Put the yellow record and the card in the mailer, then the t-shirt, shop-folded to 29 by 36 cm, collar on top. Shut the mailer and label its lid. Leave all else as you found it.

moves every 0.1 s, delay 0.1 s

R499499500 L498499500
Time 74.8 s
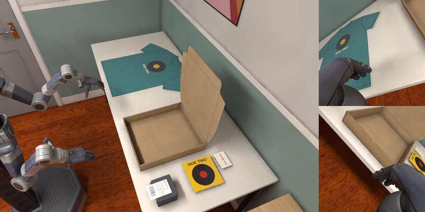C547 R399761392500600500582500558096t515488623i521606624m504606625r487607622l472604602e331769373 L398750509500600500418500442096t515512623i521394624m504394625r487393622l472396602e317749489

L493499502
L485499504
L474500507
L464500509
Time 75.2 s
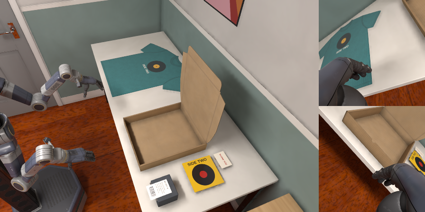C547 R399761392500600500582500558096t515488623i521606624m504606625r487607622l472604602e331769372 L394750511500600500418500442096t515512623i521394624m504394625r487393622l472396602e316750489

L458500510
L457500510
L458500511
L458499511
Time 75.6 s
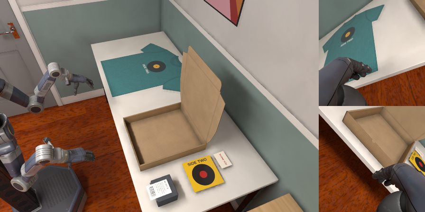C547 R399761392500600500582500558096t515488623i521606624m504606625r487607622l472604602e331769372 L376750515500600500418500442096t515512623i521394624m504394625r487393622l472396602e307757490

L458499511
L458500510
L458500510
L458500510
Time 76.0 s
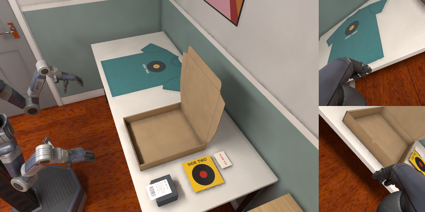C547 R399761392500600500582500558096t515488623i521606624m504606625r487607622l472604602e331769372 L361750520500600500418500442096t515512623i521394624m504394625r487393622l472396602e299762491

L458500510
L458500510
L466500509
L478499506
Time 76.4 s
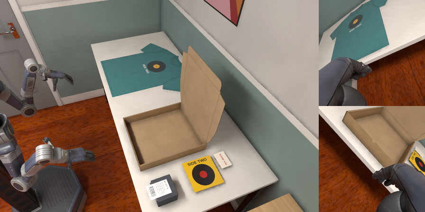C547 R399761392500600500582500558096t515488623i521606624m504606625r487607622l472604602e331769372 L343750525500600500418500442096t515512623i521394624m504394625r487393622l472396602e290766490

L486499503
R499500500 L488500502
L488500503
L488498505501500499500e485501513
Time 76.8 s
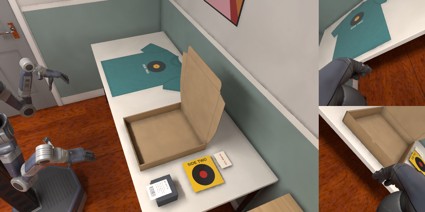C547 R399761392500600500582500558096t515488623i521606624m504606625r487607622l472604602e331769372 L335750527500600500418500442096t515512623i521394624m504394625r487393622l472396602e288767491

L487498504e472501525
L482501504499500500500e465500527
L475502505e465499520
L471500506e467499512
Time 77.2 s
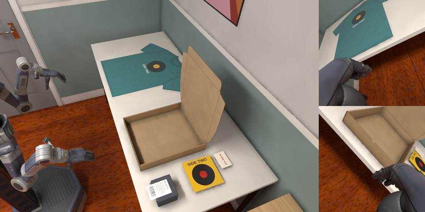C547 R399761392500600500582500558096t515488623i521606624m504606625r487607622l472604602e331769372 L329750529500600500418501442096t515512623i521394624m504394625r487393622l472396602e278767499

L466500508e468499506
L461500509e467499502
L458500510e467499498
L458499511e469498495
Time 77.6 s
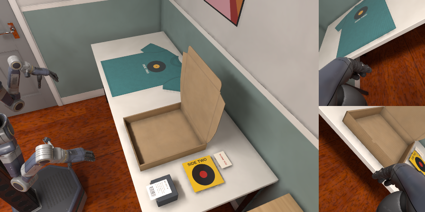C547 R399761392500600500582500558096t515488623i521606624m504606625r487607622l472604602e331769372 L313750533501600500418500443096t515512623i521394624m504394625r487393622l472396602e263767502

L464499509e476498495
L472500507e482498496
L483500504e489499498
hold
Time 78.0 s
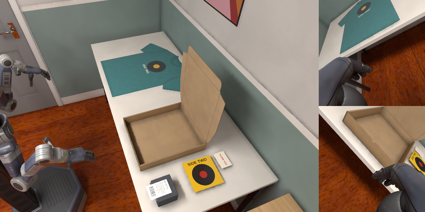C547 R398761392500600500582500558096t515488623i521606624m504606625r487607622l472604602e331769372 L299750537501600500418501442096t515512623i521394624m504394625r487393622l472396602e252766500

hold
hold
B503497497
B511489490
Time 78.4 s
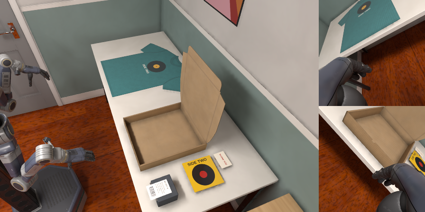C547 R399761392500600500582500558096t515488623i521606624m504606625r487607622l472604602e331769372 L299750537500600500418500442096t515512623i521394624m504394625r487393622l472396602e251766500

B520479481
B528470473
B535462467
B540457462
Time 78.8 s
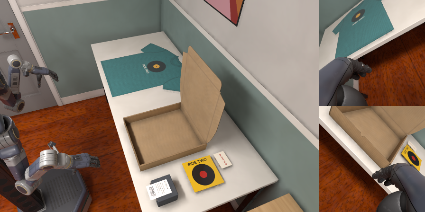C547 R409761382500600500585500552096t515488623i521606624m504606625r487607622l472604602e340769368 L319750533501600500415501448096t515512623i521394624m504394625r487393622l472396602e266766499

B541455460
B541455459
B539457462
B535462466
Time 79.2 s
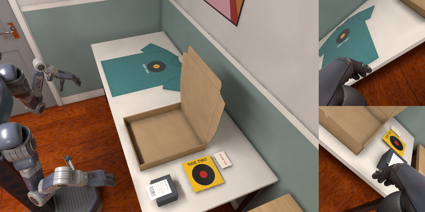C547 R430761360500600500591500542096t515488623i521606624m504606625r487607622l472604602e358769355 L360750521500600500409500459096t515512623i521394624m504394625r487393622l472396602e301766494

B529469472
L497500500500500500500 B521477479
L496500502 B512487488
hold
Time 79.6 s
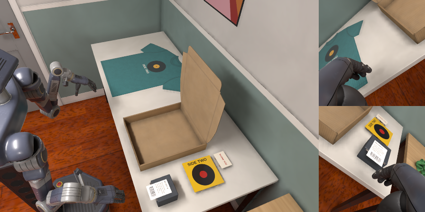C547 R442762345499600500594501535096t515488623i521606624m504606625r487607622l472604602e371769344 L383750510500600500406500465096t515512623i521394624m504394625r487393622l472396602e326766487

hold
hold
hold
hold
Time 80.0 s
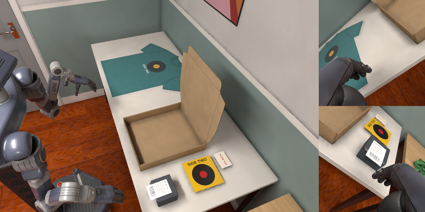C547 R441761345500600500594500534096t515488623i521606624m504606625r487607622l472604602e372769343 L383750511500600500406500466096t515512623i521394624m504394625r487393622l472396602e328766487

hold
hold
hold
hold
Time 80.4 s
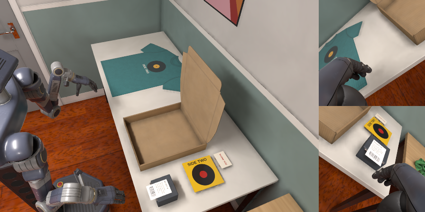C547 R442762344500600500594500534096t515488623i521606624m504606625r487607622l472604602e372769343 L384750510500600500406500466096t515512623i521394624m504394625r487393622l472396602e328766487

B504498500
B512494500
B523489500
B533485500
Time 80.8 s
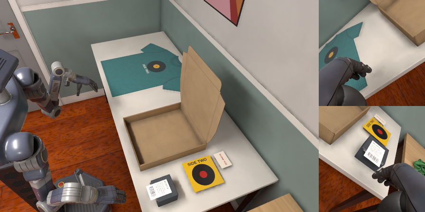C547 R444761344500600500594500534096t515488623i521606624m504606625r487607622l472604602e374769342 L386750510501600500406500466096t515512623i521394624m504394625r487393622l472396602e331766487

B542481500
B549477500
B554474500
B557473499
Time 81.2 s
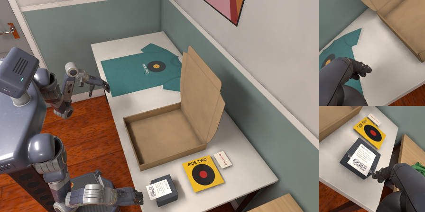C547 R466761342500600500594500534096t515488623i521606624m504606625r487607622l472604602e393769341 L408750508500600500406500466096t515512623i521394624m504394625r487393622l472396602e350766485

B559472499
B559472500
B557473500
B553475500
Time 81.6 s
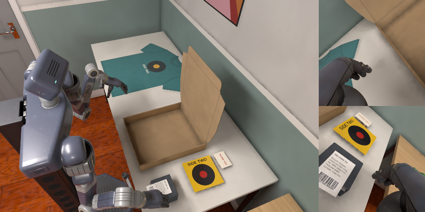C547 R495762339500600500594500534096t515488623i521606624m504606625r487607622l472604602e421769338 L437750505500600500406500466096t515512623i521394624m504394625r487393622l472396602e378766482

B547478500
B540481500
B532485500
B523489500
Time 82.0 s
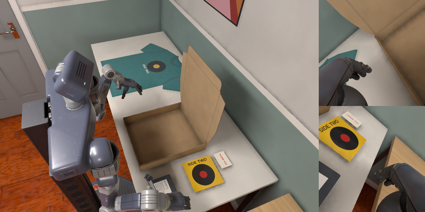C547 R517762337499600500594500534096t515488623i521606624m504606625r487607622l472604602e445769336 L459750503500600500406500466096t515512623i521394624m504394625r487393622l472396602e401766480

B513494500
hold
hold
hold
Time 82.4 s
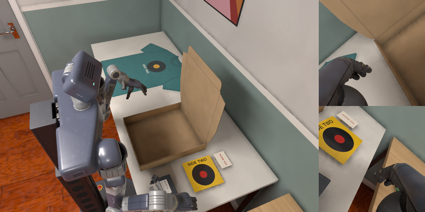C547 R522762336499600500594500534096t515488623i521606624m504606625r487607622l472604602e452769336 L465750502500600500406500466096t515512623i521394624m504394625r487393622l472396602e409766480

hold
hold
hold
hold
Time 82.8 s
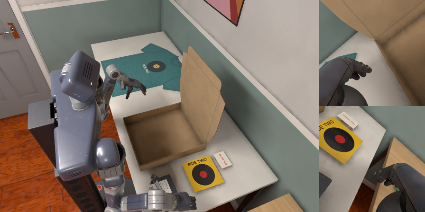C547 R522761337500600500594500534096t515488623i521606624m504606625r487607622l472604602e452769335 L464750503500600500406500466096t515512623i521394624m504394625r487393622l472396602e408766480

hold
hold
hold
R504500501501502502500t500507501i500493501m500492500r500493500l500495503
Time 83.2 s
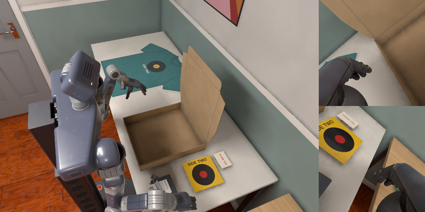C547 R522761337500600500594500534096t515488623i521606624m504606625r487607622l472604602e452769335 L464750503500600500406500466096t515512623i521394624m504394625r487393622l472396602e408766480

R509500503502505504500t500512501i500488501m500488500r500488500l500491505
R514500505503508506500t500512501i500487501m500488500r500488500l500491504
R518500506504511508500t500512500i500489500m500488500r500488500l501490504
R520500506504512509500t500512500i500489500m500488500r500488500l501492503
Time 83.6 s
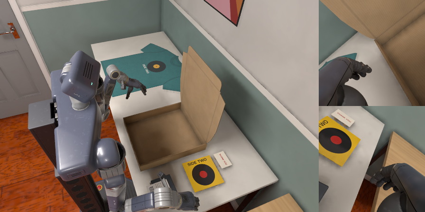C547 R526762339492600504596506526078t515500624i521592626m504594625r488594622l472595607e455767330 L464750503500600500406500466096t515512623i521394624m504394625r487393622l472396602e408766480

R519501506504512508500t500512500i500489500m500488500r500488500l500487502
R518501506504512508500t500512500i500489500m500488500r500488500l500486501
R518501507504512508500t500511500i500489500m500489500r500489500
R518501507504512508500t500503500i500498500m500499500r500494500
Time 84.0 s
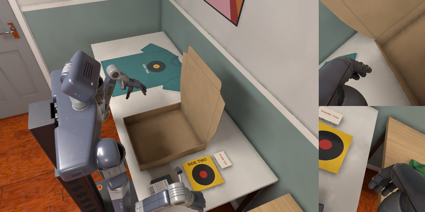C547 R535762341481597513598518508049t515515624i521578626m504579625r488579622l472579610e465763322 L464750503500600500406500466096t515512623i521394624m504394625r487393622l472396602e408766480

R517502506504512509500t501514498i500493499m500496499r500496500l500497500
R517503506504511509500t500503500i500498500m500497500
R517503506504511508500t500508499i500493499m500495500
R516502506504512508500t499496500i500501500m500498500e518490497
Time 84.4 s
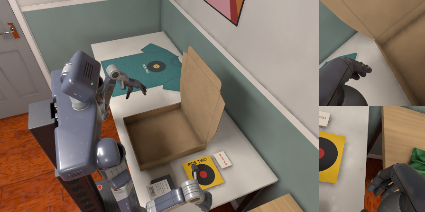C547 R543763345471593523595532493034t515524624i521572625m504573625r488573622l472575610e475759320 L464750503500600500406500466096t515512623i521394624m504394625r487393622l472396602e408766480

R515502506504512508500t500497500i500501500
R514503506504512508500t500496501
R514504506504512509500
R514504506504511509500
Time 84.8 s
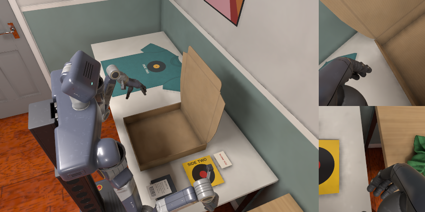C547 R549764348464587535587544479036t515521624i521572625m504572625r488573622l472575610e483755319 L464750503500600500406500466096t515512623i521394624m504394625r487393622l472396602e408766479

R514504506504511508500
R513505506504512508500
R513506507504512508500
R512508508504512508500
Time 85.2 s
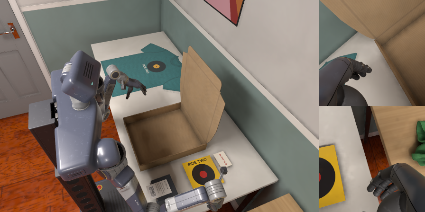C547 R556766351460579547575557468037t515521625i521572625m504572625r488573622l472575610e490752321 L464750503500600500406500466096t515512623i521394624m504394625r487393622l472396602e408766479

R511509508504512508500
R510511509504512509500
R510512509504512509500
R510513510504511508500
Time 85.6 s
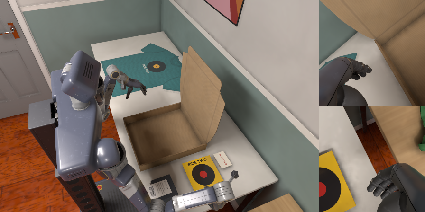C547 R561771355460570559560569460037t515521625i521572625m504572625r488573622l472575610e495750324 L464750503500600500406500466096t515512623i521394624m504394625r487393622l472396602e408766479

R509514511504511508500
R508515511504512509500
R508516511504512509500
R507516511504512508500
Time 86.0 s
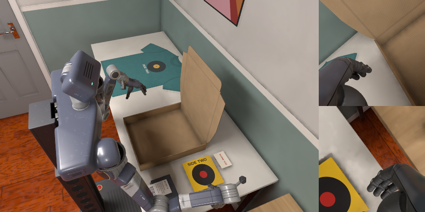C547 R566777360462560570543579455037t515521625i521572625m504572625r488573622l472575610e498749328 L464750503500600500406500466096t515512623i521394624m504394625r487393622l472396602e408766479

R507517511503512508500
R506518512503512509500
R506517512504511508500
R504514509503509506500
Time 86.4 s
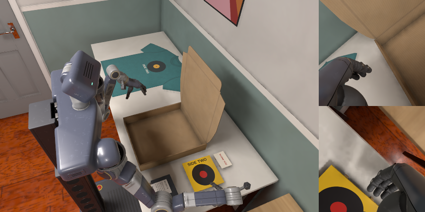C547 R569785366468551580523586454037t515521625i521572625m504572625r488573622l472575610e501748332 L464750503500600500406500466096t515512623i521394624m504394625r487393622l472396602e408766479

R502510506502507504500
R501505503501504502500
R500501501
R499499500500500500500
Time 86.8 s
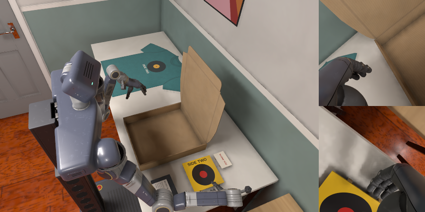C547 R571788368473547584515588455037t515521625i521572625m504572625r488573622l472575610e502748334 L464750503500600500406500466096t515512623i521394624m504394625r487393622l472396602e408766479

hold
R499500500
R501503502
R502507505
R503510507
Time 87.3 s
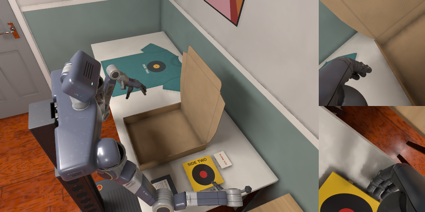C547 R571789368473547584515588455037t515521625i521572625m504572625r488573622l472575610e503748335 L464750503500600500406500466096t515512623i521394624m504394625r487393622l472396602e408766479

R503510507500499500500
R501506504
Re501498497
hold
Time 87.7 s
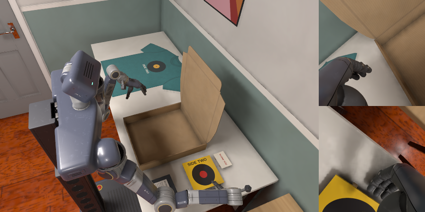C547 R573793371472547584515588456036t515521625i521572625m504572625r488573622l472575610e504747337 L464750503500600500406500466096t515512623i521394624m504394625r487393622l472396602e408766479

Rm500501501
hold
R499500500m500501500
R499501500
R499502500
R499502500
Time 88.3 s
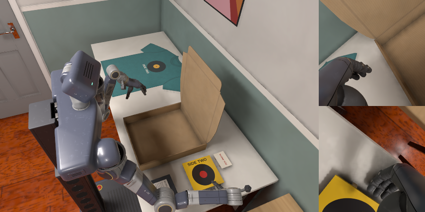C547 R573793371472547584515588455036t515521625i521572625m504571625r488573622l472575610e504747336 L464750503500600500406500466096t515512623i521394624m504394625r487393622l472396602e408766480

R499502500500501500500m500503501
R499503500m500504501
R499504500m500505501
R499499500m500506502
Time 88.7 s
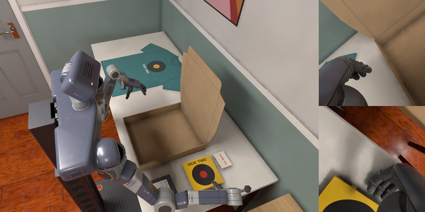C547 R573794371473547584515588455035t515521625i521572625m504568624r488573622l472575610e504747336 L464750503500600500406500466096t515512623i521394624m504394625r487393622l472396602e408766480

Rm500508502
Rm500507502
R499500500m500507501
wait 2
Rm500506501 Lt504498501i500498499
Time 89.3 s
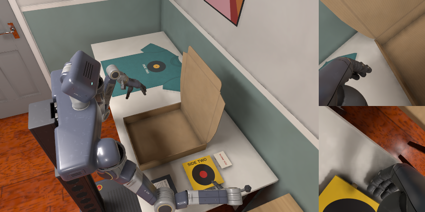C547 R573793371472547584514588455037t515521625i521572625m504572625r488573622l472575610e504747336 L464750503500600500406500466096t515512623i521394624m504394625r487393622l472396602e408766480

Lt530479502i501490496m500493499r500498499
Lt555449491i503474485m500482496r499488496l498496498
Rm500507501 Lt554422471i505467477m500469489r497480491l494491493
Lt520412454i505472477m500463480r496468480l490485487
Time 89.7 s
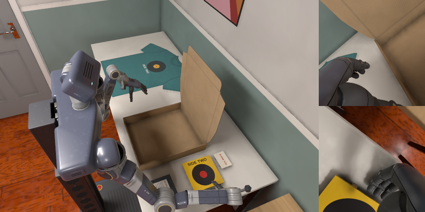C547 R573793371472547584514588455037t515521625i521572625m504572625r488573622l472575610e504747336 L464750503500600500406500466092t546492625i522385620m504386624r487389620l472395602e408766480

Lt489433460i503483483m500476485r496476482l490485485
Lt480463477i501493492m500488490
Lt489488493i499499499m500496496r499499499l498497496
Lt495502503i494518515m500515511r500508508l499498498
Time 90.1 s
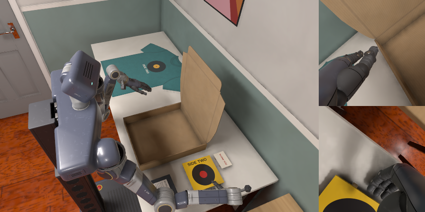C547 R573793371472547584514588455037t515521625i521572625m504572625r488573622l472575610e504747336 L464750503500600500406500466031t562401576i526360601m504350606r483358600l461381590e408766480

Lt493518511i491552527m500563520r502544521l501517511
Lt483532512i493578522m501598492r505586503l509556511
Lt472542503i496566508m502584456r507587465l516577484
Lt472538494m505542452r505553448l513558461
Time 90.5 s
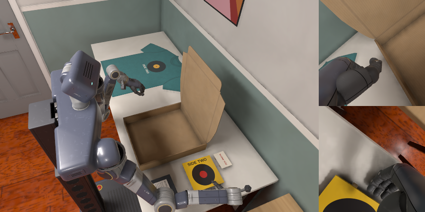C547 R573793371472547584514588455037t515521625i521572625m504572625r488573622l472575610e504747336 L464750503500600500406500466000t552416588i517410628m502414623r484406621l464403603e408766480

Lt479526495r503516461l510523460
Lt489513497i501507498m500501493l503502480
Lt495504498i501506498r500500495
Rt500493500i500507500m500515500r500507500l500507500 L502500496500501500500t497502497m500500499r500500498l500500498
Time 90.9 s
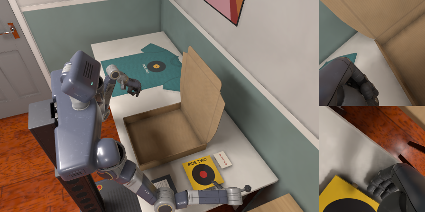C547 R573793371472547584514588455037t515521625i521572625m504572625r488573622l472575610e504747336 L464750503500600500406500466000t524454583i516448626m506456576r490460568l477461562e408766480

R499500500t500485500i500516500m500524499r500514500l500516499 L506500488500502500500
R499499500t500480500i500520500m500534497r500516501l500519497 L512500478500504500500
R499499498m501535497r500515500 L519500468500505500500
R499500497i500508500m501533496l500506498 L524500462500506500500
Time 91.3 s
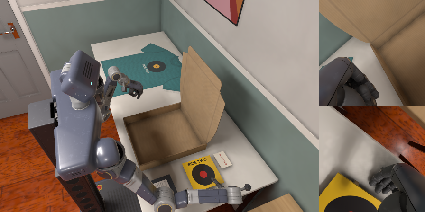C547 R573791372472547584515588455067t515504625i521589626m504583625r488588622l472592608e504747336 L468750496500600500405500470000t521456580i517452624m506456575r490460566l477461560e410766479

R500502497i500505500m501530496l500501500 L526501461500507500500
R500503497i500502500m500528496l500501500 L526501461500507500500e512498507
R499503497m500527496 L525502462500507500500e513497509
R499502497m500525495 L524502463500507499500e516497508
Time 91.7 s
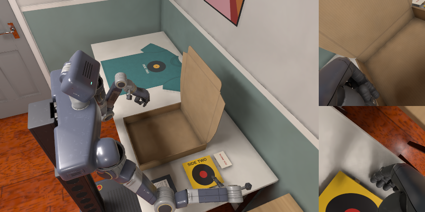C547 R573790372473547584515588455080t515500625i521595626m504594625r487595622l472595607e504746336 L478751480500600500402500480000t521456580i517452624m506456575r490460566l477461560e415766480

R499502497i500499500 L524502463500507499500e519496508
R499502498m500520495 L525503463500507500500
R499502498m500517496 L525503464500507500500
R498502498m500514497 L524504465500507499500
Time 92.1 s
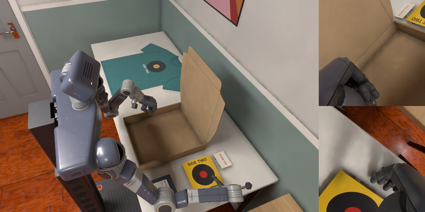C547 R573789372473548584515588455084t515500625i521594626m504602624r487595622l472595607e504746336 L489752464499600500400500490000t521456580i517452624m506456575r490460566l477461560e424764484

R498502498m500511498 L524504465500507499500
R498502498501500500500m500509499 L524504465499507500500
R498502499m500507499 L524504466499507500500
Rm500505499 L524505467500507499500e525491501
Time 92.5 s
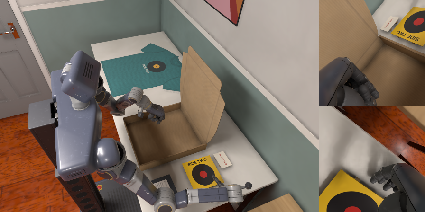C547 R573788372473547584515588455085t515500625i521594626m504603624r487595622l472595607e504747335 L498754450500600500400500500000t521456580i517452624m506456575r490460566l477461560e436761485

R498501500m499503500 L524505468500507499500
Rm499502500 L524506468500507500500
R498501501m499500500 L525508467499506500500
Rm499498500 L527511466499506499500
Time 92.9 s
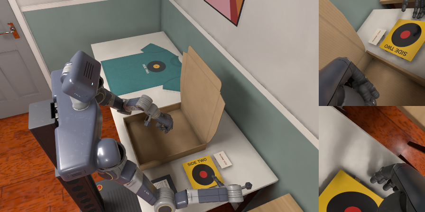C547 R573788372473548584515588455084t515500625i521594626m504603625r487595622l472595607e504747335 L510757434499600501401499512000t521456580i517452624m506456575r490460566l477461560e447757484

R497501502m499497500 L529513466500506499500
Rm500496500 L529516466500506499500e521490490
R498500502m500496500 L529518467499506499500
R498500502m500496501 L528520469499507499500
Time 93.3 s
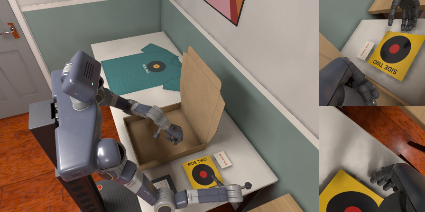C547 R572789372473547584515588455082t515500625i521594626m504599625r487595622l472595607e504747336 L523763418500600501402499521000t521456580i517452624m506456575r490460566l477461560e458753479

L526523472499507499500
R498499502 L523525475500506499500
R498499502m500499500 L518526479500506499500
R498500502 L513528484499506499500
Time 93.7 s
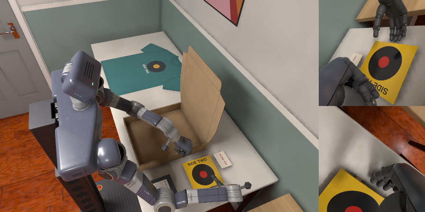C547 R572789373473547584515588455080t515500625i521594626m504595626r487595622l472595607e503747336 L533772407500600501404499529000t521456580i517452624m506456575r490460566l477461560e464750473

R498500502 L509533489499504499500
R497500503 L505534493
R498501502 L502529497e496505498
R498501502 L500519499
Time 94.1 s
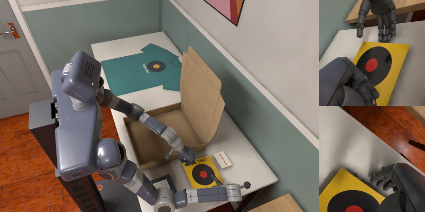C547 R572789374473547584515588455080t515500625i521594626m504594626r487595622l472595607e503748336 L538788400500600500406500535000t521456580i517452624m506456575r490460566l477461560e464752469

L499509501500500500500
Rm501501500
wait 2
Rm501502500
hold
Rm500503499
L498499501
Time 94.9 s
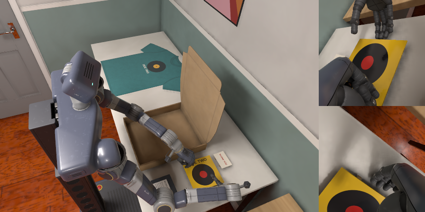C547 R572790374473547584515588455079t515500625i521594626m504593625r487595622l472595607e503748336 L538791400500600500406500535000t521456580i517452624m506456575r490460566l477461560e463753469

hold
Rm500504500
R499500500
hold
Rm500504500 L500500500
L500501500
L500502500
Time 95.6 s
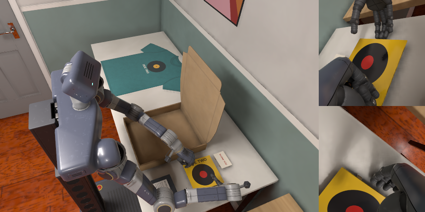C547 R572790374473547584515588455079t515500625i521594626m504593625r487595622l472595607e503748336 L538791400500600500406500535000t521456580i517452624m506456575r490460566l477461560e463753469

Rm500505500 L501503500
L501504499
L501503499
L500503500
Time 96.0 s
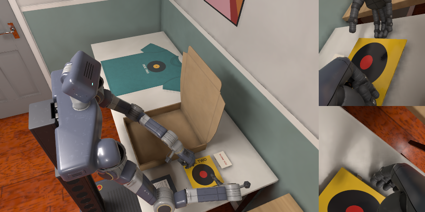C547 R572790374473547584515588455080t515500625i521594626m504594625r487595622l472595607e503748336 L539793400500600500406500535000t521456580i517452624m506456575r490460566l477461560e463753468

L500504500
L500504500
L500504500
L500504501
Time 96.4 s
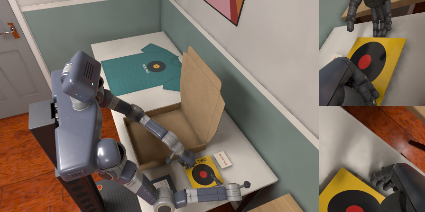C547 R572790374473547584515588455080t515500625i521594626m504594626r487595622l472595607e503748336 L539795400500600500406500535000t521456580i517452624m506456575r490460566l477461560e463753468

L499504501
L499504501i499497501
R499500500m501505499 L499504501
L499503501
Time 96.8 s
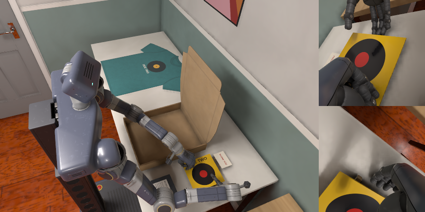C547 R572790374473547584515588455080t515500625i521594626m504594626r487595622l472595607e503748336 L539797400500600500406500535000t521456580i517451625m506456575r490460566l477461560e462753468

L499502500
hold
R499500500 Li500499500
Rm500505500
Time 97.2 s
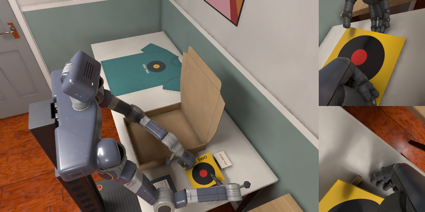C547 R572789374473547584515588455080t515500625i521594626m504594625r487595622l472595607e503748336 L539798400500600500406500535000t521456580i517451625m506456575r490460566l477461560e462754467

hold
L499500501i501504499
R498500501 L499501501
R498499503 Li500499500
R497499505 L499501500i500501500
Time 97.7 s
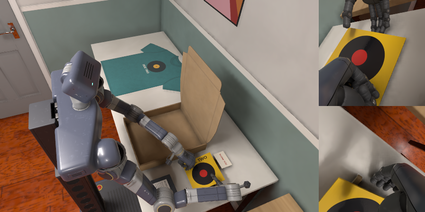C547 R572789374473547584515588455080t515500625i521594626m504595625r487595622l472595607e503748336 L539798400500600500406500535000t521456580i518452624m506456575r490460566l477461560e462754468

R496500507
R495500508m500502500 Li499500500
R495500509m500501500 Li500502499
R496500509 Li500501499
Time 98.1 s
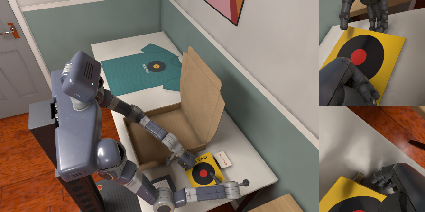C547 R571789376473547584515588455081t515500625i521594626m504597625r487595622l472595607e502749337 L539798400500600500406500535000t521456580i518454624m506456575r490460566l477461560e462754467

R496500509m499500500 Li500501499
R496500509m500499500
R496500508m500499500
R497500507 Li500499500
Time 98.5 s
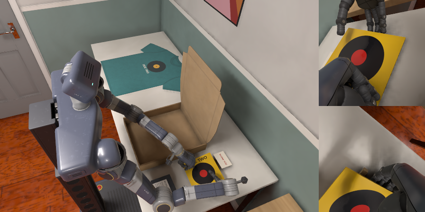C547 R570789379473547584515588455081t515500625i521594626m504596625r487595622l472595607e502750338 L539798400500600500406500535000t520457580i518456623m506456575r490460566l477461560e462754467

R497500506 Li499498500
Li499497501
hold
Li499496501
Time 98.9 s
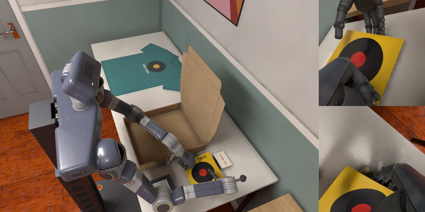C547 R569789382473547584515588455080t515500625i521594626m504595625r487595622l472596607e501750339 L539798400500600500406500535000t520457581i518457623m506456575r490460566l477461560e462754467

Li499496501
Li499495501
Rm500500499 L499498501i499495501
L499496501i499494502
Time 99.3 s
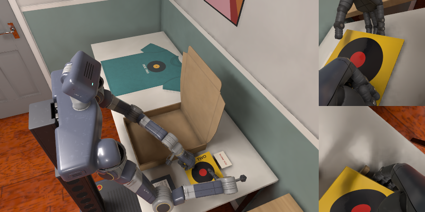C547 R569789382472547584515588455080t515500625i521594626m504595625r487595622l472596607e501750339 L539798400500600500406500535000t521457580i518455623m506456575r490460566l477461560e462754467

L499495501i499494502
L499495501i499493502
Rm500501501 L499496501
L499496500i499496501
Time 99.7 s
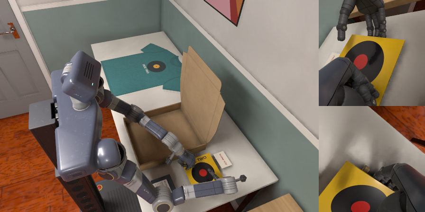C547 R569790382472547584515588455080t515500625i521594626m504594624r487595622l472596607e501751339 L539796400500600500406500535000t521456580i517451625m506456575r490460566l477461560e462753468

Rm499502501 L499495500i499500500
L499495500i500501500
hold
hold
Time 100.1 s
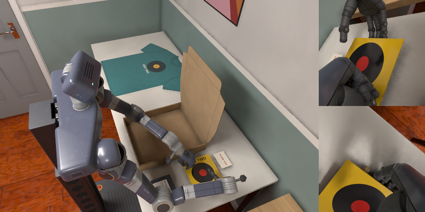C547 R569790382472547584515588455080t515500625i521594626m504594626r487595622l472595607e501751339 L539795400500600500406500535000t521456580i517451625m506456575r490460566l477461560e463753468

hold
Rt500504500i500496500m500496500r500496500l500495502 L497489501
R499499500 L496478502
R499498500i500496500m500495500r500496500l500495502 L494467505
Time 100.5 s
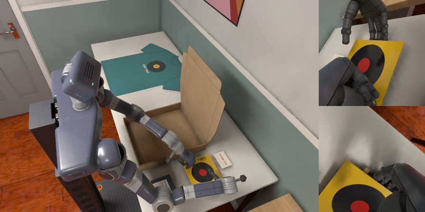C547 R569790382472547584515588455078t515500625i521593626m504594626r488594622l472594607e501751339 L539793400500600500406500535000t521456580i517452625m506456575r490460566l477461560e463753468

Rt500503500i500496500m500495500r500496500l500495501 L490461507e506491509
R499498499t500503500i500496500m500495500r500496500l500495500 L488463509500499500500
Rt500503500i500496500m500495500r500496500l500496500 L486469512500497500500
Rt500503500i500496500m500495500r500495500l500496500 L483472517500495500500
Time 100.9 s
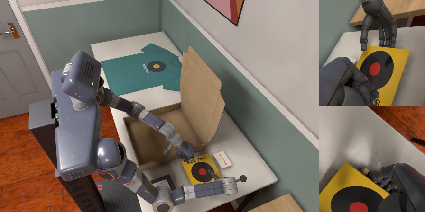C547 R569789381472547584515588456067t515505625i521587625m504586626r488588622l473586609e501750339 L535776403500600500406500534000t521456580i517452625m506456575r490460566l477461560e465750471

R499498500t500503500i500495500m500495500r500495500l500495500 L480474523500494500500
R499498499t500503500i500495500m500494500r500495500 L476477527500493501500
Rt500504500i500495500m500494500r500495500l500496500 L473478530500493501500
Rt500504500i500495500m500494500r500495500l500495500 L471480534500494501500e484505516
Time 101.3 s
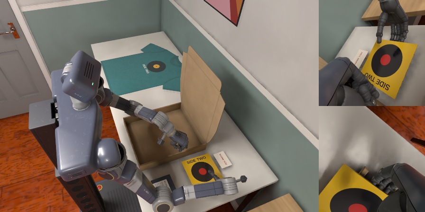C547 R570789381472547584515588456058t515509625i521582625m504580626r488582622l473580609e502750339 L526765413500600500403500525000t521456580i517452625m506456575r490460566l477461560e461752476

R499499500t500504500i500495500m500494500r500495500 L470483536500494501500e482506517
R500499500t500504500i500495500m500494500r500495500l500496500 L470486536500493500500e479507514
Rt500504500i500495500m500494500r500495500l500495500 L470488536500493500500
R499498500t500505500i500495500m500494500r500494500 L470491534501494501500
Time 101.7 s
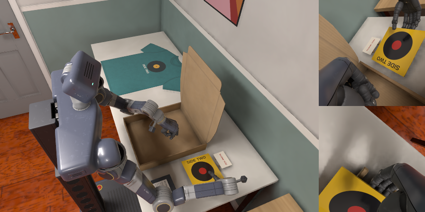C547 R570789381472547584515588456046t515513625i521576626m504573626r488576622l473575609e502750339 L514758429501600499401501515000t521456580i517452625m506456575r490460566l477461560e453755482

Rt500505500i500495500m500493499r500494500l500495500 L471494533501494501500
R499499499t500505500i500495500m500493499r500494500l499495500 L472496532500493501500
Rt500506500i500494500m500494500r500494500l499495500 L472497532500493501500
Rt500506500i500494500m500495500r500494500l500495500 L472497531501494500500
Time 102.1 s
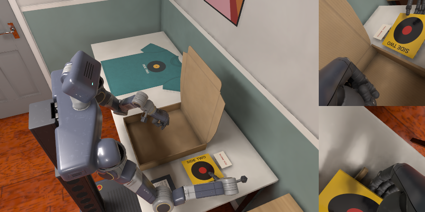C547 R570789381472547584515588456033t515519625i521569626m504565625r488568622l472569609e502750339 L503756443500600499400500505000t521456580i517452625m506456575r490460566l477461560e441760485

R499499499t500506500i500494500m500494500r500494500l500495500 L471497531501494500500e470508499
Rt500506500i500494500m500494500r500494500l500495500 L471497531500494501500
Rt500506500i500494500m500494500r500494500l500495500 L471497531500494501500
Rt500506500i500494500m500494500r500494500l500495500 L471498532500493501500
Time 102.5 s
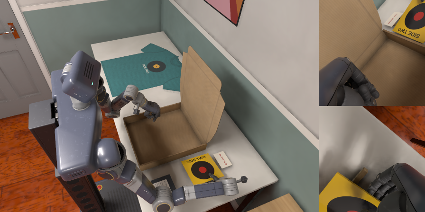C547 R570789380472547584515588456019t515526625i521562626m504559626r488561622l472563609e502750338 L491754457500600499400500495000t521456580i517452625m506456575r490460566l477461560e427764484

Rt500506500i500494500m500493500r500494500l500495500 L471498532500493500500
Rt500506500i500494500m500494499r500494499l500495500 L471498532501494500500
R499499499t500506500i500494500r500495499l500495500 L470499531501494501500
Rt500506499i500495499l500496500 L470499532500493501500
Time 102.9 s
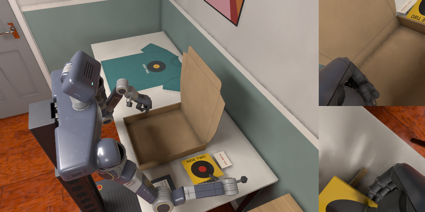C547 R570789380472547584515588456005t515534625i521555626m503552626r488553622l472556609e502750338 L479753472500600500401500486000t521456580i517452625m506456575r490460566l477461560e415768475

R500500499t500507499 L470499532500493500500
Rt500505498i500497499m501497499r500495500l500495500 L470499532500494500500e487500493
Rt501511496i500494498m501496498r500499499 L469499532500494501500e483498503
Rt501517494i499490496m501494497r501497499 L469499533501493501500e481496505
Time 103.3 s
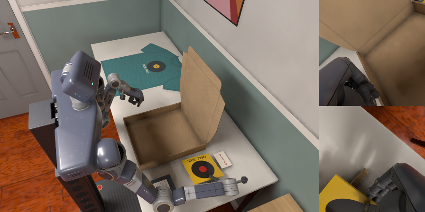C547 R570789380472547584515588456000t515536625i521552626m504551626r487550622l472551610e502750338 L466753486501600499403500476000t521456580i517452625m506456575r490460566l477461560e409770468

Rt501517494i499490496r501498499 L470499533501494500500e482496503
R499499499r500498499 L475500526500495500500e486497503
Rr500498499 L481500518500496500500e491498503
L490500509e495498502
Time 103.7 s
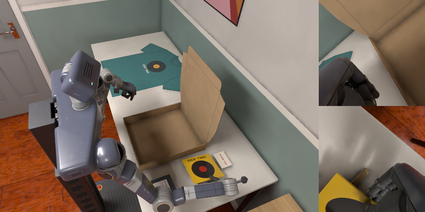C547 R570789380473547584515588456000t516538624i521551625m504550625r488550621l472549609e502750338 L455753499501600499405500468000t521456580i517452625m506456575r490460566l477461560e402768470

Le498498502
L499499500
L499499500
hold
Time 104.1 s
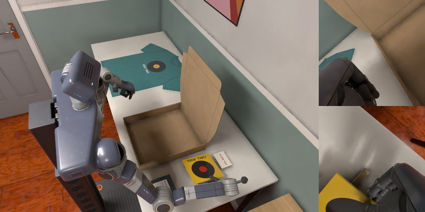C547 R570789380473547584515588456000t516538624i521551625m504550625r488550621l472549609e502750338 L454753500500600500406500467000t521456580i517452625m506456575r490460566l477461560e401768470

hold
R498499500
L499501499
R498499500
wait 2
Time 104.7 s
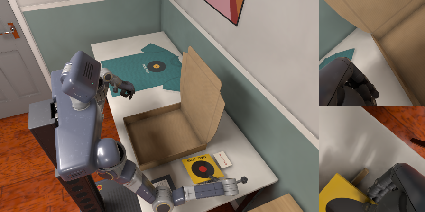C547 R570789380473547584515588456000t516538624i521551625m504550625r488550621l472549609e502750338 L454753500500600500406500467000t521456580i517452625m506456575r490460566l477461560e401768470

hold
R499494500
R499488499
R499482499501500500500
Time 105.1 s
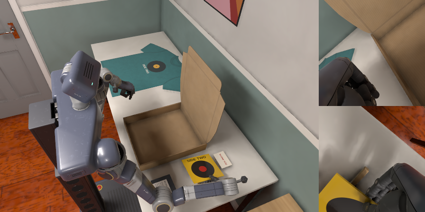C547 R570787380473547584515588455000t516538624i521551625m504550625r488550621l472549609e502750338 L454753500500600500406500467000t521456580i517452625m506456575r490460566l477461560e401768470

R499478499502499501500
R499476499504499501500
R498476499505499502500
R497476499506499502500
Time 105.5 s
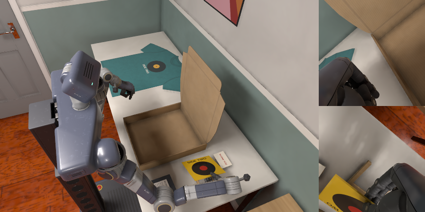C547 R569778380471543586514590459000t516537624i521551625m504550625r488549621l472549609e503748338 L454753500500600500406500467000t521456580i517452625m506456575r490460566l477461560e401768470

R497476499506499502500e505493495
R496476498506499502500
R495476498506499503500
R495477498506499503500
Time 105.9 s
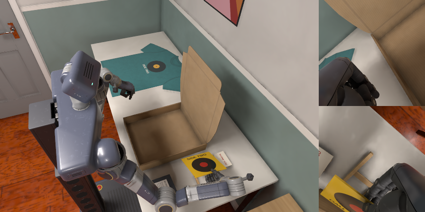C547 R568767379469535589512594467000t516537624i521551625m504550625r488549621l472549609e505746336 L454753500500600500406500467000t521456580i517452625m506456575r490460566l477461560e401768470

R495478498506499502500e503494495
R495481498505500501500e501495492
R495487498503500501500e501496493
R497493499
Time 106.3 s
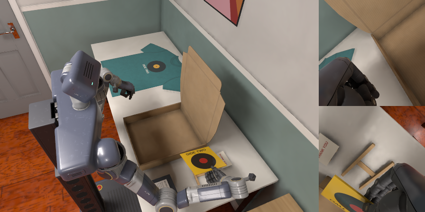C547 R566759378468527591510596475000t516537624i521551625m504550625r488549621l472549609e506744334 L454753500500600500406500467000t521456580i517452625m506456575r490460566l477461560e401768469

R499497500501500501500
hold
hold
R494498504e497502497
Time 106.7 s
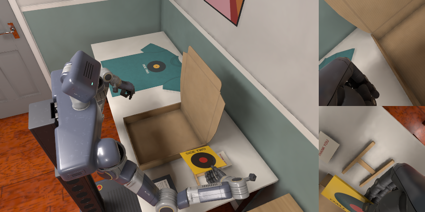C547 R566758378467526591508597476000t516537624i521551625m504550625r488549621l472549609e506743333 L454753500500600500406500467000t521456580i517452625m506456575r490460566l477461560e401768469

R488498509499500499500e494504493
R482497515e491506491
R478496520498500499500e490506491
R476496522e491505490
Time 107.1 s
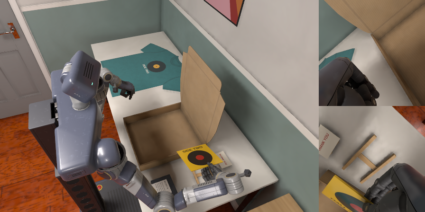C547 R561757383468528591509596474000t516537624i521551625m504550625r488549621l472549609e504745331 L454753500500600500406500467000t521456580i517452625m506456575r490460566l477461560e401768469

R476497522498500499500e492503489
R477498522498499499500e494500489
R477497523498499499500e497497490
R478497522498500499500e499495490
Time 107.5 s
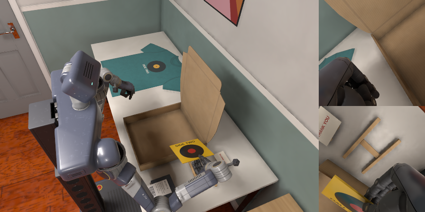C547 R551756394468531589511595471000t516537624i521551625m504550625r488549621l472549609e500746326 L453753500500600500406500467000t521456580i517452625m506456575r490460566l477461560e401768469

R478498522498500499500e500494491
R478498523e501498497
R478499524499500500500e501502505
R479499524498500499500
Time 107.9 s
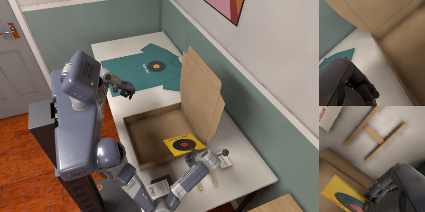C547 R542756404468534588512594468000t516537624i521551625m504550625r488549621l472549609e500745323 L453753500500600500406500467000t521456580i517452625m506456575r490460566l477461560e401768469

R479499525498500499500
R479499525498500499500
R478500526498500499500
R479501527498500499500
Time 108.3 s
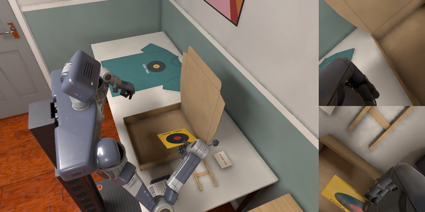C547 R533756415469538587513592464000t516537624i521551625m504550625r488549621l472549609e501746327 L454753500500600500406500467000t521456580i517452625m506456575r490460566l477461560e401768469

R479500528498500499500e508498514
R479500528e509497514
R479501527498500499500t502516494m500496498r500498499
R480502526498500499500
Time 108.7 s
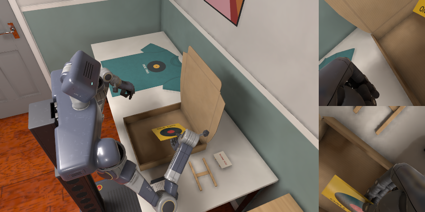C547 R525756428470541586514591462000t516537624i521551625m504550625r488549621l472549609e504746333 L454753500500600500406500467000t521456580i517452625m506456575r490460566l477461560e401768469

R480502526498500500500
R481502525498500500500
R483503524498500499500
R484503522498500499500
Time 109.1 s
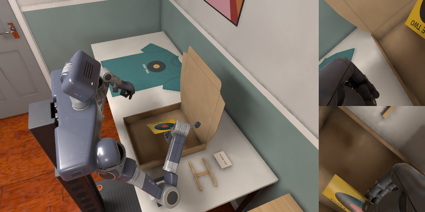C547 R517758440470544584515590458000t516537624i521551625m504550625r487548620l472549609e507746342 L453753500500600500406500467000t521456580i517452625m506456575r490460566l477461560e401768469

R486504520498500499500
R487508519
R487513518499500499500 L500499499
R488520516
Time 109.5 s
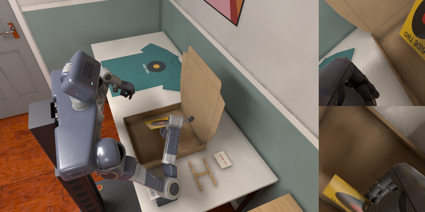C547 R511761449470547583516588456000t516537624i521551625m504550625r487548620l472549609e509745350 L453753500500600500406500467000t521456580i517452625m506456575r490460566l477461560e401768469

R490527514499500499500
R493530510498500499500
R495530505
R499530497
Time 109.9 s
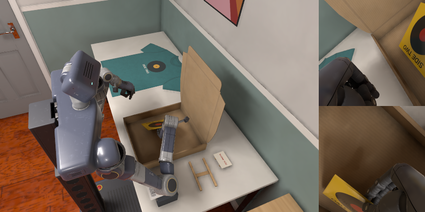C547 R508773455471550582517587453000t516537624i521551625m504550625r487548620l472549609e506748354 L454753500500600500406500467000t521456580i517452625m506456575r490460566l477461560e401768470

R502530491e489510489
R504529489
R503528490
R502523492
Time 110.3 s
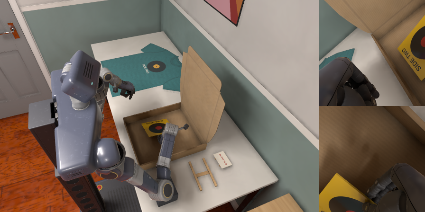C547 R509786452471550582517587454000t516537624i521551625m504550625r487549621l472549609e501753351 L454753500500600500406500467000t521456580i517452625m506456575r490460566l477461560e401768470

R501516494
R501509497499500500500
hold
R499499499t501516494i499489495r501497499
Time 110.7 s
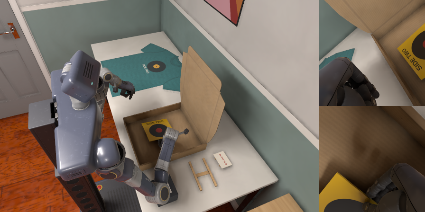C547 R509793450471550582517587453000t516538624i521551626m504550625r487550621l472549609e497756348 L454753500500600500406500467000t521456580i517452625m506456575r490460566l477461560e401768470

hold
Rt501512496i499492497m500497499r501498499
R499498501496501499500t500504499i499497499m500499500r500499499
R499496503493501498500t500499500i499501500m500501500r500501500l500501500
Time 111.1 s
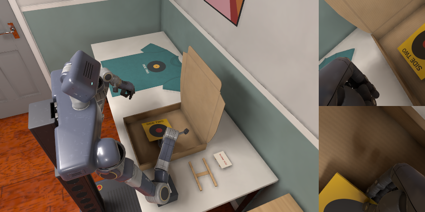C547 R509792450471551581517586453000t516538624i522552626m504551626r488550621l472549609e497756348 L454753500500600500406500467000t521456580i517452625m506456575r490460566l477461560e401768470

R499496503492501497500t500498500i500502500m500502500r499502500l500503500
R499498502492500497500t500497500i500503500m500503499r500503500l500504500
R499499502492500497500t500496500i500504500m500504500r500504500l500505500
R498498502492500497500t500488500i500513500m500514500r500511500l499515500e512488514
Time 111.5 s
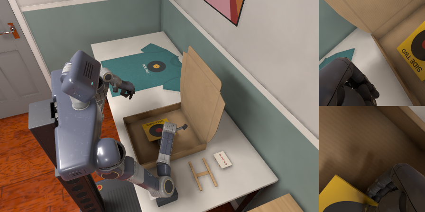C547 R509792451474561575520579442005t516534624i521554626m504553625r487554622l473553609e502752354 L454753500500600500406500467000t521456580i517452625m506456575r490460566l477461560e401768470

R498498502493500497500t500481500i500521500m500520500r500522500l499520500
R498499501493500497500t499477500i500525500m500520500r501523500l499524501
R498499502492500497500t499486500m500514500l499517500
R498499502492500497500m500511500r500510499l501512499
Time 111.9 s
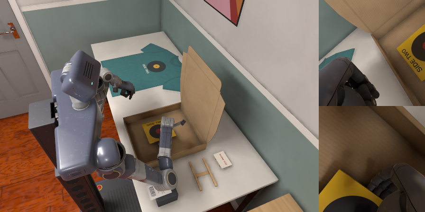C547 R509792452476570567524571434048t515513625i521578626m504575626r487577622l471577610e506748360 L454753500500600500406500467000t521456580i517452625m506456575r490460566l477461560e401768470

R498500502493500497500l501506499
R499500502493500497500
R498500503492500497500
R498500503492500497500
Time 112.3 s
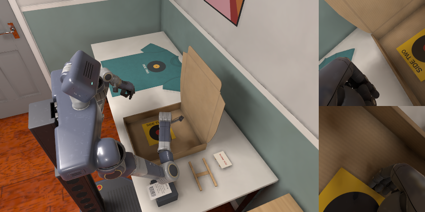C547 R509792453480579558526562426058t515510625i521583626m504583626r487584621l472585609e508745367 L454753500500600500406500467000t521456580i517452625m506456575r490460566l477461560e401768470

R498500503492500497500
R498501503493500497500
R498501502493500497500
R498501502492500497500
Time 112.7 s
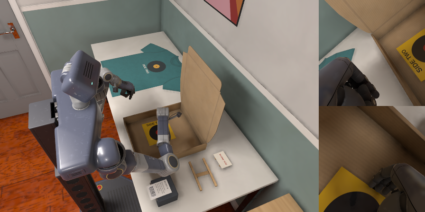C547 R508793455483586548529551419058t515510625i521583626m504583626r487584621l472585609e508741375 L454753500500600500406500467000t521456580i517452625m506456575r490460566l477461560e401768470

R498501503492500497500
R498502502493500498500
R501501497496500498500e501494506
R503499491
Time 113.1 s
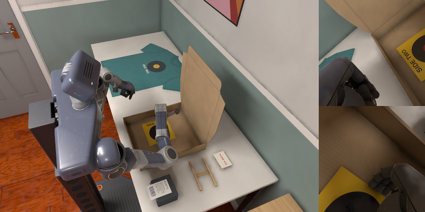C547 R508794456486591538530541414058t515510625i521583626m504583626r487584621l472585609e507738383 L454753500500600500406500467000t521456580i517452625m506456575r490460566l477461560e401768470

R504495485
R505491483
R504486487
R502484492
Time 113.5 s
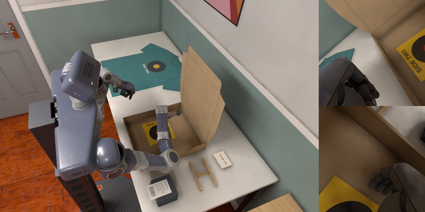C547 R510791450487591538531540414058t515510625i521583626m504583626r487584621l472585609e509738379 L454753500500600500406500467000t521456580i517452625m506456575r490460566l477461560e401768469

R501489497
hold
R499499499
hold
R500498499t500496500i500504500m500504500r500504500l500504500
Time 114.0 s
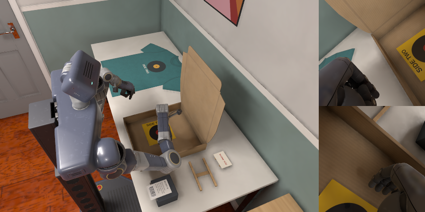C547 R510788449487592538531540414058t515510625i521583626m504583626r487584621l472585609e510737377 L454753500500600500406500467000t521456580i517452625m506456575r490460566l477461560e401768469

R501491498499497500500t500488500i500513500m500512500r500512500l500511497
R502481497497494499500t500482499i500517500m500520499r500518500l500516494
R504471495495490497500t500482498i500518498m500518499r500518500l501511495e510480506
R506465493493487496500e512475507
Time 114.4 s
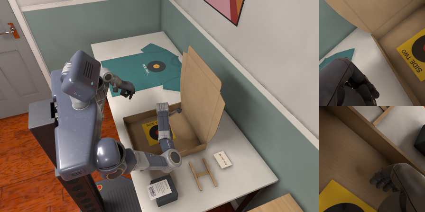C547 R511784448486592536535538414081t515499625i521595626m504595626r487595621l472595607e511735378 L454753500500600500406500467000t521456580i517452625m506456575r490460566l477461560e401768469

R508468491493487496500l499505497e512474505
R509475491493486497500e513472501
R510484489495486497500e514472495
R511491486497485496500e513477488
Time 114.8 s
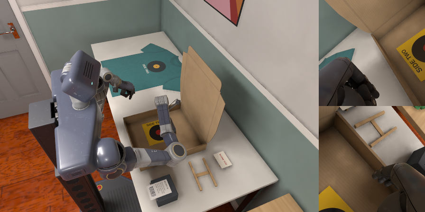C547 R514771445485596523553527420096t515488623i521605624m504606625r487606621l472602603e517724380 L454753500500600500406500467000t521456580i517452625m506456575r490460566l477461560e401768470

R512494484498485496500e513477483
R513495482499485496500e513476480
R514495480499485496500e512476477
R515496479499484497500e510476477
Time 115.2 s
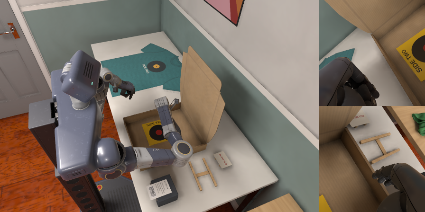C547 R519768439486598516569522431096t515488623i521606624m504606625r487607621l472602603e522713373 L454753500500600500406500467000t521456580i517452625m506456575r490460566l477461560e401768470

R516496478498484497500e508481475
R517496477498485496500e506487472
R518496477499485496500e504491470
R519497477499485496500e503490468
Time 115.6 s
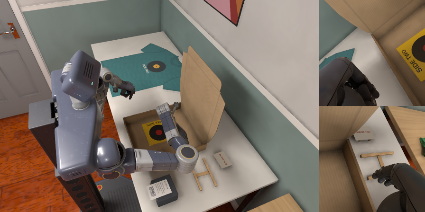C547 R526767430488599511585516449096t515488623i521606624m504606625r487607621l472602603e526705361 L454753500500600500406500467000t521456580i517452625m506456575r490460566l477461560e401768469

R520498477498485496500e501490469
R520498477498485496500e499490467 Le501500501
R520498478499485496500e497496467
R521498479499485496500e495500466
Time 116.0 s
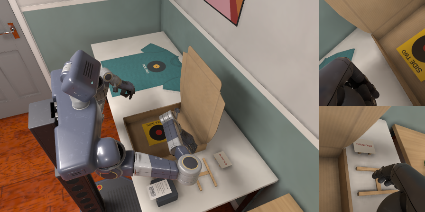C547 R535766418492600505596509473096t515488623i521606624m504606625r487607621l472602603e526700347 L454753500500600500406500467000t521456580i517452625m506456575r490460566l477461560e401768469

R521498481499485497500e494496468 Le499500503
R521499483498485496500
R521499485498485496500
R523499487499484497500
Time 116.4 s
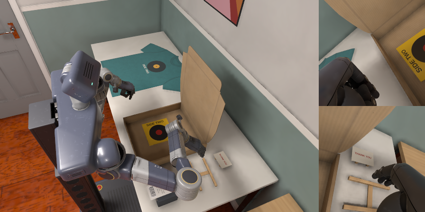C547 R545765410497600501600503495096t515488623i521606624m504606625r487607621l472603603e524699333 L454753500500600500406500467000t521456580i517452625m506456575r490460566l477461560e401768470

R527502489500484498500
R532505491500485499500e493497483
R538509494500485500500e496499490
R543512497501484500500e498504496
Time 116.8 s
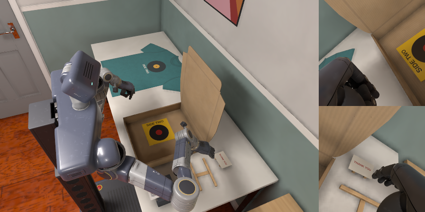C547 R557766405499600500598501519096t515488623i521606624m504606625r487607621l472603603e520697323 L454753500500600500406500467000t521456580i517452625m506456575r490460566l477461560e401768469

R545516500501484499500e501509503
R545518502500484499500
R541520506500486500500
R536522510501488500500
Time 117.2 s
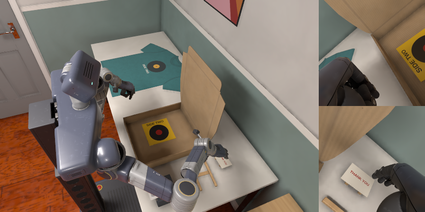C547 R574772404499600500592501539096t515488623i521606624m504606625r487607621l472603603e520700324 L454753500500600500406500467000t521456580i517452625m506456575r490460566l477461560e401768469

R530525515501493499500
R525528517e507521535
R518526516
R511520513500500500500
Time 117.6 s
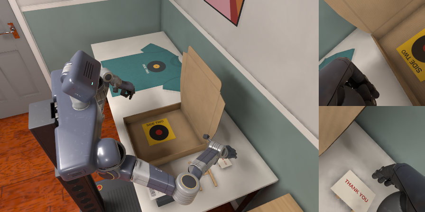C547 R591784409499600500585500552096t515488623i521606624m504606625r487607621l472603603e523709336 L454753500500600500406500467000t521456580i517452625m506456575r490460566l477461560e401768469

R504511508
hold
hold
R498499500
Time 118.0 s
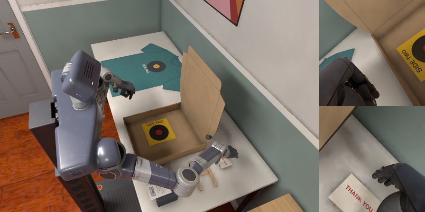C547 R595790412499600500585501552096t515488623i521606624m504606625r487607621l472603603e524713342 L454753500500600500406500467000t521456580i517452625m506456575r490460566l477461560e401768469

hold
hold
hold
Ri501500500m501501500r500490502l500499501
Rr500463496l502477507
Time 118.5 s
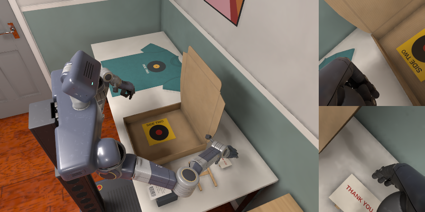C547 R595790413499600500585500552096t515488623i521606624m504606625r487606621l472603603e524713342 L454753500500600500406500467000t521456580i517452625m506456575r490460566l477461560e401768469

Ri502500500m502500500r502439471l506447496
Rr503447447l507439468
Rl504463453
Rr501495477l501489466
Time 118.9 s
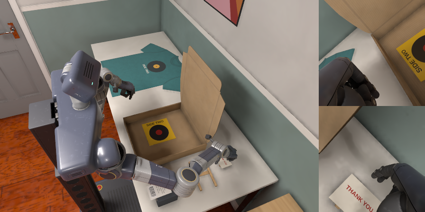C547 R595790413499600500585500552096t515488623i523605624m506606625r490540582l478541587e524713342 L454753500500600500406500467000t521456580i517452625m506456575r490460566l477461560e401768469

Rl500500484
Rr500501495l501500494
hold
hold
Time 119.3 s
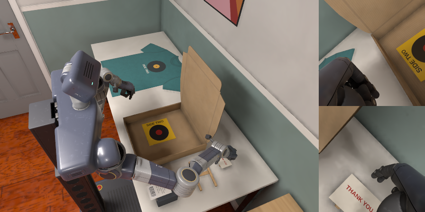C547 R595790413499600500585500552096t515488623i523606624m506606625r490540569l479539561e524713342 L454753500500600500406500467000t521456580i517452625m506456575r490460566l477461560e401768469

hold
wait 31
R500501501t500507502i500493502m501494501
R501503502
R502506503500501499500i500495501m500494500
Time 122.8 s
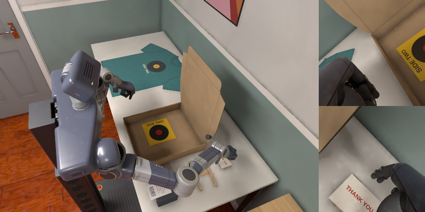C547 R595790413499600500585500552096t515491624i523602625m506603625r490540566l479539560e524714343 L454753500500600500406500467000t521456580i517452625m506456575r490460566l477461560e401768469

R502508503t500506501i500498500m500499500r500500499
R501509502t500501500m500499500r500500499
R500509501t500499500r500500499
R499510499i500501500r500500501
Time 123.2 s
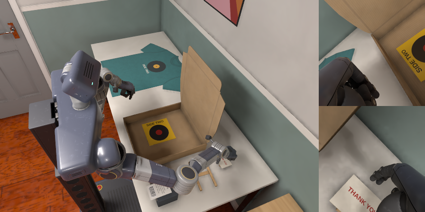C547 R596794414500600500586500551088t515496625i523598626m506600625r490540566l479539560e524716346 L454753500500600500406500467000t521456580i517452625m506456575r490460566l477461560e401768469

R499510499
R499507500
R499505500
hold
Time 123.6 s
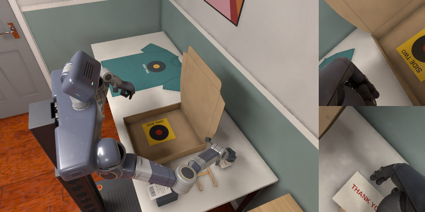C547 R596798414500600500586500551090t515494625i523599626m506599625r490540567l479539560e523719347 L454753500500600500406500467000t521456580i517452625m506456575r490460566l477461560e401768469

Rr500500499
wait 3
Rt500502500i500496500m500496500
Rt500510500i500489500m500488500
Ri500489500m500488500
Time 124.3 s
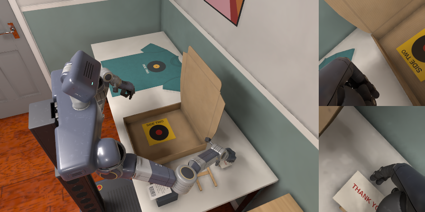C547 R596799414500600500586500551089t515495625i523598626m506599625r490540566l479539560e523719347 L454753500500600500406500467000t521456580i517452625m506456575r490460566l477461560e401768469

Rt500509500i500489500m500488500
Rt500508500i500489500m500488500
Rt500499500i500501500m500500499
Rt500505500i500499500m500499500r500500498l500501498
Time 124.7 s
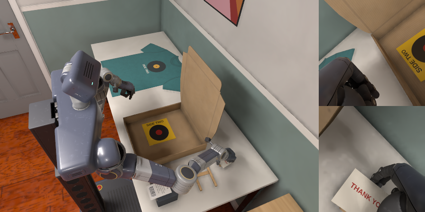C547 R596799414500600500586500551066t515504625i523586626m506585625r490540566l479539560e523719347 L454753500500600500406500467000t521456580i517452625m506456575r490460566l477461560e401768469

Rt501506500m500500499r500500497l500500497
Ri500496500m500497500r500500497
Ri500496500m500497500r500500497l501500498
Rt500505500i500495500m500497500r500500497l501501498
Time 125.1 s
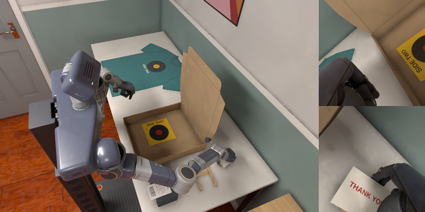C547 R596799414500600500586500551059t515509625i524585626m506581625r490540563l479539557e523719347 L454753500500600500406500467000t521456580i517452625m506456575r490460566l477461560e401768469

Rr500500497l501501498
Rr500500497l500500498
Rt500506500m500499500r500501498l500500498
Ri499495500r500501498l500501498
Rm500499500
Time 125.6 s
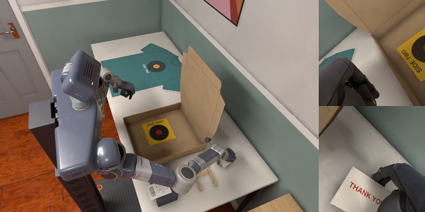C547 R596799414500600500586500551057t514509625i524584626m506578625r490540559l479540553e523719347 L454753500500600500406500467000t521456580i517452625m506456575r490460566l477461560e401768469

R499497499
R499493499t501506500r499501499
R499489498
R498488497e502491495
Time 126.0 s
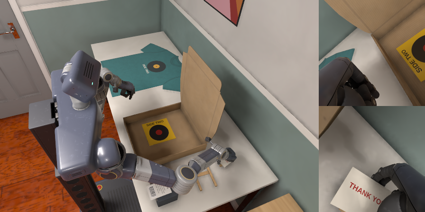C547 R596797414500600500586500551057t514509625i523583626m506578625r490541558l479541552e523719347 L454753500500600500406500467000t521456580i517452625m506456575r490460566l477461560e401768469

R497488496
R497489495
R496490494
R495490493
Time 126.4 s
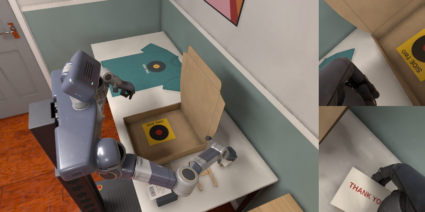C547 R596792412500600500586500551057t514509625i523583626m506578625r490541558l479541552e524715344 L454753500500600500406500467000t521456580i517452625m506456575r490460566l477461560e401768469

R493491492
R492492491
R492494492
R494496494
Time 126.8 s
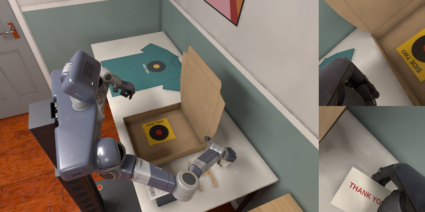C547 R593789409500600500586500551057t514509625i523583626m506578625r490541558l479541552e523712338 L454753500500600500406500467000t521456580i517452625m506456575r490460566l477461560e401768469

R496498497
hold
hold
hold
R491497497
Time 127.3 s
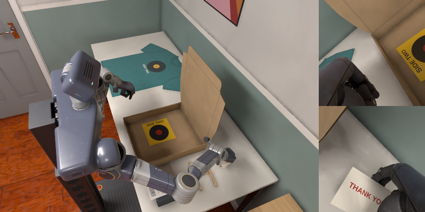C547 R592788408500600500586500551057t514509625i523583626m506578625r490541558l479541552e523712336 L454753500500600500406500467000t521456580i517452625m506456575r490460566l477461560e401768469

R482494494500501500500t502506500r500501499e498491486
R474491490e497486480
R468489489
R466490490
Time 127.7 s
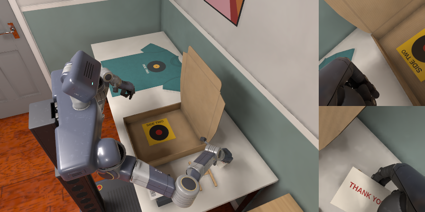C547 R585786406500600500586500551057t515509625i523583626m506578625r490542557l479541552e522708330 L454753500500600500406500467000t521456580i517452625m506456575r490460566l477461560e401768470

R466490491500501501500
R467491492e493495483
R469491494e493494484
R470492496500501500500e494495487
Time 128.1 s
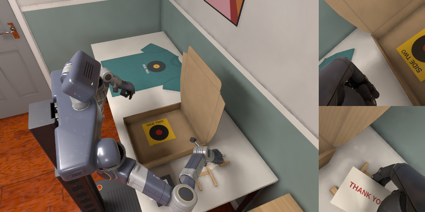C547 R572782402500600500587500550057t515509625i523583626m506578625r490542557l479541552e518705320 L454753500500600500406500467000t521456580i517452625m506456575r490460566l477461560e401768470

R471492497
R471492501
R470493507
R469493512
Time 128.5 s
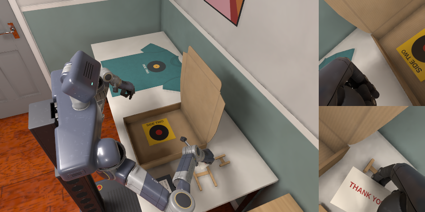C547 R558779401500600500587499549057t515509625i523583626m506578625r490542557l479541552e515704315 L454753500500600500406500467000t521456580i517452625m506456575r490460566l477461560e401768470

R468493516e505501509
R468493519t500506499e508500515
R468494522
R468495524
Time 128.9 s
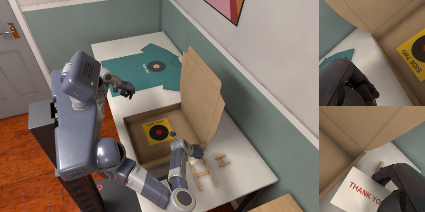C547 R546776407500600500587500549057t515509625i523583626m506578625r490542557l479541552e517705318 L454753500500600500406500467000t521456580i517452625m506456575r490460566l477461560e401768469

R470495525
R472496525e510506529
R474498525e510503531
R476499525
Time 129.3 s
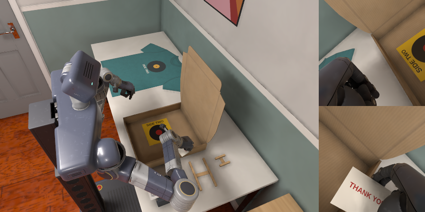C547 R532774419500600500587500549057t515509624i523583626m506578625r490542557l479541552e521709329 L454753500500600500406500467000t521456580i517452625m506456575r490460566l477461560e401768470

R477500526
R477502528
R477503529e503506539
R477503530e501505540
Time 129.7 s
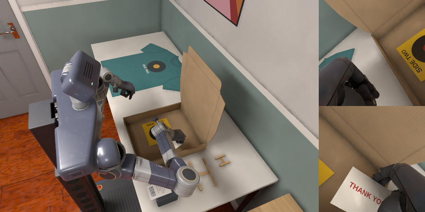C547 R522774431500600500587500549057t515509624i523583626m506578625r490542557l479541552e524712344 L454753500500600500406500467000t521456580i517452625m506456575r490460566l477461560e401768470

R478504531e498507540
R478505531e495508539
R479506531e493507538
R480507529e491507536
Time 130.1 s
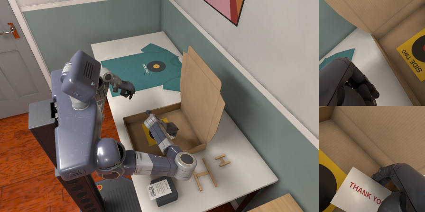C547 R513776445500600500587500549057t515509624i523583626m506578625r490542557l479541552e524715362 L454753500500600500406500467000t521456580i517452625m506456575r490460566l477461560e401768469

R482508527e490507533
R484509526e490505529
R486510524
R488513520
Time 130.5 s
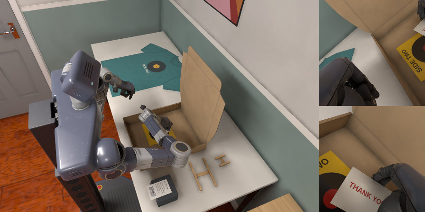C547 R506780458500600500587500549057t515509624i523583626m506578625r490542557l479541552e520718377 L454753500500600500406500467000t521456580i517452625m506456575r490460566l477461560e401768470

R489517517
R492525513
R495530509e489513511
R497527504e492510506
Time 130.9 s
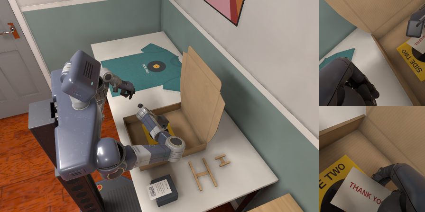C547 R501788467500600500587500549057t515509624i523583626m506578625r490542557l479541552e515722385 L454753500500600500406500467000t521456580i517452625m506456575r490460566l477461560e401768469

R499519501
R499510499
R499502498
hold
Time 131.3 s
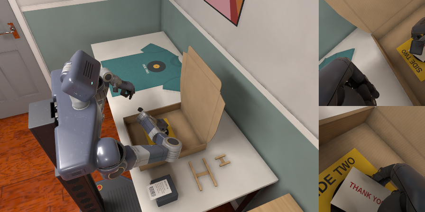C547 R501797468500600500587500549057t515509624i523583626m506578625r490542557l479541552e512726387 L454753500500600500406500467000t521456580i517452625m506456575r490460566l477461560e401768469

hold
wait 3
R500499498
hold
hold
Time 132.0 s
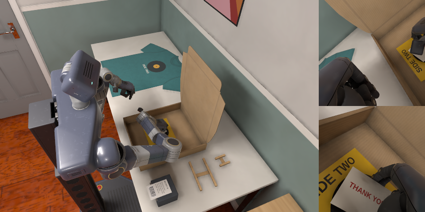C547 R501797468500600500587500549057t515509624i523583626m506578625r490542557l479541552e513726387 L454753500500600500406500467000t521456580i517452625m506456575r490460566l477461560e401768469

hold
Rt500503500i500498500
Rt499500500i500499500
Rt500498500i500502500m500502500
Rt500497500i500503500m500503500
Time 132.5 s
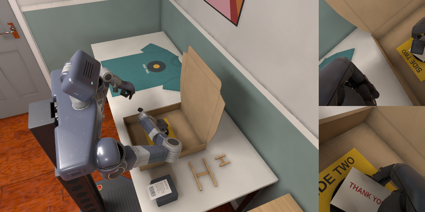C547 R501797468500600500587500549058t514508624i524584626m506578625r490542557l479541552e513726386 L454753500500600500406500467000t521456580i517452625m506456575r490460566l477461560e401768469

Rt501496500i500504500m500505500
Rt501493500i500507500m500512500r500500502l500500502
Rt500486500i500515500m500519500l500500503
Rt500484499i500514500m500522501r500498506l500499503
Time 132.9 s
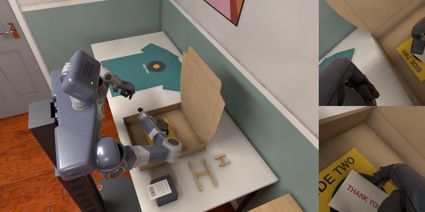C547 R501797468500600500587500549072t515502624i524591626m506587625r490542558l478541553e513726386 L454753500500600500406500467000t521456580i517452625m506456575r490460566l477461560e401768469

Ri500509499m500515500r500500504l500500503
Ri500505499m500508500r500501504l500500502
Rr500500502l500500502
Ri500503499r500500502
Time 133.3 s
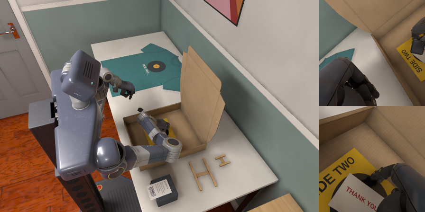C547 R501797468500600500587500549096t515488623i524604625m506606625r490542563l478541557e513726386 L454753500500600500406500467000t521456580i517452625m506456575r490460566l477461560e401768469

hold
Rr500499501l501500501
Rr500499501
Rl500499501
Rl500499501
Rr500500501
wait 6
R500488499 L504501498
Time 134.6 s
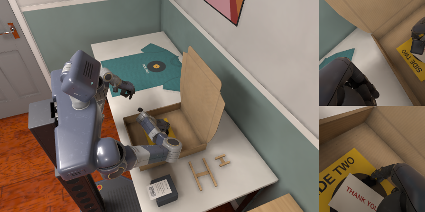C547 R501797468500600500587500549096t515488623i524606624m507606626r490540566l478539559e513726386 L454753500500600500406500467000t521456580i517452625m506456575r490460566l477461560e401768469

R501476498 L509503498
R503464496500501500500e509483498 L515505498500499501500e510503500
R504459494500502500500e510480497 L520506497
R505463492500502500500e509483495 L524506497
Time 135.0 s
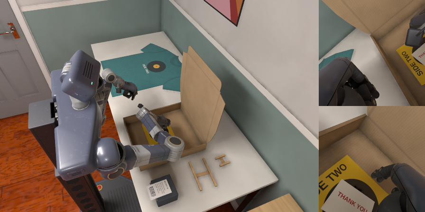C547 R502785467500600500588500548096t515488623i524606624m507606626r490540566l478539559e515722386 L459755500499600499406499466000t521456580i517452625m506456575r490460566l477461560e404769469

R506472488500502500500e509487491 L524506498
R510478482500502500500 L525506498
R514482475500503500500 L526506498e501497509
R519484467500503500500 L527505497e501496512
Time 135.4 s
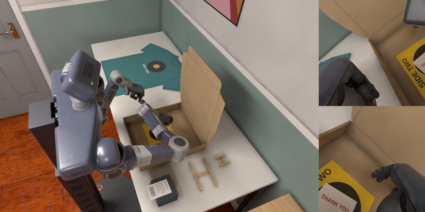C547 R506774461500600501589500545096t515488623i524606624m507606626r490540566l478539559e519716381 L470758499499600499406499466000t521456580i517452625m506456575r490460566l477461560e406769471

R522486461499502500500 L527505498e504497513
R524488457499502500500 L527506497e507497514
R525490455500503500500 L527505497e507496515
R526493456500503500500 L527505497e509496515
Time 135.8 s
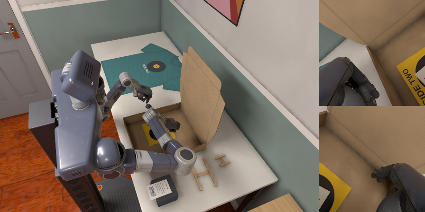C547 R515768444500600500591500542096t515488623i524606624m507606626r490540566l478539559e524713364 L482761498499600500406499466000t521456580i517452625m506456575r490460566l477461560e408767477

R525495458 L526505497e510496515
R524498461500502500500 L525504496e510495514
R524499463 L524504496e511495513
R525499465500501500500 L524504496e512495512
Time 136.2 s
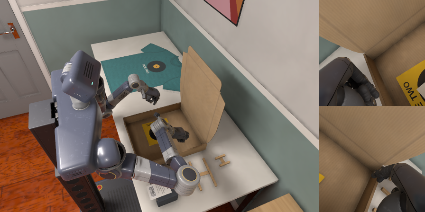C547 R525766428500600501592500539096t515488623i524606624m507606626r490540566l478539559e524710342 L492763497499600500406499466000t521456580i517452625m506456575r490460566l477461560e412764484

R526500466499502500500 L524504496e514495511
R526500466 L523504496e516496507
R527500467500501500500 L523504495
R528500467500501500500 L523503494
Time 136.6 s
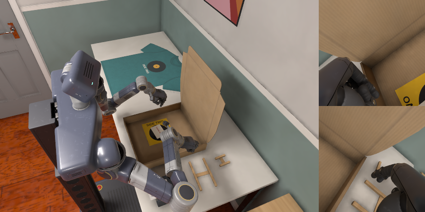C547 R538766411500600500593500537096t515488623i524606624m507606626r490540566l478539559e520708324 L505765495499600500406499466000t521456580i517452625m506456575r490460566l477461560e419762489

R528501467500502500500e484495469 L523503494
R528501467e485492475 L522504494
R528501469500501500500e486494479 L521503495
R524501475e489495484 L517502496
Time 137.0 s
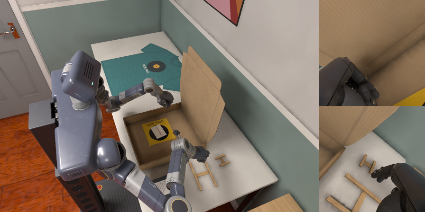C547 R550767396500600500594500535096t515488623i524606624m506606626r490540566l478539559e512705311 L515767492499600500406499466000t521456580i517452625m506456575r490460566l477461560e426760492

R516501482500501500500 L512501496
R507500491
R502499497
R499499500
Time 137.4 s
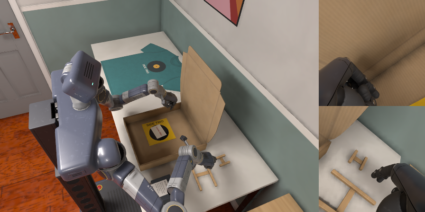C547 R556768390499600500594501534096t515488623i524606624m506606626r490540566l478539559e508704306 L520768491499600500406499466000t521456580i517452625m506456575r490460566l477461560e430758493

L499500500
hold
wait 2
R498500501
hold
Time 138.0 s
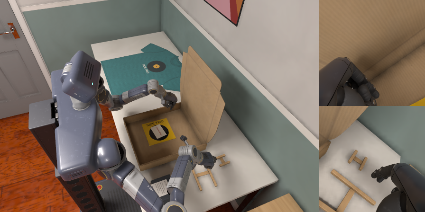C547 R556768390499600500594501534096t515488623i524606624m506606626r490540566l478539559e508704306 L520768491499600500406499466000t521456580i517452625m506456575r490460566l477461560e430758493

hold
hold
Lt500500502i500497501
Lt500500515i499483504m499499511r500501505l501500501
Lt497517537i500469504m498489532r499498526l501502514
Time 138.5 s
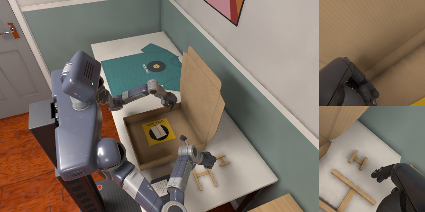C547 R556768390499600500594501534096t515488623i524606624m506606626r490540566l478539559e508704306 L520768491499600500406499466000t521456582i517450625m506456575r490460566l477461560e430758493

Lt495545541i502452499m498459547r498471551l499490538
Lt495552526i504462497m498446538r497443548l494457546
Lm500456517r499442527l493437528
Lt499518498i503486497m500477502r500460505l496447504
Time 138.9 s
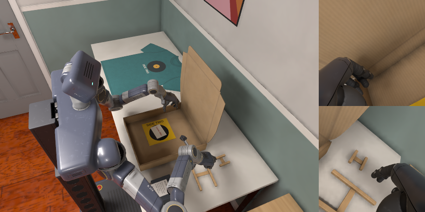C547 R556768390499600500594501534096t515488623i524606624m506606626r490540566l478539559e508704306 L520768491499600500406499466064t516493625i518408628m504422623r488435617l476451600e430758493

Lt500507498m500487499r500485498l500478495
Lr500492498l501491496
Ll500495497
Lt500501500i500499500r500497500
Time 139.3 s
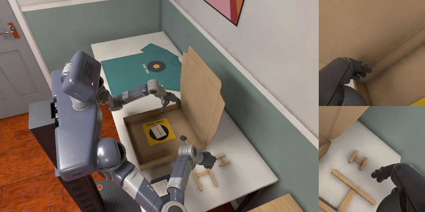C547 R556768390499600500594501534096t515488623i524606624m506606626r490540566l478539559e508704306 L520768491499600500406499466096t515511623i521395624m504394625r488395621l472399604e430758493

Rr500499501
Ri499500500m499500500r500499515l501497507
Ri498500500m498500500r498512541l501501528 Ll500501501
Ri498500500r497543553l497527546
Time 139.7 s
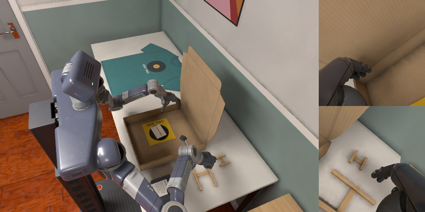C547 R556768390499600500594501534096t515488623i523606624m506606626r490538576l479537564e508704306 L520768491499600500406499466096t515512623i521394624m504394625r488393622l472396602e430758493

Rr496567537l493560537 Ll500499500
Rm499500500r500549514l493562514
Rl497535497
Rr501509498l499514493
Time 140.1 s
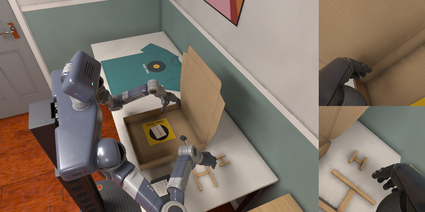C547 R556768390499600500594501534096t515488623i522606624m504606626r487600623l472596606e508704306 L520768491499600500406499466096t515512623i521394624m504394625r488393622l472396603e430758493

hold
B499503500
B497507500
B494512500
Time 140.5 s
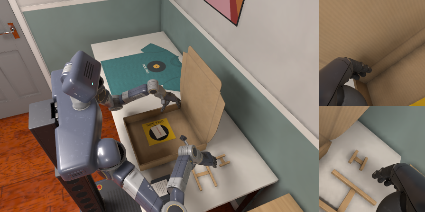C547 R556768390499600500594501534096t515488623i522606624m504606626r488606621l473601604e508704306 L519768491499600500406499466096t515512623i521394624m504394625r488393622l472396603e429758494

B492517500
R497498502500500499500 B490522500
B488526500
B486530500
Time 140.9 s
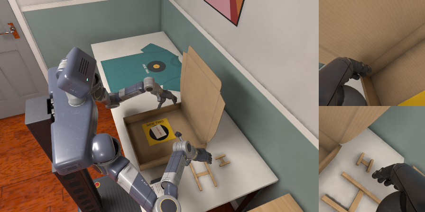C547 R549768397500600500594500534096t515488623i522606624m504606626r488606621l473601604e503704311 L513768498499600500406499466096t515512623i521394624m504394625r488393622l472396603e424758499

B484534500
B482538500
B481541500
B479545500
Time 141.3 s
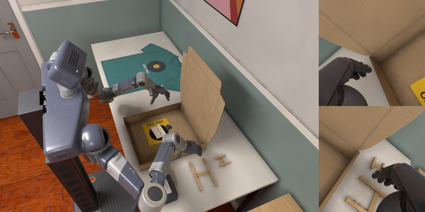C547 R537768409500600500594500534096t515488623i522606624m504606626r488606621l473601604e491704323 L501768510499600500406499466096t515512623i521394624m504394625r488393622l472396603e413758510

B477549501
B476552501
B475555500
B473558500
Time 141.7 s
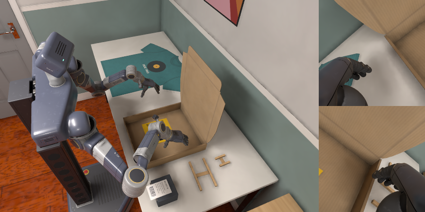C547 R520768426500600500594500534096t515488623i522606624m504606626r488606621l473601604e475704339 L484768527499600500406499466096t515512623i521394624m504394625r488393622l472396603e396758527

B472560500
B471562500
B470564500
B470565501
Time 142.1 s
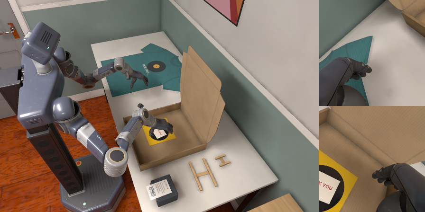C547 R502768444500600500594500534096t515488623i522606624m504606626r488606621l473601604e455704360 L465768545499600500406499466096t515512623i521394624m504394625r488393622l472396603e376758547

B470566501
B469566500
B468567500
B469567500
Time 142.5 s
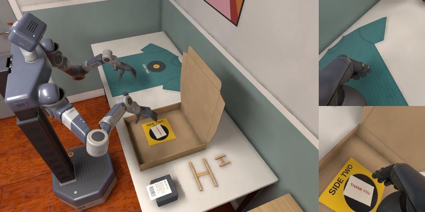C547 R477768470500600500594500534096t515488623i522606624m504606626r488606621l473601604e432704383 L440768571499600500406499466096t515512623i521394624m504394625r488393622l472396603e353758570

B469567500
B469566500
B469566501
B470564501
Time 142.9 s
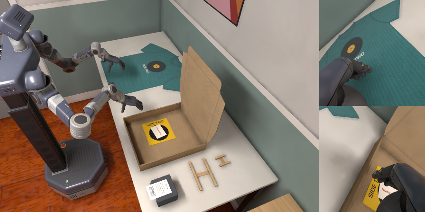C547 R454768493500600500594500534096t515488623i522606624m504606626r488606621l473601604e409704405 L417768594499600500406499466096t515512623i521394624m504394625r488393622l472396603e330758593

B471562500
B472560500
B473559500
R500500499 B474556500
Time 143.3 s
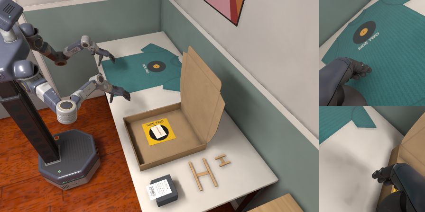C547 R432768514500600500594500534096t515488623i522606624m504606626r488606621l473601604e388704427 L395768615499600500406499466096t515512623i521394624m504394625r488393622l472396603e308758614

B476553500
B477550500
B478547500
B480543500
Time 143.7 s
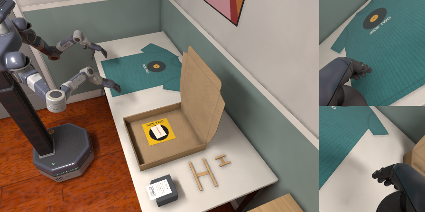C547 R414768532500600500594500534096t515488623i522606624m504606626r488606621l473601604e369704445 L378768633499600500406499466096t515512623i521394624m504394625r488393622l472396603e290758633

B482540501
B483536501
B485531500
B487527500
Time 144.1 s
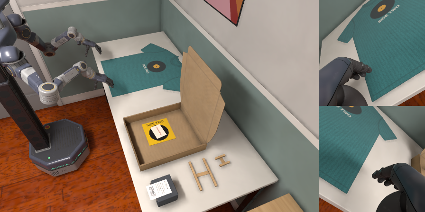C547 R401768546500600500594500535096t515488623i522606624m504606626r488606621l473601604e356704459 L364768646500600500406499466096t515512623i521394624m504394625r488393622l472396603e276758647

B490523500
B492518500
B494513500
B495509500
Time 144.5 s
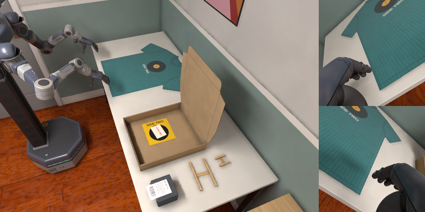C547 R394768553500600500594500535096t515488623i522606624m504606626r488606621l473601604e348704467 L357768654500600500406499466096t515512623i521394624m504394625r488393622l472396603e268758655

B498505500
hold
hold
R503501500t500501501i499498501m500498500r500498500l499498501 L503501501t500499500i500501500m500502500r500502500l500502501
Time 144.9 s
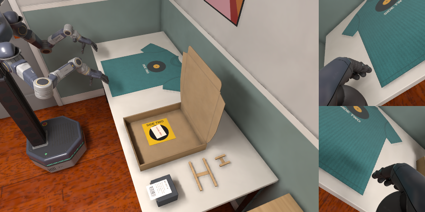C547 R393768554500600500594500535096t515488623i522606624m504606626r488606621l473601604e346704469 L355768655500600500406499466096t515512623i521394624m504394625r488393622l472396603e266758657

R506501502t500510501i499490501m500490499r500490500l500490504 L506501502t500491501i500510501m500510500r500510500l500508504
R509503504t500513501i500488501m500488500r500488500l500488505 L510503504t500487501i500513501m500512500r500512500l500510505
R512504505t500514501i500488500m500488500r500488500l500488503 L513504506t500485501i500514501m500512500r500512500l500511504
R513506505i500489500m500487501r500488500l499490500 L514506506t500487500i500512500m500512500r500512500l500512502
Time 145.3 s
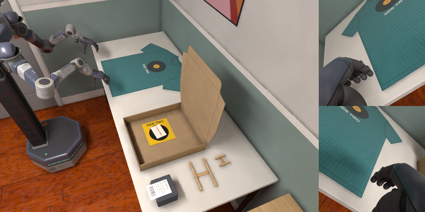C547 R396769555500600500594500535084t515497624i521595625m504596625r488596621l473588610e347705471 L359769656499600500406499466082t515502624i521406625m504404625r488404622l472406608e268757657

R513506505i500488500m500488500r500488500 L514506506t500487500i500512500m500512500r500512500l500512501
R512506505t500503498i500488500m500488500r500488500 L513506505500500500500t500488500i500511500m500512500r500512500l500505500
R511506504500500500500t500509500i500495500m500495500r500495500l500500499e507500511 L512507504t500495500i500505500m500506500r500506500l500504500
R510507504t500512500i500495500m500495500r500495500 L511508504t500497500i500504500m500505500r500505500l500502500
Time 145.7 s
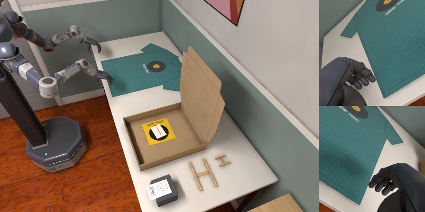C547 R402772557500600500594500535060t515506624i521580625m504581626r488581622l472579609e349707474 L366772658499600500406499466052t515486624i521420626m504419625r488418622l473419609e271755658

R511508504500501500500t500504500m500498500 L511508505t500502500i500501500m500501500r500504500
R510509504t501513499i500490499m500494499 L511508505t500494500i500504500m500502500
R510508503t500501500i500499500m500499500 L510508504500501500500t500498500i500501500m500502500
R509508503500500500500t500512498i500495499m500496499 L509509503t500494499i500504499
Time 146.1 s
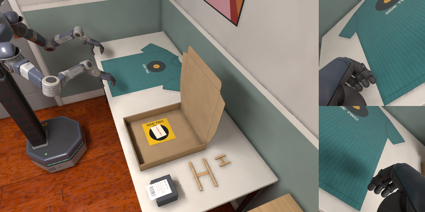C547 R407776559499600500594501534042t515518624i521573625m504576625r488578622l472579609e351708478 L371776660499600500406499466047t515484624i521423626m504421625r488423622l472421609e274754659

R508509503t499498500i500504500m500501500 L508509504500500500500t500501500i500499500
R507510503 L508509503t500501500i500499500m500501500
R507510503499500500500t500495501 L507509503
R507509502 L507510503
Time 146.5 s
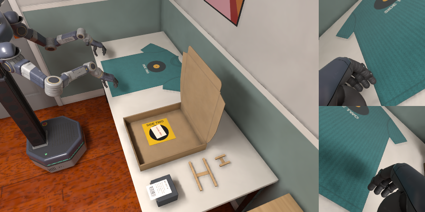C547 R411780560499600500594501534043t515518624i521576625m504577625r488578622l472579609e353711481 L375780661498600499406498466045t515483624i521424625m504423625r488423622l472421609e277753659

R507510502 L506510503
R507511502 L506511502
R506511503e503504509 L506512502
R506512503e503504509 L505513502
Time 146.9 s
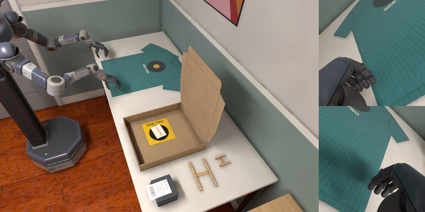C547 R415785561498600499594502534045t515517625i521577625m504577625r488578622l472579609e354713484 L379785663498600499406498466045t515483624i521423625m504423625r488423622l472421609e278753658

R505514502e502507509 L504514501
R504514501 L504514501
R504514501 L503514501
R502514501 L501514500e501500500
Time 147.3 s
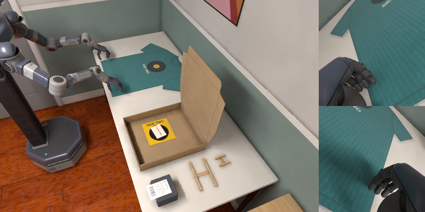C547 R418792562498600499594502534045t515517625i521577625m504577625r488578622l472579609e355716488 L381791663498600499406498466045t515483624i521423625m504423625r488423622l472421609e279753657

R500514500 L500514500
R499511500 L499511500
R498508500 L499508499
L499503500
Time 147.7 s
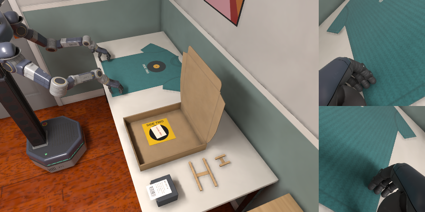C547 R418797562498600499594502534045t515517625i521577625m504577625r488578622l472579609e354720490 L381797664498600499406498466045t515483624i521423625m504423625r488423622l472421609e279754656

hold
R499499500
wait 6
R499500500
R499501500 L499502499
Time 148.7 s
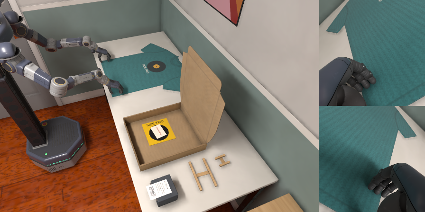C547 R418798562499600499594502534045t515517625i521577625m504577625r488578622l472579609e354720490 L381798664498600499406498466045t515483624i521423625m504423625r488423622l472421609e279754656

L499503499
R499501500 L498504500
L498504500
L499504500
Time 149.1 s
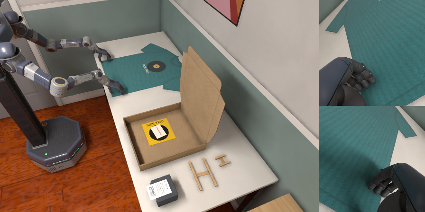C547 R418799562499600499594502534045t515517625i521577625m504577625r488578622l472579609e354721490 L381799663499600499406498466045t515483624i521423625m504423625r488423622l472421609e279754656

R499501500 L499506500
L498506500
hold
hold
Lm500499500
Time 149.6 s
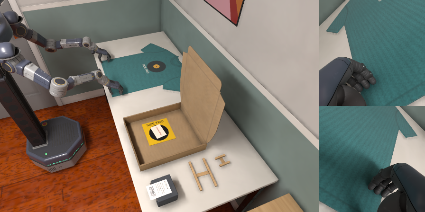C547 R418799562499600499594502534045t515517625i521577625m504577625r488578622l472579609e354721490 L382799664500600500406500466045t515484624i521424625m504424625r488423622l472421609e279754656

R499501500501500499500 Lm500498501
R499502500501500498500i500499501 L498506500500500501500t500499500i500498500
R499502499501500498500 L498506499500500500500
R499502500501500498500 Li500498501
R499503500 L498506500m500498501
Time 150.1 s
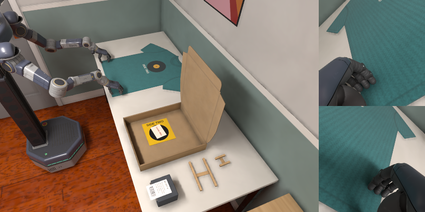C547 R418799562501600501594499534045t515517624i521577626m504577625r488578622l472579609e353722489 L382799663500600500406500466045t515483624i521424625m504424625r488423622l472421609e278755655

L498505500
Lm500498501
Ri500500499
Lt500500501
R499502500 L498506500500500501500
hold
L498505500
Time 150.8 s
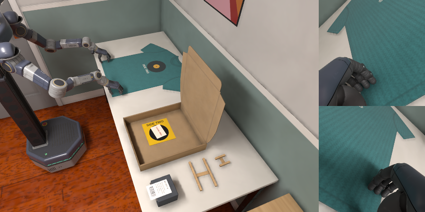C547 R418799562502600501594498534045t515517624i521576625m504577625r488578622l472579609e353722489 L381799663501600500406501466045t515483625i521423626m504423626r488423622l472421609e278755655

Li500499500
hold
Li500499499
Lt500500499
Lt500501499m500498500
hold
Rt500504500i500497500m500496500r500496500l500495500 Lt500496500i500503500m500504500r500504500l500504500
Rt500505500i500496500r500495500 Lr500505500l500505500
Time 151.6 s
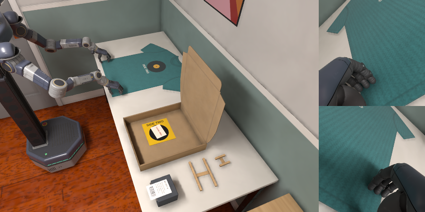C547 R418799562502600501594498534045t515517624i521576625m504577625r488578622l472579609e353722489 L381799663500600500406500466045t515483624i521423625m504423625r488423622l472421609e278755655

Ri500496500m500495500r500495500l500495500 Li500504500m500505500r500505500l500505500
R500503500t500505500i500496500m500495500r500495500l500495500 Lt500496500i500504500m500505500r500505500l500505500
Ri500496500m500495500r500495500l500495500 L499505500t500496500m500505500r500505500l500505500
R499502500t500505500i500496500m500495500r500495500l500495500 Lt500496500i500504500m500505500r500505500l500505500
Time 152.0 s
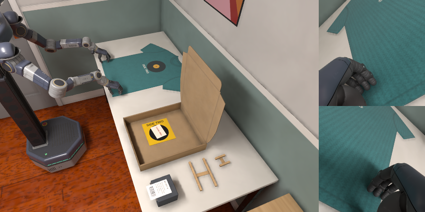C547 R418799562502600501594498534036t515520625i521571625m504571625r488571622l472572609e353722489 L381799663500600500406500466037t515480624i521427625m504428625r488430622l472428609e278755655

Rt500505500i500496500m500495500r500495500l500495500 L498506500t500496500m500505500r500505500l500505500
Rt501505500i500496500m500495500r500495500l500495500 Lt500496500i500503500m500505500r500505500l500505500
Rt501506500i500496500m500495500r500495500l500495500 L498505500t501495500i500503500m500504500r500505500l500505500
Rt500506500i500496500m500495500r500495500l500495500 L498505500t501495500m500504500r500505500l500505500
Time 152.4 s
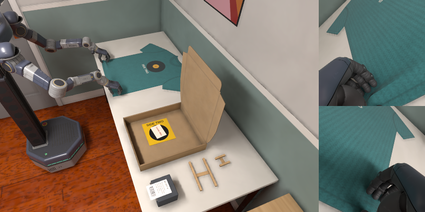C547 R418799562502600501594498534026t515524625i521566625m504565625r488565622l472566609e353722489 L381799663500600500406500466030t514477624i521431625m504433625r488436622l472434609e278755655

Rt500506500i500496500m500495500r500495500l500495500 Lt501495500i500503500m500505500r500505500l500505500
Rt500506500i500496500m500495500r500495500l500495500 Lt500495500i500503501r500505500l500505500
Rt500506500i500496500m500495500r500495500l500495500 Lt500494500m500505500r500505500l500506500
Rt500506500i500496500m500495500r500495500l501495500 Lt500494500i500504500m500505500r500505500l501506500
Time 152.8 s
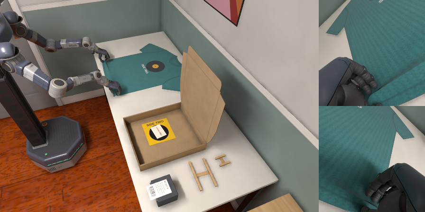C547 R418799562502600501594498534014t515531625i521562625m504558625r488558622l472559609e353722489 L381799664500600500406500466022t514473625i521434625m504438625r488442622l472440609e278755655

Rt500506500i500496500m500495500r500495500l501495500 Lt501494500i500506500m500505500r500505500l501506500
Rt500506500i500495500m500495500r500495500l500495500 Lt501494500i500506500m500505500r500506500l501506500
Rt500506500i500495500m500495500r500495500l500495500 Lt501494500i500505500m500505500r500506500l500505500
Rt500507500i500495500m500494500r500495500l500495500 Lt500494500i500506500m500505500r500505500l500504500
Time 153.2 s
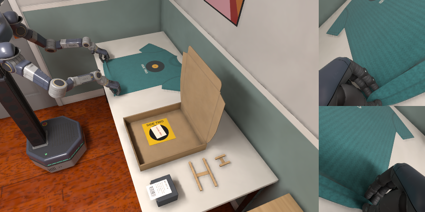C547 R418799562502600501594498534003t515537625i521557625m504553626r488552622l472553609e353722489 L382799664501600500406501466011t515467625i521440626m504443626r488449622l473448610e278755655

Rt500508499i500495500m500494499r500495500 Lt500493500i500506500m500506500
Rt501503499i500494500 Lt500492500i500506500m500506500
Ri500493498m500497498 Lt500491499i500507499m500506499
Rt501512497i500494498m501495498 Lt500496499i500508499m500502499
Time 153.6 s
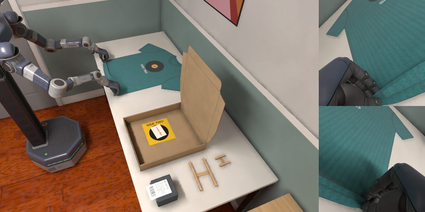C547 R418799562502600501594498534000t515537626i521553626m504551627r488547622l472549609e353722489 L382799664501600500406501466003t515464626i521445626m504448626r488453622l472451610e278755655

Rt503526490i499490495m501492496 L497505500i500508498
Rt504538482i498484492m501489494 Lt501486496i499506498m500504498
Rt505542479i498482491m501487493 Lt503473490i498512495m501508496
Lt504461481i498518491m501512494
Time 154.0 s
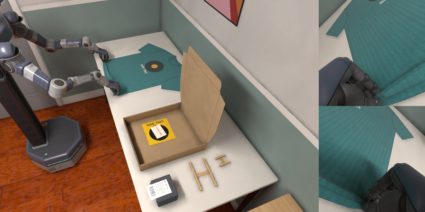C547 R418799562502600501594498534000t515538626i521551626m503549626r488547622l472549609e353722489 L381799664500600500406500466002t515464626i522448626m504447626r488453622l472451609e278755655

L498505500t505459479i498520490m501513494
hold
hold
hold
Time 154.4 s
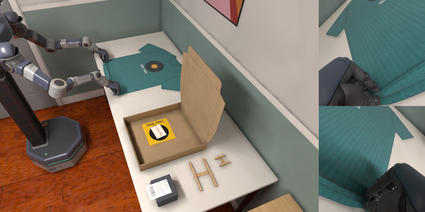C547 R418799562502600501594498534000t515541625i521553626m505550626r488547622l472549609e353722489 L381799664500600500406500466000t515461625i522447626m501448626r488453622l472451609e278755655

hold
hold
L499506499
hold
hold
L498505500
hold
hold
hold
hold
hold
L498506499
hold
hold
hold
hold
hold
hold
L498505499
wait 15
R499497499 L498500500
R499491499 L498494500
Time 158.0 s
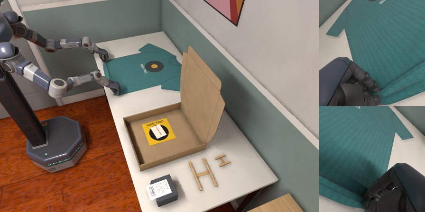C547 R418799562502600501594498534000t516541625i521554626m505550626r488547622l472549609e353722489 L381799664500600500406501466000t515461625i523447626m501449626r488453622l472451609e278755655

R499483500499501501500 L499485500
R497477500 L498476500
R496474499 L497474500500500498500
R497474498501500498500e501487493 L498474500501500497500
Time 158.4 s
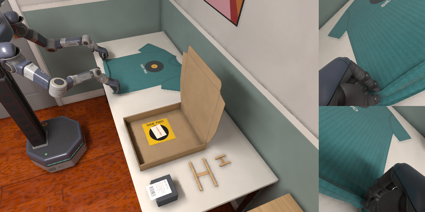C547 R418793562501600500594499533000t516541625i521554626m505550627r488547622l472549609e353719487 L381794664500600500406500466000t515459625i523447626m501449626r488453622l472451609e278754656

R497475499501500496500e500488492 L498475500502500496500
R498476499501500495500e499491492 L498475499502500496500
R497476500502500495500e498492492 L498475499501500496500
R497475499502500495500 L498474500502500495500
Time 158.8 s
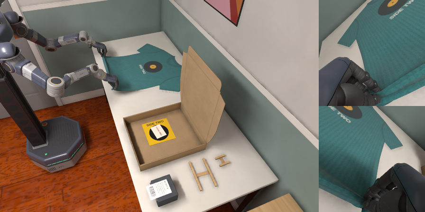C547 R417782562506600501594494533000t516541625i521554626m505550627r488547622l472549609e353714483 L381783663505600502406505466000t515459625i523447626m501449626r488453622l472451609e277754658

R497475499502500496500 L497475500502500495500
R497475499502500496500 L497476499501500496500
R497475499502500495500 L498475499502500496500
R497476499501500495500e499491495 L498475499502500495500e500496506
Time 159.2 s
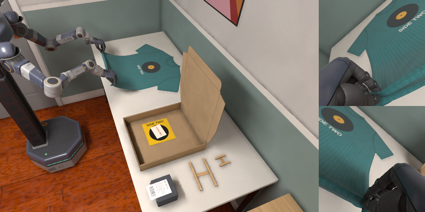C547 R416771562513599505594486533000t516541625i521554626m505550627r488547622l472549609e352711480 L380772663512599504407513466000t515458625i523446626m501449626r488453622l472451609e277753658

R498476499501500496500e500489496 L497476499502500495500
R497475500502499496500e499491496 L497476500501500495500
R497475500502500495500e498491494 L497475500501500495500
R497475499502500495500 L497475499502500496500
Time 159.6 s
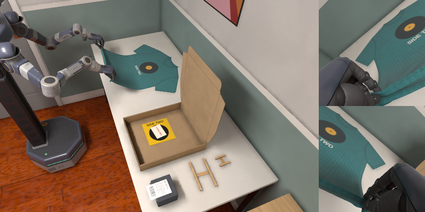C547 R416760562520598507592479533000t516541625i521554626m505550627r488547622l472549609e350707476 L380761663519598507408521467000t515458625i523446626m501449626r488453622l472451609e276752660

R498475499502500495500 L497475499502500496500
R498475499502500496500 L498475499502500495500
R498476499502500496500 L498475499502500495500
R497476500501500495500 L497476499502500496500
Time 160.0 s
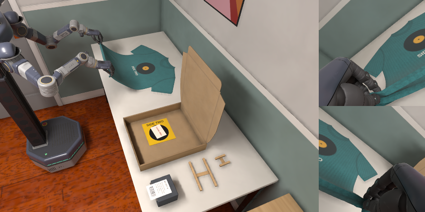C547 R416750561527596509591472532000t516541625i521554626m505550627r488547622l472549609e349704474 L380750663526596509410528467000t515458625i523446626m501449626r488453622l472451609e277750662

R497480500501500496500e499492497 L497481500501500496500
R498486500501500497500e500493499 L498486500501501497500
R499492500i498478490 L498493500
hold
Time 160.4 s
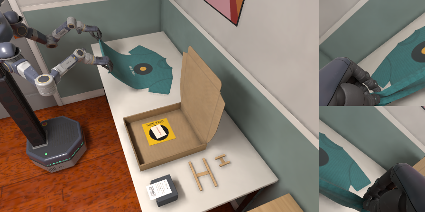C547 R415741561532594511589466531000t516541625i521554626m505550627r488547622l472549609e348701472 L379742663532594511411533468000t515458625i523446626m501449626r488453622l472451609e278749663

hold
L499499499
hold
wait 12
R498494499501500499500 L498494500500500498500
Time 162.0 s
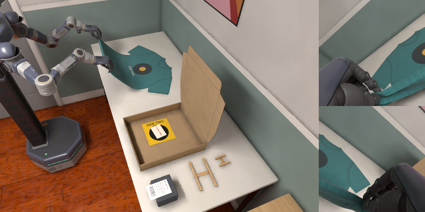C547 R415741562532594511589466531000t516541625i522553626m505550627r488547622l472549609e348701472 L379741663532594511411534469000t515458625i523446626m501449626r488453622l472451609e278749663

R498487499501500497500 L498487500501500497500
R498479499502500495500 L497479500502499495500
R497475499502500494500 L497474499502499494500e502493506
R497473499502500494500 L497472499502500494500
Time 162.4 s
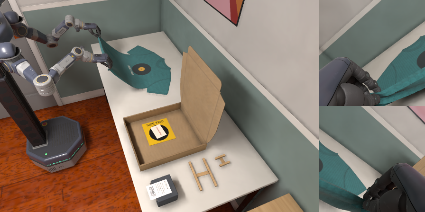C547 R415734561537592513587461531000t516541625i522553626m505550627r488547622l472549609e348700471 L379735663537592513413539469000t515458625i523446626m501449626r488453622l472451609e278748664

R497473499502500494500e498491497 L497472500503500494500
R497473499503500493500e497491495 L497472499503500493500t505464481
R497473499503500493500 L497472499502500493500
R497473499503500494500 L496473499502500493500
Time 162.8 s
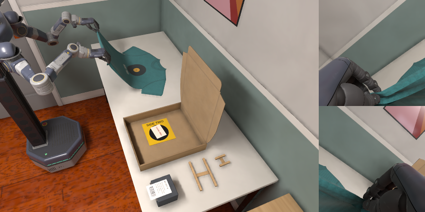C547 R415723561546587516582451529000t516541625i522553626m505550627r488547622l472549609e346697469 L379723663546588516418548470000t515458625i523446626m501449626r488453622l472451609e280745666

R497472498502500494500 L496472499503500494500
R496472499502500493500 L496472499503500494500i496522490
R496473499503500493500e497493496 L496473499502500493500
R497473499503500494500e497491496 L497473499502500493500
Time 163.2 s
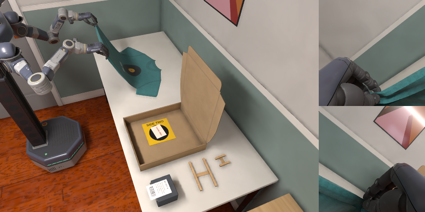C547 R414711561554582519577443527000t516541625i522553626m505550627r488547622l472549609e345695468 L378711663554582519423557472000t515458625i522446626m501448626r488453622l472451609e282742668

R496473499502499494500 L496472499503500493500t505464481
R496473499502500494500 L496472499503500493500
R497472498503500493500 L496473498502500494500e504489505
R497473498503500493500 L496473498502500494500e504488506
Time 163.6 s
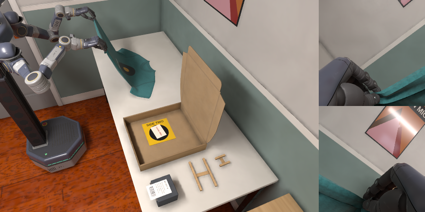C547 R413699561561576522572435525000t516541625i522553626m505550627r488547622l472549609e344691467 L377699662562576522429566474000t515457625i522446627m501448626r488453622l472451609e284739670

R496473499502500494500 L496473499503500493500e503490505
R495473499502500494500 L496472499503500493500
R496472499502500493500 L496472500502500494500
R496472499503500493500e499494500 L496472499502500494500
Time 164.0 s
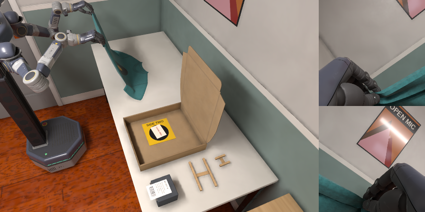C547 R412687560568569524565427523000t516541625i522553626m505550627r488547622l472549609e343689466 L376687662569568525436573477000t515457625i522446627m501448626r488453622l472451609e285734672

R496472498503500494500 L496472499502500493500
R496472498502500494500 L496472499502500493500
R496472498502500494500 L495472499503500494500
R496473499503500494500e503501503 L495473498503500494500
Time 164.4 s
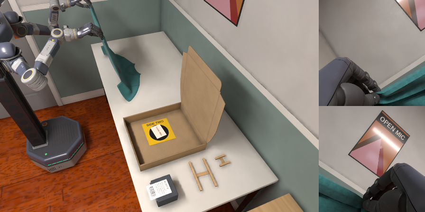C547 R412675560574561527558421521000t516541625i522553626m505550627r488547622l472549609e342686466 L375674662575561526443579479000t515457625i522446627m501448626r488453622l472451609e288729673

R496472499503500493500e506508505 L495473498502500494500
R495472498502500493500 L495472499502500494500
R495473498502500494500 L495473499503500493500
R494473498503500494500 L494473498503500493500e503488503
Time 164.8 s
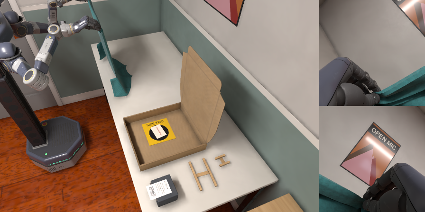C547 R410662559580553529550415518000t516541625i522553626m505550627r488547622l472549609e343687467 L374662661580553528450585482000t515457625i522446627m501448626r488453622l472451609e291723674

R494473498503500493500e505503506 L494473498502500494500
R494473498502500493500e508508508 L493473498502500494500
R494474498502500494500 L493474498502500493500
R492473497502500495500e504499505 L492473498502499494500
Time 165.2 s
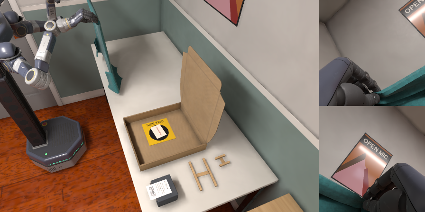C547 R409651559584544530542410515000t516541625i522553626m505550627r488547622l472549609e345687469 L372650660584544530458590485000t515457625i522445627m501448627r488453622l472451609e292718676

R489472496502500495500e507503509 L490472497502499495500m504513493
R487472495502500495500 L487472495502500495500
R486474494502500495500e505501507 L485474494502500496500
R483480494501500496500e505504506 L483481494502500497500
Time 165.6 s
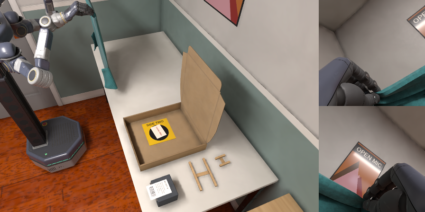C547 R405639557587538531535407512000t516541625i522553626m505550627r488547622l472549609e347687471 L368639659587537532465593487000t515457625i522445627m501448627r488453622l472451609e295711676

R481487494501500497500e503504503 L481487493501500497500
R478492492e497499496 L478492492
R475495490 L475495491
R477497491 L477497491
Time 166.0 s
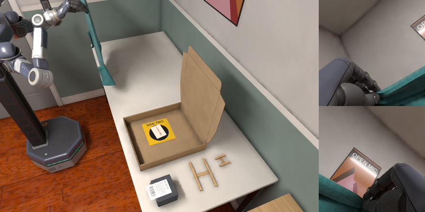C547 R396634554588534532532406511000t516541625i522553626m505550627r488547622l472549609e347688471 L360633656588534532468594488000t515457625i522445627m501448627r488453622l472451609e294707677

R482498493e500503499 L482498493
R490499497e503504503 L490499497
hold
hold
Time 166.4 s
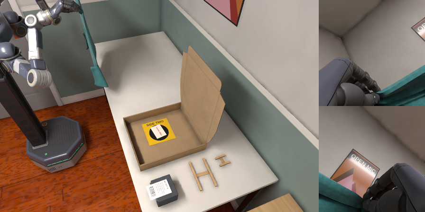C547 R390633552588534532532406511000t516541625i522553626m505550627r488547622l472549609e346688470 L354633654588534532468594488000t515457625i522445627m501448627r488453622l472451609e293705678

hold
hold
hold
R498499499
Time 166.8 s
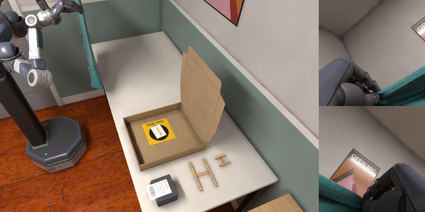C547 R390633552588534532532406512000t516541625i522553626m505550627r488547622l472549609e346688470 L354633654588534532468594488000t515457625i522445627m501448627r488453622l472451609e293705678

hold
hold
hold
hold
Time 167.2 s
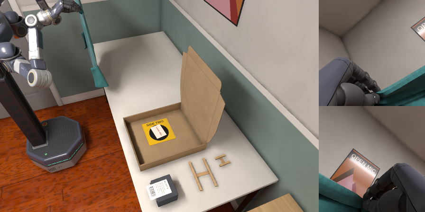C547 R390633552588534532532406512000t516541625i522553626m505550627r488547622l472549609e346688470 L354633654588534532468594488000t515457625i522445627m501448627r488453622l472451609e293705678

hold
hold
hold
hold
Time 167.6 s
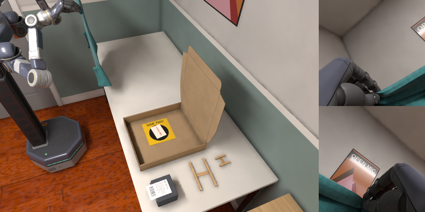C547 R390633552588534532532406512000t516541625i522553626m505550627r488547622l472549609e346688470 L354633654588534532468594488000t515457625i522445627m501448627r488453622l472451609e293705678

hold
hold
hold
hold
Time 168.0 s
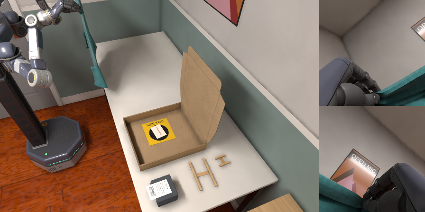C547 R390633552588534532532406512000t516541625i522553626m505550627r488547622l472549609e346688470 L354633654588534532468594488000t515457625i522445627m501448627r488453622l472451609e293705678

hold
hold
hold
hold
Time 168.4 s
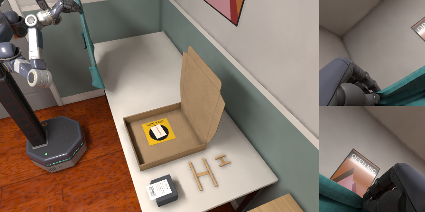C547 R390633552588534532532406512000t516541625i522553626m505550627r488547622l472549609e346688470 L354633654588534532468594488000t515457625i522445627m501448627r488453622l472451609e293705678

hold
hold
hold
hold
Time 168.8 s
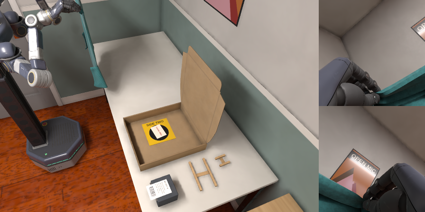C547 R390633552588534532532406512000t516541625i522553626m505550627r488547622l472549609e346688470 L354633654588534532468594488000t515457625i522445627m501448627r488453622l472451609e293705678

hold
hold
hold
R495506498 L495506498
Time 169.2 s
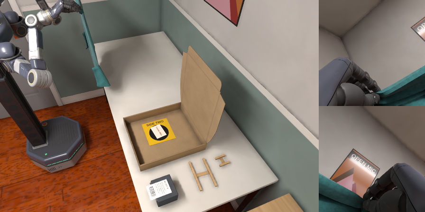C547 R390633552588534532532406512000t516541625i522553626m505550627r488547622l472549609e346688470 L354633654588534532468594488000t515457625i522445627m501448627r488453622l472451609e293705678

R492513497 L492513497
R488520496500500501500 L488521496500501501500
R486526496499500502500 L486527495500501502500e488519502
R486529496 L486529496
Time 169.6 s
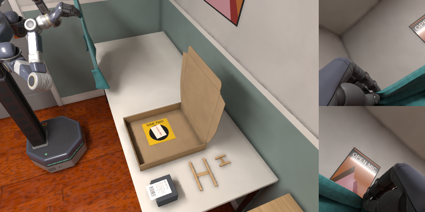C547 R387640551588535532533406512000t516541625i522553626m505550627r488547622l472549609e345692469 L351640653588535531467594488000t515457625i522445627m501448627r488453622l472451609e292710678

R489530496499500501500 L489530496499500501500
R493530497500500502500e492519493 L493530497499500502500
R497530499499500503500 L497531499499500503500
R498530500499500503500 L498530500499500503500
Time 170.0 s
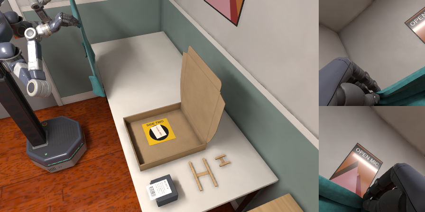C547 R383654550587538531535407512000t516541625i522553626m505550627r488547622l472549609e342701465 L347654651587537531465593488000t515457625i522445627m501448627r488453622l472451609e287721678

R498531500499500503500 L499531500499500503500
R498531500499500503500e491522497 L499531500499500503500e484529491
R499531500498500503500e490521496 L499531500499500503500e482529489
R499531499498500503500e489524498 L498531500499500503500e481530485
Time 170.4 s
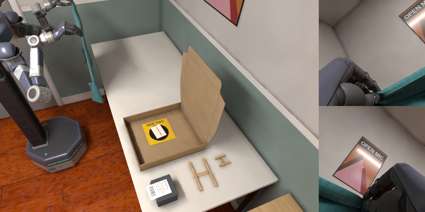C547 R383668550585542531540409514000t516541625i522553626m505550627r488547622l472549609e339711464 L347668652586542530461591486000t515457625i522445627m501448627r488453622l472451609e281734675

R499532499499500503500e487526500 L498532500499500504500
R499532500499500503500e486526499 L499532500499500503500
R499532500499500503500e484526500 L499532500499500503500
R498531500499500503500e482526500 L499531500498500503500
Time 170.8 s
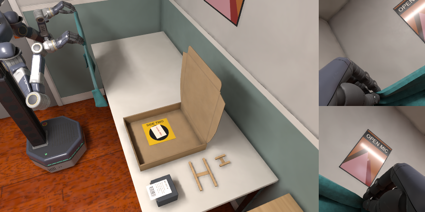C547 R383680550584546530543411515000t516541625i522553626m505550627r488547622l472549609e334722463 L347680652584546530457589485000t515457625i522445627m501448627r488453622l472451609e272748667

R499531499499500503500e480526500 L499531500499500503500
R499532500498500503500e478526501 L499532499499500503500
R499532500498500503500e477525502 L499532500499500503500
R499531500499500503500e475523502 L499531500499500503500
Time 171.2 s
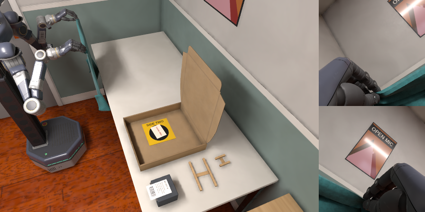C547 R383697550581551529548414517000t516541625i522554626m505550627r488547622l472549609e325734463 L347697651581551529452586483000t515457625i522445627m501448627r488453622l472451609e262760654

R499531500499500504500 L499532500498500504500
R500532500499500504500 L500532501498500504500
R502533501499500503500 L502533501499500503500
R503533501498500503500e476513502 L503533501499500503500
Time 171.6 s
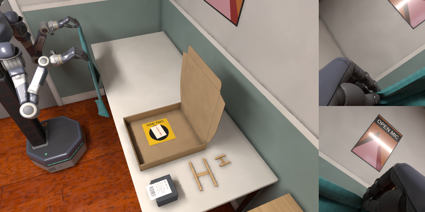C547 R384711550578555528552417518000t516541625i522554626m505550627r488547622l472549609e313744465 L347711652578556528448583481000t515457625i522445627m501448627r488453622l472451609e252769636

R504533502498500504500 L504533502499500504500
R505533502499500504500 L505533502498501504500
R505533503499499504500 L505533503498501503500
R506532503499500504500 L506532504499500503500
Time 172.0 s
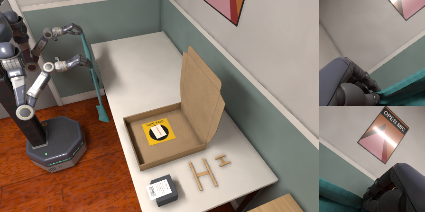C547 R386724551576560527556420520000t516542625i522554626m505550627r488547622l472549609e303750467 L349724652576560527444580480000t515457625i522445627m501448627r488453622l472451609e248771613

R507530503499500503500 L507531503499500504500
R508529503498500503500 L508530503499500504500
R508528503498500504500e500502502 L508528504499500503500
R509526504499500504500 L509526505499500503500
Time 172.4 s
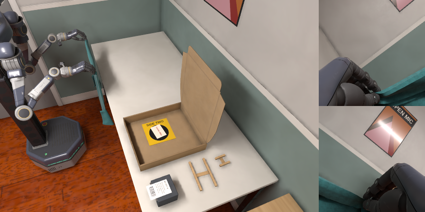C547 R390740552572565525561424522000t516542625i522554627m505550627r488547622l472549609e298753469 L353740654572565526439576479000t515457625i522445627m501448627r488453622l472451609e247770602

R510524505499500503500 L510524505499500503500
R513522506 L513523506499500502500
R517521507499500501500 L516522507499500502500
R521520508499500502500 L520520508
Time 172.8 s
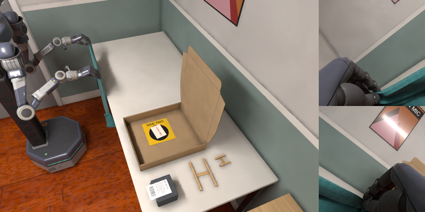C547 R395751554569568525564426522000t516542625i522554627m505550627r488547622l472549609e299756472 L359751656569568524436573478000t515457625i522445627m501448627r488453622l472451609e247770604

R524519510 L524519510500500501500
R526517511500500501500 L526518511499500502500
R526516511499500501500e522501513 L526517511
R522512509499500501500 L522512508e509496536
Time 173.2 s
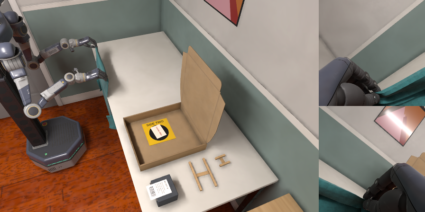C547 R407759558567570524566429523000t516542625i522554627m505550627r488547622l472549609e305759479 L370760660567570524434571477000t515457625i522445627m501448627r488453622l472451609e248771620

R516507505 L516507506500500500500
R507503502 L508502503
R501500500
L498499500
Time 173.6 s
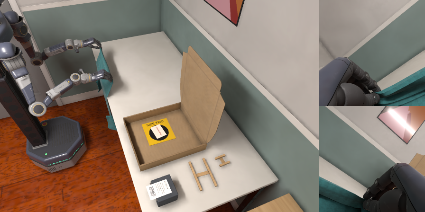C547 R413763561567571524567429524000t516542625i522554627m505550627r488547622l472549609e312758482 L377763662567571524433571477000t515457625i522445627m501448627r488453622l472451609e252770631

hold
hold
hold
hold
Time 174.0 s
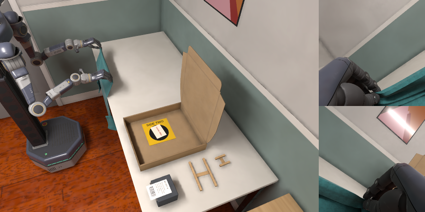C547 R413763560567571524566429524000t516542625i522554627m505550627r488547622l472549609e312758482 L377763662567570524433571477000t515457625i522445627m501448627r488453622l472451609e252770631

hold
hold
hold
hold
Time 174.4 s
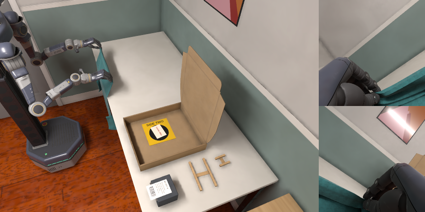C547 R413763560567571524566429524000t516542625i522554627m505550627r488547622l472549609e312758482 L377763662567570524433571477000t515457625i522445627m501448627r488453622l472451609e252770631

hold
hold
hold
hold
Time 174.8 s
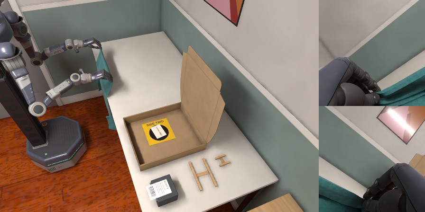C547 R413763561567571524566429524000t516542625i522554627m505550627r488547622l472549609e312758482 L377763662567570524433571477000t515457625i522445627m501448627r488453622l472451609e252770631

hold
hold
hold
hold
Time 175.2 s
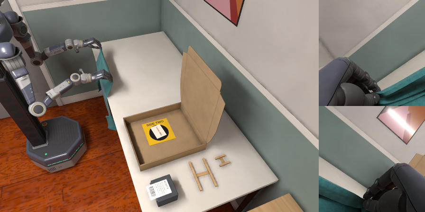C547 R413763561567571524566429524000t516542625i522554627m505550627r488547622l472549609e312758482 L377763662567570524433571477000t515457625i522445627m501448627r488453622l472451609e252770631

hold
hold
hold
hold
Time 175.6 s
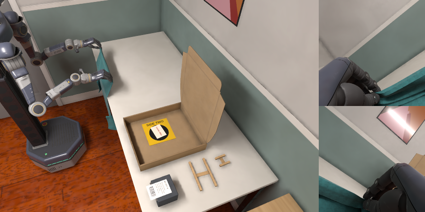C547 R413763561567571524566429524000t516542625i522554627m505550627r488547622l472549609e312758482 L377763662567570524433571477000t515457625i522445627m501448627r488453622l472451609e252770631

hold
hold
hold
hold
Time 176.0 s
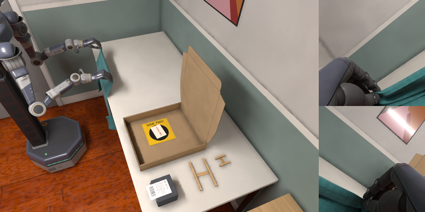C547 R413763561567571524566429524000t516542625i522554627m505550627r488547622l472549609e312758482 L377763662567570524433571477000t515457625i522445627m501448627r488453622l472451609e252770631

hold
hold
hold
hold
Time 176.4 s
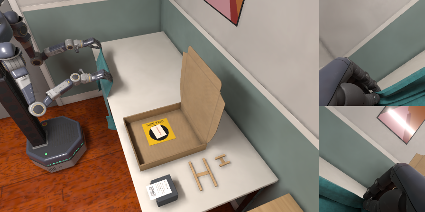C547 R413763561567571524566429524000t516542625i522554627m505550627r488547622l472549609e312758482 L377763662567570524433571477000t515457625i522445627m501448627r488453622l472451609e252770631

hold
hold
hold
hold
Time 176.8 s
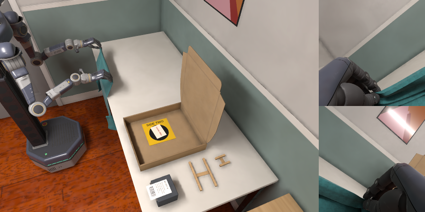C547 R413763561567571524566429524000t516542625i522554627m505550627r488547622l472549609e312758482 L377763662567570524433571477000t515457625i522445627m501448627r488453622l472451609e252770631

hold
hold
hold
hold
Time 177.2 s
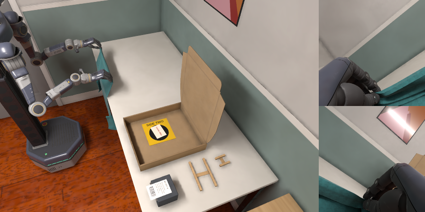C547 R413763561567571524566429524000t516542625i522554627m505550627r488547622l472549609e312758482 L377763662567570524433571477000t515457625i522445627m501448627r488453622l472451609e252770631

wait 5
B501500500
B502500500
B503500500
B503500500
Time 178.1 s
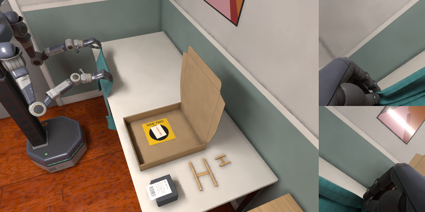C547 R413763561567570524566429524000t516542625i522554627m505550627r488547622l472549609e312758482 L377763662567570524433571477000t515457625i522445627m501448627r488453622l472451609e252770631

B504500500
B504500500
B505500500
B505500500
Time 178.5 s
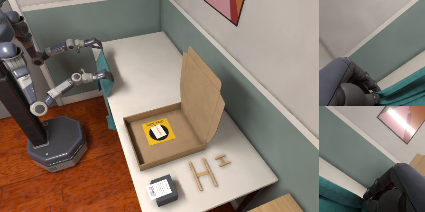C547 R415763561567571524566429524000t516542625i522554627m505550627r488547622l472549609e314758482 L379763663567570524433571477000t515457625i522445627m501448627r488453622l472451609e254770632

B505500500
B506500500
B507500500
B507500500
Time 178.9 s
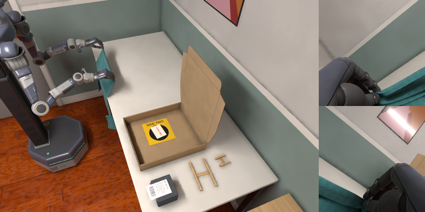C547 R417763562567570524566429524000t516542625i522554627m505550627r488547622l472549609e316758483 L381763664567570524433571477000t515457625i522445627m501448627r488453622l472451609e256770633

B507500500
B508500500
B509500500
B509500500
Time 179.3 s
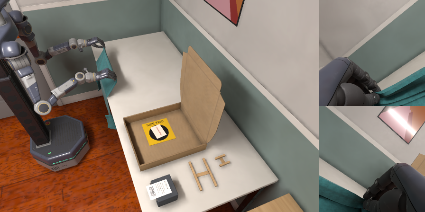C547 R420763563567570524566429524000t516542625i522554627m505550627r488547622l472549609e319758484 L384763665567570524433571477000t515457625i522445627m501448627r488453622l472451609e259770634

B509500500
B510500500
B511500500
B511500500
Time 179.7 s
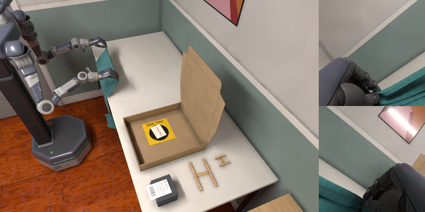C547 R424763565567571524566429524000t516542625i522554627m505550627r488547622l472549609e323758486 L388763666567570524433571477000t515457625i522445627m501448627r488453622l472451609e263770635

B511500500
B511500500
B512500500
B513500500
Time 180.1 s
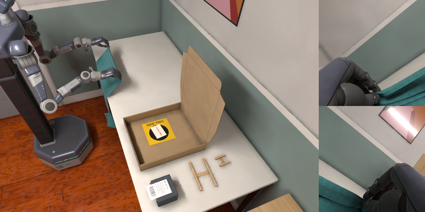C547 R428763566567571524566429524000t516542625i522554627m505550627r488547622l472549609e327758487 L392763668567570524433571477000t515457625i522445627m501448627r488453622l472451609e267770637

B513500500
B513500500
B513500500
B514500500
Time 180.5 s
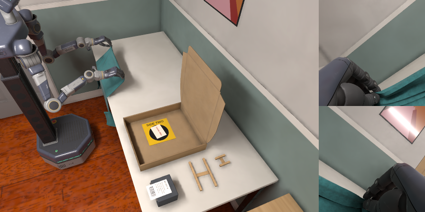C547 R434763568567571524566429524000t516542625i522554627m505550627r488547622l472549609e333758489 L398763670567570524433571477000t515457625i522445627m501448627r488453622l472451609e273770639

B514499500
B515499500
B515500500
B515500500
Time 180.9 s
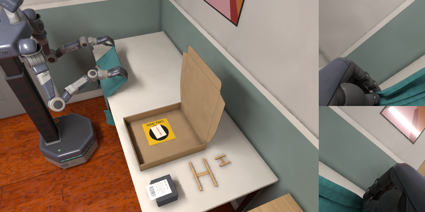C547 R440763570567570524566429524000t516542625i522554627m505550627r488547622l472549609e339758491 L404763672567570524433571477000t515457625i522445627m502448627r488453622l472451609e279770641

B515500500
B516500500
B516500500
B516500500
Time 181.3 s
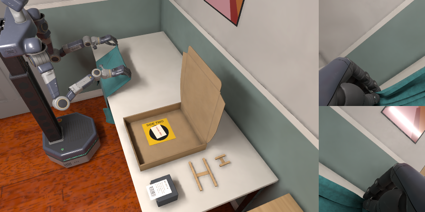C547 R447763573567570524566429524000t516542625i522554627m505550627r488547622l472549609e345758494 L410763674567570524433571477000t515457625i522445627m501448627r488453622l472451609e285770643

B516500500
B516500500
B517500500
B517500500
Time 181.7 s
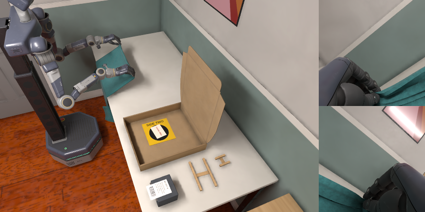C547 R453763575567571524566429524000t516542625i522554627m505550627r488547622l472549609e351758496 L417763677567570524433571477000t515457625i522445627m501448627r488453622l472451609e292770646

B517500500
B517500500
B517499500
B517499500
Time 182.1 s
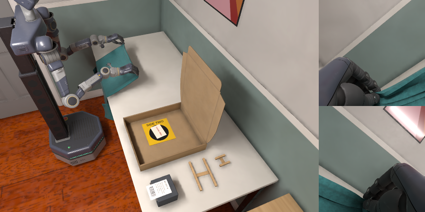C547 R460763578567571524566429524000t516542625i522554627m505550627r488547622l472549609e359758499 L424763679567570524433571477000t515457625i522445627m501448627r488453622l472451609e299770648

B518500500
B518500500
B518500500
B517500500
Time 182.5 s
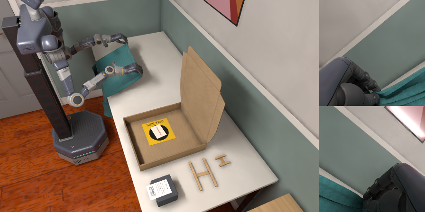C547 R468763580567571524566429524000t516542625i522554627m505550627r488547622l472549609e366758501 L432763682567570524433571477000t515457625i522445627m502448627r488453622l472451609e306770651

B517500500
B518500500
B518500500
B518500500
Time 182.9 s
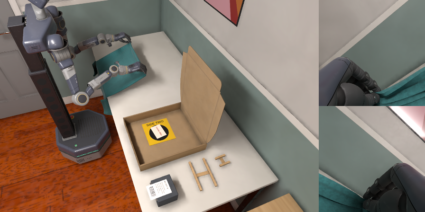C547 R475762583567570524566429524000t516542625i522554627m505550627r488547622l472549609e373758504 L439763685567570524434571477000t515457625i522445627m502448627r488453622l472451609e313770653

B517500500
B517500500
B517500500
B518500500
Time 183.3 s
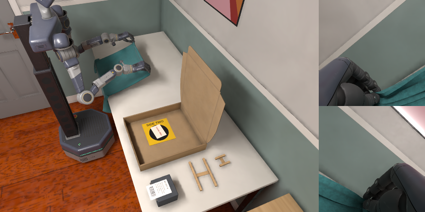C547 R482763586567571524566429524000t516542625i522554627m505550627r488547622l472549609e380758507 L446763687567570524433571477000t515457625i522445627m501448627r488453622l472451609e320770656

B518500500
B517499500
B517499500
B517500500
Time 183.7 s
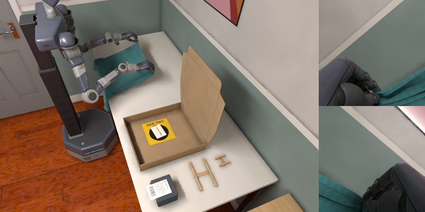C547 R490763588567571524567429524000t516542625i522554627m505550627r488547622l472549609e388758509 L453763690567571524433571477000t515457625i522445627m501448627r488453622l472451609e328770659

B516500500
B516500501
B516500501
B516500500
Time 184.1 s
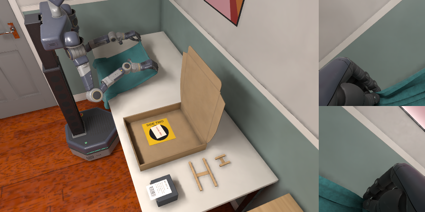C547 R496763591567570524566429524000t516542625i522554627m505550627r488547622l472549609e394758512 L460763692567570524434571477000t515457625i522445627m501448627r488453622l472451609e334770661

B516500499
B516500500
B515500500
B515500500
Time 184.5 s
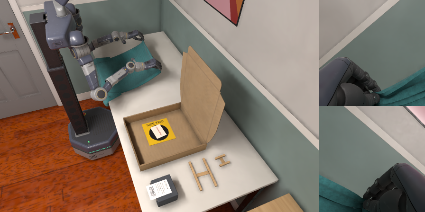C547 R503763593567571524566429524000t516542625i522554627m505550627r488547622l472549609e401758514 L467763695567570524433571477000t515457625i522445627m501448627r488453622l472451609e341770663

B515500500
B515500500
B514500500
B513500500
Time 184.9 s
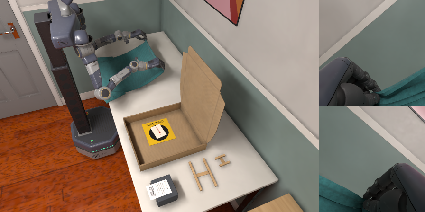C547 R509763596567571524566429524000t516542625i522554627m505550627r488547622l472549609e407758516 L473763697567570524433571477000t515457625i522445627m501448627r488453622l472451609e347770666

B513500500
B513499500
B513499500
B512500500
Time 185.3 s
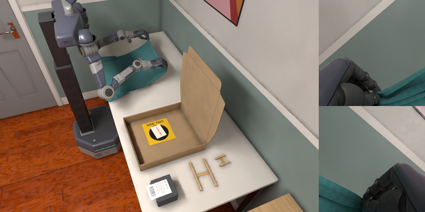C547 R514763597567570524566429524000t516542625i522554627m505550627r488547622l472549609e413758518 L478763699567570524434571477000t515457625i522445627m501448627r488453622l472451609e353770668

B512500500
B512500500
B511500500
B510500500
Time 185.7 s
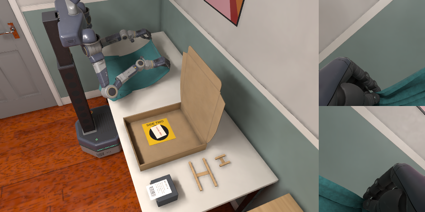C547 R519763599567570524566429524000t516542625i522554627m505550627r488547622l472549609e418758520 L482763700567570524433571477000t515457625i522445627m501448627r488453622l472451609e358770669

B510500500
B510500500
B510500500
B509500500
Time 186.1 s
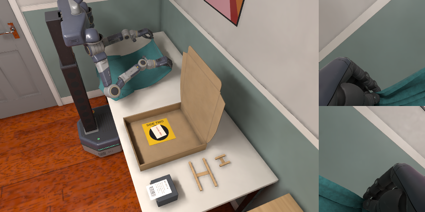C547 R523763601567570524566429524000t516542625i522554627m505550627r488547622l472549609e422758522 L487763702567570524433571477000t515457625i522445627m501448627r488453622l472451609e362770671

B508500500
B508500500
B507500500
B507500500
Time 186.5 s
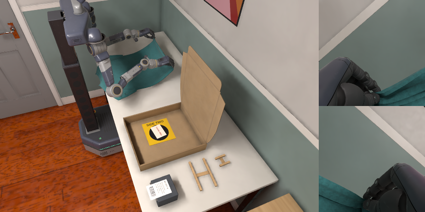C547 R526763602567571524566429524000t516542625i522554627m505550627r488547622l472549609e425758523 L490763703567570524433571477000t515457625i522445627m501448627r488453622l472451609e365770672

B506500500
B506500500
B505500500
B505500500
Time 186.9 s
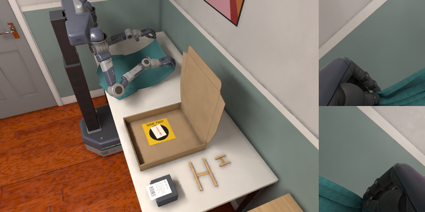C547 R529763603567571524566429524000t516542625i522554627m505550627r488547622l472549609e428758524 L493763704567570524433571477000t515457625i522445627m501448627r488453622l472451609e368770673

B505500500
B504500500
B503500500
B503500500
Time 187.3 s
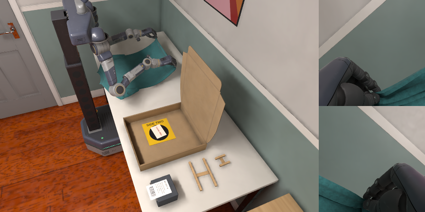C547 R531763604567571524566429524000t516542625i522554627m505550627r488547622l472549609e430758525 L495763705567570524433571477000t515457625i522445627m501448627r488453622l472451609e370770674

hold
B501500500
B501500500
hold
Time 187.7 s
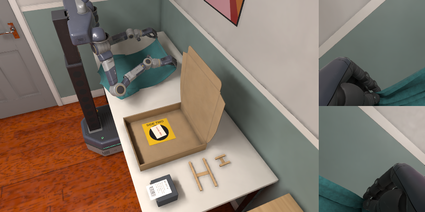C547 R532763604567571524566429524000t516542625i522554627m505550627r488547622l472549609e431758525 L496763705567570524433571477000t515457625i522445627m501448627r488453622l472451609e371770674

hold
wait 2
R501501501500500501500 L501501501500500501500
R504504502 L504504502
R508507503499500502500 L507507503499500502500
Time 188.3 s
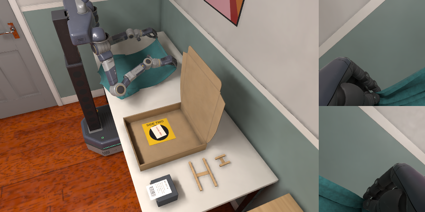C547 R532763604566571524567429524000t516542625i522554627m505550627r488547622l472549609e432758525 L496763705566571524433571477000t515457625i522445627m501448627r488453622l472451609e371770675

R510510503498500503500 L509509503498500503500
R510510503498500504500 L510510504498500504500
R509510504499500504500 L510511504499500504500
R510509503499500503500 L510510504499500504500
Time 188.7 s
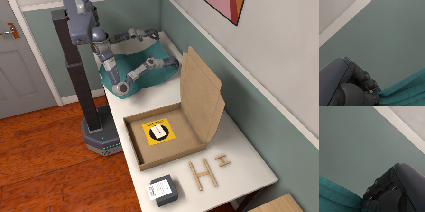C547 R536767605563574522570433525000t516542625i522554627m505550627r488547622l472549609e437756526 L500767707563574522430567475000t515457625i522445627m501448627r488453622l472451609e375769679

R510510503498500503500 L509510504499500503500
R510510503498500504500 L509510504498499503500
R509511504499500504500 L510510504498499504500
R509511504499500503500 L510510503499500504500
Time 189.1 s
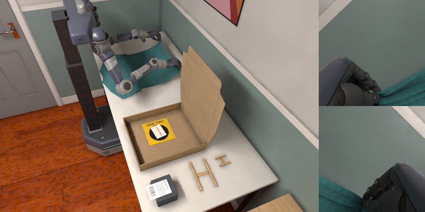C547 R541772607559578521574438527000t516542625i522554627m505550627r488547622l472549609e443753527 L505772708559578521427563474000t515457625i522445627m501448627r488453622l472451609e379767684

R509511504499500503500 L509511503499500503500
R510510503498500504500 L509511504498500504500
R510510503498500505500e520486503 L509510504498500505500
R509510504498500506500 L509510504498500506500
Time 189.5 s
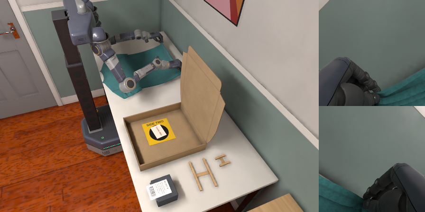C547 R546778608554582519577443528000t516542625i522554627m505550627r488547622l472549609e448751529 L509778710554582519423557472000t515457625i522445627m502448627r488453622l472451609e384765688

R509511504497500506500 L509511504498500506500
R509511504497500506500 L509511504498500506500
R509511504498500506500 L509511504498500506500
R509510504498500506500 L509510504498500506500
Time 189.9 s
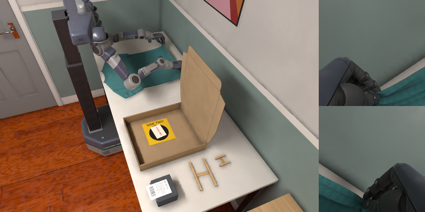C547 R550783610546587516582451530000t516542625i522554627m505550627r488547622l472549609e457745531 L514783712546587517418549471000t515457625i522445627m502448627r488453622l472451609e390761692

R509511503497500506500 L509511504497500506500
R509511503497500506500 L509511504497500506500
R509511504498500507500 L510511503498500506500
R509511504498500507500 L510511503498500507500
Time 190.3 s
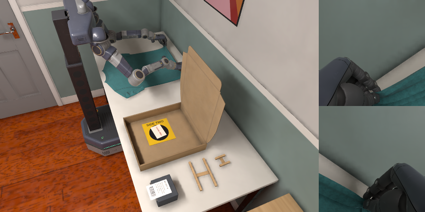C547 R554788611539591513586459531000t516542625i522554627m505551627r488547622l472549609e464739535 L517788713539591514414541469000t515457625i522445627m502448627r488453622l472451609e397756696

R509511504497500507500 L509511504497500507500
R509511503497500508500 L509511504497500508500
R509510503497500508500 L509511504497500508500
R508508503497500506500 L507508503498500506500
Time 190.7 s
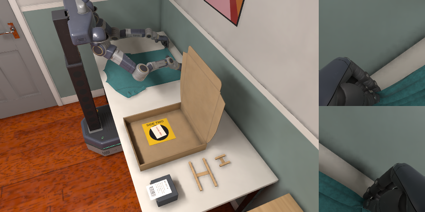C547 R558794613526596510590472532000t516542625i522554627m505551627r488547622l472549609e471733541 L522794715527596510410528468000t515457625i522445627m502448627r488453622l472451609e406750698

R505505502498500504500e509489516 L504505502498500504500
R501502501 L501502500499500502500
hold
hold
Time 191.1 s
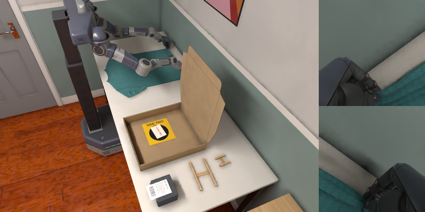C547 R561797614520598507592479533000t516542625i522554627m505551627r488547622l472549609e474728547 L525797716520598507408521467000t515457625i522445627m502448627r488453622l472451609e411746699

L499500500
hold
hold
Rt503535481i497478490m500487493r500501500 Lm503512493
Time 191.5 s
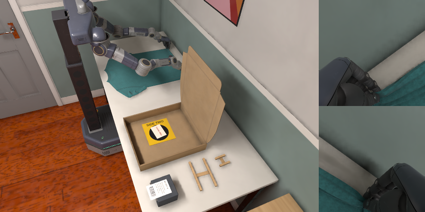C547 R561797614520598507592479533000t516542625i522554627m505551627r488547622l472549609e474728547 L524797715520598507408521467000t515457624i522445627m502448627r488453622l472451609e411746699

Rt502522489i498489495m500496496r499508501l498507501 Lt503478489i498513494m502504496r499493501l498494501
Rt499496498i499509500m498513499r499518501l498517502 Lt501505499i499492500m502488499r499481501l498481501
Rt498477500i499519499m499526500r499526501l499526500 Lt500524501i499481499m501480501r499472500l499473500
Rt498472500i499518499m499521499r501519500l501520499 Lt500529500i499482499m501479499r500480499l501480499
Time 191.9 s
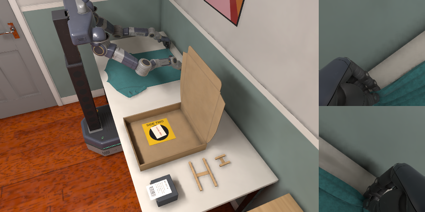C547 R561797614520598507592479533000t517543624i522557627m505554626r487555623l471556610e474728547 L524797715520598507408521467000t515456624i522443627m502444626r487446623l471444610e411746699

Ri500516499m499514499r501509499 Lt500525500i500484498m502485499r501491499
Rt500491500i500507499r501506499l502507499 Lt500511499i500493499m502493499r501495499l502494499
Rt500496500 Lt500505500i500498500m501498500
Lt500503500
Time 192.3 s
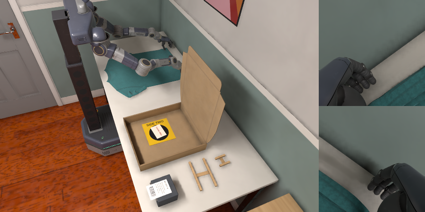C547 R561797614520598507592479533045t515517624i521577625m504576625r488573622l472577609e474728547 L525797716520598507408521467046t515484624i521423625m504423625r488426622l472423609e411746699

hold
Lt500501500
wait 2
R500496500500500501500 L500496500500500501500t500500501
R501493500500500502500t500500501 L501493500499500502500e506492504
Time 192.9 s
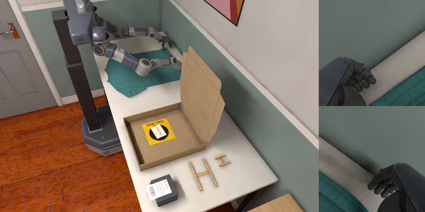C547 R561797614520598507592479533046t515516624i521577625m504577625r488577622l473580609e474728547 L524797716520598507408521467047t515485624i521423625m504423625r488423621l473421609e411746699

R501489500499500502500 L501488500499500502500t500499501e507490505
R501485500499500502500t500501500 L501485501499500503500t500498500
R500484500499500503500 L500484500499500503500
R498485500499500503500 L498485499499500502500
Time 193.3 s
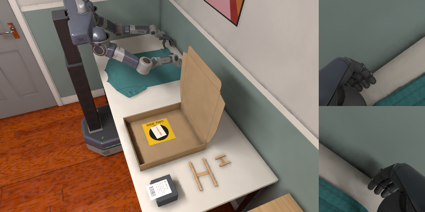C547 R562793614517598506593482533046t515516625i521577625m504577625r488577622l473580609e476725547 L525793716516598506407517467046t515484625i521423625m504423625r488423621l473421609e414743700

R497484500499500502500 L497485499499500502500
R496484499499500502500 L497484499499500502500
R496484498499500502500 L496484498499500502500
R494486498499500502500 L494485498499500502500
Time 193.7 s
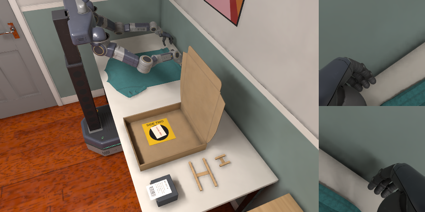C547 R561786614512599504593487533046t515517624i521577625m504577625r488577622l473580609e477721546 L524786715512599504407513466045t515483625i521423625m504423625r488423621l473421609e414740702

R494488498499500502500 L494488498500500502500
R495491498 L495491498500500502500
R497495499500500501500
L499498500
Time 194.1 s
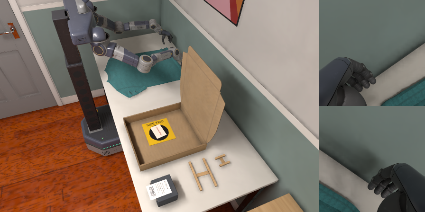C547 R559781613510599503594489534046t515517624i521577625m504577625r488577622l473580609e477719544 L523781715510599504406510466045t515483625i521423625m504423625r488423621l473421609e414740703

hold
hold
R490497498500497500500t500503500i500497500m500497500r500498500l500497500e500495493 L498499498500502500500t500496500i500504500m500504500r500504500l500504500
R481495497499493500500t500506500i500498500m500498500e498497486 L497499497500504500500t500495500i500503500m500501500l500505500
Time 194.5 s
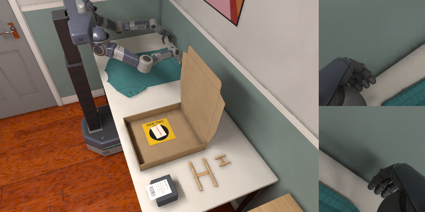C547 R559781613510599504594490533046t515517624i521577625m504577625r488577622l473580609e477719544 L523781715509599504406510466045t515483625i521423625m504423625r488423621l473421609e414739703

R471492496499489501500t500503500i500498500m500498500e495498479 L496499496500506500500t501484497i500508499m500504499r500504500
R464491496499486502500t500506499i500497500m500498500e492498474 L496499496500507500500t500497500i500502500m500501500
R462490495499485502500t500499500i500499500m500499500e492495474 L497499496500508501500t501490498i500507499m500505499
R461491496499485502500 L497499495500508501500t499506501i500498500m500501500
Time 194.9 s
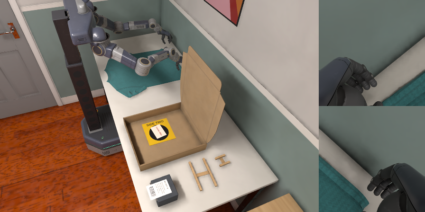C547 R548779612508600503588491547038t515521624i521574625m504574625r488575622l473577609e475717534 L522781713509600503404510474029t516472623i521430625m504427625r488427621l473425609e413740704

R461492496498484502500 L497499495500508501500
R462493496498484502500 L496500496500508501500
R463493496499485502500e492495483 L496499496500508500500
R463494496499485502500e492494484 L496499495500508500500
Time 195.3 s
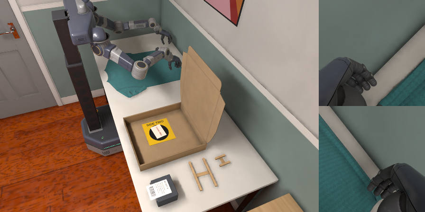C547 R531775610505600503574495567039t515520624i521574625m504574625r488575622l473577609e470716524 L521781711508600502401508486034t515477624i521428625m504428625r488428621l473425609e413740705

R464495496498485501500e492496486 L496499495500508501500
R464495497498485502500e493496488 L496499496500508501500
R465496497499485502500e493497489 L497499496500508501500
R466498496499484502500e493498490 L497499495500508501500
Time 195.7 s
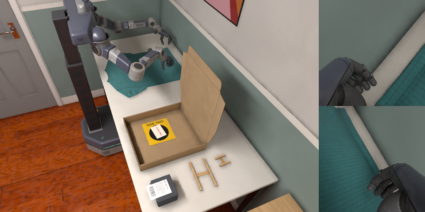C547 R514773609502600501555498583039t515520624i521574625m504574625r488575622l473577609e466713517 L519781709507600501400507500035t515478624i521428625m504428625r488428621l473425609e412739705

R466499496499484501500 L496499495500508500500
R466499497499485501500 L496500495500508500500
R466500497500485501500 L496500495500508501500
R467500497500485501500 L497499495500508501500
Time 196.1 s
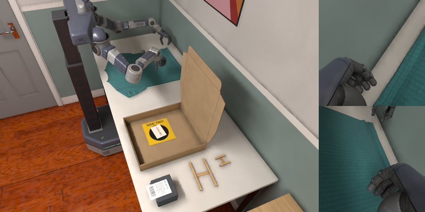C547 R499773608501600500534500594039t515520624i521574625m504574625r488575622l473577609e462713512 L518781707506600501401506512035t515478624i521428625m504428625r488428621l473425609e412739705

R467500497500485500500e494500494 L497499495500508501500
R467501497500485500500 L496499496500508501500
R468501497500485500500 L496499496500508500500
R468501497500484501500 L496499495500508500500
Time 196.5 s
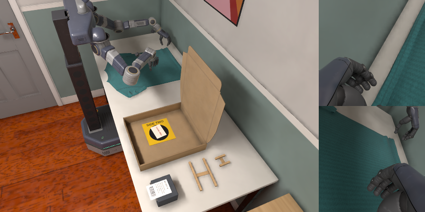C547 R487773607501600500515500599039t515520624i521574625m504574625r488575622l473577609e458714508 L517781706505600500403505523035t515478624i521428625m504428625r488428621l473425609e413738705

R468502497500484501500 L496499495500507501500
R468503496499485500500e498500498 L497499495500507501500
R469502497500485500500e499499499 L497499495500508501500
R469503497500485500500 L496499495500508501500
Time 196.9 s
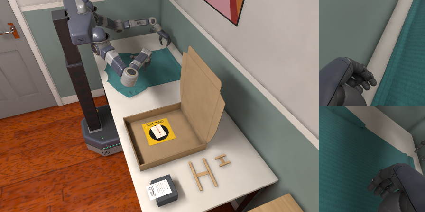C547 R471774606501600500488500599039t515520624i521574625m504574625r488575622l473577609e456715506 L516781703504600500407504535035t515478624i521428625m504428625r488428621l473425609e414737705

R470504497500485500500 L496499496500508501500
R470504497500485500500 L496500496500508501500
R470504497500485501500 L497499495500508500500
R471505497499485500500 L496499495500508500500e504494501
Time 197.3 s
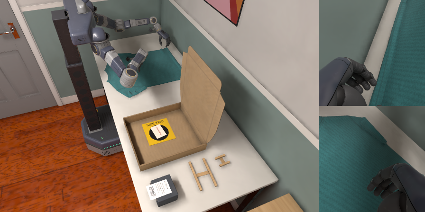C547 R458776605501600500466500594039t515520624i521574625m504574625r488575622l473577609e455717506 L515781701502600500412502547035t515478624i521428625m504428625r488428621l473425609e416736705

R471506498500484500500 L496499495500508501500
R471507498500484500500e506502506 L496499496500508501500
R472507498500485500500e507502507 L497500495500508501500
R474507497500486500500e506503507 L497499496500508501500
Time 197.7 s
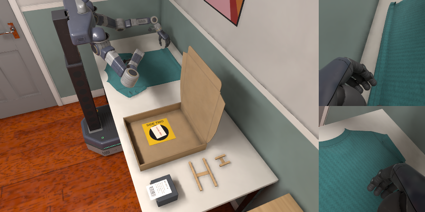C547 R446779604501600500444500583039t515520624i521574625m504574625r488575622l473577609e456718507 L513781699501600499418501557035t515478624i521428625m504428625r488428621l473425609e417734705

R478506498500488500500 L497499496500506500500
R484505498500491500500 L497499497500504500500
hold
R497500500 L498499499500501500500
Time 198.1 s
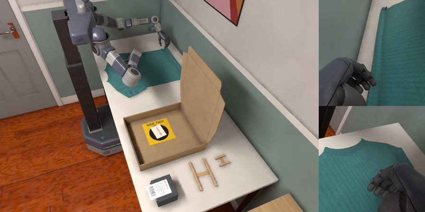C547 R439781603501600500432500574039t515520624i521574625m504574625r488575622l473577609e458719510 L513781698501600500423501564035t515478624i521428625m504428625r488428621l473425609e419733705

hold
hold
L499500500 B500500499
B502498492
B504494478
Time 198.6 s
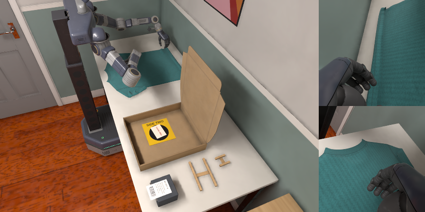C547 R438781603500600500432500573039t515520624i521574625m504574625r488575622l473577609e458719510 L513781698500600500423501564035t515478624i521428625m504428625r488428621l473425609e419733704

B507489462
L501499497 B510485448
B512482439
B512480433
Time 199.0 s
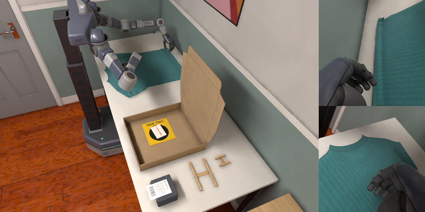C547 R441781596501600500438500579039t515520624i521574625m504574625r488575622l473577609e452719499 L523781684501600499429501570035t515478624i521428625m504428625r488428621l473425609e433733696

B512479430
R497499500500499500500 B512480431
B511482436
B510484446
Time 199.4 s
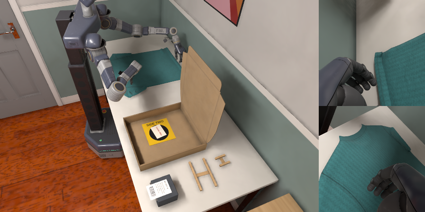C547 R446781572500600500458500591039t515520624i521574625m504574625r488575622l473577609e436719477 L546781639500600499447501585035t515478624i521428625m504428625r488428621l473425609e459733674

R499500501 B508488458
B505492472
B502497488
hold
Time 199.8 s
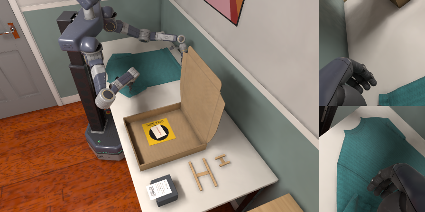C547 R446782557500600500470500595039t515520624i521574625m504574625r488575622l473577609e424719465 L555781610500600500459500591035t515478624i521428625m504428625r488428621l473425609e473733657

hold
hold
hold
hold
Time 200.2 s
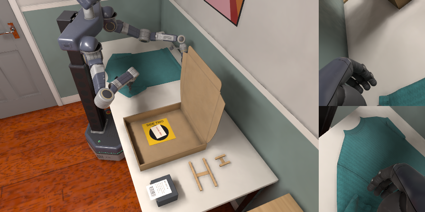C547 R446781558500600500470500595039t515520624i521574625m504574625r488575622l473577609e424720465 L555781611500600499459501591035t515478624i521428625m504428625r488428621l473425609e473733657

hold
hold
hold
R497502501 L498502500
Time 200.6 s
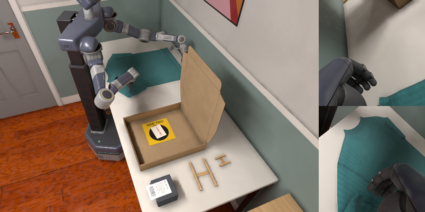C547 R446781558500600500470500595039t515520624i521574625m504574625r488575622l473577609e424720465 L555781610500600499459501591035t515478624i521428625m504428625r488428621l473425609e473733657

R495504501 L498505500
R492506502 L497509499
R490508502501499500500 L497511499500501500500
R491509502 L497511500
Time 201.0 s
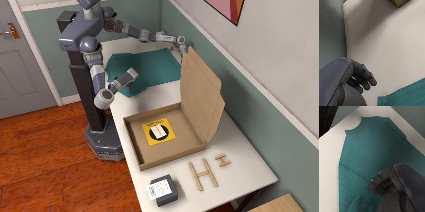C547 R445783558500600500470500595039t515520624i521574625m504574625r488575622l473577609e423720465 L554784610500600499459501591035t515478624i521428625m504428625r488428621l473425609e473734657

R492510502 L497510500
R493510502 L497511500500501500500
R494510502500499501500 L497511500
R495510501 L498511499
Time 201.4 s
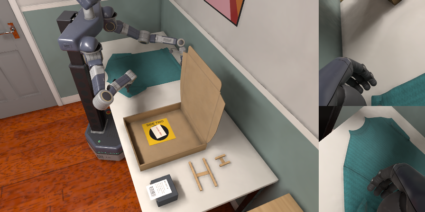C547 R441788559500600501469499595039t515520624i521574625m504574625r488575622l473577609e422723466 L554789610500600499461501592035t515478624i521428625m504428625r488428621l473425609e472735655

R496511501 L498510499
R497511501501500500500 L498509500500501500500
R498511500 L498509501
R499511500 L499509500
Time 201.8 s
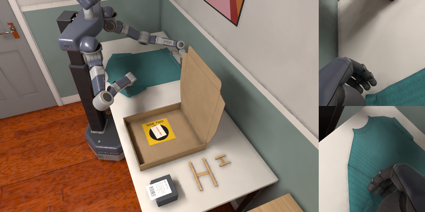C547 R440792560499600501468498595039t515520624i521574625m504574625r488575622l473577609e421725467 L553793610500600499461500592035t515478624i521428625m504428625r488428621l473425609e472736654

R499511500 L499509500
R499509500 L499507500
R499506500 L499504500
R499503501
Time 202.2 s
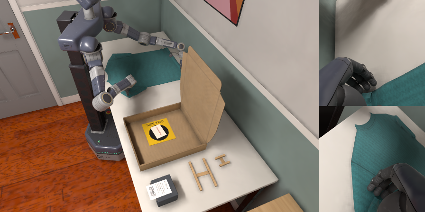C547 R440797559499600502468498595039t515520624i521574625m504574625r488575622l473577609e420727467 L553798610500600499462500592035t515478624i521428625m504428625r488428621l473425609e472737652

L498500501
hold
hold
hold
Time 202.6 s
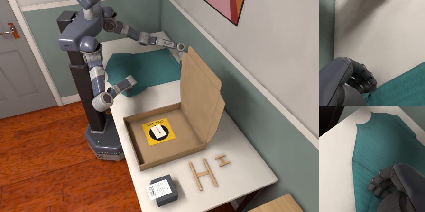C547 R440798560499600502468498595039t515520624i521574625m504574625r488575622l473577609e420728468 L553798610500600499462501592035t515478624i521428625m504428625r488428621l473425609e472737652

hold
R500500500 L499501500
R499501500 L499502500
R499501500 L499503500
R499501500 L499503500
L498504500
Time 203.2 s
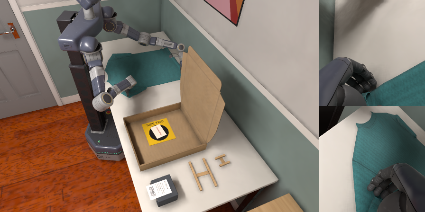C547 R440798559499600502468498595039t515520624i521574625m504574625r488575622l473577609e420728468 L553799610500600499461501592036t515478624i521428625m504428625r488428621l473425609e472737652

R500501501 L498505501
R500502501
R500502500
R500502500
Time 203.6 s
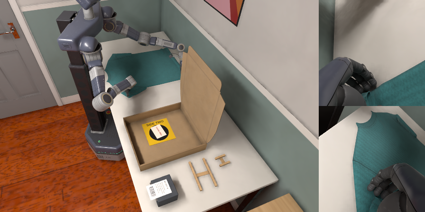C547 R440799560499600502468498595039t515520624i521574625m504574625r488575622l473577609e420728468 L553799610500600500461500592036t515478624i521428625m504428625r488428621l473425609e472736651

L498504500
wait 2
Rt500499500 Lt500499500r500502500l500503500
Rm501501500 Lt500495499i500502500r500504500l500505500
Lt500492499i500503500m500501500
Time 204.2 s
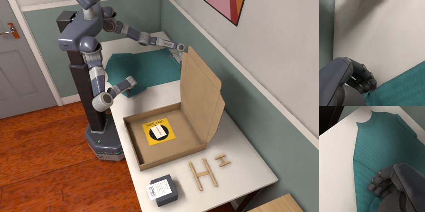C547 R440799560499600502468498595039t515520624i521574625m504574625r488575622l473577609e420728468 L553799610500600500461500592036t515479624i521428625m504428625r488429621l473427609e473736651

hold
Li500502500m500502500r500502500
Lr500502500l500501500
Lt500499500r500502500l500502500
Rt499499501i500500501m499500501 Lt500500501r500502500
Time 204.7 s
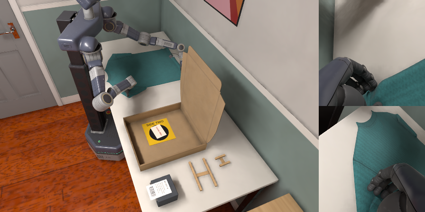C547 R440799560499600502468498595040t515520624i521574625m505574625r488575622l473577609e420728468 L553799610500600500461500592027t515473623i521431625m504430625r488433621l473431609e472736651

Lt500501501i500499500
R499502500t500504500i500495500m499495500r500494500l500495500 Lt501494499i500503499m500502500l500501500
Rt500505500i500493500m500494500 Lt502482495i500509498m500506499r500501500l500501500
R500502500t500506500i500493500m500494500r500494500l500495500 Lt503471489i499515496m500509498
R500501500t500505500i500494500m500494500r500494500l500495500 L498504500t503473489i499515496m500509498r500502500l500502500
Rt500505500i500493500m500494500r500494500l500495500 Lt502482492i500511496m500507498r500503500l500503500
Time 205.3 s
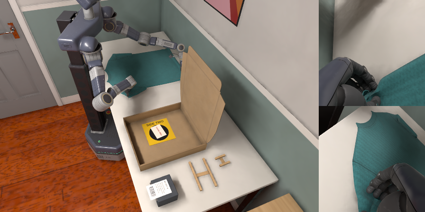C547 R440799560499600502468498595030t515523625i521568626m504569626r488569622l473572609e420728468 L553800610500600500461500592006t516458620i521439623m504435624r488435621l472433609e472737651

Rt500505500i500493500m500494500r500494500l500495500 Lt502484493i500512496m500506498r500504500l500504500
R499502500t500505500i500493500m500494500r500494499l500495500 L498503500i500513496m500506498r500504500l500504500
Rt500505500i500492500m500494500r500494499l500495500 L498504500t502483492m500507498r500504500l500503500
Rt500506499i500492499m500494499r500494500l500495500 Li499514495l500503500
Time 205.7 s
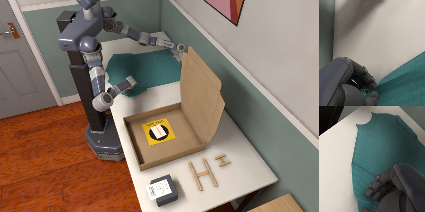C547 R440799560499600502468498595018t515529625i521561626m504562626r488562622l472566609e420728468 L553800610500600499461501592000t517454619i521440623m504439623r488439621l472437609e472737651

Rt500506500i500492499m500494500l500495500 Lt502482491i499515495m501507498r500503500
Rt500505500i500492499m500494500r500495500l500495500 L498505500t502481491l500502500
R500503499t500505500m500495500r500495500l500495500 Lm501507498
Rt500506500i500494499m500494500r500495500l500495500 L498505500501500500500t502480490i500516494r500501500l500502500
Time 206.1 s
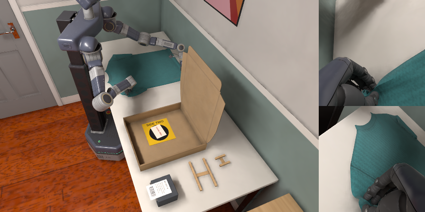C547 R440799560499600502468498595005t515534625i521553626m504555626r488556622l472560609e420729468 L553800610500600499461501592000t517455620i520440624m504440624r488442622l472440609e472736651

Rt500507500m500494500r500495500l500495500 Lm500508497r500502500
R500502499t501507498i499495498m500498499r500495500l500493500 L498505500t502479489i499517494
Rt502522492i498487495m501494497 Lm500508497l500501500
Rt504534484i497481491m501491495 Lr500501500
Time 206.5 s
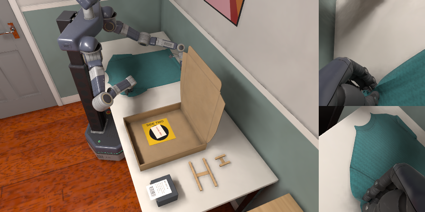C547 R440799560499600502468498595000t515536626i522550626m503550626r488550622l472554609e420728468 L554800610501600499461501592000t518454620i522440624m504441624r488443622l472442609e472737651

Rt505538480i497478489m501489494 L498505501t502478489i499517493r500501500l500501500
Rt506537481 Lm500507497
Li499518493r500501500l500501500
R500502500 Lm500508497r500501500
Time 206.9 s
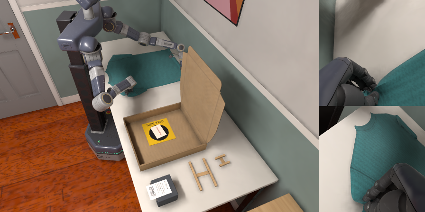C547 R440799560499600502468498595000t513540624i521549625m502549625r488547622l472549609e420728468 L553800610500600499461501592000t517455620i521441625m504442624r488445622l472443609e472737651

Rm503490495 Lt502478488
Lt503477488r500501500l501501500
R500503500 L498505501i501519493r500501500
hold
Lm501508497r500501500l500501500
R500502499 Lt502476487i499520492r500502500
Lm501508496l500501500
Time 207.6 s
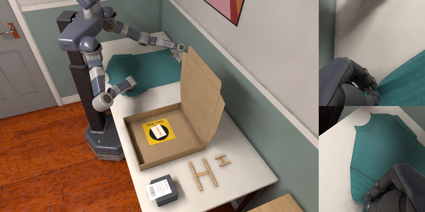C547 R440799560499600502468498595000t513540624i521550625m502549625r488547622l472549609e420729468 L554800610501600499461501592000t518455621i522441625m504443625r488446622l473444609e472737651

R500502500 Lm501509496
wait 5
R499499501 L496503501
R499495502 L496500502
R498491504 L496496503
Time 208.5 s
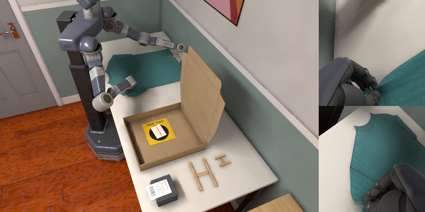C547 R440799560499600502468498595000t513540624i521550625m502549625r488547622l472549609e420729468 L554799610501600499461501592000t518455621i523441626m504444625r488448622l473445609e472737651

R497487506500499500500 L496492503
R496486507 L496490504l500501500
R495487508 L496492504
R495488510 L497493505
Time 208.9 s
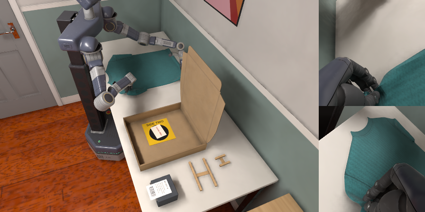C547 R439794562499600502468498595000t513540624i521550625m502549625r488547622l472549609e422728468 L552797611500600500461500592000t518455621i523441626m504444625r488448622l473446609e471738654

R495489511 L497494506
R495489512 L497494506
R495489512 L496495506
R495490512 L496495506
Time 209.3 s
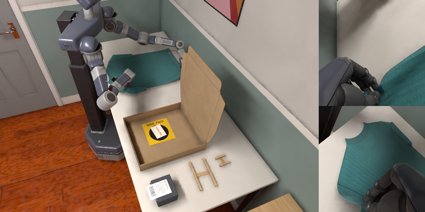C547 R437789567499600502468498595000t513540624i521550625m502549625r488547622l472549609e426728469 L552794614500600500461500592000t518455621i523441626m504444625r488448622l473446609e470738656

R495491512 L497495506
R494491513 L497495506
R494491513 L497495507
R494492512 L496496507
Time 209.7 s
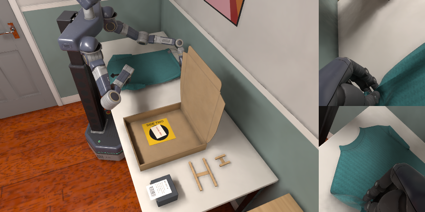C547 R435784573499600502468498595000t513540624i521550625m502549625r488547622l472549609e430730472 L551792616500600500461500592000t518455621i523441626m504444625r488448622l473446609e469739658

R495492512 L496495506
R494492513 L496496507
R494492513 L496496507
R494493513 L496496507
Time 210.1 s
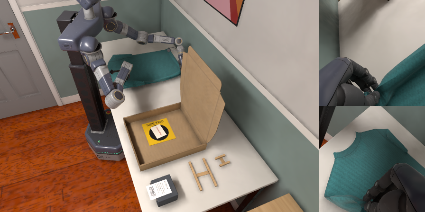C547 R434781578499600502467498595000t513540624i521550625m502549625r488547622l472549609e435732476 L550791619500600500461500592000t518455621i523441626m504444625r488448622l473446609e468739661

R494493514 L496496507
R494493514 L496497507
R494494513 L496497507
R495495511 L497497506
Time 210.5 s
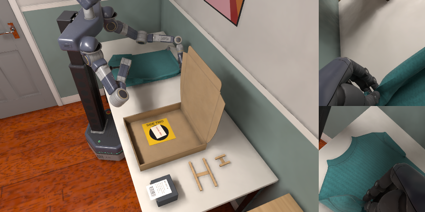C547 R432778584499600502468498595000t513540624i521550625m502549625r488547622l472549609e441734482 L549790622500600500461501592000t518455621i523441626m504444625r488448622l473446609e466740663

R496497508 L497497504
R497499504 L498498502
hold
hold
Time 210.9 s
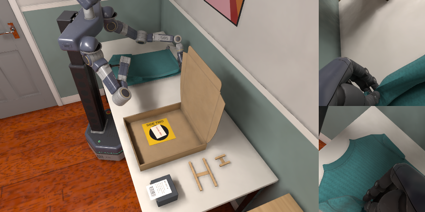C547 R431777587499600502468498595000t513540624i521550625m502549625r488547622l472549609e444736486 L548789624500600500461501592000t518455621i523441626m504444625r488448622l473446609e466740664

hold
hold
hold
R499500499 L499499499
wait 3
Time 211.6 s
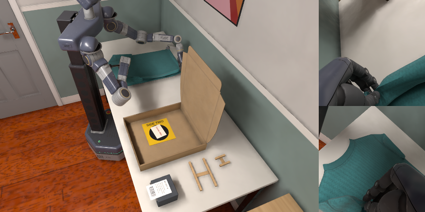C547 R431777587499600502468498595000t513540624i521550625m502549625r488547622l472549609e443736486 L548789624500600500461500592000t518455621i523441626m504444625r488448622l473446609e466740664

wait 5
R497500503 L498499501
R496501507 L498499503
R495502511 L497500505
R493504514 L497501507
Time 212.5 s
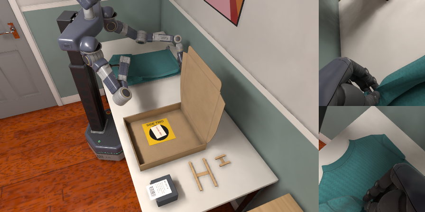C547 R430778589499600502468498595000t513540624i521550625m502549625r488547622l472549609e444737487 L548789625500600500462500592000t518455621i523441626m504444625r488448622l473446609e465740664

R493505514 L497501507499500500500
R494505514500501499500 L497501506
R494506513 L496501506
R493507513 L496501506
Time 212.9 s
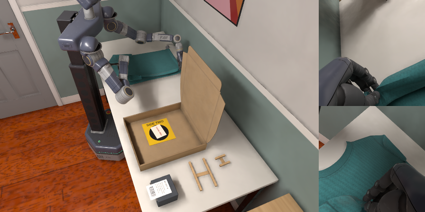C547 R428779595499600502468498595000t513540624i521550625m502549625r488547622l472549609e447741494 L547790627500600499461501592000t518455621i523441626m504444625r488448622l473446609e464741665

R493507512 L497502506
R494506512 L497502506
R495507511 L496502506
R494508511 L496502505
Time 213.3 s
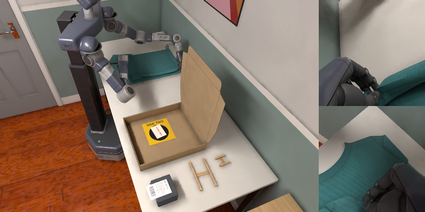C547 R425783601500600502468498595000t513540624i521550625m502549625r488547622l472549609e448744500 L546791631500600499461501592000t518455621i523441626m504444625r488448622l473446609e463741666

R494510510 L497503505
R495510510 L497504505
R495511510 L497505505
R495511509 L497505505
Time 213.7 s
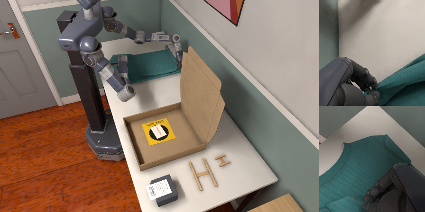C547 R424787606500600502468498595000t513540624i521550625m502549625r488547622l472549609e448748505 L545793633500600499462501592000t518455621i523441626m504444625r488448622l473446609e462742667

R495513508 L497505506
R495513508 L497505505
R496510506 L497504503
R497507504 L497503502
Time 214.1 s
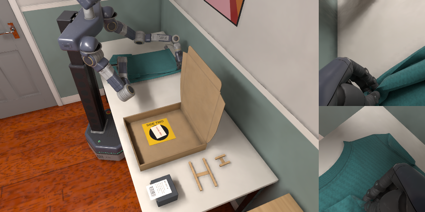C547 R422792609500600502468498595000t513540624i521550625m502549625r488547622l472549609e447750509 L545795635500600499461501592000t518455621i523441626m504444625r488448622l473446609e461743667

R498504502
hold
hold
hold
R499502500 L499501500
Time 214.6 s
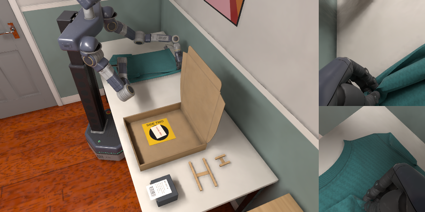C547 R422795610500600502468498595000t513540624i521550625m502549625r488547622l472549609e446751510 L544796636500600499462501592000t518455621i523441626m504444625r488448622l473446609e461743667

R499504501 L499502501
R498504501 L498502500
R498504501 L498502500500500499500
hold
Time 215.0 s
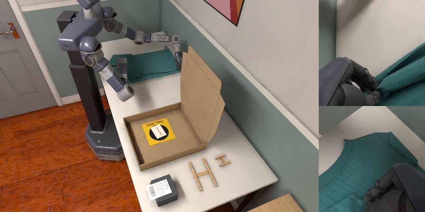C547 R421796611500600502468498595000t513540624i521550625m502549625r488547622l472549609e446752510 L544797636500600498462501592000t518455621i523441626m504444625r488448622l473446609e461743667

hold
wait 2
Rt507535482 Lt501476487m500508496l500499500
Rt505524489i499488495m502496497r499504500l499505501 Lt500486493i497513495m500503498r500496500l499495501
Rt503501498i500508501m502510500r498514501l499514501 Lt498506501i498500499m500494500r500489500l499490501
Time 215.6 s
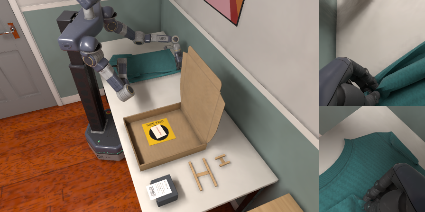C547 R421797611500600502468498595000t513540624i521550625m502549625r488547622l472549609e446752511 L544797637501600498462502592000t518455621i523441626m504444625r488448622l472446609e460744667

Rt502485500i500518500m501518500r499520500l500520500 Lt497520503i499491499m500487500r500484500l500488500
Rt501482500i499519499m501516500r500521501 Lt497523504i500489500m500487501r500489500l501487499
Rt501482501i498517499m501513500r501511499l501507499 Lt498519502r500489500l500491499
R499500499t500493500i499507500m501506500l501505499 Lt499507500m500497500r500495500l500494500
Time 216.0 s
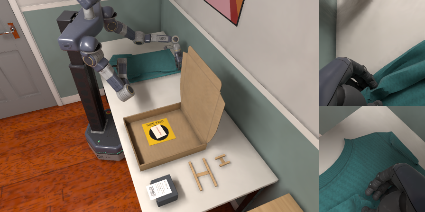C547 R421797611500600502468498595019t515530624i522564625m503564625r487566622l471567610e446752511 L544797637501600499462502592022t516470624i521434625m504433625r488434622l472433610e460744667

Ri499501500 Lt500501500i500499500r500497500
Rt500501500
Rl500501500
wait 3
R499496500501500501500 L499495500
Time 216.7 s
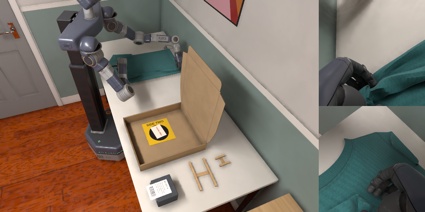C547 R421797611500600502468498595032t515524624i521570625m504570625r487570621l472572609e446752510 L544797637501600498462502592032t515477625i521430625m504430625r488429622l472427610e460744667

R499491500 L499491500e502495504
R499487500 L499486500
R498484500 L498483501r500501500
R499482500500502500500 L498482501499499500500
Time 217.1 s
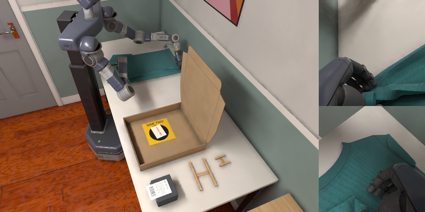C547 R421793611499600503468497595032t515524624i521570625m504570625r487570621l472572609e446751510 L544793637501600499462502592032t515477625i521430625m504430625r488429622l472427610e460743669

R499483499499504500500 L497482502498497499500
R500484499499505499500 L496482502498495499500
R501483499499506499500e504499504 L495483502498495499500
R501484499499506500500e504498504 L493483503498495499500
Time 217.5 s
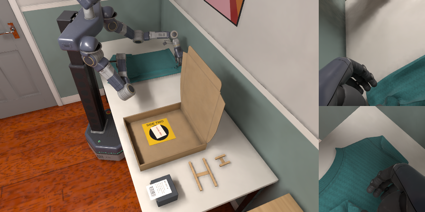C547 R422785611499600502474498597032t515524624i521570625m504570625r487570621l472572609e447751512 L543786638502600496457504590032t515477625i521430625m504430625r488430622l472427610e458743671

R502485499499506500500 L493483503498495499500
R502488499500505500500 L494486503498497499500
R501492499500503500500 L494490502498498499500
R500495499500502500500
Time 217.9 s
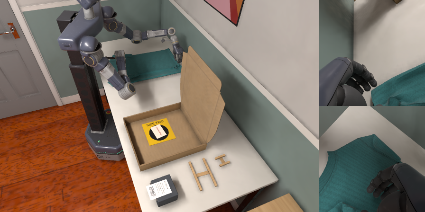C547 R423780611499600501482499598032t515524624i521570625m504570625r487570621l472572609e448751514 L541780639504600494452507587032t515477625i521430625m504430625r488430622l472427610e455745674

hold
R499500499
hold
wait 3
R504499489500502499500t500498500i500502500m500502500r500502500l500502500 L494497500501501500500t500504500i500496500m500496500r500495500l500496500
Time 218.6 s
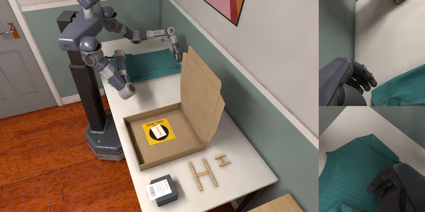C547 R423779611499600501483499599032t515524624i521570625m504570625r487570621l472572609e448751514 L540779640504600492451509587032t515477625i521430625m504430625r488430622l472427610e454745674

R511497478500506499500 L489496501501503500500
R518495466500509500500r500502500 L482495502501505500500
R523495458500511500500 L477495502502507501500r500499500
R525495456499513500500 L474495501502507501500e489503507
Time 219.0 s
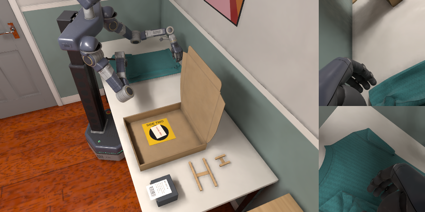C547 R428778602500600501491499600035t515522624i521572625m504572625r487572621l472574609e444749503 L536778641504600493455508589039t515480625i521426625m504426625r488425622l472424610e451747675

R526495458499513500500 L473495500501507501500e488504507
R526495461499513500500 L472496499501507501500
R526495463500513500500 L472497497502508501500
R526496465500513500500 L471497496502508501500
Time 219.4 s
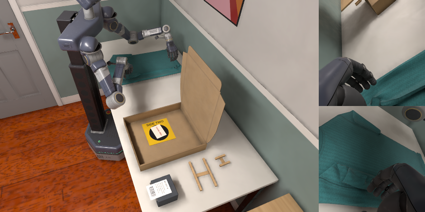C547 R439775584500600501511499599035t515522624i521572625m504572625r487572621l472574609e433742482 L525776641502600495465505593040t515481625i521426625m504426625r488425622l472424610e445749678

R526497467499512499500 L471497495502507501500
R525497471499512499500 L471498493502507501500
R524498474499513500500 L470499492501507501500
R524499477500513500500 L469499491501508501500
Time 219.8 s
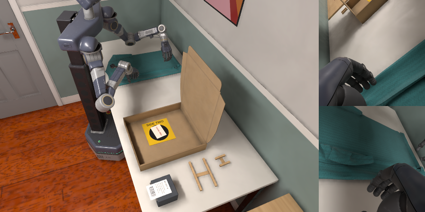C547 R450774569501600500529500596035t515522624i521572625m504572625r487572621l472574609e420735471 L512775639501600499475502597040t515481625i521426625m504426625r488425622l472424610e439753678

R524499480500512499500 L469499489501509501500e487506499
R523499482500511499500 L468500487501510501500
R523499483501511499500 L467500487500512501500
R524500485501511499500 L466500485500513500500e487506497
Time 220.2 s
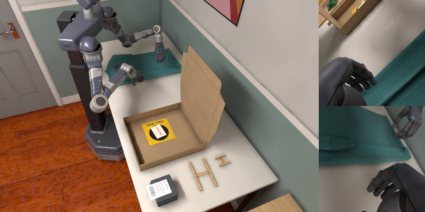C547 R461774560501600500546499589035t515522624i521572625m504572625r487572621l472574609e413733468 L499775635500600500488500599040t515481625i521426625m504426625r488425622l472424610e433757676

R525500486501510499500 L465501483500514500500e486502503
R525500488501510498500 L464502482500514500500e485498509
R525499489502510498500 L463503481500513501500e485496512
R525499490502510499500 L462503480500513501500e487492516
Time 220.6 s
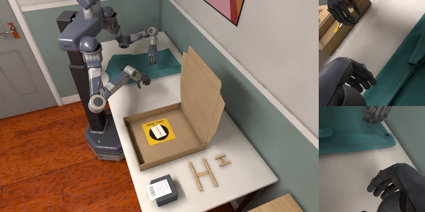C547 R472774553503600502560497580035t515522624i521572625m504572625r487572621l472574609e411734468 L484776628501600500509500600040t515481625i521426625m504426625r488425622l472424610e426758677

R526499492501510499500 L460503479500513501500e487494512
R527500494501510498500 L459504477499513500500e489495509
R527500495501510498500e512504505 L459504475499513500500e491496507
R526499498501510498500 L458505474500513501500e493500501
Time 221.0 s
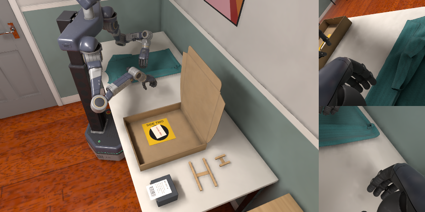C547 R484774550505600504571494570035t515522624i521572625m504572625r487572621l472574609e414736470 L466777619501600500529500596040t515481625i521426625m504426625r488425622l472424610e420756683

R525499501501510498500 L459505474500513501500e494504495
R520500502501508499500 L466504478499511500500e496504495
R514499502501506499500 L475503484500507500500
R507499501 L486501492500503500500
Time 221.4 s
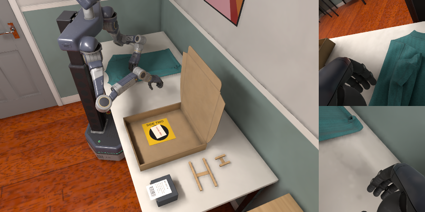C547 R494774549507600505580492560035t515522624i521572625m504572625r487572621l472574609e420738473 L451779609500600500545500589040t515481625i521426625m504426625r488425622l472424610e417756682

L495500497
hold
hold
hold
hold
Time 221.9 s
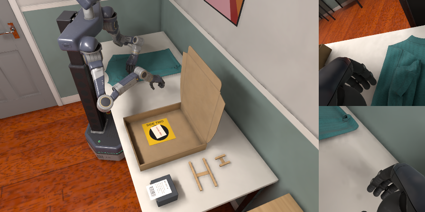C547 R497773549508600505582491557035t515522624i521572625m504572625r487572621l472574609e421738474 L446780606500600500549500587040t515481625i521426625m504426625r488425622l472424610e417757682

L500500501
hold
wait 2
B500501502
B500503510
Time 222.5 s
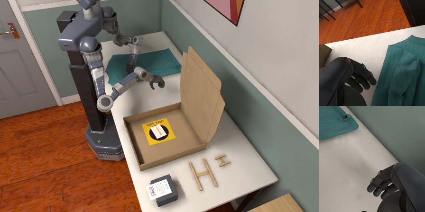C547 R497773549508600505582491557035t515522624i521572625m504572625r487572621l472574609e421738474 L446780606500600500548500587040t515481625i521426625m504426625r488425622l472424610e417757682

L499500501 B500506520
B500509531
B500513541
B499515550
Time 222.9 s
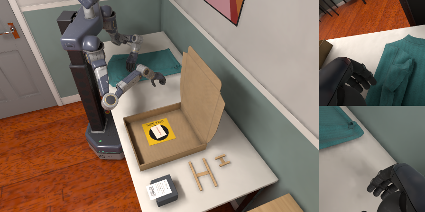C547 R499774560507600506577491563035t515522624i521572625m504572625r487572621l472574609e427738478 L445780613500600500542499591040t515481625i521426625m504426625r488425622l472424610e412757686

B499518558
B499520565
B499521570
B498522574
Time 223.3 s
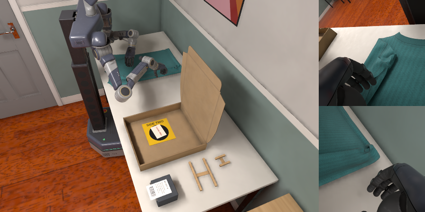C547 R502773590506600507564491576035t515522624i521572625m504572625r487572621l472574609e445738495 L439780632500600500525500597040t515481625i521426625m504426625r488425622l472424610e394757696

L499500500 B498523577
B499524579
B499524579
B499524577
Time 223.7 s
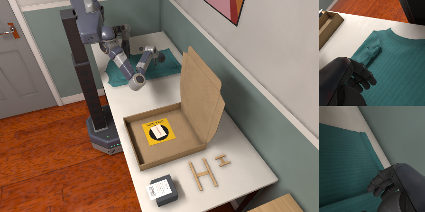C547 R498773627504600508545491589035t515522624i521572625m504572625r487572621l472574609e465738521 L427780654500600500501500600040t515481625i521426625m504426625r488425622l472424610e369757706

B498522574
B498521570
B499519564
B500517557
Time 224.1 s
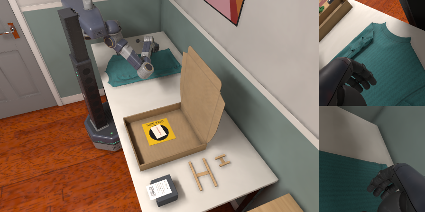C547 R488774658503600508526491596035t515522624i521572625m504572625r487572621l472574609e478738551 L413780670500600500482500598040t515481625i521426625m504426625r488425622l472424610e342757709

B500515549
B499512540
B499509529
B500506519
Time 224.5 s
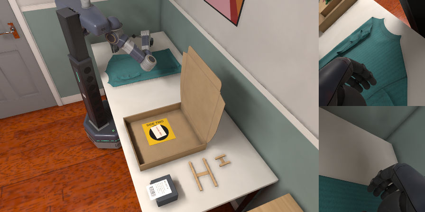C547 R475774681501600509510491599035t515522624i521572625m504572625r487572621l472574609e482738572 L399780680500600500466500594040t515481625i521426625m504426625r488425622l472424610e324757707

B500503509
hold
hold
hold
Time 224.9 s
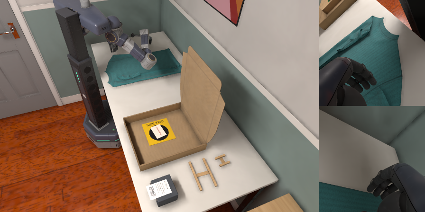C547 R473773684501600509508491599035t515522624i521572625m504572625r487572621l472574609e483738577 L397780681500600500463500593040t515481625i521426625m504426625r488425622l472424610e320757706

hold
hold
R506501504500498500500
R515503509499497500500
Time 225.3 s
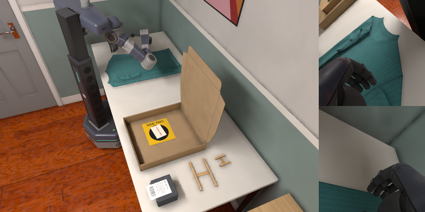C547 R473774684501600509508491599035t515522624i521572625m504572625r487572621l472574609e483738577 L397780681500600500464500593040t515481625i521426625m504426625r488425622l472424610e320757706

R523504514498495500500
R529505518498493500500
R532506520499493500500
R532506521499493499500
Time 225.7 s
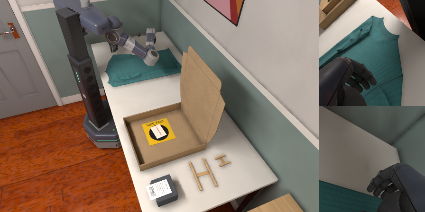C547 R484776690500600506499494600035t515522624i521572625m504572625r487572621l472574609e487734583 L397780681500600500464500593040t515481625i521426625m504426625r488425622l472424610e320757706

R531506520499493499500e510489526
R531506520499493500500
R533506520498493499500
R533506520498492499500
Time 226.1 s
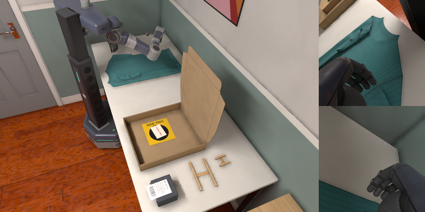C547 R499779699499600504488496599035t515522624i521572625m504572625r487572621l472574609e492730594 L397780681500600500463500593040t515481625i521426625m504426625r488425622l472424610e320757707

R532506520498492499500
R530506519499493499500
R525504515499495499500
R518503510499496500500
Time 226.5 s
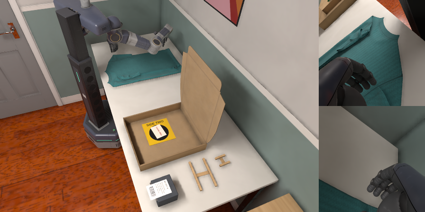C547 R513782708500600501477499597035t515522624i521572625m504572625r487572621l472574609e492727610 L397780681500600500464500593040t515481625i521426625m504426625r488425622l472424610e320757707

R509501504
hold
R500500499
hold
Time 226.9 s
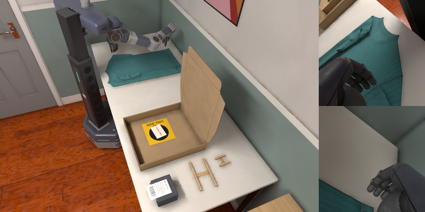C547 R516782710499600500474500597035t515522624i521572625m504572625r487572621l472574609e491726617 L397780681500600500464500593040t515481625i521426625m504426625r488425622l472424610e320757706

hold
R499502499 L500502499
R500504500e499498502 L500505499
R500507500500499499500 L500508499
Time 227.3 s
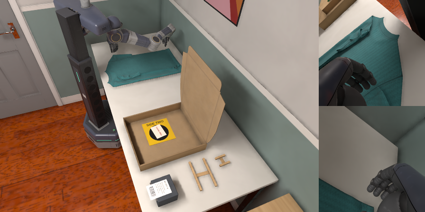C547 R517783710499600500475500597035t515522624i521572625m504572625r487572621l472574609e491726617 L397781681500600500464500593040t515481625i521426625m504426625r488425622l472424610e320757706

R500509501 L500511499499500500500
R500510501500499500500 L500512498
R501510501 L500511498499501499500
R500509500501499500500 L500511499
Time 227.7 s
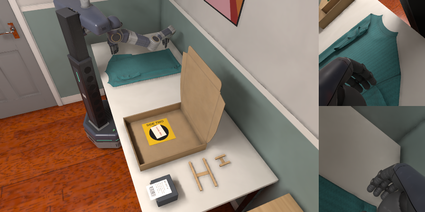C547 R517787710500600500473500596035t515522624i521572625m504572625r487572621l472574609e490726619 L397786681500600499464501593040t515481625i521426625m504426625r488425622l472424610e319756705

R499509500 L500511500
R500509500500499500500 L499512499
R500510500 L499511499
R499510499 L499511499499500500500
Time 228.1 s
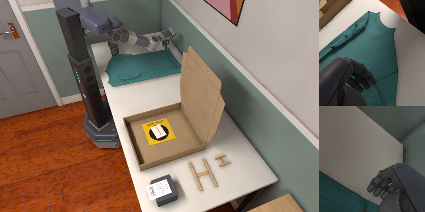C547 R517791711500600501472499596035t515522624i521572625m504572625r487572621l472574609e489728621 L398790681501600499464501593040t515481625i521426625m504426625r488425622l472424610e317756705

R499509499 L500511499
R500508499 L500511499
R499508499 L500511499
R499507499 L499509499
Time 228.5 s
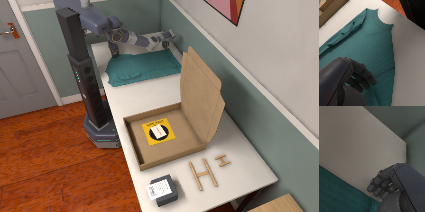C547 R518796711500600500472499596035t515522624i521572625m504572625r487572621l472574609e487729623 L398796680501600498464502593040t515481625i521426625m504426625r488425622l472424610e316756704

R499504499 L499506500
R499501500 L499503500
R499500499
hold
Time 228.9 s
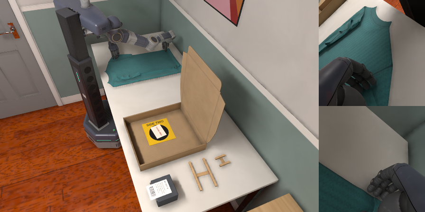C547 R517798711500600500472499596035t515522624i521572625m504572625r487572621l472574609e487730624 L398798681501600498464502593040t515481625i521426625m504426625r488425622l472424610e316756704

hold
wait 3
R499498499
hold
hold
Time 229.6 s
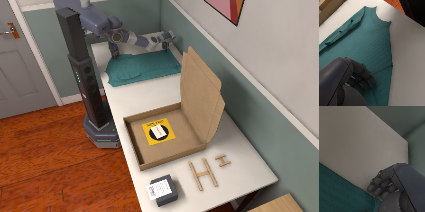C547 R517798711500600501472499596035t515522624i521572625m504572625r487572621l472574609e487730624 L398798681501600498464502593040t515481625i521426625m504426625r488425622l472424610e316756704

hold
R499500500 L499501499
R499501500 L499502499
R499501499 L500503500
R499502499 L500504500
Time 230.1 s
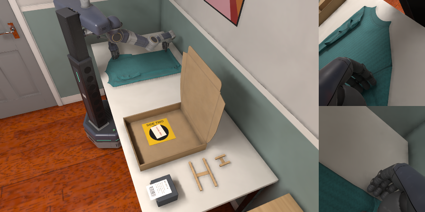C547 R517798711500600501472499596035t515522624i521572625m504572625r487572621l472574609e487730624 L398799681501600498464502593040t515481625i521426625m504426625r488425622l472424610e316756704

L500504499
R499501499 L499505499
R499501499 Lm500500501
R499502499 Lt501499500
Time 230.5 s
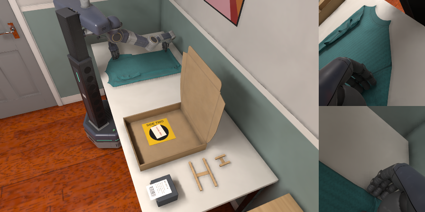C547 R517799711500600501472499596035t515522624i521572625m504572625r487572621l472574609e486730624 L398799680501600498464502593040t515481624i521426625m504426625r488425622l472424610e316756704

L499504500
R499502499t500499501 Lt501498500m500499501
R499503499500499500500 L499503500
hold
R499503499
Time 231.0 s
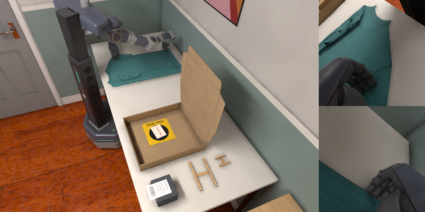C547 R517799711500600500471500596035t515522625i521572625m504572625r487572621l472574609e486730625 L398799680501600498464502593040t515481624i521426625m504426625r488425622l472424610e316756704

Rt500499500 L499504500m500498501
Lt501498500
R500502498
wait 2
Rt500504500i500497500m500496500r500496500l500495500 Lt501495500i500504501m500503501r500504500l500503500
Rt500505500i500496500m500495500r500495500l500494500 Li500505500m500505500r500505500l500504500
R499503499i500496500m500495500 L499503500t500495500i500506500r500505500
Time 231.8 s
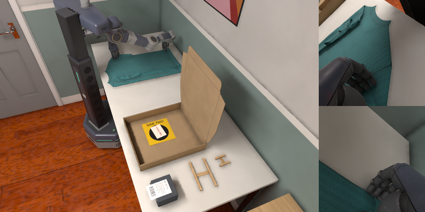C547 R517799711500600500471500596033t515523624i521570625m504570625r487570621l472572609e486730625 L398799680501600498464502593037t515479624i521428626m504427625r488427622l472425610e316756704

Rt500505500i500496500m500495500r500495500l500495500 Lt500495500i500507500m500505500r500505500l501505500
Rt500505500i500496500m500495500r500495500l500495500 Li500506500m500505500r500505500l501505500
R499502499t500505500i500496500m500495500r500495500l501495500 L500504501t500496500i500506500r500505500l500505500
Rt500505500i500496500m500495500r500495500l501495500 Lt500495500i500507499m500505500r500505500l500505500
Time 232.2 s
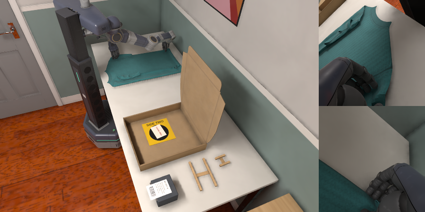C547 R517799711500600500471500596023t515526625i521565625m504564625r487564621l472565609e486730625 L398799680501600498464502593026t515474624i521434626m504434625r488434622l473431610e316756704

R499503499t500505500i500496500m500495500r500495500l500495500 Li500507500r500505500l500505500
Rt500506500i500496500m500495500r500495500l500496500 L499504500t500495500i500506500m500504501r500505500l500506500
Rt500506500i500496500m500495500r500495500l500496500 Lt500495500i500506500m500504501r500505500l500506500
R499504499t500507500i500496500m500495500r500495500l500495500 Lt500495500i500507499m500504500r500505500l500506500
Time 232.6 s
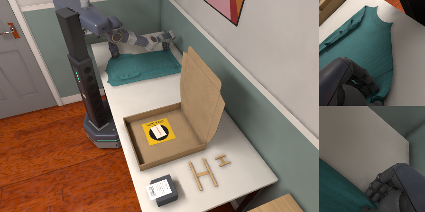C547 R518799711500600500471500596013t515531625i521561625m504558625r487558622l472559609e486730625 L398799680501600498464503593015t515470625i521441626m504439625r488440622l472438610e316756704

Rt500507499i500495500m500495500r500495500 Lt500495500i500507499m500505500r500505500l500506500
Rt500502499i500495500m500494500r500495500l500495500 Lt500495500i500507499m500504500r500505500l500506500
R498503500i500495500m500494500r500495500l500495500 Lt501494500m500504501r500506500l500506500
Ri500494500m500494500r500495500l500495500 Lt501494500i500506499m500504501r500506500l500506499
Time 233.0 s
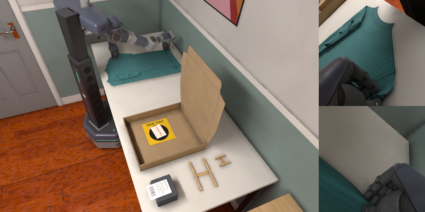C547 R518799711500600500471500596005t515534625i521556626m504552626r487552622l472554609e486730625 L398799680501600498464503593004t514465625i521448626m504444625r488446622l472445610e316756704

R499503499i500494500m500495499r500496500 Lt501493500m500504501r500506500l501505499
Ri500493499l501498500 Lt501498499m500505500
Rt501510498m500496498 L499504501t501493499i499503499m500501500
Rt502523492i499489495m501493496 Lt502480493i499510496m500504498
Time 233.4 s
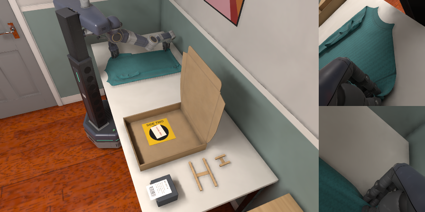C547 R517799711500600501471499596002t515532625i521550625m504549626r487548622l472549609e486730625 L398799680501600498464503593000t514465626i521450626m504449626r488452622l473451609e316756704

Rt504535485i498484492m501490494 Lt504467486i498516493m500506496
Rt505537482i498482491m501488493 Lt506460480i497522490m501509495
L499503501t506462480
Ri497481491
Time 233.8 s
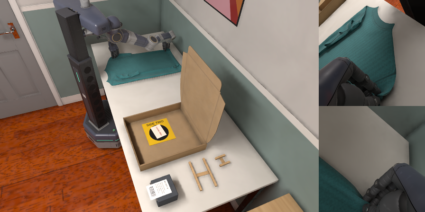C547 R517799711500600501471499596000t515535624i521550625m504549626r487547622l473549609e486730625 L398799680501600498464502593000t514461625i522449626m504449625r488453622l473451609e316756704

hold
L499504500m500509495
hold
hold
R499502498
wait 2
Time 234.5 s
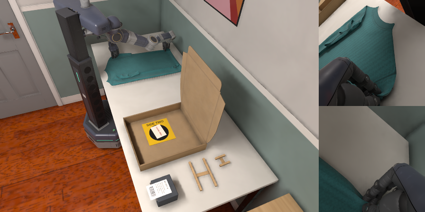C547 R518799711500600501471499596000t515535624i522550625m506549626r487547622l473549609e486730625 L398799680501600498464502593000t513461625i522449626m504449625r488453622l473451609e316756704

hold
R499503499
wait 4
R499501498 L499501500
R498498497 L499497499
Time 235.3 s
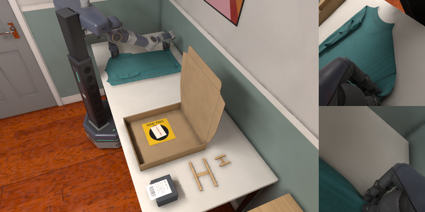C547 R518799711500600501471499596000t516535624i522550625m506549626r487547622l473549609e486730625 L398799680501600498464502593000t513461625i522449626m504449625r488453622l473451609e316756704

R499495496 L500493497
R499491496 L501489494500501500500
R500491495 L501488492
R501492495 L502489491
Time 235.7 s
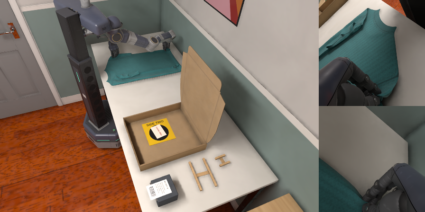C547 R517797710500600501471500596000t516536624i522550625m506549626r487547622l473549609e487730623 L398796679501600498465502594000t513460625i522450626m504449625r488453622l473451609e317756704

R501493494 L503489491
R502494493 L503490490
R501495493 L504491489
R502496493 L504491489
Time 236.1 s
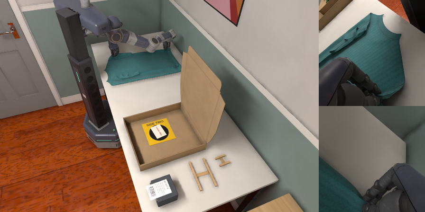C547 R518794708500600501471499596000t516536624i522550625m506549626r487547622l473549609e488730620 L400791675501600498465502594000t513460625i522450626m504449625r488453622l473451609e319757705

R501496492 L504492488
R502496492 L504492488
R502496492 L503492489
R502496493 L503492489e510507495
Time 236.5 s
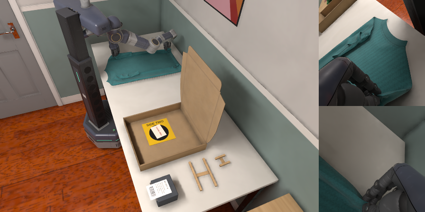C547 R519793705500600501471499596000t516536624i522550625m506549626r487547622l473549609e489730616 L402788670501600498465502594000t513460625i522450626m504449625r488453622l473451609e323759704

R502496492 L504493488e511507494
R501496492 L504493488
R502496492 L503494488
R502497492 L504494488
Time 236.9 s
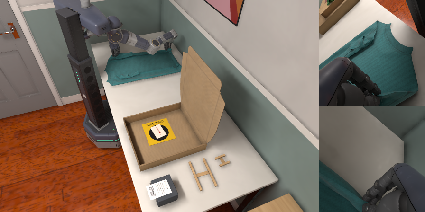C547 R520791702500600501471499596000t516536624i522550625m506549626r487547622l473549609e490730613 L403785666501600498465502594000t513460625i522450626m504449625r488453622l473451609e327761703

R502496492 L504494488
R502497491 L504494488
R502498492 L503496490
R500499495 L502497492
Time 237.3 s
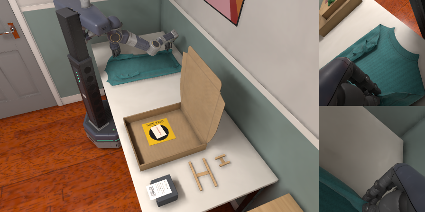C547 R522790698500600501471499596000t516536624i522550625m506549626r487547622l473549609e490731610 L405782661501600498465502594000t513460625i522450626m504449625r488453622l473451609e331764701

R500499497
L499499499
hold
hold
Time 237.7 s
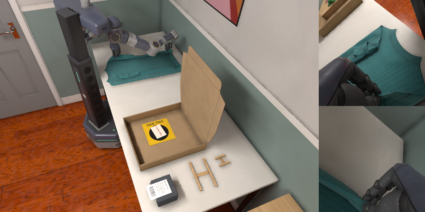C547 R522790697500600501471499596000t516536624i522550625m506549626r487547622l473549609e490731609 L406782659501600498465502594000t513460625i522450626m504449625r488453622l473451609e333764700

hold
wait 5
R499499498 L500501496
R500499497 L501501493
R501500495 L503502489
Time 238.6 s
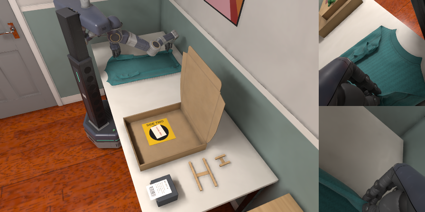C547 R522790697500600501471499596000t516536624i522550625m506549626r487547622l473549609e490731609 L406782658501600498465502594000t513460625i522449626m504449625r488453622l473451609e333764700

R501500495 L504504487
R501500494 L504505487
R502501494 L503505487500499500500e505504492
R502502494 L503505487e504503493
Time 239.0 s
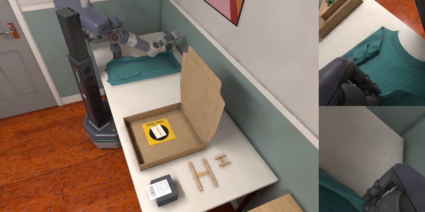C547 R523791694500600501471499596000t516536624i522550625m506549626r487547622l473549609e490731607 L408784653500600498465502594000t513460625i522449626m504449625r488453622l473451609e336766698

R501502494500501500500 L503506488e504502496
R501502494 L503507489
R501502494e501498497 L503507489
R501502494 L502507490
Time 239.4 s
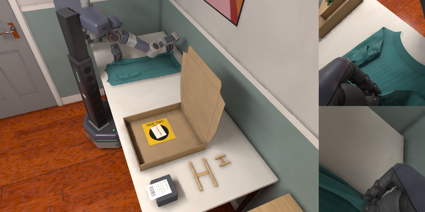C547 R524792692500600501472499596000t516536624i522550625m506549626r487547622l473549609e490732606 L410786648500600498464502593000t513460625i522449626m504449625r488453622l473451609e337767696

R501503494 L502508490
R501504494 L502510491
R501504495 L502510491
R501505495 L502511491
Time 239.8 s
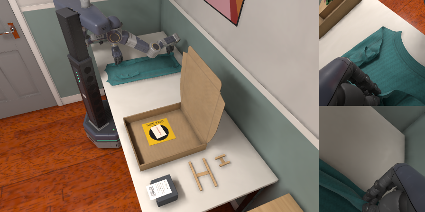C547 R525794689500600501472499596000t516536624i522550625m506549626r487547622l473549609e490732604 L411790643500600498464502593000t513460625i522449626m504449625r488453622l473451609e338767696

R501505495 L501511492
R500504495 L501510494
R500503496 L500507496
L500504498
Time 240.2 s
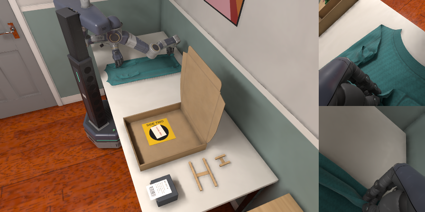C547 R526796688500600501472499596000t516536624i522550625m506549626r487547622l473549609e490733603 L412795640500600498464502593000t513460625i522449626m504449625r488453622l473451609e339767696

hold
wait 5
R499500499 L499500499
R499501499 L499500498
R499501499 L500501497
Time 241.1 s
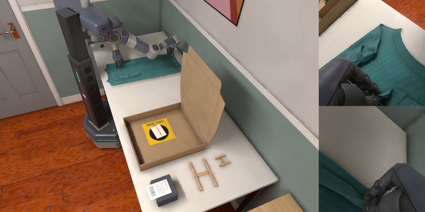C547 R526796687500600501472499596000t516536624i522550625m506549626r487547622l473549609e490733603 L412796640500600498464502593000t513460625i522449626m504449625r488453622l473451609e339767696

R499502498 L500502496
R500502498 L500502496
R500502498500499500500 L500502496
R499502498 L500501497
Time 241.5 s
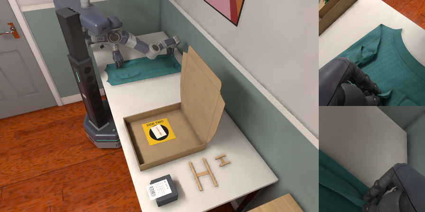C547 R526797687500600501472499596000t516536624i522550625m506549626r487547622l473549609e489734603 L413796639501600498464502593000t513460625i522449626m504449625r488453622l473451609e339767696

L499501498
hold
L499500499
hold
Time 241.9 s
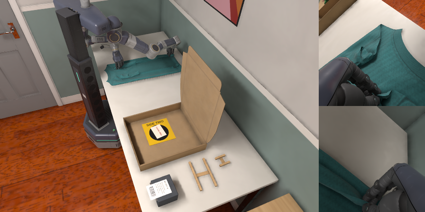C547 R526797687500600501471499596000t516536624i522550625m506549626r487547622l473549609e489734603 L413797638500600498464502593000t513460625i522450626m504449625r488453622l473451609e339767695

hold
hold
hold
R499499500
hold
hold
hold
R499499500
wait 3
Rt504535484 Lt506463481m501509496
Rt502525490i498490495m498495496r500505501l498505501 Lt505475488i498512494m500503498r499495500l498495501
Rt500504498i499507500m498509499r500514501l498514501 Lt503498497i499495500m500491500r499487500l498488501
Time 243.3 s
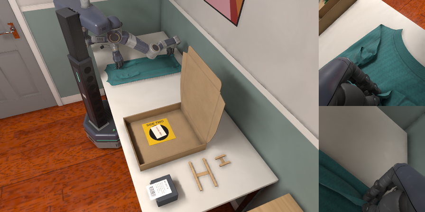C547 R526797687500600501471499596000t516536624i522550625m506549626r487547622l473549609e489734603 L413797638500600498464502593000t513460625i522450626m504449625r488453622l473451609e340767695

Rt500489500i499513499m498518499r500521500l499521501 Lt502514499i499488499m499483500r499479500l499481501
Rt500485500i499517500m500515499l501516500 Lt502518500i499483500m500484500r500484500l501482500
Rt500484501i500516500m500515500r500510499l501508499 Lt501519501i499483499r501489500l501489499
Rt500494500i500509500m500510499r500504500l501504499 Lt500508501i499491500l501495499
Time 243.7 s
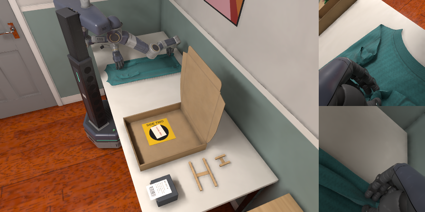C547 R526797687500600501471499596019t515529624i521562625m504564625r487566622l471568610e489734603 L413797638500600498464502593018t515469624i522439625m504434625r487434622l471433610e340767695

Ri500502500m500507500 Lt500501501
Rt500501500m500504500
Rm500502501 Li500501500
Rm500501501
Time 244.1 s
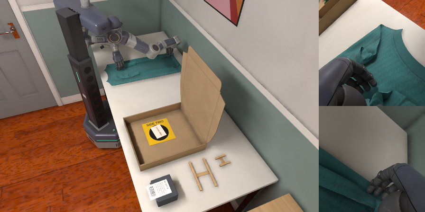C547 R526797687500600501471499596034t515523624i521570625m504573624r487570622l472572609e489734603 L413797638500600498464502593032t515477625i521430625m504430625r488430622l472428609e340767695

Rm500500501
Rm500499501 L499500500
Rm500499501
Rm500499500
Rm500498500
R498500500
hold
Rm500499500
R499499500
hold
R499498499 L499497500
R499496498 L499493499501501499500
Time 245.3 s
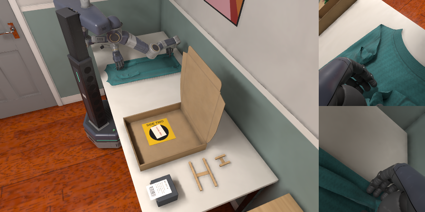C547 R526797687500600501471499596032t515523624i521570625m504570625r487570622l472572609e489734604 L413797638500600498464502593031t516476625i521430625m504430625r488430622l472428609e340767695

R499491497 L499489499
R500486496 L500485499
R500483496500502500500 L499483500500498500500
R499482495501504500500 L499482501500495500500
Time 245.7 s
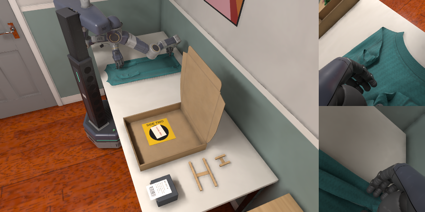C547 R526794686500600501471499596032t515523624i521570625m504570625r487570622l472572609e490733602 L413792637501600499465502594031t516476625i521430625m504430625r488430622l472428609e341768693

R499482493502505500500 L499483502501494500500
R498482492503506501500 L499483504501493500500
R497483491504506501500 L499484505501493501500
R496483490503506500500e498500479 L499485507501493501500
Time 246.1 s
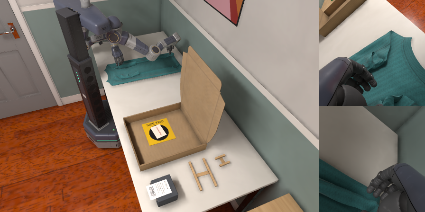C547 R526786683499600503478496598032t515523624i521570625m504570625r487570622l472572609e490733595 L413785638501600499457501590031t516476625i521430625m504430625r488430622l472428609e342769690

R495485490503505500500 L499487507500493500500
R496488492502504501500 L498490506500495500500e500501493
R497493495501503501500 L498494505501497500500
hold
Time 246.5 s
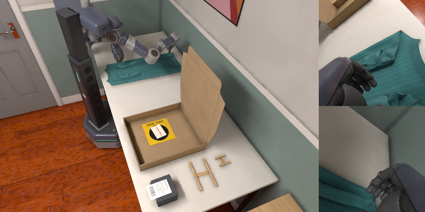C547 R525780679499600508486492599032t515523624i521570625m504570625r487570622l472572609e488734587 L413779641500600500449500586031t516476625i521430625m504430625r488430622l472428609e342770687

R499499499
hold
hold
B500499496
B499497485
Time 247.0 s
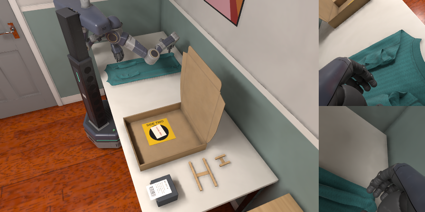C547 R525779679499600508487492599032t515523624i521570625m504570625r487570622l472572609e488734586 L413779642500600501448500585031t516476625i521430625m504430625r488430622l472428609e342770686

B498493470
B497490455
B496487444
B495485435
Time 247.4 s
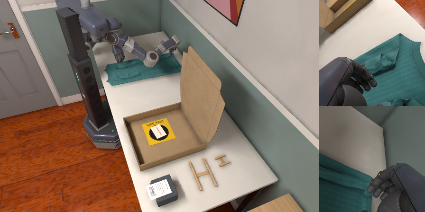C547 R529779668500600508493492599032t515523624i521570625m504570625r487570622l472572609e486734574 L415779638501600500453500588031t516476625i521430625m504430625r488430622l472428609e349770686

B495484431
R498499500 B495485431
B496486436
B496487443
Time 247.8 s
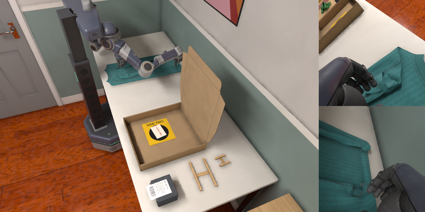C547 R539780624501600508516492598032t515523624i521570625m504570625r487570622l472572609e477734546 L421779621501600501474500597031t516476625i521430625m504430625r488430622l472428609e365770683

B497490454
B498493467
B499496483
hold
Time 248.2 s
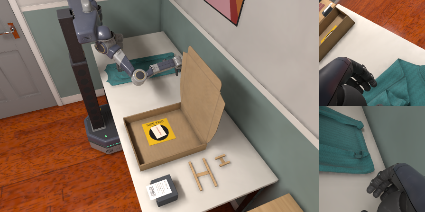C547 R539779596503600508530491595032t515523624i521570625m504570625r487570622l472572609e467734527 L423779609501600501489499599031t516476625i521430625m504430625r488430622l472428609e376770680

hold
hold
hold
hold
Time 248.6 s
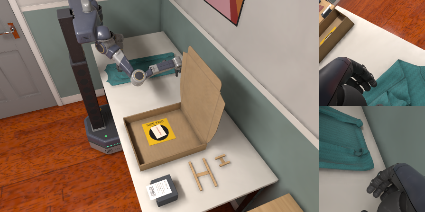C547 R539779595503600508530492595032t515523624i521570625m504570625r487570622l472572609e467734526 L423779609501600500489500599031t516476625i521430625m504430625r488430622l472428609e377770679

R499499501500501500500t500495500i500506500m500505500r500506500l500506500 L501499511500497500500t499505499i500495500m500495500r500495500l500495500
R500499503499502500500 L504498525500494500500l500494500
R501498506499504500500i500504500 L508497539500491500500e492488538
R501497507499505500500 L510497548500489500500t500502500e484485539
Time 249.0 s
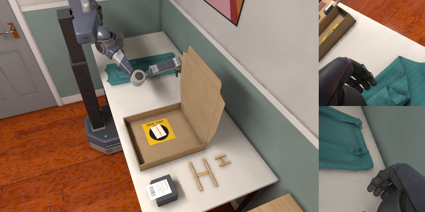C547 R539780595503600507532492594039t515520624i521574625m504573625r487574622l472577609e467733526 L424778614501600501485499599038t515480624i521427625m504426625r488426622l472424609e377768685

R501498507499505500500 L512498551500487500500e478484532
R501499506499506501500 L514498549500487500500e477487522
R501498507499506501500 L515498547500487500500e480491512
R501498508499505500500 L516498545500487500500e484494506
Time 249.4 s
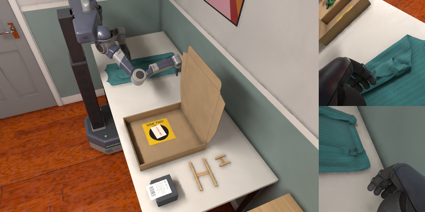C547 R540779598502600506539494592042t515518624i521575625m504575626r487576622l472578609e468733527 L430777635501600500467500594042t515482624i521425625m504425625r487425622l472422609e369762699

R501499509499505500500 L518499543500487500500e490497502
R501499509499506500500 L520499542500487500500e497499500
R501499509499506500500 L521499539500487500500e503500500
R501499509499505501500 L522499536501488500500e507500502
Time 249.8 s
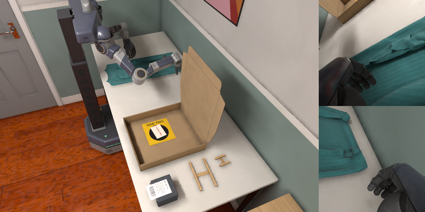C547 R541779602502600504547496588042t515518624i521575625m504575626r487576622l472578609e469732528 L439777654500600500449501586042t515482624i521425625m504425625r487425622l472422609e364760701

R501499510499505501500 L524499534501488500500e511499505
R501499511499505500500 L526500531500487500500e513498508
R501499511499505500500 L527500528500487500500
R501499511499506500500 L528499525501487500500
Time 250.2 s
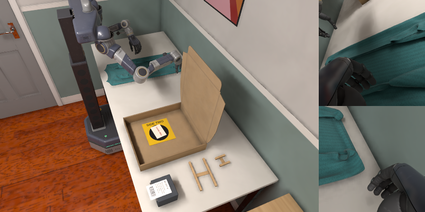C547 R542779606501600502554498584042t515518624i521575625m504575626r487576622l472578609e471731531 L450776669500600500434500575042t515482624i521425625m504425625r488425622l472422609e368759703

R501499511499506500500 L530499522501487499500
R501499511499505501500 L532500518500487499500
R501499511499506501500 L534500516500486499500
R501500512500506500500 L535500514500486499500
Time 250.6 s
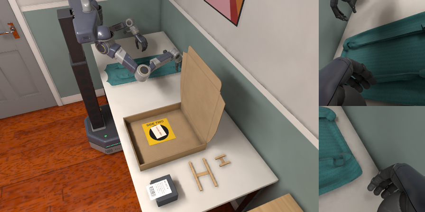C547 R543779611500600501561499579042t515518624i521575625m504575626r487576622l472578609e474729534 L464776678500600500420500560042t515482624i521425625m504425625r487425622l472422609e376757707

R500501513500506500500 L536501513500486500500
R500501514500506500500 L536502513501485500500e526490510
R500501515500507499500 L538503513501485499500
R500501516500507499500 L539503512500485499500
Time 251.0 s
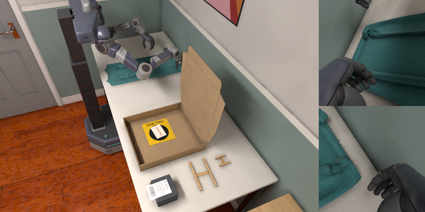C547 R544779616500600500568500573042t515518624i521575625m504575626r487576622l472578609e476729538 L480777684499600500409499541042t515482624i521425625m504425625r487425622l472422609e387754711

R500502516500506500500e507496514 L540504511500485499500
R500502517500506500500 L541505510501485499500
R500503518500507500500 L542505509501485499500
R499503518500507500500 L543505507500485499500
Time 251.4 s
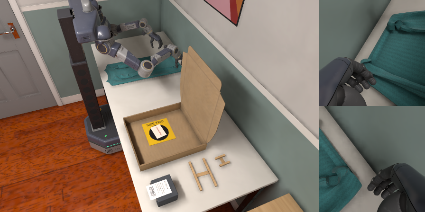C547 R545780623500600500574500567042t515518624i521575625m504575626r487576622l472578609e479728543 L496778689500600499403500523042t515482624i521425625m504425625r488425622l472422609e401750712

R500503518500506500500 L545506505500485499500e538483495
R500503518500506499500 L544506504501486500500
R499502515500505499500 L536505502501488500500
R498501511500503500500 L526503500501491499500
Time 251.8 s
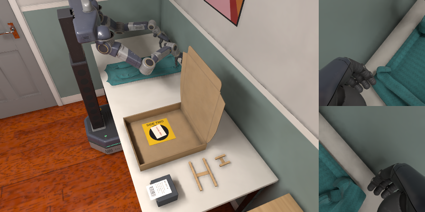C547 R546782632500600500581500558042t515518624i521575625m504575626r487576622l472578609e481728551 L518781691499600499400499498042t515482624i521425625m504425625r487425622l472422609e417743709

R499500506500502500500 L513501499
R499499501
hold
L498500501
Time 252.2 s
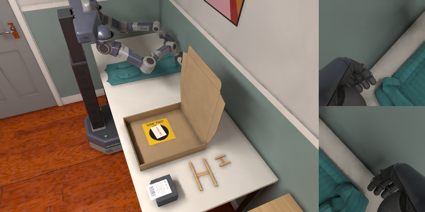C547 R546783635500600500583500555042t515518624i521575625m504575626r487576622l472578609e481728554 L526782691500600500400500490042t515482624i521425625m504425625r488425622l472422609e423740706

hold
R501501501 L501502500
R503503502 L504504501
R505506503500500501500 L507507502499500501500
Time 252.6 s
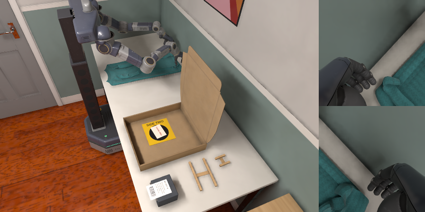C547 R546783635500600500583500555042t515518624i521575625m504575626r487576622l472578609e481728554 L526783691500600500400500490042t515482624i521425625m504425625r488425622l472422609e423740706

R507508503499500501500 L508508502
R507509503499500501500 L507509501500500501500
R505509502 L506510501
R503510502500500501500 L505510500500500501500
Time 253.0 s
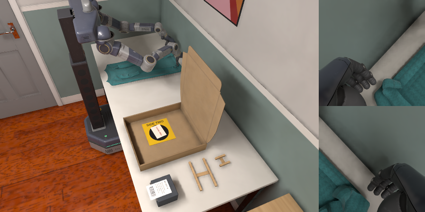C547 R549786637498600499583502555042t515518624i521575625m504575626r487576622l472578609e482728558 L530787692498600499400498490042t515482624i521425625m504425625r487425622l472422609e427738704

R502510501 L503510500
R501511501499500500500 L501510500
R500511500499500500500 L499511500500499501500
R499511500e500501506 L499511500
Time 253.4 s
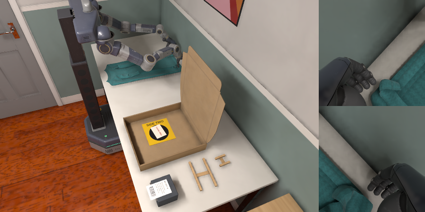C547 R551791637497600499583503555042t515518624i521575625m504575626r487576622l472578609e482729562 L532791692497600499401497490042t515482624i521425625m504425625r488425622l472422609e429738701

R498511499 L499511500
R499509499 L498509500
R499507500 L499506499
hold
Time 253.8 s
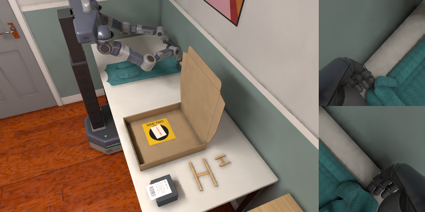C547 R551796637497600498583504555042t515518624i521575625m504575626r487576622l472578609e481730563 L532796692496600499401496490042t515482624i521425625m504425625r488425622l472422609e429739700

hold
hold
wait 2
L498498500
hold
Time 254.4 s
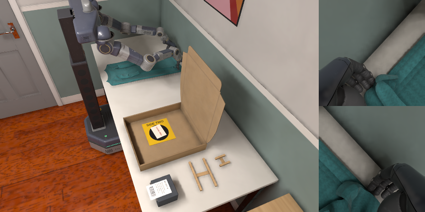C547 R551797637497600498583503555042t515518624i521575625m504575626r487576622l472578609e481731564 L532797692496600499401496490042t515482624i521425625m504425625r488425622l472422609e429739699

hold
hold
R498500499 L498501499
R498501499 L498502499
R499502499 L499503499
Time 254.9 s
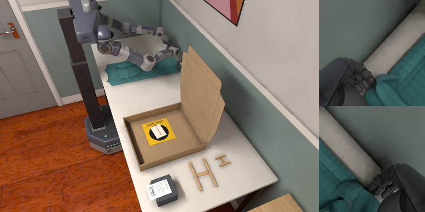C547 R551797637497600498583503555042t515518624i521575625m504575626r487576622l472578609e481731563 L531797692496600499401496490042t515482624i521425625m504425625r487425622l472422609e429739699

R499503500 L499504500
R498503500 L499504500
R498502500 L499504499
R498502500 L498505499
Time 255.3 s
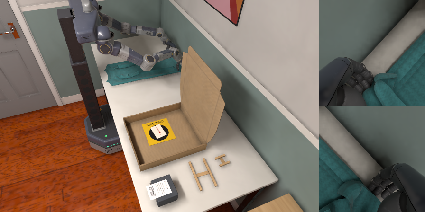C547 R551799637497600498583503555042t515518624i521575625m504575626r487576622l472578609e481731564 L532799692496600499401496490042t515482624i521425625m504425625r487425622l472422609e429740699

R499502500 L498506500
R499502500
R499502500 L498506500
R499503499t500500501 Lt502499501
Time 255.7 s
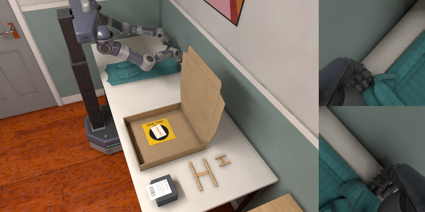C547 R550799637497600498583503556042t515519624i521575625m504575626r487576622l472578609e481731564 L532799692496600499401496490042t514482624i521425625m504425625r488425622l472422609e430739698

R499503499
hold
hold
Lt503499500
Rt501499500 L498505500
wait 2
R499503499
hold
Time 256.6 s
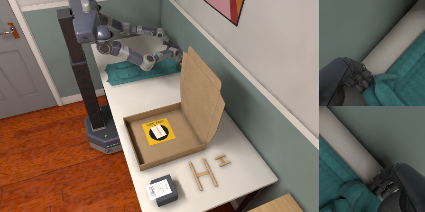C547 R551799637497600498583504556042t515518625i521575625m504575626r487576622l472578609e481731565 L532799692496600499401496490042t515482624i521425625m504425625r487425622l472422609e430739698

hold
Rt501505500i500495500m500495500r500494500l500496500 Lt501495500i500504500m500504500r500506500l500506500
L498506500
Ri500495500m500495500r500494500l500496500 Li500504500m500504500r500506500l500506500
Rt500506500i500495500m500494500r500494500l500495500 Lt501500500i500504500m500504500r500506500l500505500
Ri500494500r500494500l500495500 L498505500i500504500m500504500r500506500l500505500
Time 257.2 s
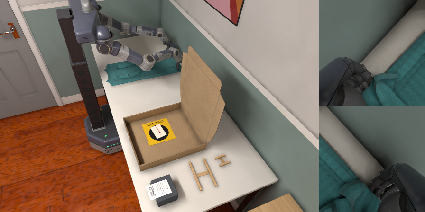C547 R550799637497600498583504556035t515520625i521570626m504570626r487569622l472574609e481731565 L531799692496600499401496490037t514481624i521429625m504429625r488431622l472429609e430739698

Rt500506500i500494500m500494500r500494500l500495500 Li500505500m500504500r500506500l501505500
Rt501502500i500494500m500494500r500494500l501495500 Li500505500m500504500r500506499l501505500
Ri500494500m500494500r500494500l501494500 Li500505500m500504500r500506499l500505500
Ri500493499m500494499r500494500l500494500 L498506500i500505500m500504500r500506500l500505500
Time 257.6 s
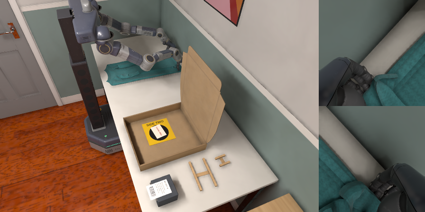C547 R550799637497600498583504556027t514521625i521563626m504563626r487562622l472567609e481731565 L532799692496600499401496490032t514482624i521435625m504434625r487439622l473435609e430739698

Ri500493499m500494499r500494499l500495500 Li500505500m500504500r500505500l500505500
Ri500494499m500494499r500494499l500495500 Li500506500m500504501r500505500l500505500
Ri500495500m500495500r500494500l500494500 Li500506499m500504500r500506500l500505500
R499504499i500495500m500495500r500495500l500494500 L497505500i500507499m500505500r500505500l500505500
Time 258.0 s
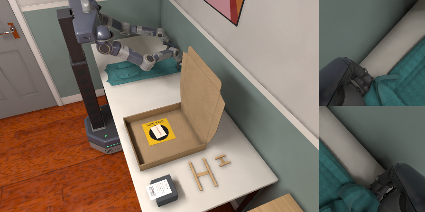C547 R551799637497600498583504556021t515521625i521557625m504556625r487554621l472560609e481731565 L532799692496600499401496490028t514482624i521439626m504439626r487445622l472442609e430739698

Ri500495500m500495500r500495500l500494500 Li500507500m500505500r500506500l500505500
Ri500494499m500495500r500495500l500494500 Lm500505500r500506500l500505500
Ri500493499m500495500l500494500 Li500507499m500505500l500505500
Ri500494498m500495499 Li500508498m500506499
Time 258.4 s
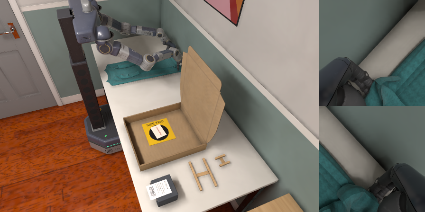C547 R551799637497600498583503556017t515520625i521553626m504551626r487548622l472552610e481731565 L532799692496600499401496490023t514483624i521445626m504445626r487452622l472448609e430740698

Rt502521496i499492497m500496498 L498506501i500507498m500506499
Rt503535490i498487494m501493496 Lm500505500l501501500
Rt505543483i498483491m501491494 Lm500505500
Rt504536485i499484492m501491495 Lt501480497i499506498m500502498
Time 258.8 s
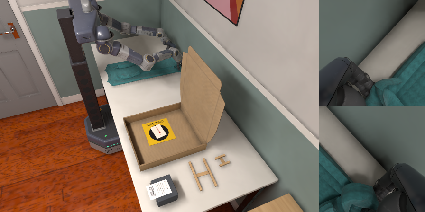C547 R550799637497600498583504556004t515529624i520547624m504548625r487547622l472549610e481731565 L532799692496600499401496490017t515483624i521451625m504450625r487453622l472450609e430739698

Rt504536485i500483492 Lt503467492i498512495m500505496
Rt504536484i498482491m503490495 Lt504458486i498518491m501507495
Rt504537484i497481491 Lt504463486i499518491m501509496
R500503499 L498505501t505464486i500519491
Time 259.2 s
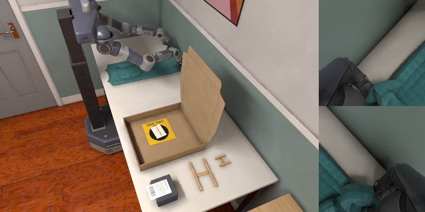C547 R550799637497600498583503556002t516531624i521548625m502548625r487547622l472549610e481731565 L532799692496600499401496490006t514473624i519453625m505452624r487453622l473451609e430739698

Ri497481490 Lm500510495
Rt504539483 Lt504463485m501511495
hold
R499502498 Lt504462485
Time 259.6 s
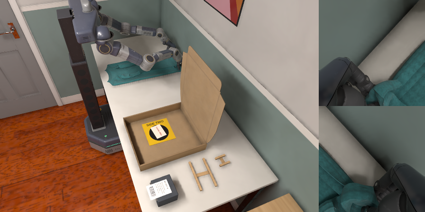C547 R550799638497600498583503556002t516531624i521548625m502548625r487547622l472549610e481731565 L532799692497600499401497490005t515473624i521453624m505453625r487453622l473451609e430740698

hold
R500503499
Lt505461484
hold
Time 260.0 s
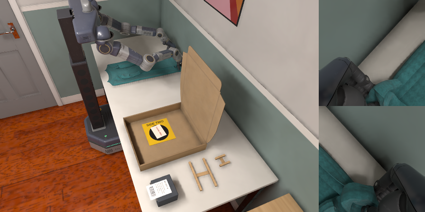C547 R550799637497600498583503556002t516531625i521548625m502548625r487547622l472549610e481731565 L532799692497600499401497490005t515472624i521453625m502453625r487453622l473451609e430740698

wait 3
Lm503510494
L498505501
R500504498
hold
L498505500
hold
hold
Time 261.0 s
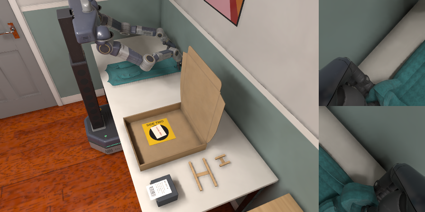C547 R550799637497600498583503556002t516531625i521548625m502548625r487547622l472549610e481731565 L532799692497600499401497490005t515472624i521452625m504452626r487453622l473451609e430740698

R498498498 L497499500500500499500
R497492497500500499500 L495493500
R495484497 L493485499501501499500
R491476496501500499500 L490478498501501498500
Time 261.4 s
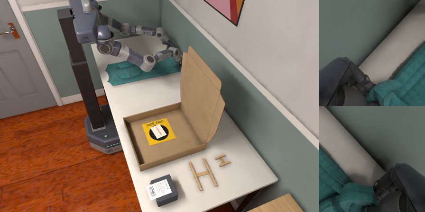C547 R550797637498600498583503556002t516532625i521549625m502548625r487547622l472549610e481731563 L531797692497600499401497490004t515471624i521452625m503452626r487453622l473451609e428740699

R487474495501500499500 L486475496
R485477494 L484477495
R484479494500500499500e500495485 L483479495
R483480493e500495484 L482480494500500500500
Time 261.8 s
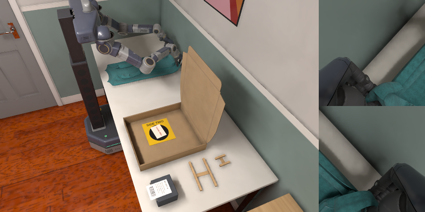C547 R545787635499600499583501556002t516532625i521549625m502548625r487547622l472549610e481730555 L525787690499600500400499490004t515471624i521452625m503452626r487453622l473451609e423742703

R482480493e499496485 L482480493
R480481493e498498486 L481481493500500500500
R480481493500500500500e498497487 L481481493
R481481493 L481482494500500500500
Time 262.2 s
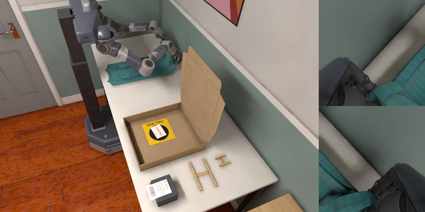C547 R537778632500600500583500556002t516532625i521549625m502548625r487547622l472549610e480729548 L518779688500600500400500490004t515471624i521452625m503452626r487453622l473451609e418744706

R482481494500500500500 L481481494
R481482494 L481482493e493500506
R481482493 L481482493
R480482493 L480482493
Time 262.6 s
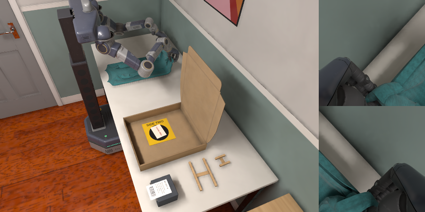C547 R529770630500600500583500555002t516532625i521549625m502548625r487547622l472549610e478728542 L510771685500600500400500490004t515471624i521452625m503452626r487453622l473451609e414746708

R480482493 L480483493
R480483493e500494491 L480483493
R480484493 L479483493
R479484492 L479484493
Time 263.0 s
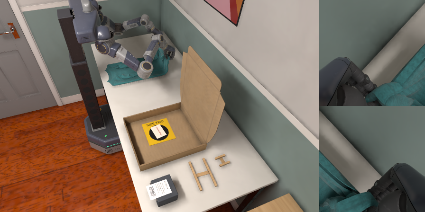C547 R520763627500600500583500555002t516532625i521549625m502548625r487547622l472549610e478726538 L501763682500600500400500490004t515471624i521452625m503452626r487453622l473451609e411746710

R479484492 L479485493
R479485493 L478486493
R478486493 L478486492e495498504
R478487493 L478486492
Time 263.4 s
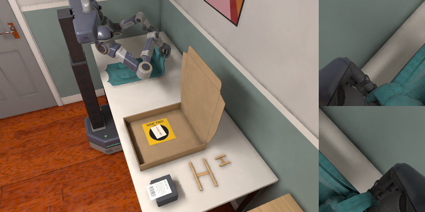C547 R513757624500600500583500555002t516532625i521549625m502548625r487547622l472549610e476725534 L493758680500600500400500490004t515471624i521452625m503452626r487453622l473451609e409747711

R478487492 L478487493
R477487492e500494494 L477487492
R477487492 L477487492
R477488492 L477488493
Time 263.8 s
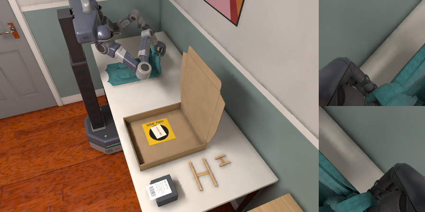C547 R502751621500600500583500555002t516532625i521549625m502548625r487547622l472549610e476724531 L482751676500600500400500490004t515471624i521452625m503452626r487453622l473451609e407747712

R477488492 L477489492
R477489492 L477489492
R481491494 L481491494
R486494495 L486494496
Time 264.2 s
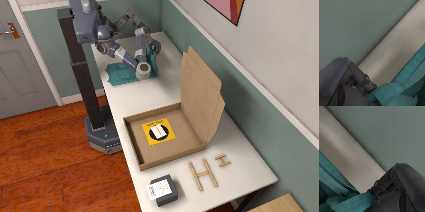C547 R493746618500600500583500555002t516532625i521549625m502548625r487547622l472549610e475722530 L474747673500600500400500490004t515471624i521452625m503452626r487453622l473451609e406748712

R492497497 L492497497
hold
hold
hold
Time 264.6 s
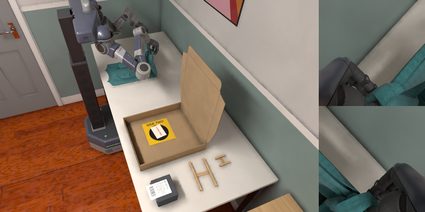C547 R490745617500600500583500555002t516532625i521549625m502548625r487547622l472549610e475722529 L470745672500600500400500490004t515471624i521452625m503452626r487453622l473451609e406748712

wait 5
R499499500
R500499501 L500499501 B499500500
R502499501 L502499501 B497500500
R503499501 L503499501e501496503 B496500500
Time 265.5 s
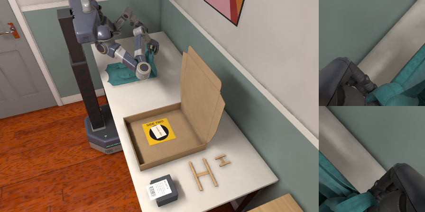C547 R490745617500600500583500555002t516532625i521549625m502548625r487547622l472549610e475722530 L470745672500600500400500490004t515471624i521452625m503452626r487453622l473451609e406747712

R503499501 L503499501 B495500500
R505499502 L504499503 B493500500
R507500503e502497501 L507500503 B491500500
R507499503e503496501 L508499503 B491500500
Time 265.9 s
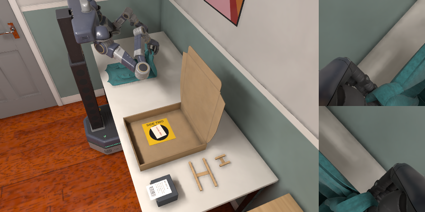C547 R490745617500600500583500555002t516532625i521549625m502548625r487547622l472549610e473722529 L470745672500600500400500490004t515471624i521452625m503452626r487453622l473451609e404746712

R507499503e503496502 L508499503 B490500500
R509499504e502499503 L509500504 B489500500
R511500504e502500504 L510499505 B488500500
R511500504e502499504 L511499505 B487500500
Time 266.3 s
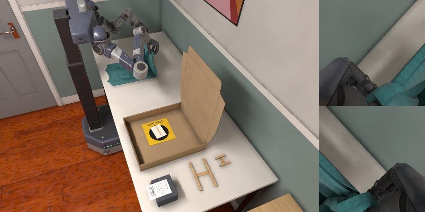C547 R490745617500600500583500556002t516532625i521549625m502548625r487547622l472549610e470720529 L470746672500600500400500490004t515471624i521452625m503452626r487453622l473451609e402745711

R512499504 L512499505 B486500500
R512499505 L512499505 B485500500
R513499505 L512500505 B484500500
R514499505 L513500505 B484500500
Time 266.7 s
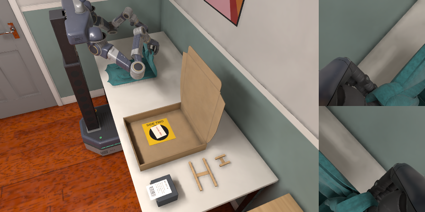C547 R490745617500600500583500556002t516532625i521549625m502548625r487547622l472549610e466720528 L470745672500600500400500490004t515471624i522452625m503452626r487453622l473451609e398743709

R514499505 L514499505 B484500500
R514500506 L514499506 B484500500
R514500506 L514499506 B483500500
R514499505 L514499506 B483500500
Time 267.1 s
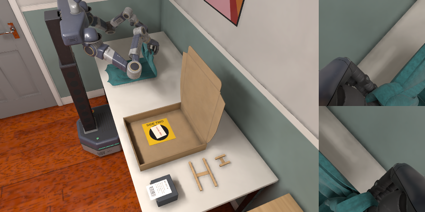C547 R490745617500600500583501556002t516532625i521549625m502548625r487547622l472549610e460719528 L470745672500600500400500491004t515471624i522452625m503452626r487453622l473451609e394741707

R514498505 L514499505 B483500500
R514499505e504495506 L514499505 B484500500
R514500505e504495506 L514500506 B484500500
R513500506e504496507 L514500506 B484500500
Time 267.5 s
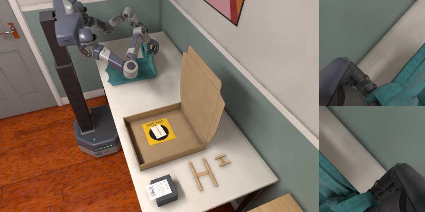C547 R490745617500600500583500555002t516532625i521549625m502548625r487547622l472549610e455718529 L470745672500600500400500490004t515471624i522452625m503452626r487453622l473451609e390739704

R513499505 L513499505 B485500500
R512498504 L511498505 B485500500
R512499504 L511499505 B486500500
R511500505 L511500504e506493501 B487500500
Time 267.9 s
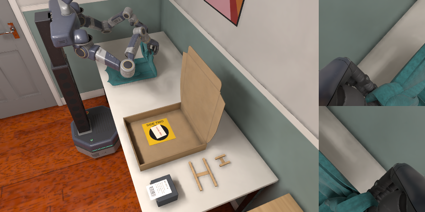C547 R489745617500600500583500556002t516532625i521549625m502548625r487547622l472549610e450717529 L470745672500600500400500490004t515471624i522452625m503452626r487453622l473451609e387737701

R510499504 L510500504 B488500500
R509499504 L509500504 B489500500
R508499503 L508499503 B490500500
R507499502 L507499503 B491500500
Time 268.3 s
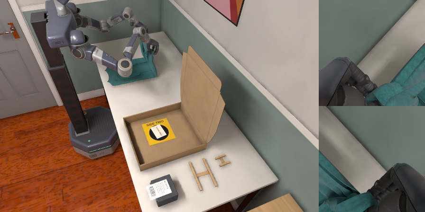C547 R489745617500600500583500556002t516532625i521549625m502548625r487547622l472549610e446716530 L470746672500600500400500490004t515471624i522452625m503452626r487453622l473451609e384735700

R506499502 L506499503 B492500500
R505499502 L504499502 B493500500
R504500502 L503499502 B495500500
R502500501 L502499502 B496500500
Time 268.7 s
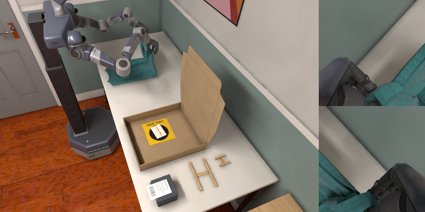C547 R489745617500600500583500555002t516532625i521549625m502548625r487547622l472549610e443716530 L470745672500600500400500491004t515471624i522452625m503452626r487453622l473451609e382733698

R501499500 L502499501
hold
hold
hold
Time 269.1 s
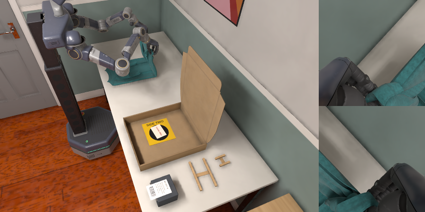C547 R489745617500600500583500556002t516532625i521549625m502548625r487547622l472549610e443715531 L470745672500600500400500490004t515471624i522452625m503452626r487453622l473451609e382733697

hold
hold
hold
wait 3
R494500498 L495500498
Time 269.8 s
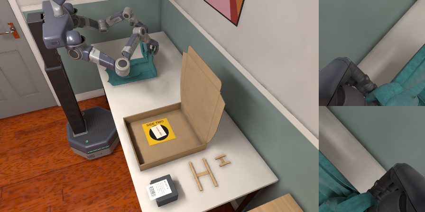C547 R489745617500600500583500555002t516532625i521549625m502548625r487547622l472549610e443715531 L470745672500600500400500490004t515471624i522452625m503452626r487453622l473451609e382733697

R489501496 L489501496
R484503494 L483503494
R480505494 L480504493
R478506493 L479505493
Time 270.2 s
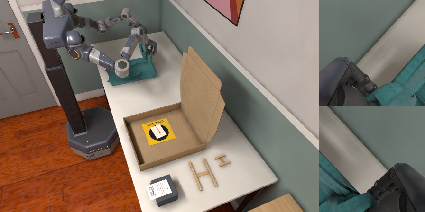C547 R485746616500600500583500555002t516532625i521549625m502548625r487547622l472549610e442717529 L466746671500600500400500490004t515471624i522452625m503452626r487453622l473451609e379735698

R479507493 L479506493
R480508493e495506491 L480507493
R480507493e495505491 L480507493
R480507493e494507491 L480507493
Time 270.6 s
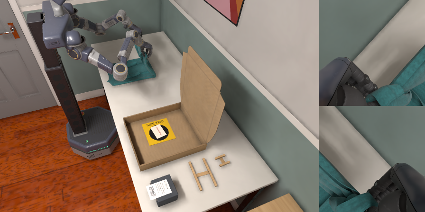C547 R477748613500600500583500555002t516532625i521549625m502548625r487547622l472549610e439721524 L458749668500600500400500490004t515471624i522452625m503452626r487453622l473451609e374741698

R480509493e493509491 L480508493
R481509493e493509492 L481509494
R481509494e493510492 L482509494
R482509494e494507493 L482509494
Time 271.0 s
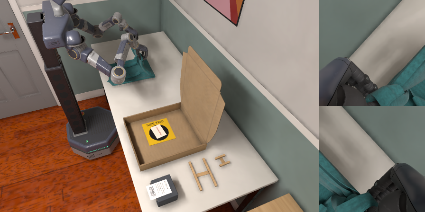C547 R469752611500600500583500555002t516532625i521549625m502548625r487547622l472549610e436724521 L450752665500600500400500490004t515471624i522452625m503452626r487453622l473451609e368746696

R482510494 L482509494
R482510494 L482510494
R482511494 L482511494e484510495
R483513494 L483512494e483510495
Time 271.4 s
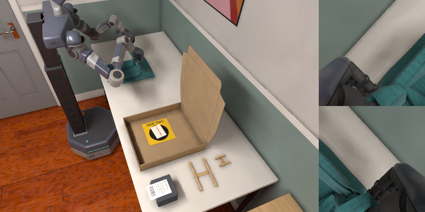C547 R460757608500600500583500556002t516532625i521549625m502548625r487547622l472549610e433728518 L442757663500600500400500490004t515471624i522452625m503452626r487453622l473451609e361751694

R483513495 L483513495
R484514495 L484514495
R484515495 L484515495
R484515494 L484516495
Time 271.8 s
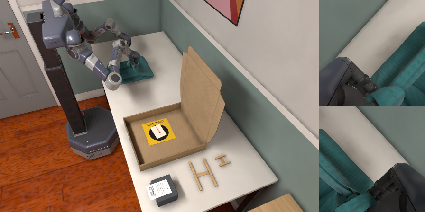C547 R454762606500600500583500555002t516532625i521549625m502548625r487547622l472549610e428732515 L435762661500600500400500490004t515471624i522452625m503452626r487453622l473451609e353757691

R485515495 L484516495
R485516495 L485516495
R485516495e489507492 L485516495e478511482
R485516495e490506492 L485516495e478511480
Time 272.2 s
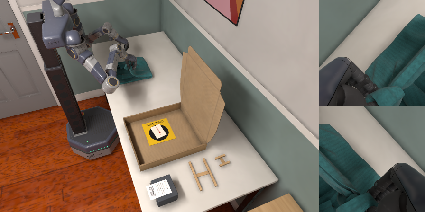C547 R447770604500600500583500555002t516532625i521549625m502548625r487547622l472549610e423737512 L428770659500600500400500490004t515471624i522452625m503452626r487453622l473451609e343763683

R486515495e489507493 L485516495e477510476
R486515495e488507493 L485516495e477508476
R486516495e489506493 L486515495
R486517495 L487515495
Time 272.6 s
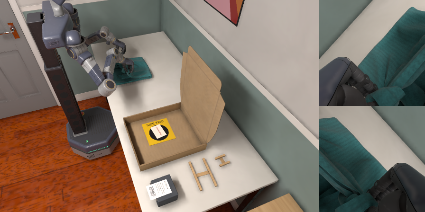C547 R441777602500600500583500556002t516532625i521549625m502548625r487547622l472549610e418740509 L422777657500600500400500490004t515471624i522452625m503452626r487453622l473451609e332767673

R487517496 L486517496
R487517496 L486518496
R487516496 L487517496
R489513496 L489514496e488487521
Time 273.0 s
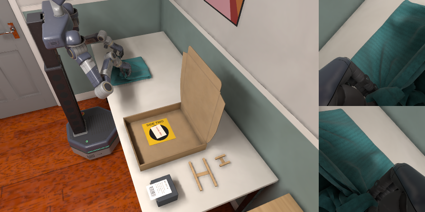C547 R435785600500600500583500555002t516532625i521549625m502548625r487547622l472549610e413743507 L417785655500600500400500490004t515471624i522452625m503452626r487453622l473451609e323764678

R493509497 L491510497e493489519
R496505498 L495505498e497494510
Le500499503
L499500500
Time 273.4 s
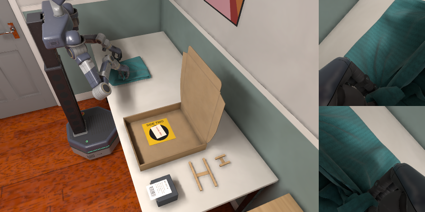C547 R432789599500600500583500555002t516532625i521549625m502548625r487547622l472549610e410743505 L413789654500600500400500490004t515471624i522452625m503452626r487453622l473451609e319760685

hold
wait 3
R500500499 L499500500
hold
hold
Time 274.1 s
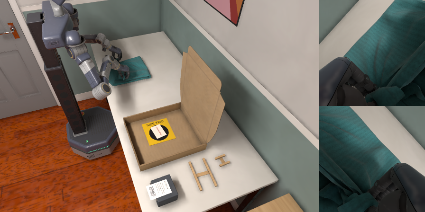C547 R432790599500600500583500555002t516532625i521549625m502548625r487547622l472549610e410743505 L413789654500600500400500490004t515471624i522452625m503452626r487453622l473451609e319760685

L499500500
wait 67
R499501499 L499501500
R500502499 L500502500e502496507
R500503500 L500504501e503495510
R500505500 L500505501e502495509
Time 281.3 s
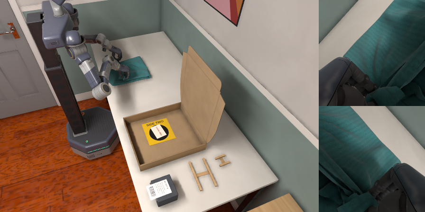C547 R432790599500600500583500556002t516532625i521549625m502548625r487547622l472549610e410743505 L413790654500600500400500490004t515471624i522452625m503452626r487453622l473451609e319759686

R500505500 L500505501500499500500e501497505
R500504500 L500505500e500499502
R500504501501500500500 L500504500
R500503500 L500502500
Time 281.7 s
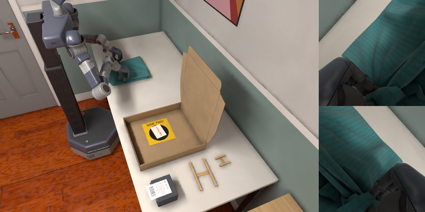C547 R433792599500600500583500555002t516532625i521549625m502548625r487547622l472549610e410744505 L414792654500600500401500490004t515471624i522452625m503452626r487453622l473451609e320758689

L500501500
hold
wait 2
Rt503536484i497480490r500501500 Lt504464485r500500499
Rt502526490i499491495m502499497r500508501l498506501 Lt503474491i499508496m501501497r500493500l498493501
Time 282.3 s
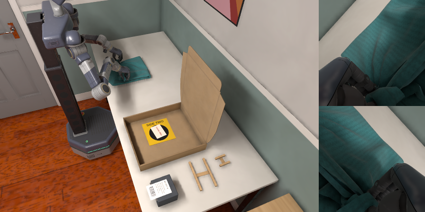C547 R433793599500600500583500555002t516532625i521549625m502548625r487547622l472549610e409744505 L414793654500600500401500490004t515471624i522452625m503452626r487453622l473451609e320758689

Rt500503498i500512501m501515500r499518501l498516502 Lt501495498i500488501m500486500r498477502l497481502
Rt499485500i500524501m501525500r499525501l500528500 Lt500513501i500473501m500477500r498470501l499473500
Rt498480501i500527500m501521500r500523499 Lt499518501i499474499m500476499r500481499l501478499
Rt499481501i498522499m501515500r501513499 Lt499519500i498479498m501483499r502493498
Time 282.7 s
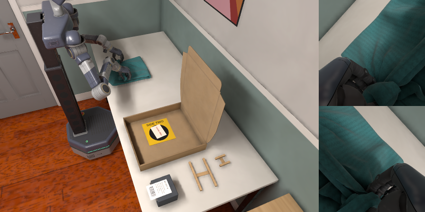C547 R433793599500600500583500555024t516527624i522565626m503567625r486568623l470570611e409744505 L414793654500600500401500490026t515474624i522433626m503434626r485428624l470429611e320758688

Rt500493500i499509499m500508500r501507499l502506499 Lt500507500i499493499r502496498l502494499
Ri499502500m500504500l501503499 Lt501500500m500498500
Rt500501500i500499500 Lt500498500
Ri500499500 Lt500498500i500501500r500499500
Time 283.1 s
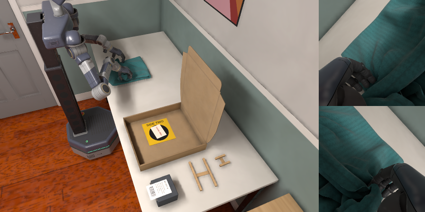C547 R433793599500600500583500555048t515515625i521578625m504578625r487578622l472580609e409744505 L414793654500600500401500490048t515485625i521422625m504422625r487422621l473420609e320758688

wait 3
R498494500 L498495499
R497489500 L497489499
R498483500 L497483499
R499480500 L498479499499501500500
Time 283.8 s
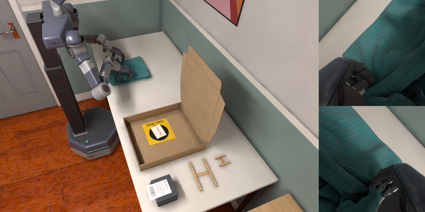C547 R433791599500600500583500555047t515516625i521578625m504578625r487578622l472580609e409743505 L414792654500600500401500490047t515484625i521422625m504422625r487421621l473420609e320758689

R502479501 L503478500
R507480502 L508480502500500500500
R514481505499501500500 L513481505
R518483506 L517483507
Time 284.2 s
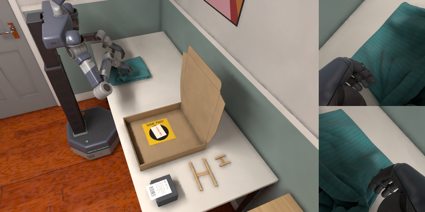C547 R434782600500600500583500555047t515516625i521578625m504578625r487578622l472580609e412743506 L415782654500600499400500490047t515484625i521422625m504422625r487421621l473420609e325760686

R520488507 L520488507
R520492507e513493507 L520493507
R519495508e513493506 L519496507
R519498507 L519498508
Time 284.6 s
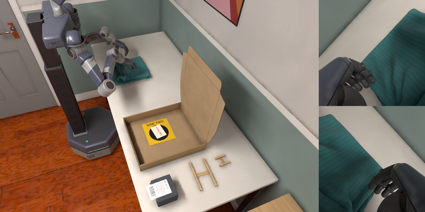C547 R443777602500600499584501555047t515516625i521578625m504578625r487578622l472580609e418741511 L424777657499600499400499490047t515484625i521422625m504422625r487421621l473420609e335762684

R519500507 L519499507
R519500507 L519500507
R520499507 L520500507
R521499507 L520499508
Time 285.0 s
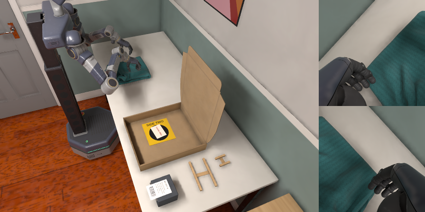C547 R452776606500600499584501555047t515516625i521578625m504578625r487578622l472580609e422739514 L433776660500600499400500490047t515484625i521422625m504422625r487421621l473420609e343760688

R521499508 L521499508
R521500507501500499500e510493507 L522500508
R522500508 L522499508
R522499508 L521498508
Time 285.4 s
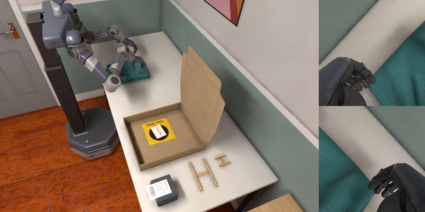C547 R461776609500600500584500555047t515516625i521578625m504578625r487578622l472580609e426737517 L442777663499600500400499490047t515484625i521422625m504422625r487421621l473420609e351757692

R518499506 L518499507
R513499504 L513499505500500499500
R506499502 L506499502
hold
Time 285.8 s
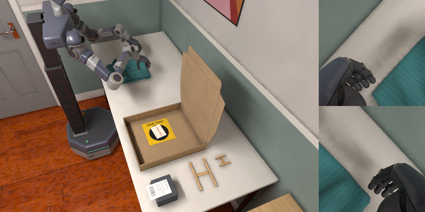C547 R470776611500600500584500555047t515516625i521578625m504578625r487578622l472580609e430735520 L451776666500600499400500490047t515484625i521422625m504422625r487421621l473420609e358753694

hold
hold
hold
R502501501 L502502501
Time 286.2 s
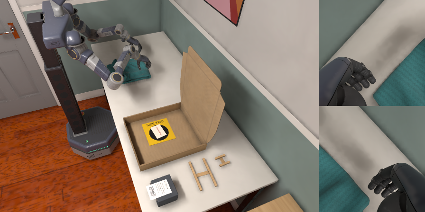C547 R470776612500600500584500555047t515516625i521578625m504578625r487578622l472580609e430735520 L451776666500600500400500490047t515484625i521422625m504422625r487421621l473420609e358753694

R505504503499500501500 L505504503
R508506504 L508506504500500501500
R510508504500499501500 L510508505500500502500
R510509504500499501500 L510509505
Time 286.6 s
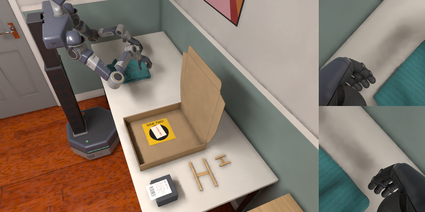C547 R473778613499600499584501555047t515516625i521578625m504578625r487578622l472580609e431735522 L454778667500600500400499490047t515484625i521422625m504422625r487421621l473420609e359753694

R509510504499500501500 L509510504500500501500
R507511504499500501500 L508510503
R506511503500500501500e503499506 L507511503499500501500e506496501
R505512502500500501500 L505512502e505496501
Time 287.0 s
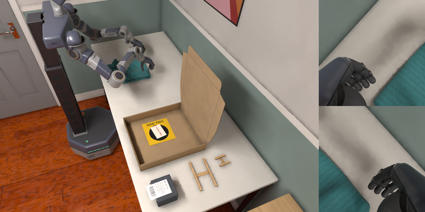C547 R477783614497600498583503555047t515516625i521578625m504578625r487578622l472580609e432735525 L458783669497600499401497490047t515484625i521422625m504422625r487421621l473420609e362752694

R505513502500500501500 L505513502500500501500
R504514501500500501500 L504514501
R503514500 L502514501
R501514500 L500514500500500500500
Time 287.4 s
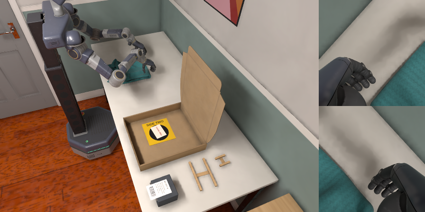C547 R480789615495600498583505555047t515516625i521578625m504578625r487578622l472580609e432736527 L461788670495600499401495490047t515484625i521422625m504422625r487421621l473420609e364751693

R499513500 L499514500
R498511500500500500500 L499511500
R499508500 L499508500
R499504500 L499504500
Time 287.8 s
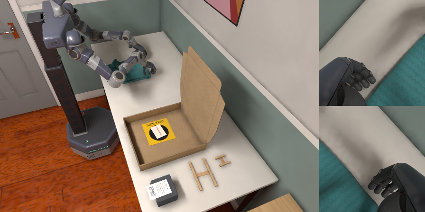C547 R480794615495600498583505555047t515516625i521578625m504578625r487578622l472580609e431738528 L461794670495600499401495490047t515484625i521422625m504422625r487421621l473420609e363753692

hold
hold
hold
L499500500
R499501499 L499502499
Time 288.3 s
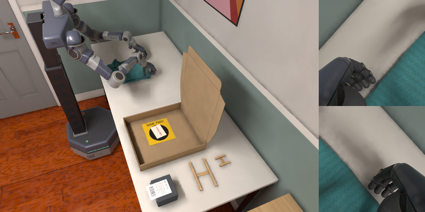C547 R480796615495600498583505555047t515516625i521578625m504578625r487578622l472580609e431739528 L461796670495600499401495490047t515484625i521422625m504422625r487421621l473420609e362753691

L499504499
R499501500 L499504499
R499501500 L499504500
R499501500 L499504500
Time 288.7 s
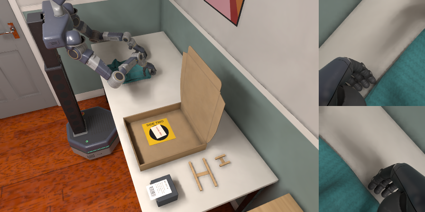C547 R480796615495600498583505555047t515516625i521578625m504578625r487578622l472580609e430739528 L461797670495600499401495490047t515484625i521422625m504422625r487421621l473420609e362753691

L498504500
R499501500 L498505499
R499502500 L499505500
L499505500
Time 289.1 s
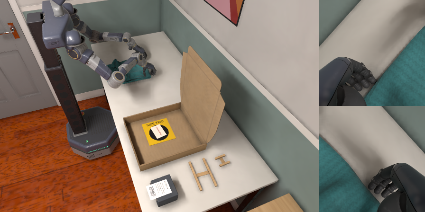C547 R480797615495600498583505555047t515516625i521578625m504578625r487578622l472580609e430739529 L461798670495600499401495490047t515484624i521422625m504422625r487421621l473420609e362754691

R500501500 Lt501500500
R500501500
R499501500 L498505500
R499501500
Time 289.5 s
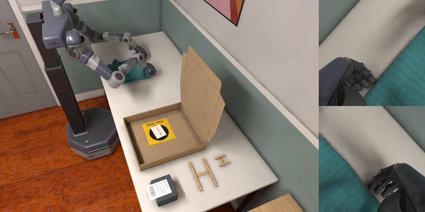C547 R480798615495600498583505555047t515516625i521578625m504578625r487578622l472580609e430740529 L461799670495600499401495490048t514484624i521422625m504422625r487421621l473420609e362754691

R499501500 Lt502500500
R499501500
R499501500t500500499
R499502500
hold
Lt502499501
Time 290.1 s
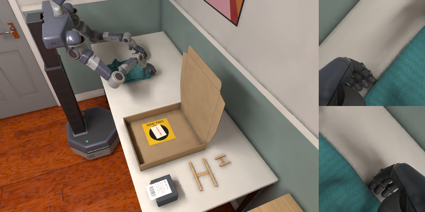C547 R480798615495600498583505555047t515516624i521578625m504578625r487578622l472580609e430740529 L461799670495600499401495490047t515484624i521422625m504422625r487421621l473420609e362754691

hold
Rt501500501
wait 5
Rt502499500
hold
Lt503500500
hold
Rt501500501
R499502500
hold
hold
Lt502500501
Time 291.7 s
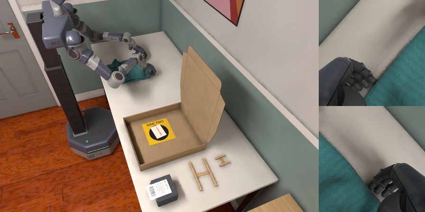C547 R480798615495600498583505556047t515516625i521578625m504578625r487578622l472580609e430740529 L461799670495600499401495490047t515484625i521422625m504422625r487421621l473420609e362754691

R499503500t501499500
L498506499
hold
L498506500
Rt501499500
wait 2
Rt502499500
Rt501505500i500495500m500495500r500495500l500494500 Lt501495500i500505500m500505500r500505500l500505500
Rt500505500 L498505499t500495500
Ri500495500m500495500r500495500l500494500 Lm500505500r500505500l500505500
Rt500505500i500495500m500495500r500495500l500494500 L499505500t500495500i500504500m500505500r500505500l500505500
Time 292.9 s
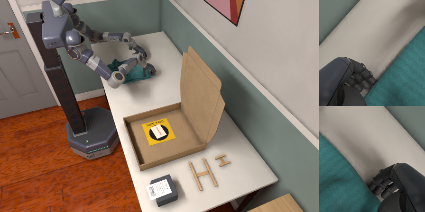C547 R480798615495600498583506556042t515517625i521574625m504574625r487575622l472576609e430740529 L461798670495600499401495490042t515483625i521426625m504426625r487425621l473423609e362754691

Rt501505500i500495500m500495500r500495500l500495500 Lt501495500i500504500m500505500r500505500l500505500
Rt501506500i500495500m500495500r500495500l500495500 Lt501494500i500504500m500505500r500505500l500505500
Rt501507500i500495500m500495500r500494500l500495500 Li500504500m500505500r500505500l500505500
Ri500495500m500495500r500494500l500495500 Lt501499499i500504500m500505500r500505500l500505500
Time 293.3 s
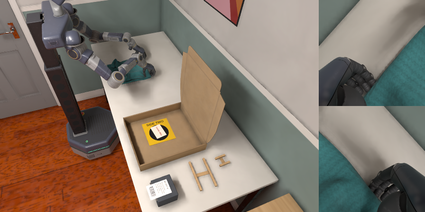C547 R480798615495600498583506556036t514518625i521569625m504568625r487569622l472569609e430740529 L461798670495600499401495490036t514482625i521430625m504432625r487431621l473429609e362754691

Rt501503500i500495500m500495500r500494500l500495500 Li500504500m500505500r500505500l500505500
Ri500495500m500495500r500494500l500495500 Li500504500m500505500r500505500l500505500
Ri500495500m500495500r500494500l500495500 Lt501498500i500504500m500505500r500505500l500505500
R500502499t501503499i500495500m500495500r500494500l501495500 Lt501498500i500504500m500505500r500505500l500505500
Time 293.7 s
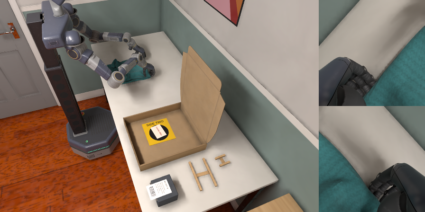C547 R480798615495600498583506556029t514519625i521563626m504562625r487561622l472563609e430740529 L461799670495600499401495490032t514483624i521435625m504438625r487437621l473436609e362754691

Ri500494500m500495500r500494500l501495500 Li500504500m500505500r500505500l500505500
Ri500494500m500495500r500494500l500495500 L499505500i500504500m500505500r500505500l500505500
Ri500493500m500494500r500494500l500495500 Li500505500m500505500r500505500l500505500
Ri500493500m500494500r500494499l500495500 Li500505500m500505500r500505500l500505500
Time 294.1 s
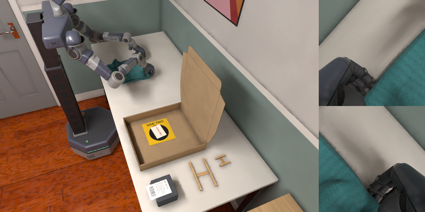C547 R480798615495600498583506556024t515519624i521558626m504557626r487555622l473557609e430740529 L461799670495600499401495490027t514483624i521439625m504443625r487443621l472441609e362754691

Ri500492499m500494500r500495499l500495500 Li500505500m500505500r500505500l500505500
R500503500i500492498m500494499l500495500 Li500505500m500505500r500505500l500505500
Rt501517498i499491497m500496498 Li500505500m500505500r500505500l500505500
Rt502531492i499486494m501493496 Li500506500
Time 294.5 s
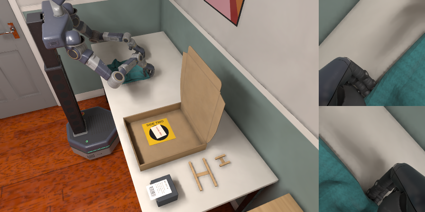C547 R480798615495600498583505556018t515519624i521552626m504551626r487548621l472551609e430740529 L461799670495600499401495490022t514484624i521445626m504449626r487449622l472447609e362754691

Rt504542485i498481490m501491494 Li500506499
Rt504537485i497482490m501490495 Lt501489500i500504499m500502499
Ri495483491 L498506500t502475496i499510496m501505497
Lt504462490i498515493m501508495
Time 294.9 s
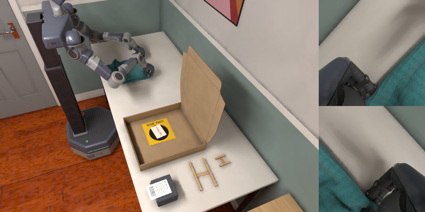C547 R480798615495600498583505556004t516528623i522547625m504547624r487548621l472549609e430740529 L461799670495600499401495490016t514483624i521451625m504453626r487453622l472452609e362754691

Rt504536485i498481490 L499505501t505459486i498518491m501509494
Lt504464486i498517491
Lt504465486
R500503499m503490495
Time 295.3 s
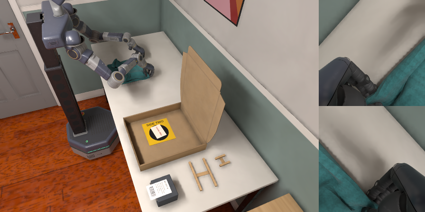C547 R480798615495600498583505556004t515529624i521548625m502547625r487548621l472549609e430740529 L461799670495600499401495490004t515472624i522454624m504454625r487453622l472452609e362754691

Li498518491
R501502499
Lt504466486
Lt504465486
R500503499
hold
R500502499
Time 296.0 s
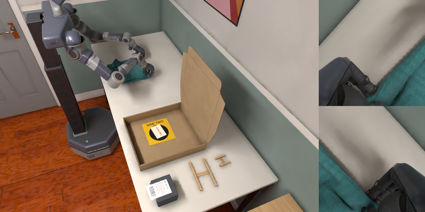C547 R480798615495600498583505556003t515530624i521548625m502547625r487548621l472549609e430740529 L461799670495600499401495490003t515472624i521454624m506453625r487453622l472452609e362754691

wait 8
R500500499 L499502500
R500497499 L499499500
R500492499500500499500 L499494500500500499500
R499488499501500498500 L498489500500500498500
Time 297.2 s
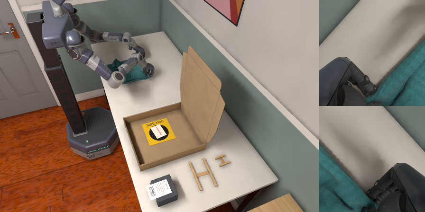C547 R480797615495600498583505556003t515530624i521549625m502547625r487548621l472549609e430740529 L461798670495600499401495490003t515471624i521454624m506453625r487453622l472452609e362754691

R498486499501501498500 L497486500
R498485499501501498500 L496485499500500498500
R498485498501500497500 L497485499501500497500
R497486498501500497500 L497486499501500497500
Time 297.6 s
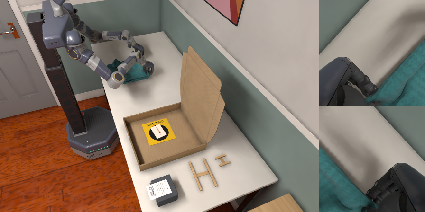C547 R480792615498600499583502555003t515530624i521549625m502547625r487548621l472549609e430739527 L460792670498600499400498490002t515471624i521454624m506453625r487453622l472452609e361754691

R497487499501500497500 L496486499501500497500
R497486499501500497500e502496496 L496485499501500497500
R495486498501500497500e501495495 L496486499501500497500
R495486498501500497500t504535485 L495486499501499497500
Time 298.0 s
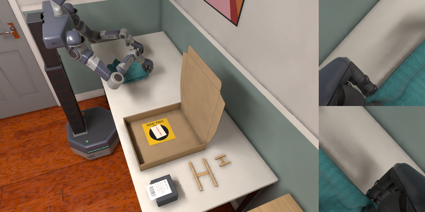C547 R479786615503600501583497555003t515530624i521549625m502547626r487548621l472549609e429739525 L459786670502600500400502490002t515471624i521454624m506453625r487453622l472452609e359754691

R495486498501500497500 L495486498502500497500
R495487498501500497500 L495487498501500497500
R496489498 L496489499501500497500e498499503
R496492499500500499500t504535485 L496492499
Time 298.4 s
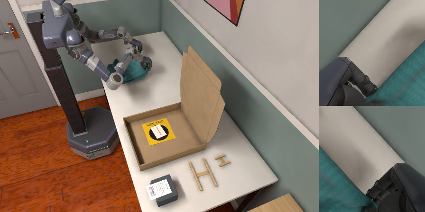C547 R477780614507600502583493555003t515530624i521549625m502548626r487548621l472549609e429738523 L458780669507600502401507490002t515470624i521454624m506453625r487453622l472452609e357755691

R497495500500500499500
R499498500
hold
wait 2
R498495499501500499500 L498494499500500499500
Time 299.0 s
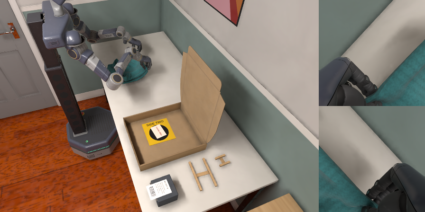C547 R476778614508600502583492555003t515531624i521549625m502548626r487548621l472549609e429738522 L457779669508600503401508490002t515470624i521454624m506453625r487453622l472452609e357755692

R496489498501500498500 L497488499501500498500
R495483498501500497500 L496482499502500496500
R495478498502500496500 L495478498502500496500
R494477498502500496500e502493495 L494476498501500496500
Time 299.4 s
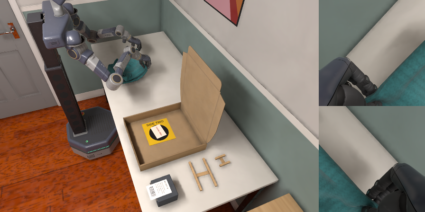C547 R475774614511599504583489555003t515531624i521549625m502548626r487548621l472549609e428737521 L456775669511599504401512490002t515470624i521454624m506453625r487453622l472452609e357754692

R494477498501500496500e504492496 L495476498501500496500
R495477498501500495500e503494497 L495476498502500496500
R496476498502500495500e502495497 L495476498502500496500
R496476498502500496500e503494497 L495476498502500496500
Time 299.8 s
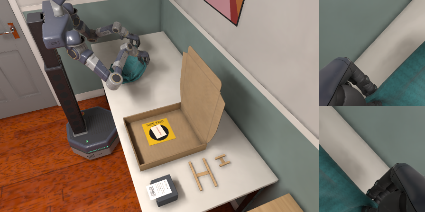C547 R474766613516598506582483555003t515531624i521550625m502548626r487548621l472549609e429735519 L455766668516598505402517490002t515470624i521454624m506453625r487453622l472452609e357753694

R495477498501500496500e503494498 L496476499502500496500
R496476499501500496500e504493499 L497475499502501496500
R497476499502500496500e504493499 L497476499501501496500
R497477499502500496500e505491499 L496476499501500496500
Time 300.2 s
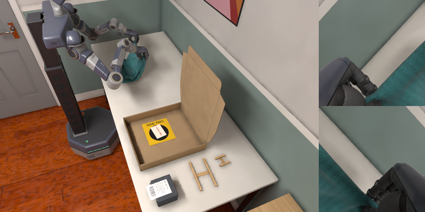C547 R472754613524597508580476554003t515531624i521550625m502548626r487548621l472549609e430732518 L454754667523597509403524492002t515470624i521454624m506453625r487453622l472452609e358751696

R497476498501500496500e505491500 L497476499501500496500
R496475499501500496500e505492501 L497476499502500496500
R497476499502500496500e505491501 L497475499502500496500
R497476499502500496500 L497475499501500496500
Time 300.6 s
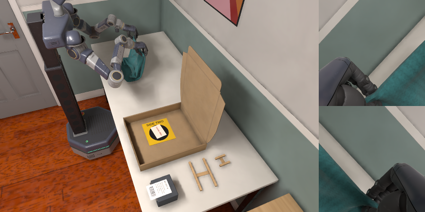C547 R472743612529595510579470554003t515531624i521550625m502548626r487548621l472549609e432728518 L453743667529595510405530492002t515470624i521453624m506453625r487453622l472452609e361748698

R498475499501500496500 L497476499501500496500
R498475499501500497500 L497476499502500496500
R497476499501500497500 L498475499502500496500e509487507
R498476499502500496500 L498476499501500496500e508486508
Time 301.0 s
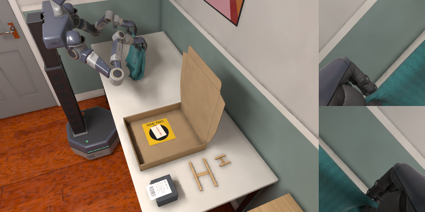C547 R471733612534593512577464553003t515531624i521550626m502548626r487548621l472549609e435724518 L452733667535593512407536493002t515470624i521453624m506452625r487453622l472452609e365744700

R498475499502500496500 L498476500501500496500
R498476499501500496500 L498475500501500496500
R498476500501500495500e506486502 L498475500502500496500
R499476500502500495500 L499476499502500496500
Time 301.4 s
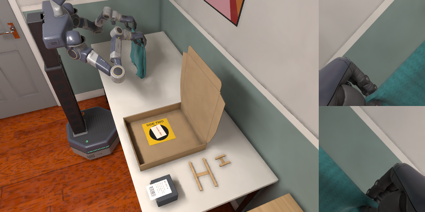C547 R471722612540591514575459552003t515531624i521550626m502548626r487548621l472549609e437720519 L452722667540590514409542493002t515470624i521453624m506452625r487453622l472452609e369738703

R500475500502500495500 L500476500502500495500
R500475500502500495500 L500476500502500495500
R500476500502500496500 L500476500501500495500
R501476500502500496500 L500476500501500496500
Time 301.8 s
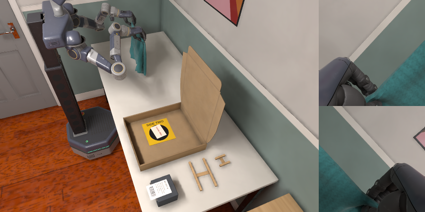C547 R472712612546587517571452551003t515531624i521550626m502548626r487548621l472549609e439715520 L453712667546587517412548495002t515470624i521453624m506452625r487453622l472452609e373733704

R501476500502500496500e504486502 L500476501502500496500e507483504
R501476500501500497500 L501475501
R501476500501500497500 L501476501501500497500
R502476501501500497500 L502476501501500497500
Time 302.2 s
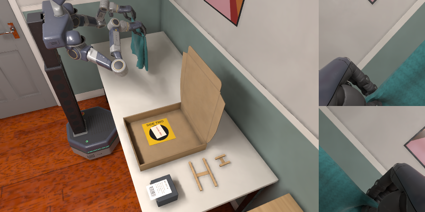C547 R472703612550584519569448550003t515532624i521550626m502548626r487548621l472549609e441709521 L453703668551584518415552496002t515470624i521453624m506452625r487453622l472452609e376726706

R503477501501500498500 L503477501501500498500
R502480501501500498500 L502480501501500498500
R501486500 L501486500
R500492500 L499492500500500499500
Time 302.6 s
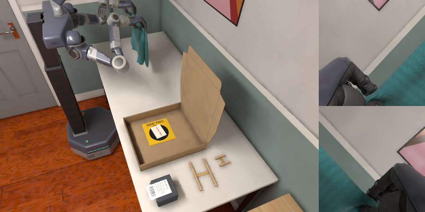C547 R474692613553582520567445550003t515532624i521550626m502548626r487548621l472549609e442704523 L455692668554582519417555496002t515470624i521453624m506452625r487453622l472452609e380720706

hold
hold
L499500500
hold
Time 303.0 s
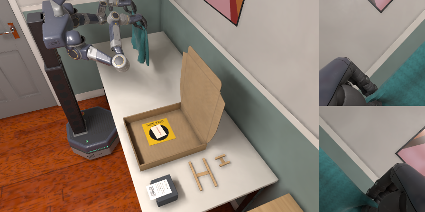C547 R475690613554582520567445550003t515532624i521550626m502548626r487548621l472549609e443703524 L455690668554582519417556496002t515470624i521453624m506452625r487453622l472452609e381719706

hold
hold
hold
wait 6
B500498500
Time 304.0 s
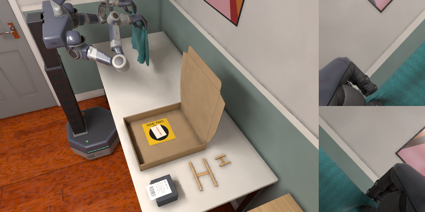C547 R475690613554582520567444550003t515532624i521550626m502548626r487548621l472549609e443703524 L456690668554582519417556496002t515470624i521453624m506452625r487453622l472452609e381719706

B500494500
B500488500
B500481500
B500475500
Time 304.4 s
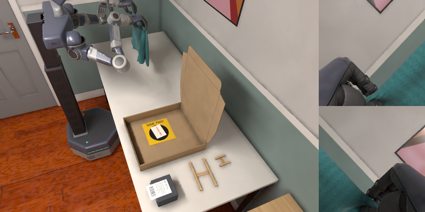C547 R475690611554582519567445550003t515532624i521550626m502548626r487548621l472549609e444703521 L456690666554582519417556496002t515470624i521453624m506452625r487453622l472452609e382719704

B500470500
B500465500
B500460500
B500455500
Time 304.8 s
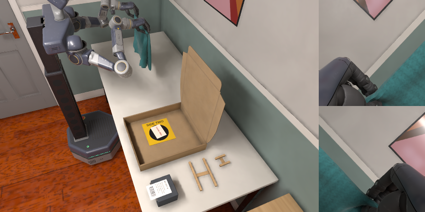C547 R480690599554582520567445550003t515532624i521550626m502548626r487548621l472549609e448703509 L461690654554582519417556496002t515470624i521453624m506452625r487453622l472452609e386719692

B500451500
B500447500
B500443500
B500440501
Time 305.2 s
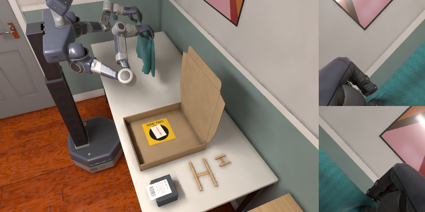C547 R488690576554582520567445550003t515532624i521550626m502548626r487548621l472549609e455703489 L469690631554582519417556496002t515470624i521453624m506452625r487453622l472452609e393719672

B500437501
B500435500
B500432500
B500431500
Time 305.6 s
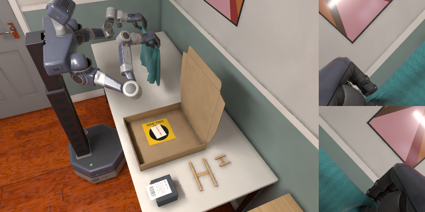C547 R497690550554582520567445550003t515532624i521550626m502548626r487548621l472549609e464703464 L478690605554582519417556496002t515470624i521453624m506452625r487453622l472452609e402719646

B500430500
B500430500
B500429500
B500430500
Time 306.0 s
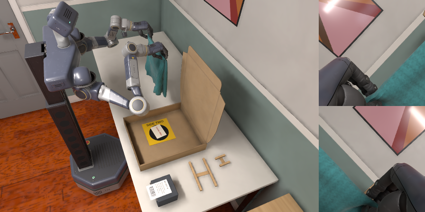C547 R508690521554582520567444550003t515532624i521550626m502548626r487548621l472549609e475703435 L489690576554582519417556496002t515470624i521453624m506452625r487453622l472452609e413719617

B500431500
B500432501
R498499500 B500434501
B499437500
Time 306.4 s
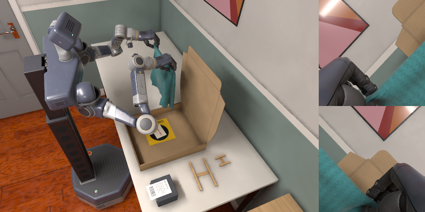C547 R518690492553582520567444550003t515532624i521550626m502548626r487548621l472549609e485703406 L499690547554582519417556496002t515470624i521453624m506452625r487453622l472452609e423719588

B499440500
B500443500
B501446500
B500450500
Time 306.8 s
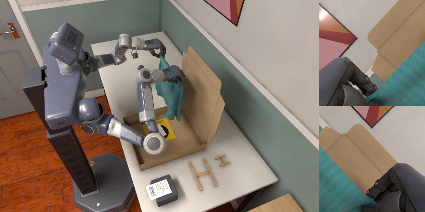C547 R526690470554582520567444550003t515532624i521550626m502548626r487548621l472549609e494703381 L506690525554582519417556496002t515470624i521453624m506452625r487453622l472452609e432719563

B500455500
B500460500
B500465500
B500470500
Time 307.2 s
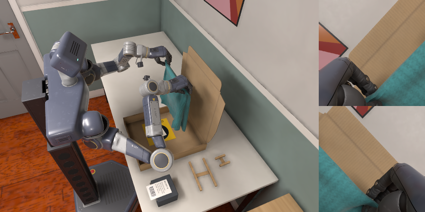C547 R534690449553582520567444550003t515532624i521550626m502548626r487548621l472549609e501703362 L514690504554582520417556496002t515470624i521453624m506452625r487453622l472452609e439719544

B500476500
B500481500
B500487500
B500493500
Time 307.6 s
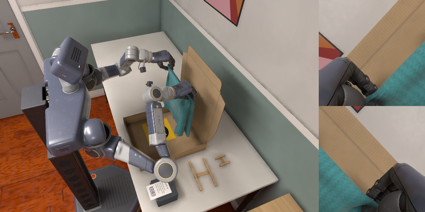C547 R537690440553582520567444550003t515532624i521550626m502548626r487548621l472549609e505703352 L518690495554582519417556496002t515470624i521453624m506452625r487453622l472452609e443719534

hold
hold
hold
hold
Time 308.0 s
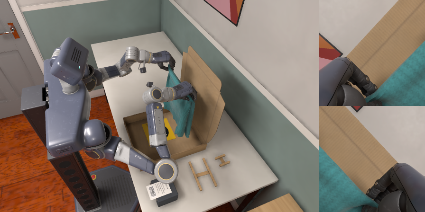C547 R537690440553582520567444550003t515532624i521550626m502548626r487548621l472549609e506703350 L518690495554582519417556496002t515470624i521453624m506452625r487453622l472452609e443719532

hold
hold
hold
hold
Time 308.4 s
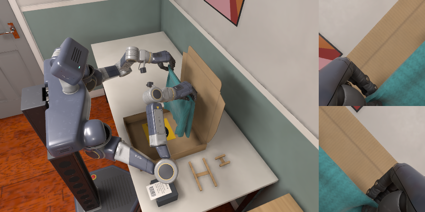C547 R537690439554582520567444550003t515532624i521550626m502548626r487548621l472549609e505703350 L518690494554582519417556496002t515470624i521453624m506452625r487453622l472452609e443719532

hold
hold
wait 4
R501500501 L501500501
R504501502500500499500 L505501502500500499500
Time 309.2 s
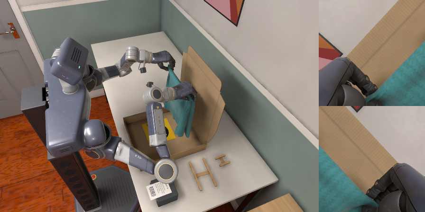C547 R537690440554582520567444550003t515532624i521550626m502548626r487548621l472549609e505703350 L518690495554582519417556496002t515470624i521453624m506452625r487453622l472452609e443719532

R508503503501500498500 L508503503501500498500
R511504504501500498500 L510504504
R511505504501500498500 L511505505501500498500
R510505505501500498500 L510506504
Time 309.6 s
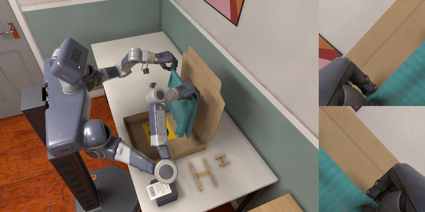C547 R542692441555581521565443550003t515532624i521550626m502548626r487548621l472549609e505705350 L522692496556581520418557497002t515470624i521453624m506452625r487453622l472452609e443721532

R510506504501501498500 L509506504501500498500
R509507504501500498500 L509506503501500498500
R508507504501500497500 L509506504501500498500
R509507503 L509507503501500498500
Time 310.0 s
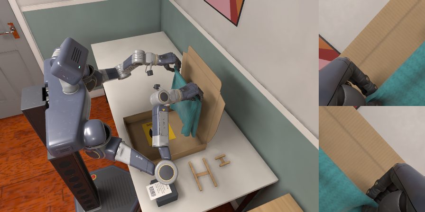C547 R546694443557579521564441549003t515532624i521550626m502548626r487548621l472549609e505708351 L527694498557579521419559497002t515470624i521453624m506452625r487453622l472452609e442724531

R508507503501500498500e499504500 L508507503500500498500
R507507503501500498500 L508507503500500498500
R507508503501500497500 L507508503501500497500
R507508503501500497500 L506508503501500497500
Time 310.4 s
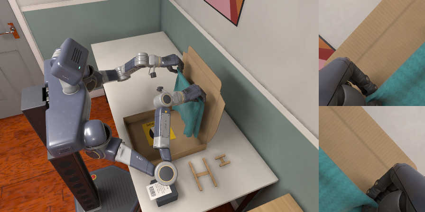C547 R551698445560577522562438548003t515532624i521550626m502548626r487548621l472549609e505711351 L532698500560577522421562498002t515470624i521453624m506452625r487453622l472452609e441728530

R506508502501500497500 L506509503501500497500e493507499
R506509502501500497500 L506510503501500497500e493508499
R506510502501501497500 L506510503501500497500
R506512502501500498500 L505511502501500497500
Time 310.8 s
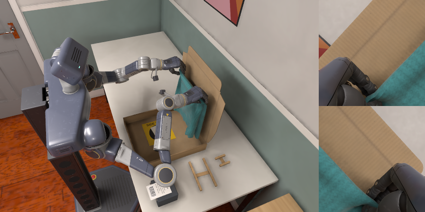C547 R554703446563574523559435547003t515532624i521550626m502548626r487548621l472549609e503715351 L535703501563574523424565498002t515470624i521453624m506452625r487453622l472452609e438731529

R505512502501500497500 L505511502501500497500
R504512501501500497500 L504511501501500497500
R502509501501500498500 L503509501501500498500
R501506501501500498500 L501507501
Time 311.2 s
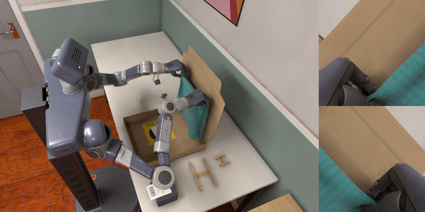C547 R557708447566572524557432546003t515532624i521550626m502548626r487548621l472549609e502721351 L538708502566571523427568499002t515470624i521453624m506452626r487453622l472452609e436737527

R500503501 L500503500501500499500
L499500500
hold
hold
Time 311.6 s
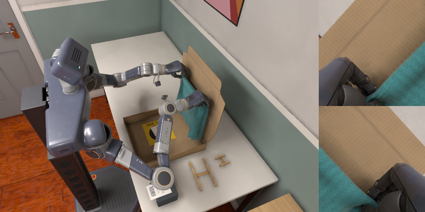C547 R558709447567570524556431546003t515532624i521551626m502548626r487548621l472549609e501723351 L539709502567570524427569500002t515470624i521453624m506452626r487453622l472452609e435739526

hold
hold
hold
R498498499
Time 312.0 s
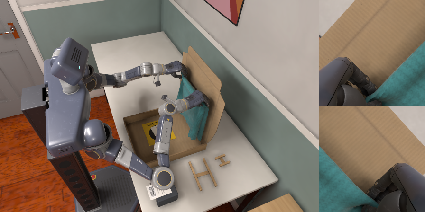C547 R557709447567571524556431546003t515532624i521551626m502548626r487548621l472549609e501723351 L539709502567571524427569500002t515470624i521453624m506452626r487453622l472452609e434739527

hold
hold
hold
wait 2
R497501499 L497502499
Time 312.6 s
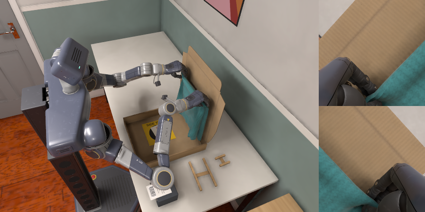C547 R557709447567571524556431546003t515532624i521551626m502548626r487548621l472549609e501723351 L539709502567571524427569500002t515470624i521453624m506452626r487453622l472452609e434739527

R496504499500500501500 L496504499499500501500
R494507498 L494507498
R493509498499500502500e498502498 L492508498499500501500
R492510497e497503498 L491509497499500502500
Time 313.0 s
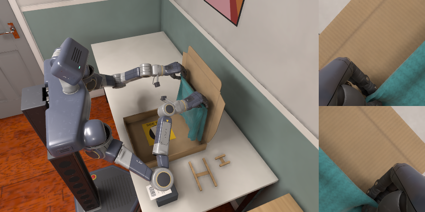C547 R556712447566572524557432546003t515532624i521551626m502548626r487548621l472549609e500724350 L537712502566572523426568499002t515470624i521453624m506452626r487453622l472452609e433740526

R491509497499501502500e498503498 L491509497
R491509497 L491509497499500502500
R492508497499500502500 L491509497499500503500
R491508496499500502500 L491509497
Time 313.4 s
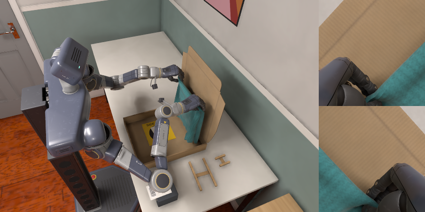C547 R552716446564574522559434547003t515532624i521550626m502548626r487548621l472549609e499726349 L533716501563574522424565498002t515470624i521453624m506452626r487453622l472452609e430743525

R490508496499500502500 L491508496499500502500
R490508497499500502500 L490508496499500503500
R490508497499500503500 L490507496499500503500
R491508496499500503500 L490508496499500502500
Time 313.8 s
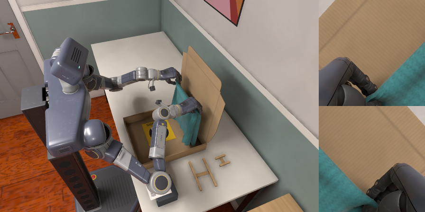C547 R549720445561576521562437548003t515532624i521550626m502548626r487548621l472549609e497728348 L530720499560577522422562498002t515470624i521453624m506452626r487453622l472452609e428745524

R490508496499500502500 L490508496499500502500
R490508496499500502500 L490508496499500502500e494502501
R490508496499500502500 L490508497499500503500e494502501
R490507497499500502500 L490508497e494504498
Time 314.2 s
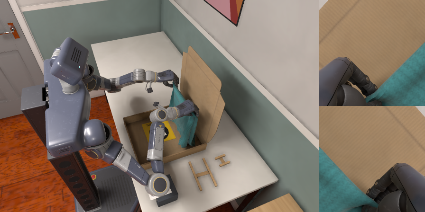C547 R545724443558579520564440548003t515532624i521550626m502548626r487548621l472549609e496730347 L526724498558579521420560496002t515470624i521453624m506452625r487453622l472452609e425748524

R491507497500500502500 L491508496499500502500
R491508496500500503500 L491508497499500502500
R490508496499500503500e498501497 L490508496499500503500
R490508496499500502500e498501497 L490508496
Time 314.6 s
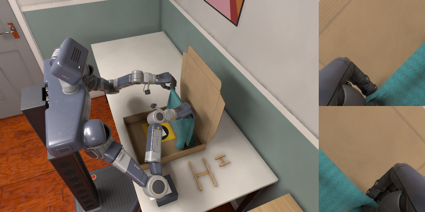C547 R541728442555581520566443549003t515532624i521550626m502548626r487548621l472549609e494732346 L522728496555581519418557496002t515470624i521453624m506452625r487453622l472452609e423750522

R491508496499500502500 L491508496499500502500
R490508497499500502500 L490508497499500502500
R491508497499500502500 L490507497499500502500
R492507497499500502500 L492506497500500502500
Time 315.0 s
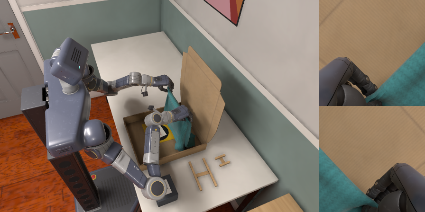C547 R537732441552583519568446550003t515532624i521550626m502548626r487548621l472549609e493734345 L518732495553583518416554495002t515470624i521453624m506452625r487453622l472452609e420752521

R494504498 L495504498500500502500
R496502499 L497502499
hold
hold
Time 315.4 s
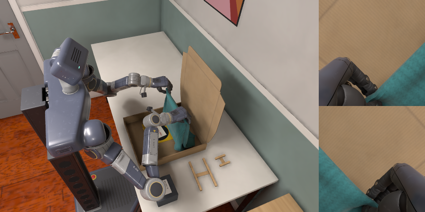C547 R535734440551584518568447550003t515532624i521550626m502548626r487548621l472549609e491735344 L516734494551584518415552495002t515470624i521453624m506452625r487453622l472452609e418754520

hold
hold
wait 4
R497501498500500501500 L496502499
R494504497 L494504498500500501500
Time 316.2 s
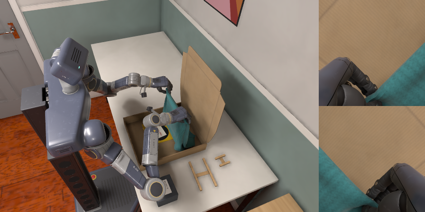C547 R535734440551584518569447550003t515532624i521550626m502548626r487548621l472549609e491735344 L516734494551584518415552495002t515470624i521453624m506452625r487453622l472452609e418754520

R491507497499500502500 L491507497499500502500
R490509496499500503500 L489509496499501502500
R489510496499500503500 L488510496499501502500
R488510496499500502500 L488510496499500503500
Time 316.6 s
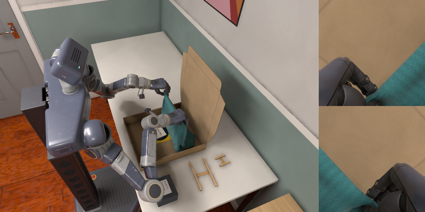C547 R531738438548586517570450551003t515532624i521550626m502548626r487548621l472549609e490737343 L512738493549586517414550495002t515470624i521453624m506452625r487453622l472452609e415756518

R488510495499500502500e494503496 L489510496499500503500
R489510495499500503500e495502496 L489510496499500503500
R489510495499500503500e495503497 L488511496499500503500
R488510496499500503500 L488510496499500503500
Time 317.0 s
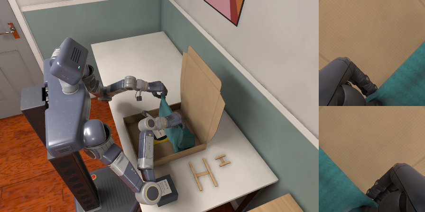C547 R527742437545588516572454551003t515532624i521550626m502548626r487548621l472549609e487739341 L508742491545588516411546494002t515470624i521453624m506452625r487453622l472452609e411759515

R488509496499500503500 L488510496499500503500
R489510496499500503500 L489510496499500503500e489505492
R489510495498500503500 L489510496499500502500e488505492
R488510495 L488510496499500502500
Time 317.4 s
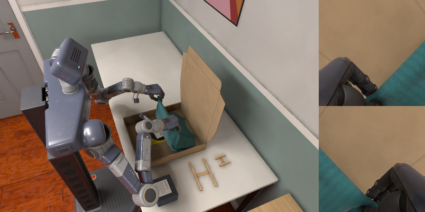C547 R522747435541590515574458552003t515532624i521550626m502548626r487548621l472549609e484741340 L503747490541590514410542494002t515470624i521453624m506452625r487453622l472452609e406762511

R488510496499500503500 L488510496499500503500
R489510496499500503500 L489510496499500503500
R489510496499500503500 L489510496499500503500
R488510496499500503500 L488510496499500503500
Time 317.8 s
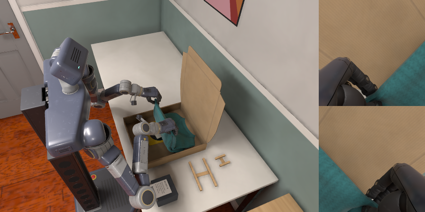C547 R518751433538592514576461553003t515532624i521550626m502548626r487548621l472549609e481743339 L499751488538591513408539493002t515470624i521453624m506452625r487453622l472452609e401765506

R488510496499500503500 L488510496499500503500
R489510496498500503500 L488510496499500503500
R489510495498500503500e496500496 L488510496499500503500
R488510495499500504500e496500496 L489511496499500504500
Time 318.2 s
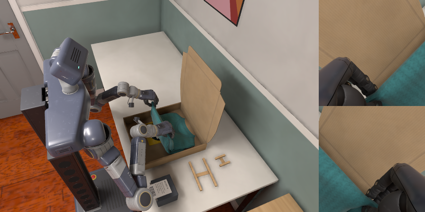C547 R513756432534593512577465553003t515531624i521550625m502548626r487548621l472549609e477745338 L494756487534593512407535493002t515470624i521453624m506452625r487453622l472452609e395767499

R489510496499500504500e495502496 L489511496498500504500e489498502
R490510496499500503500e495502498 L489510496498500503500e488496506
R493505498499500502500 L492506498499500502500e492497504
Le498500501
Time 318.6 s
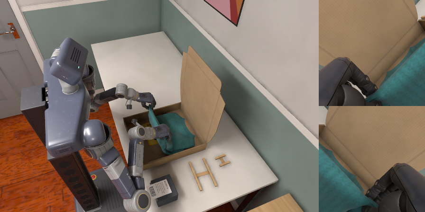C547 R508761430529595511579470554003t515531624i521550625m502548626r487548621l472549609e475745336 L489761485530595510405530492002t515470624i521453624m506452625r487453622l472452609e390767499

hold
L499500500
hold
hold
hold
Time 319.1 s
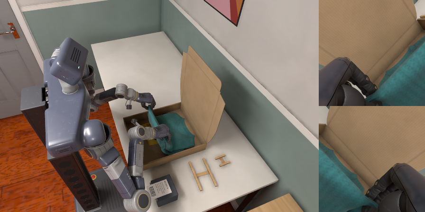C547 R508761430528596510579471554003t515531624i521550625m502548626r487548621l472549609e475745336 L489761485529595510405530492002t515470624i521453624m506452625r487453622l472452609e390766500

hold
R495504498499501501500 L495504498500500501500
R490509496499501502500 L490509496499500503500
R488511496499500503500 L488510496499500504500
R488510496499499504500 L488510496499500503500
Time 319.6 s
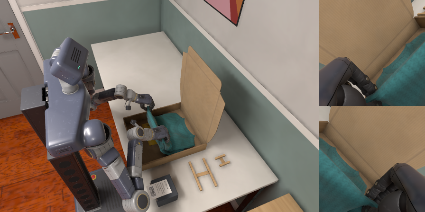C547 R505764429526596509580473554003t515531624i521550625m502548626r487548621l472549609e474746335 L486764484526596509404527492002t515470624i521453624m506452625r487453622l472452609e388766501

R488510496499500504500 L489511496499500503500
R489510495499500503500 L489511496498500504500e492492515
R489510495498500503500 L488510496498500504500e493489519
R488510496498500504500 L488510496499500503500e493489517
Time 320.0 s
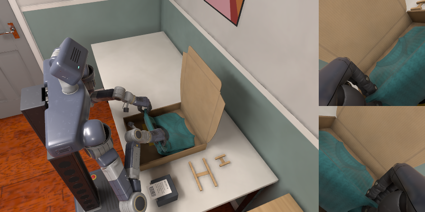C547 R500768427521597508581478554003t515531624i521550625m502548626r487548621l472549609e471746333 L481769482521597507403522491002t515470624i521453624m506452625r487453622l472452609e384762507

R488510496498500504500 L488510496499500503500e494489517
R489510496499500504500 L488510496499500504500e497488518
R489510495499500504500 L489510496498500504500e497490515
R488510495498500504500 L489510496498500504500e498490514
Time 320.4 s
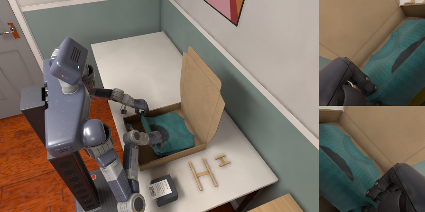C547 R495773426515599506582484555003t515531624i521550625m502548626r487548621l472549609e469746332 L476773480516599506402517491002t515470624i521453624m506452625r487453622l472452609e381757515

R488510495498500504500 L488510496498500504500e498488516
R489509496499500504500 L488509495499501504500e498490512
R488509496498500504500 L489509495499501504500e498494507
R488510495498500504500 L489510496498500504500e499492509
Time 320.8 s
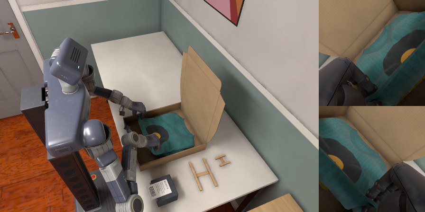C547 R491777424510599504583489555003t515531624i521550625m502548626r487548621l472549609e468746330 L472777479511599504401511491002t515470624i521453624m506453625r487453622l472452609e380752521

R488510495499500504500 L488510496498500504500e501489514
R489510495499500504500 L488510496499500504500e501491511
R489510496498500504500 L488510495499500504500e498494504
R489510496498500504500 L489510496498500504500e497496502
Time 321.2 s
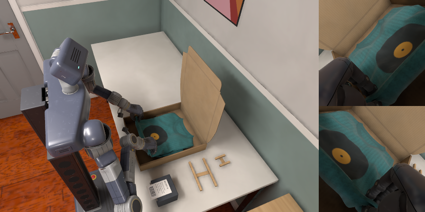C547 R485782422503600502583496555003t515531624i521549625m502548626r487548621l472549609e466746329 L466782477504600501401504491002t515470624i521453624m506453625r487453622l472452609e380749525

R488510496498500504500 L489510496498500504500e501493508
R489510496499500504500 L489511496499500504500e505490512
R492508497499500503500 L491509497499500503500e503491509
R494506497499500502500 L494506498499500502500
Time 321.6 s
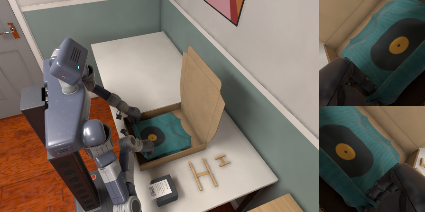C547 R481786421498600500583502555003t515531624i521549625m502548626r487548621l472549609e465745328 L462787475498600499400498491002t515470624i521453624m506453625r487453622l472452609e380745528

R496503498 L496502498
L498500499
hold
hold
hold
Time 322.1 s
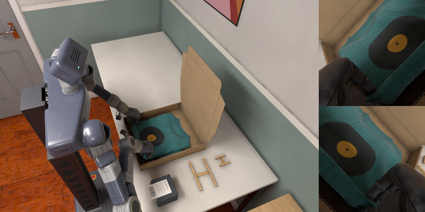C547 R480788420496600499583504555003t515531624i521549625m502548626r487548621l472549609e465745327 L461788475497600499400497491002t515470624i521453624m506453625r487453622l472452609e380744529

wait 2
R498500499 L499500499500500501500
R498501499
R499502499499500501500 L498501499500500501500
R499503499499500502500 L498502499500500501500
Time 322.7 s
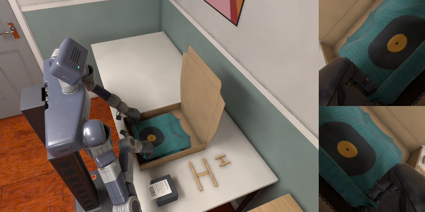C547 R479788420496600499583504555003t515531624i521549625m502548626r487548621l472549609e465745327 L461788475496600499401496491002t515470624i521453624m506453625r487453622l472452609e381745529

R498503500 L498502499499500502500
R498503499500500501500 L498502499499500502500
hold
R499501499499500501500 L498501499500500501500
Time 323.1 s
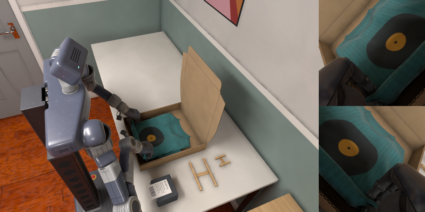C547 R479790420494600498583506555003t515531624i521549625m502548626r487548621l472549609e465745327 L460789475494600498401494491002t515470624i521453624m506453625r487453622l472452609e381745529

hold
R499500499500500500500
hold
hold
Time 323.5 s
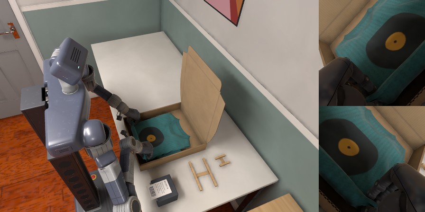C547 R479790420494600498583507555003t515531624i521549625m502548626r487548621l472549609e465745327 L460790474493600498401493491002t515470624i521453624m506453625r487453622l472452609e381745529

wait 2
Rt503532487i498481491m503491495r500501500l500502500 Lt504469488i498516492m499509495r500499500l500498500
Rt502520494i500494497m502500497r500508501l499507501 L499500500t502481494i499503497m499498498r500492501l499492501
Rt500503499i500511500m501511499r500513501l499517501 Lt500497500i500488502m499490499r499485501l499481501
R499500500t499495500i500517501m500521502r500514500l500518500 Lt500504500i500486500m501485500r500482500l500480500
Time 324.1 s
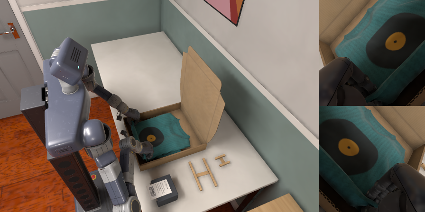C547 R479790420494600498583507555003t516531624i521550625m504549626r487550621l472551609e465745327 L460790474493600498401493491003t515470624i521452625m503452625r487451622l472449610e381745529

Rt499492500i499517500m500516499r501509499 Lt500507501i500483500m501486500l501488499
Rt499492501i499512499m500510499r501509500l501506499 Lt500507501i500486499m501487501r501493499l501495499
Rt500497500i500503499m500502498 Lt500503501i500493500m500494501
Rm500499500r500504500 Lt500500501i501500500
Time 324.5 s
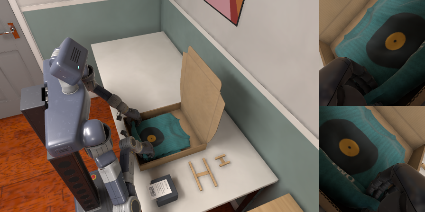C547 R479790420494600498583507555027t515526624i521568626m504568625r488564621l472569609e465745327 L460790474493600498401493491026t515474624i521433625m504434625r487433622l472431609e381745529

Rt500501500l500501500 Lt500499500i500502500
hold
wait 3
R500500500
hold
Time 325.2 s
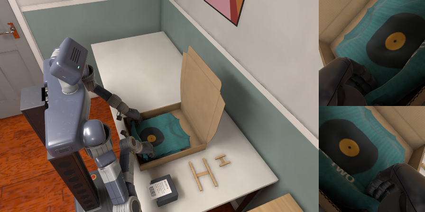C547 R479790420493600498583507555027t515526624i521568625m504567625r488568621l472570609e465745327 L460790474493600498401493491027t515474625i521432625m504432626r488432621l472430609e381745529

hold
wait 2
R499497499 L500497500
R499493499 L500493499
R500489500 L500489499
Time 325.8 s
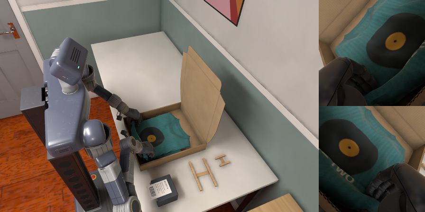C547 R479790420493600498583507555027t515526624i521568625m504567625r488568621l472570609e465745327 L460790475493600498401493491027t515474625i521432625m504432626r488432621l472430609e382745529

R500487500 L500487500500499500500
R499486500 L500486500
R499485500 L500485500
R500485500 L500485500500500499500
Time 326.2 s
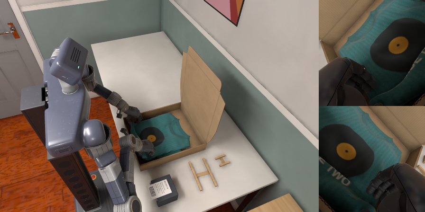C547 R479784420493600498583507555027t515526624i521568625m504567625r488568621l472570609e466745328 L460784474493600498401493490027t515474625i521432625m504432626r488432621l472430609e383746528

R501486500 L501486500
R501486500500500499500 L501486500
R502486501 L501486501
R503486501 L502486501500500499500
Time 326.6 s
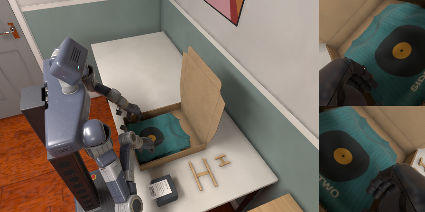C547 R480778420494600498583506555027t515526624i521568625m504567625r488568621l472570609e467747330 L461778475494600498401494490027t515474625i521432625m504432626r488432621l472430609e385748528

R503486501 L503486501
R502488501501500499500 L502489501
R501492501 L501492500
R500496500 L500495499
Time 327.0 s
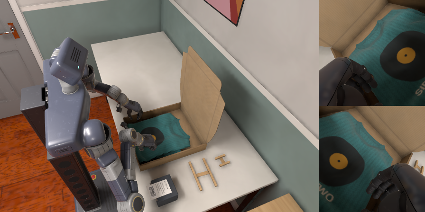C547 R481772420495600498583505555027t515526624i521568625m504567625r488568621l472570609e468748333 L462772475495600498401494490027t515474625i521432625m504432626r488432621l472430609e388749527

L499498500501500499500
hold
L499500500500500500500
hold
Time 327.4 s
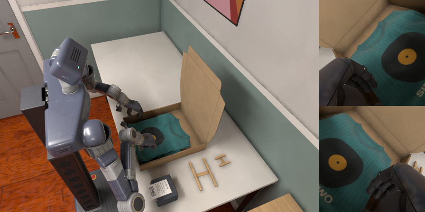C547 R481771421495600499583505555027t515526624i521568625m504567625r488568621l472570609e469748334 L462771475495600498401495490027t515474625i521432625m504432626r488432621l472430609e389750527

hold
R507500504500499500500 L508500502500501499500
R515501509500498499500 L517501504501502499500
R524503515500497498500 L527503506501503499500
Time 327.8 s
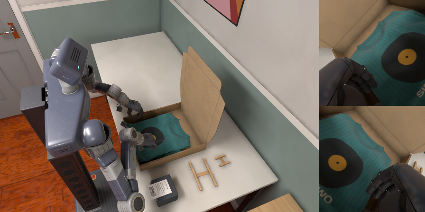C547 R483771421495600499583505556027t515526624i521568625m504567625r488568621l472570609e469749334 L464771476496600498401495490027t515474625i521432625m504432626r488432621l472430609e390750527

R530506518501497498500 L534506507501503498500
R532508518501497498500 L535508509501503497500
R532509517501497498500e513496507 L533510509501504497500
R532511515501497498500 L532511510500504498500
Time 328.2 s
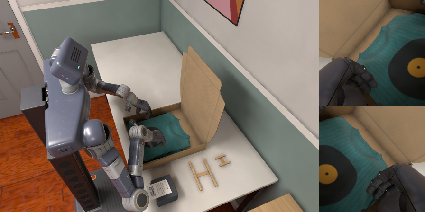C547 R495774428497600499580503560027t515526624i521568625m504567625r488568621l472570609e474749339 L478774479497600500400497495027t515474625i521432625m504432626r488432621l472430609e398751526

R532513513501497498500 L532512511500503498500
R532516513 L533516512
R532519512 L532520513
R526524510e505500508 L527524511
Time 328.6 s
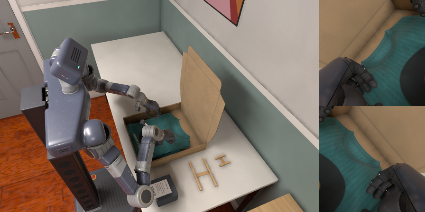C547 R508779434499600499578501563027t515526624i521568625m504567625r488568621l472570609e478748342 L491779483499600500400499499027t515474625i521432625m504432626r488432621l472430609e405751526

R519527507e501502505 L519526507
R510525503e497505503 L510525503
R503520501e495506502 L503520502
R501511500 L500511501
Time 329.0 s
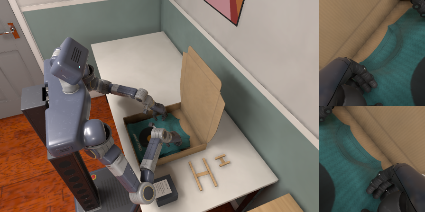C547 R519790438499600499578501563027t515526624i521568625m504567625r488568621l472570609e479748345 L502790486499600500400499499027t515474625i521432625m504432626r488432621l472430609e408752525

hold
hold
hold
hold
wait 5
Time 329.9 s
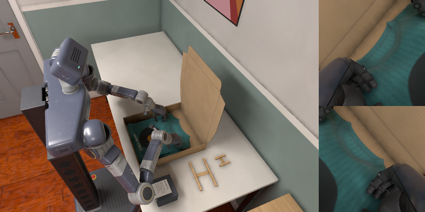C547 R520794438500600500578501563027t515526624i521568625m504567625r488568621l472570609e479749345 L502794487500600500400500499026t515473624i521432625m504432626r488432621l472430609e407753524

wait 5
Lt500499499
hold
hold
hold
Lt500499500m500501499r500505500l501505500
Lt500494499i500503499m500502499
Lt501492498i500504499m500503499
Lt501494499
Lt500497500i500501500l500501500
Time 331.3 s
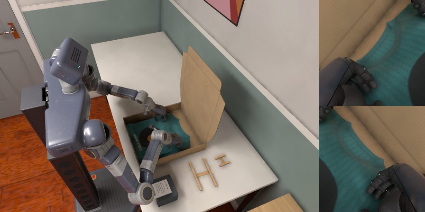C547 R520794438500600500578501563027t515526624i521568625m504567625r488568621l472570609e479749345 L502794487500600500400500499020t515469623i521435624m504434625r488437621l473435609e407753524

Lr500501500
Lt500501501l500502500
Lt500502501i500500501r500502500
Lt500503501m500501501l500502500
Lr500502500
Lm500502500r500502500l500502500
hold
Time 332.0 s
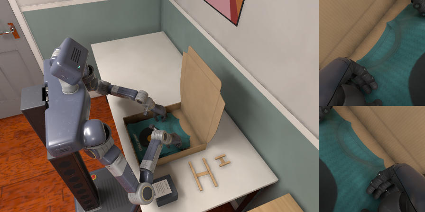C547 R520794438500600500578501563027t515526624i521568625m504567625r488568621l472570609e479749345 L502794487500600500400500499018t516469624i521436625m504436625r488440621l473438609e407753524

Lm500501500
Lr500501500
hold
L499500499
R499500500 L499501499
L499502499
R499501499 L499502500
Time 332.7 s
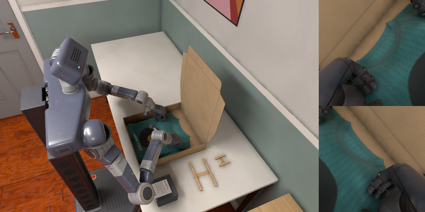C547 R520794438500600500578501563027t515526624i521568625m504567625r488568621l472570609e479749345 L502794487500600500400500499018t515469624i521436625m504437625r488441621l473439609e407753524

L499502500
L499502500
L499502500
R499500500 L499502499
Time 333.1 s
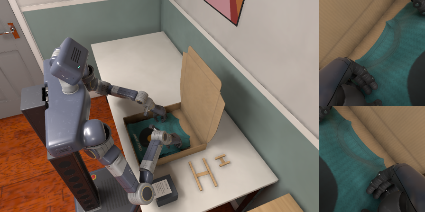C547 R520794438500600500578501563027t515526624i521568625m504567625r488568621l472570609e478750345 L502795487500600500400500499018t516469624i521436625m504437625r488442621l473439609e407753524

L499503499
hold
R499500500 L499503500
R499501500
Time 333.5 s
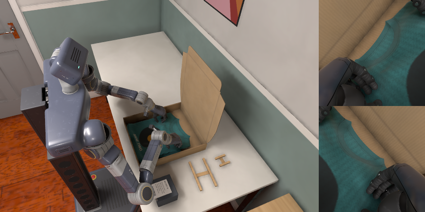C547 R520794438500600500578501563027t515526624i521568625m504567625r488568621l472570609e478750345 L502796487500600500400500499017t515469624i521436625m504437625r488442621l473439609e407753523

hold
R500501500
L499503499
hold
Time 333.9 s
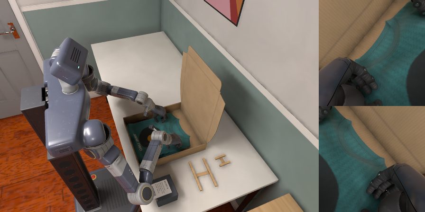C547 R520795438500600500578501563027t515526624i521568625m504567625r488568621l472570609e478750345 L502796487500600500400500499017t515469624i521436625m504437625r488442621l473439609e407753523

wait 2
R499501500
R499502500 L499502500
R499502499
R500502500
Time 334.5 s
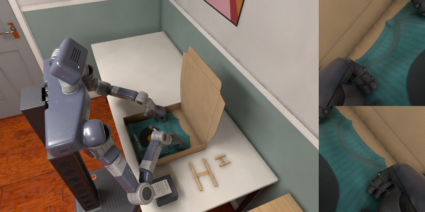C547 R520796438500600500578500563027t515526624i521568625m504567625r488568621l472570609e478750345 L502796487500600500400500499017t515469624i521436625m504437625r488442621l473439609e407753523

L500502500
R501500501i500499500 L501502500
R503500501i500499501 L502502501
R504500501i500500501 L503502502
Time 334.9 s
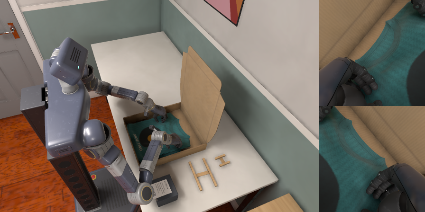C547 R520796438500600500578500563026t515526624i521567625m504567625r488568621l472570609e478750346 L503796487500600500400500499017t515470624i521437625m504438625r488442621l473439609e407753523

R504500501m500501501 L504502502
R504501501 L504502502
R504501501i500502500 L504502502
R504500502 L505502502
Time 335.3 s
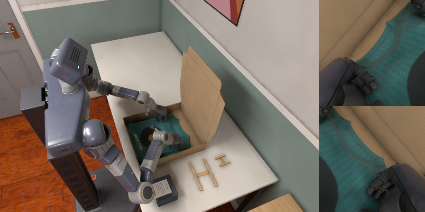C547 R522796439500600500578500563026t515526624i521566626m504567625r488568621l472570609e479750346 L504796487500600500400500499018t516470624i521437625m504438625r488442621l473439609e409753524

R504500502 L505502502
R504500501t500501500m500501500 L504502502
R503500501i500502501 L503502502
R502500501 L502502501
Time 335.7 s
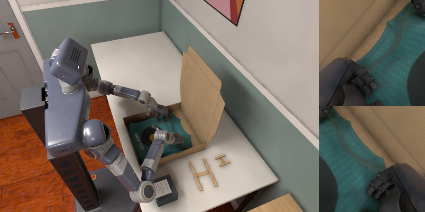C547 R524796439500600500578501563026t515526624i521566625m504567625r488568621l472570609e480749347 L506796488500600500400500499018t516470624i521437625m504438625r488442621l473439609e410752524

Ri500502500 L501502501
Rt500500501
R500501500
Ri500502500
hold
Rt500500499
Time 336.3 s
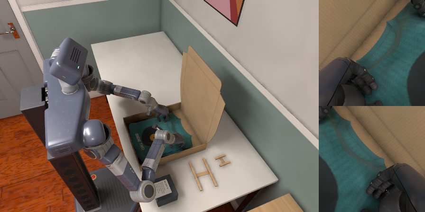C547 R524796439500600500578500563026t515526625i521567625m504567625r488568621l472570609e481749348 L507796488500600500400500499018t516470624i521437625m504438625r488442621l473439609e411752524

Ri500502501
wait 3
Rm501501500
hold
hold
Ri500502500m500501500
hold
R500496500t500493500i500510500m499508500r500507500l500507500 L500498500t499500500r500499500
R499486500t500486500i500516500m499515500r500512500l500512500 L499488500t499505501i500493501m500493501r499492501l499493501
R499473500501501498500i500516499m499514500l501510500 L499476500499499498500t499512501i500487501m500486501r500487501l500488501
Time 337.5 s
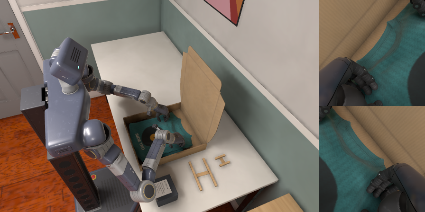C547 R524795439500600500578500563030t515525624i521570625m505570625r488569621l472571609e481749348 L507795488500600500400500499018t516470624i521437625m504438625r488441621l473439609e411752524

R498459500504502495500t500494500i500506500m500505500e506492496 L499464502495496495500t500515500i500486500m500486500r500485500l499483500e496496505
R499450501506504492500i500498500m500499500e505492496 L498459506492493492500m500489500l501489500e491497504
R500448503507505490500l500501500e506494500 L499460509490491491500r500491499l500491499e488500502
R501449505507505490500i500497500e508495503 L501463512489491491500r500494500
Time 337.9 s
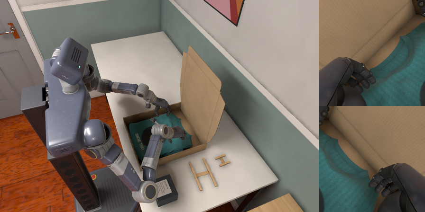C547 R525776440509599506580489559052t515514624i521581625m504580625r488580621l473581609e483746346 L507780490508599492401508491048t515485625i521422625m504422626r488425622l472422610e409751526

R503450507508504490500m500499500e510494506 L502466514488491491500l500497499
R504451507507504490500e511493508 L502467514488491490500
R502454506506504490500e512491510 L501468513489491490500
R501456505506504491500e514490511 L500469513489491490500
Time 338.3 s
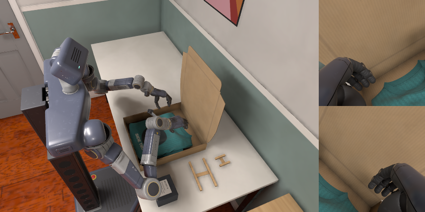C547 R527757443523596514581473552051t515514624i521580625m504579625r488580621l473582609e487744348 L509766495522595478404517477050t515486624i521421625m504421626r488420622l472419609e403752525

R501458505506504491500e515489512 L499470513488490490500
R501458506505503491500e516487513 L499471513488490490500
R501459506504503491500e515485514 L500472513489491490500
R501461505504503492500e515484514 L499473514488491490500
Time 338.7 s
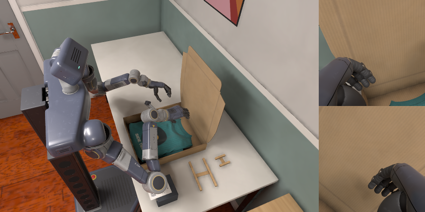C547 R528736446538590521578456544051t515514624i521580625m504579625r488580621l473582609e493739353 L510751501542584465413526458050t515486624i521421625m504421626r488420622l472418609e399755522

R501462505505503492500e514484514 L498473514488490490500
R501462506505503491500e513484515 L498474514489490490500
R501462506504503491500e512484515 L499474513489490489500
R501463505504504491500e512484515 L499475513488491490500
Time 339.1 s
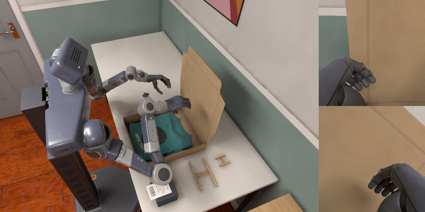C547 R530719449551583524574444537051t515514624i521580625m504579625r488580621l473582609e500731359 L510739507559570459424529441050t515486624i521421625m504421626r488420622l472418609e397758518

R502465505505504491500e511483514 L499475513488491490500
R502465506505503491500 L499476513488490490500
R503465506505503491500 L499477513488490490500
R503465506504503492500 L500477512489491490500
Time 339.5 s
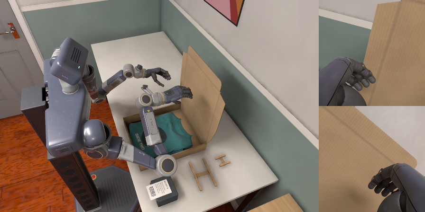C547 R531703452562573527567432530051t515514624i521580625m504579625r488580621l473582609e505724366 L511728513574552457439526426050t515486624i521421625m504421626r488420622l472418609e397761514

R504466506504503492500e507481512 L500478512489491489500
R505466506503502493500e507480509 L500478512488490489500
R506467507503501494500e506480509 L500479511488490490500
R507467507502501495500e505482511 L501479510489490490500
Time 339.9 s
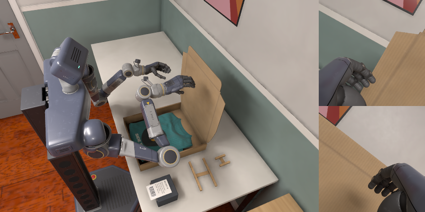C547 R534687455571565527560424524051t515514624i521580625m504579625r488580621l473582609e508716371 L512717519586532461454520414050t515486624i521421625m504420626r488420622l472418609e400763509

R508468507502501495500e503483512 L501479511489490490500
R509469508502501495500e503484509 L501480511488490490500
R510469508502501494500e502483509 L502481510488491490500
R510472507502501495500e501485509 L502482509489491490500
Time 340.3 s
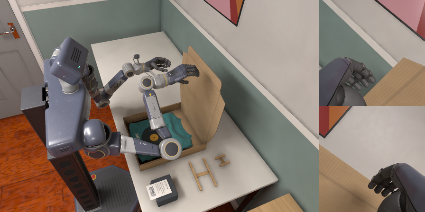C547 R539674459576559528555419521051t515514624i521580625m504579625r488580621l473582609e510708376 L513708525595512470469509405050t515486624i521421625m504420626r488420622l472418609e405764507

R508478506502501496500e501489506 L501486507492493492500
R505485503 L500491504494495495500
R501493501501500499500
hold
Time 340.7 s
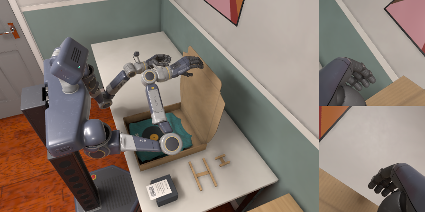C547 R542666461579555528552416519051t515514624i521580625m504579625r488580621l473582609e510702379 L514703528598501478478501402050t515486624i521421625m504420626r488420622l472418609e409764505

L499499499
hold
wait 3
R505500501
R512500503
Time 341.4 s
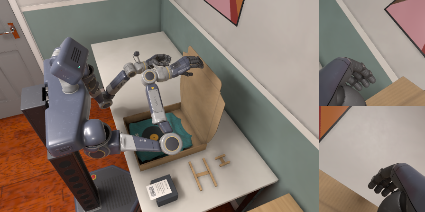C547 R542665461579554528551416518051t515514624i521580625m504579625r488580621l473582609e510702379 L514702528598500479479500402050t515486624i521421625m504420626r488420622l472418609e410764506

R519502506
R523504508
R524506509
R522508508e500502499
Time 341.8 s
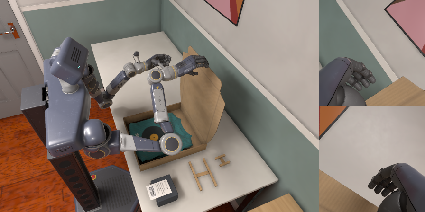C547 R550666464579555528552416518051t515514624i521580625m504579625r488580621l473582609e510703380 L514702528598500479479500402050t515486624i521421625m504420626r488420622l472418609e410764506

R520512507500500500500e500503498
R517515505e499508500
R511516503
R505513501500500499500
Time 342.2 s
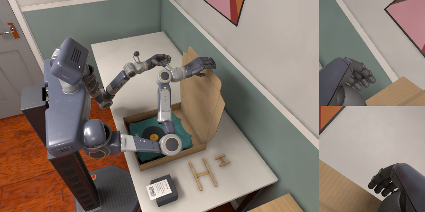C547 R560672467579555528552417518051t515514624i521580625m504579625r488580621l473582609e510706380 L514702528598500479479500402050t515486624i521421625m504420626r488420622l472418609e410764506

R501508500
hold
hold
hold
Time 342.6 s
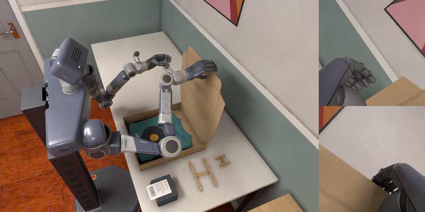C547 R561675468579554528551416518051t515514624i521580625m504579625r488580621l473582609e510708379 L514702528598500479479500402050t515486624i521421625m504420626r488420622l472418609e410764506

hold
hold
R499499498
hold
R499499498
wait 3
R498501499501500498500
R497503499502500495500
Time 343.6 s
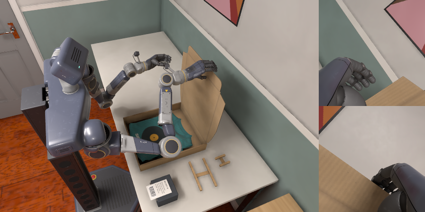C547 R561675468579554528551416518051t515514624i521580625m504579625r488580621l473582609e510708379 L514702528598500479479500402050t515486624i521421625m504420626r488420622l472418609e410764506

R496504498503500492500
R495504498504499491500
R495505498504499490500
R496505498504500490500l500499500
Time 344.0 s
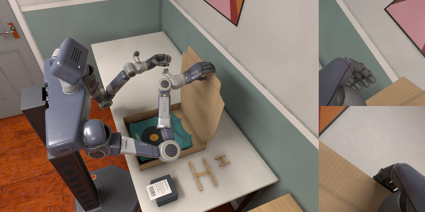C547 R560677467584545530542411515051t515514624i521580625m504579625r488580621l473583609e509713377 L514702528598500479479500402050t515486624i521421625m504420626r488420622l472418609e410764506

R497505498504500490500
R497505498505500490500l500496500e496513495
R498506499505500490500e496512496
R498507499504501490500i500498500l500494501e495514498
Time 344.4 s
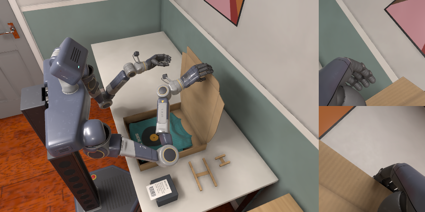C547 R558677467590528533526404509051t515515624i521581625m504579625r488580621l472585608e507720375 L514702528598500479479500402050t515486624i521421625m504420626r488420622l472418609e410764506

R499507499504501489500l500493501e495514498
R499508499505500489500i500497500l500492501e495513497
R500508499505500490500i500496500l501491501
R500509499505501490500t501499501i500495500l501490501
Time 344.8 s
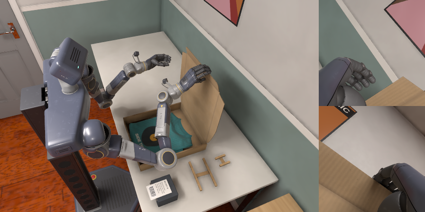C547 R557678466593512534511401504051t514515624i521582625m504579625r488580621l472586608e505724373 L514702528598500479479500402050t515486624i521421625m504420626r488420622l472418609e410764506

R500509499505501489500l501489501
R500508499505501490500t501498501i500494500
R501508500504500492500t501497500l501488501
R501507500504500494500i500494500l501488501
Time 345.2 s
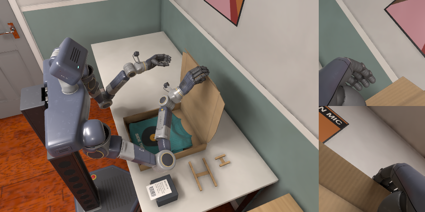C547 R556678466594496534496400499049t515516625i521580626m504579625r488580621l472585609e504728372 L514702528598500479479500402050t515486624i521421625m504420626r488420622l472418609e410764506

Rt501496500
Rl501488501
R502506500501501500500
Rt501497500l501488501
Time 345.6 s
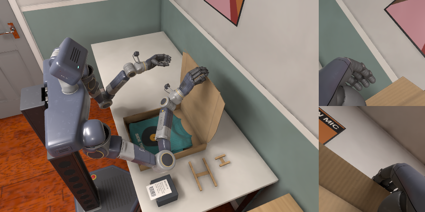C547 R556678466594491534492400498049t515515624i521579626m504579625r488580621l472583609e503728373 L514702528598500479479500402050t515486624i521421625m504420626r488420622l472418609e410764506

hold
Rt500497500i500497499l501488501
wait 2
R501507500i499498500l501487501
R500509500501500502500
R499511499501500503500t500499500
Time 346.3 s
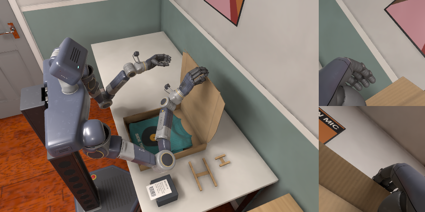C547 R556679466594491534491400498051t516513624i521578625m504579625r488580621l472583609e503728373 L514702528598500479479500402050t515486624i521421625m504420626r488420622l472418609e410764506

R498513498501500504500t500502500i500498500
R498514498501500504500l501486500
R497513498500500504500l501486500
R496511498500500504500
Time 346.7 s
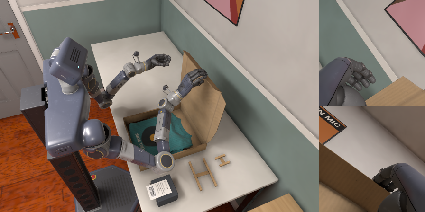C547 R554682465594494534494400498051t516513624i520578625m504579625r488580621l472582609e502730372 L514702528598500479479500402050t515486624i521421625m504420626r488420622l472418609e410764506

R495510497501500504500i501501500
R495510497501500503500i501502500l500490500
R495510498500500502500
R497509498500500502500l500492500e499501499
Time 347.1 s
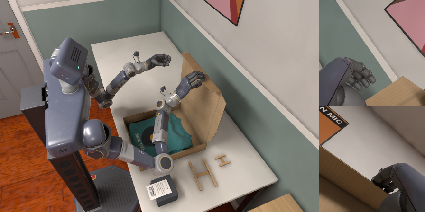C547 R552685465594498534498400499050t516514624i521577625m504579625r488580621l472578609e501733371 L514702528598500479479500402050t515486624i521421625m504420626r488420622l472418609e410764506

R499508498
Rl501493500
Rl501494500
Rl501495500
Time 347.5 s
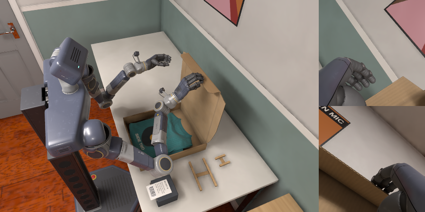C547 R551687464594499534499400500051t516514624i521579625m504579625r488580621l471577610e501733370 L514702528598500479479500402050t515486624i521421625m504420626r488420622l472418609e410764506

hold
Rl501496500
hold
Rl501497501
Rl502497501
Ri499500500l502497500
Rl502497500
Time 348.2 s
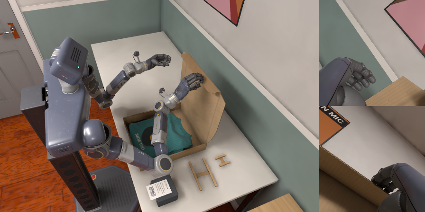C547 R551687464594499534499400500051t516514624i521580625m504580625r488580621l472579610e500733370 L514702528598500479479500402050t515486624i521421625m504420626r488420622l472418609e410764506

R500503500
R500504500i500499501r500499500l501498500
R499506500
R499509500i500498500m500498500l501498500
R500510500i500497500
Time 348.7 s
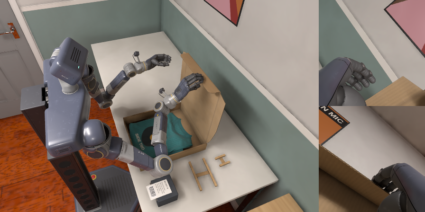C547 R550688464594499534499400499052t516514624i521581626m504581625r488581621l473581609e500734370 L514702528598500479479500402050t515486624i521421625m504420626r488420622l472418609e410764506

R501511500m500496500r500497500
R501510500i500495500
R501509500i500494499m501495499r500496500
Rm501494499l500499500
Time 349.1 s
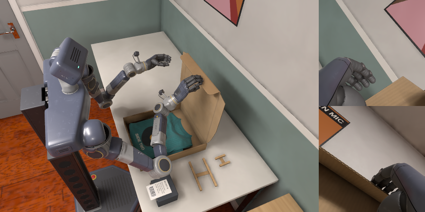C547 R550691464594499534499400499054t516514624i521582626m504582626r488582622l474580609e499735369 L514702528598500479479500402050t515486624i521421625m504420626r488420622l472418609e410764506

Ri500493499m500493499r500495500l500501500
Rm500493499l499502500
Ri500493499l499503500
Ri500493499m500493498
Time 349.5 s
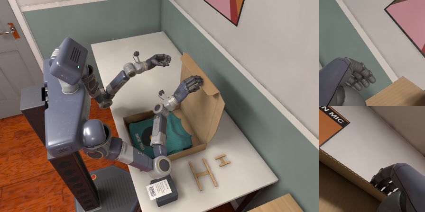C547 R550691464594499534499400499053t516514624i521581625m504581626r487580622l474580609e499735369 L514702528598500479479500402050t515486624i521421625m504420626r488420622l472418609e410764506

Rm500493498
Ri500493500
Rm500493499
Ri500493500
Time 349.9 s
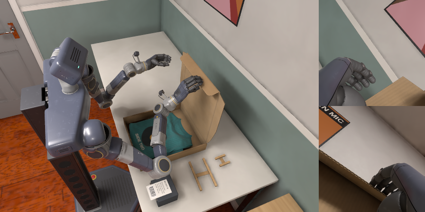C547 R550691464594499534499400499051t516514624i521580625m504580625r487579622l473582609e499735369 L514702528598500479479500402050t515486624i521421625m504420626r488420622l472418609e410764506

R501503500
R501501500r500498499
R501499500
R501496500
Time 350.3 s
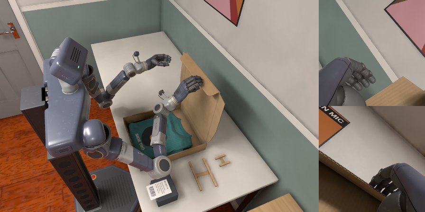C547 R550691464594499534499400499050t516514624i521579626m504579625r488578622l473582609e499735369 L514702528598500479479500402050t515486624i521421625m504420626r488420622l472418609e410764506

R501494500
R501493500500500501500i500496499r499500500
R500493500m500497499r500501500
R499493499
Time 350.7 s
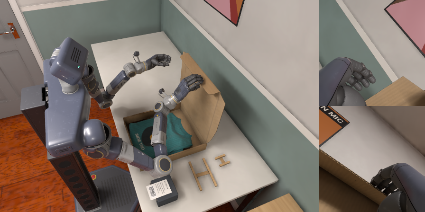C547 R550688464594499534500400499048t516514624i521577625m504577625r487578621l473582609e500734370 L514702528598500479479500402050t515486624i521421625m504420626r488420622l472418609e410764506

R499493499i500498500r500502501
R499494499i500499500m501499500
Rr500501500
Ri500500501m501500500
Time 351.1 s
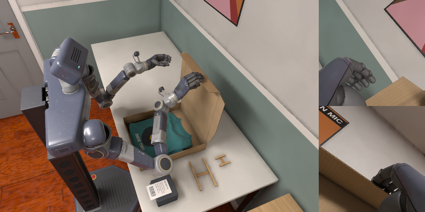C547 R550686464594500534500400499048t516514624i521576625m504576625r487579622l473582609e500733370 L514702528598500479479500402050t515486624i521421625m504420626r488420622l472418609e410764506

hold
Ri500501500m499500500
Rm499500500l500499500
Rm499500500
hold
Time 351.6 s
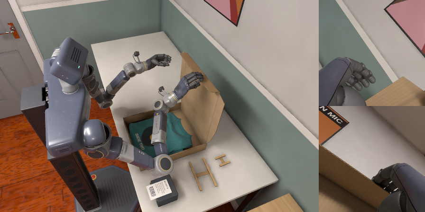C547 R550685464594500534500400499050t516514624i521579625m504579625r487580621l473583609e501733370 L514702528598500479479500402050t515486624i521421625m504420626r488420622l472418609e410764506

Ri500501500
Rm500501500
hold
R499502499l499498500
R499505499
R500507499
R500508499l500497500e500501499
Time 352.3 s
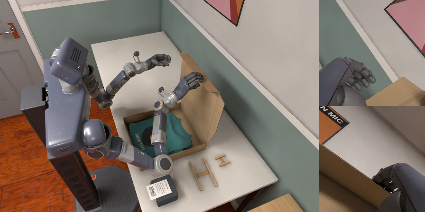C547 R550686464594500534500400499051t516514624i521580625m504580625r487581621l472583609e500734370 L514702528598500479479500402050t515486624i521421625m504420626r488420622l472418609e410764506

R500509499i500499500e500500499
R500510499m500498500
R500510499i500497500r500498500
R500510499m501496500r501497500l500499500
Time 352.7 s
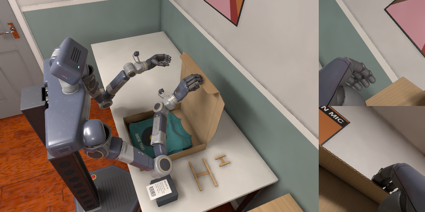C547 R550690464594500534500400499053t516514624i521582625m504582625r487582621l472581609e500734370 L514702528598500479479500402050t515486624i521421625m504420626r488420622l472418609e410764506

R501510500
R502511500i499495500m500495500r500496500l500501500
R503511501i499494500m500494500
R504511501i499493499m500493499r500495500
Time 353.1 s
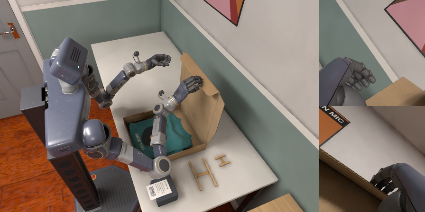C547 R550692464594499534499400499054t516514624i521583626m504583626r488582622l472581609e499736369 L514702528598500479479500402050t515486624i521421625m504420626r488420622l472418609e410764506

R503509501i500492499m500492499
R502507500i500491499m500491498
Rm500491498r500496500
Ri500492499m500491498r500496500
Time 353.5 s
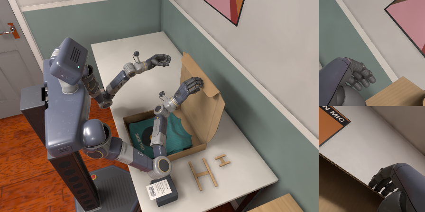C547 R551694464594499534499400499053t516514624i521582625m504582626r488580622l472581609e499736369 L514702528598500479479500402050t515486624i521421625m504420626r488420622l472418609e410764506

hold
Ri500494500r500499500
hold
Ri500495500r500500499
Rr500501499
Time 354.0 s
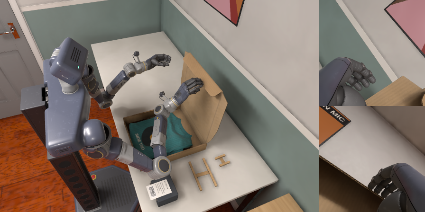C547 R551695464594499534500400499049t516514624i521578625m504578625r488578621l472581609e499736369 L514702528598500479479500402050t515486624i521421625m504420626r488420622l472418609e410764506

Ri500496500r500502500
Rm500496499
hold
R500500500i499496499r500501500 L500500500
R500497500e500495501 Le497498496
R500492500i499497499m500497499e500490501 L499500499e494495491
R500488499e500486500 L499500499e492492487
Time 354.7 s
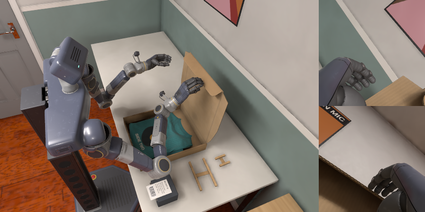C547 R551694464594500534500400499049t516514624i520578625m504578625r488580622l472581609e499736370 L515702528598500479479500402050t515486624i521421625m504420626r488420622l472418609e410764505

R499485499i500498500m500498500e500484500 Le491491486
R499483499e500482501 Le491489485
R499482499i501499500m500499500e500482501 Le491488484
R499483499i501500500e500482501 Le492488485
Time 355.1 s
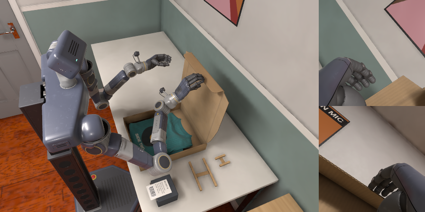C547 R551687464594500534500400499048t516514624i520577625m504577625r488580622l472581609e499729369 L515702528598500479479500402050t515486624i521421625m504420626r488420622l472418609e406759499

R499484499m500500501e500484501 Le493489487
R499487499i500502500m500501500e500487501 L499499499e495490490
R499490499m500502500e500491501 Le497493494
Ri500502500m500502500e501495501
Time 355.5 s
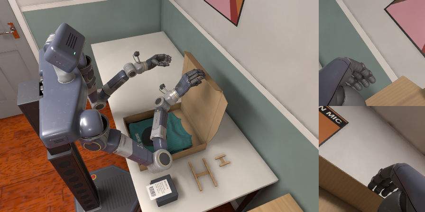C547 R551681464594500534500400499049t516514624i521578625m504577625r488580622l472581609e499722369 L515702528598500479479500402050t515486624i521421625m504420626r488420622l472418609e403754493

hold
L499499499
hold
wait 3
L501499500 B498500500
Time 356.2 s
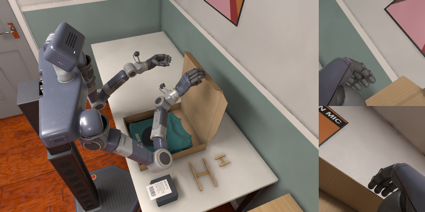C547 R552680464594500534500400499050t516514624i521579625m504579625r488580622l472581609e499721369 L515702528598500479479500402050t515486624i521421625m504420626r488420622l472418609e402754493

L503499501 B496500500
L503499501 B494500500
L504499501 B493500500
L506499502 B492500500
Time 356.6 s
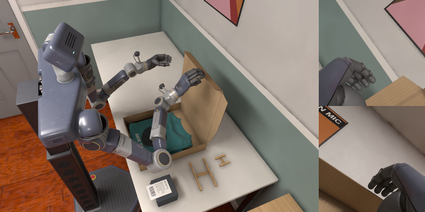C547 R550680464594500534500400499050t516514624i521579625m504579625r488580622l472581609e497721369 L515703528598500479479500402050t515486624i521421625m504420626r488420622l472418609e402753493

L508499503 B491500500
L510499504 B489500500
R499499500 L510499504 B488500500
L510499504 B487500500
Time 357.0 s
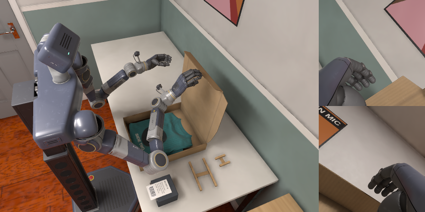C547 R547680462594500534500400499050t516514624i521579625m504579625r488580622l472581609e494721367 L515702528598500479479500402050t515486624i521421625m504420626r488420622l472418609e401752496

L511499504 B486500500
L513499504 B484500500
L513499505 B484500500
L513499505 B484500500
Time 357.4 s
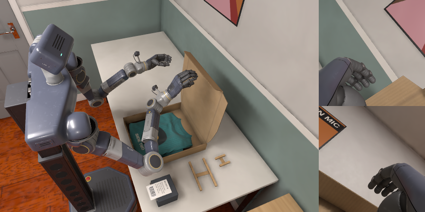C547 R541680461594500534500400499050t516514624i521579625m504579625r488580622l472581609e488721365 L515702528598500479479500402050t515486624i521421625m504420626r488420622l472418609e399751497

L514500505 B484500500
L515500505 B484500500
L514499505 B484500500
L514499505e510492510 B484500500
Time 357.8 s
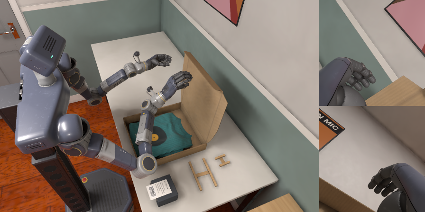C547 R534680458594500534500400499050t516514624i521579625m504579625r488580622l472581609e481721363 L515703528598500479479500402050t515486624i521421625m504420626r488420622l472418609e397748498

L513499505 B484500500
L512499504 B485500500
L512499504 B486500500
L512499504 B486500500
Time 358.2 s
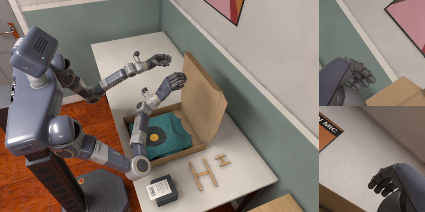C547 R527680456594500534500400499050t516514624i521579625m504579625r488580622l472581609e475721361 L515702528598500479479500402050t515486624i521421625m504420626r488420622l472418609e395745499

L511500504 B487500500
L509499503 B489500500
L507498503 B491500500
L507500502 B492500500
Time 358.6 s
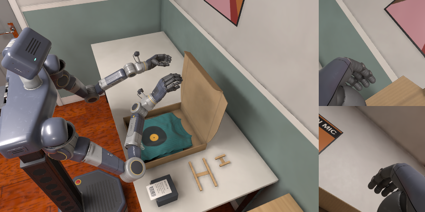C547 R522680454594500534500400499050t516514624i521579625m504579625r488580622l472581609e469721359 L515702528598500479479500402050t515486624i521421625m504420626r488420622l472418609e393743499

L506500502 B493500500
L504499501 B494500500
L502499500 B496500500
B498500500
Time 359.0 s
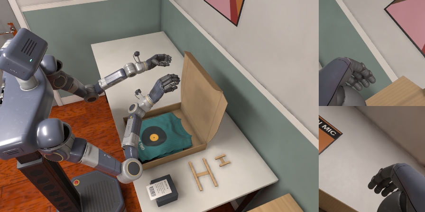C547 R519680453594500534500400499050t516514624i521579625m504579625r488580622l472581609e466721358 L515702528598500479479500402050t515486624i521421625m504420626r488420622l472418609e393742499

hold
L500499500
hold
hold
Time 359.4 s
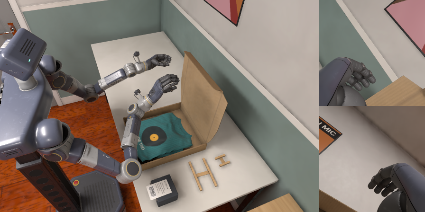C547 R519680453594500534500400499050t516514624i521579625m504579625r488580622l472581609e466721358 L515703528598500479479500402050t515486624i521421625m504420626r488420622l472418609e392742499

hold
R501501492503499502500 L498498499
R505503484506498504500 L499497499
R509505476509497507500 L500495499
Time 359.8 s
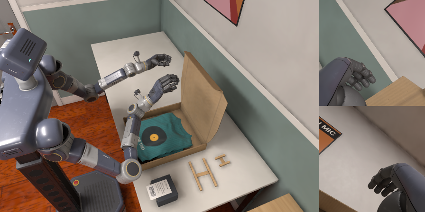C547 R519680452594501534502400498050t516514624i521579625m504579625r488580622l472581609e465721357 L515702528598500479479500402050t515486624i521421625m504420626r488420622l472418609e392742499

R512506470511496509500 L500494499
R513506469512495509500 L499494499
R513506471512495509500e490506481 L498494499500501500500
R512506473512496510500e491505483 L499495500
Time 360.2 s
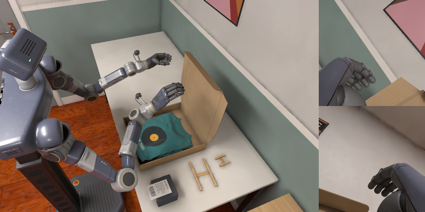C547 R524683440591506540514403482050t516514624i521579625m504579625r488580622l472581609e461726349 L515700528598500479479500402050t515486624i521421625m504420626r488420622l472418609e393741499

R513506475512496510500e491506486 L499495501
R513506477513496509500e490507488 L500496500
R514506478513495509500e491506489 L500495500
R514505479512495510500e492504491 L500496500
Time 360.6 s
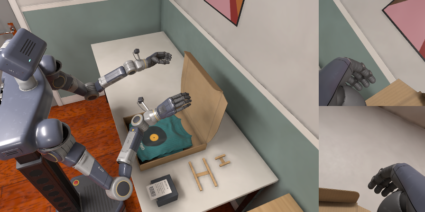C547 R529686430587510548529411466050t516514624i521579625m504579625r488580622l472581609e456728342 L515698528597500478478500403050t515486624i521421625m504420626r488420622l472418609e394740501

R514505481512496510500e493504493 L499496500
R513504483512496509500e494503494 L499496500500501500500
R513505485512496509500e496502495 L500496500
R514504486512496509500 L500497501
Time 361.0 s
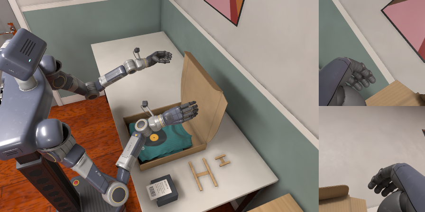C547 R536689422582512556544423453050t516514624i521579625m504579625r488580622l472581609e453730338 L515697528597500477477500403050t515486624i521421625m504420626r488420622l472418609e394739502

R514504487512495510500 L500497500
R514504488512495510500 L500497500
R514504490512496509500 L501497500
R514504492512496509500 L501497500
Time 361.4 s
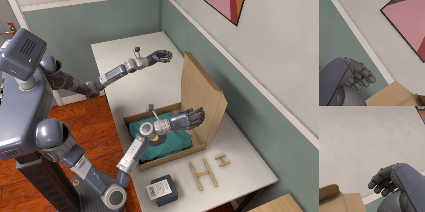C547 R542691416576512564557441443050t516514624i521579625m504579625r488580622l472581609e451731337 L516696529597500477477500403050t515486624i521421625m504420626r488420622l472418609e395738503

R515504494512496510500e505494499 L501498501500501500500
R514502495512495510500e507492498 L501498501
R514502495512496509500e506493500 L501498501
R514503497512496509500e507494501 L501498500
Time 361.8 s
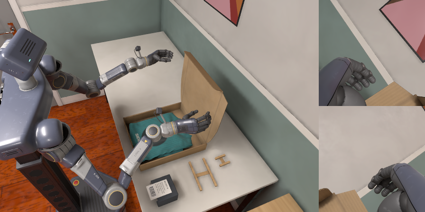C547 R548693414571510570567458439050t516514624i521579625m504579625r488580622l472581609e452729336 L517695529597500476476500403050t515486624i521421625m504420626r488420622l472418609e395737504

R514503499512495509500e508493502 L501498500
R515502500512495510500 L501499501
R515501501512496510500 L502499501500501499500
R514502503511496509500 L503499501
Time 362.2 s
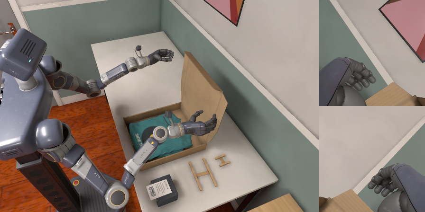C547 R555694413563505577577483438050t516514624i521579625m504579625r488580622l472581609e455726336 L518695529597500476476500403050t515486624i521421625m504420626r488420622l472418609e396736504

R515501505510496507500 L505499502
R520501508506498504500 L514499504500501500500
R525500512501499501500 L524500506
R527501516500499500500 L531500507500501500500
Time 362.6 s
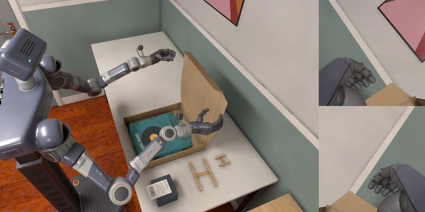C547 R563695416559499581581500441050t516514624i521579625m504579625r488580622l472581609e460723339 L522695530597500475475500403050t515486624i521421625m504420626r488420622l472418609e399734505

R526500519500499500500 L534501505
R520500523500499500500 L532500498500501500500e526480498
R513499526500499500500e509494532 L527499490500501500500
R505499523e503502532 L518499486
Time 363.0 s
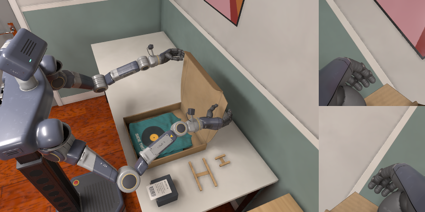C547 R575695424557500582582500443050t516514624i521579625m504579625r488580622l472581609e466718350 L537696532596500473473500404050t515486624i521421625m504420626r488420622l472418609e409726505

R499499517499501500500 L510499486500499500500
R497500508 L504499492
R498499502500501500500
R498499499
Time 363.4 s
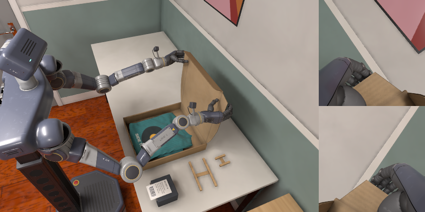C547 R577696432557500582582500443050t516514624i521579625m504579625r488580622l472581609e467719359 L543695527596500473473500404050t515486624i521421625m504420626r488420622l472418609e415725500

hold
R499499499
hold
hold
hold
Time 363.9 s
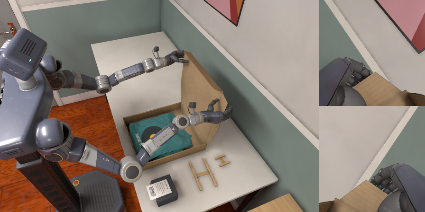C547 R577696432558500582582500442050t516514624i521579625m504579625r488580622l472581609e467719359 L543695527596500473473500404050t515486624i521421625m504420626r488420622l472418609e415725500

hold
hold
L498498499
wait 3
R498499501500502500500 L499500499500498500500
R497499502500504500500 L499500498500495500500
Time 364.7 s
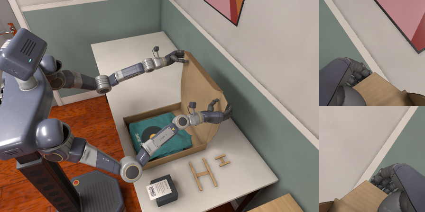C547 R577696432558500582582500442050t516514624i521579625m504579625r488580622l472581609e467719359 L543695527596500473473500404050t515486624i521421625m504420626r488420622l472418609e415725500

R496499503500507500500 L499500496499493500500
R495499503500509500500 L498500497499491500500
R495499503500509499500 L498500497500490500500
R495498501500510499500 L497499497500490500500
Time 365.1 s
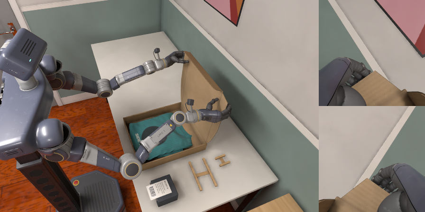C547 R576696433565500576576500435050t516514624i521579625m504579625r488580622l472581609e466721364 L543696526599500483483499401050t515486624i521421625m504420626r488420622l472418609e418727493

R495499500501510500500 L497499496500490500500
R494499501501509500500 L496499496500490500500
R494499501500509500500 L496499496500490500500t500499500
R494499501500510500500l501498501 L497499496500490500500
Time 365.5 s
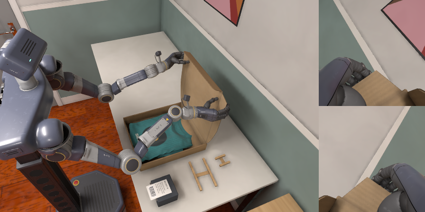C547 R575695433576500566566500424050t516514624i521579625m504579625r488580622l472583609e465722370 L542696526600500498498500400051t515487624i521421625m504420626r488420622l472417609e421728485

R494499502500510500500 L498499495500490500500
R494499502500510500500t499501500l501497501 L498499495500490500500t500498500l501503501
R494499503500510500500 L498499494500490500500
R494499503500510500500 L498499494500490499500t500497500l500504501
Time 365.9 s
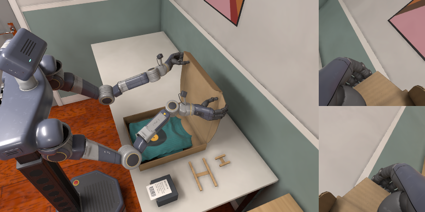C547 R574695432584500554554500416051t516514624i521581625m504579625r488580622l473584609e465721376 L541696525599500512512500401052t515487624i521419625m504420626r488420622l472416609e423727480

R494499504500510500500i499497500l500496500 L498499493500490500500
R494499505500510500500r500499500 L499498493499490500500i500503500
R494499505500510500500l500495500 L499498493499490500500r500502499l500505500
R494499506500509501500i500495500l500495501 L499499492500490500500i501505500
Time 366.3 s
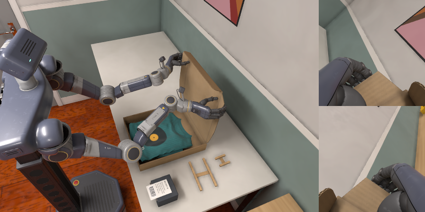C547 R573695432591499543543499409051t515514624i521582625m504579625r487581622l473584609e465719382 L540696524597500524524500403052t515486624i521418625m504420626r487419622l472416609e426725477

R493499507501508501500r500498499l500494501 L499498490500492500500l501506500
R491499507501506500500i500494500r500497499 L498498489500494500500i500505500
R491499508i500493500 L498498488i500506500r500503500l500507501
R491499509t499499500l500493501 L499498488499500500500l500507501
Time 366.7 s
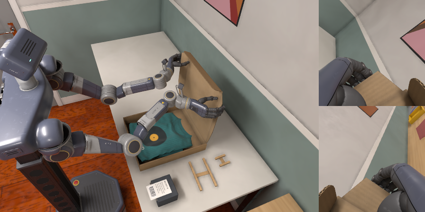C547 R571695433595499530530500405050t515516624i521582625m504579625r487581621l472584609e465716388 L539696523593500537537500407051t515485624i522418626m504420626r487419621l473416609e429722475

Rt499498500i500492500r500496500 Li500507499
Rl500492501 Lt500501500i500508499r500504500l500509501
Ri499491500 Li499509499r500505499
Ri499490499r501495499l500491500 Ll500510501
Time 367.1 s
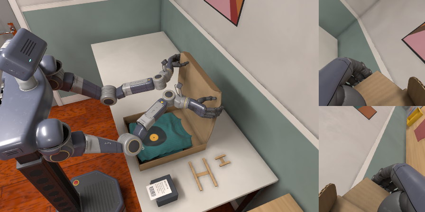C547 R570695433596499529529499404051t514515624i521582626m504579625r487582622l472584609e465716388 L538696522592500538538500408050t515484624i521418625m504420626r487418622l472416609e429722474

Rt500499500 Lt500501500i500509499r500505499
Rt501501500i500496500r500497500l500494500 Ll501510501
Rt501500500i500494500r500497500 Li500509500r501505500l501510501
Rl500494501 Ll501510501
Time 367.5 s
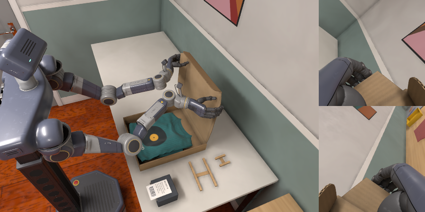C547 R570695433596500528528499404051t514514624i521581625m504579625r488581621l472583609e465716388 L538696522592500538538500408050t515485624i521420625m504420626r487420621l472417609e429722474

Ri500491499 L503498491l501510501
Rr500495500l500492501
Ri499490499l500492501
Ll500509501
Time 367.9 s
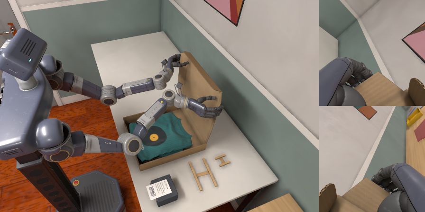C547 R570695433596500529529499404051t515514624i521582625m504579625r488581622l472584609e465716388 L538696522592501539539500408050t515485624i521421625m504420626r488421622l473418609e429722474

Rr500496499l500492501
R496499507i500491499 Lr500502500
Rl500492501 Ll500509500
hold
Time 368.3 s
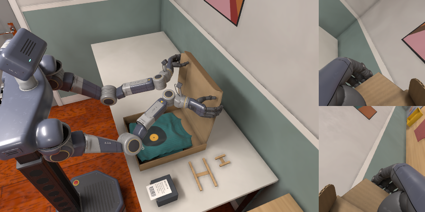C547 R570695433596500529529499404050t515514624i521580625m504579625r487579621l472582609e465716388 L538696522592501538538500408050t515485624i521422626m504420626r488422622l472419610e429722474

Rl500493501 Lr500501499l500508500
hold
Rr500498500
R496499506501498500500 L502499492i499506499
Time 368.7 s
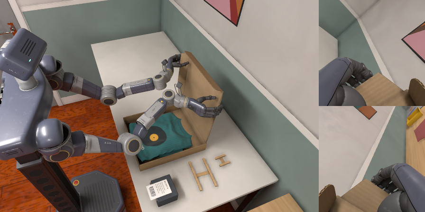C547 R569695433596500529529499404050t515514624i521579625m504579625r487579621l473582609e465716389 L538696522592501538538500408049t515485624i521422626m504420626r488422621l472419609e429722474

R494499507501497500500i499493500r500499500 L501499491500502499500i499505499r499500500
R492499508e501499498 L499498488500503499500l500507501
R489499509501496500500e500502497 L497498486499504499500
R487499509501495500500 L497499485499505499500
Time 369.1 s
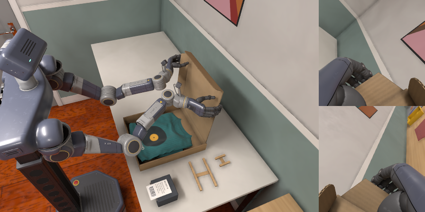C547 R568695434595500530530500405050t515514624i521579626m504579625r487579622l473582609e465716387 L537695521593500537537501407050t515485624i520422625m504420626r487421621l472419609e428723474

R487500509500494500500 L497499485500506499500r501500500
R488500510500493499500 L497499485500507499500i500504500
R489500510501491499500r500499500 L498499486500509499500i501504500l500506500
R490499510501490500500i500495499l499496500 L499499487500510499500
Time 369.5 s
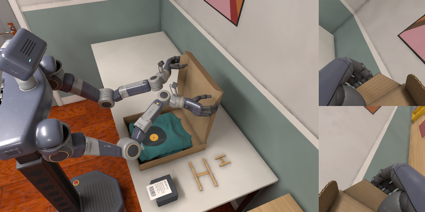C547 R564695436594501535535499406049t515514624i521578626m504579625r487579622l473580610e463720384 L536695517595500532532500405049t515485624i520422625m504420626r487420621l472420610e425728473

R491499509500489500500 L500499487500511499500m500501499r500501500l500504500
R491499509500489500500l499498500 L500498487500511499500l500503500
R493499508501491500500i500494499l499500500 L501498489500509500500l500502500
R495499507501493499500i500494499 L501498491500506500500m500502500r500501500l501501500
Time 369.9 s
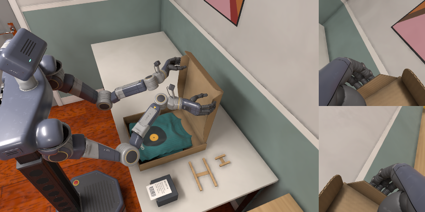C547 R561695439587500549549500413051t515514624i521579625m504580625r487579622l472577610e462724379 L535695512598500518518500402051t515485624i521420626m504419625r488420621l473423609e421732474

Rr501499500l500503500 L501498494500504499500l501500500
Rl501504500 Lm500503500l501499500
R496499505m500498500 Lr500502500l501498500
Li499506499m500504499l500496500
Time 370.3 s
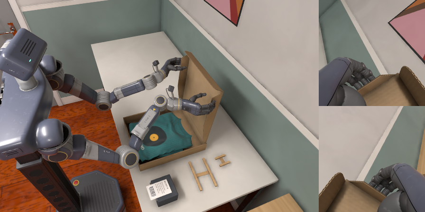C547 R560695440585499553553500415051t515514624i521580625m504581625r488580622l472580610e461726378 L535695511599500513513500401051t515485624i521420626m504419625r488420622l474423609e420733474

Rm500497500 Ll499496500
R497499504r500499499l500501500 Li499506499
Rr499499499 Li500506499
Ri500493500m500497499 Lm500504500
R497499504499498501500t500493500i500501500m501504499r499507500l500507500 L501499494500502501500t500507500i500499500m500496500r500493500l499493500
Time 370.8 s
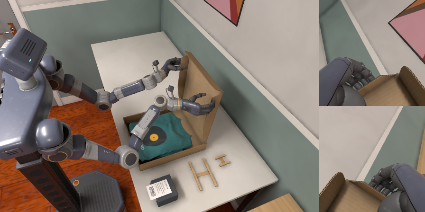C547 R560695440585499553553500415051t515514624i521580625m504580626r488580621l473582610e461726378 L535695511599500513513500401050t515485624i521421625m504420625r488420622l473419609e420733474

R496499505498496503500t500485500i500510501m501513500r500514499l500513497 L501498493500504503500t500516500i500488501m500487500r500484500l499486498
R495498504497494504500t500481500i500518501m501522499r500524500l500517494 L500498493499506504500t500519500i500478500m500482500r500478499l500483495
R495498503497494505500t500484499i500515500m500522498r500516500 L498498495499507505500t500516500i500481499m500479499r500486499l500487495
R493498501496493505500i500508499m500517498r500509501l499509496 L495498495499507507500t500509499i500489498m500484498r500492500
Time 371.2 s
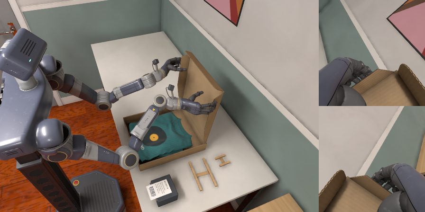C547 R559695441582505557557500418086t515498625i521599626m505599625r487599621l473595607e461726377 L535695509600504508508499400086t515502625i521401625m504402625r488401621l472403606e419733474

R489498500495492506500t500496500i500505498m499505500r500501500 L491498494500507508500i500496499m500490499
R485498498495492506500i500502499m499496501 L487498492500508508500t500501500i500501500m500501500
R482498496495492506500m499493501 L484498491499508508500m500506501
R479498494494491507500i500497501m500495501r501498501e500502485 L481498491499509509500i500505501m500507501
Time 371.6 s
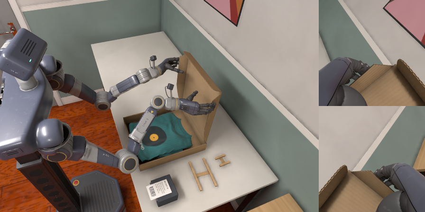C547 R554695440575516564565501424096t515491624i521608623m504606624r487605621l472602604e461727374 L530695507599516498498499400096t515509624i521392623m504392624r487395621l472400604e418735476

R476499493493490508500i500495502m500496501r501497501 L478498490500509510500i501506502r500503501
R474499492493490507500i500493502m500495501 L475499488501510510500i501507502m500505501r500503501
R472500492493490507500i500492503m500495501r500497501 L474500487501511510500i501508503m500505501r500503501
R470501492492489507500i500491503m501494501 L473501487501511510500i501510503m501505501r500503500
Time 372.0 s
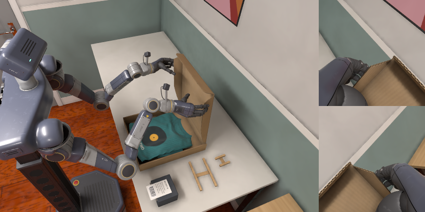C547 R544696437564530571574502433096t515492624i521605624m503605625r488603622l472602604e460729367 L520696503594530485485498401096t515508624i521395624m504395625r487396622l472400604e414737478

R469502492492489507500i501490503r500499500e500501485 L472502486501510510500i500511503m501505501r500501500
R469504491492489507500i501489503r500501500 L471503486501510511500i500512503m501505500
R469505491492489507500m500496500 L471504486501511511500i500513503r500499500
R470505491492489507500i501490503 L472505487501511510500i501514503e494501510
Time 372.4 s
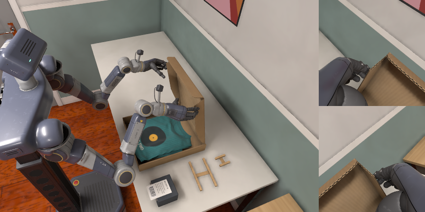C547 R532698432550544575582503443096t515492624i521604625m504601626r488602622l472602604e459731361 L508698499586545474473496404096t515508624i520396625m504399625r487398622l472400604e411739480

R472506492492489506500i501489503 L473506488502511510500i501514503m500502500
R473508492492489506500 L474507489502511510500i501515503m499500500
R475508492492489506500m500501500 L477508490502511509500i501515504m499498500
R478508492493489505500i501488503m500502500e499499488 L479508491502511508500m500497500
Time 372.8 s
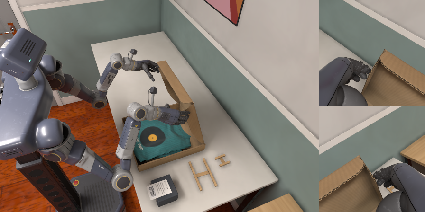C547 R520701427535557574589505454095t515492624i521604625m504599625r488603622l472602604e457732356 L496701495574557464460494408094t515508624i520398625m504400625r487398622l472400604e409740484

R480508494493489504500m500503500 L481508491502511508500m500498500
R482507495493490504500i501488503 L483507492502510508500
R485506496494491504500 L486506493502509507500i501511502
R488505497495491503500i501489503 L490505495502508506500i502510502
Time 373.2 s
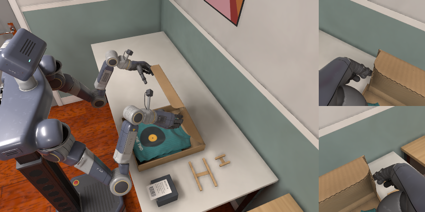C547 R512705423522566572593507465096t515492624i520602625m504602625r488603622l472602604e456732352 L487705493562566458450493414094t515508624i520402626m504398625r487398622l472400604e407740486

R491503499495492502500 L493503496502507505500i502508502
R494502501496493502500 L496502496501506504500i502505501
R496501502i502490502 Li502503501
Ri503491502 L499500497i502502501
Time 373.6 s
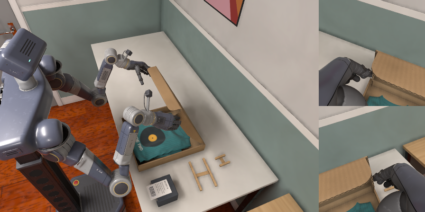C547 R510706421515571569596508472095t515492624i520600626m504602625r488603622l472602604e457731350 L484706493555571456444491417092t515508624i520404627m504398625r487398622l472400604e408739488

Ri503492502 L500500497500502500500i502501500
Li502501500
Li502500500
Ri502491502 Li502499500
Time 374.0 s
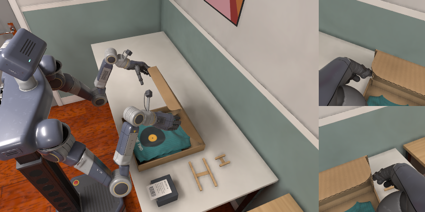C547 R510706421514571569596508472096t515492624i521602626m504602625r488603622l472602604e457731350 L484706493555571456444492418093t515508624i521402627m504398625r487398622l472399604e408739488

R496501503t500496499i502495501m500504500r500504500l500503498 L498501497t500504499i503495499m500496500r500495500l500496498
R491503501500497501500i502496501 L494504495499503501500i503494498
R485507499500496502500i501496501 L489507493i503496499
R481510497500496502500i501495502l499502499 L485509492499503501500
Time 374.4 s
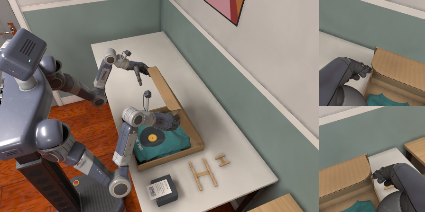C547 R508707421513571569596509473096t515489623i522605624m504606626r487607622l473602603e456731350 L482707492554571454443491419096t515511623i522395624m504395625r487393622l472396603e407739488

R479512495499496502500 L482512492499504502500i502500500m500499500
R478515494498496503500i500492502e486510493 L480514491499504503500
R477518494497496503500e486510492 L478517491500504504500i501503501
R475520493495496504500i500491503 L478520490501504506500
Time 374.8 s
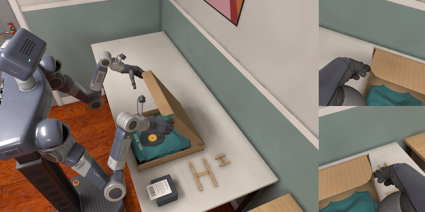C547 R500712418509573568597511476096t515488623i522607624m504606625r487607622l472604602e451736348 L474712489550572452440489421096t515512623i522392623m504394625r487393622l472396602e402743486

R474522493493495505500i500491503 L477522489502504508500i501503501
R474524494492496505500i501489503 L477524488503504509500i502503501
R474526494491497505500 L478526488503503510500
R475528495491497505500i502489503 L479528488503503510500
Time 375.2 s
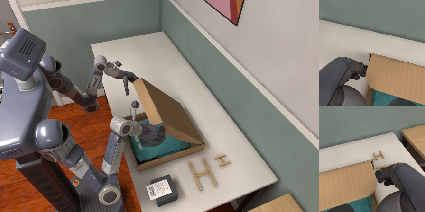C547 R489722414502579561596515478096t515488623i520605624m504606625r487607622l472604602e444740346 L463722486540579454439485422096t515512623i520394624m504394625r487393622l472396602e395748482

R476530496491496505500i502489503 L479530489503503510500
R477532496491496505500i502489503 L480532489503503510500i503502501
R478532496491497505500i502489503e477511499 L482532489503503510500
R480532497491497505500i502489503e476510499 L484532490503503509500
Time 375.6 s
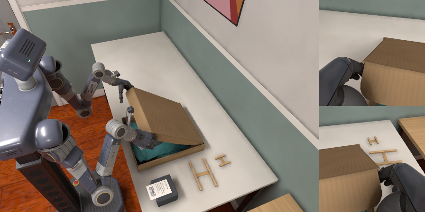C547 R480735410495587550596518478096t515488623i520603625m504606625r487607622l472604602e435746346 L454735482527587458440481422096t515512623i520394624m504394625r487393622l472396602e386752477

R482533498492496505500i502488503e475510502 L486532491503503509500i504503501
R484533499492496505500e474510504 L488532492503503509500
R486531499492497505500i503490502e476509505 L490531493503504508500
R489529500493497505500e477507505 L492529493503504507500i503505502
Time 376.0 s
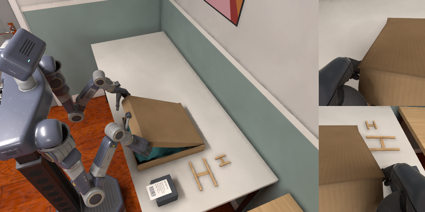C547 R473749408488592538595522478096t515488623i520600626m504606625r487607622l472604602e424750347 L447749480515591462441477423096t515512623i521392623m504394625r487393622l472396602e375755470

R490528500494497504500e479506505 L494527493503503507500i503506502
R492525501495497503500i503494501 L496524493502503507500
R493521502496497503500i503494501 L498521493502503506500i503508503
R494517503496496503500i503493502 L499517494501503504500
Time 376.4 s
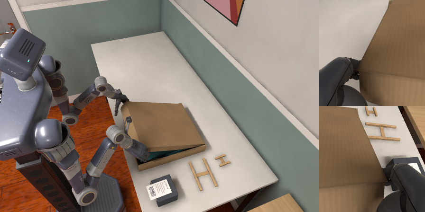C547 R470760407483594531594525477096t515488623i520598626m504606625r487607622l472604602e415753350 L444760479506593465442474422096t515512623i521392623m504394625r487393622l472396602e368756466

R495512504i503494502 L499513494501504503500
R495507505i503493502 Li503508503
R495503506499497501500 Li503508503
hold
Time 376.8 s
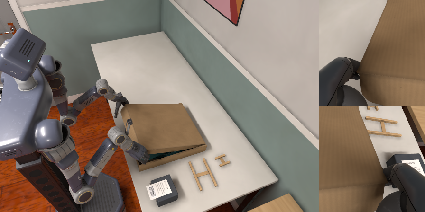C547 R470764406481594528594526476096t515488623i520599626m504606625r487607622l472604602e410754352 L443763479503594466443474423096t515512623i521393624m504394625r487393622l472396602e365756464

Ri503493501 Li503509503
R495501506500496500500 L501501494
Ri504494501
R496501505i504492502
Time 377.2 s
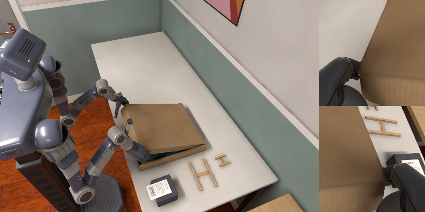C547 R470763406481594528593526476096t515488623i520600626m504606625r487607622l472604602e411754352 L443763479503594466443474423096t515512623i521394624m504394625r487393622l472396602e365756464

Ri504490503
R496503505 L501503494
R495507505500496499500i503491502 L500506494501503500500
R494509505501496498500 L499508493501503499500
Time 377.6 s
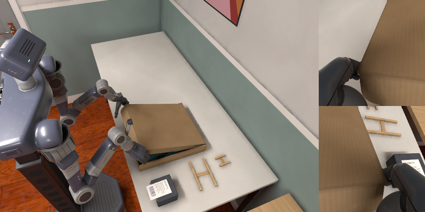C547 R470764406481594528594526476096t515488623i521599626m504606625r487607622l472604602e410754352 L443764479503594466443474422096t515512623i521394624m504394625r487393622l472396602e365756464

R493509506501497498500i503494501e450502546 L499509493501503498500
R494509506500497498500e449497555 L499510494501503498500
R494511506500496498500e459492541 L499512494501503498500i504507502
R494514505501496497500e464490527 L498514493502503497500
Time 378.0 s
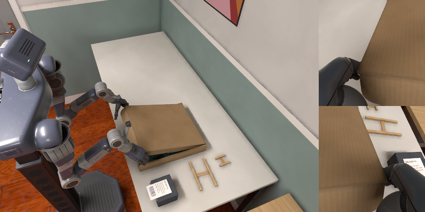C547 R469768406484594529594523476096t515488623i521599626m504606625r487607622l472604602e392755369 L443768479506594467442477422096t515512623i521395624m504394625r487393622l472396602e360755461

R493518504501496496500 L498518493502503496500
R493517504500497496500i503492502 L498517493502503497500
R494513504500497497500 L499513494501503498500
R496508501501498498500 L501508498500503498500
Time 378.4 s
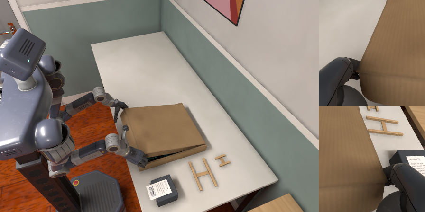C547 R468774405489595530596518477096t515488623i521599626m504606625r487607622l472604602e378750380 L442774478511595469440481422096t515512623i521395624m504394625r487393622l472396602e352754455

R498504497502499499500 L502503503500503497500
R499501496501499499500 L501500503500503498500
Ri502495501 Li502503501
Ri501496501
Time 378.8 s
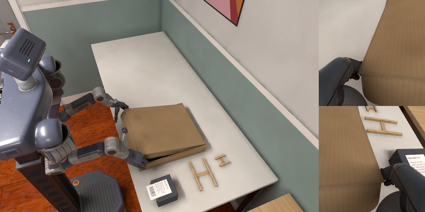C547 R468775404491594532596517477096t515488623i523597627m504606625r487607622l472604602e374748381 L442775480513594468438483423096t515512623i523398625m504394625r487393622l472396602e350753453

L501500499i501502500
Ri500497500
R499501501t500502501i499496501m500499500r500498500l500499501 Lt500498501i500504502m500502500r500502500l500501501
R501501498502499500500t500510502i498502500m500490500r500490500l500493504 L500500502499501499500t500490501i499502501m500510500r500510500l500507504
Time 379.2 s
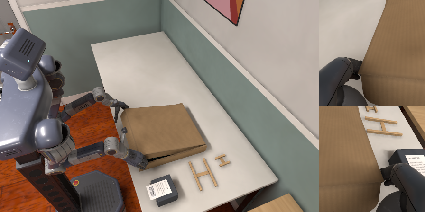C547 R468775404491594532596517477096t515488623i523597626m504606625r487607622l472604602e374748381 L442775480513594469438483424096t515512623i522399625m504394625r487393622l472396602e350753453

R504500494504498499500t500512501i499503499m500488500r500488500l500492504 L499500507498502497500t500488501i499501500m500512500r500512500l500508504
R506498492506498498500t500506501i500504499m500489500r500490499l500492504 L499498510497502495500t500493501m500499500r500506499l500505502
R506497492507499498500i501505499m500495500r500497499l500497501 L500496509496502493500t500492503i500505501m500497500
R506495494508499498500r500498500l500498501 L501495508496501493500t501480502i500514502m500502501r500501500l500501500
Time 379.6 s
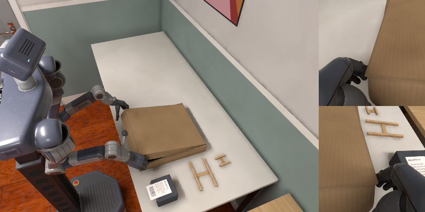C547 R470775402492592538597516481084t515498626i521599626m504594625r488594622l472596607e374748382 L442775483517592465435483426086t515501626i521400625m504400626r487404622l473404606e350753452

R505493496508499498500t500499499 L502494506496501494500t501466499i500520502m500510501
R505493497507499498500t500502499 L502494505496501494500t500508498i500500499m500504500r500504500l500502502
R505494498506499498500t500503500 L503494504496501494500t500522497i500494498m500503499
R504496500505499498500t500504500 L503495502497501495500t500514499i500493499
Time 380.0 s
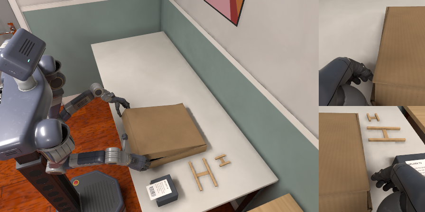C547 R472772401494588548598515484084t515498625i521601626m504593626r488593622l472594607e376748382 L444772485524588459432485428065t515488627i521412627m504406626r487406622l473405607e351753451

R503497501504500499500t500505501i500499501m500498500 L503496501497500497500t500499500i501500500
R502498501503500500500t500499500i500502500m500499500 L502498500498499498500t500500499i500500499m500501500
R500499501t500500499i500494500 Lt500503498i500500499
Ri500496500 Lt500503498
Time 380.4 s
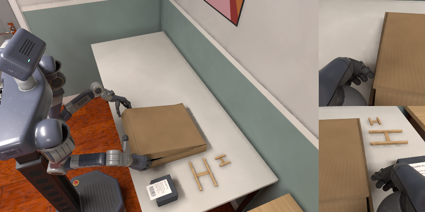C547 R474771401495585552598515485081t515501625i521602626m504592626r488593622l472594607e377749382 L445771486528585455432485428075t515498625i521409626m504407625r487407621l473406607e352753451

Rt500501500i500494500 Lt500496500i500503500m500502500
Rt500515501i500496501m500496500 Lt500499500i500499500m500501500
Rt499500500i500496499m500501499 Li500499500m500499500
Rt500497500m500501500 Lm500499500
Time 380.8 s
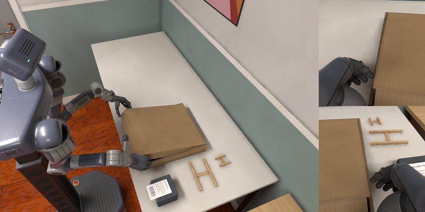C547 R474771401495585552598515485069t515508625i521594626m504590625r488593622l472594607e377749382 L445771486528585456432485428074t515497625i521409625m504409625r487407621l473406607e352753451

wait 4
L500500499
hold
hold
R498498503500501499500 L502498498500501500500
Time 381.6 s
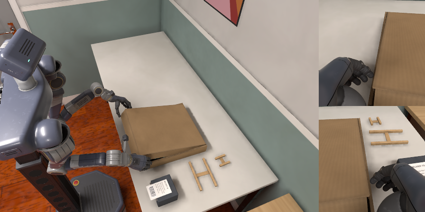C547 R474771401495585552598515485076t515501625i521592625m504592625r488593622l472594607e377749382 L446771486528585456432485428076t515498624i521408625m504408625r487407621l473406607e352753451

R496498506 L504498497
R496498507500501500500 L503499495500501500500
R497499505 L502499495
R498499504i500500501 L501499495
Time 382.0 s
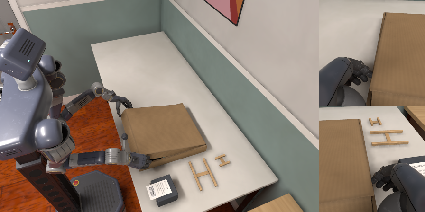C547 R473770403496585552598514484076t515501625i521593625m504592625r488593622l472594607e376748382 L447771485528585455431485429076t515498624i521407625m504408625r487407621l473406607e352753452

R498500503i501498501 L501499495
Li502503501
R498500502i502496501
Ri502495501 Li503505501
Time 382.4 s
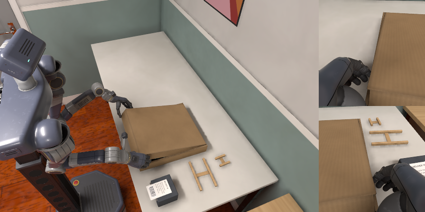C547 R473770404497586552598514483078t515501625i520596625m504592625r488593622l472594607e375748382 L447770484528585456432485429078t515498624i519404625m504408625r487407621l473406607e352753452

Ri502494501 Li503506501
hold
Ri503493501 Li503507501
Ri503492501
Re500497510 Li503508501
Ri503492501e499494519
Ri502492501e500493522 Li503508501
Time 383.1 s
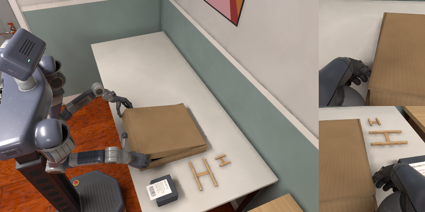C547 R473770404497586552597514482077t515501625i521594625m504592625r488593622l472594607e375748384 L447770484528585456432485428077t515498624i520405625m504408625r487407621l473406607e352753452

Ri502492501e500492522 Li503508501
Rm500498500r500498500l500498501e501491522 Lt500497500i502508501m500502500r500503500l500506502
R498501504501500499500t500509500i501487500m500489500r500490500l500490502 L500501495500500499500t500489500i501513500m500511500r500512500l500510502
R499503505501502498500t500510500i500487500m500488500r500489500l500488502e493491513 L501502495501498498500t500488500i500513500m500512500r500513500l500509502
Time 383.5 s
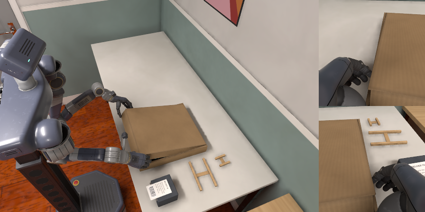C547 R473770404497586551597514482077t515501625i521594625m504592625r488593622l472594608e375744394 L447770484528585456432485428076t515498624i521406625m504408625r487408621l473407608e352753452

R499503505501504498500t500509499i500487500m500489499r500489500l500494500 L502503495501497497500t500489500i500513500m500512500r500511500l500506500
R499503504501504498500t500509500i501487501m500495500r500495500l500496500 L502503496501496497500t500502500i501514501m500505500l500504500
R499504504501504498500t500504500i501495501m500499500 L502503497501495498500t501497500i502504501m500500499r500501500l500502500
R500504504501504498500r500499500l500498500 L503503497501495498500t502494500i501504501m500499500r500499500
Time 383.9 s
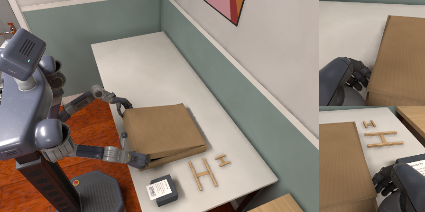C547 R474771404504586552596511476058t515511624i519588625m504579625r488580622l472583609e372740399 L448771484534585460436489424058t514490624i520411625m504422625r487421621l473418609e349752450

R500503504501504497500t501502500 L503503497501496497500t501492500i501502500m500499500
R501503503501504497500t502501500i501495500 L503503497501496497500i501504500
R501504502501505498500 L502503498501495498500t502497500i501505500
R501503502501505498500t501504500i501492500m500497500r500496500l500497500 L502503499501495498500t502495500i501508500m500502500r500502500l500503500
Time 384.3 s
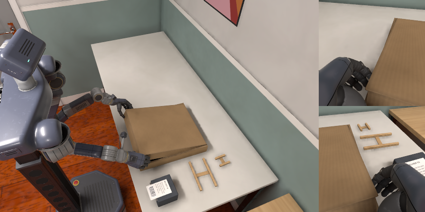C547 R475772405510585552595507470056t514513625i520588626m504579625r488579622l472581609e369737401 L449773484539585463441492419056t514487624i520411625m504420625r487421621l473418609e347751448

R501503502501504498500m500496500l500496500 L502502499501496498500m500503500
R501503501500503498500t501505500i501493500 L502502499501497498500t502495500i500507500r500503500l500503500
Rt501505500i501493500m500497500r500497500l500497500 L501502498t502495500i500507500m500503500l500502500
Rt501506499 L500501498t502494500r500502500l500502500
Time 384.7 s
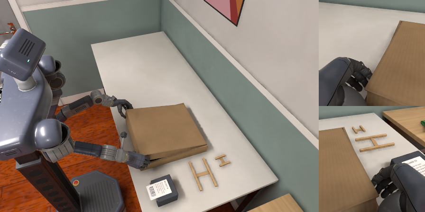C547 R476773405516584552593505463052t515513625i520584626m504576625r488576622l473578609e367734403 L450773485543584467447495415052t514485624i521414625m504422625r487422621l473421609e345751447

Ri500493499m500498499r500497500l500498500 Li500507500m500502500r500502500l500502500
Lt502494499m500502500r500502500l500502500
Rm500499500 Li500508500r500502500
hold
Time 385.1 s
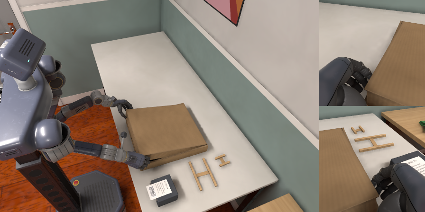C547 R476774405517584551592504462048t515516624i520583625m504573625r488573622l473575609e366734403 L450774485544584468448495415048t514483625i520415625m504425625r487425621l473423609e345751447

hold
R498499502 L501499497i500507500
R497499503 L502498496
R497499504501500500500 L502499496
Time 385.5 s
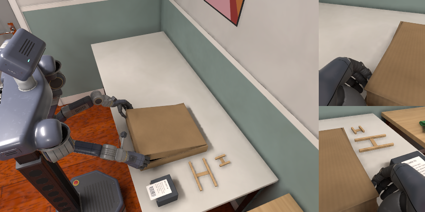C547 R476774406517584551592504462047t515516624i520583625m504573625r488572622l473575609e366733404 L451774485544584468448495415047t514482624i520415625m504426625r487426621l473424609e345751447

R497500505t501502500 L502500495
Rt501500500i501494500 Lt503496500
hold
R498501503t501499500
Li501507500
Rt501502500i501491500m500498499 Li501509500
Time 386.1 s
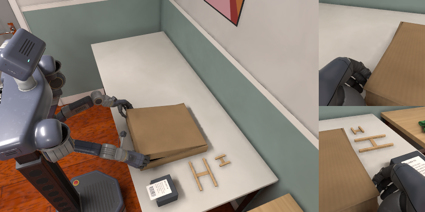C547 R476773406518584551592504461048t515517624i520585625m504574625r488572622l473575609e365732404 L451773484544584469448495415047t514482624i519415625m504426625r487426621l473424609e345751447

R499501503500500501500 L502501497
R500502503500501501500 L502501498500499500500
R501502502501501500500m500499500 L502502498
R501503502501501500500 L502502498500499499500i501508500
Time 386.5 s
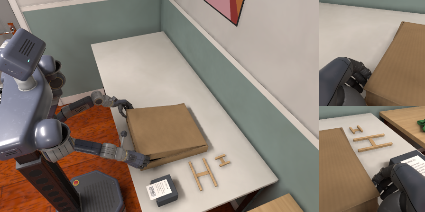C547 R476774406519584550591504459047t515517624i520584625m504572624r488572622l473575609e366732405 L451774485544584469449496414046t514482624i520415626m504426625r487426621l473424609e345751447

L502502497
Rt501503500 L501501497
L501500497499500500500
hold
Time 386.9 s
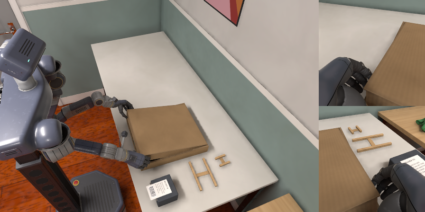C547 R477774406519584550591504458047t515517624i520584625m504573625r488572622l473575609e366732406 L452774485545584470450496414046t514482624i520415626m504426625r487426621l473424609e345751447

hold
L500500497
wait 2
R499500503501501500500 L501500497500499500500
R499500503501502500500 L501500496500498500500
R498501504500503500500 L501500496500497500500
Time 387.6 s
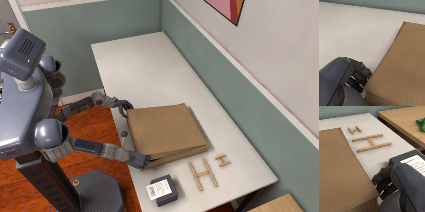C547 R477774406520584550590504457047t515517624i520583625m504573625r488572622l473575609e366731406 L452774485546584470451496413046t514482624i520415626m504426625r487426621l473424609e345751447

R498501504500504500500t502502500 L502500495500496500500
R498501505501504500500 L502500495499495500500
R499501505501505500500 L502500495499495500500t505498500
R499501506501505501500 L502500495500495499500
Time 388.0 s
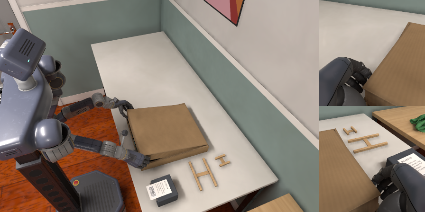C547 R477774407523584549588503452046t514518624i520583625m504573625r488572622l473575609e365727410 L452774484547584473457496410045t514481624i520415626m504425625r487426621l473424609e345751447

R499500506501504501500 L503500494500496499500
R498500505501503500500 L502500494499497500500
R498501505501502500500e498494503 L502500495499497500500
Rt503501500m500497499e498497501
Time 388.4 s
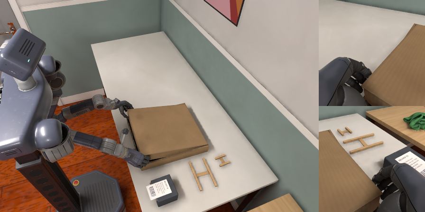C547 R477774407527584547584503446046t514518624i520584625m504574625r488572622l473575609e365722415 L453774484549584477463496407046t514480624i521415626m504424625r487426621l473424609e345751448

hold
hold
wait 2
Re501495505
Re504487513
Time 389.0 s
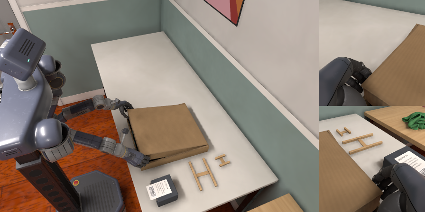C547 R477774408527584547583503445046t514518624i520584625m504574625r488572622l473575609e365722415 L453774484549584478465496407046t514480624i521415626m504424625r487426621l473424609e345751448

Re507482518
Re509481519
R498502503501500500500e507484515 L501501495
R498503503e501495504 L500502495
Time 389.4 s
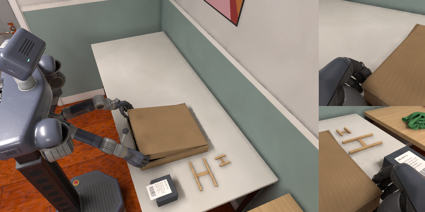C547 R477774408527584547583504445046t514518624i520584625m504574625r488572622l473575609e368716421 L453774484549584478465496407046t514480624i521415626m504424625r487426621l473424609e345751448

R498505503t504503500i499492499e495506494 L500505495500501499500
R497507503501499499500 L500507495500501498500
R497509502502499498500t504504500i500491500 L499508495500501497500
R497510503502500498500t504505500m501496499 L499509495500500497500
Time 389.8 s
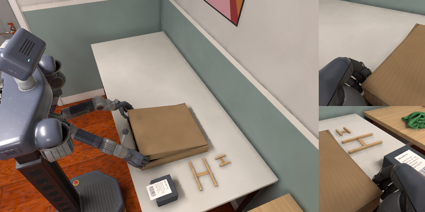C547 R477776408528584547583503445045t515518624i519583625m504574625r488572622l473575609e367717420 L453776484550583478464497407046t515480624i521415626m504424625r487426621l473424609e344750447

R498510503501500498500t504508499i501488499m501494499r500499500l500498500 L500509495501500498500e496496491
R498509503501499498500t503509499m501493499r500498500l500497500 L500509496501501498500e497497492
R498509503502499498500t503509499i500487499m500494499 L500509496500501498500t503498500i499509499m500503499
R498509502502500498500t503510499i500487499 L499509496500500498500t502497500m500504499
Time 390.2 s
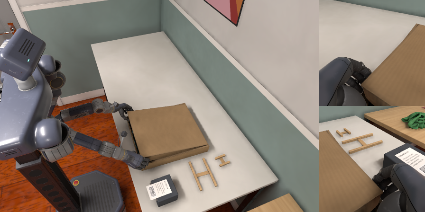C547 R477779408532582548583500445042t515520624i520581625m504572625r488571622l473573609e365720416 L453779484553582479464499407045t516480624i521415626m504425625r487426621l473424609e342749443

R498509502501500498500t503512498i500485499m500494499r500498500l500498500 L499508496500500498500t502496499i500510499
R497509503t503509499i500488499r500498500l500497500e499501498 L500508496500501498500i500508500r500502500
R497509503501499501500t502502500i500492499m500498500r499500500e501500500 L501507496t500499500i500505500m500501500r500501500
R498509504502499501500i501494499m500499500e501501500 L501506495t499500500i500505500
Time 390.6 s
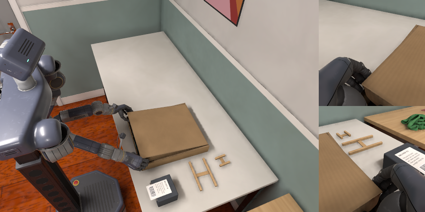C547 R477781407535581548583497444037t515522624i520579625m504568624r489570621l473571609e363722413 L452782484556580480465501407042t517479624i520417625m504426625r488425621l473424609e340747442

Rr498501501e500502499 L501506495r500502500
Rr498502501
Ri501493500
hold
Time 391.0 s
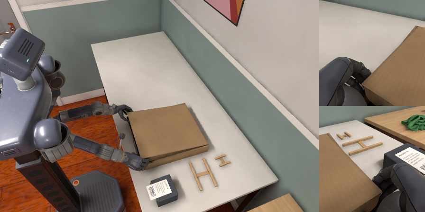C547 R477781407536580548583496445038t515521624i520579625m504568625r490570620l473570609e363722413 L452782484557580480464503407042t516479624i520418625m504427624r487425621l473424609e340747442

Rr498502501
hold
Rr497503501
L501505495i500503500r500501500
L500504497t500499500i500501500r500501500
Rr498503502 L499502498t500501500i500499500m500499500r500499500l500499500
L497502499t500503500i500498500m500497500r500497500l500497500
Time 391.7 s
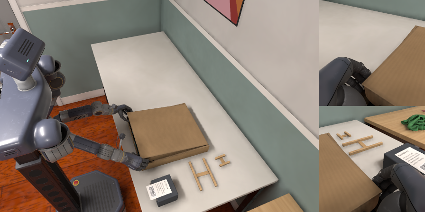C547 R477781407536580548583496445038t515521624i520579626m504568625r489570620l473570609e363722413 L452782484557580480464502407043t515479624i520417625m504427625r487425622l473424609e340747442

L497501500t500505500i500497500m500496500r500496500l500495500
L497499501t500509500i500495500m500492500r500491500l500491500
L496497502t500508500i501495500m499491500
L497495503i501498500
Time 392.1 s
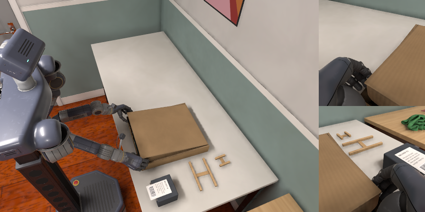C547 R477781407536580548583496445039t515520624i520579626m504568625r489570620l473570609e363722413 L451781484556580479464501407055t515486624i520412625m504420625r487418622l473416609e339747441

L498492503500501500500t500503501i501502500m500497501
L499488502502503501500i501505500m500500501
Rt503504500r498503502 L499485501503506502500
L500482501505510504500i500503500
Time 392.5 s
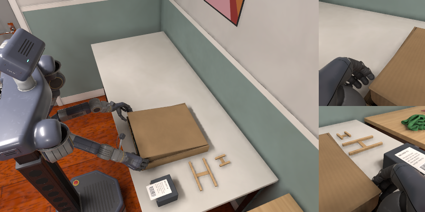C547 R477781407536580548583496445039t515520624i520579626m504568625r489570620l473570609e363722413 L450777485555581479461502408061t515490625i521414625m504415625r487415622l473414609e339747442

L501481501506513504500
L502483500506513504500
L504487499506513504500
L504490499506513505500
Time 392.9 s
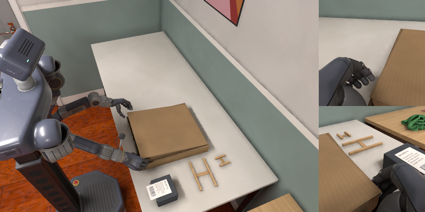C547 R476781407536580548583496445039t515520624i520579626m504568625r489570620l473570609e363722413 L449770485546586477444507417060t515490625i521416625m504416625r487415622l473414609e340749446

L505491498506513505500
L506492498506513504500
L506494497506513504500
L506496497506513505500
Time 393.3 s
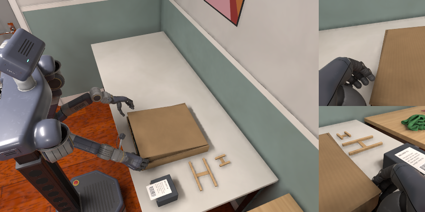C547 R477781407536580548583496445039t515520624i520579626m504568625r489570620l473570609e363722413 L451766484535591477428510431060t515490625i521416625m504416625r487415622l473414609e345752451

L507498497506513505500
L508499497506513504500
L509500496506513504500
L510500495506513504500
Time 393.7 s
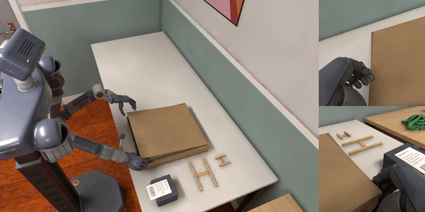C547 R477781407536580548583496445039t515520624i520579626m504568625r489570620l473570609e363722413 L454766483525595480416511448060t515490625i521416625m504416625r487415622l473414609e352754456

L511500495506513504500
L512500495506513505500
L513500495506512505500
L513500494506513504500
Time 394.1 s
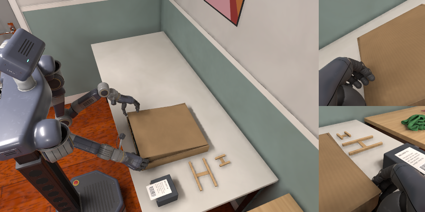C547 R477781407536580548583496445039t515520624i520579626m504568625r489570620l473570609e363722413 L458766481515598485406509466060t515490625i521416625m504416625r487415622l473414609e360755460

L512500494506513504500
L511500494506513504500
Ri501494499 L510502493506513504500
Rt503503499 L509504493506513504500
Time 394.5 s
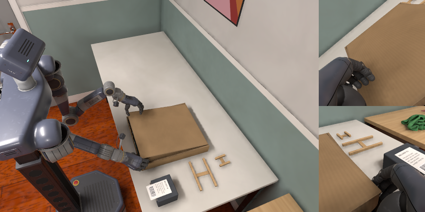C547 R477781407536580548583496445039t515520624i520579626m504568625r489570620l473570609e363722413 L462766479508599491402506484060t515490625i521416625m504416625r487415622l473414609e368756465

L507506494505511504500
Rt504504499i500492499 L505507495504509503500
L503507496503506502500
L501504498501503501500
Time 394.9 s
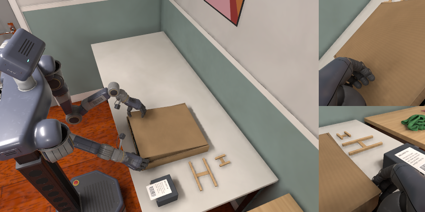C547 R477781407536580548583496445039t515520624i520579625m504568625r489570620l473570609e363722413 L465769476501600499400501502060t515490625i521416625m504416625r487415622l473414609e373755467

hold
Rt504505500i501493499 L500500500500500500500
L500500500
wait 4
L501500500
L501501500
hold
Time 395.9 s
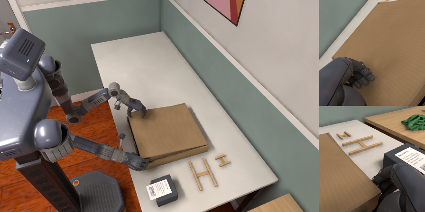C547 R477781407536580548583496445039t515520624i520579625m504568625r489570620l473570609e363722413 L465769476500600500400500504060t515490625i521416625m504416625r487415622l473414609e373755467

hold
hold
L502500501
L504501501
L505503502
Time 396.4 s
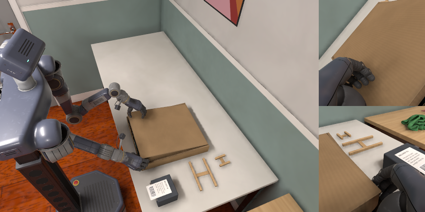C547 R477781407536580548583496445039t515520624i520579625m504568625r489570620l473570609e363722413 L465769476500600500400500504060t515490625i521416625m504416625r487415622l473414609e374755467

L504504501
L502506501
L501508501
L501508500t499498499
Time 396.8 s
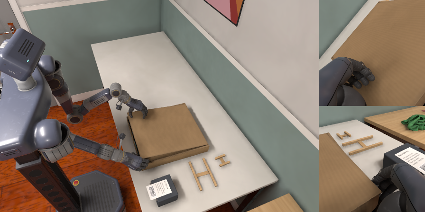C547 R477781407536580548583496445039t515520624i520579625m504568625r490570620l473570609e363722413 L467771476500600500400500504062t516492625i521416625m504416625r487415622l473414609e374755468

L500508500
hold
Lt499496500
hold
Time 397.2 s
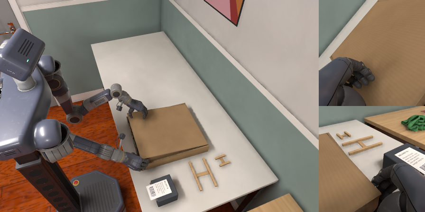C547 R476781407536580548583496445040t514519624i520579625m504568625r490570620l473570609e363722413 L467772476500600500400500504063t515493624i521416625m504416625r487415622l473414609e374755467

Lt499495501
hold
Re503499503 Lt499495501
Re505496508 Lt498494500
Rt504505499i501494499r499503501
R499506503t502502500i500498500m500499500r499501501e504498505
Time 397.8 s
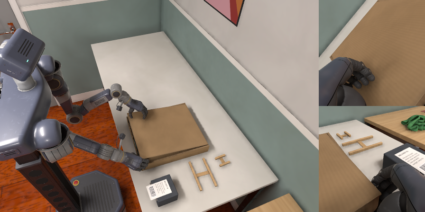C547 R476781407536580548583496445040t514519624i520579625m504569625r490570620l473570609e364720415 L467772476500600500400500504062t515493625i521416625m504416625r487415622l473414609e374755468

R499504502t500499500i500501500m500501500r500501500l500501500e503498503 L501505500t498494500
R499502500t501498500i500502500m500502500r500502500l500502500e501500500 L500505500
R499500498t502498500i500503500m500502500r499503501l500504500e500502498 L500505500t499495500
R498498496t501497500i500503500m500503500r500504501l500505500e499502498 L499504500
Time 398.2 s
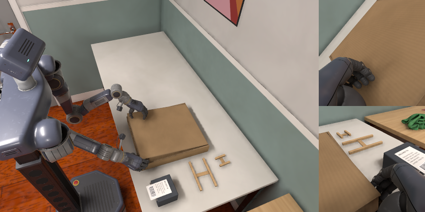C547 R476782407535580548583497445045t512517624i520581625m504571625r490571620l473570609e365720416 L467773476499600500400499504059t514489624i521416625m504416625r487415622l473414609e374755467

R498496494t502491500i501508500m500512500r499508501l500514500e498502498 L499504500t501497500
R497495493t501493500i501505500m500511500r499508501 L499504499t501498500
R496495493i501501500m500509500r498509501 L499505499t501499500
R496495493t501499500i500496500l500503500 L499506499
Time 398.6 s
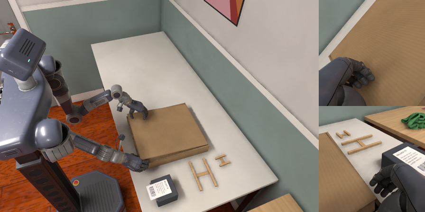C547 R476780405534580549584498445060t514510624i520588625m504581625r489578621l473583609e364720416 L467774477500600499400500504058t514488624i521416625m504416625r487415622l473414609e373756467

R496496493r499504500l500502500 L499505499t501500500
R497497495i500498500 L499503499
Lt501501500
hold
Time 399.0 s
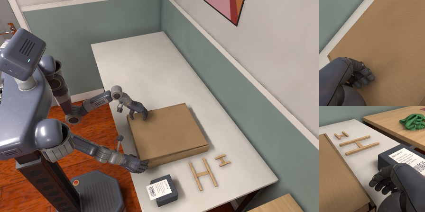C547 R474779403534580549583498445061t515509624i521584625m504584625r488584622l473587609e363720414 L467776477500600500400500504058t514488624i521416625m504416625r487415622l473414609e372756467

Lt501502500
hold
L499501499t502502500
Lt502502500
Lt502503500
R499500499
R499501499
hold
Lt501503500
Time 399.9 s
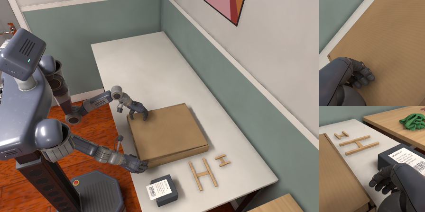C547 R474779403534580549584498445061t515509624i521584625m504584625r488585622l473587609e362720414 L467776477500600500400500504059t515490624i521416625m504416625r487415622l473414609e372756467

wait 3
Lt501502501
hold
hold
Lt500502500
hold
hold
R501497494500497500500t500508500i500492500m500492500r500493500l500493500e504506498
R503495486499493501500t500512500i500488500m500488500r500488500l500488500 L499501499
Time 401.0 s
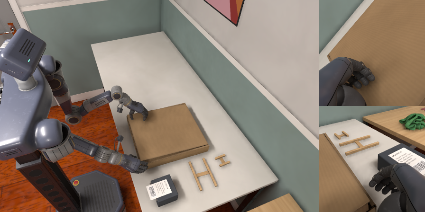C547 R474779403534580550584499446060t515509624i521584625m504584625r488585622l473587609e362720414 L467776477500600500400500504060t515491625i521416625m504416625r487415622l473414609e372756467

R506493478499489501500t500512500i500488500m500488500r500488500l500489500 L499502499
R507492475499486501500t500509500i500495500m500495500r500495500l500496500 L499503499
R507492473499485501500t500503500i500496500m500496500r500496500l500496500 L499503499t500502499
R506493475499485501500t500503500 L499503499
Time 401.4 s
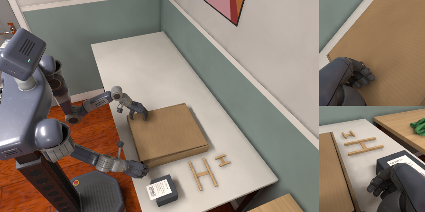C547 R476776393523581553592499461035t515522624i521572625m504572625r488573622l473575609e366732405 L467777477500600500400500504060t515491625i521416625m504416625r487415622l473414609e372756467

R504495478498486499500
R501497481498489496500t500509498i500495499m500497499 L499503500
R499499483497493491500t500502500i500499500m500499500 L498503500t500501500
R497500484495497487500t500499500i500501500 L498502500
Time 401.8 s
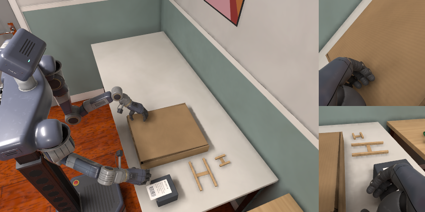C547 R477774385516582555597496478029t515525624i521569625m504569625r488570622l473572609e374744393 L467778477500600500400500504061t515492624i521416625m504416625r487415622l473414609e372756466

R495501485495499485500e490490511 L498502500t500501501
R494501485495499485500e493490514 L499503500
R494502485495499485500e495492510 L499503500t500501501
R494502486495499485500 L499503499
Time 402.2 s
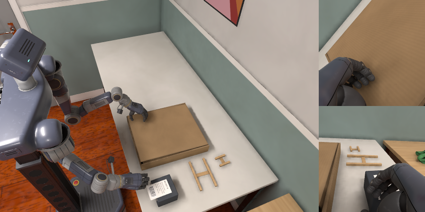C547 R476774377533581549594472483030t515525624i521570625m504569625r488570622l473572609e371741396 L467779477500600500400500504061t515491625i521416625m504416625r487415622l473414609e371756466

R494502487494499485500
R494502487494499486500 L499502499
R495503487495499486500 L499503500
R496503488495498485500
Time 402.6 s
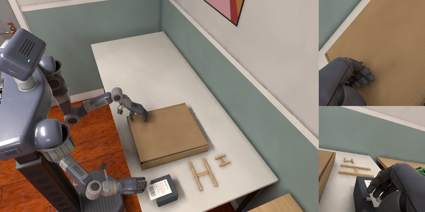C547 R474775371550576542586451487030t515524624i521570625m504569625r488570622l473572609e369739398 L467779477500600500400500504061t515491625i521416625m504416625r487415622l473414609e371756466

R497503489495498485500 L499503500t500500499
R498503489495499485500
R499504490495499485500 L498503500
R500505491495499485500 L499503500
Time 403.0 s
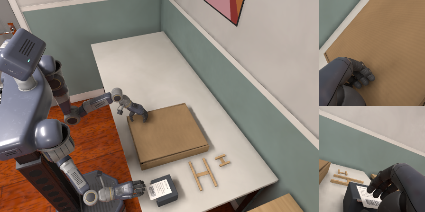C547 R474776366565566538573432494030t515524624i521570625m504569625r488570622l473572609e371740398 L467780477500600500400500504061t515492624i521416625m504416625r487415622l473414609e371756466

R501506491494499485500 L499503499
R501506491494498486500 L499502499
R501507491495498486500 L499502500t500499501
R501508491495499485500 L499503500
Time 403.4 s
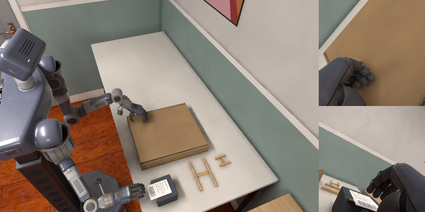C547 R475778363576555534559419501030t515524624i521570625m504569625r488570622l473572609e376744395 L467781477500600500400500504061t515491624i521416625m504416625r487415622l473414609e370756466

R501509492495499485500
R501509492495498486500 L499502500
R500508494496499489500 L499502500
R500506496497499492500
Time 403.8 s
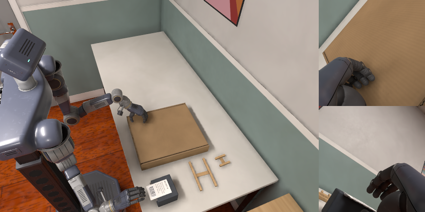C547 R476782359587538532537408510030t515524624i521570625m504569625r488570622l473572609e383749389 L467782477500600500400500504060t515491625i521416625m504416625r487415622l473414609e370756466

L499501500
hold
R499499500500500500500
hold
R499500500
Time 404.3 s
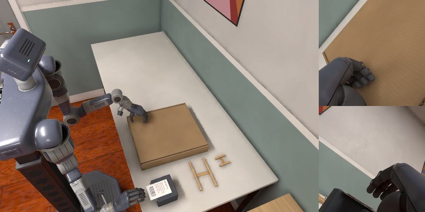C547 R476783358589534531532406512030t515524624i521570625m504569625r488570622l473572609e385751386 L467782477500600500400500504060t515491625i521416625m504416625r487415622l473414609e370756465

Lt500499499
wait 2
Lm501499500
Lt500501500
R499499500
Lt500501501
R499499500
hold
Lm499500500
Lt500502500
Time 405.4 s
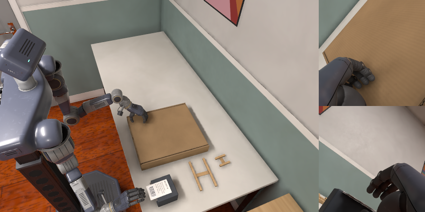C547 R476783358588534531532406512030t515524624i521570625m504569625r488570622l473572609e385750386 L467782477500600500400500504059t515490625i521416625m505415625r487415622l473414609e370756465

L499501500
L499502500
L499503500
Lt500502500
L498503500
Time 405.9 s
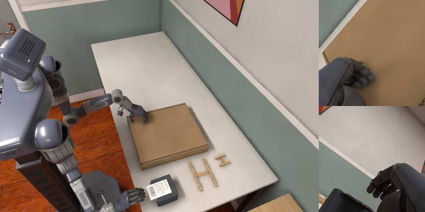C547 R476783358588534531532406512030t515524624i521570625m504569625r488570622l473572609e385750386 L467783477500600500400500504060t515490625i521416625m504416625r487415622l473414609e369756465

L498504500t500502500m500500501
L499504500
L499504500
L498504500t500499500
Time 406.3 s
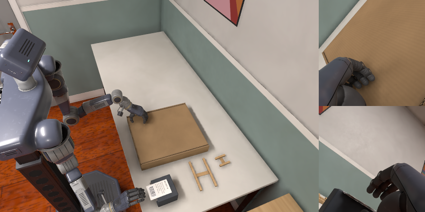C547 R476783358588534531532406512030t515524624i521570625m504569625r488570622l473572609e385750386 L467784477501600500400501504061t515492625i521416625m504416625r487415622l473414609e369756465

hold
hold
hold
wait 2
R506500501t500504500i500496500m500495500r499495500l500496500 L499494500t500492500i500509500m500508500r500508500l499508500
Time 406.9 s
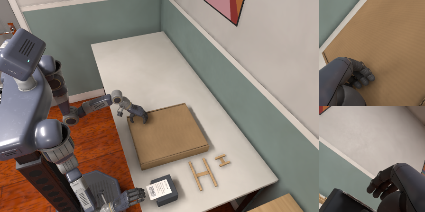C547 R476783358588534531532406512030t515524624i521570625m504569625r488570622l473572609e385750386 L467784477501600500400501504060t515491625i521416625m504416625r487415622l473414609e369756465

R511501502 L500486500t500489500i500512500m500512500r500512500l499511500
R512501502t500504500i500496500m500495500r500495500l500495500 L506481502500505500500t500489500i500512500m500513500r500512500l500510500
R510500502t499500500i501500500m500499500r500497500l499496500 L512482504500510500500t500489500i500512500m500512500r500512500l500511500
R507500501t500506498i500497499m500498499 L518485507500512501500t500490500i500512500m500512500r500512500l500511500
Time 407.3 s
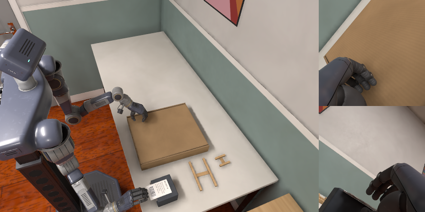C547 R481783359588534532532406512021t515528624i521565625m504564625r487565622l473568609e386751384 L469779477500600500400500509037t515480625i521428625m504428626r487427622l473425609e372756466

R505500501t500502500i500498500m500499500l500499500 L524487510500513501500t500489500i500511500m500508500r500511500l500511500
R504500501t501504499m500498499 L527490511500514500500t500490500i500506500m500506500r500506500l500506500
R504500500t501509498i500495499m500497499 L527493511500514500500t500495500i500503500m500504500r500503500l500504500
R503500500t500499501i500499500m500501500 L526495510500514500500t500499499m500501499
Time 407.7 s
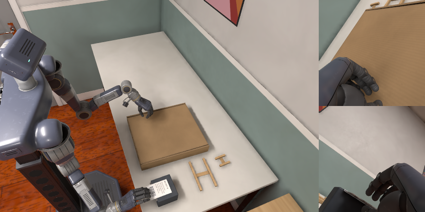C547 R484783359588534532532406512016t515532623i521564625m504562625r487564622l473566609e387752383 L480774481499600500404499529014t515468625i521440626m504439626r487439622l473437610e386753474

R503500501t500501500i500499500m500500501 L525496509500513499500t500499500m500501500
R503500502t499494502i500502501m500502501 L524497508500513499500
R503499502 L524497508500514500500
R503500501 L525497509500514500500t500499500
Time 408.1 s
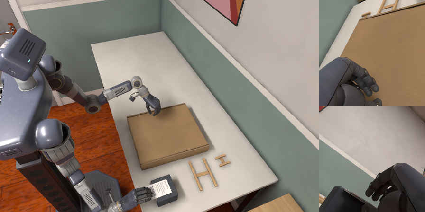C547 R485784360588534532532406512016t515532624i521563625m504563625r487564622l473566609e387752382 L491773485499600500412499548011t515467625i521441626m504440626r487440622l472438610e399746481

R503500501t500499500 L525498508500513499500
L520499506500510499500
R500499500 L514499504500507499500
L506499502500504500500
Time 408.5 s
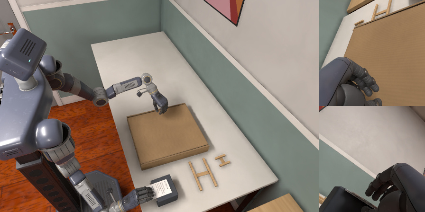C547 R487784360588534531532406512018t515530624i521563625m504563625r487564622l473566609e387752382 L502772488499600500422499563011t515466625i521441626m504440626r487440622l472438610e411737486

L501499500
R499500500
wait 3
L498499500
hold
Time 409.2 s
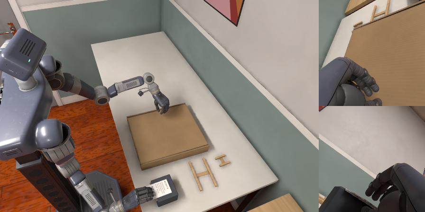C547 R487784360588534531532406512018t515530624i521563625m504563625r487564622l473566609e387752382 L503772488499600500424499565011t515466625i521441626m504440626r487440622l472438610e413735487

L498499500
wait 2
Rt500504500i500496500m500496500r500496500l500496500 L499499499
Rt500505500i500495500m500495500r500495500l500495500
Ri500495500m500495500r500495500l500495500
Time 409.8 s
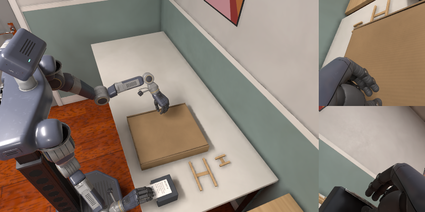C547 R487784360588534531532406512014t515532624i521561626m504561625r487562622l473564609e387752382 L502772488499600500424499565011t515466625i521441626m504440626r487440622l472438610e413735487

Rt500504500i500495500m500495500r500494500l500495500
Rt500504500i500495500m500495500r500495500l500495500
Rt500504500i500494500m500495500r500494500l500495500
Rt500504500i500495500m500495500r500495500l500494500
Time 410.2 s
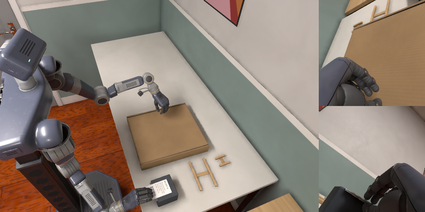C547 R487784360588534531532406512003t515537624i521555626m504555626r487555622l473558609e387752382 L502772488499600500424499565011t515466625i521441626m504440626r487440622l472438610e413735487

Rt500504500
Rt500503499i500497499m500499499r500494500l500494500
Rt501508497i500495498m500498498
Rt501514494i499492496m500496497r501497499
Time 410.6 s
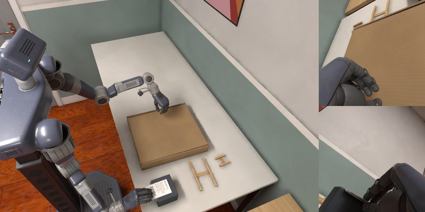C547 R487783360589534531532406512000t515538625i521552626m504553626r487550623l473551610e387752382 L502772488499600500424499565011t515466625i521441626m504440626r487440622l472438610e413735487

Rt502515494r501495498
Ri499492497
Rr501496498
Rr502495498
hold
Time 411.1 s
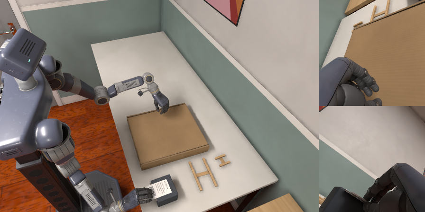C547 R487783360589534531532406512000t515539624i521551626m504552625r487550623l473549610e387752382 L502772488499600500424499565011t515466625i521441626m504440626r487440622l472438610e413735487

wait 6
R499499500
R499498500
R499497500
R499496500t501514495m500498500r501495497
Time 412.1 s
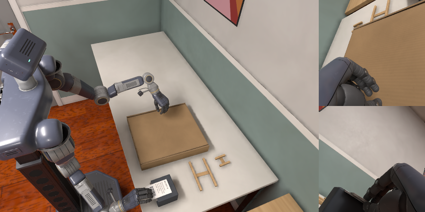C547 R487783360589534531532406512000t515539624i521551625m504552625r488550623l473549610e387752382 L502772488499600500424499565011t515466625i521441626m504440626r487440622l472438610e413735487

R499495500
R499495500
R499496500
R500496500r500498499
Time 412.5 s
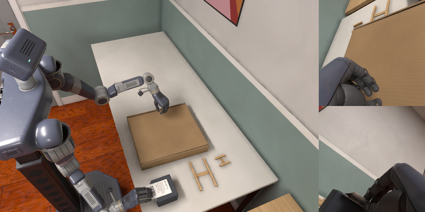C547 R487781361589534531532406512000t515540624i521551625m504552625r488548622l473549610e387752383 L502772488499600500424499565011t515466625i521441626m504440626r487440622l472438610e413735487

R500496500
hold
hold
hold
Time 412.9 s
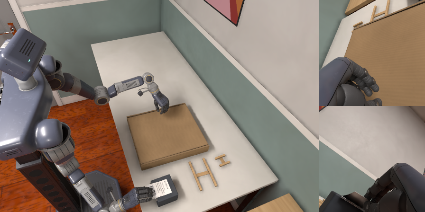C547 R487780361588534531532406512000t515540624i521551625m504552625r488548621l473549610e386752383 L502772488499600500424499565011t515466625i521441626m504440626r487440622l472438610e413735487

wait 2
R499498499
R499496500
R500495500
R500494500
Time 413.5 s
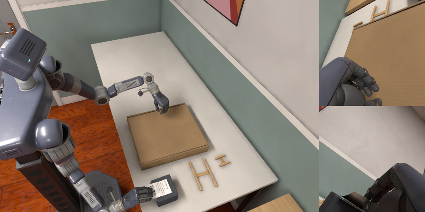C547 R487779361588534531532406512000t515540624i521551625m504552625r488548621l473549610e386751383 L502772488498600500424499565011t515466625i521441626m504440626r487440622l472438610e413735487

R500494500
R500494500
R499494500t501512496m501497498
R499494500
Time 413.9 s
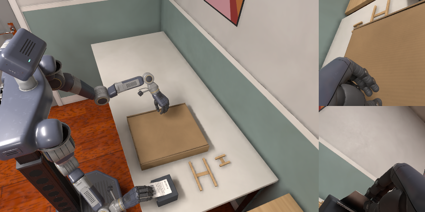C547 R488777361588534531532406512000t515541624i521551626m504552626r488547621l473549610e385751384 L502772488499600500424499565011t515466625i521441626m504440626r487440622l472438610e413735487

R500494500
R501494500
R501494500
R501494501
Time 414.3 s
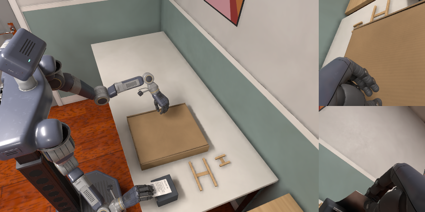C547 R488775361588534531532406512000t515541624i521551626m504552625r488547621l473549610e385751384 L502772488499600500424499565011t515466625i521441626m504440626r487440622l472438610e413735487

R501494501
R500494500
R500494500
R500494500
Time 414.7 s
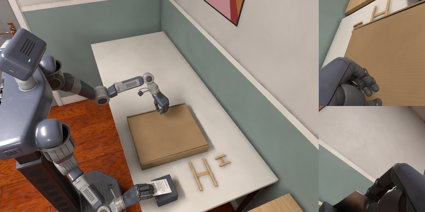C547 R489772361588534531532406512000t515541624i521551626m504552625r488547621l473549610e384751385 L502772488499600500424499565011t515466625i521441626m504440626r487440622l472438610e413735487

R501494500
R500494500
R500494500
R500494500
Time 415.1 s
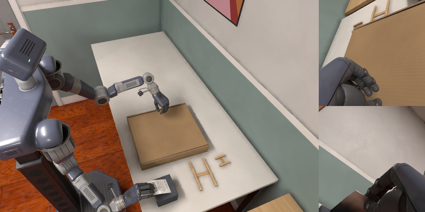C547 R489770361588534531532406512000t515541624i521551626m504552625r488547621l473549610e384750385 L502772488499600500424499565011t515466625i521441626m504440626r487440622l472438610e413735487

R500494500
R499494500
R499494500
R500494500
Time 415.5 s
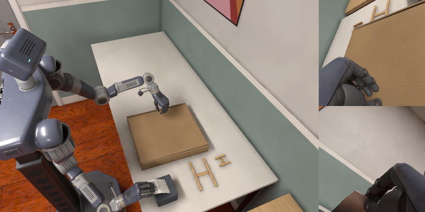C547 R490767361588534531532406512000t515541624i521551626m504552625r488547621l473549610e383750385 L502772488499600500424499565011t515466625i521441626m504440626r487440622l472438610e413735487

R500494500
R500494500
R499494500
R499493500
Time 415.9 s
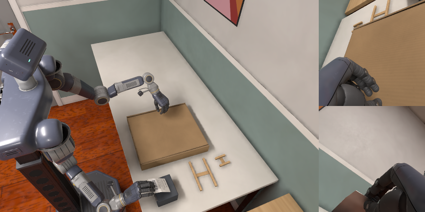C547 R490765362588534531532406512000t515541624i521551626m504552625r488547621l473549610e383750386 L502772488499600500424499565011t515466625i521441626m504440626r487440622l472438610e413735487

R499494500
R499494501
R499494501
R499495501
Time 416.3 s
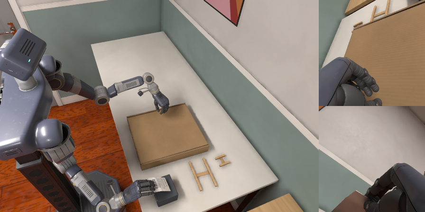C547 R490762362588534531532406512000t515541624i521551626m504552625r488547621l473549610e382749386 L502772488499600500424499565011t515466625i521441626m504440626r487440622l472438610e413735487

R499497500
hold
hold
hold
hold
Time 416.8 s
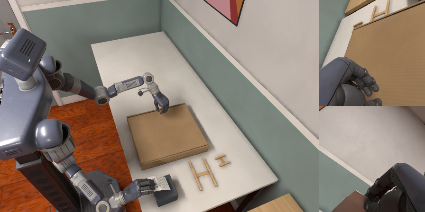C547 R490761362588534531532406512000t515541624i521551626m504552625r488547621l473549610e382749387 L502772488499600500424499565011t515466625i521441626m504440626r487440622l472438610e413735487

R499499500
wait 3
L498499499
L497499498 B502501500
L496500496 B504502500
L496500495 B506503500
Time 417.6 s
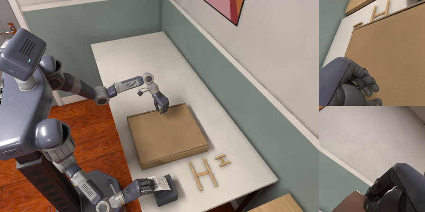C547 R490761362589534531532406512000t515541624i521551626m504552625r488547621l473549610e382749387 L502772488499600500424499565011t515466625i521441626m504440626r487440622l472438610e413735487

L495500494 B507504500
L493499493 B508505500
L492500491 B509506500
L491500489 B511506500
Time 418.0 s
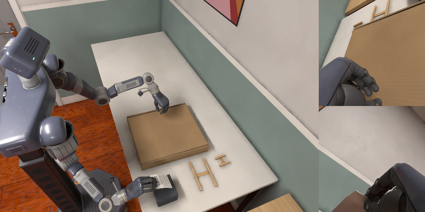C547 R493761365588534531532406512000t515541624i521551626m504552625r488547621l473549610e384749389 L502772488499600500424499564011t515466625i521441626m504440626r487440622l472438610e413737488

L490499489 B512507500
L490499489 B512507501
L491500488 B513508501
L490500487 B514508500
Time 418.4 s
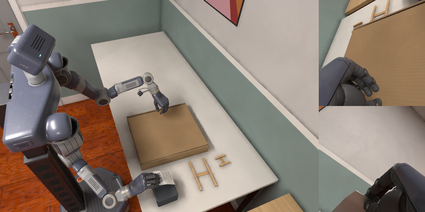C547 R497761370588534532532406512000t515541624i521551626m504552625r488547621l473549610e388749394 L502772488499600500424499564011t515466625i521441626m504440626r487440622l472438610e413741491

L489499487 B514508500
L489499488 B514508500
L489499487 B514508500
L490499487 B513508500
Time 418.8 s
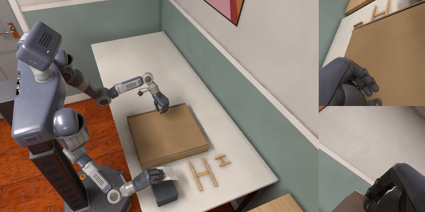C547 R501761375588534532532406512000t515541624i521551626m504552625r488547621l473549610e392749399 L502772488499600500424499564011t515466625i521441626m504440626r487440622l472438610e414744494

Rt502511496m500496498 L490500488 B512507500
L490500489 B512507500
L491499489 B511506500
L492499490 B510506501
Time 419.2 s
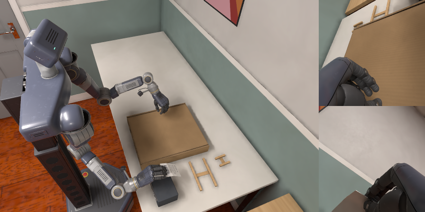C547 R505761381588534532532406512000t515541624i521551626m504552625r488547621l473549610e396749404 L502772488499600500423499564011t515466625i521441626m504440626r487440622l472438610e414747496

L493499492 B509505501
L494500493 B508504500
L495500494 B506503500
L496499496 B504503500
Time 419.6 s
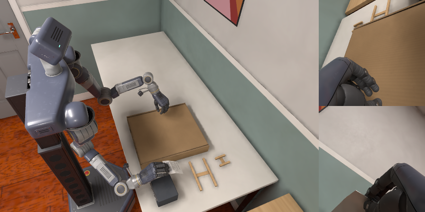C547 R508761384588534532532406512000t515541624i521551626m504552625r488547621l473549610e399749408 L502772488499600500423499564011t515466625i521441626m504440626r487440622l472438610e415748498

L497499497 B503502500
hold
hold
hold
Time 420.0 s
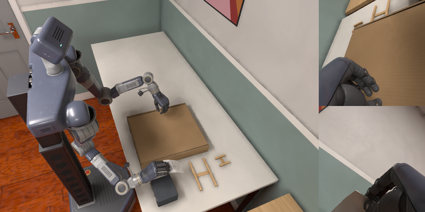C547 R509761385588534532532406512000t515541624i521551626m504552625r488547621l473549610e400749409 L503772488499600500424499564011t515466625i521441626m504440626r487440622l472438610e415748499

hold
L499499500
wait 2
R498499508
R497499518
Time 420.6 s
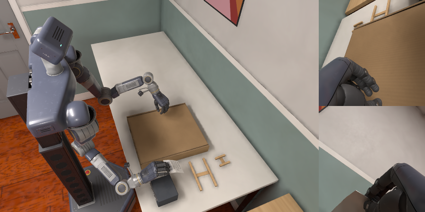C547 R509761385588534532532406512000t515541624i521551626m504552625r488547621l473549610e400749409 L503772488499600500423499564011t515466625i521441626m504440626r487440622l472438610e415748499

R496499528500501501500
R495499536
R495499539499501501500
R495499539499501501500
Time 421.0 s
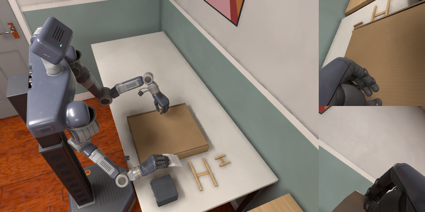C547 R508761396588535531533406511000t515541624i521551626m504552625r488547621l473549610e395745414 L503772488499600500423499564011t515466625i521441626m504440626r487440622l472438610e415748499

R495499539500501501500
R495499539500501501500
R496499538499501502500
R496500538
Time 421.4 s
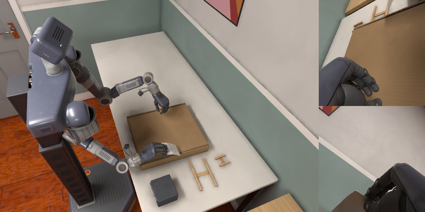C547 R507761414588537529535407512000t515541624i521551626m504552625r488547621l473549610e389739421 L503772488499600500423499564011t515466625i521441626m504440626r487440622l472438610e415748499

R495500541500501501500
R494500543500501501500
R492500545500501502500
R491500547499501502500
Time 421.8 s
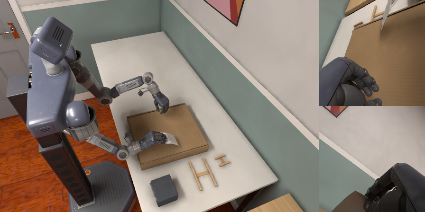C547 R505761432588540527538408512000t515541624i521551626m504552625r488547621l473549610e385732428 L503772488499600500423499564011t515466625i521441626m504440626r487440622l472438610e415748499

R492501546
R494502542500501501500
R499503534500501502500
R503504525500501502500
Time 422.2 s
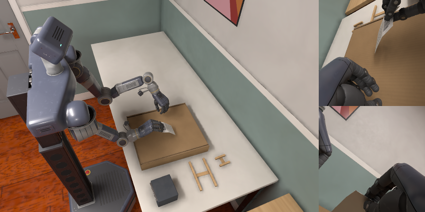C547 R503762452587542525540409512000t515541624i521551626m504552625r488547621l473549610e385723437 L502772488499600500423499564011t515466625i521441626m504440626r487440622l472438610e415748499

R506508514499500502500
R507511505499500502500
R504507500
R501502499
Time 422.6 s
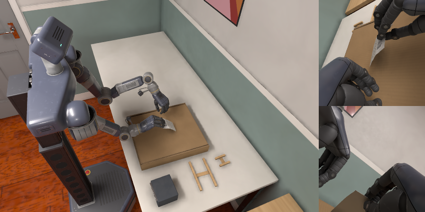C547 R505765459586545524543411513000t515541624i521551626m504552625r488547621l473549610e390722441 L502772488499600500423499564011t515466625i521441626m504440626r487440622l472438610e415748499

hold
hold
hold
hold
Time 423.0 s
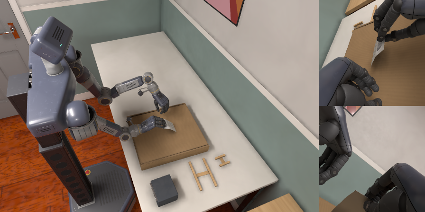C547 R506766459586545524544411512000t515541624i521551626m504552625r488547621l473549610e390722441 L502772488499600500423499564011t515466625i521441626m504440626r487440622l472438610e415748499

hold
hold
hold
R499499498
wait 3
R500502499 L501500497500502500500t500508500i500492500m500492500r500493500l500493500
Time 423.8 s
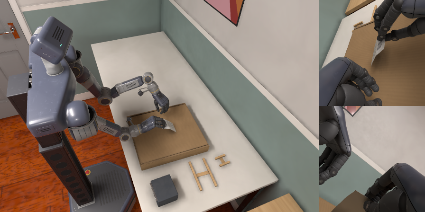C547 R506766459586545524544411512000t515541624i521551626m504552625r488547621l473549610e390722441 L502772488499600500423499564011t515466625i521441626m504440626r487440622l472438610e415748499

R500504499e501505497 L504500495501504499500t500513500i500487500m500487500r501491500l500491500
R500506499 L506500493501506498500r500491500l501491500
R500507500 L508500491501507498500r500493500l500493500
R498507499500500502500 L509501490501508498500
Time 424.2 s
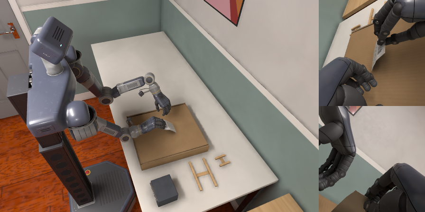C547 R506768459586545524544411513000t515541624i521551626m504552625r488547621l473549610e390724440 L504772487500600501427499568032t515477625i521430626m504429626r488431622l473430610e416748499

R496506498500500503500 L509501490501508498500
R495506498499500503500 L509500490501508498500
R494506497499500503500 L508500491501509498500
R494506497499500504500 L509500491501509498500
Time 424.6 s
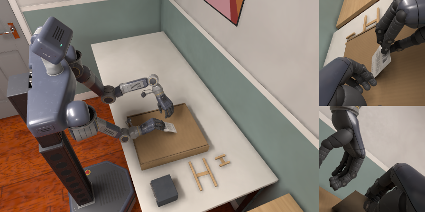C547 R505771459584549523547413513000t515541624i521551626m504552625r488547621l473549610e390723440 L509773482503600502437500578036t515479625i521428626m504428626r487427622l473426610e421746500

R495506498498500505500 L509501491501508498500
R496506498498500506500 L509501491501508497500
R496506498499500506500t501510497i499491497m500495498 L508500490501508497500
R497506498499500506500 L508500490502508498500
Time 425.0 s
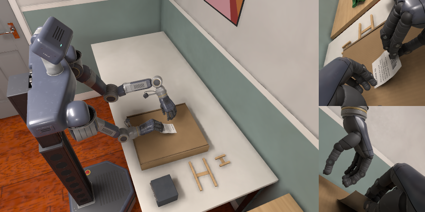C547 R503774458580555522553417515000t515541624i521551626m504552625r488547621l473549610e388722440 L513773479506600503446501584036t515479625i521428626m504428626r487427622l473426610e425743500

R497506498498500506500 L509501491502508498500
R497506499498500506500 L509501491501508498500
R498506499498500506500 L509500491501508498500
R498506499498500506500 L509500491501508498500
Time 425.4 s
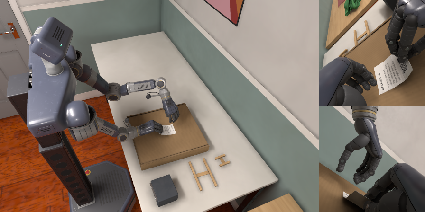C547 R501778458574564521561423517000t515540624i520551626m504552625r488547621l473549610e387720441 L517774475510599504459500591036t515479625i521428626m504428626r487427622l473426610e430740500

R498506499498500506500 L508500491501508498500
R498505498499500505500 L506501492501507498500
R499504498499500504500 L504500494500505499500
R499502499 L502500497500502499500
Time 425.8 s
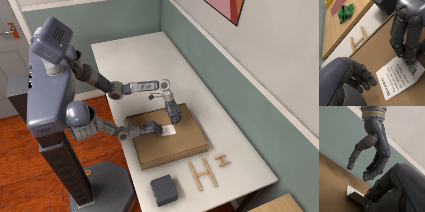C547 R501780458569570520567428519000t515540624i520551626m504551625r488548621l473549610e386720440 L521774471513599504469500595036t515479625i521428626m504428626r487427622l473426610e434736499

hold
Rt501512495m501497498
L499499499
hold
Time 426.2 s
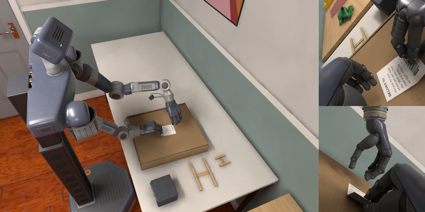C547 R501781457568571519568429519000t515540624i520551626m504551625r487548621l473549610e386720440 L521774471514599504470500595036t515479625i521428626m504428626r487427622l473426610e435736499

hold
L500500495
L502501491
Rt501512496i500493497m500498499r501498499 L503503487
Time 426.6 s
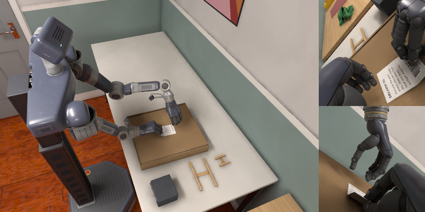C547 R501781458568571519568429519000t515540624i520551626m505551625r487548621l473549610e386720440 L522775470513599504470500595036t515479625i521428626m504428626r487427622l473426610e435736498

L503505486
L501507486
L500507489
L498509493
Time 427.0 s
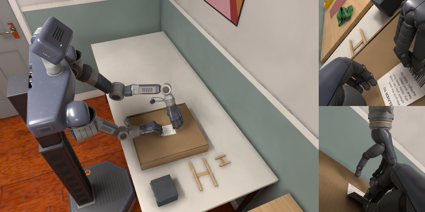C547 R501781457568571519568429519000t515540624i521551626m504552625r488548621l473549610e386720440 L523777464513599504470500595036t515479625i521428626m504428626r487427622l473426610e436735496

L498510496
L498509498
L498506498
hold
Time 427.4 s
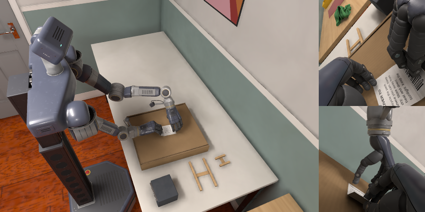C547 R501781457568571519568429519000t515540624i521551626m504552625r488548621l473549610e386720440 L522781463513599504470500595036t515479625i521428626m504428626r487427622l473426610e435736495

L499500500
hold
hold
L499500499
L499501499
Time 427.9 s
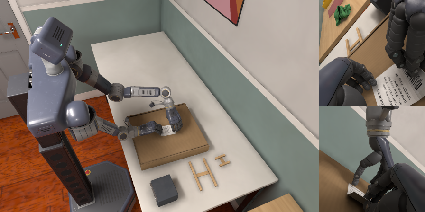C547 R501781457568571519568429519000t515540624i521551626m504552625r488548621l473549610e386720440 L522782463514599504470500595036t515479625i521428626m504428626r487427622l473426610e435736495

L499502499
L499502499
Rm500498500r500497498 L499502499
L499502500
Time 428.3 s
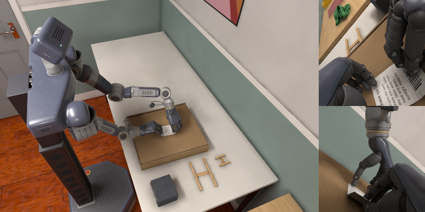C547 R501781457568571519568429519000t515540624i521551626m504552625r488548621l473549610e386720440 L522783463514599504470500595036t515479625i521428626m504428626r487427622l473426610e435736495

L499503500
L499504500
L499500499500500500500
hold
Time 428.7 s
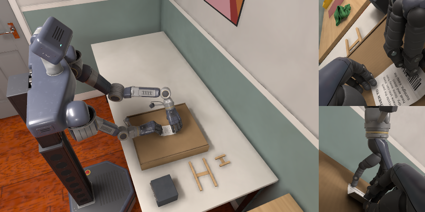C547 R500781457568571519568429519000t515540624i521551626m504552626r488547620l473549610e386720440 L522783463514599504470501595036t515479625i521428625m504428626r487427622l473426610e435736495

L500500500
hold
hold
hold
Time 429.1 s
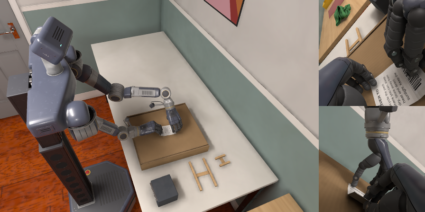C547 R501781457568571519568429519000t515540624i521551626m504552626r488547620l473549610e386720440 L522783463514599503470501595036t515479625i521428625m504428626r487427622l473426610e435736495

hold
hold
L499501499
L499502499
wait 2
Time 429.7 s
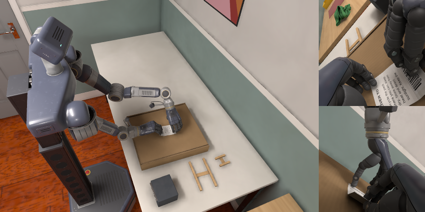C547 R501781457568571519568429519000t515540624i521551626m504552626r488547620l473549610e386720440 L522783463514599503470501595037t515479625i521428625m504428626r487427622l473426610e435736495

hold
Li500499500
hold
Lt500499500
Lt500499499
Rt500509497i499494498r501498499
Rt500503499i500498499m500499499r500499500 Li501499500
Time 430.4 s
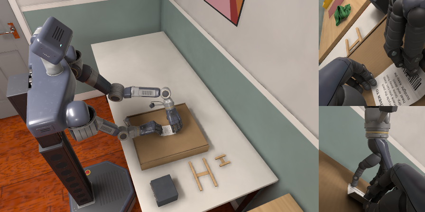C547 R501781457568571519568429519000t515540624i521551626m504552626r488547620l473549610e386720440 L522783463514599503470501595036t515479624i521428625m504428626r487427622l473426610e435736495

Rt500499500i500501500m500501500r500501500l500501500
Rt500498500i500502500m500503500r500502500l500503500
Rt500497500i500504500m500504500r500504500l500504500 Lt500501501
Rt500496500i500505500m500505500r500505500l500505500
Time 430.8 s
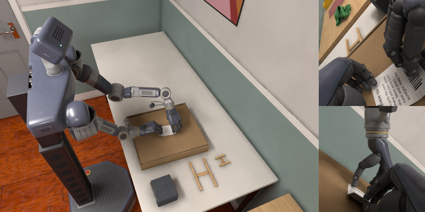C547 R501781457568571519568429519000t515538624i521553626m504553626r488549620l473551609e386720440 L522783463514599503470501595036t515478624i522428625m504428626r487427622l473426610e435736495

Rt500492500i500509500m500508500r500511500l500510500 Li500499501
Rt500492500i500507500m500506500l500508500
Rt500492500i500504500r500508501
Rl499504500
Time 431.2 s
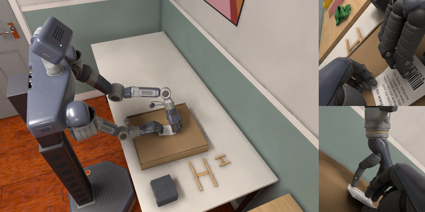C547 R501781457568571519568429519015t515531624i521561625m504561625r488559620l473560609e386720441 L522783463514599503470501595036t515479625i521428626m504428626r487427622l473426610e435736495

Rt499496500 Li499498500
Re504495506
Rt499498500l500501500e508491511
Rt499499500e509489513
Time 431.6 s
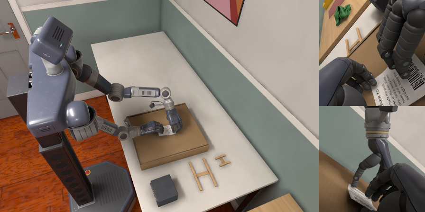C547 R501781458568571519568429519019t515528624i521561625m504561625r488562621l472563609e387719441 L522783463514599503470501595036t515479625i521428625m504428626r487427622l473426610e435736495

R499499499t500502501
R499499499t500504501e499501499
R497498498t500505500e495502496 Lt500500499
R496497498
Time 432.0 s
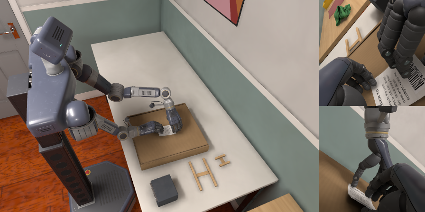C547 R500781457568571519568429519017t515530625i521561625m504561625r488562621l472564609e389716444 L522783463514599503470501595036t515479625i521428625m504428626r487427622l473426610e435736495

R494496497
R492495497 Li501498500
R489495496 Lt500500501
R488494495
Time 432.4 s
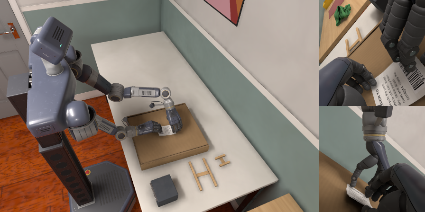C547 R497779457568571519568429519015t515532624i521561625m504561625r488562621l472564609e386715443 L522783463514599503470501595036t515478624i521427625m504428626r487427622l473426610e435737495

R490493490500500501500 L499502499
R493492485 Li500499501
R494489477499499502500e490496495 Lt500501500
R494487470498499504500e494492500
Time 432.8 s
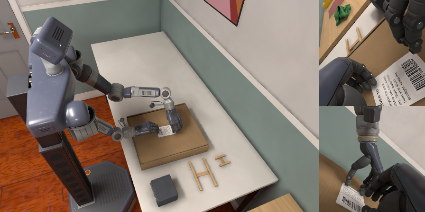C547 R493776452567572519569430519015t515532624i521561625m504561625r488562621l472564609e381713441 L522783463514599503470501595036t515478625i521427625m504428626r487427622l473426610e435736495

R496487467499499504500e500491505
R498488467499499504500e503496504
R500490466499499504500e501505498
R502491466499498504500e501513493
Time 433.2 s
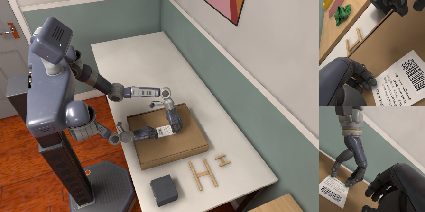C547 R491771439563575519572434522015t515532624i521561625m504562625r488562621l472564609e380710442 L522783463514599503470501595037t515479624i521428626m504428626r487427622l473426610e435736495

R503491465499498503500e504516493 Li500499500
R504491465499498503500
R506492465499499504500e508525489
R508493465499499504500e511528488 Lt500499500
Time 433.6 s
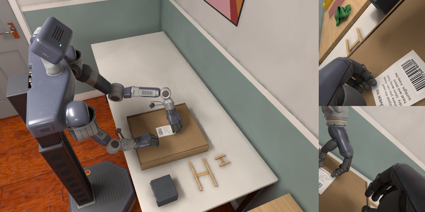C547 R493767422558579519575439526015t515532624i521561625m504562625r488562621l472564609e381717439 L522783463514599503470501595037t515479624i521428625m504428626r487427622l473426610e435736495

R507495471499499502500e514524490
R506497478499499502500e513518493
R503498488
hold
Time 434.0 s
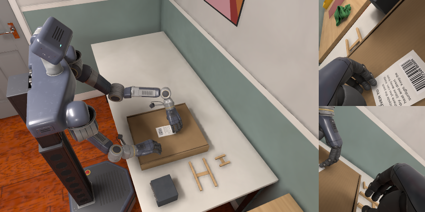C547 R495765412554582519577443528015t515532624i521561625m504562625r488562621l472564609e386727435 L522783463514599503470501595037t515479624i521428625m504428626r487427622l473426610e435736495

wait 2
Lt501499500
hold
R500500501
hold
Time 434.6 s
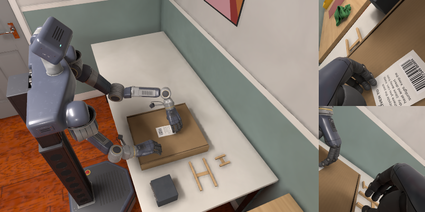C547 R495765411554582519577443528015t515532624i521561625m504562625r488562621l472564609e387728434 L522783463514599503470501595036t515479624i521428625m504428626r487427622l473426610e435736495

hold
hold
L498503499
L496503499
L494503498
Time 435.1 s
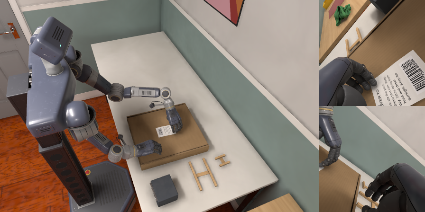C547 R495765411554582519577443528015t515532624i521561625m504562625r488562621l472564609e387728434 L522783463514599503470501595036t515479624i521428625m504428626r487427622l473426610e435736495

L492504498
L492504498
L491504497
L491504497
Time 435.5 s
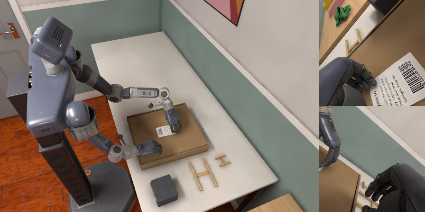C547 R495765411554582519577443528015t515532624i521561625m504562625r488562621l472564609e387728434 L521783462514599503470501595036t514478624i521427625m504428626r487427622l473426610e433738495

L491504498
L491504498i501499501
L491504497
L492504497t502501500
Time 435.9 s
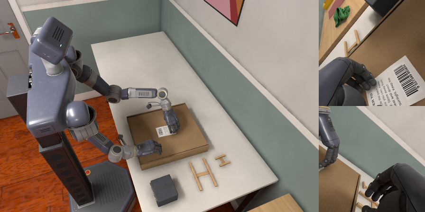C547 R495765411554582519577443528015t515532624i521561625m504562625r488562621l472564609e387728434 L518783462515599503469501595036t515478624i521427626m504428626r487427622l473426610e431740495

L493504498
Lt501501500
Lt499500500i501500500
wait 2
L495504499
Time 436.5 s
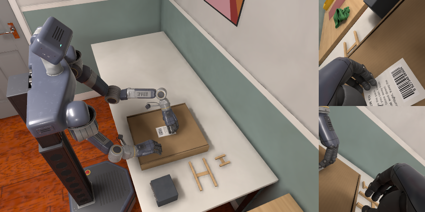C547 R495765411554582519577443528015t515532624i521561625m504562625r488562621l472564609e387728434 L517783461515599503469502595036t515479624i521427626m504428626r487427622l473426610e429741495

L493504498500500501500
L491504497499500500500
L490504497499501500500i502500500
L489504497
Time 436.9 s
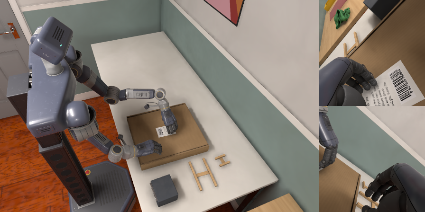C547 R495765411554582519577443528015t515532624i521561625m504562625r488562621l472564609e387728434 L515783461515599502469503595036t513478624i521428626m504428626r487427622l473426610e428742495

L489504497i501500499
L489504496499500501500t503501500
L489503496t504501501
L489503497t506501500i499500500
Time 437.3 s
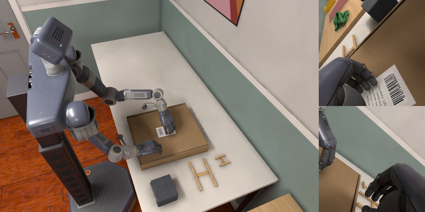C547 R495765411554582519577443528015t515532624i521561625m504562625r488562621l472564609e387728434 L511783459515599501470504595036t511478624i522428625m504428626r487427622l473426610e425744495

L489503497t506501501
L489504497t507501501
L489503496
L489504496
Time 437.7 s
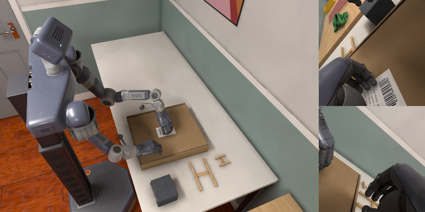C547 R495765411554582519577443528015t515532624i521561625m504562625r488562621l472564609e387728434 L508783459515599501470503595036t513478624i521428625m504428626r487427622l473426610e421746494

L489504496t506501500
L488504497t506501500
L489504497
L489504497t506501500
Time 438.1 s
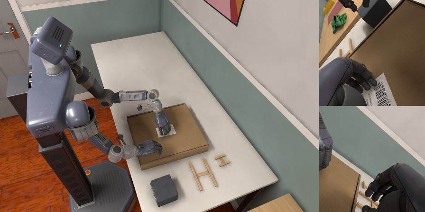C547 R495765411554582519577443528015t515532624i521561625m504562625r488562621l472564609e387728434 L504783458515599501470503595036t514478624i521428625m504428626r487427622l473426610e418748494

L489504497
L491504497
L493504498t505502501
L494504498
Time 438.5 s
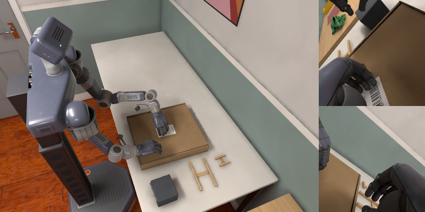C547 R495765411554582519577443528015t515532624i521561625m504562625r488562621l472564609e387728434 L501783457515599501470503595036t515478624i521428625m504428626r487427622l473426610e415749494

hold
L497504499
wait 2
L499504500t500492500i500507500m500509499r500509500l500507500
L501504500t499488500i500510501m500513500r500513500l500511500
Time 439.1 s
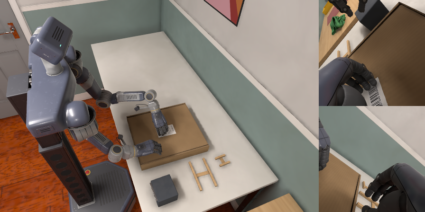C547 R495765411554582519577443528015t515532624i521561625m504562625r488562621l472564609e387728434 L501783457515599501470503595036t516479624i521428625m504428626r487427622l473426610e415749494

L504504501t499488500i500511501m500512500r500512500l500511499
L507504501t498491499i500505500m500505500
L508504501t499494499i500505499m500503499l500503500
L508504501t499498499
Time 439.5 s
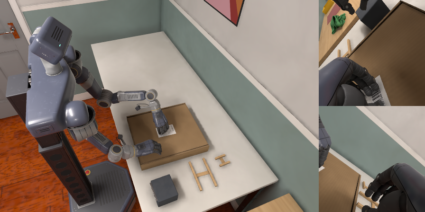C547 R495765411554582519577443528015t515532624i521561625m504562625r488562621l472564609e387728434 L502783458514599501470503595017t517471625i521438626m504440626r487440622l473437609e417748494

L508504502t499493498i499506499m500503499l500501500
L508503502t500486495i499508497m500504498
L508503502r500505500l500506500
L508502503t500498499i500502499m500501500
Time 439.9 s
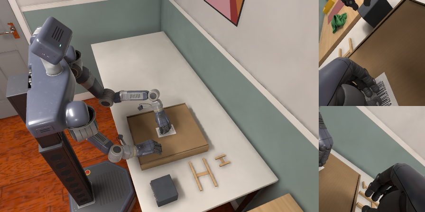C547 R495765411554582519577443528015t515532624i521561625m504562625r488562621l472564609e387728434 L506784458514599501470504595003t516461622i521444624m504443624r487441622l473439609e420747494

L508501503t499505502i500498501m500498501
L508501502
L508501502
L508501502
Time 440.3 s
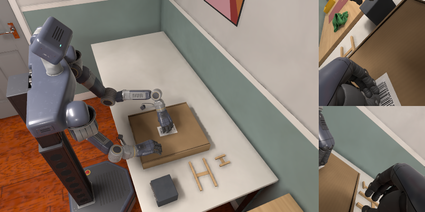C547 R495765411554582519577443528015t515532624i521561625m504562625r488562621l472564609e387728434 L509784459514599500470504595000t516460622i521446623m504444624r487446622l473444609e423745495

L508502502
L508502502
L508502502t499500500i500499501m500501500r500502500l500501500
L509502502
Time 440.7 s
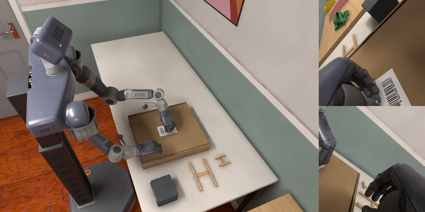C547 R495765411554582519577443528015t515532624i521561625m504562625r488562621l472564609e387728434 L512784460514599501470504595001t517460622i521446623m504443624r487446622l473445609e426743495

L508502502
L508502503m500501500
L508502503
L508502503
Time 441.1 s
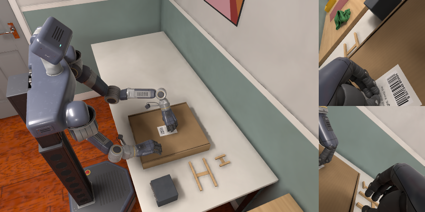C547 R495765411554582519577443528015t515532624i521561625m504562625r488562621l472564609e387728434 L516784461514599500470504595000t516460622i521447624m504444624r487448622l473445609e429741495

L509502503
L509502503
L508502503
L507502502t500501500
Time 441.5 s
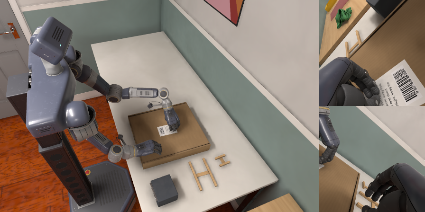C547 R495765411554582519577443528015t515532624i521561625m504562625r488562621l472564609e387728434 L520784462514599500470504595000t516460622i521447624m504444624r487448622l473445609e433738495

L506502502
L505502502t500501501
L503502501
hold
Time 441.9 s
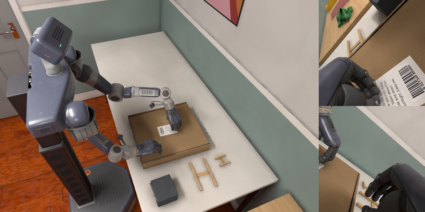C547 R495765411554582519577443528015t515532624i521561625m504562625r488562621l472564609e387728434 L523784463514599500470504595000t516461622i521447624m504444624r487448622l473445609e435736495

hold
R500497496t500496500i500504500m500504500r500504500l500504500 L500493500t499502501i500498501m500499501r500499500l500499500
R500495492t500488500i500513500m500513500r500513500l500510500 L499483500500499500500t498514503i501486504m500487503r499487503l497488502
R501492489500499500500t500480500i500520500m500516500r500520500l499516500 L496473502498494500500t499533504i501466504m500472504r499468504l494470501
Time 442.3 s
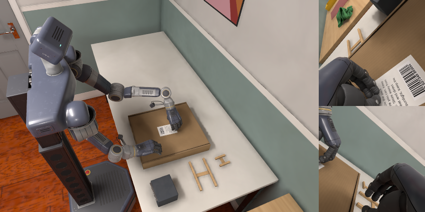C547 R495765411554582519577443528016t515531624i521562625m504562625r488563621l472565609e387728434 L523783463514599501470504595002t516461623i521445624m504444625r487448622l473445609e435736495

R500490487500499501500t500475500i500525500m500519500r500525500l499521500 L491470505496489500500t499546500i500459501m500459502r499456501l497458495
R499488486500499501500t500474500i500526500m500521501r500520501l499522497 L483471511494487500500t500537497i500464496m500462498r501466498l502465491
R500489487500499501500t501478499i500522499m500526500r500524500l501519494 L477473516494486500500t500521496r502481497l504480492
R501490488499498501500t501483498m500521499l501515493 L472476520493486501500m500490497r501488497l503491496
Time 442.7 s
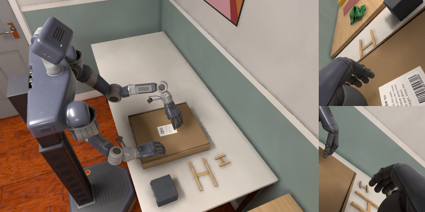C547 R496761406553583519578444529060t515509625i521586626m504581626r488586622l471586610e389732431 L521772465514599498460508591075t515499626i521408628m504410629r486410626l468409609e430740497

R501490488499498501500i500507498r500511499 L468478523493486501500
R501490488i500504499e512512492 L466481524494486501500
R500491488500499501500e513512492 L465482524494486501500
R500491489500498502500m500501500e511512490 L465484524494486500500
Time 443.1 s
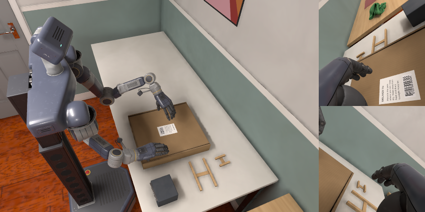C547 R497756400551584520578445531096t515488623i521605624m504606625r487606622l472604602e394737428 L507761475515598491439517577096t515512623i521397625m504394625r487394622l472397603e417748498

R500491489499499502500e510511488 L466486524495486500500
R500492489499499501500e509510489 L467487523496486498500
R500492489 L468488522498486496500
R500492489500499500500 L468488522498486496500
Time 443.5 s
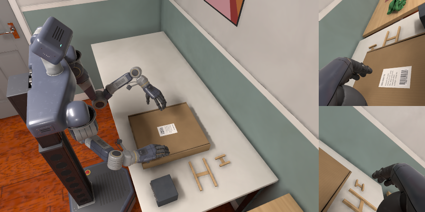C547 R497753396548585520578448533096t515488623i521606624m504606625r487607622l472604602e398742423 L492755486519597486424524561096t515512623i521397625m504394625r487394622l472397603e403753495

R499492490500498501500 L467488523498486496500
R500492490 L467489524498486496500
R500493490500499501500 L466491524498485495500
R500493490 L465492525498485495500
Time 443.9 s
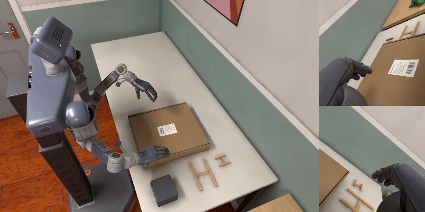C547 R497749391547586521578448535096t515488623i521606624m504606625r487607622l472604602e402747417 L479749497529595488415531542096t515512623i521397625m504394625r487394622l472397603e390756489

R499493490499499500500 L465492525498486496500
R499493491499498500500 L464493526499486496500
R500494491 L465495525499486496500
R500495493500499501500 L471497521499489496500
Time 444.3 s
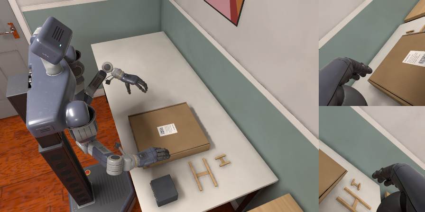C547 R497746387546586521578449537096t515488623i521606624m504606625r487607622l472604602e406750412 L464746509538592493410538521096t515512623i521397625m504394625r487394622l472397603e379755479

R499497495 L479499515499492497500
R500498497 L488500508499496499500
hold
hold
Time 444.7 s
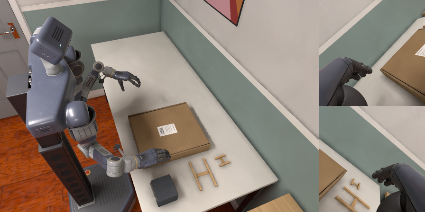C547 R497745385545587521578450537096t515488623i521606624m504606625r487607622l472604602e408752408 L455745516543590496410543508096t515512623i521397625m504394625r487394622l472397603e374754472

R499500500
hold
hold
hold
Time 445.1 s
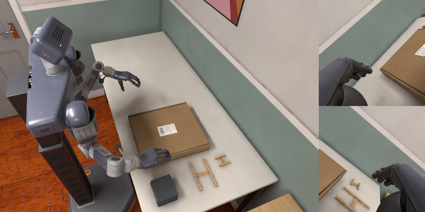C547 R497745385545587521578450538096t515488623i521606624m504606625r487607622l472604602e408752408 L455745516542591496410542509096t515512623i521397625m504394625r487394622l472397603e375754473

hold
hold
hold
L499499500
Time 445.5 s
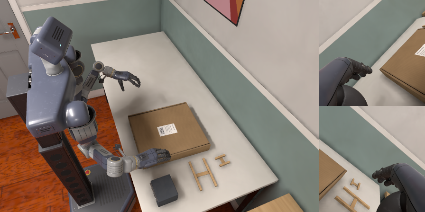C547 R497745385545587521578450538096t515488623i521606624m504606625r487607622l472604602e408752408 L455745516542591496410542509096t515512623i521397625m504394625r487394622l472397603e375754473

hold
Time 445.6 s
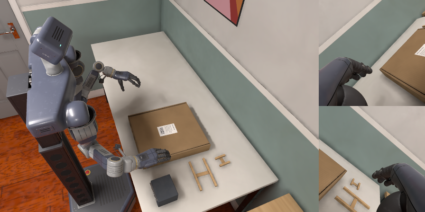C547 R497745385545587521578450538096t515488623i521606624m504606625r487607622l472604602e408752408 L455745516542591496410542509096t515512623i521397625m504394625r487394622l472397603e375754473

hold
hold
hold
hold
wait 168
done
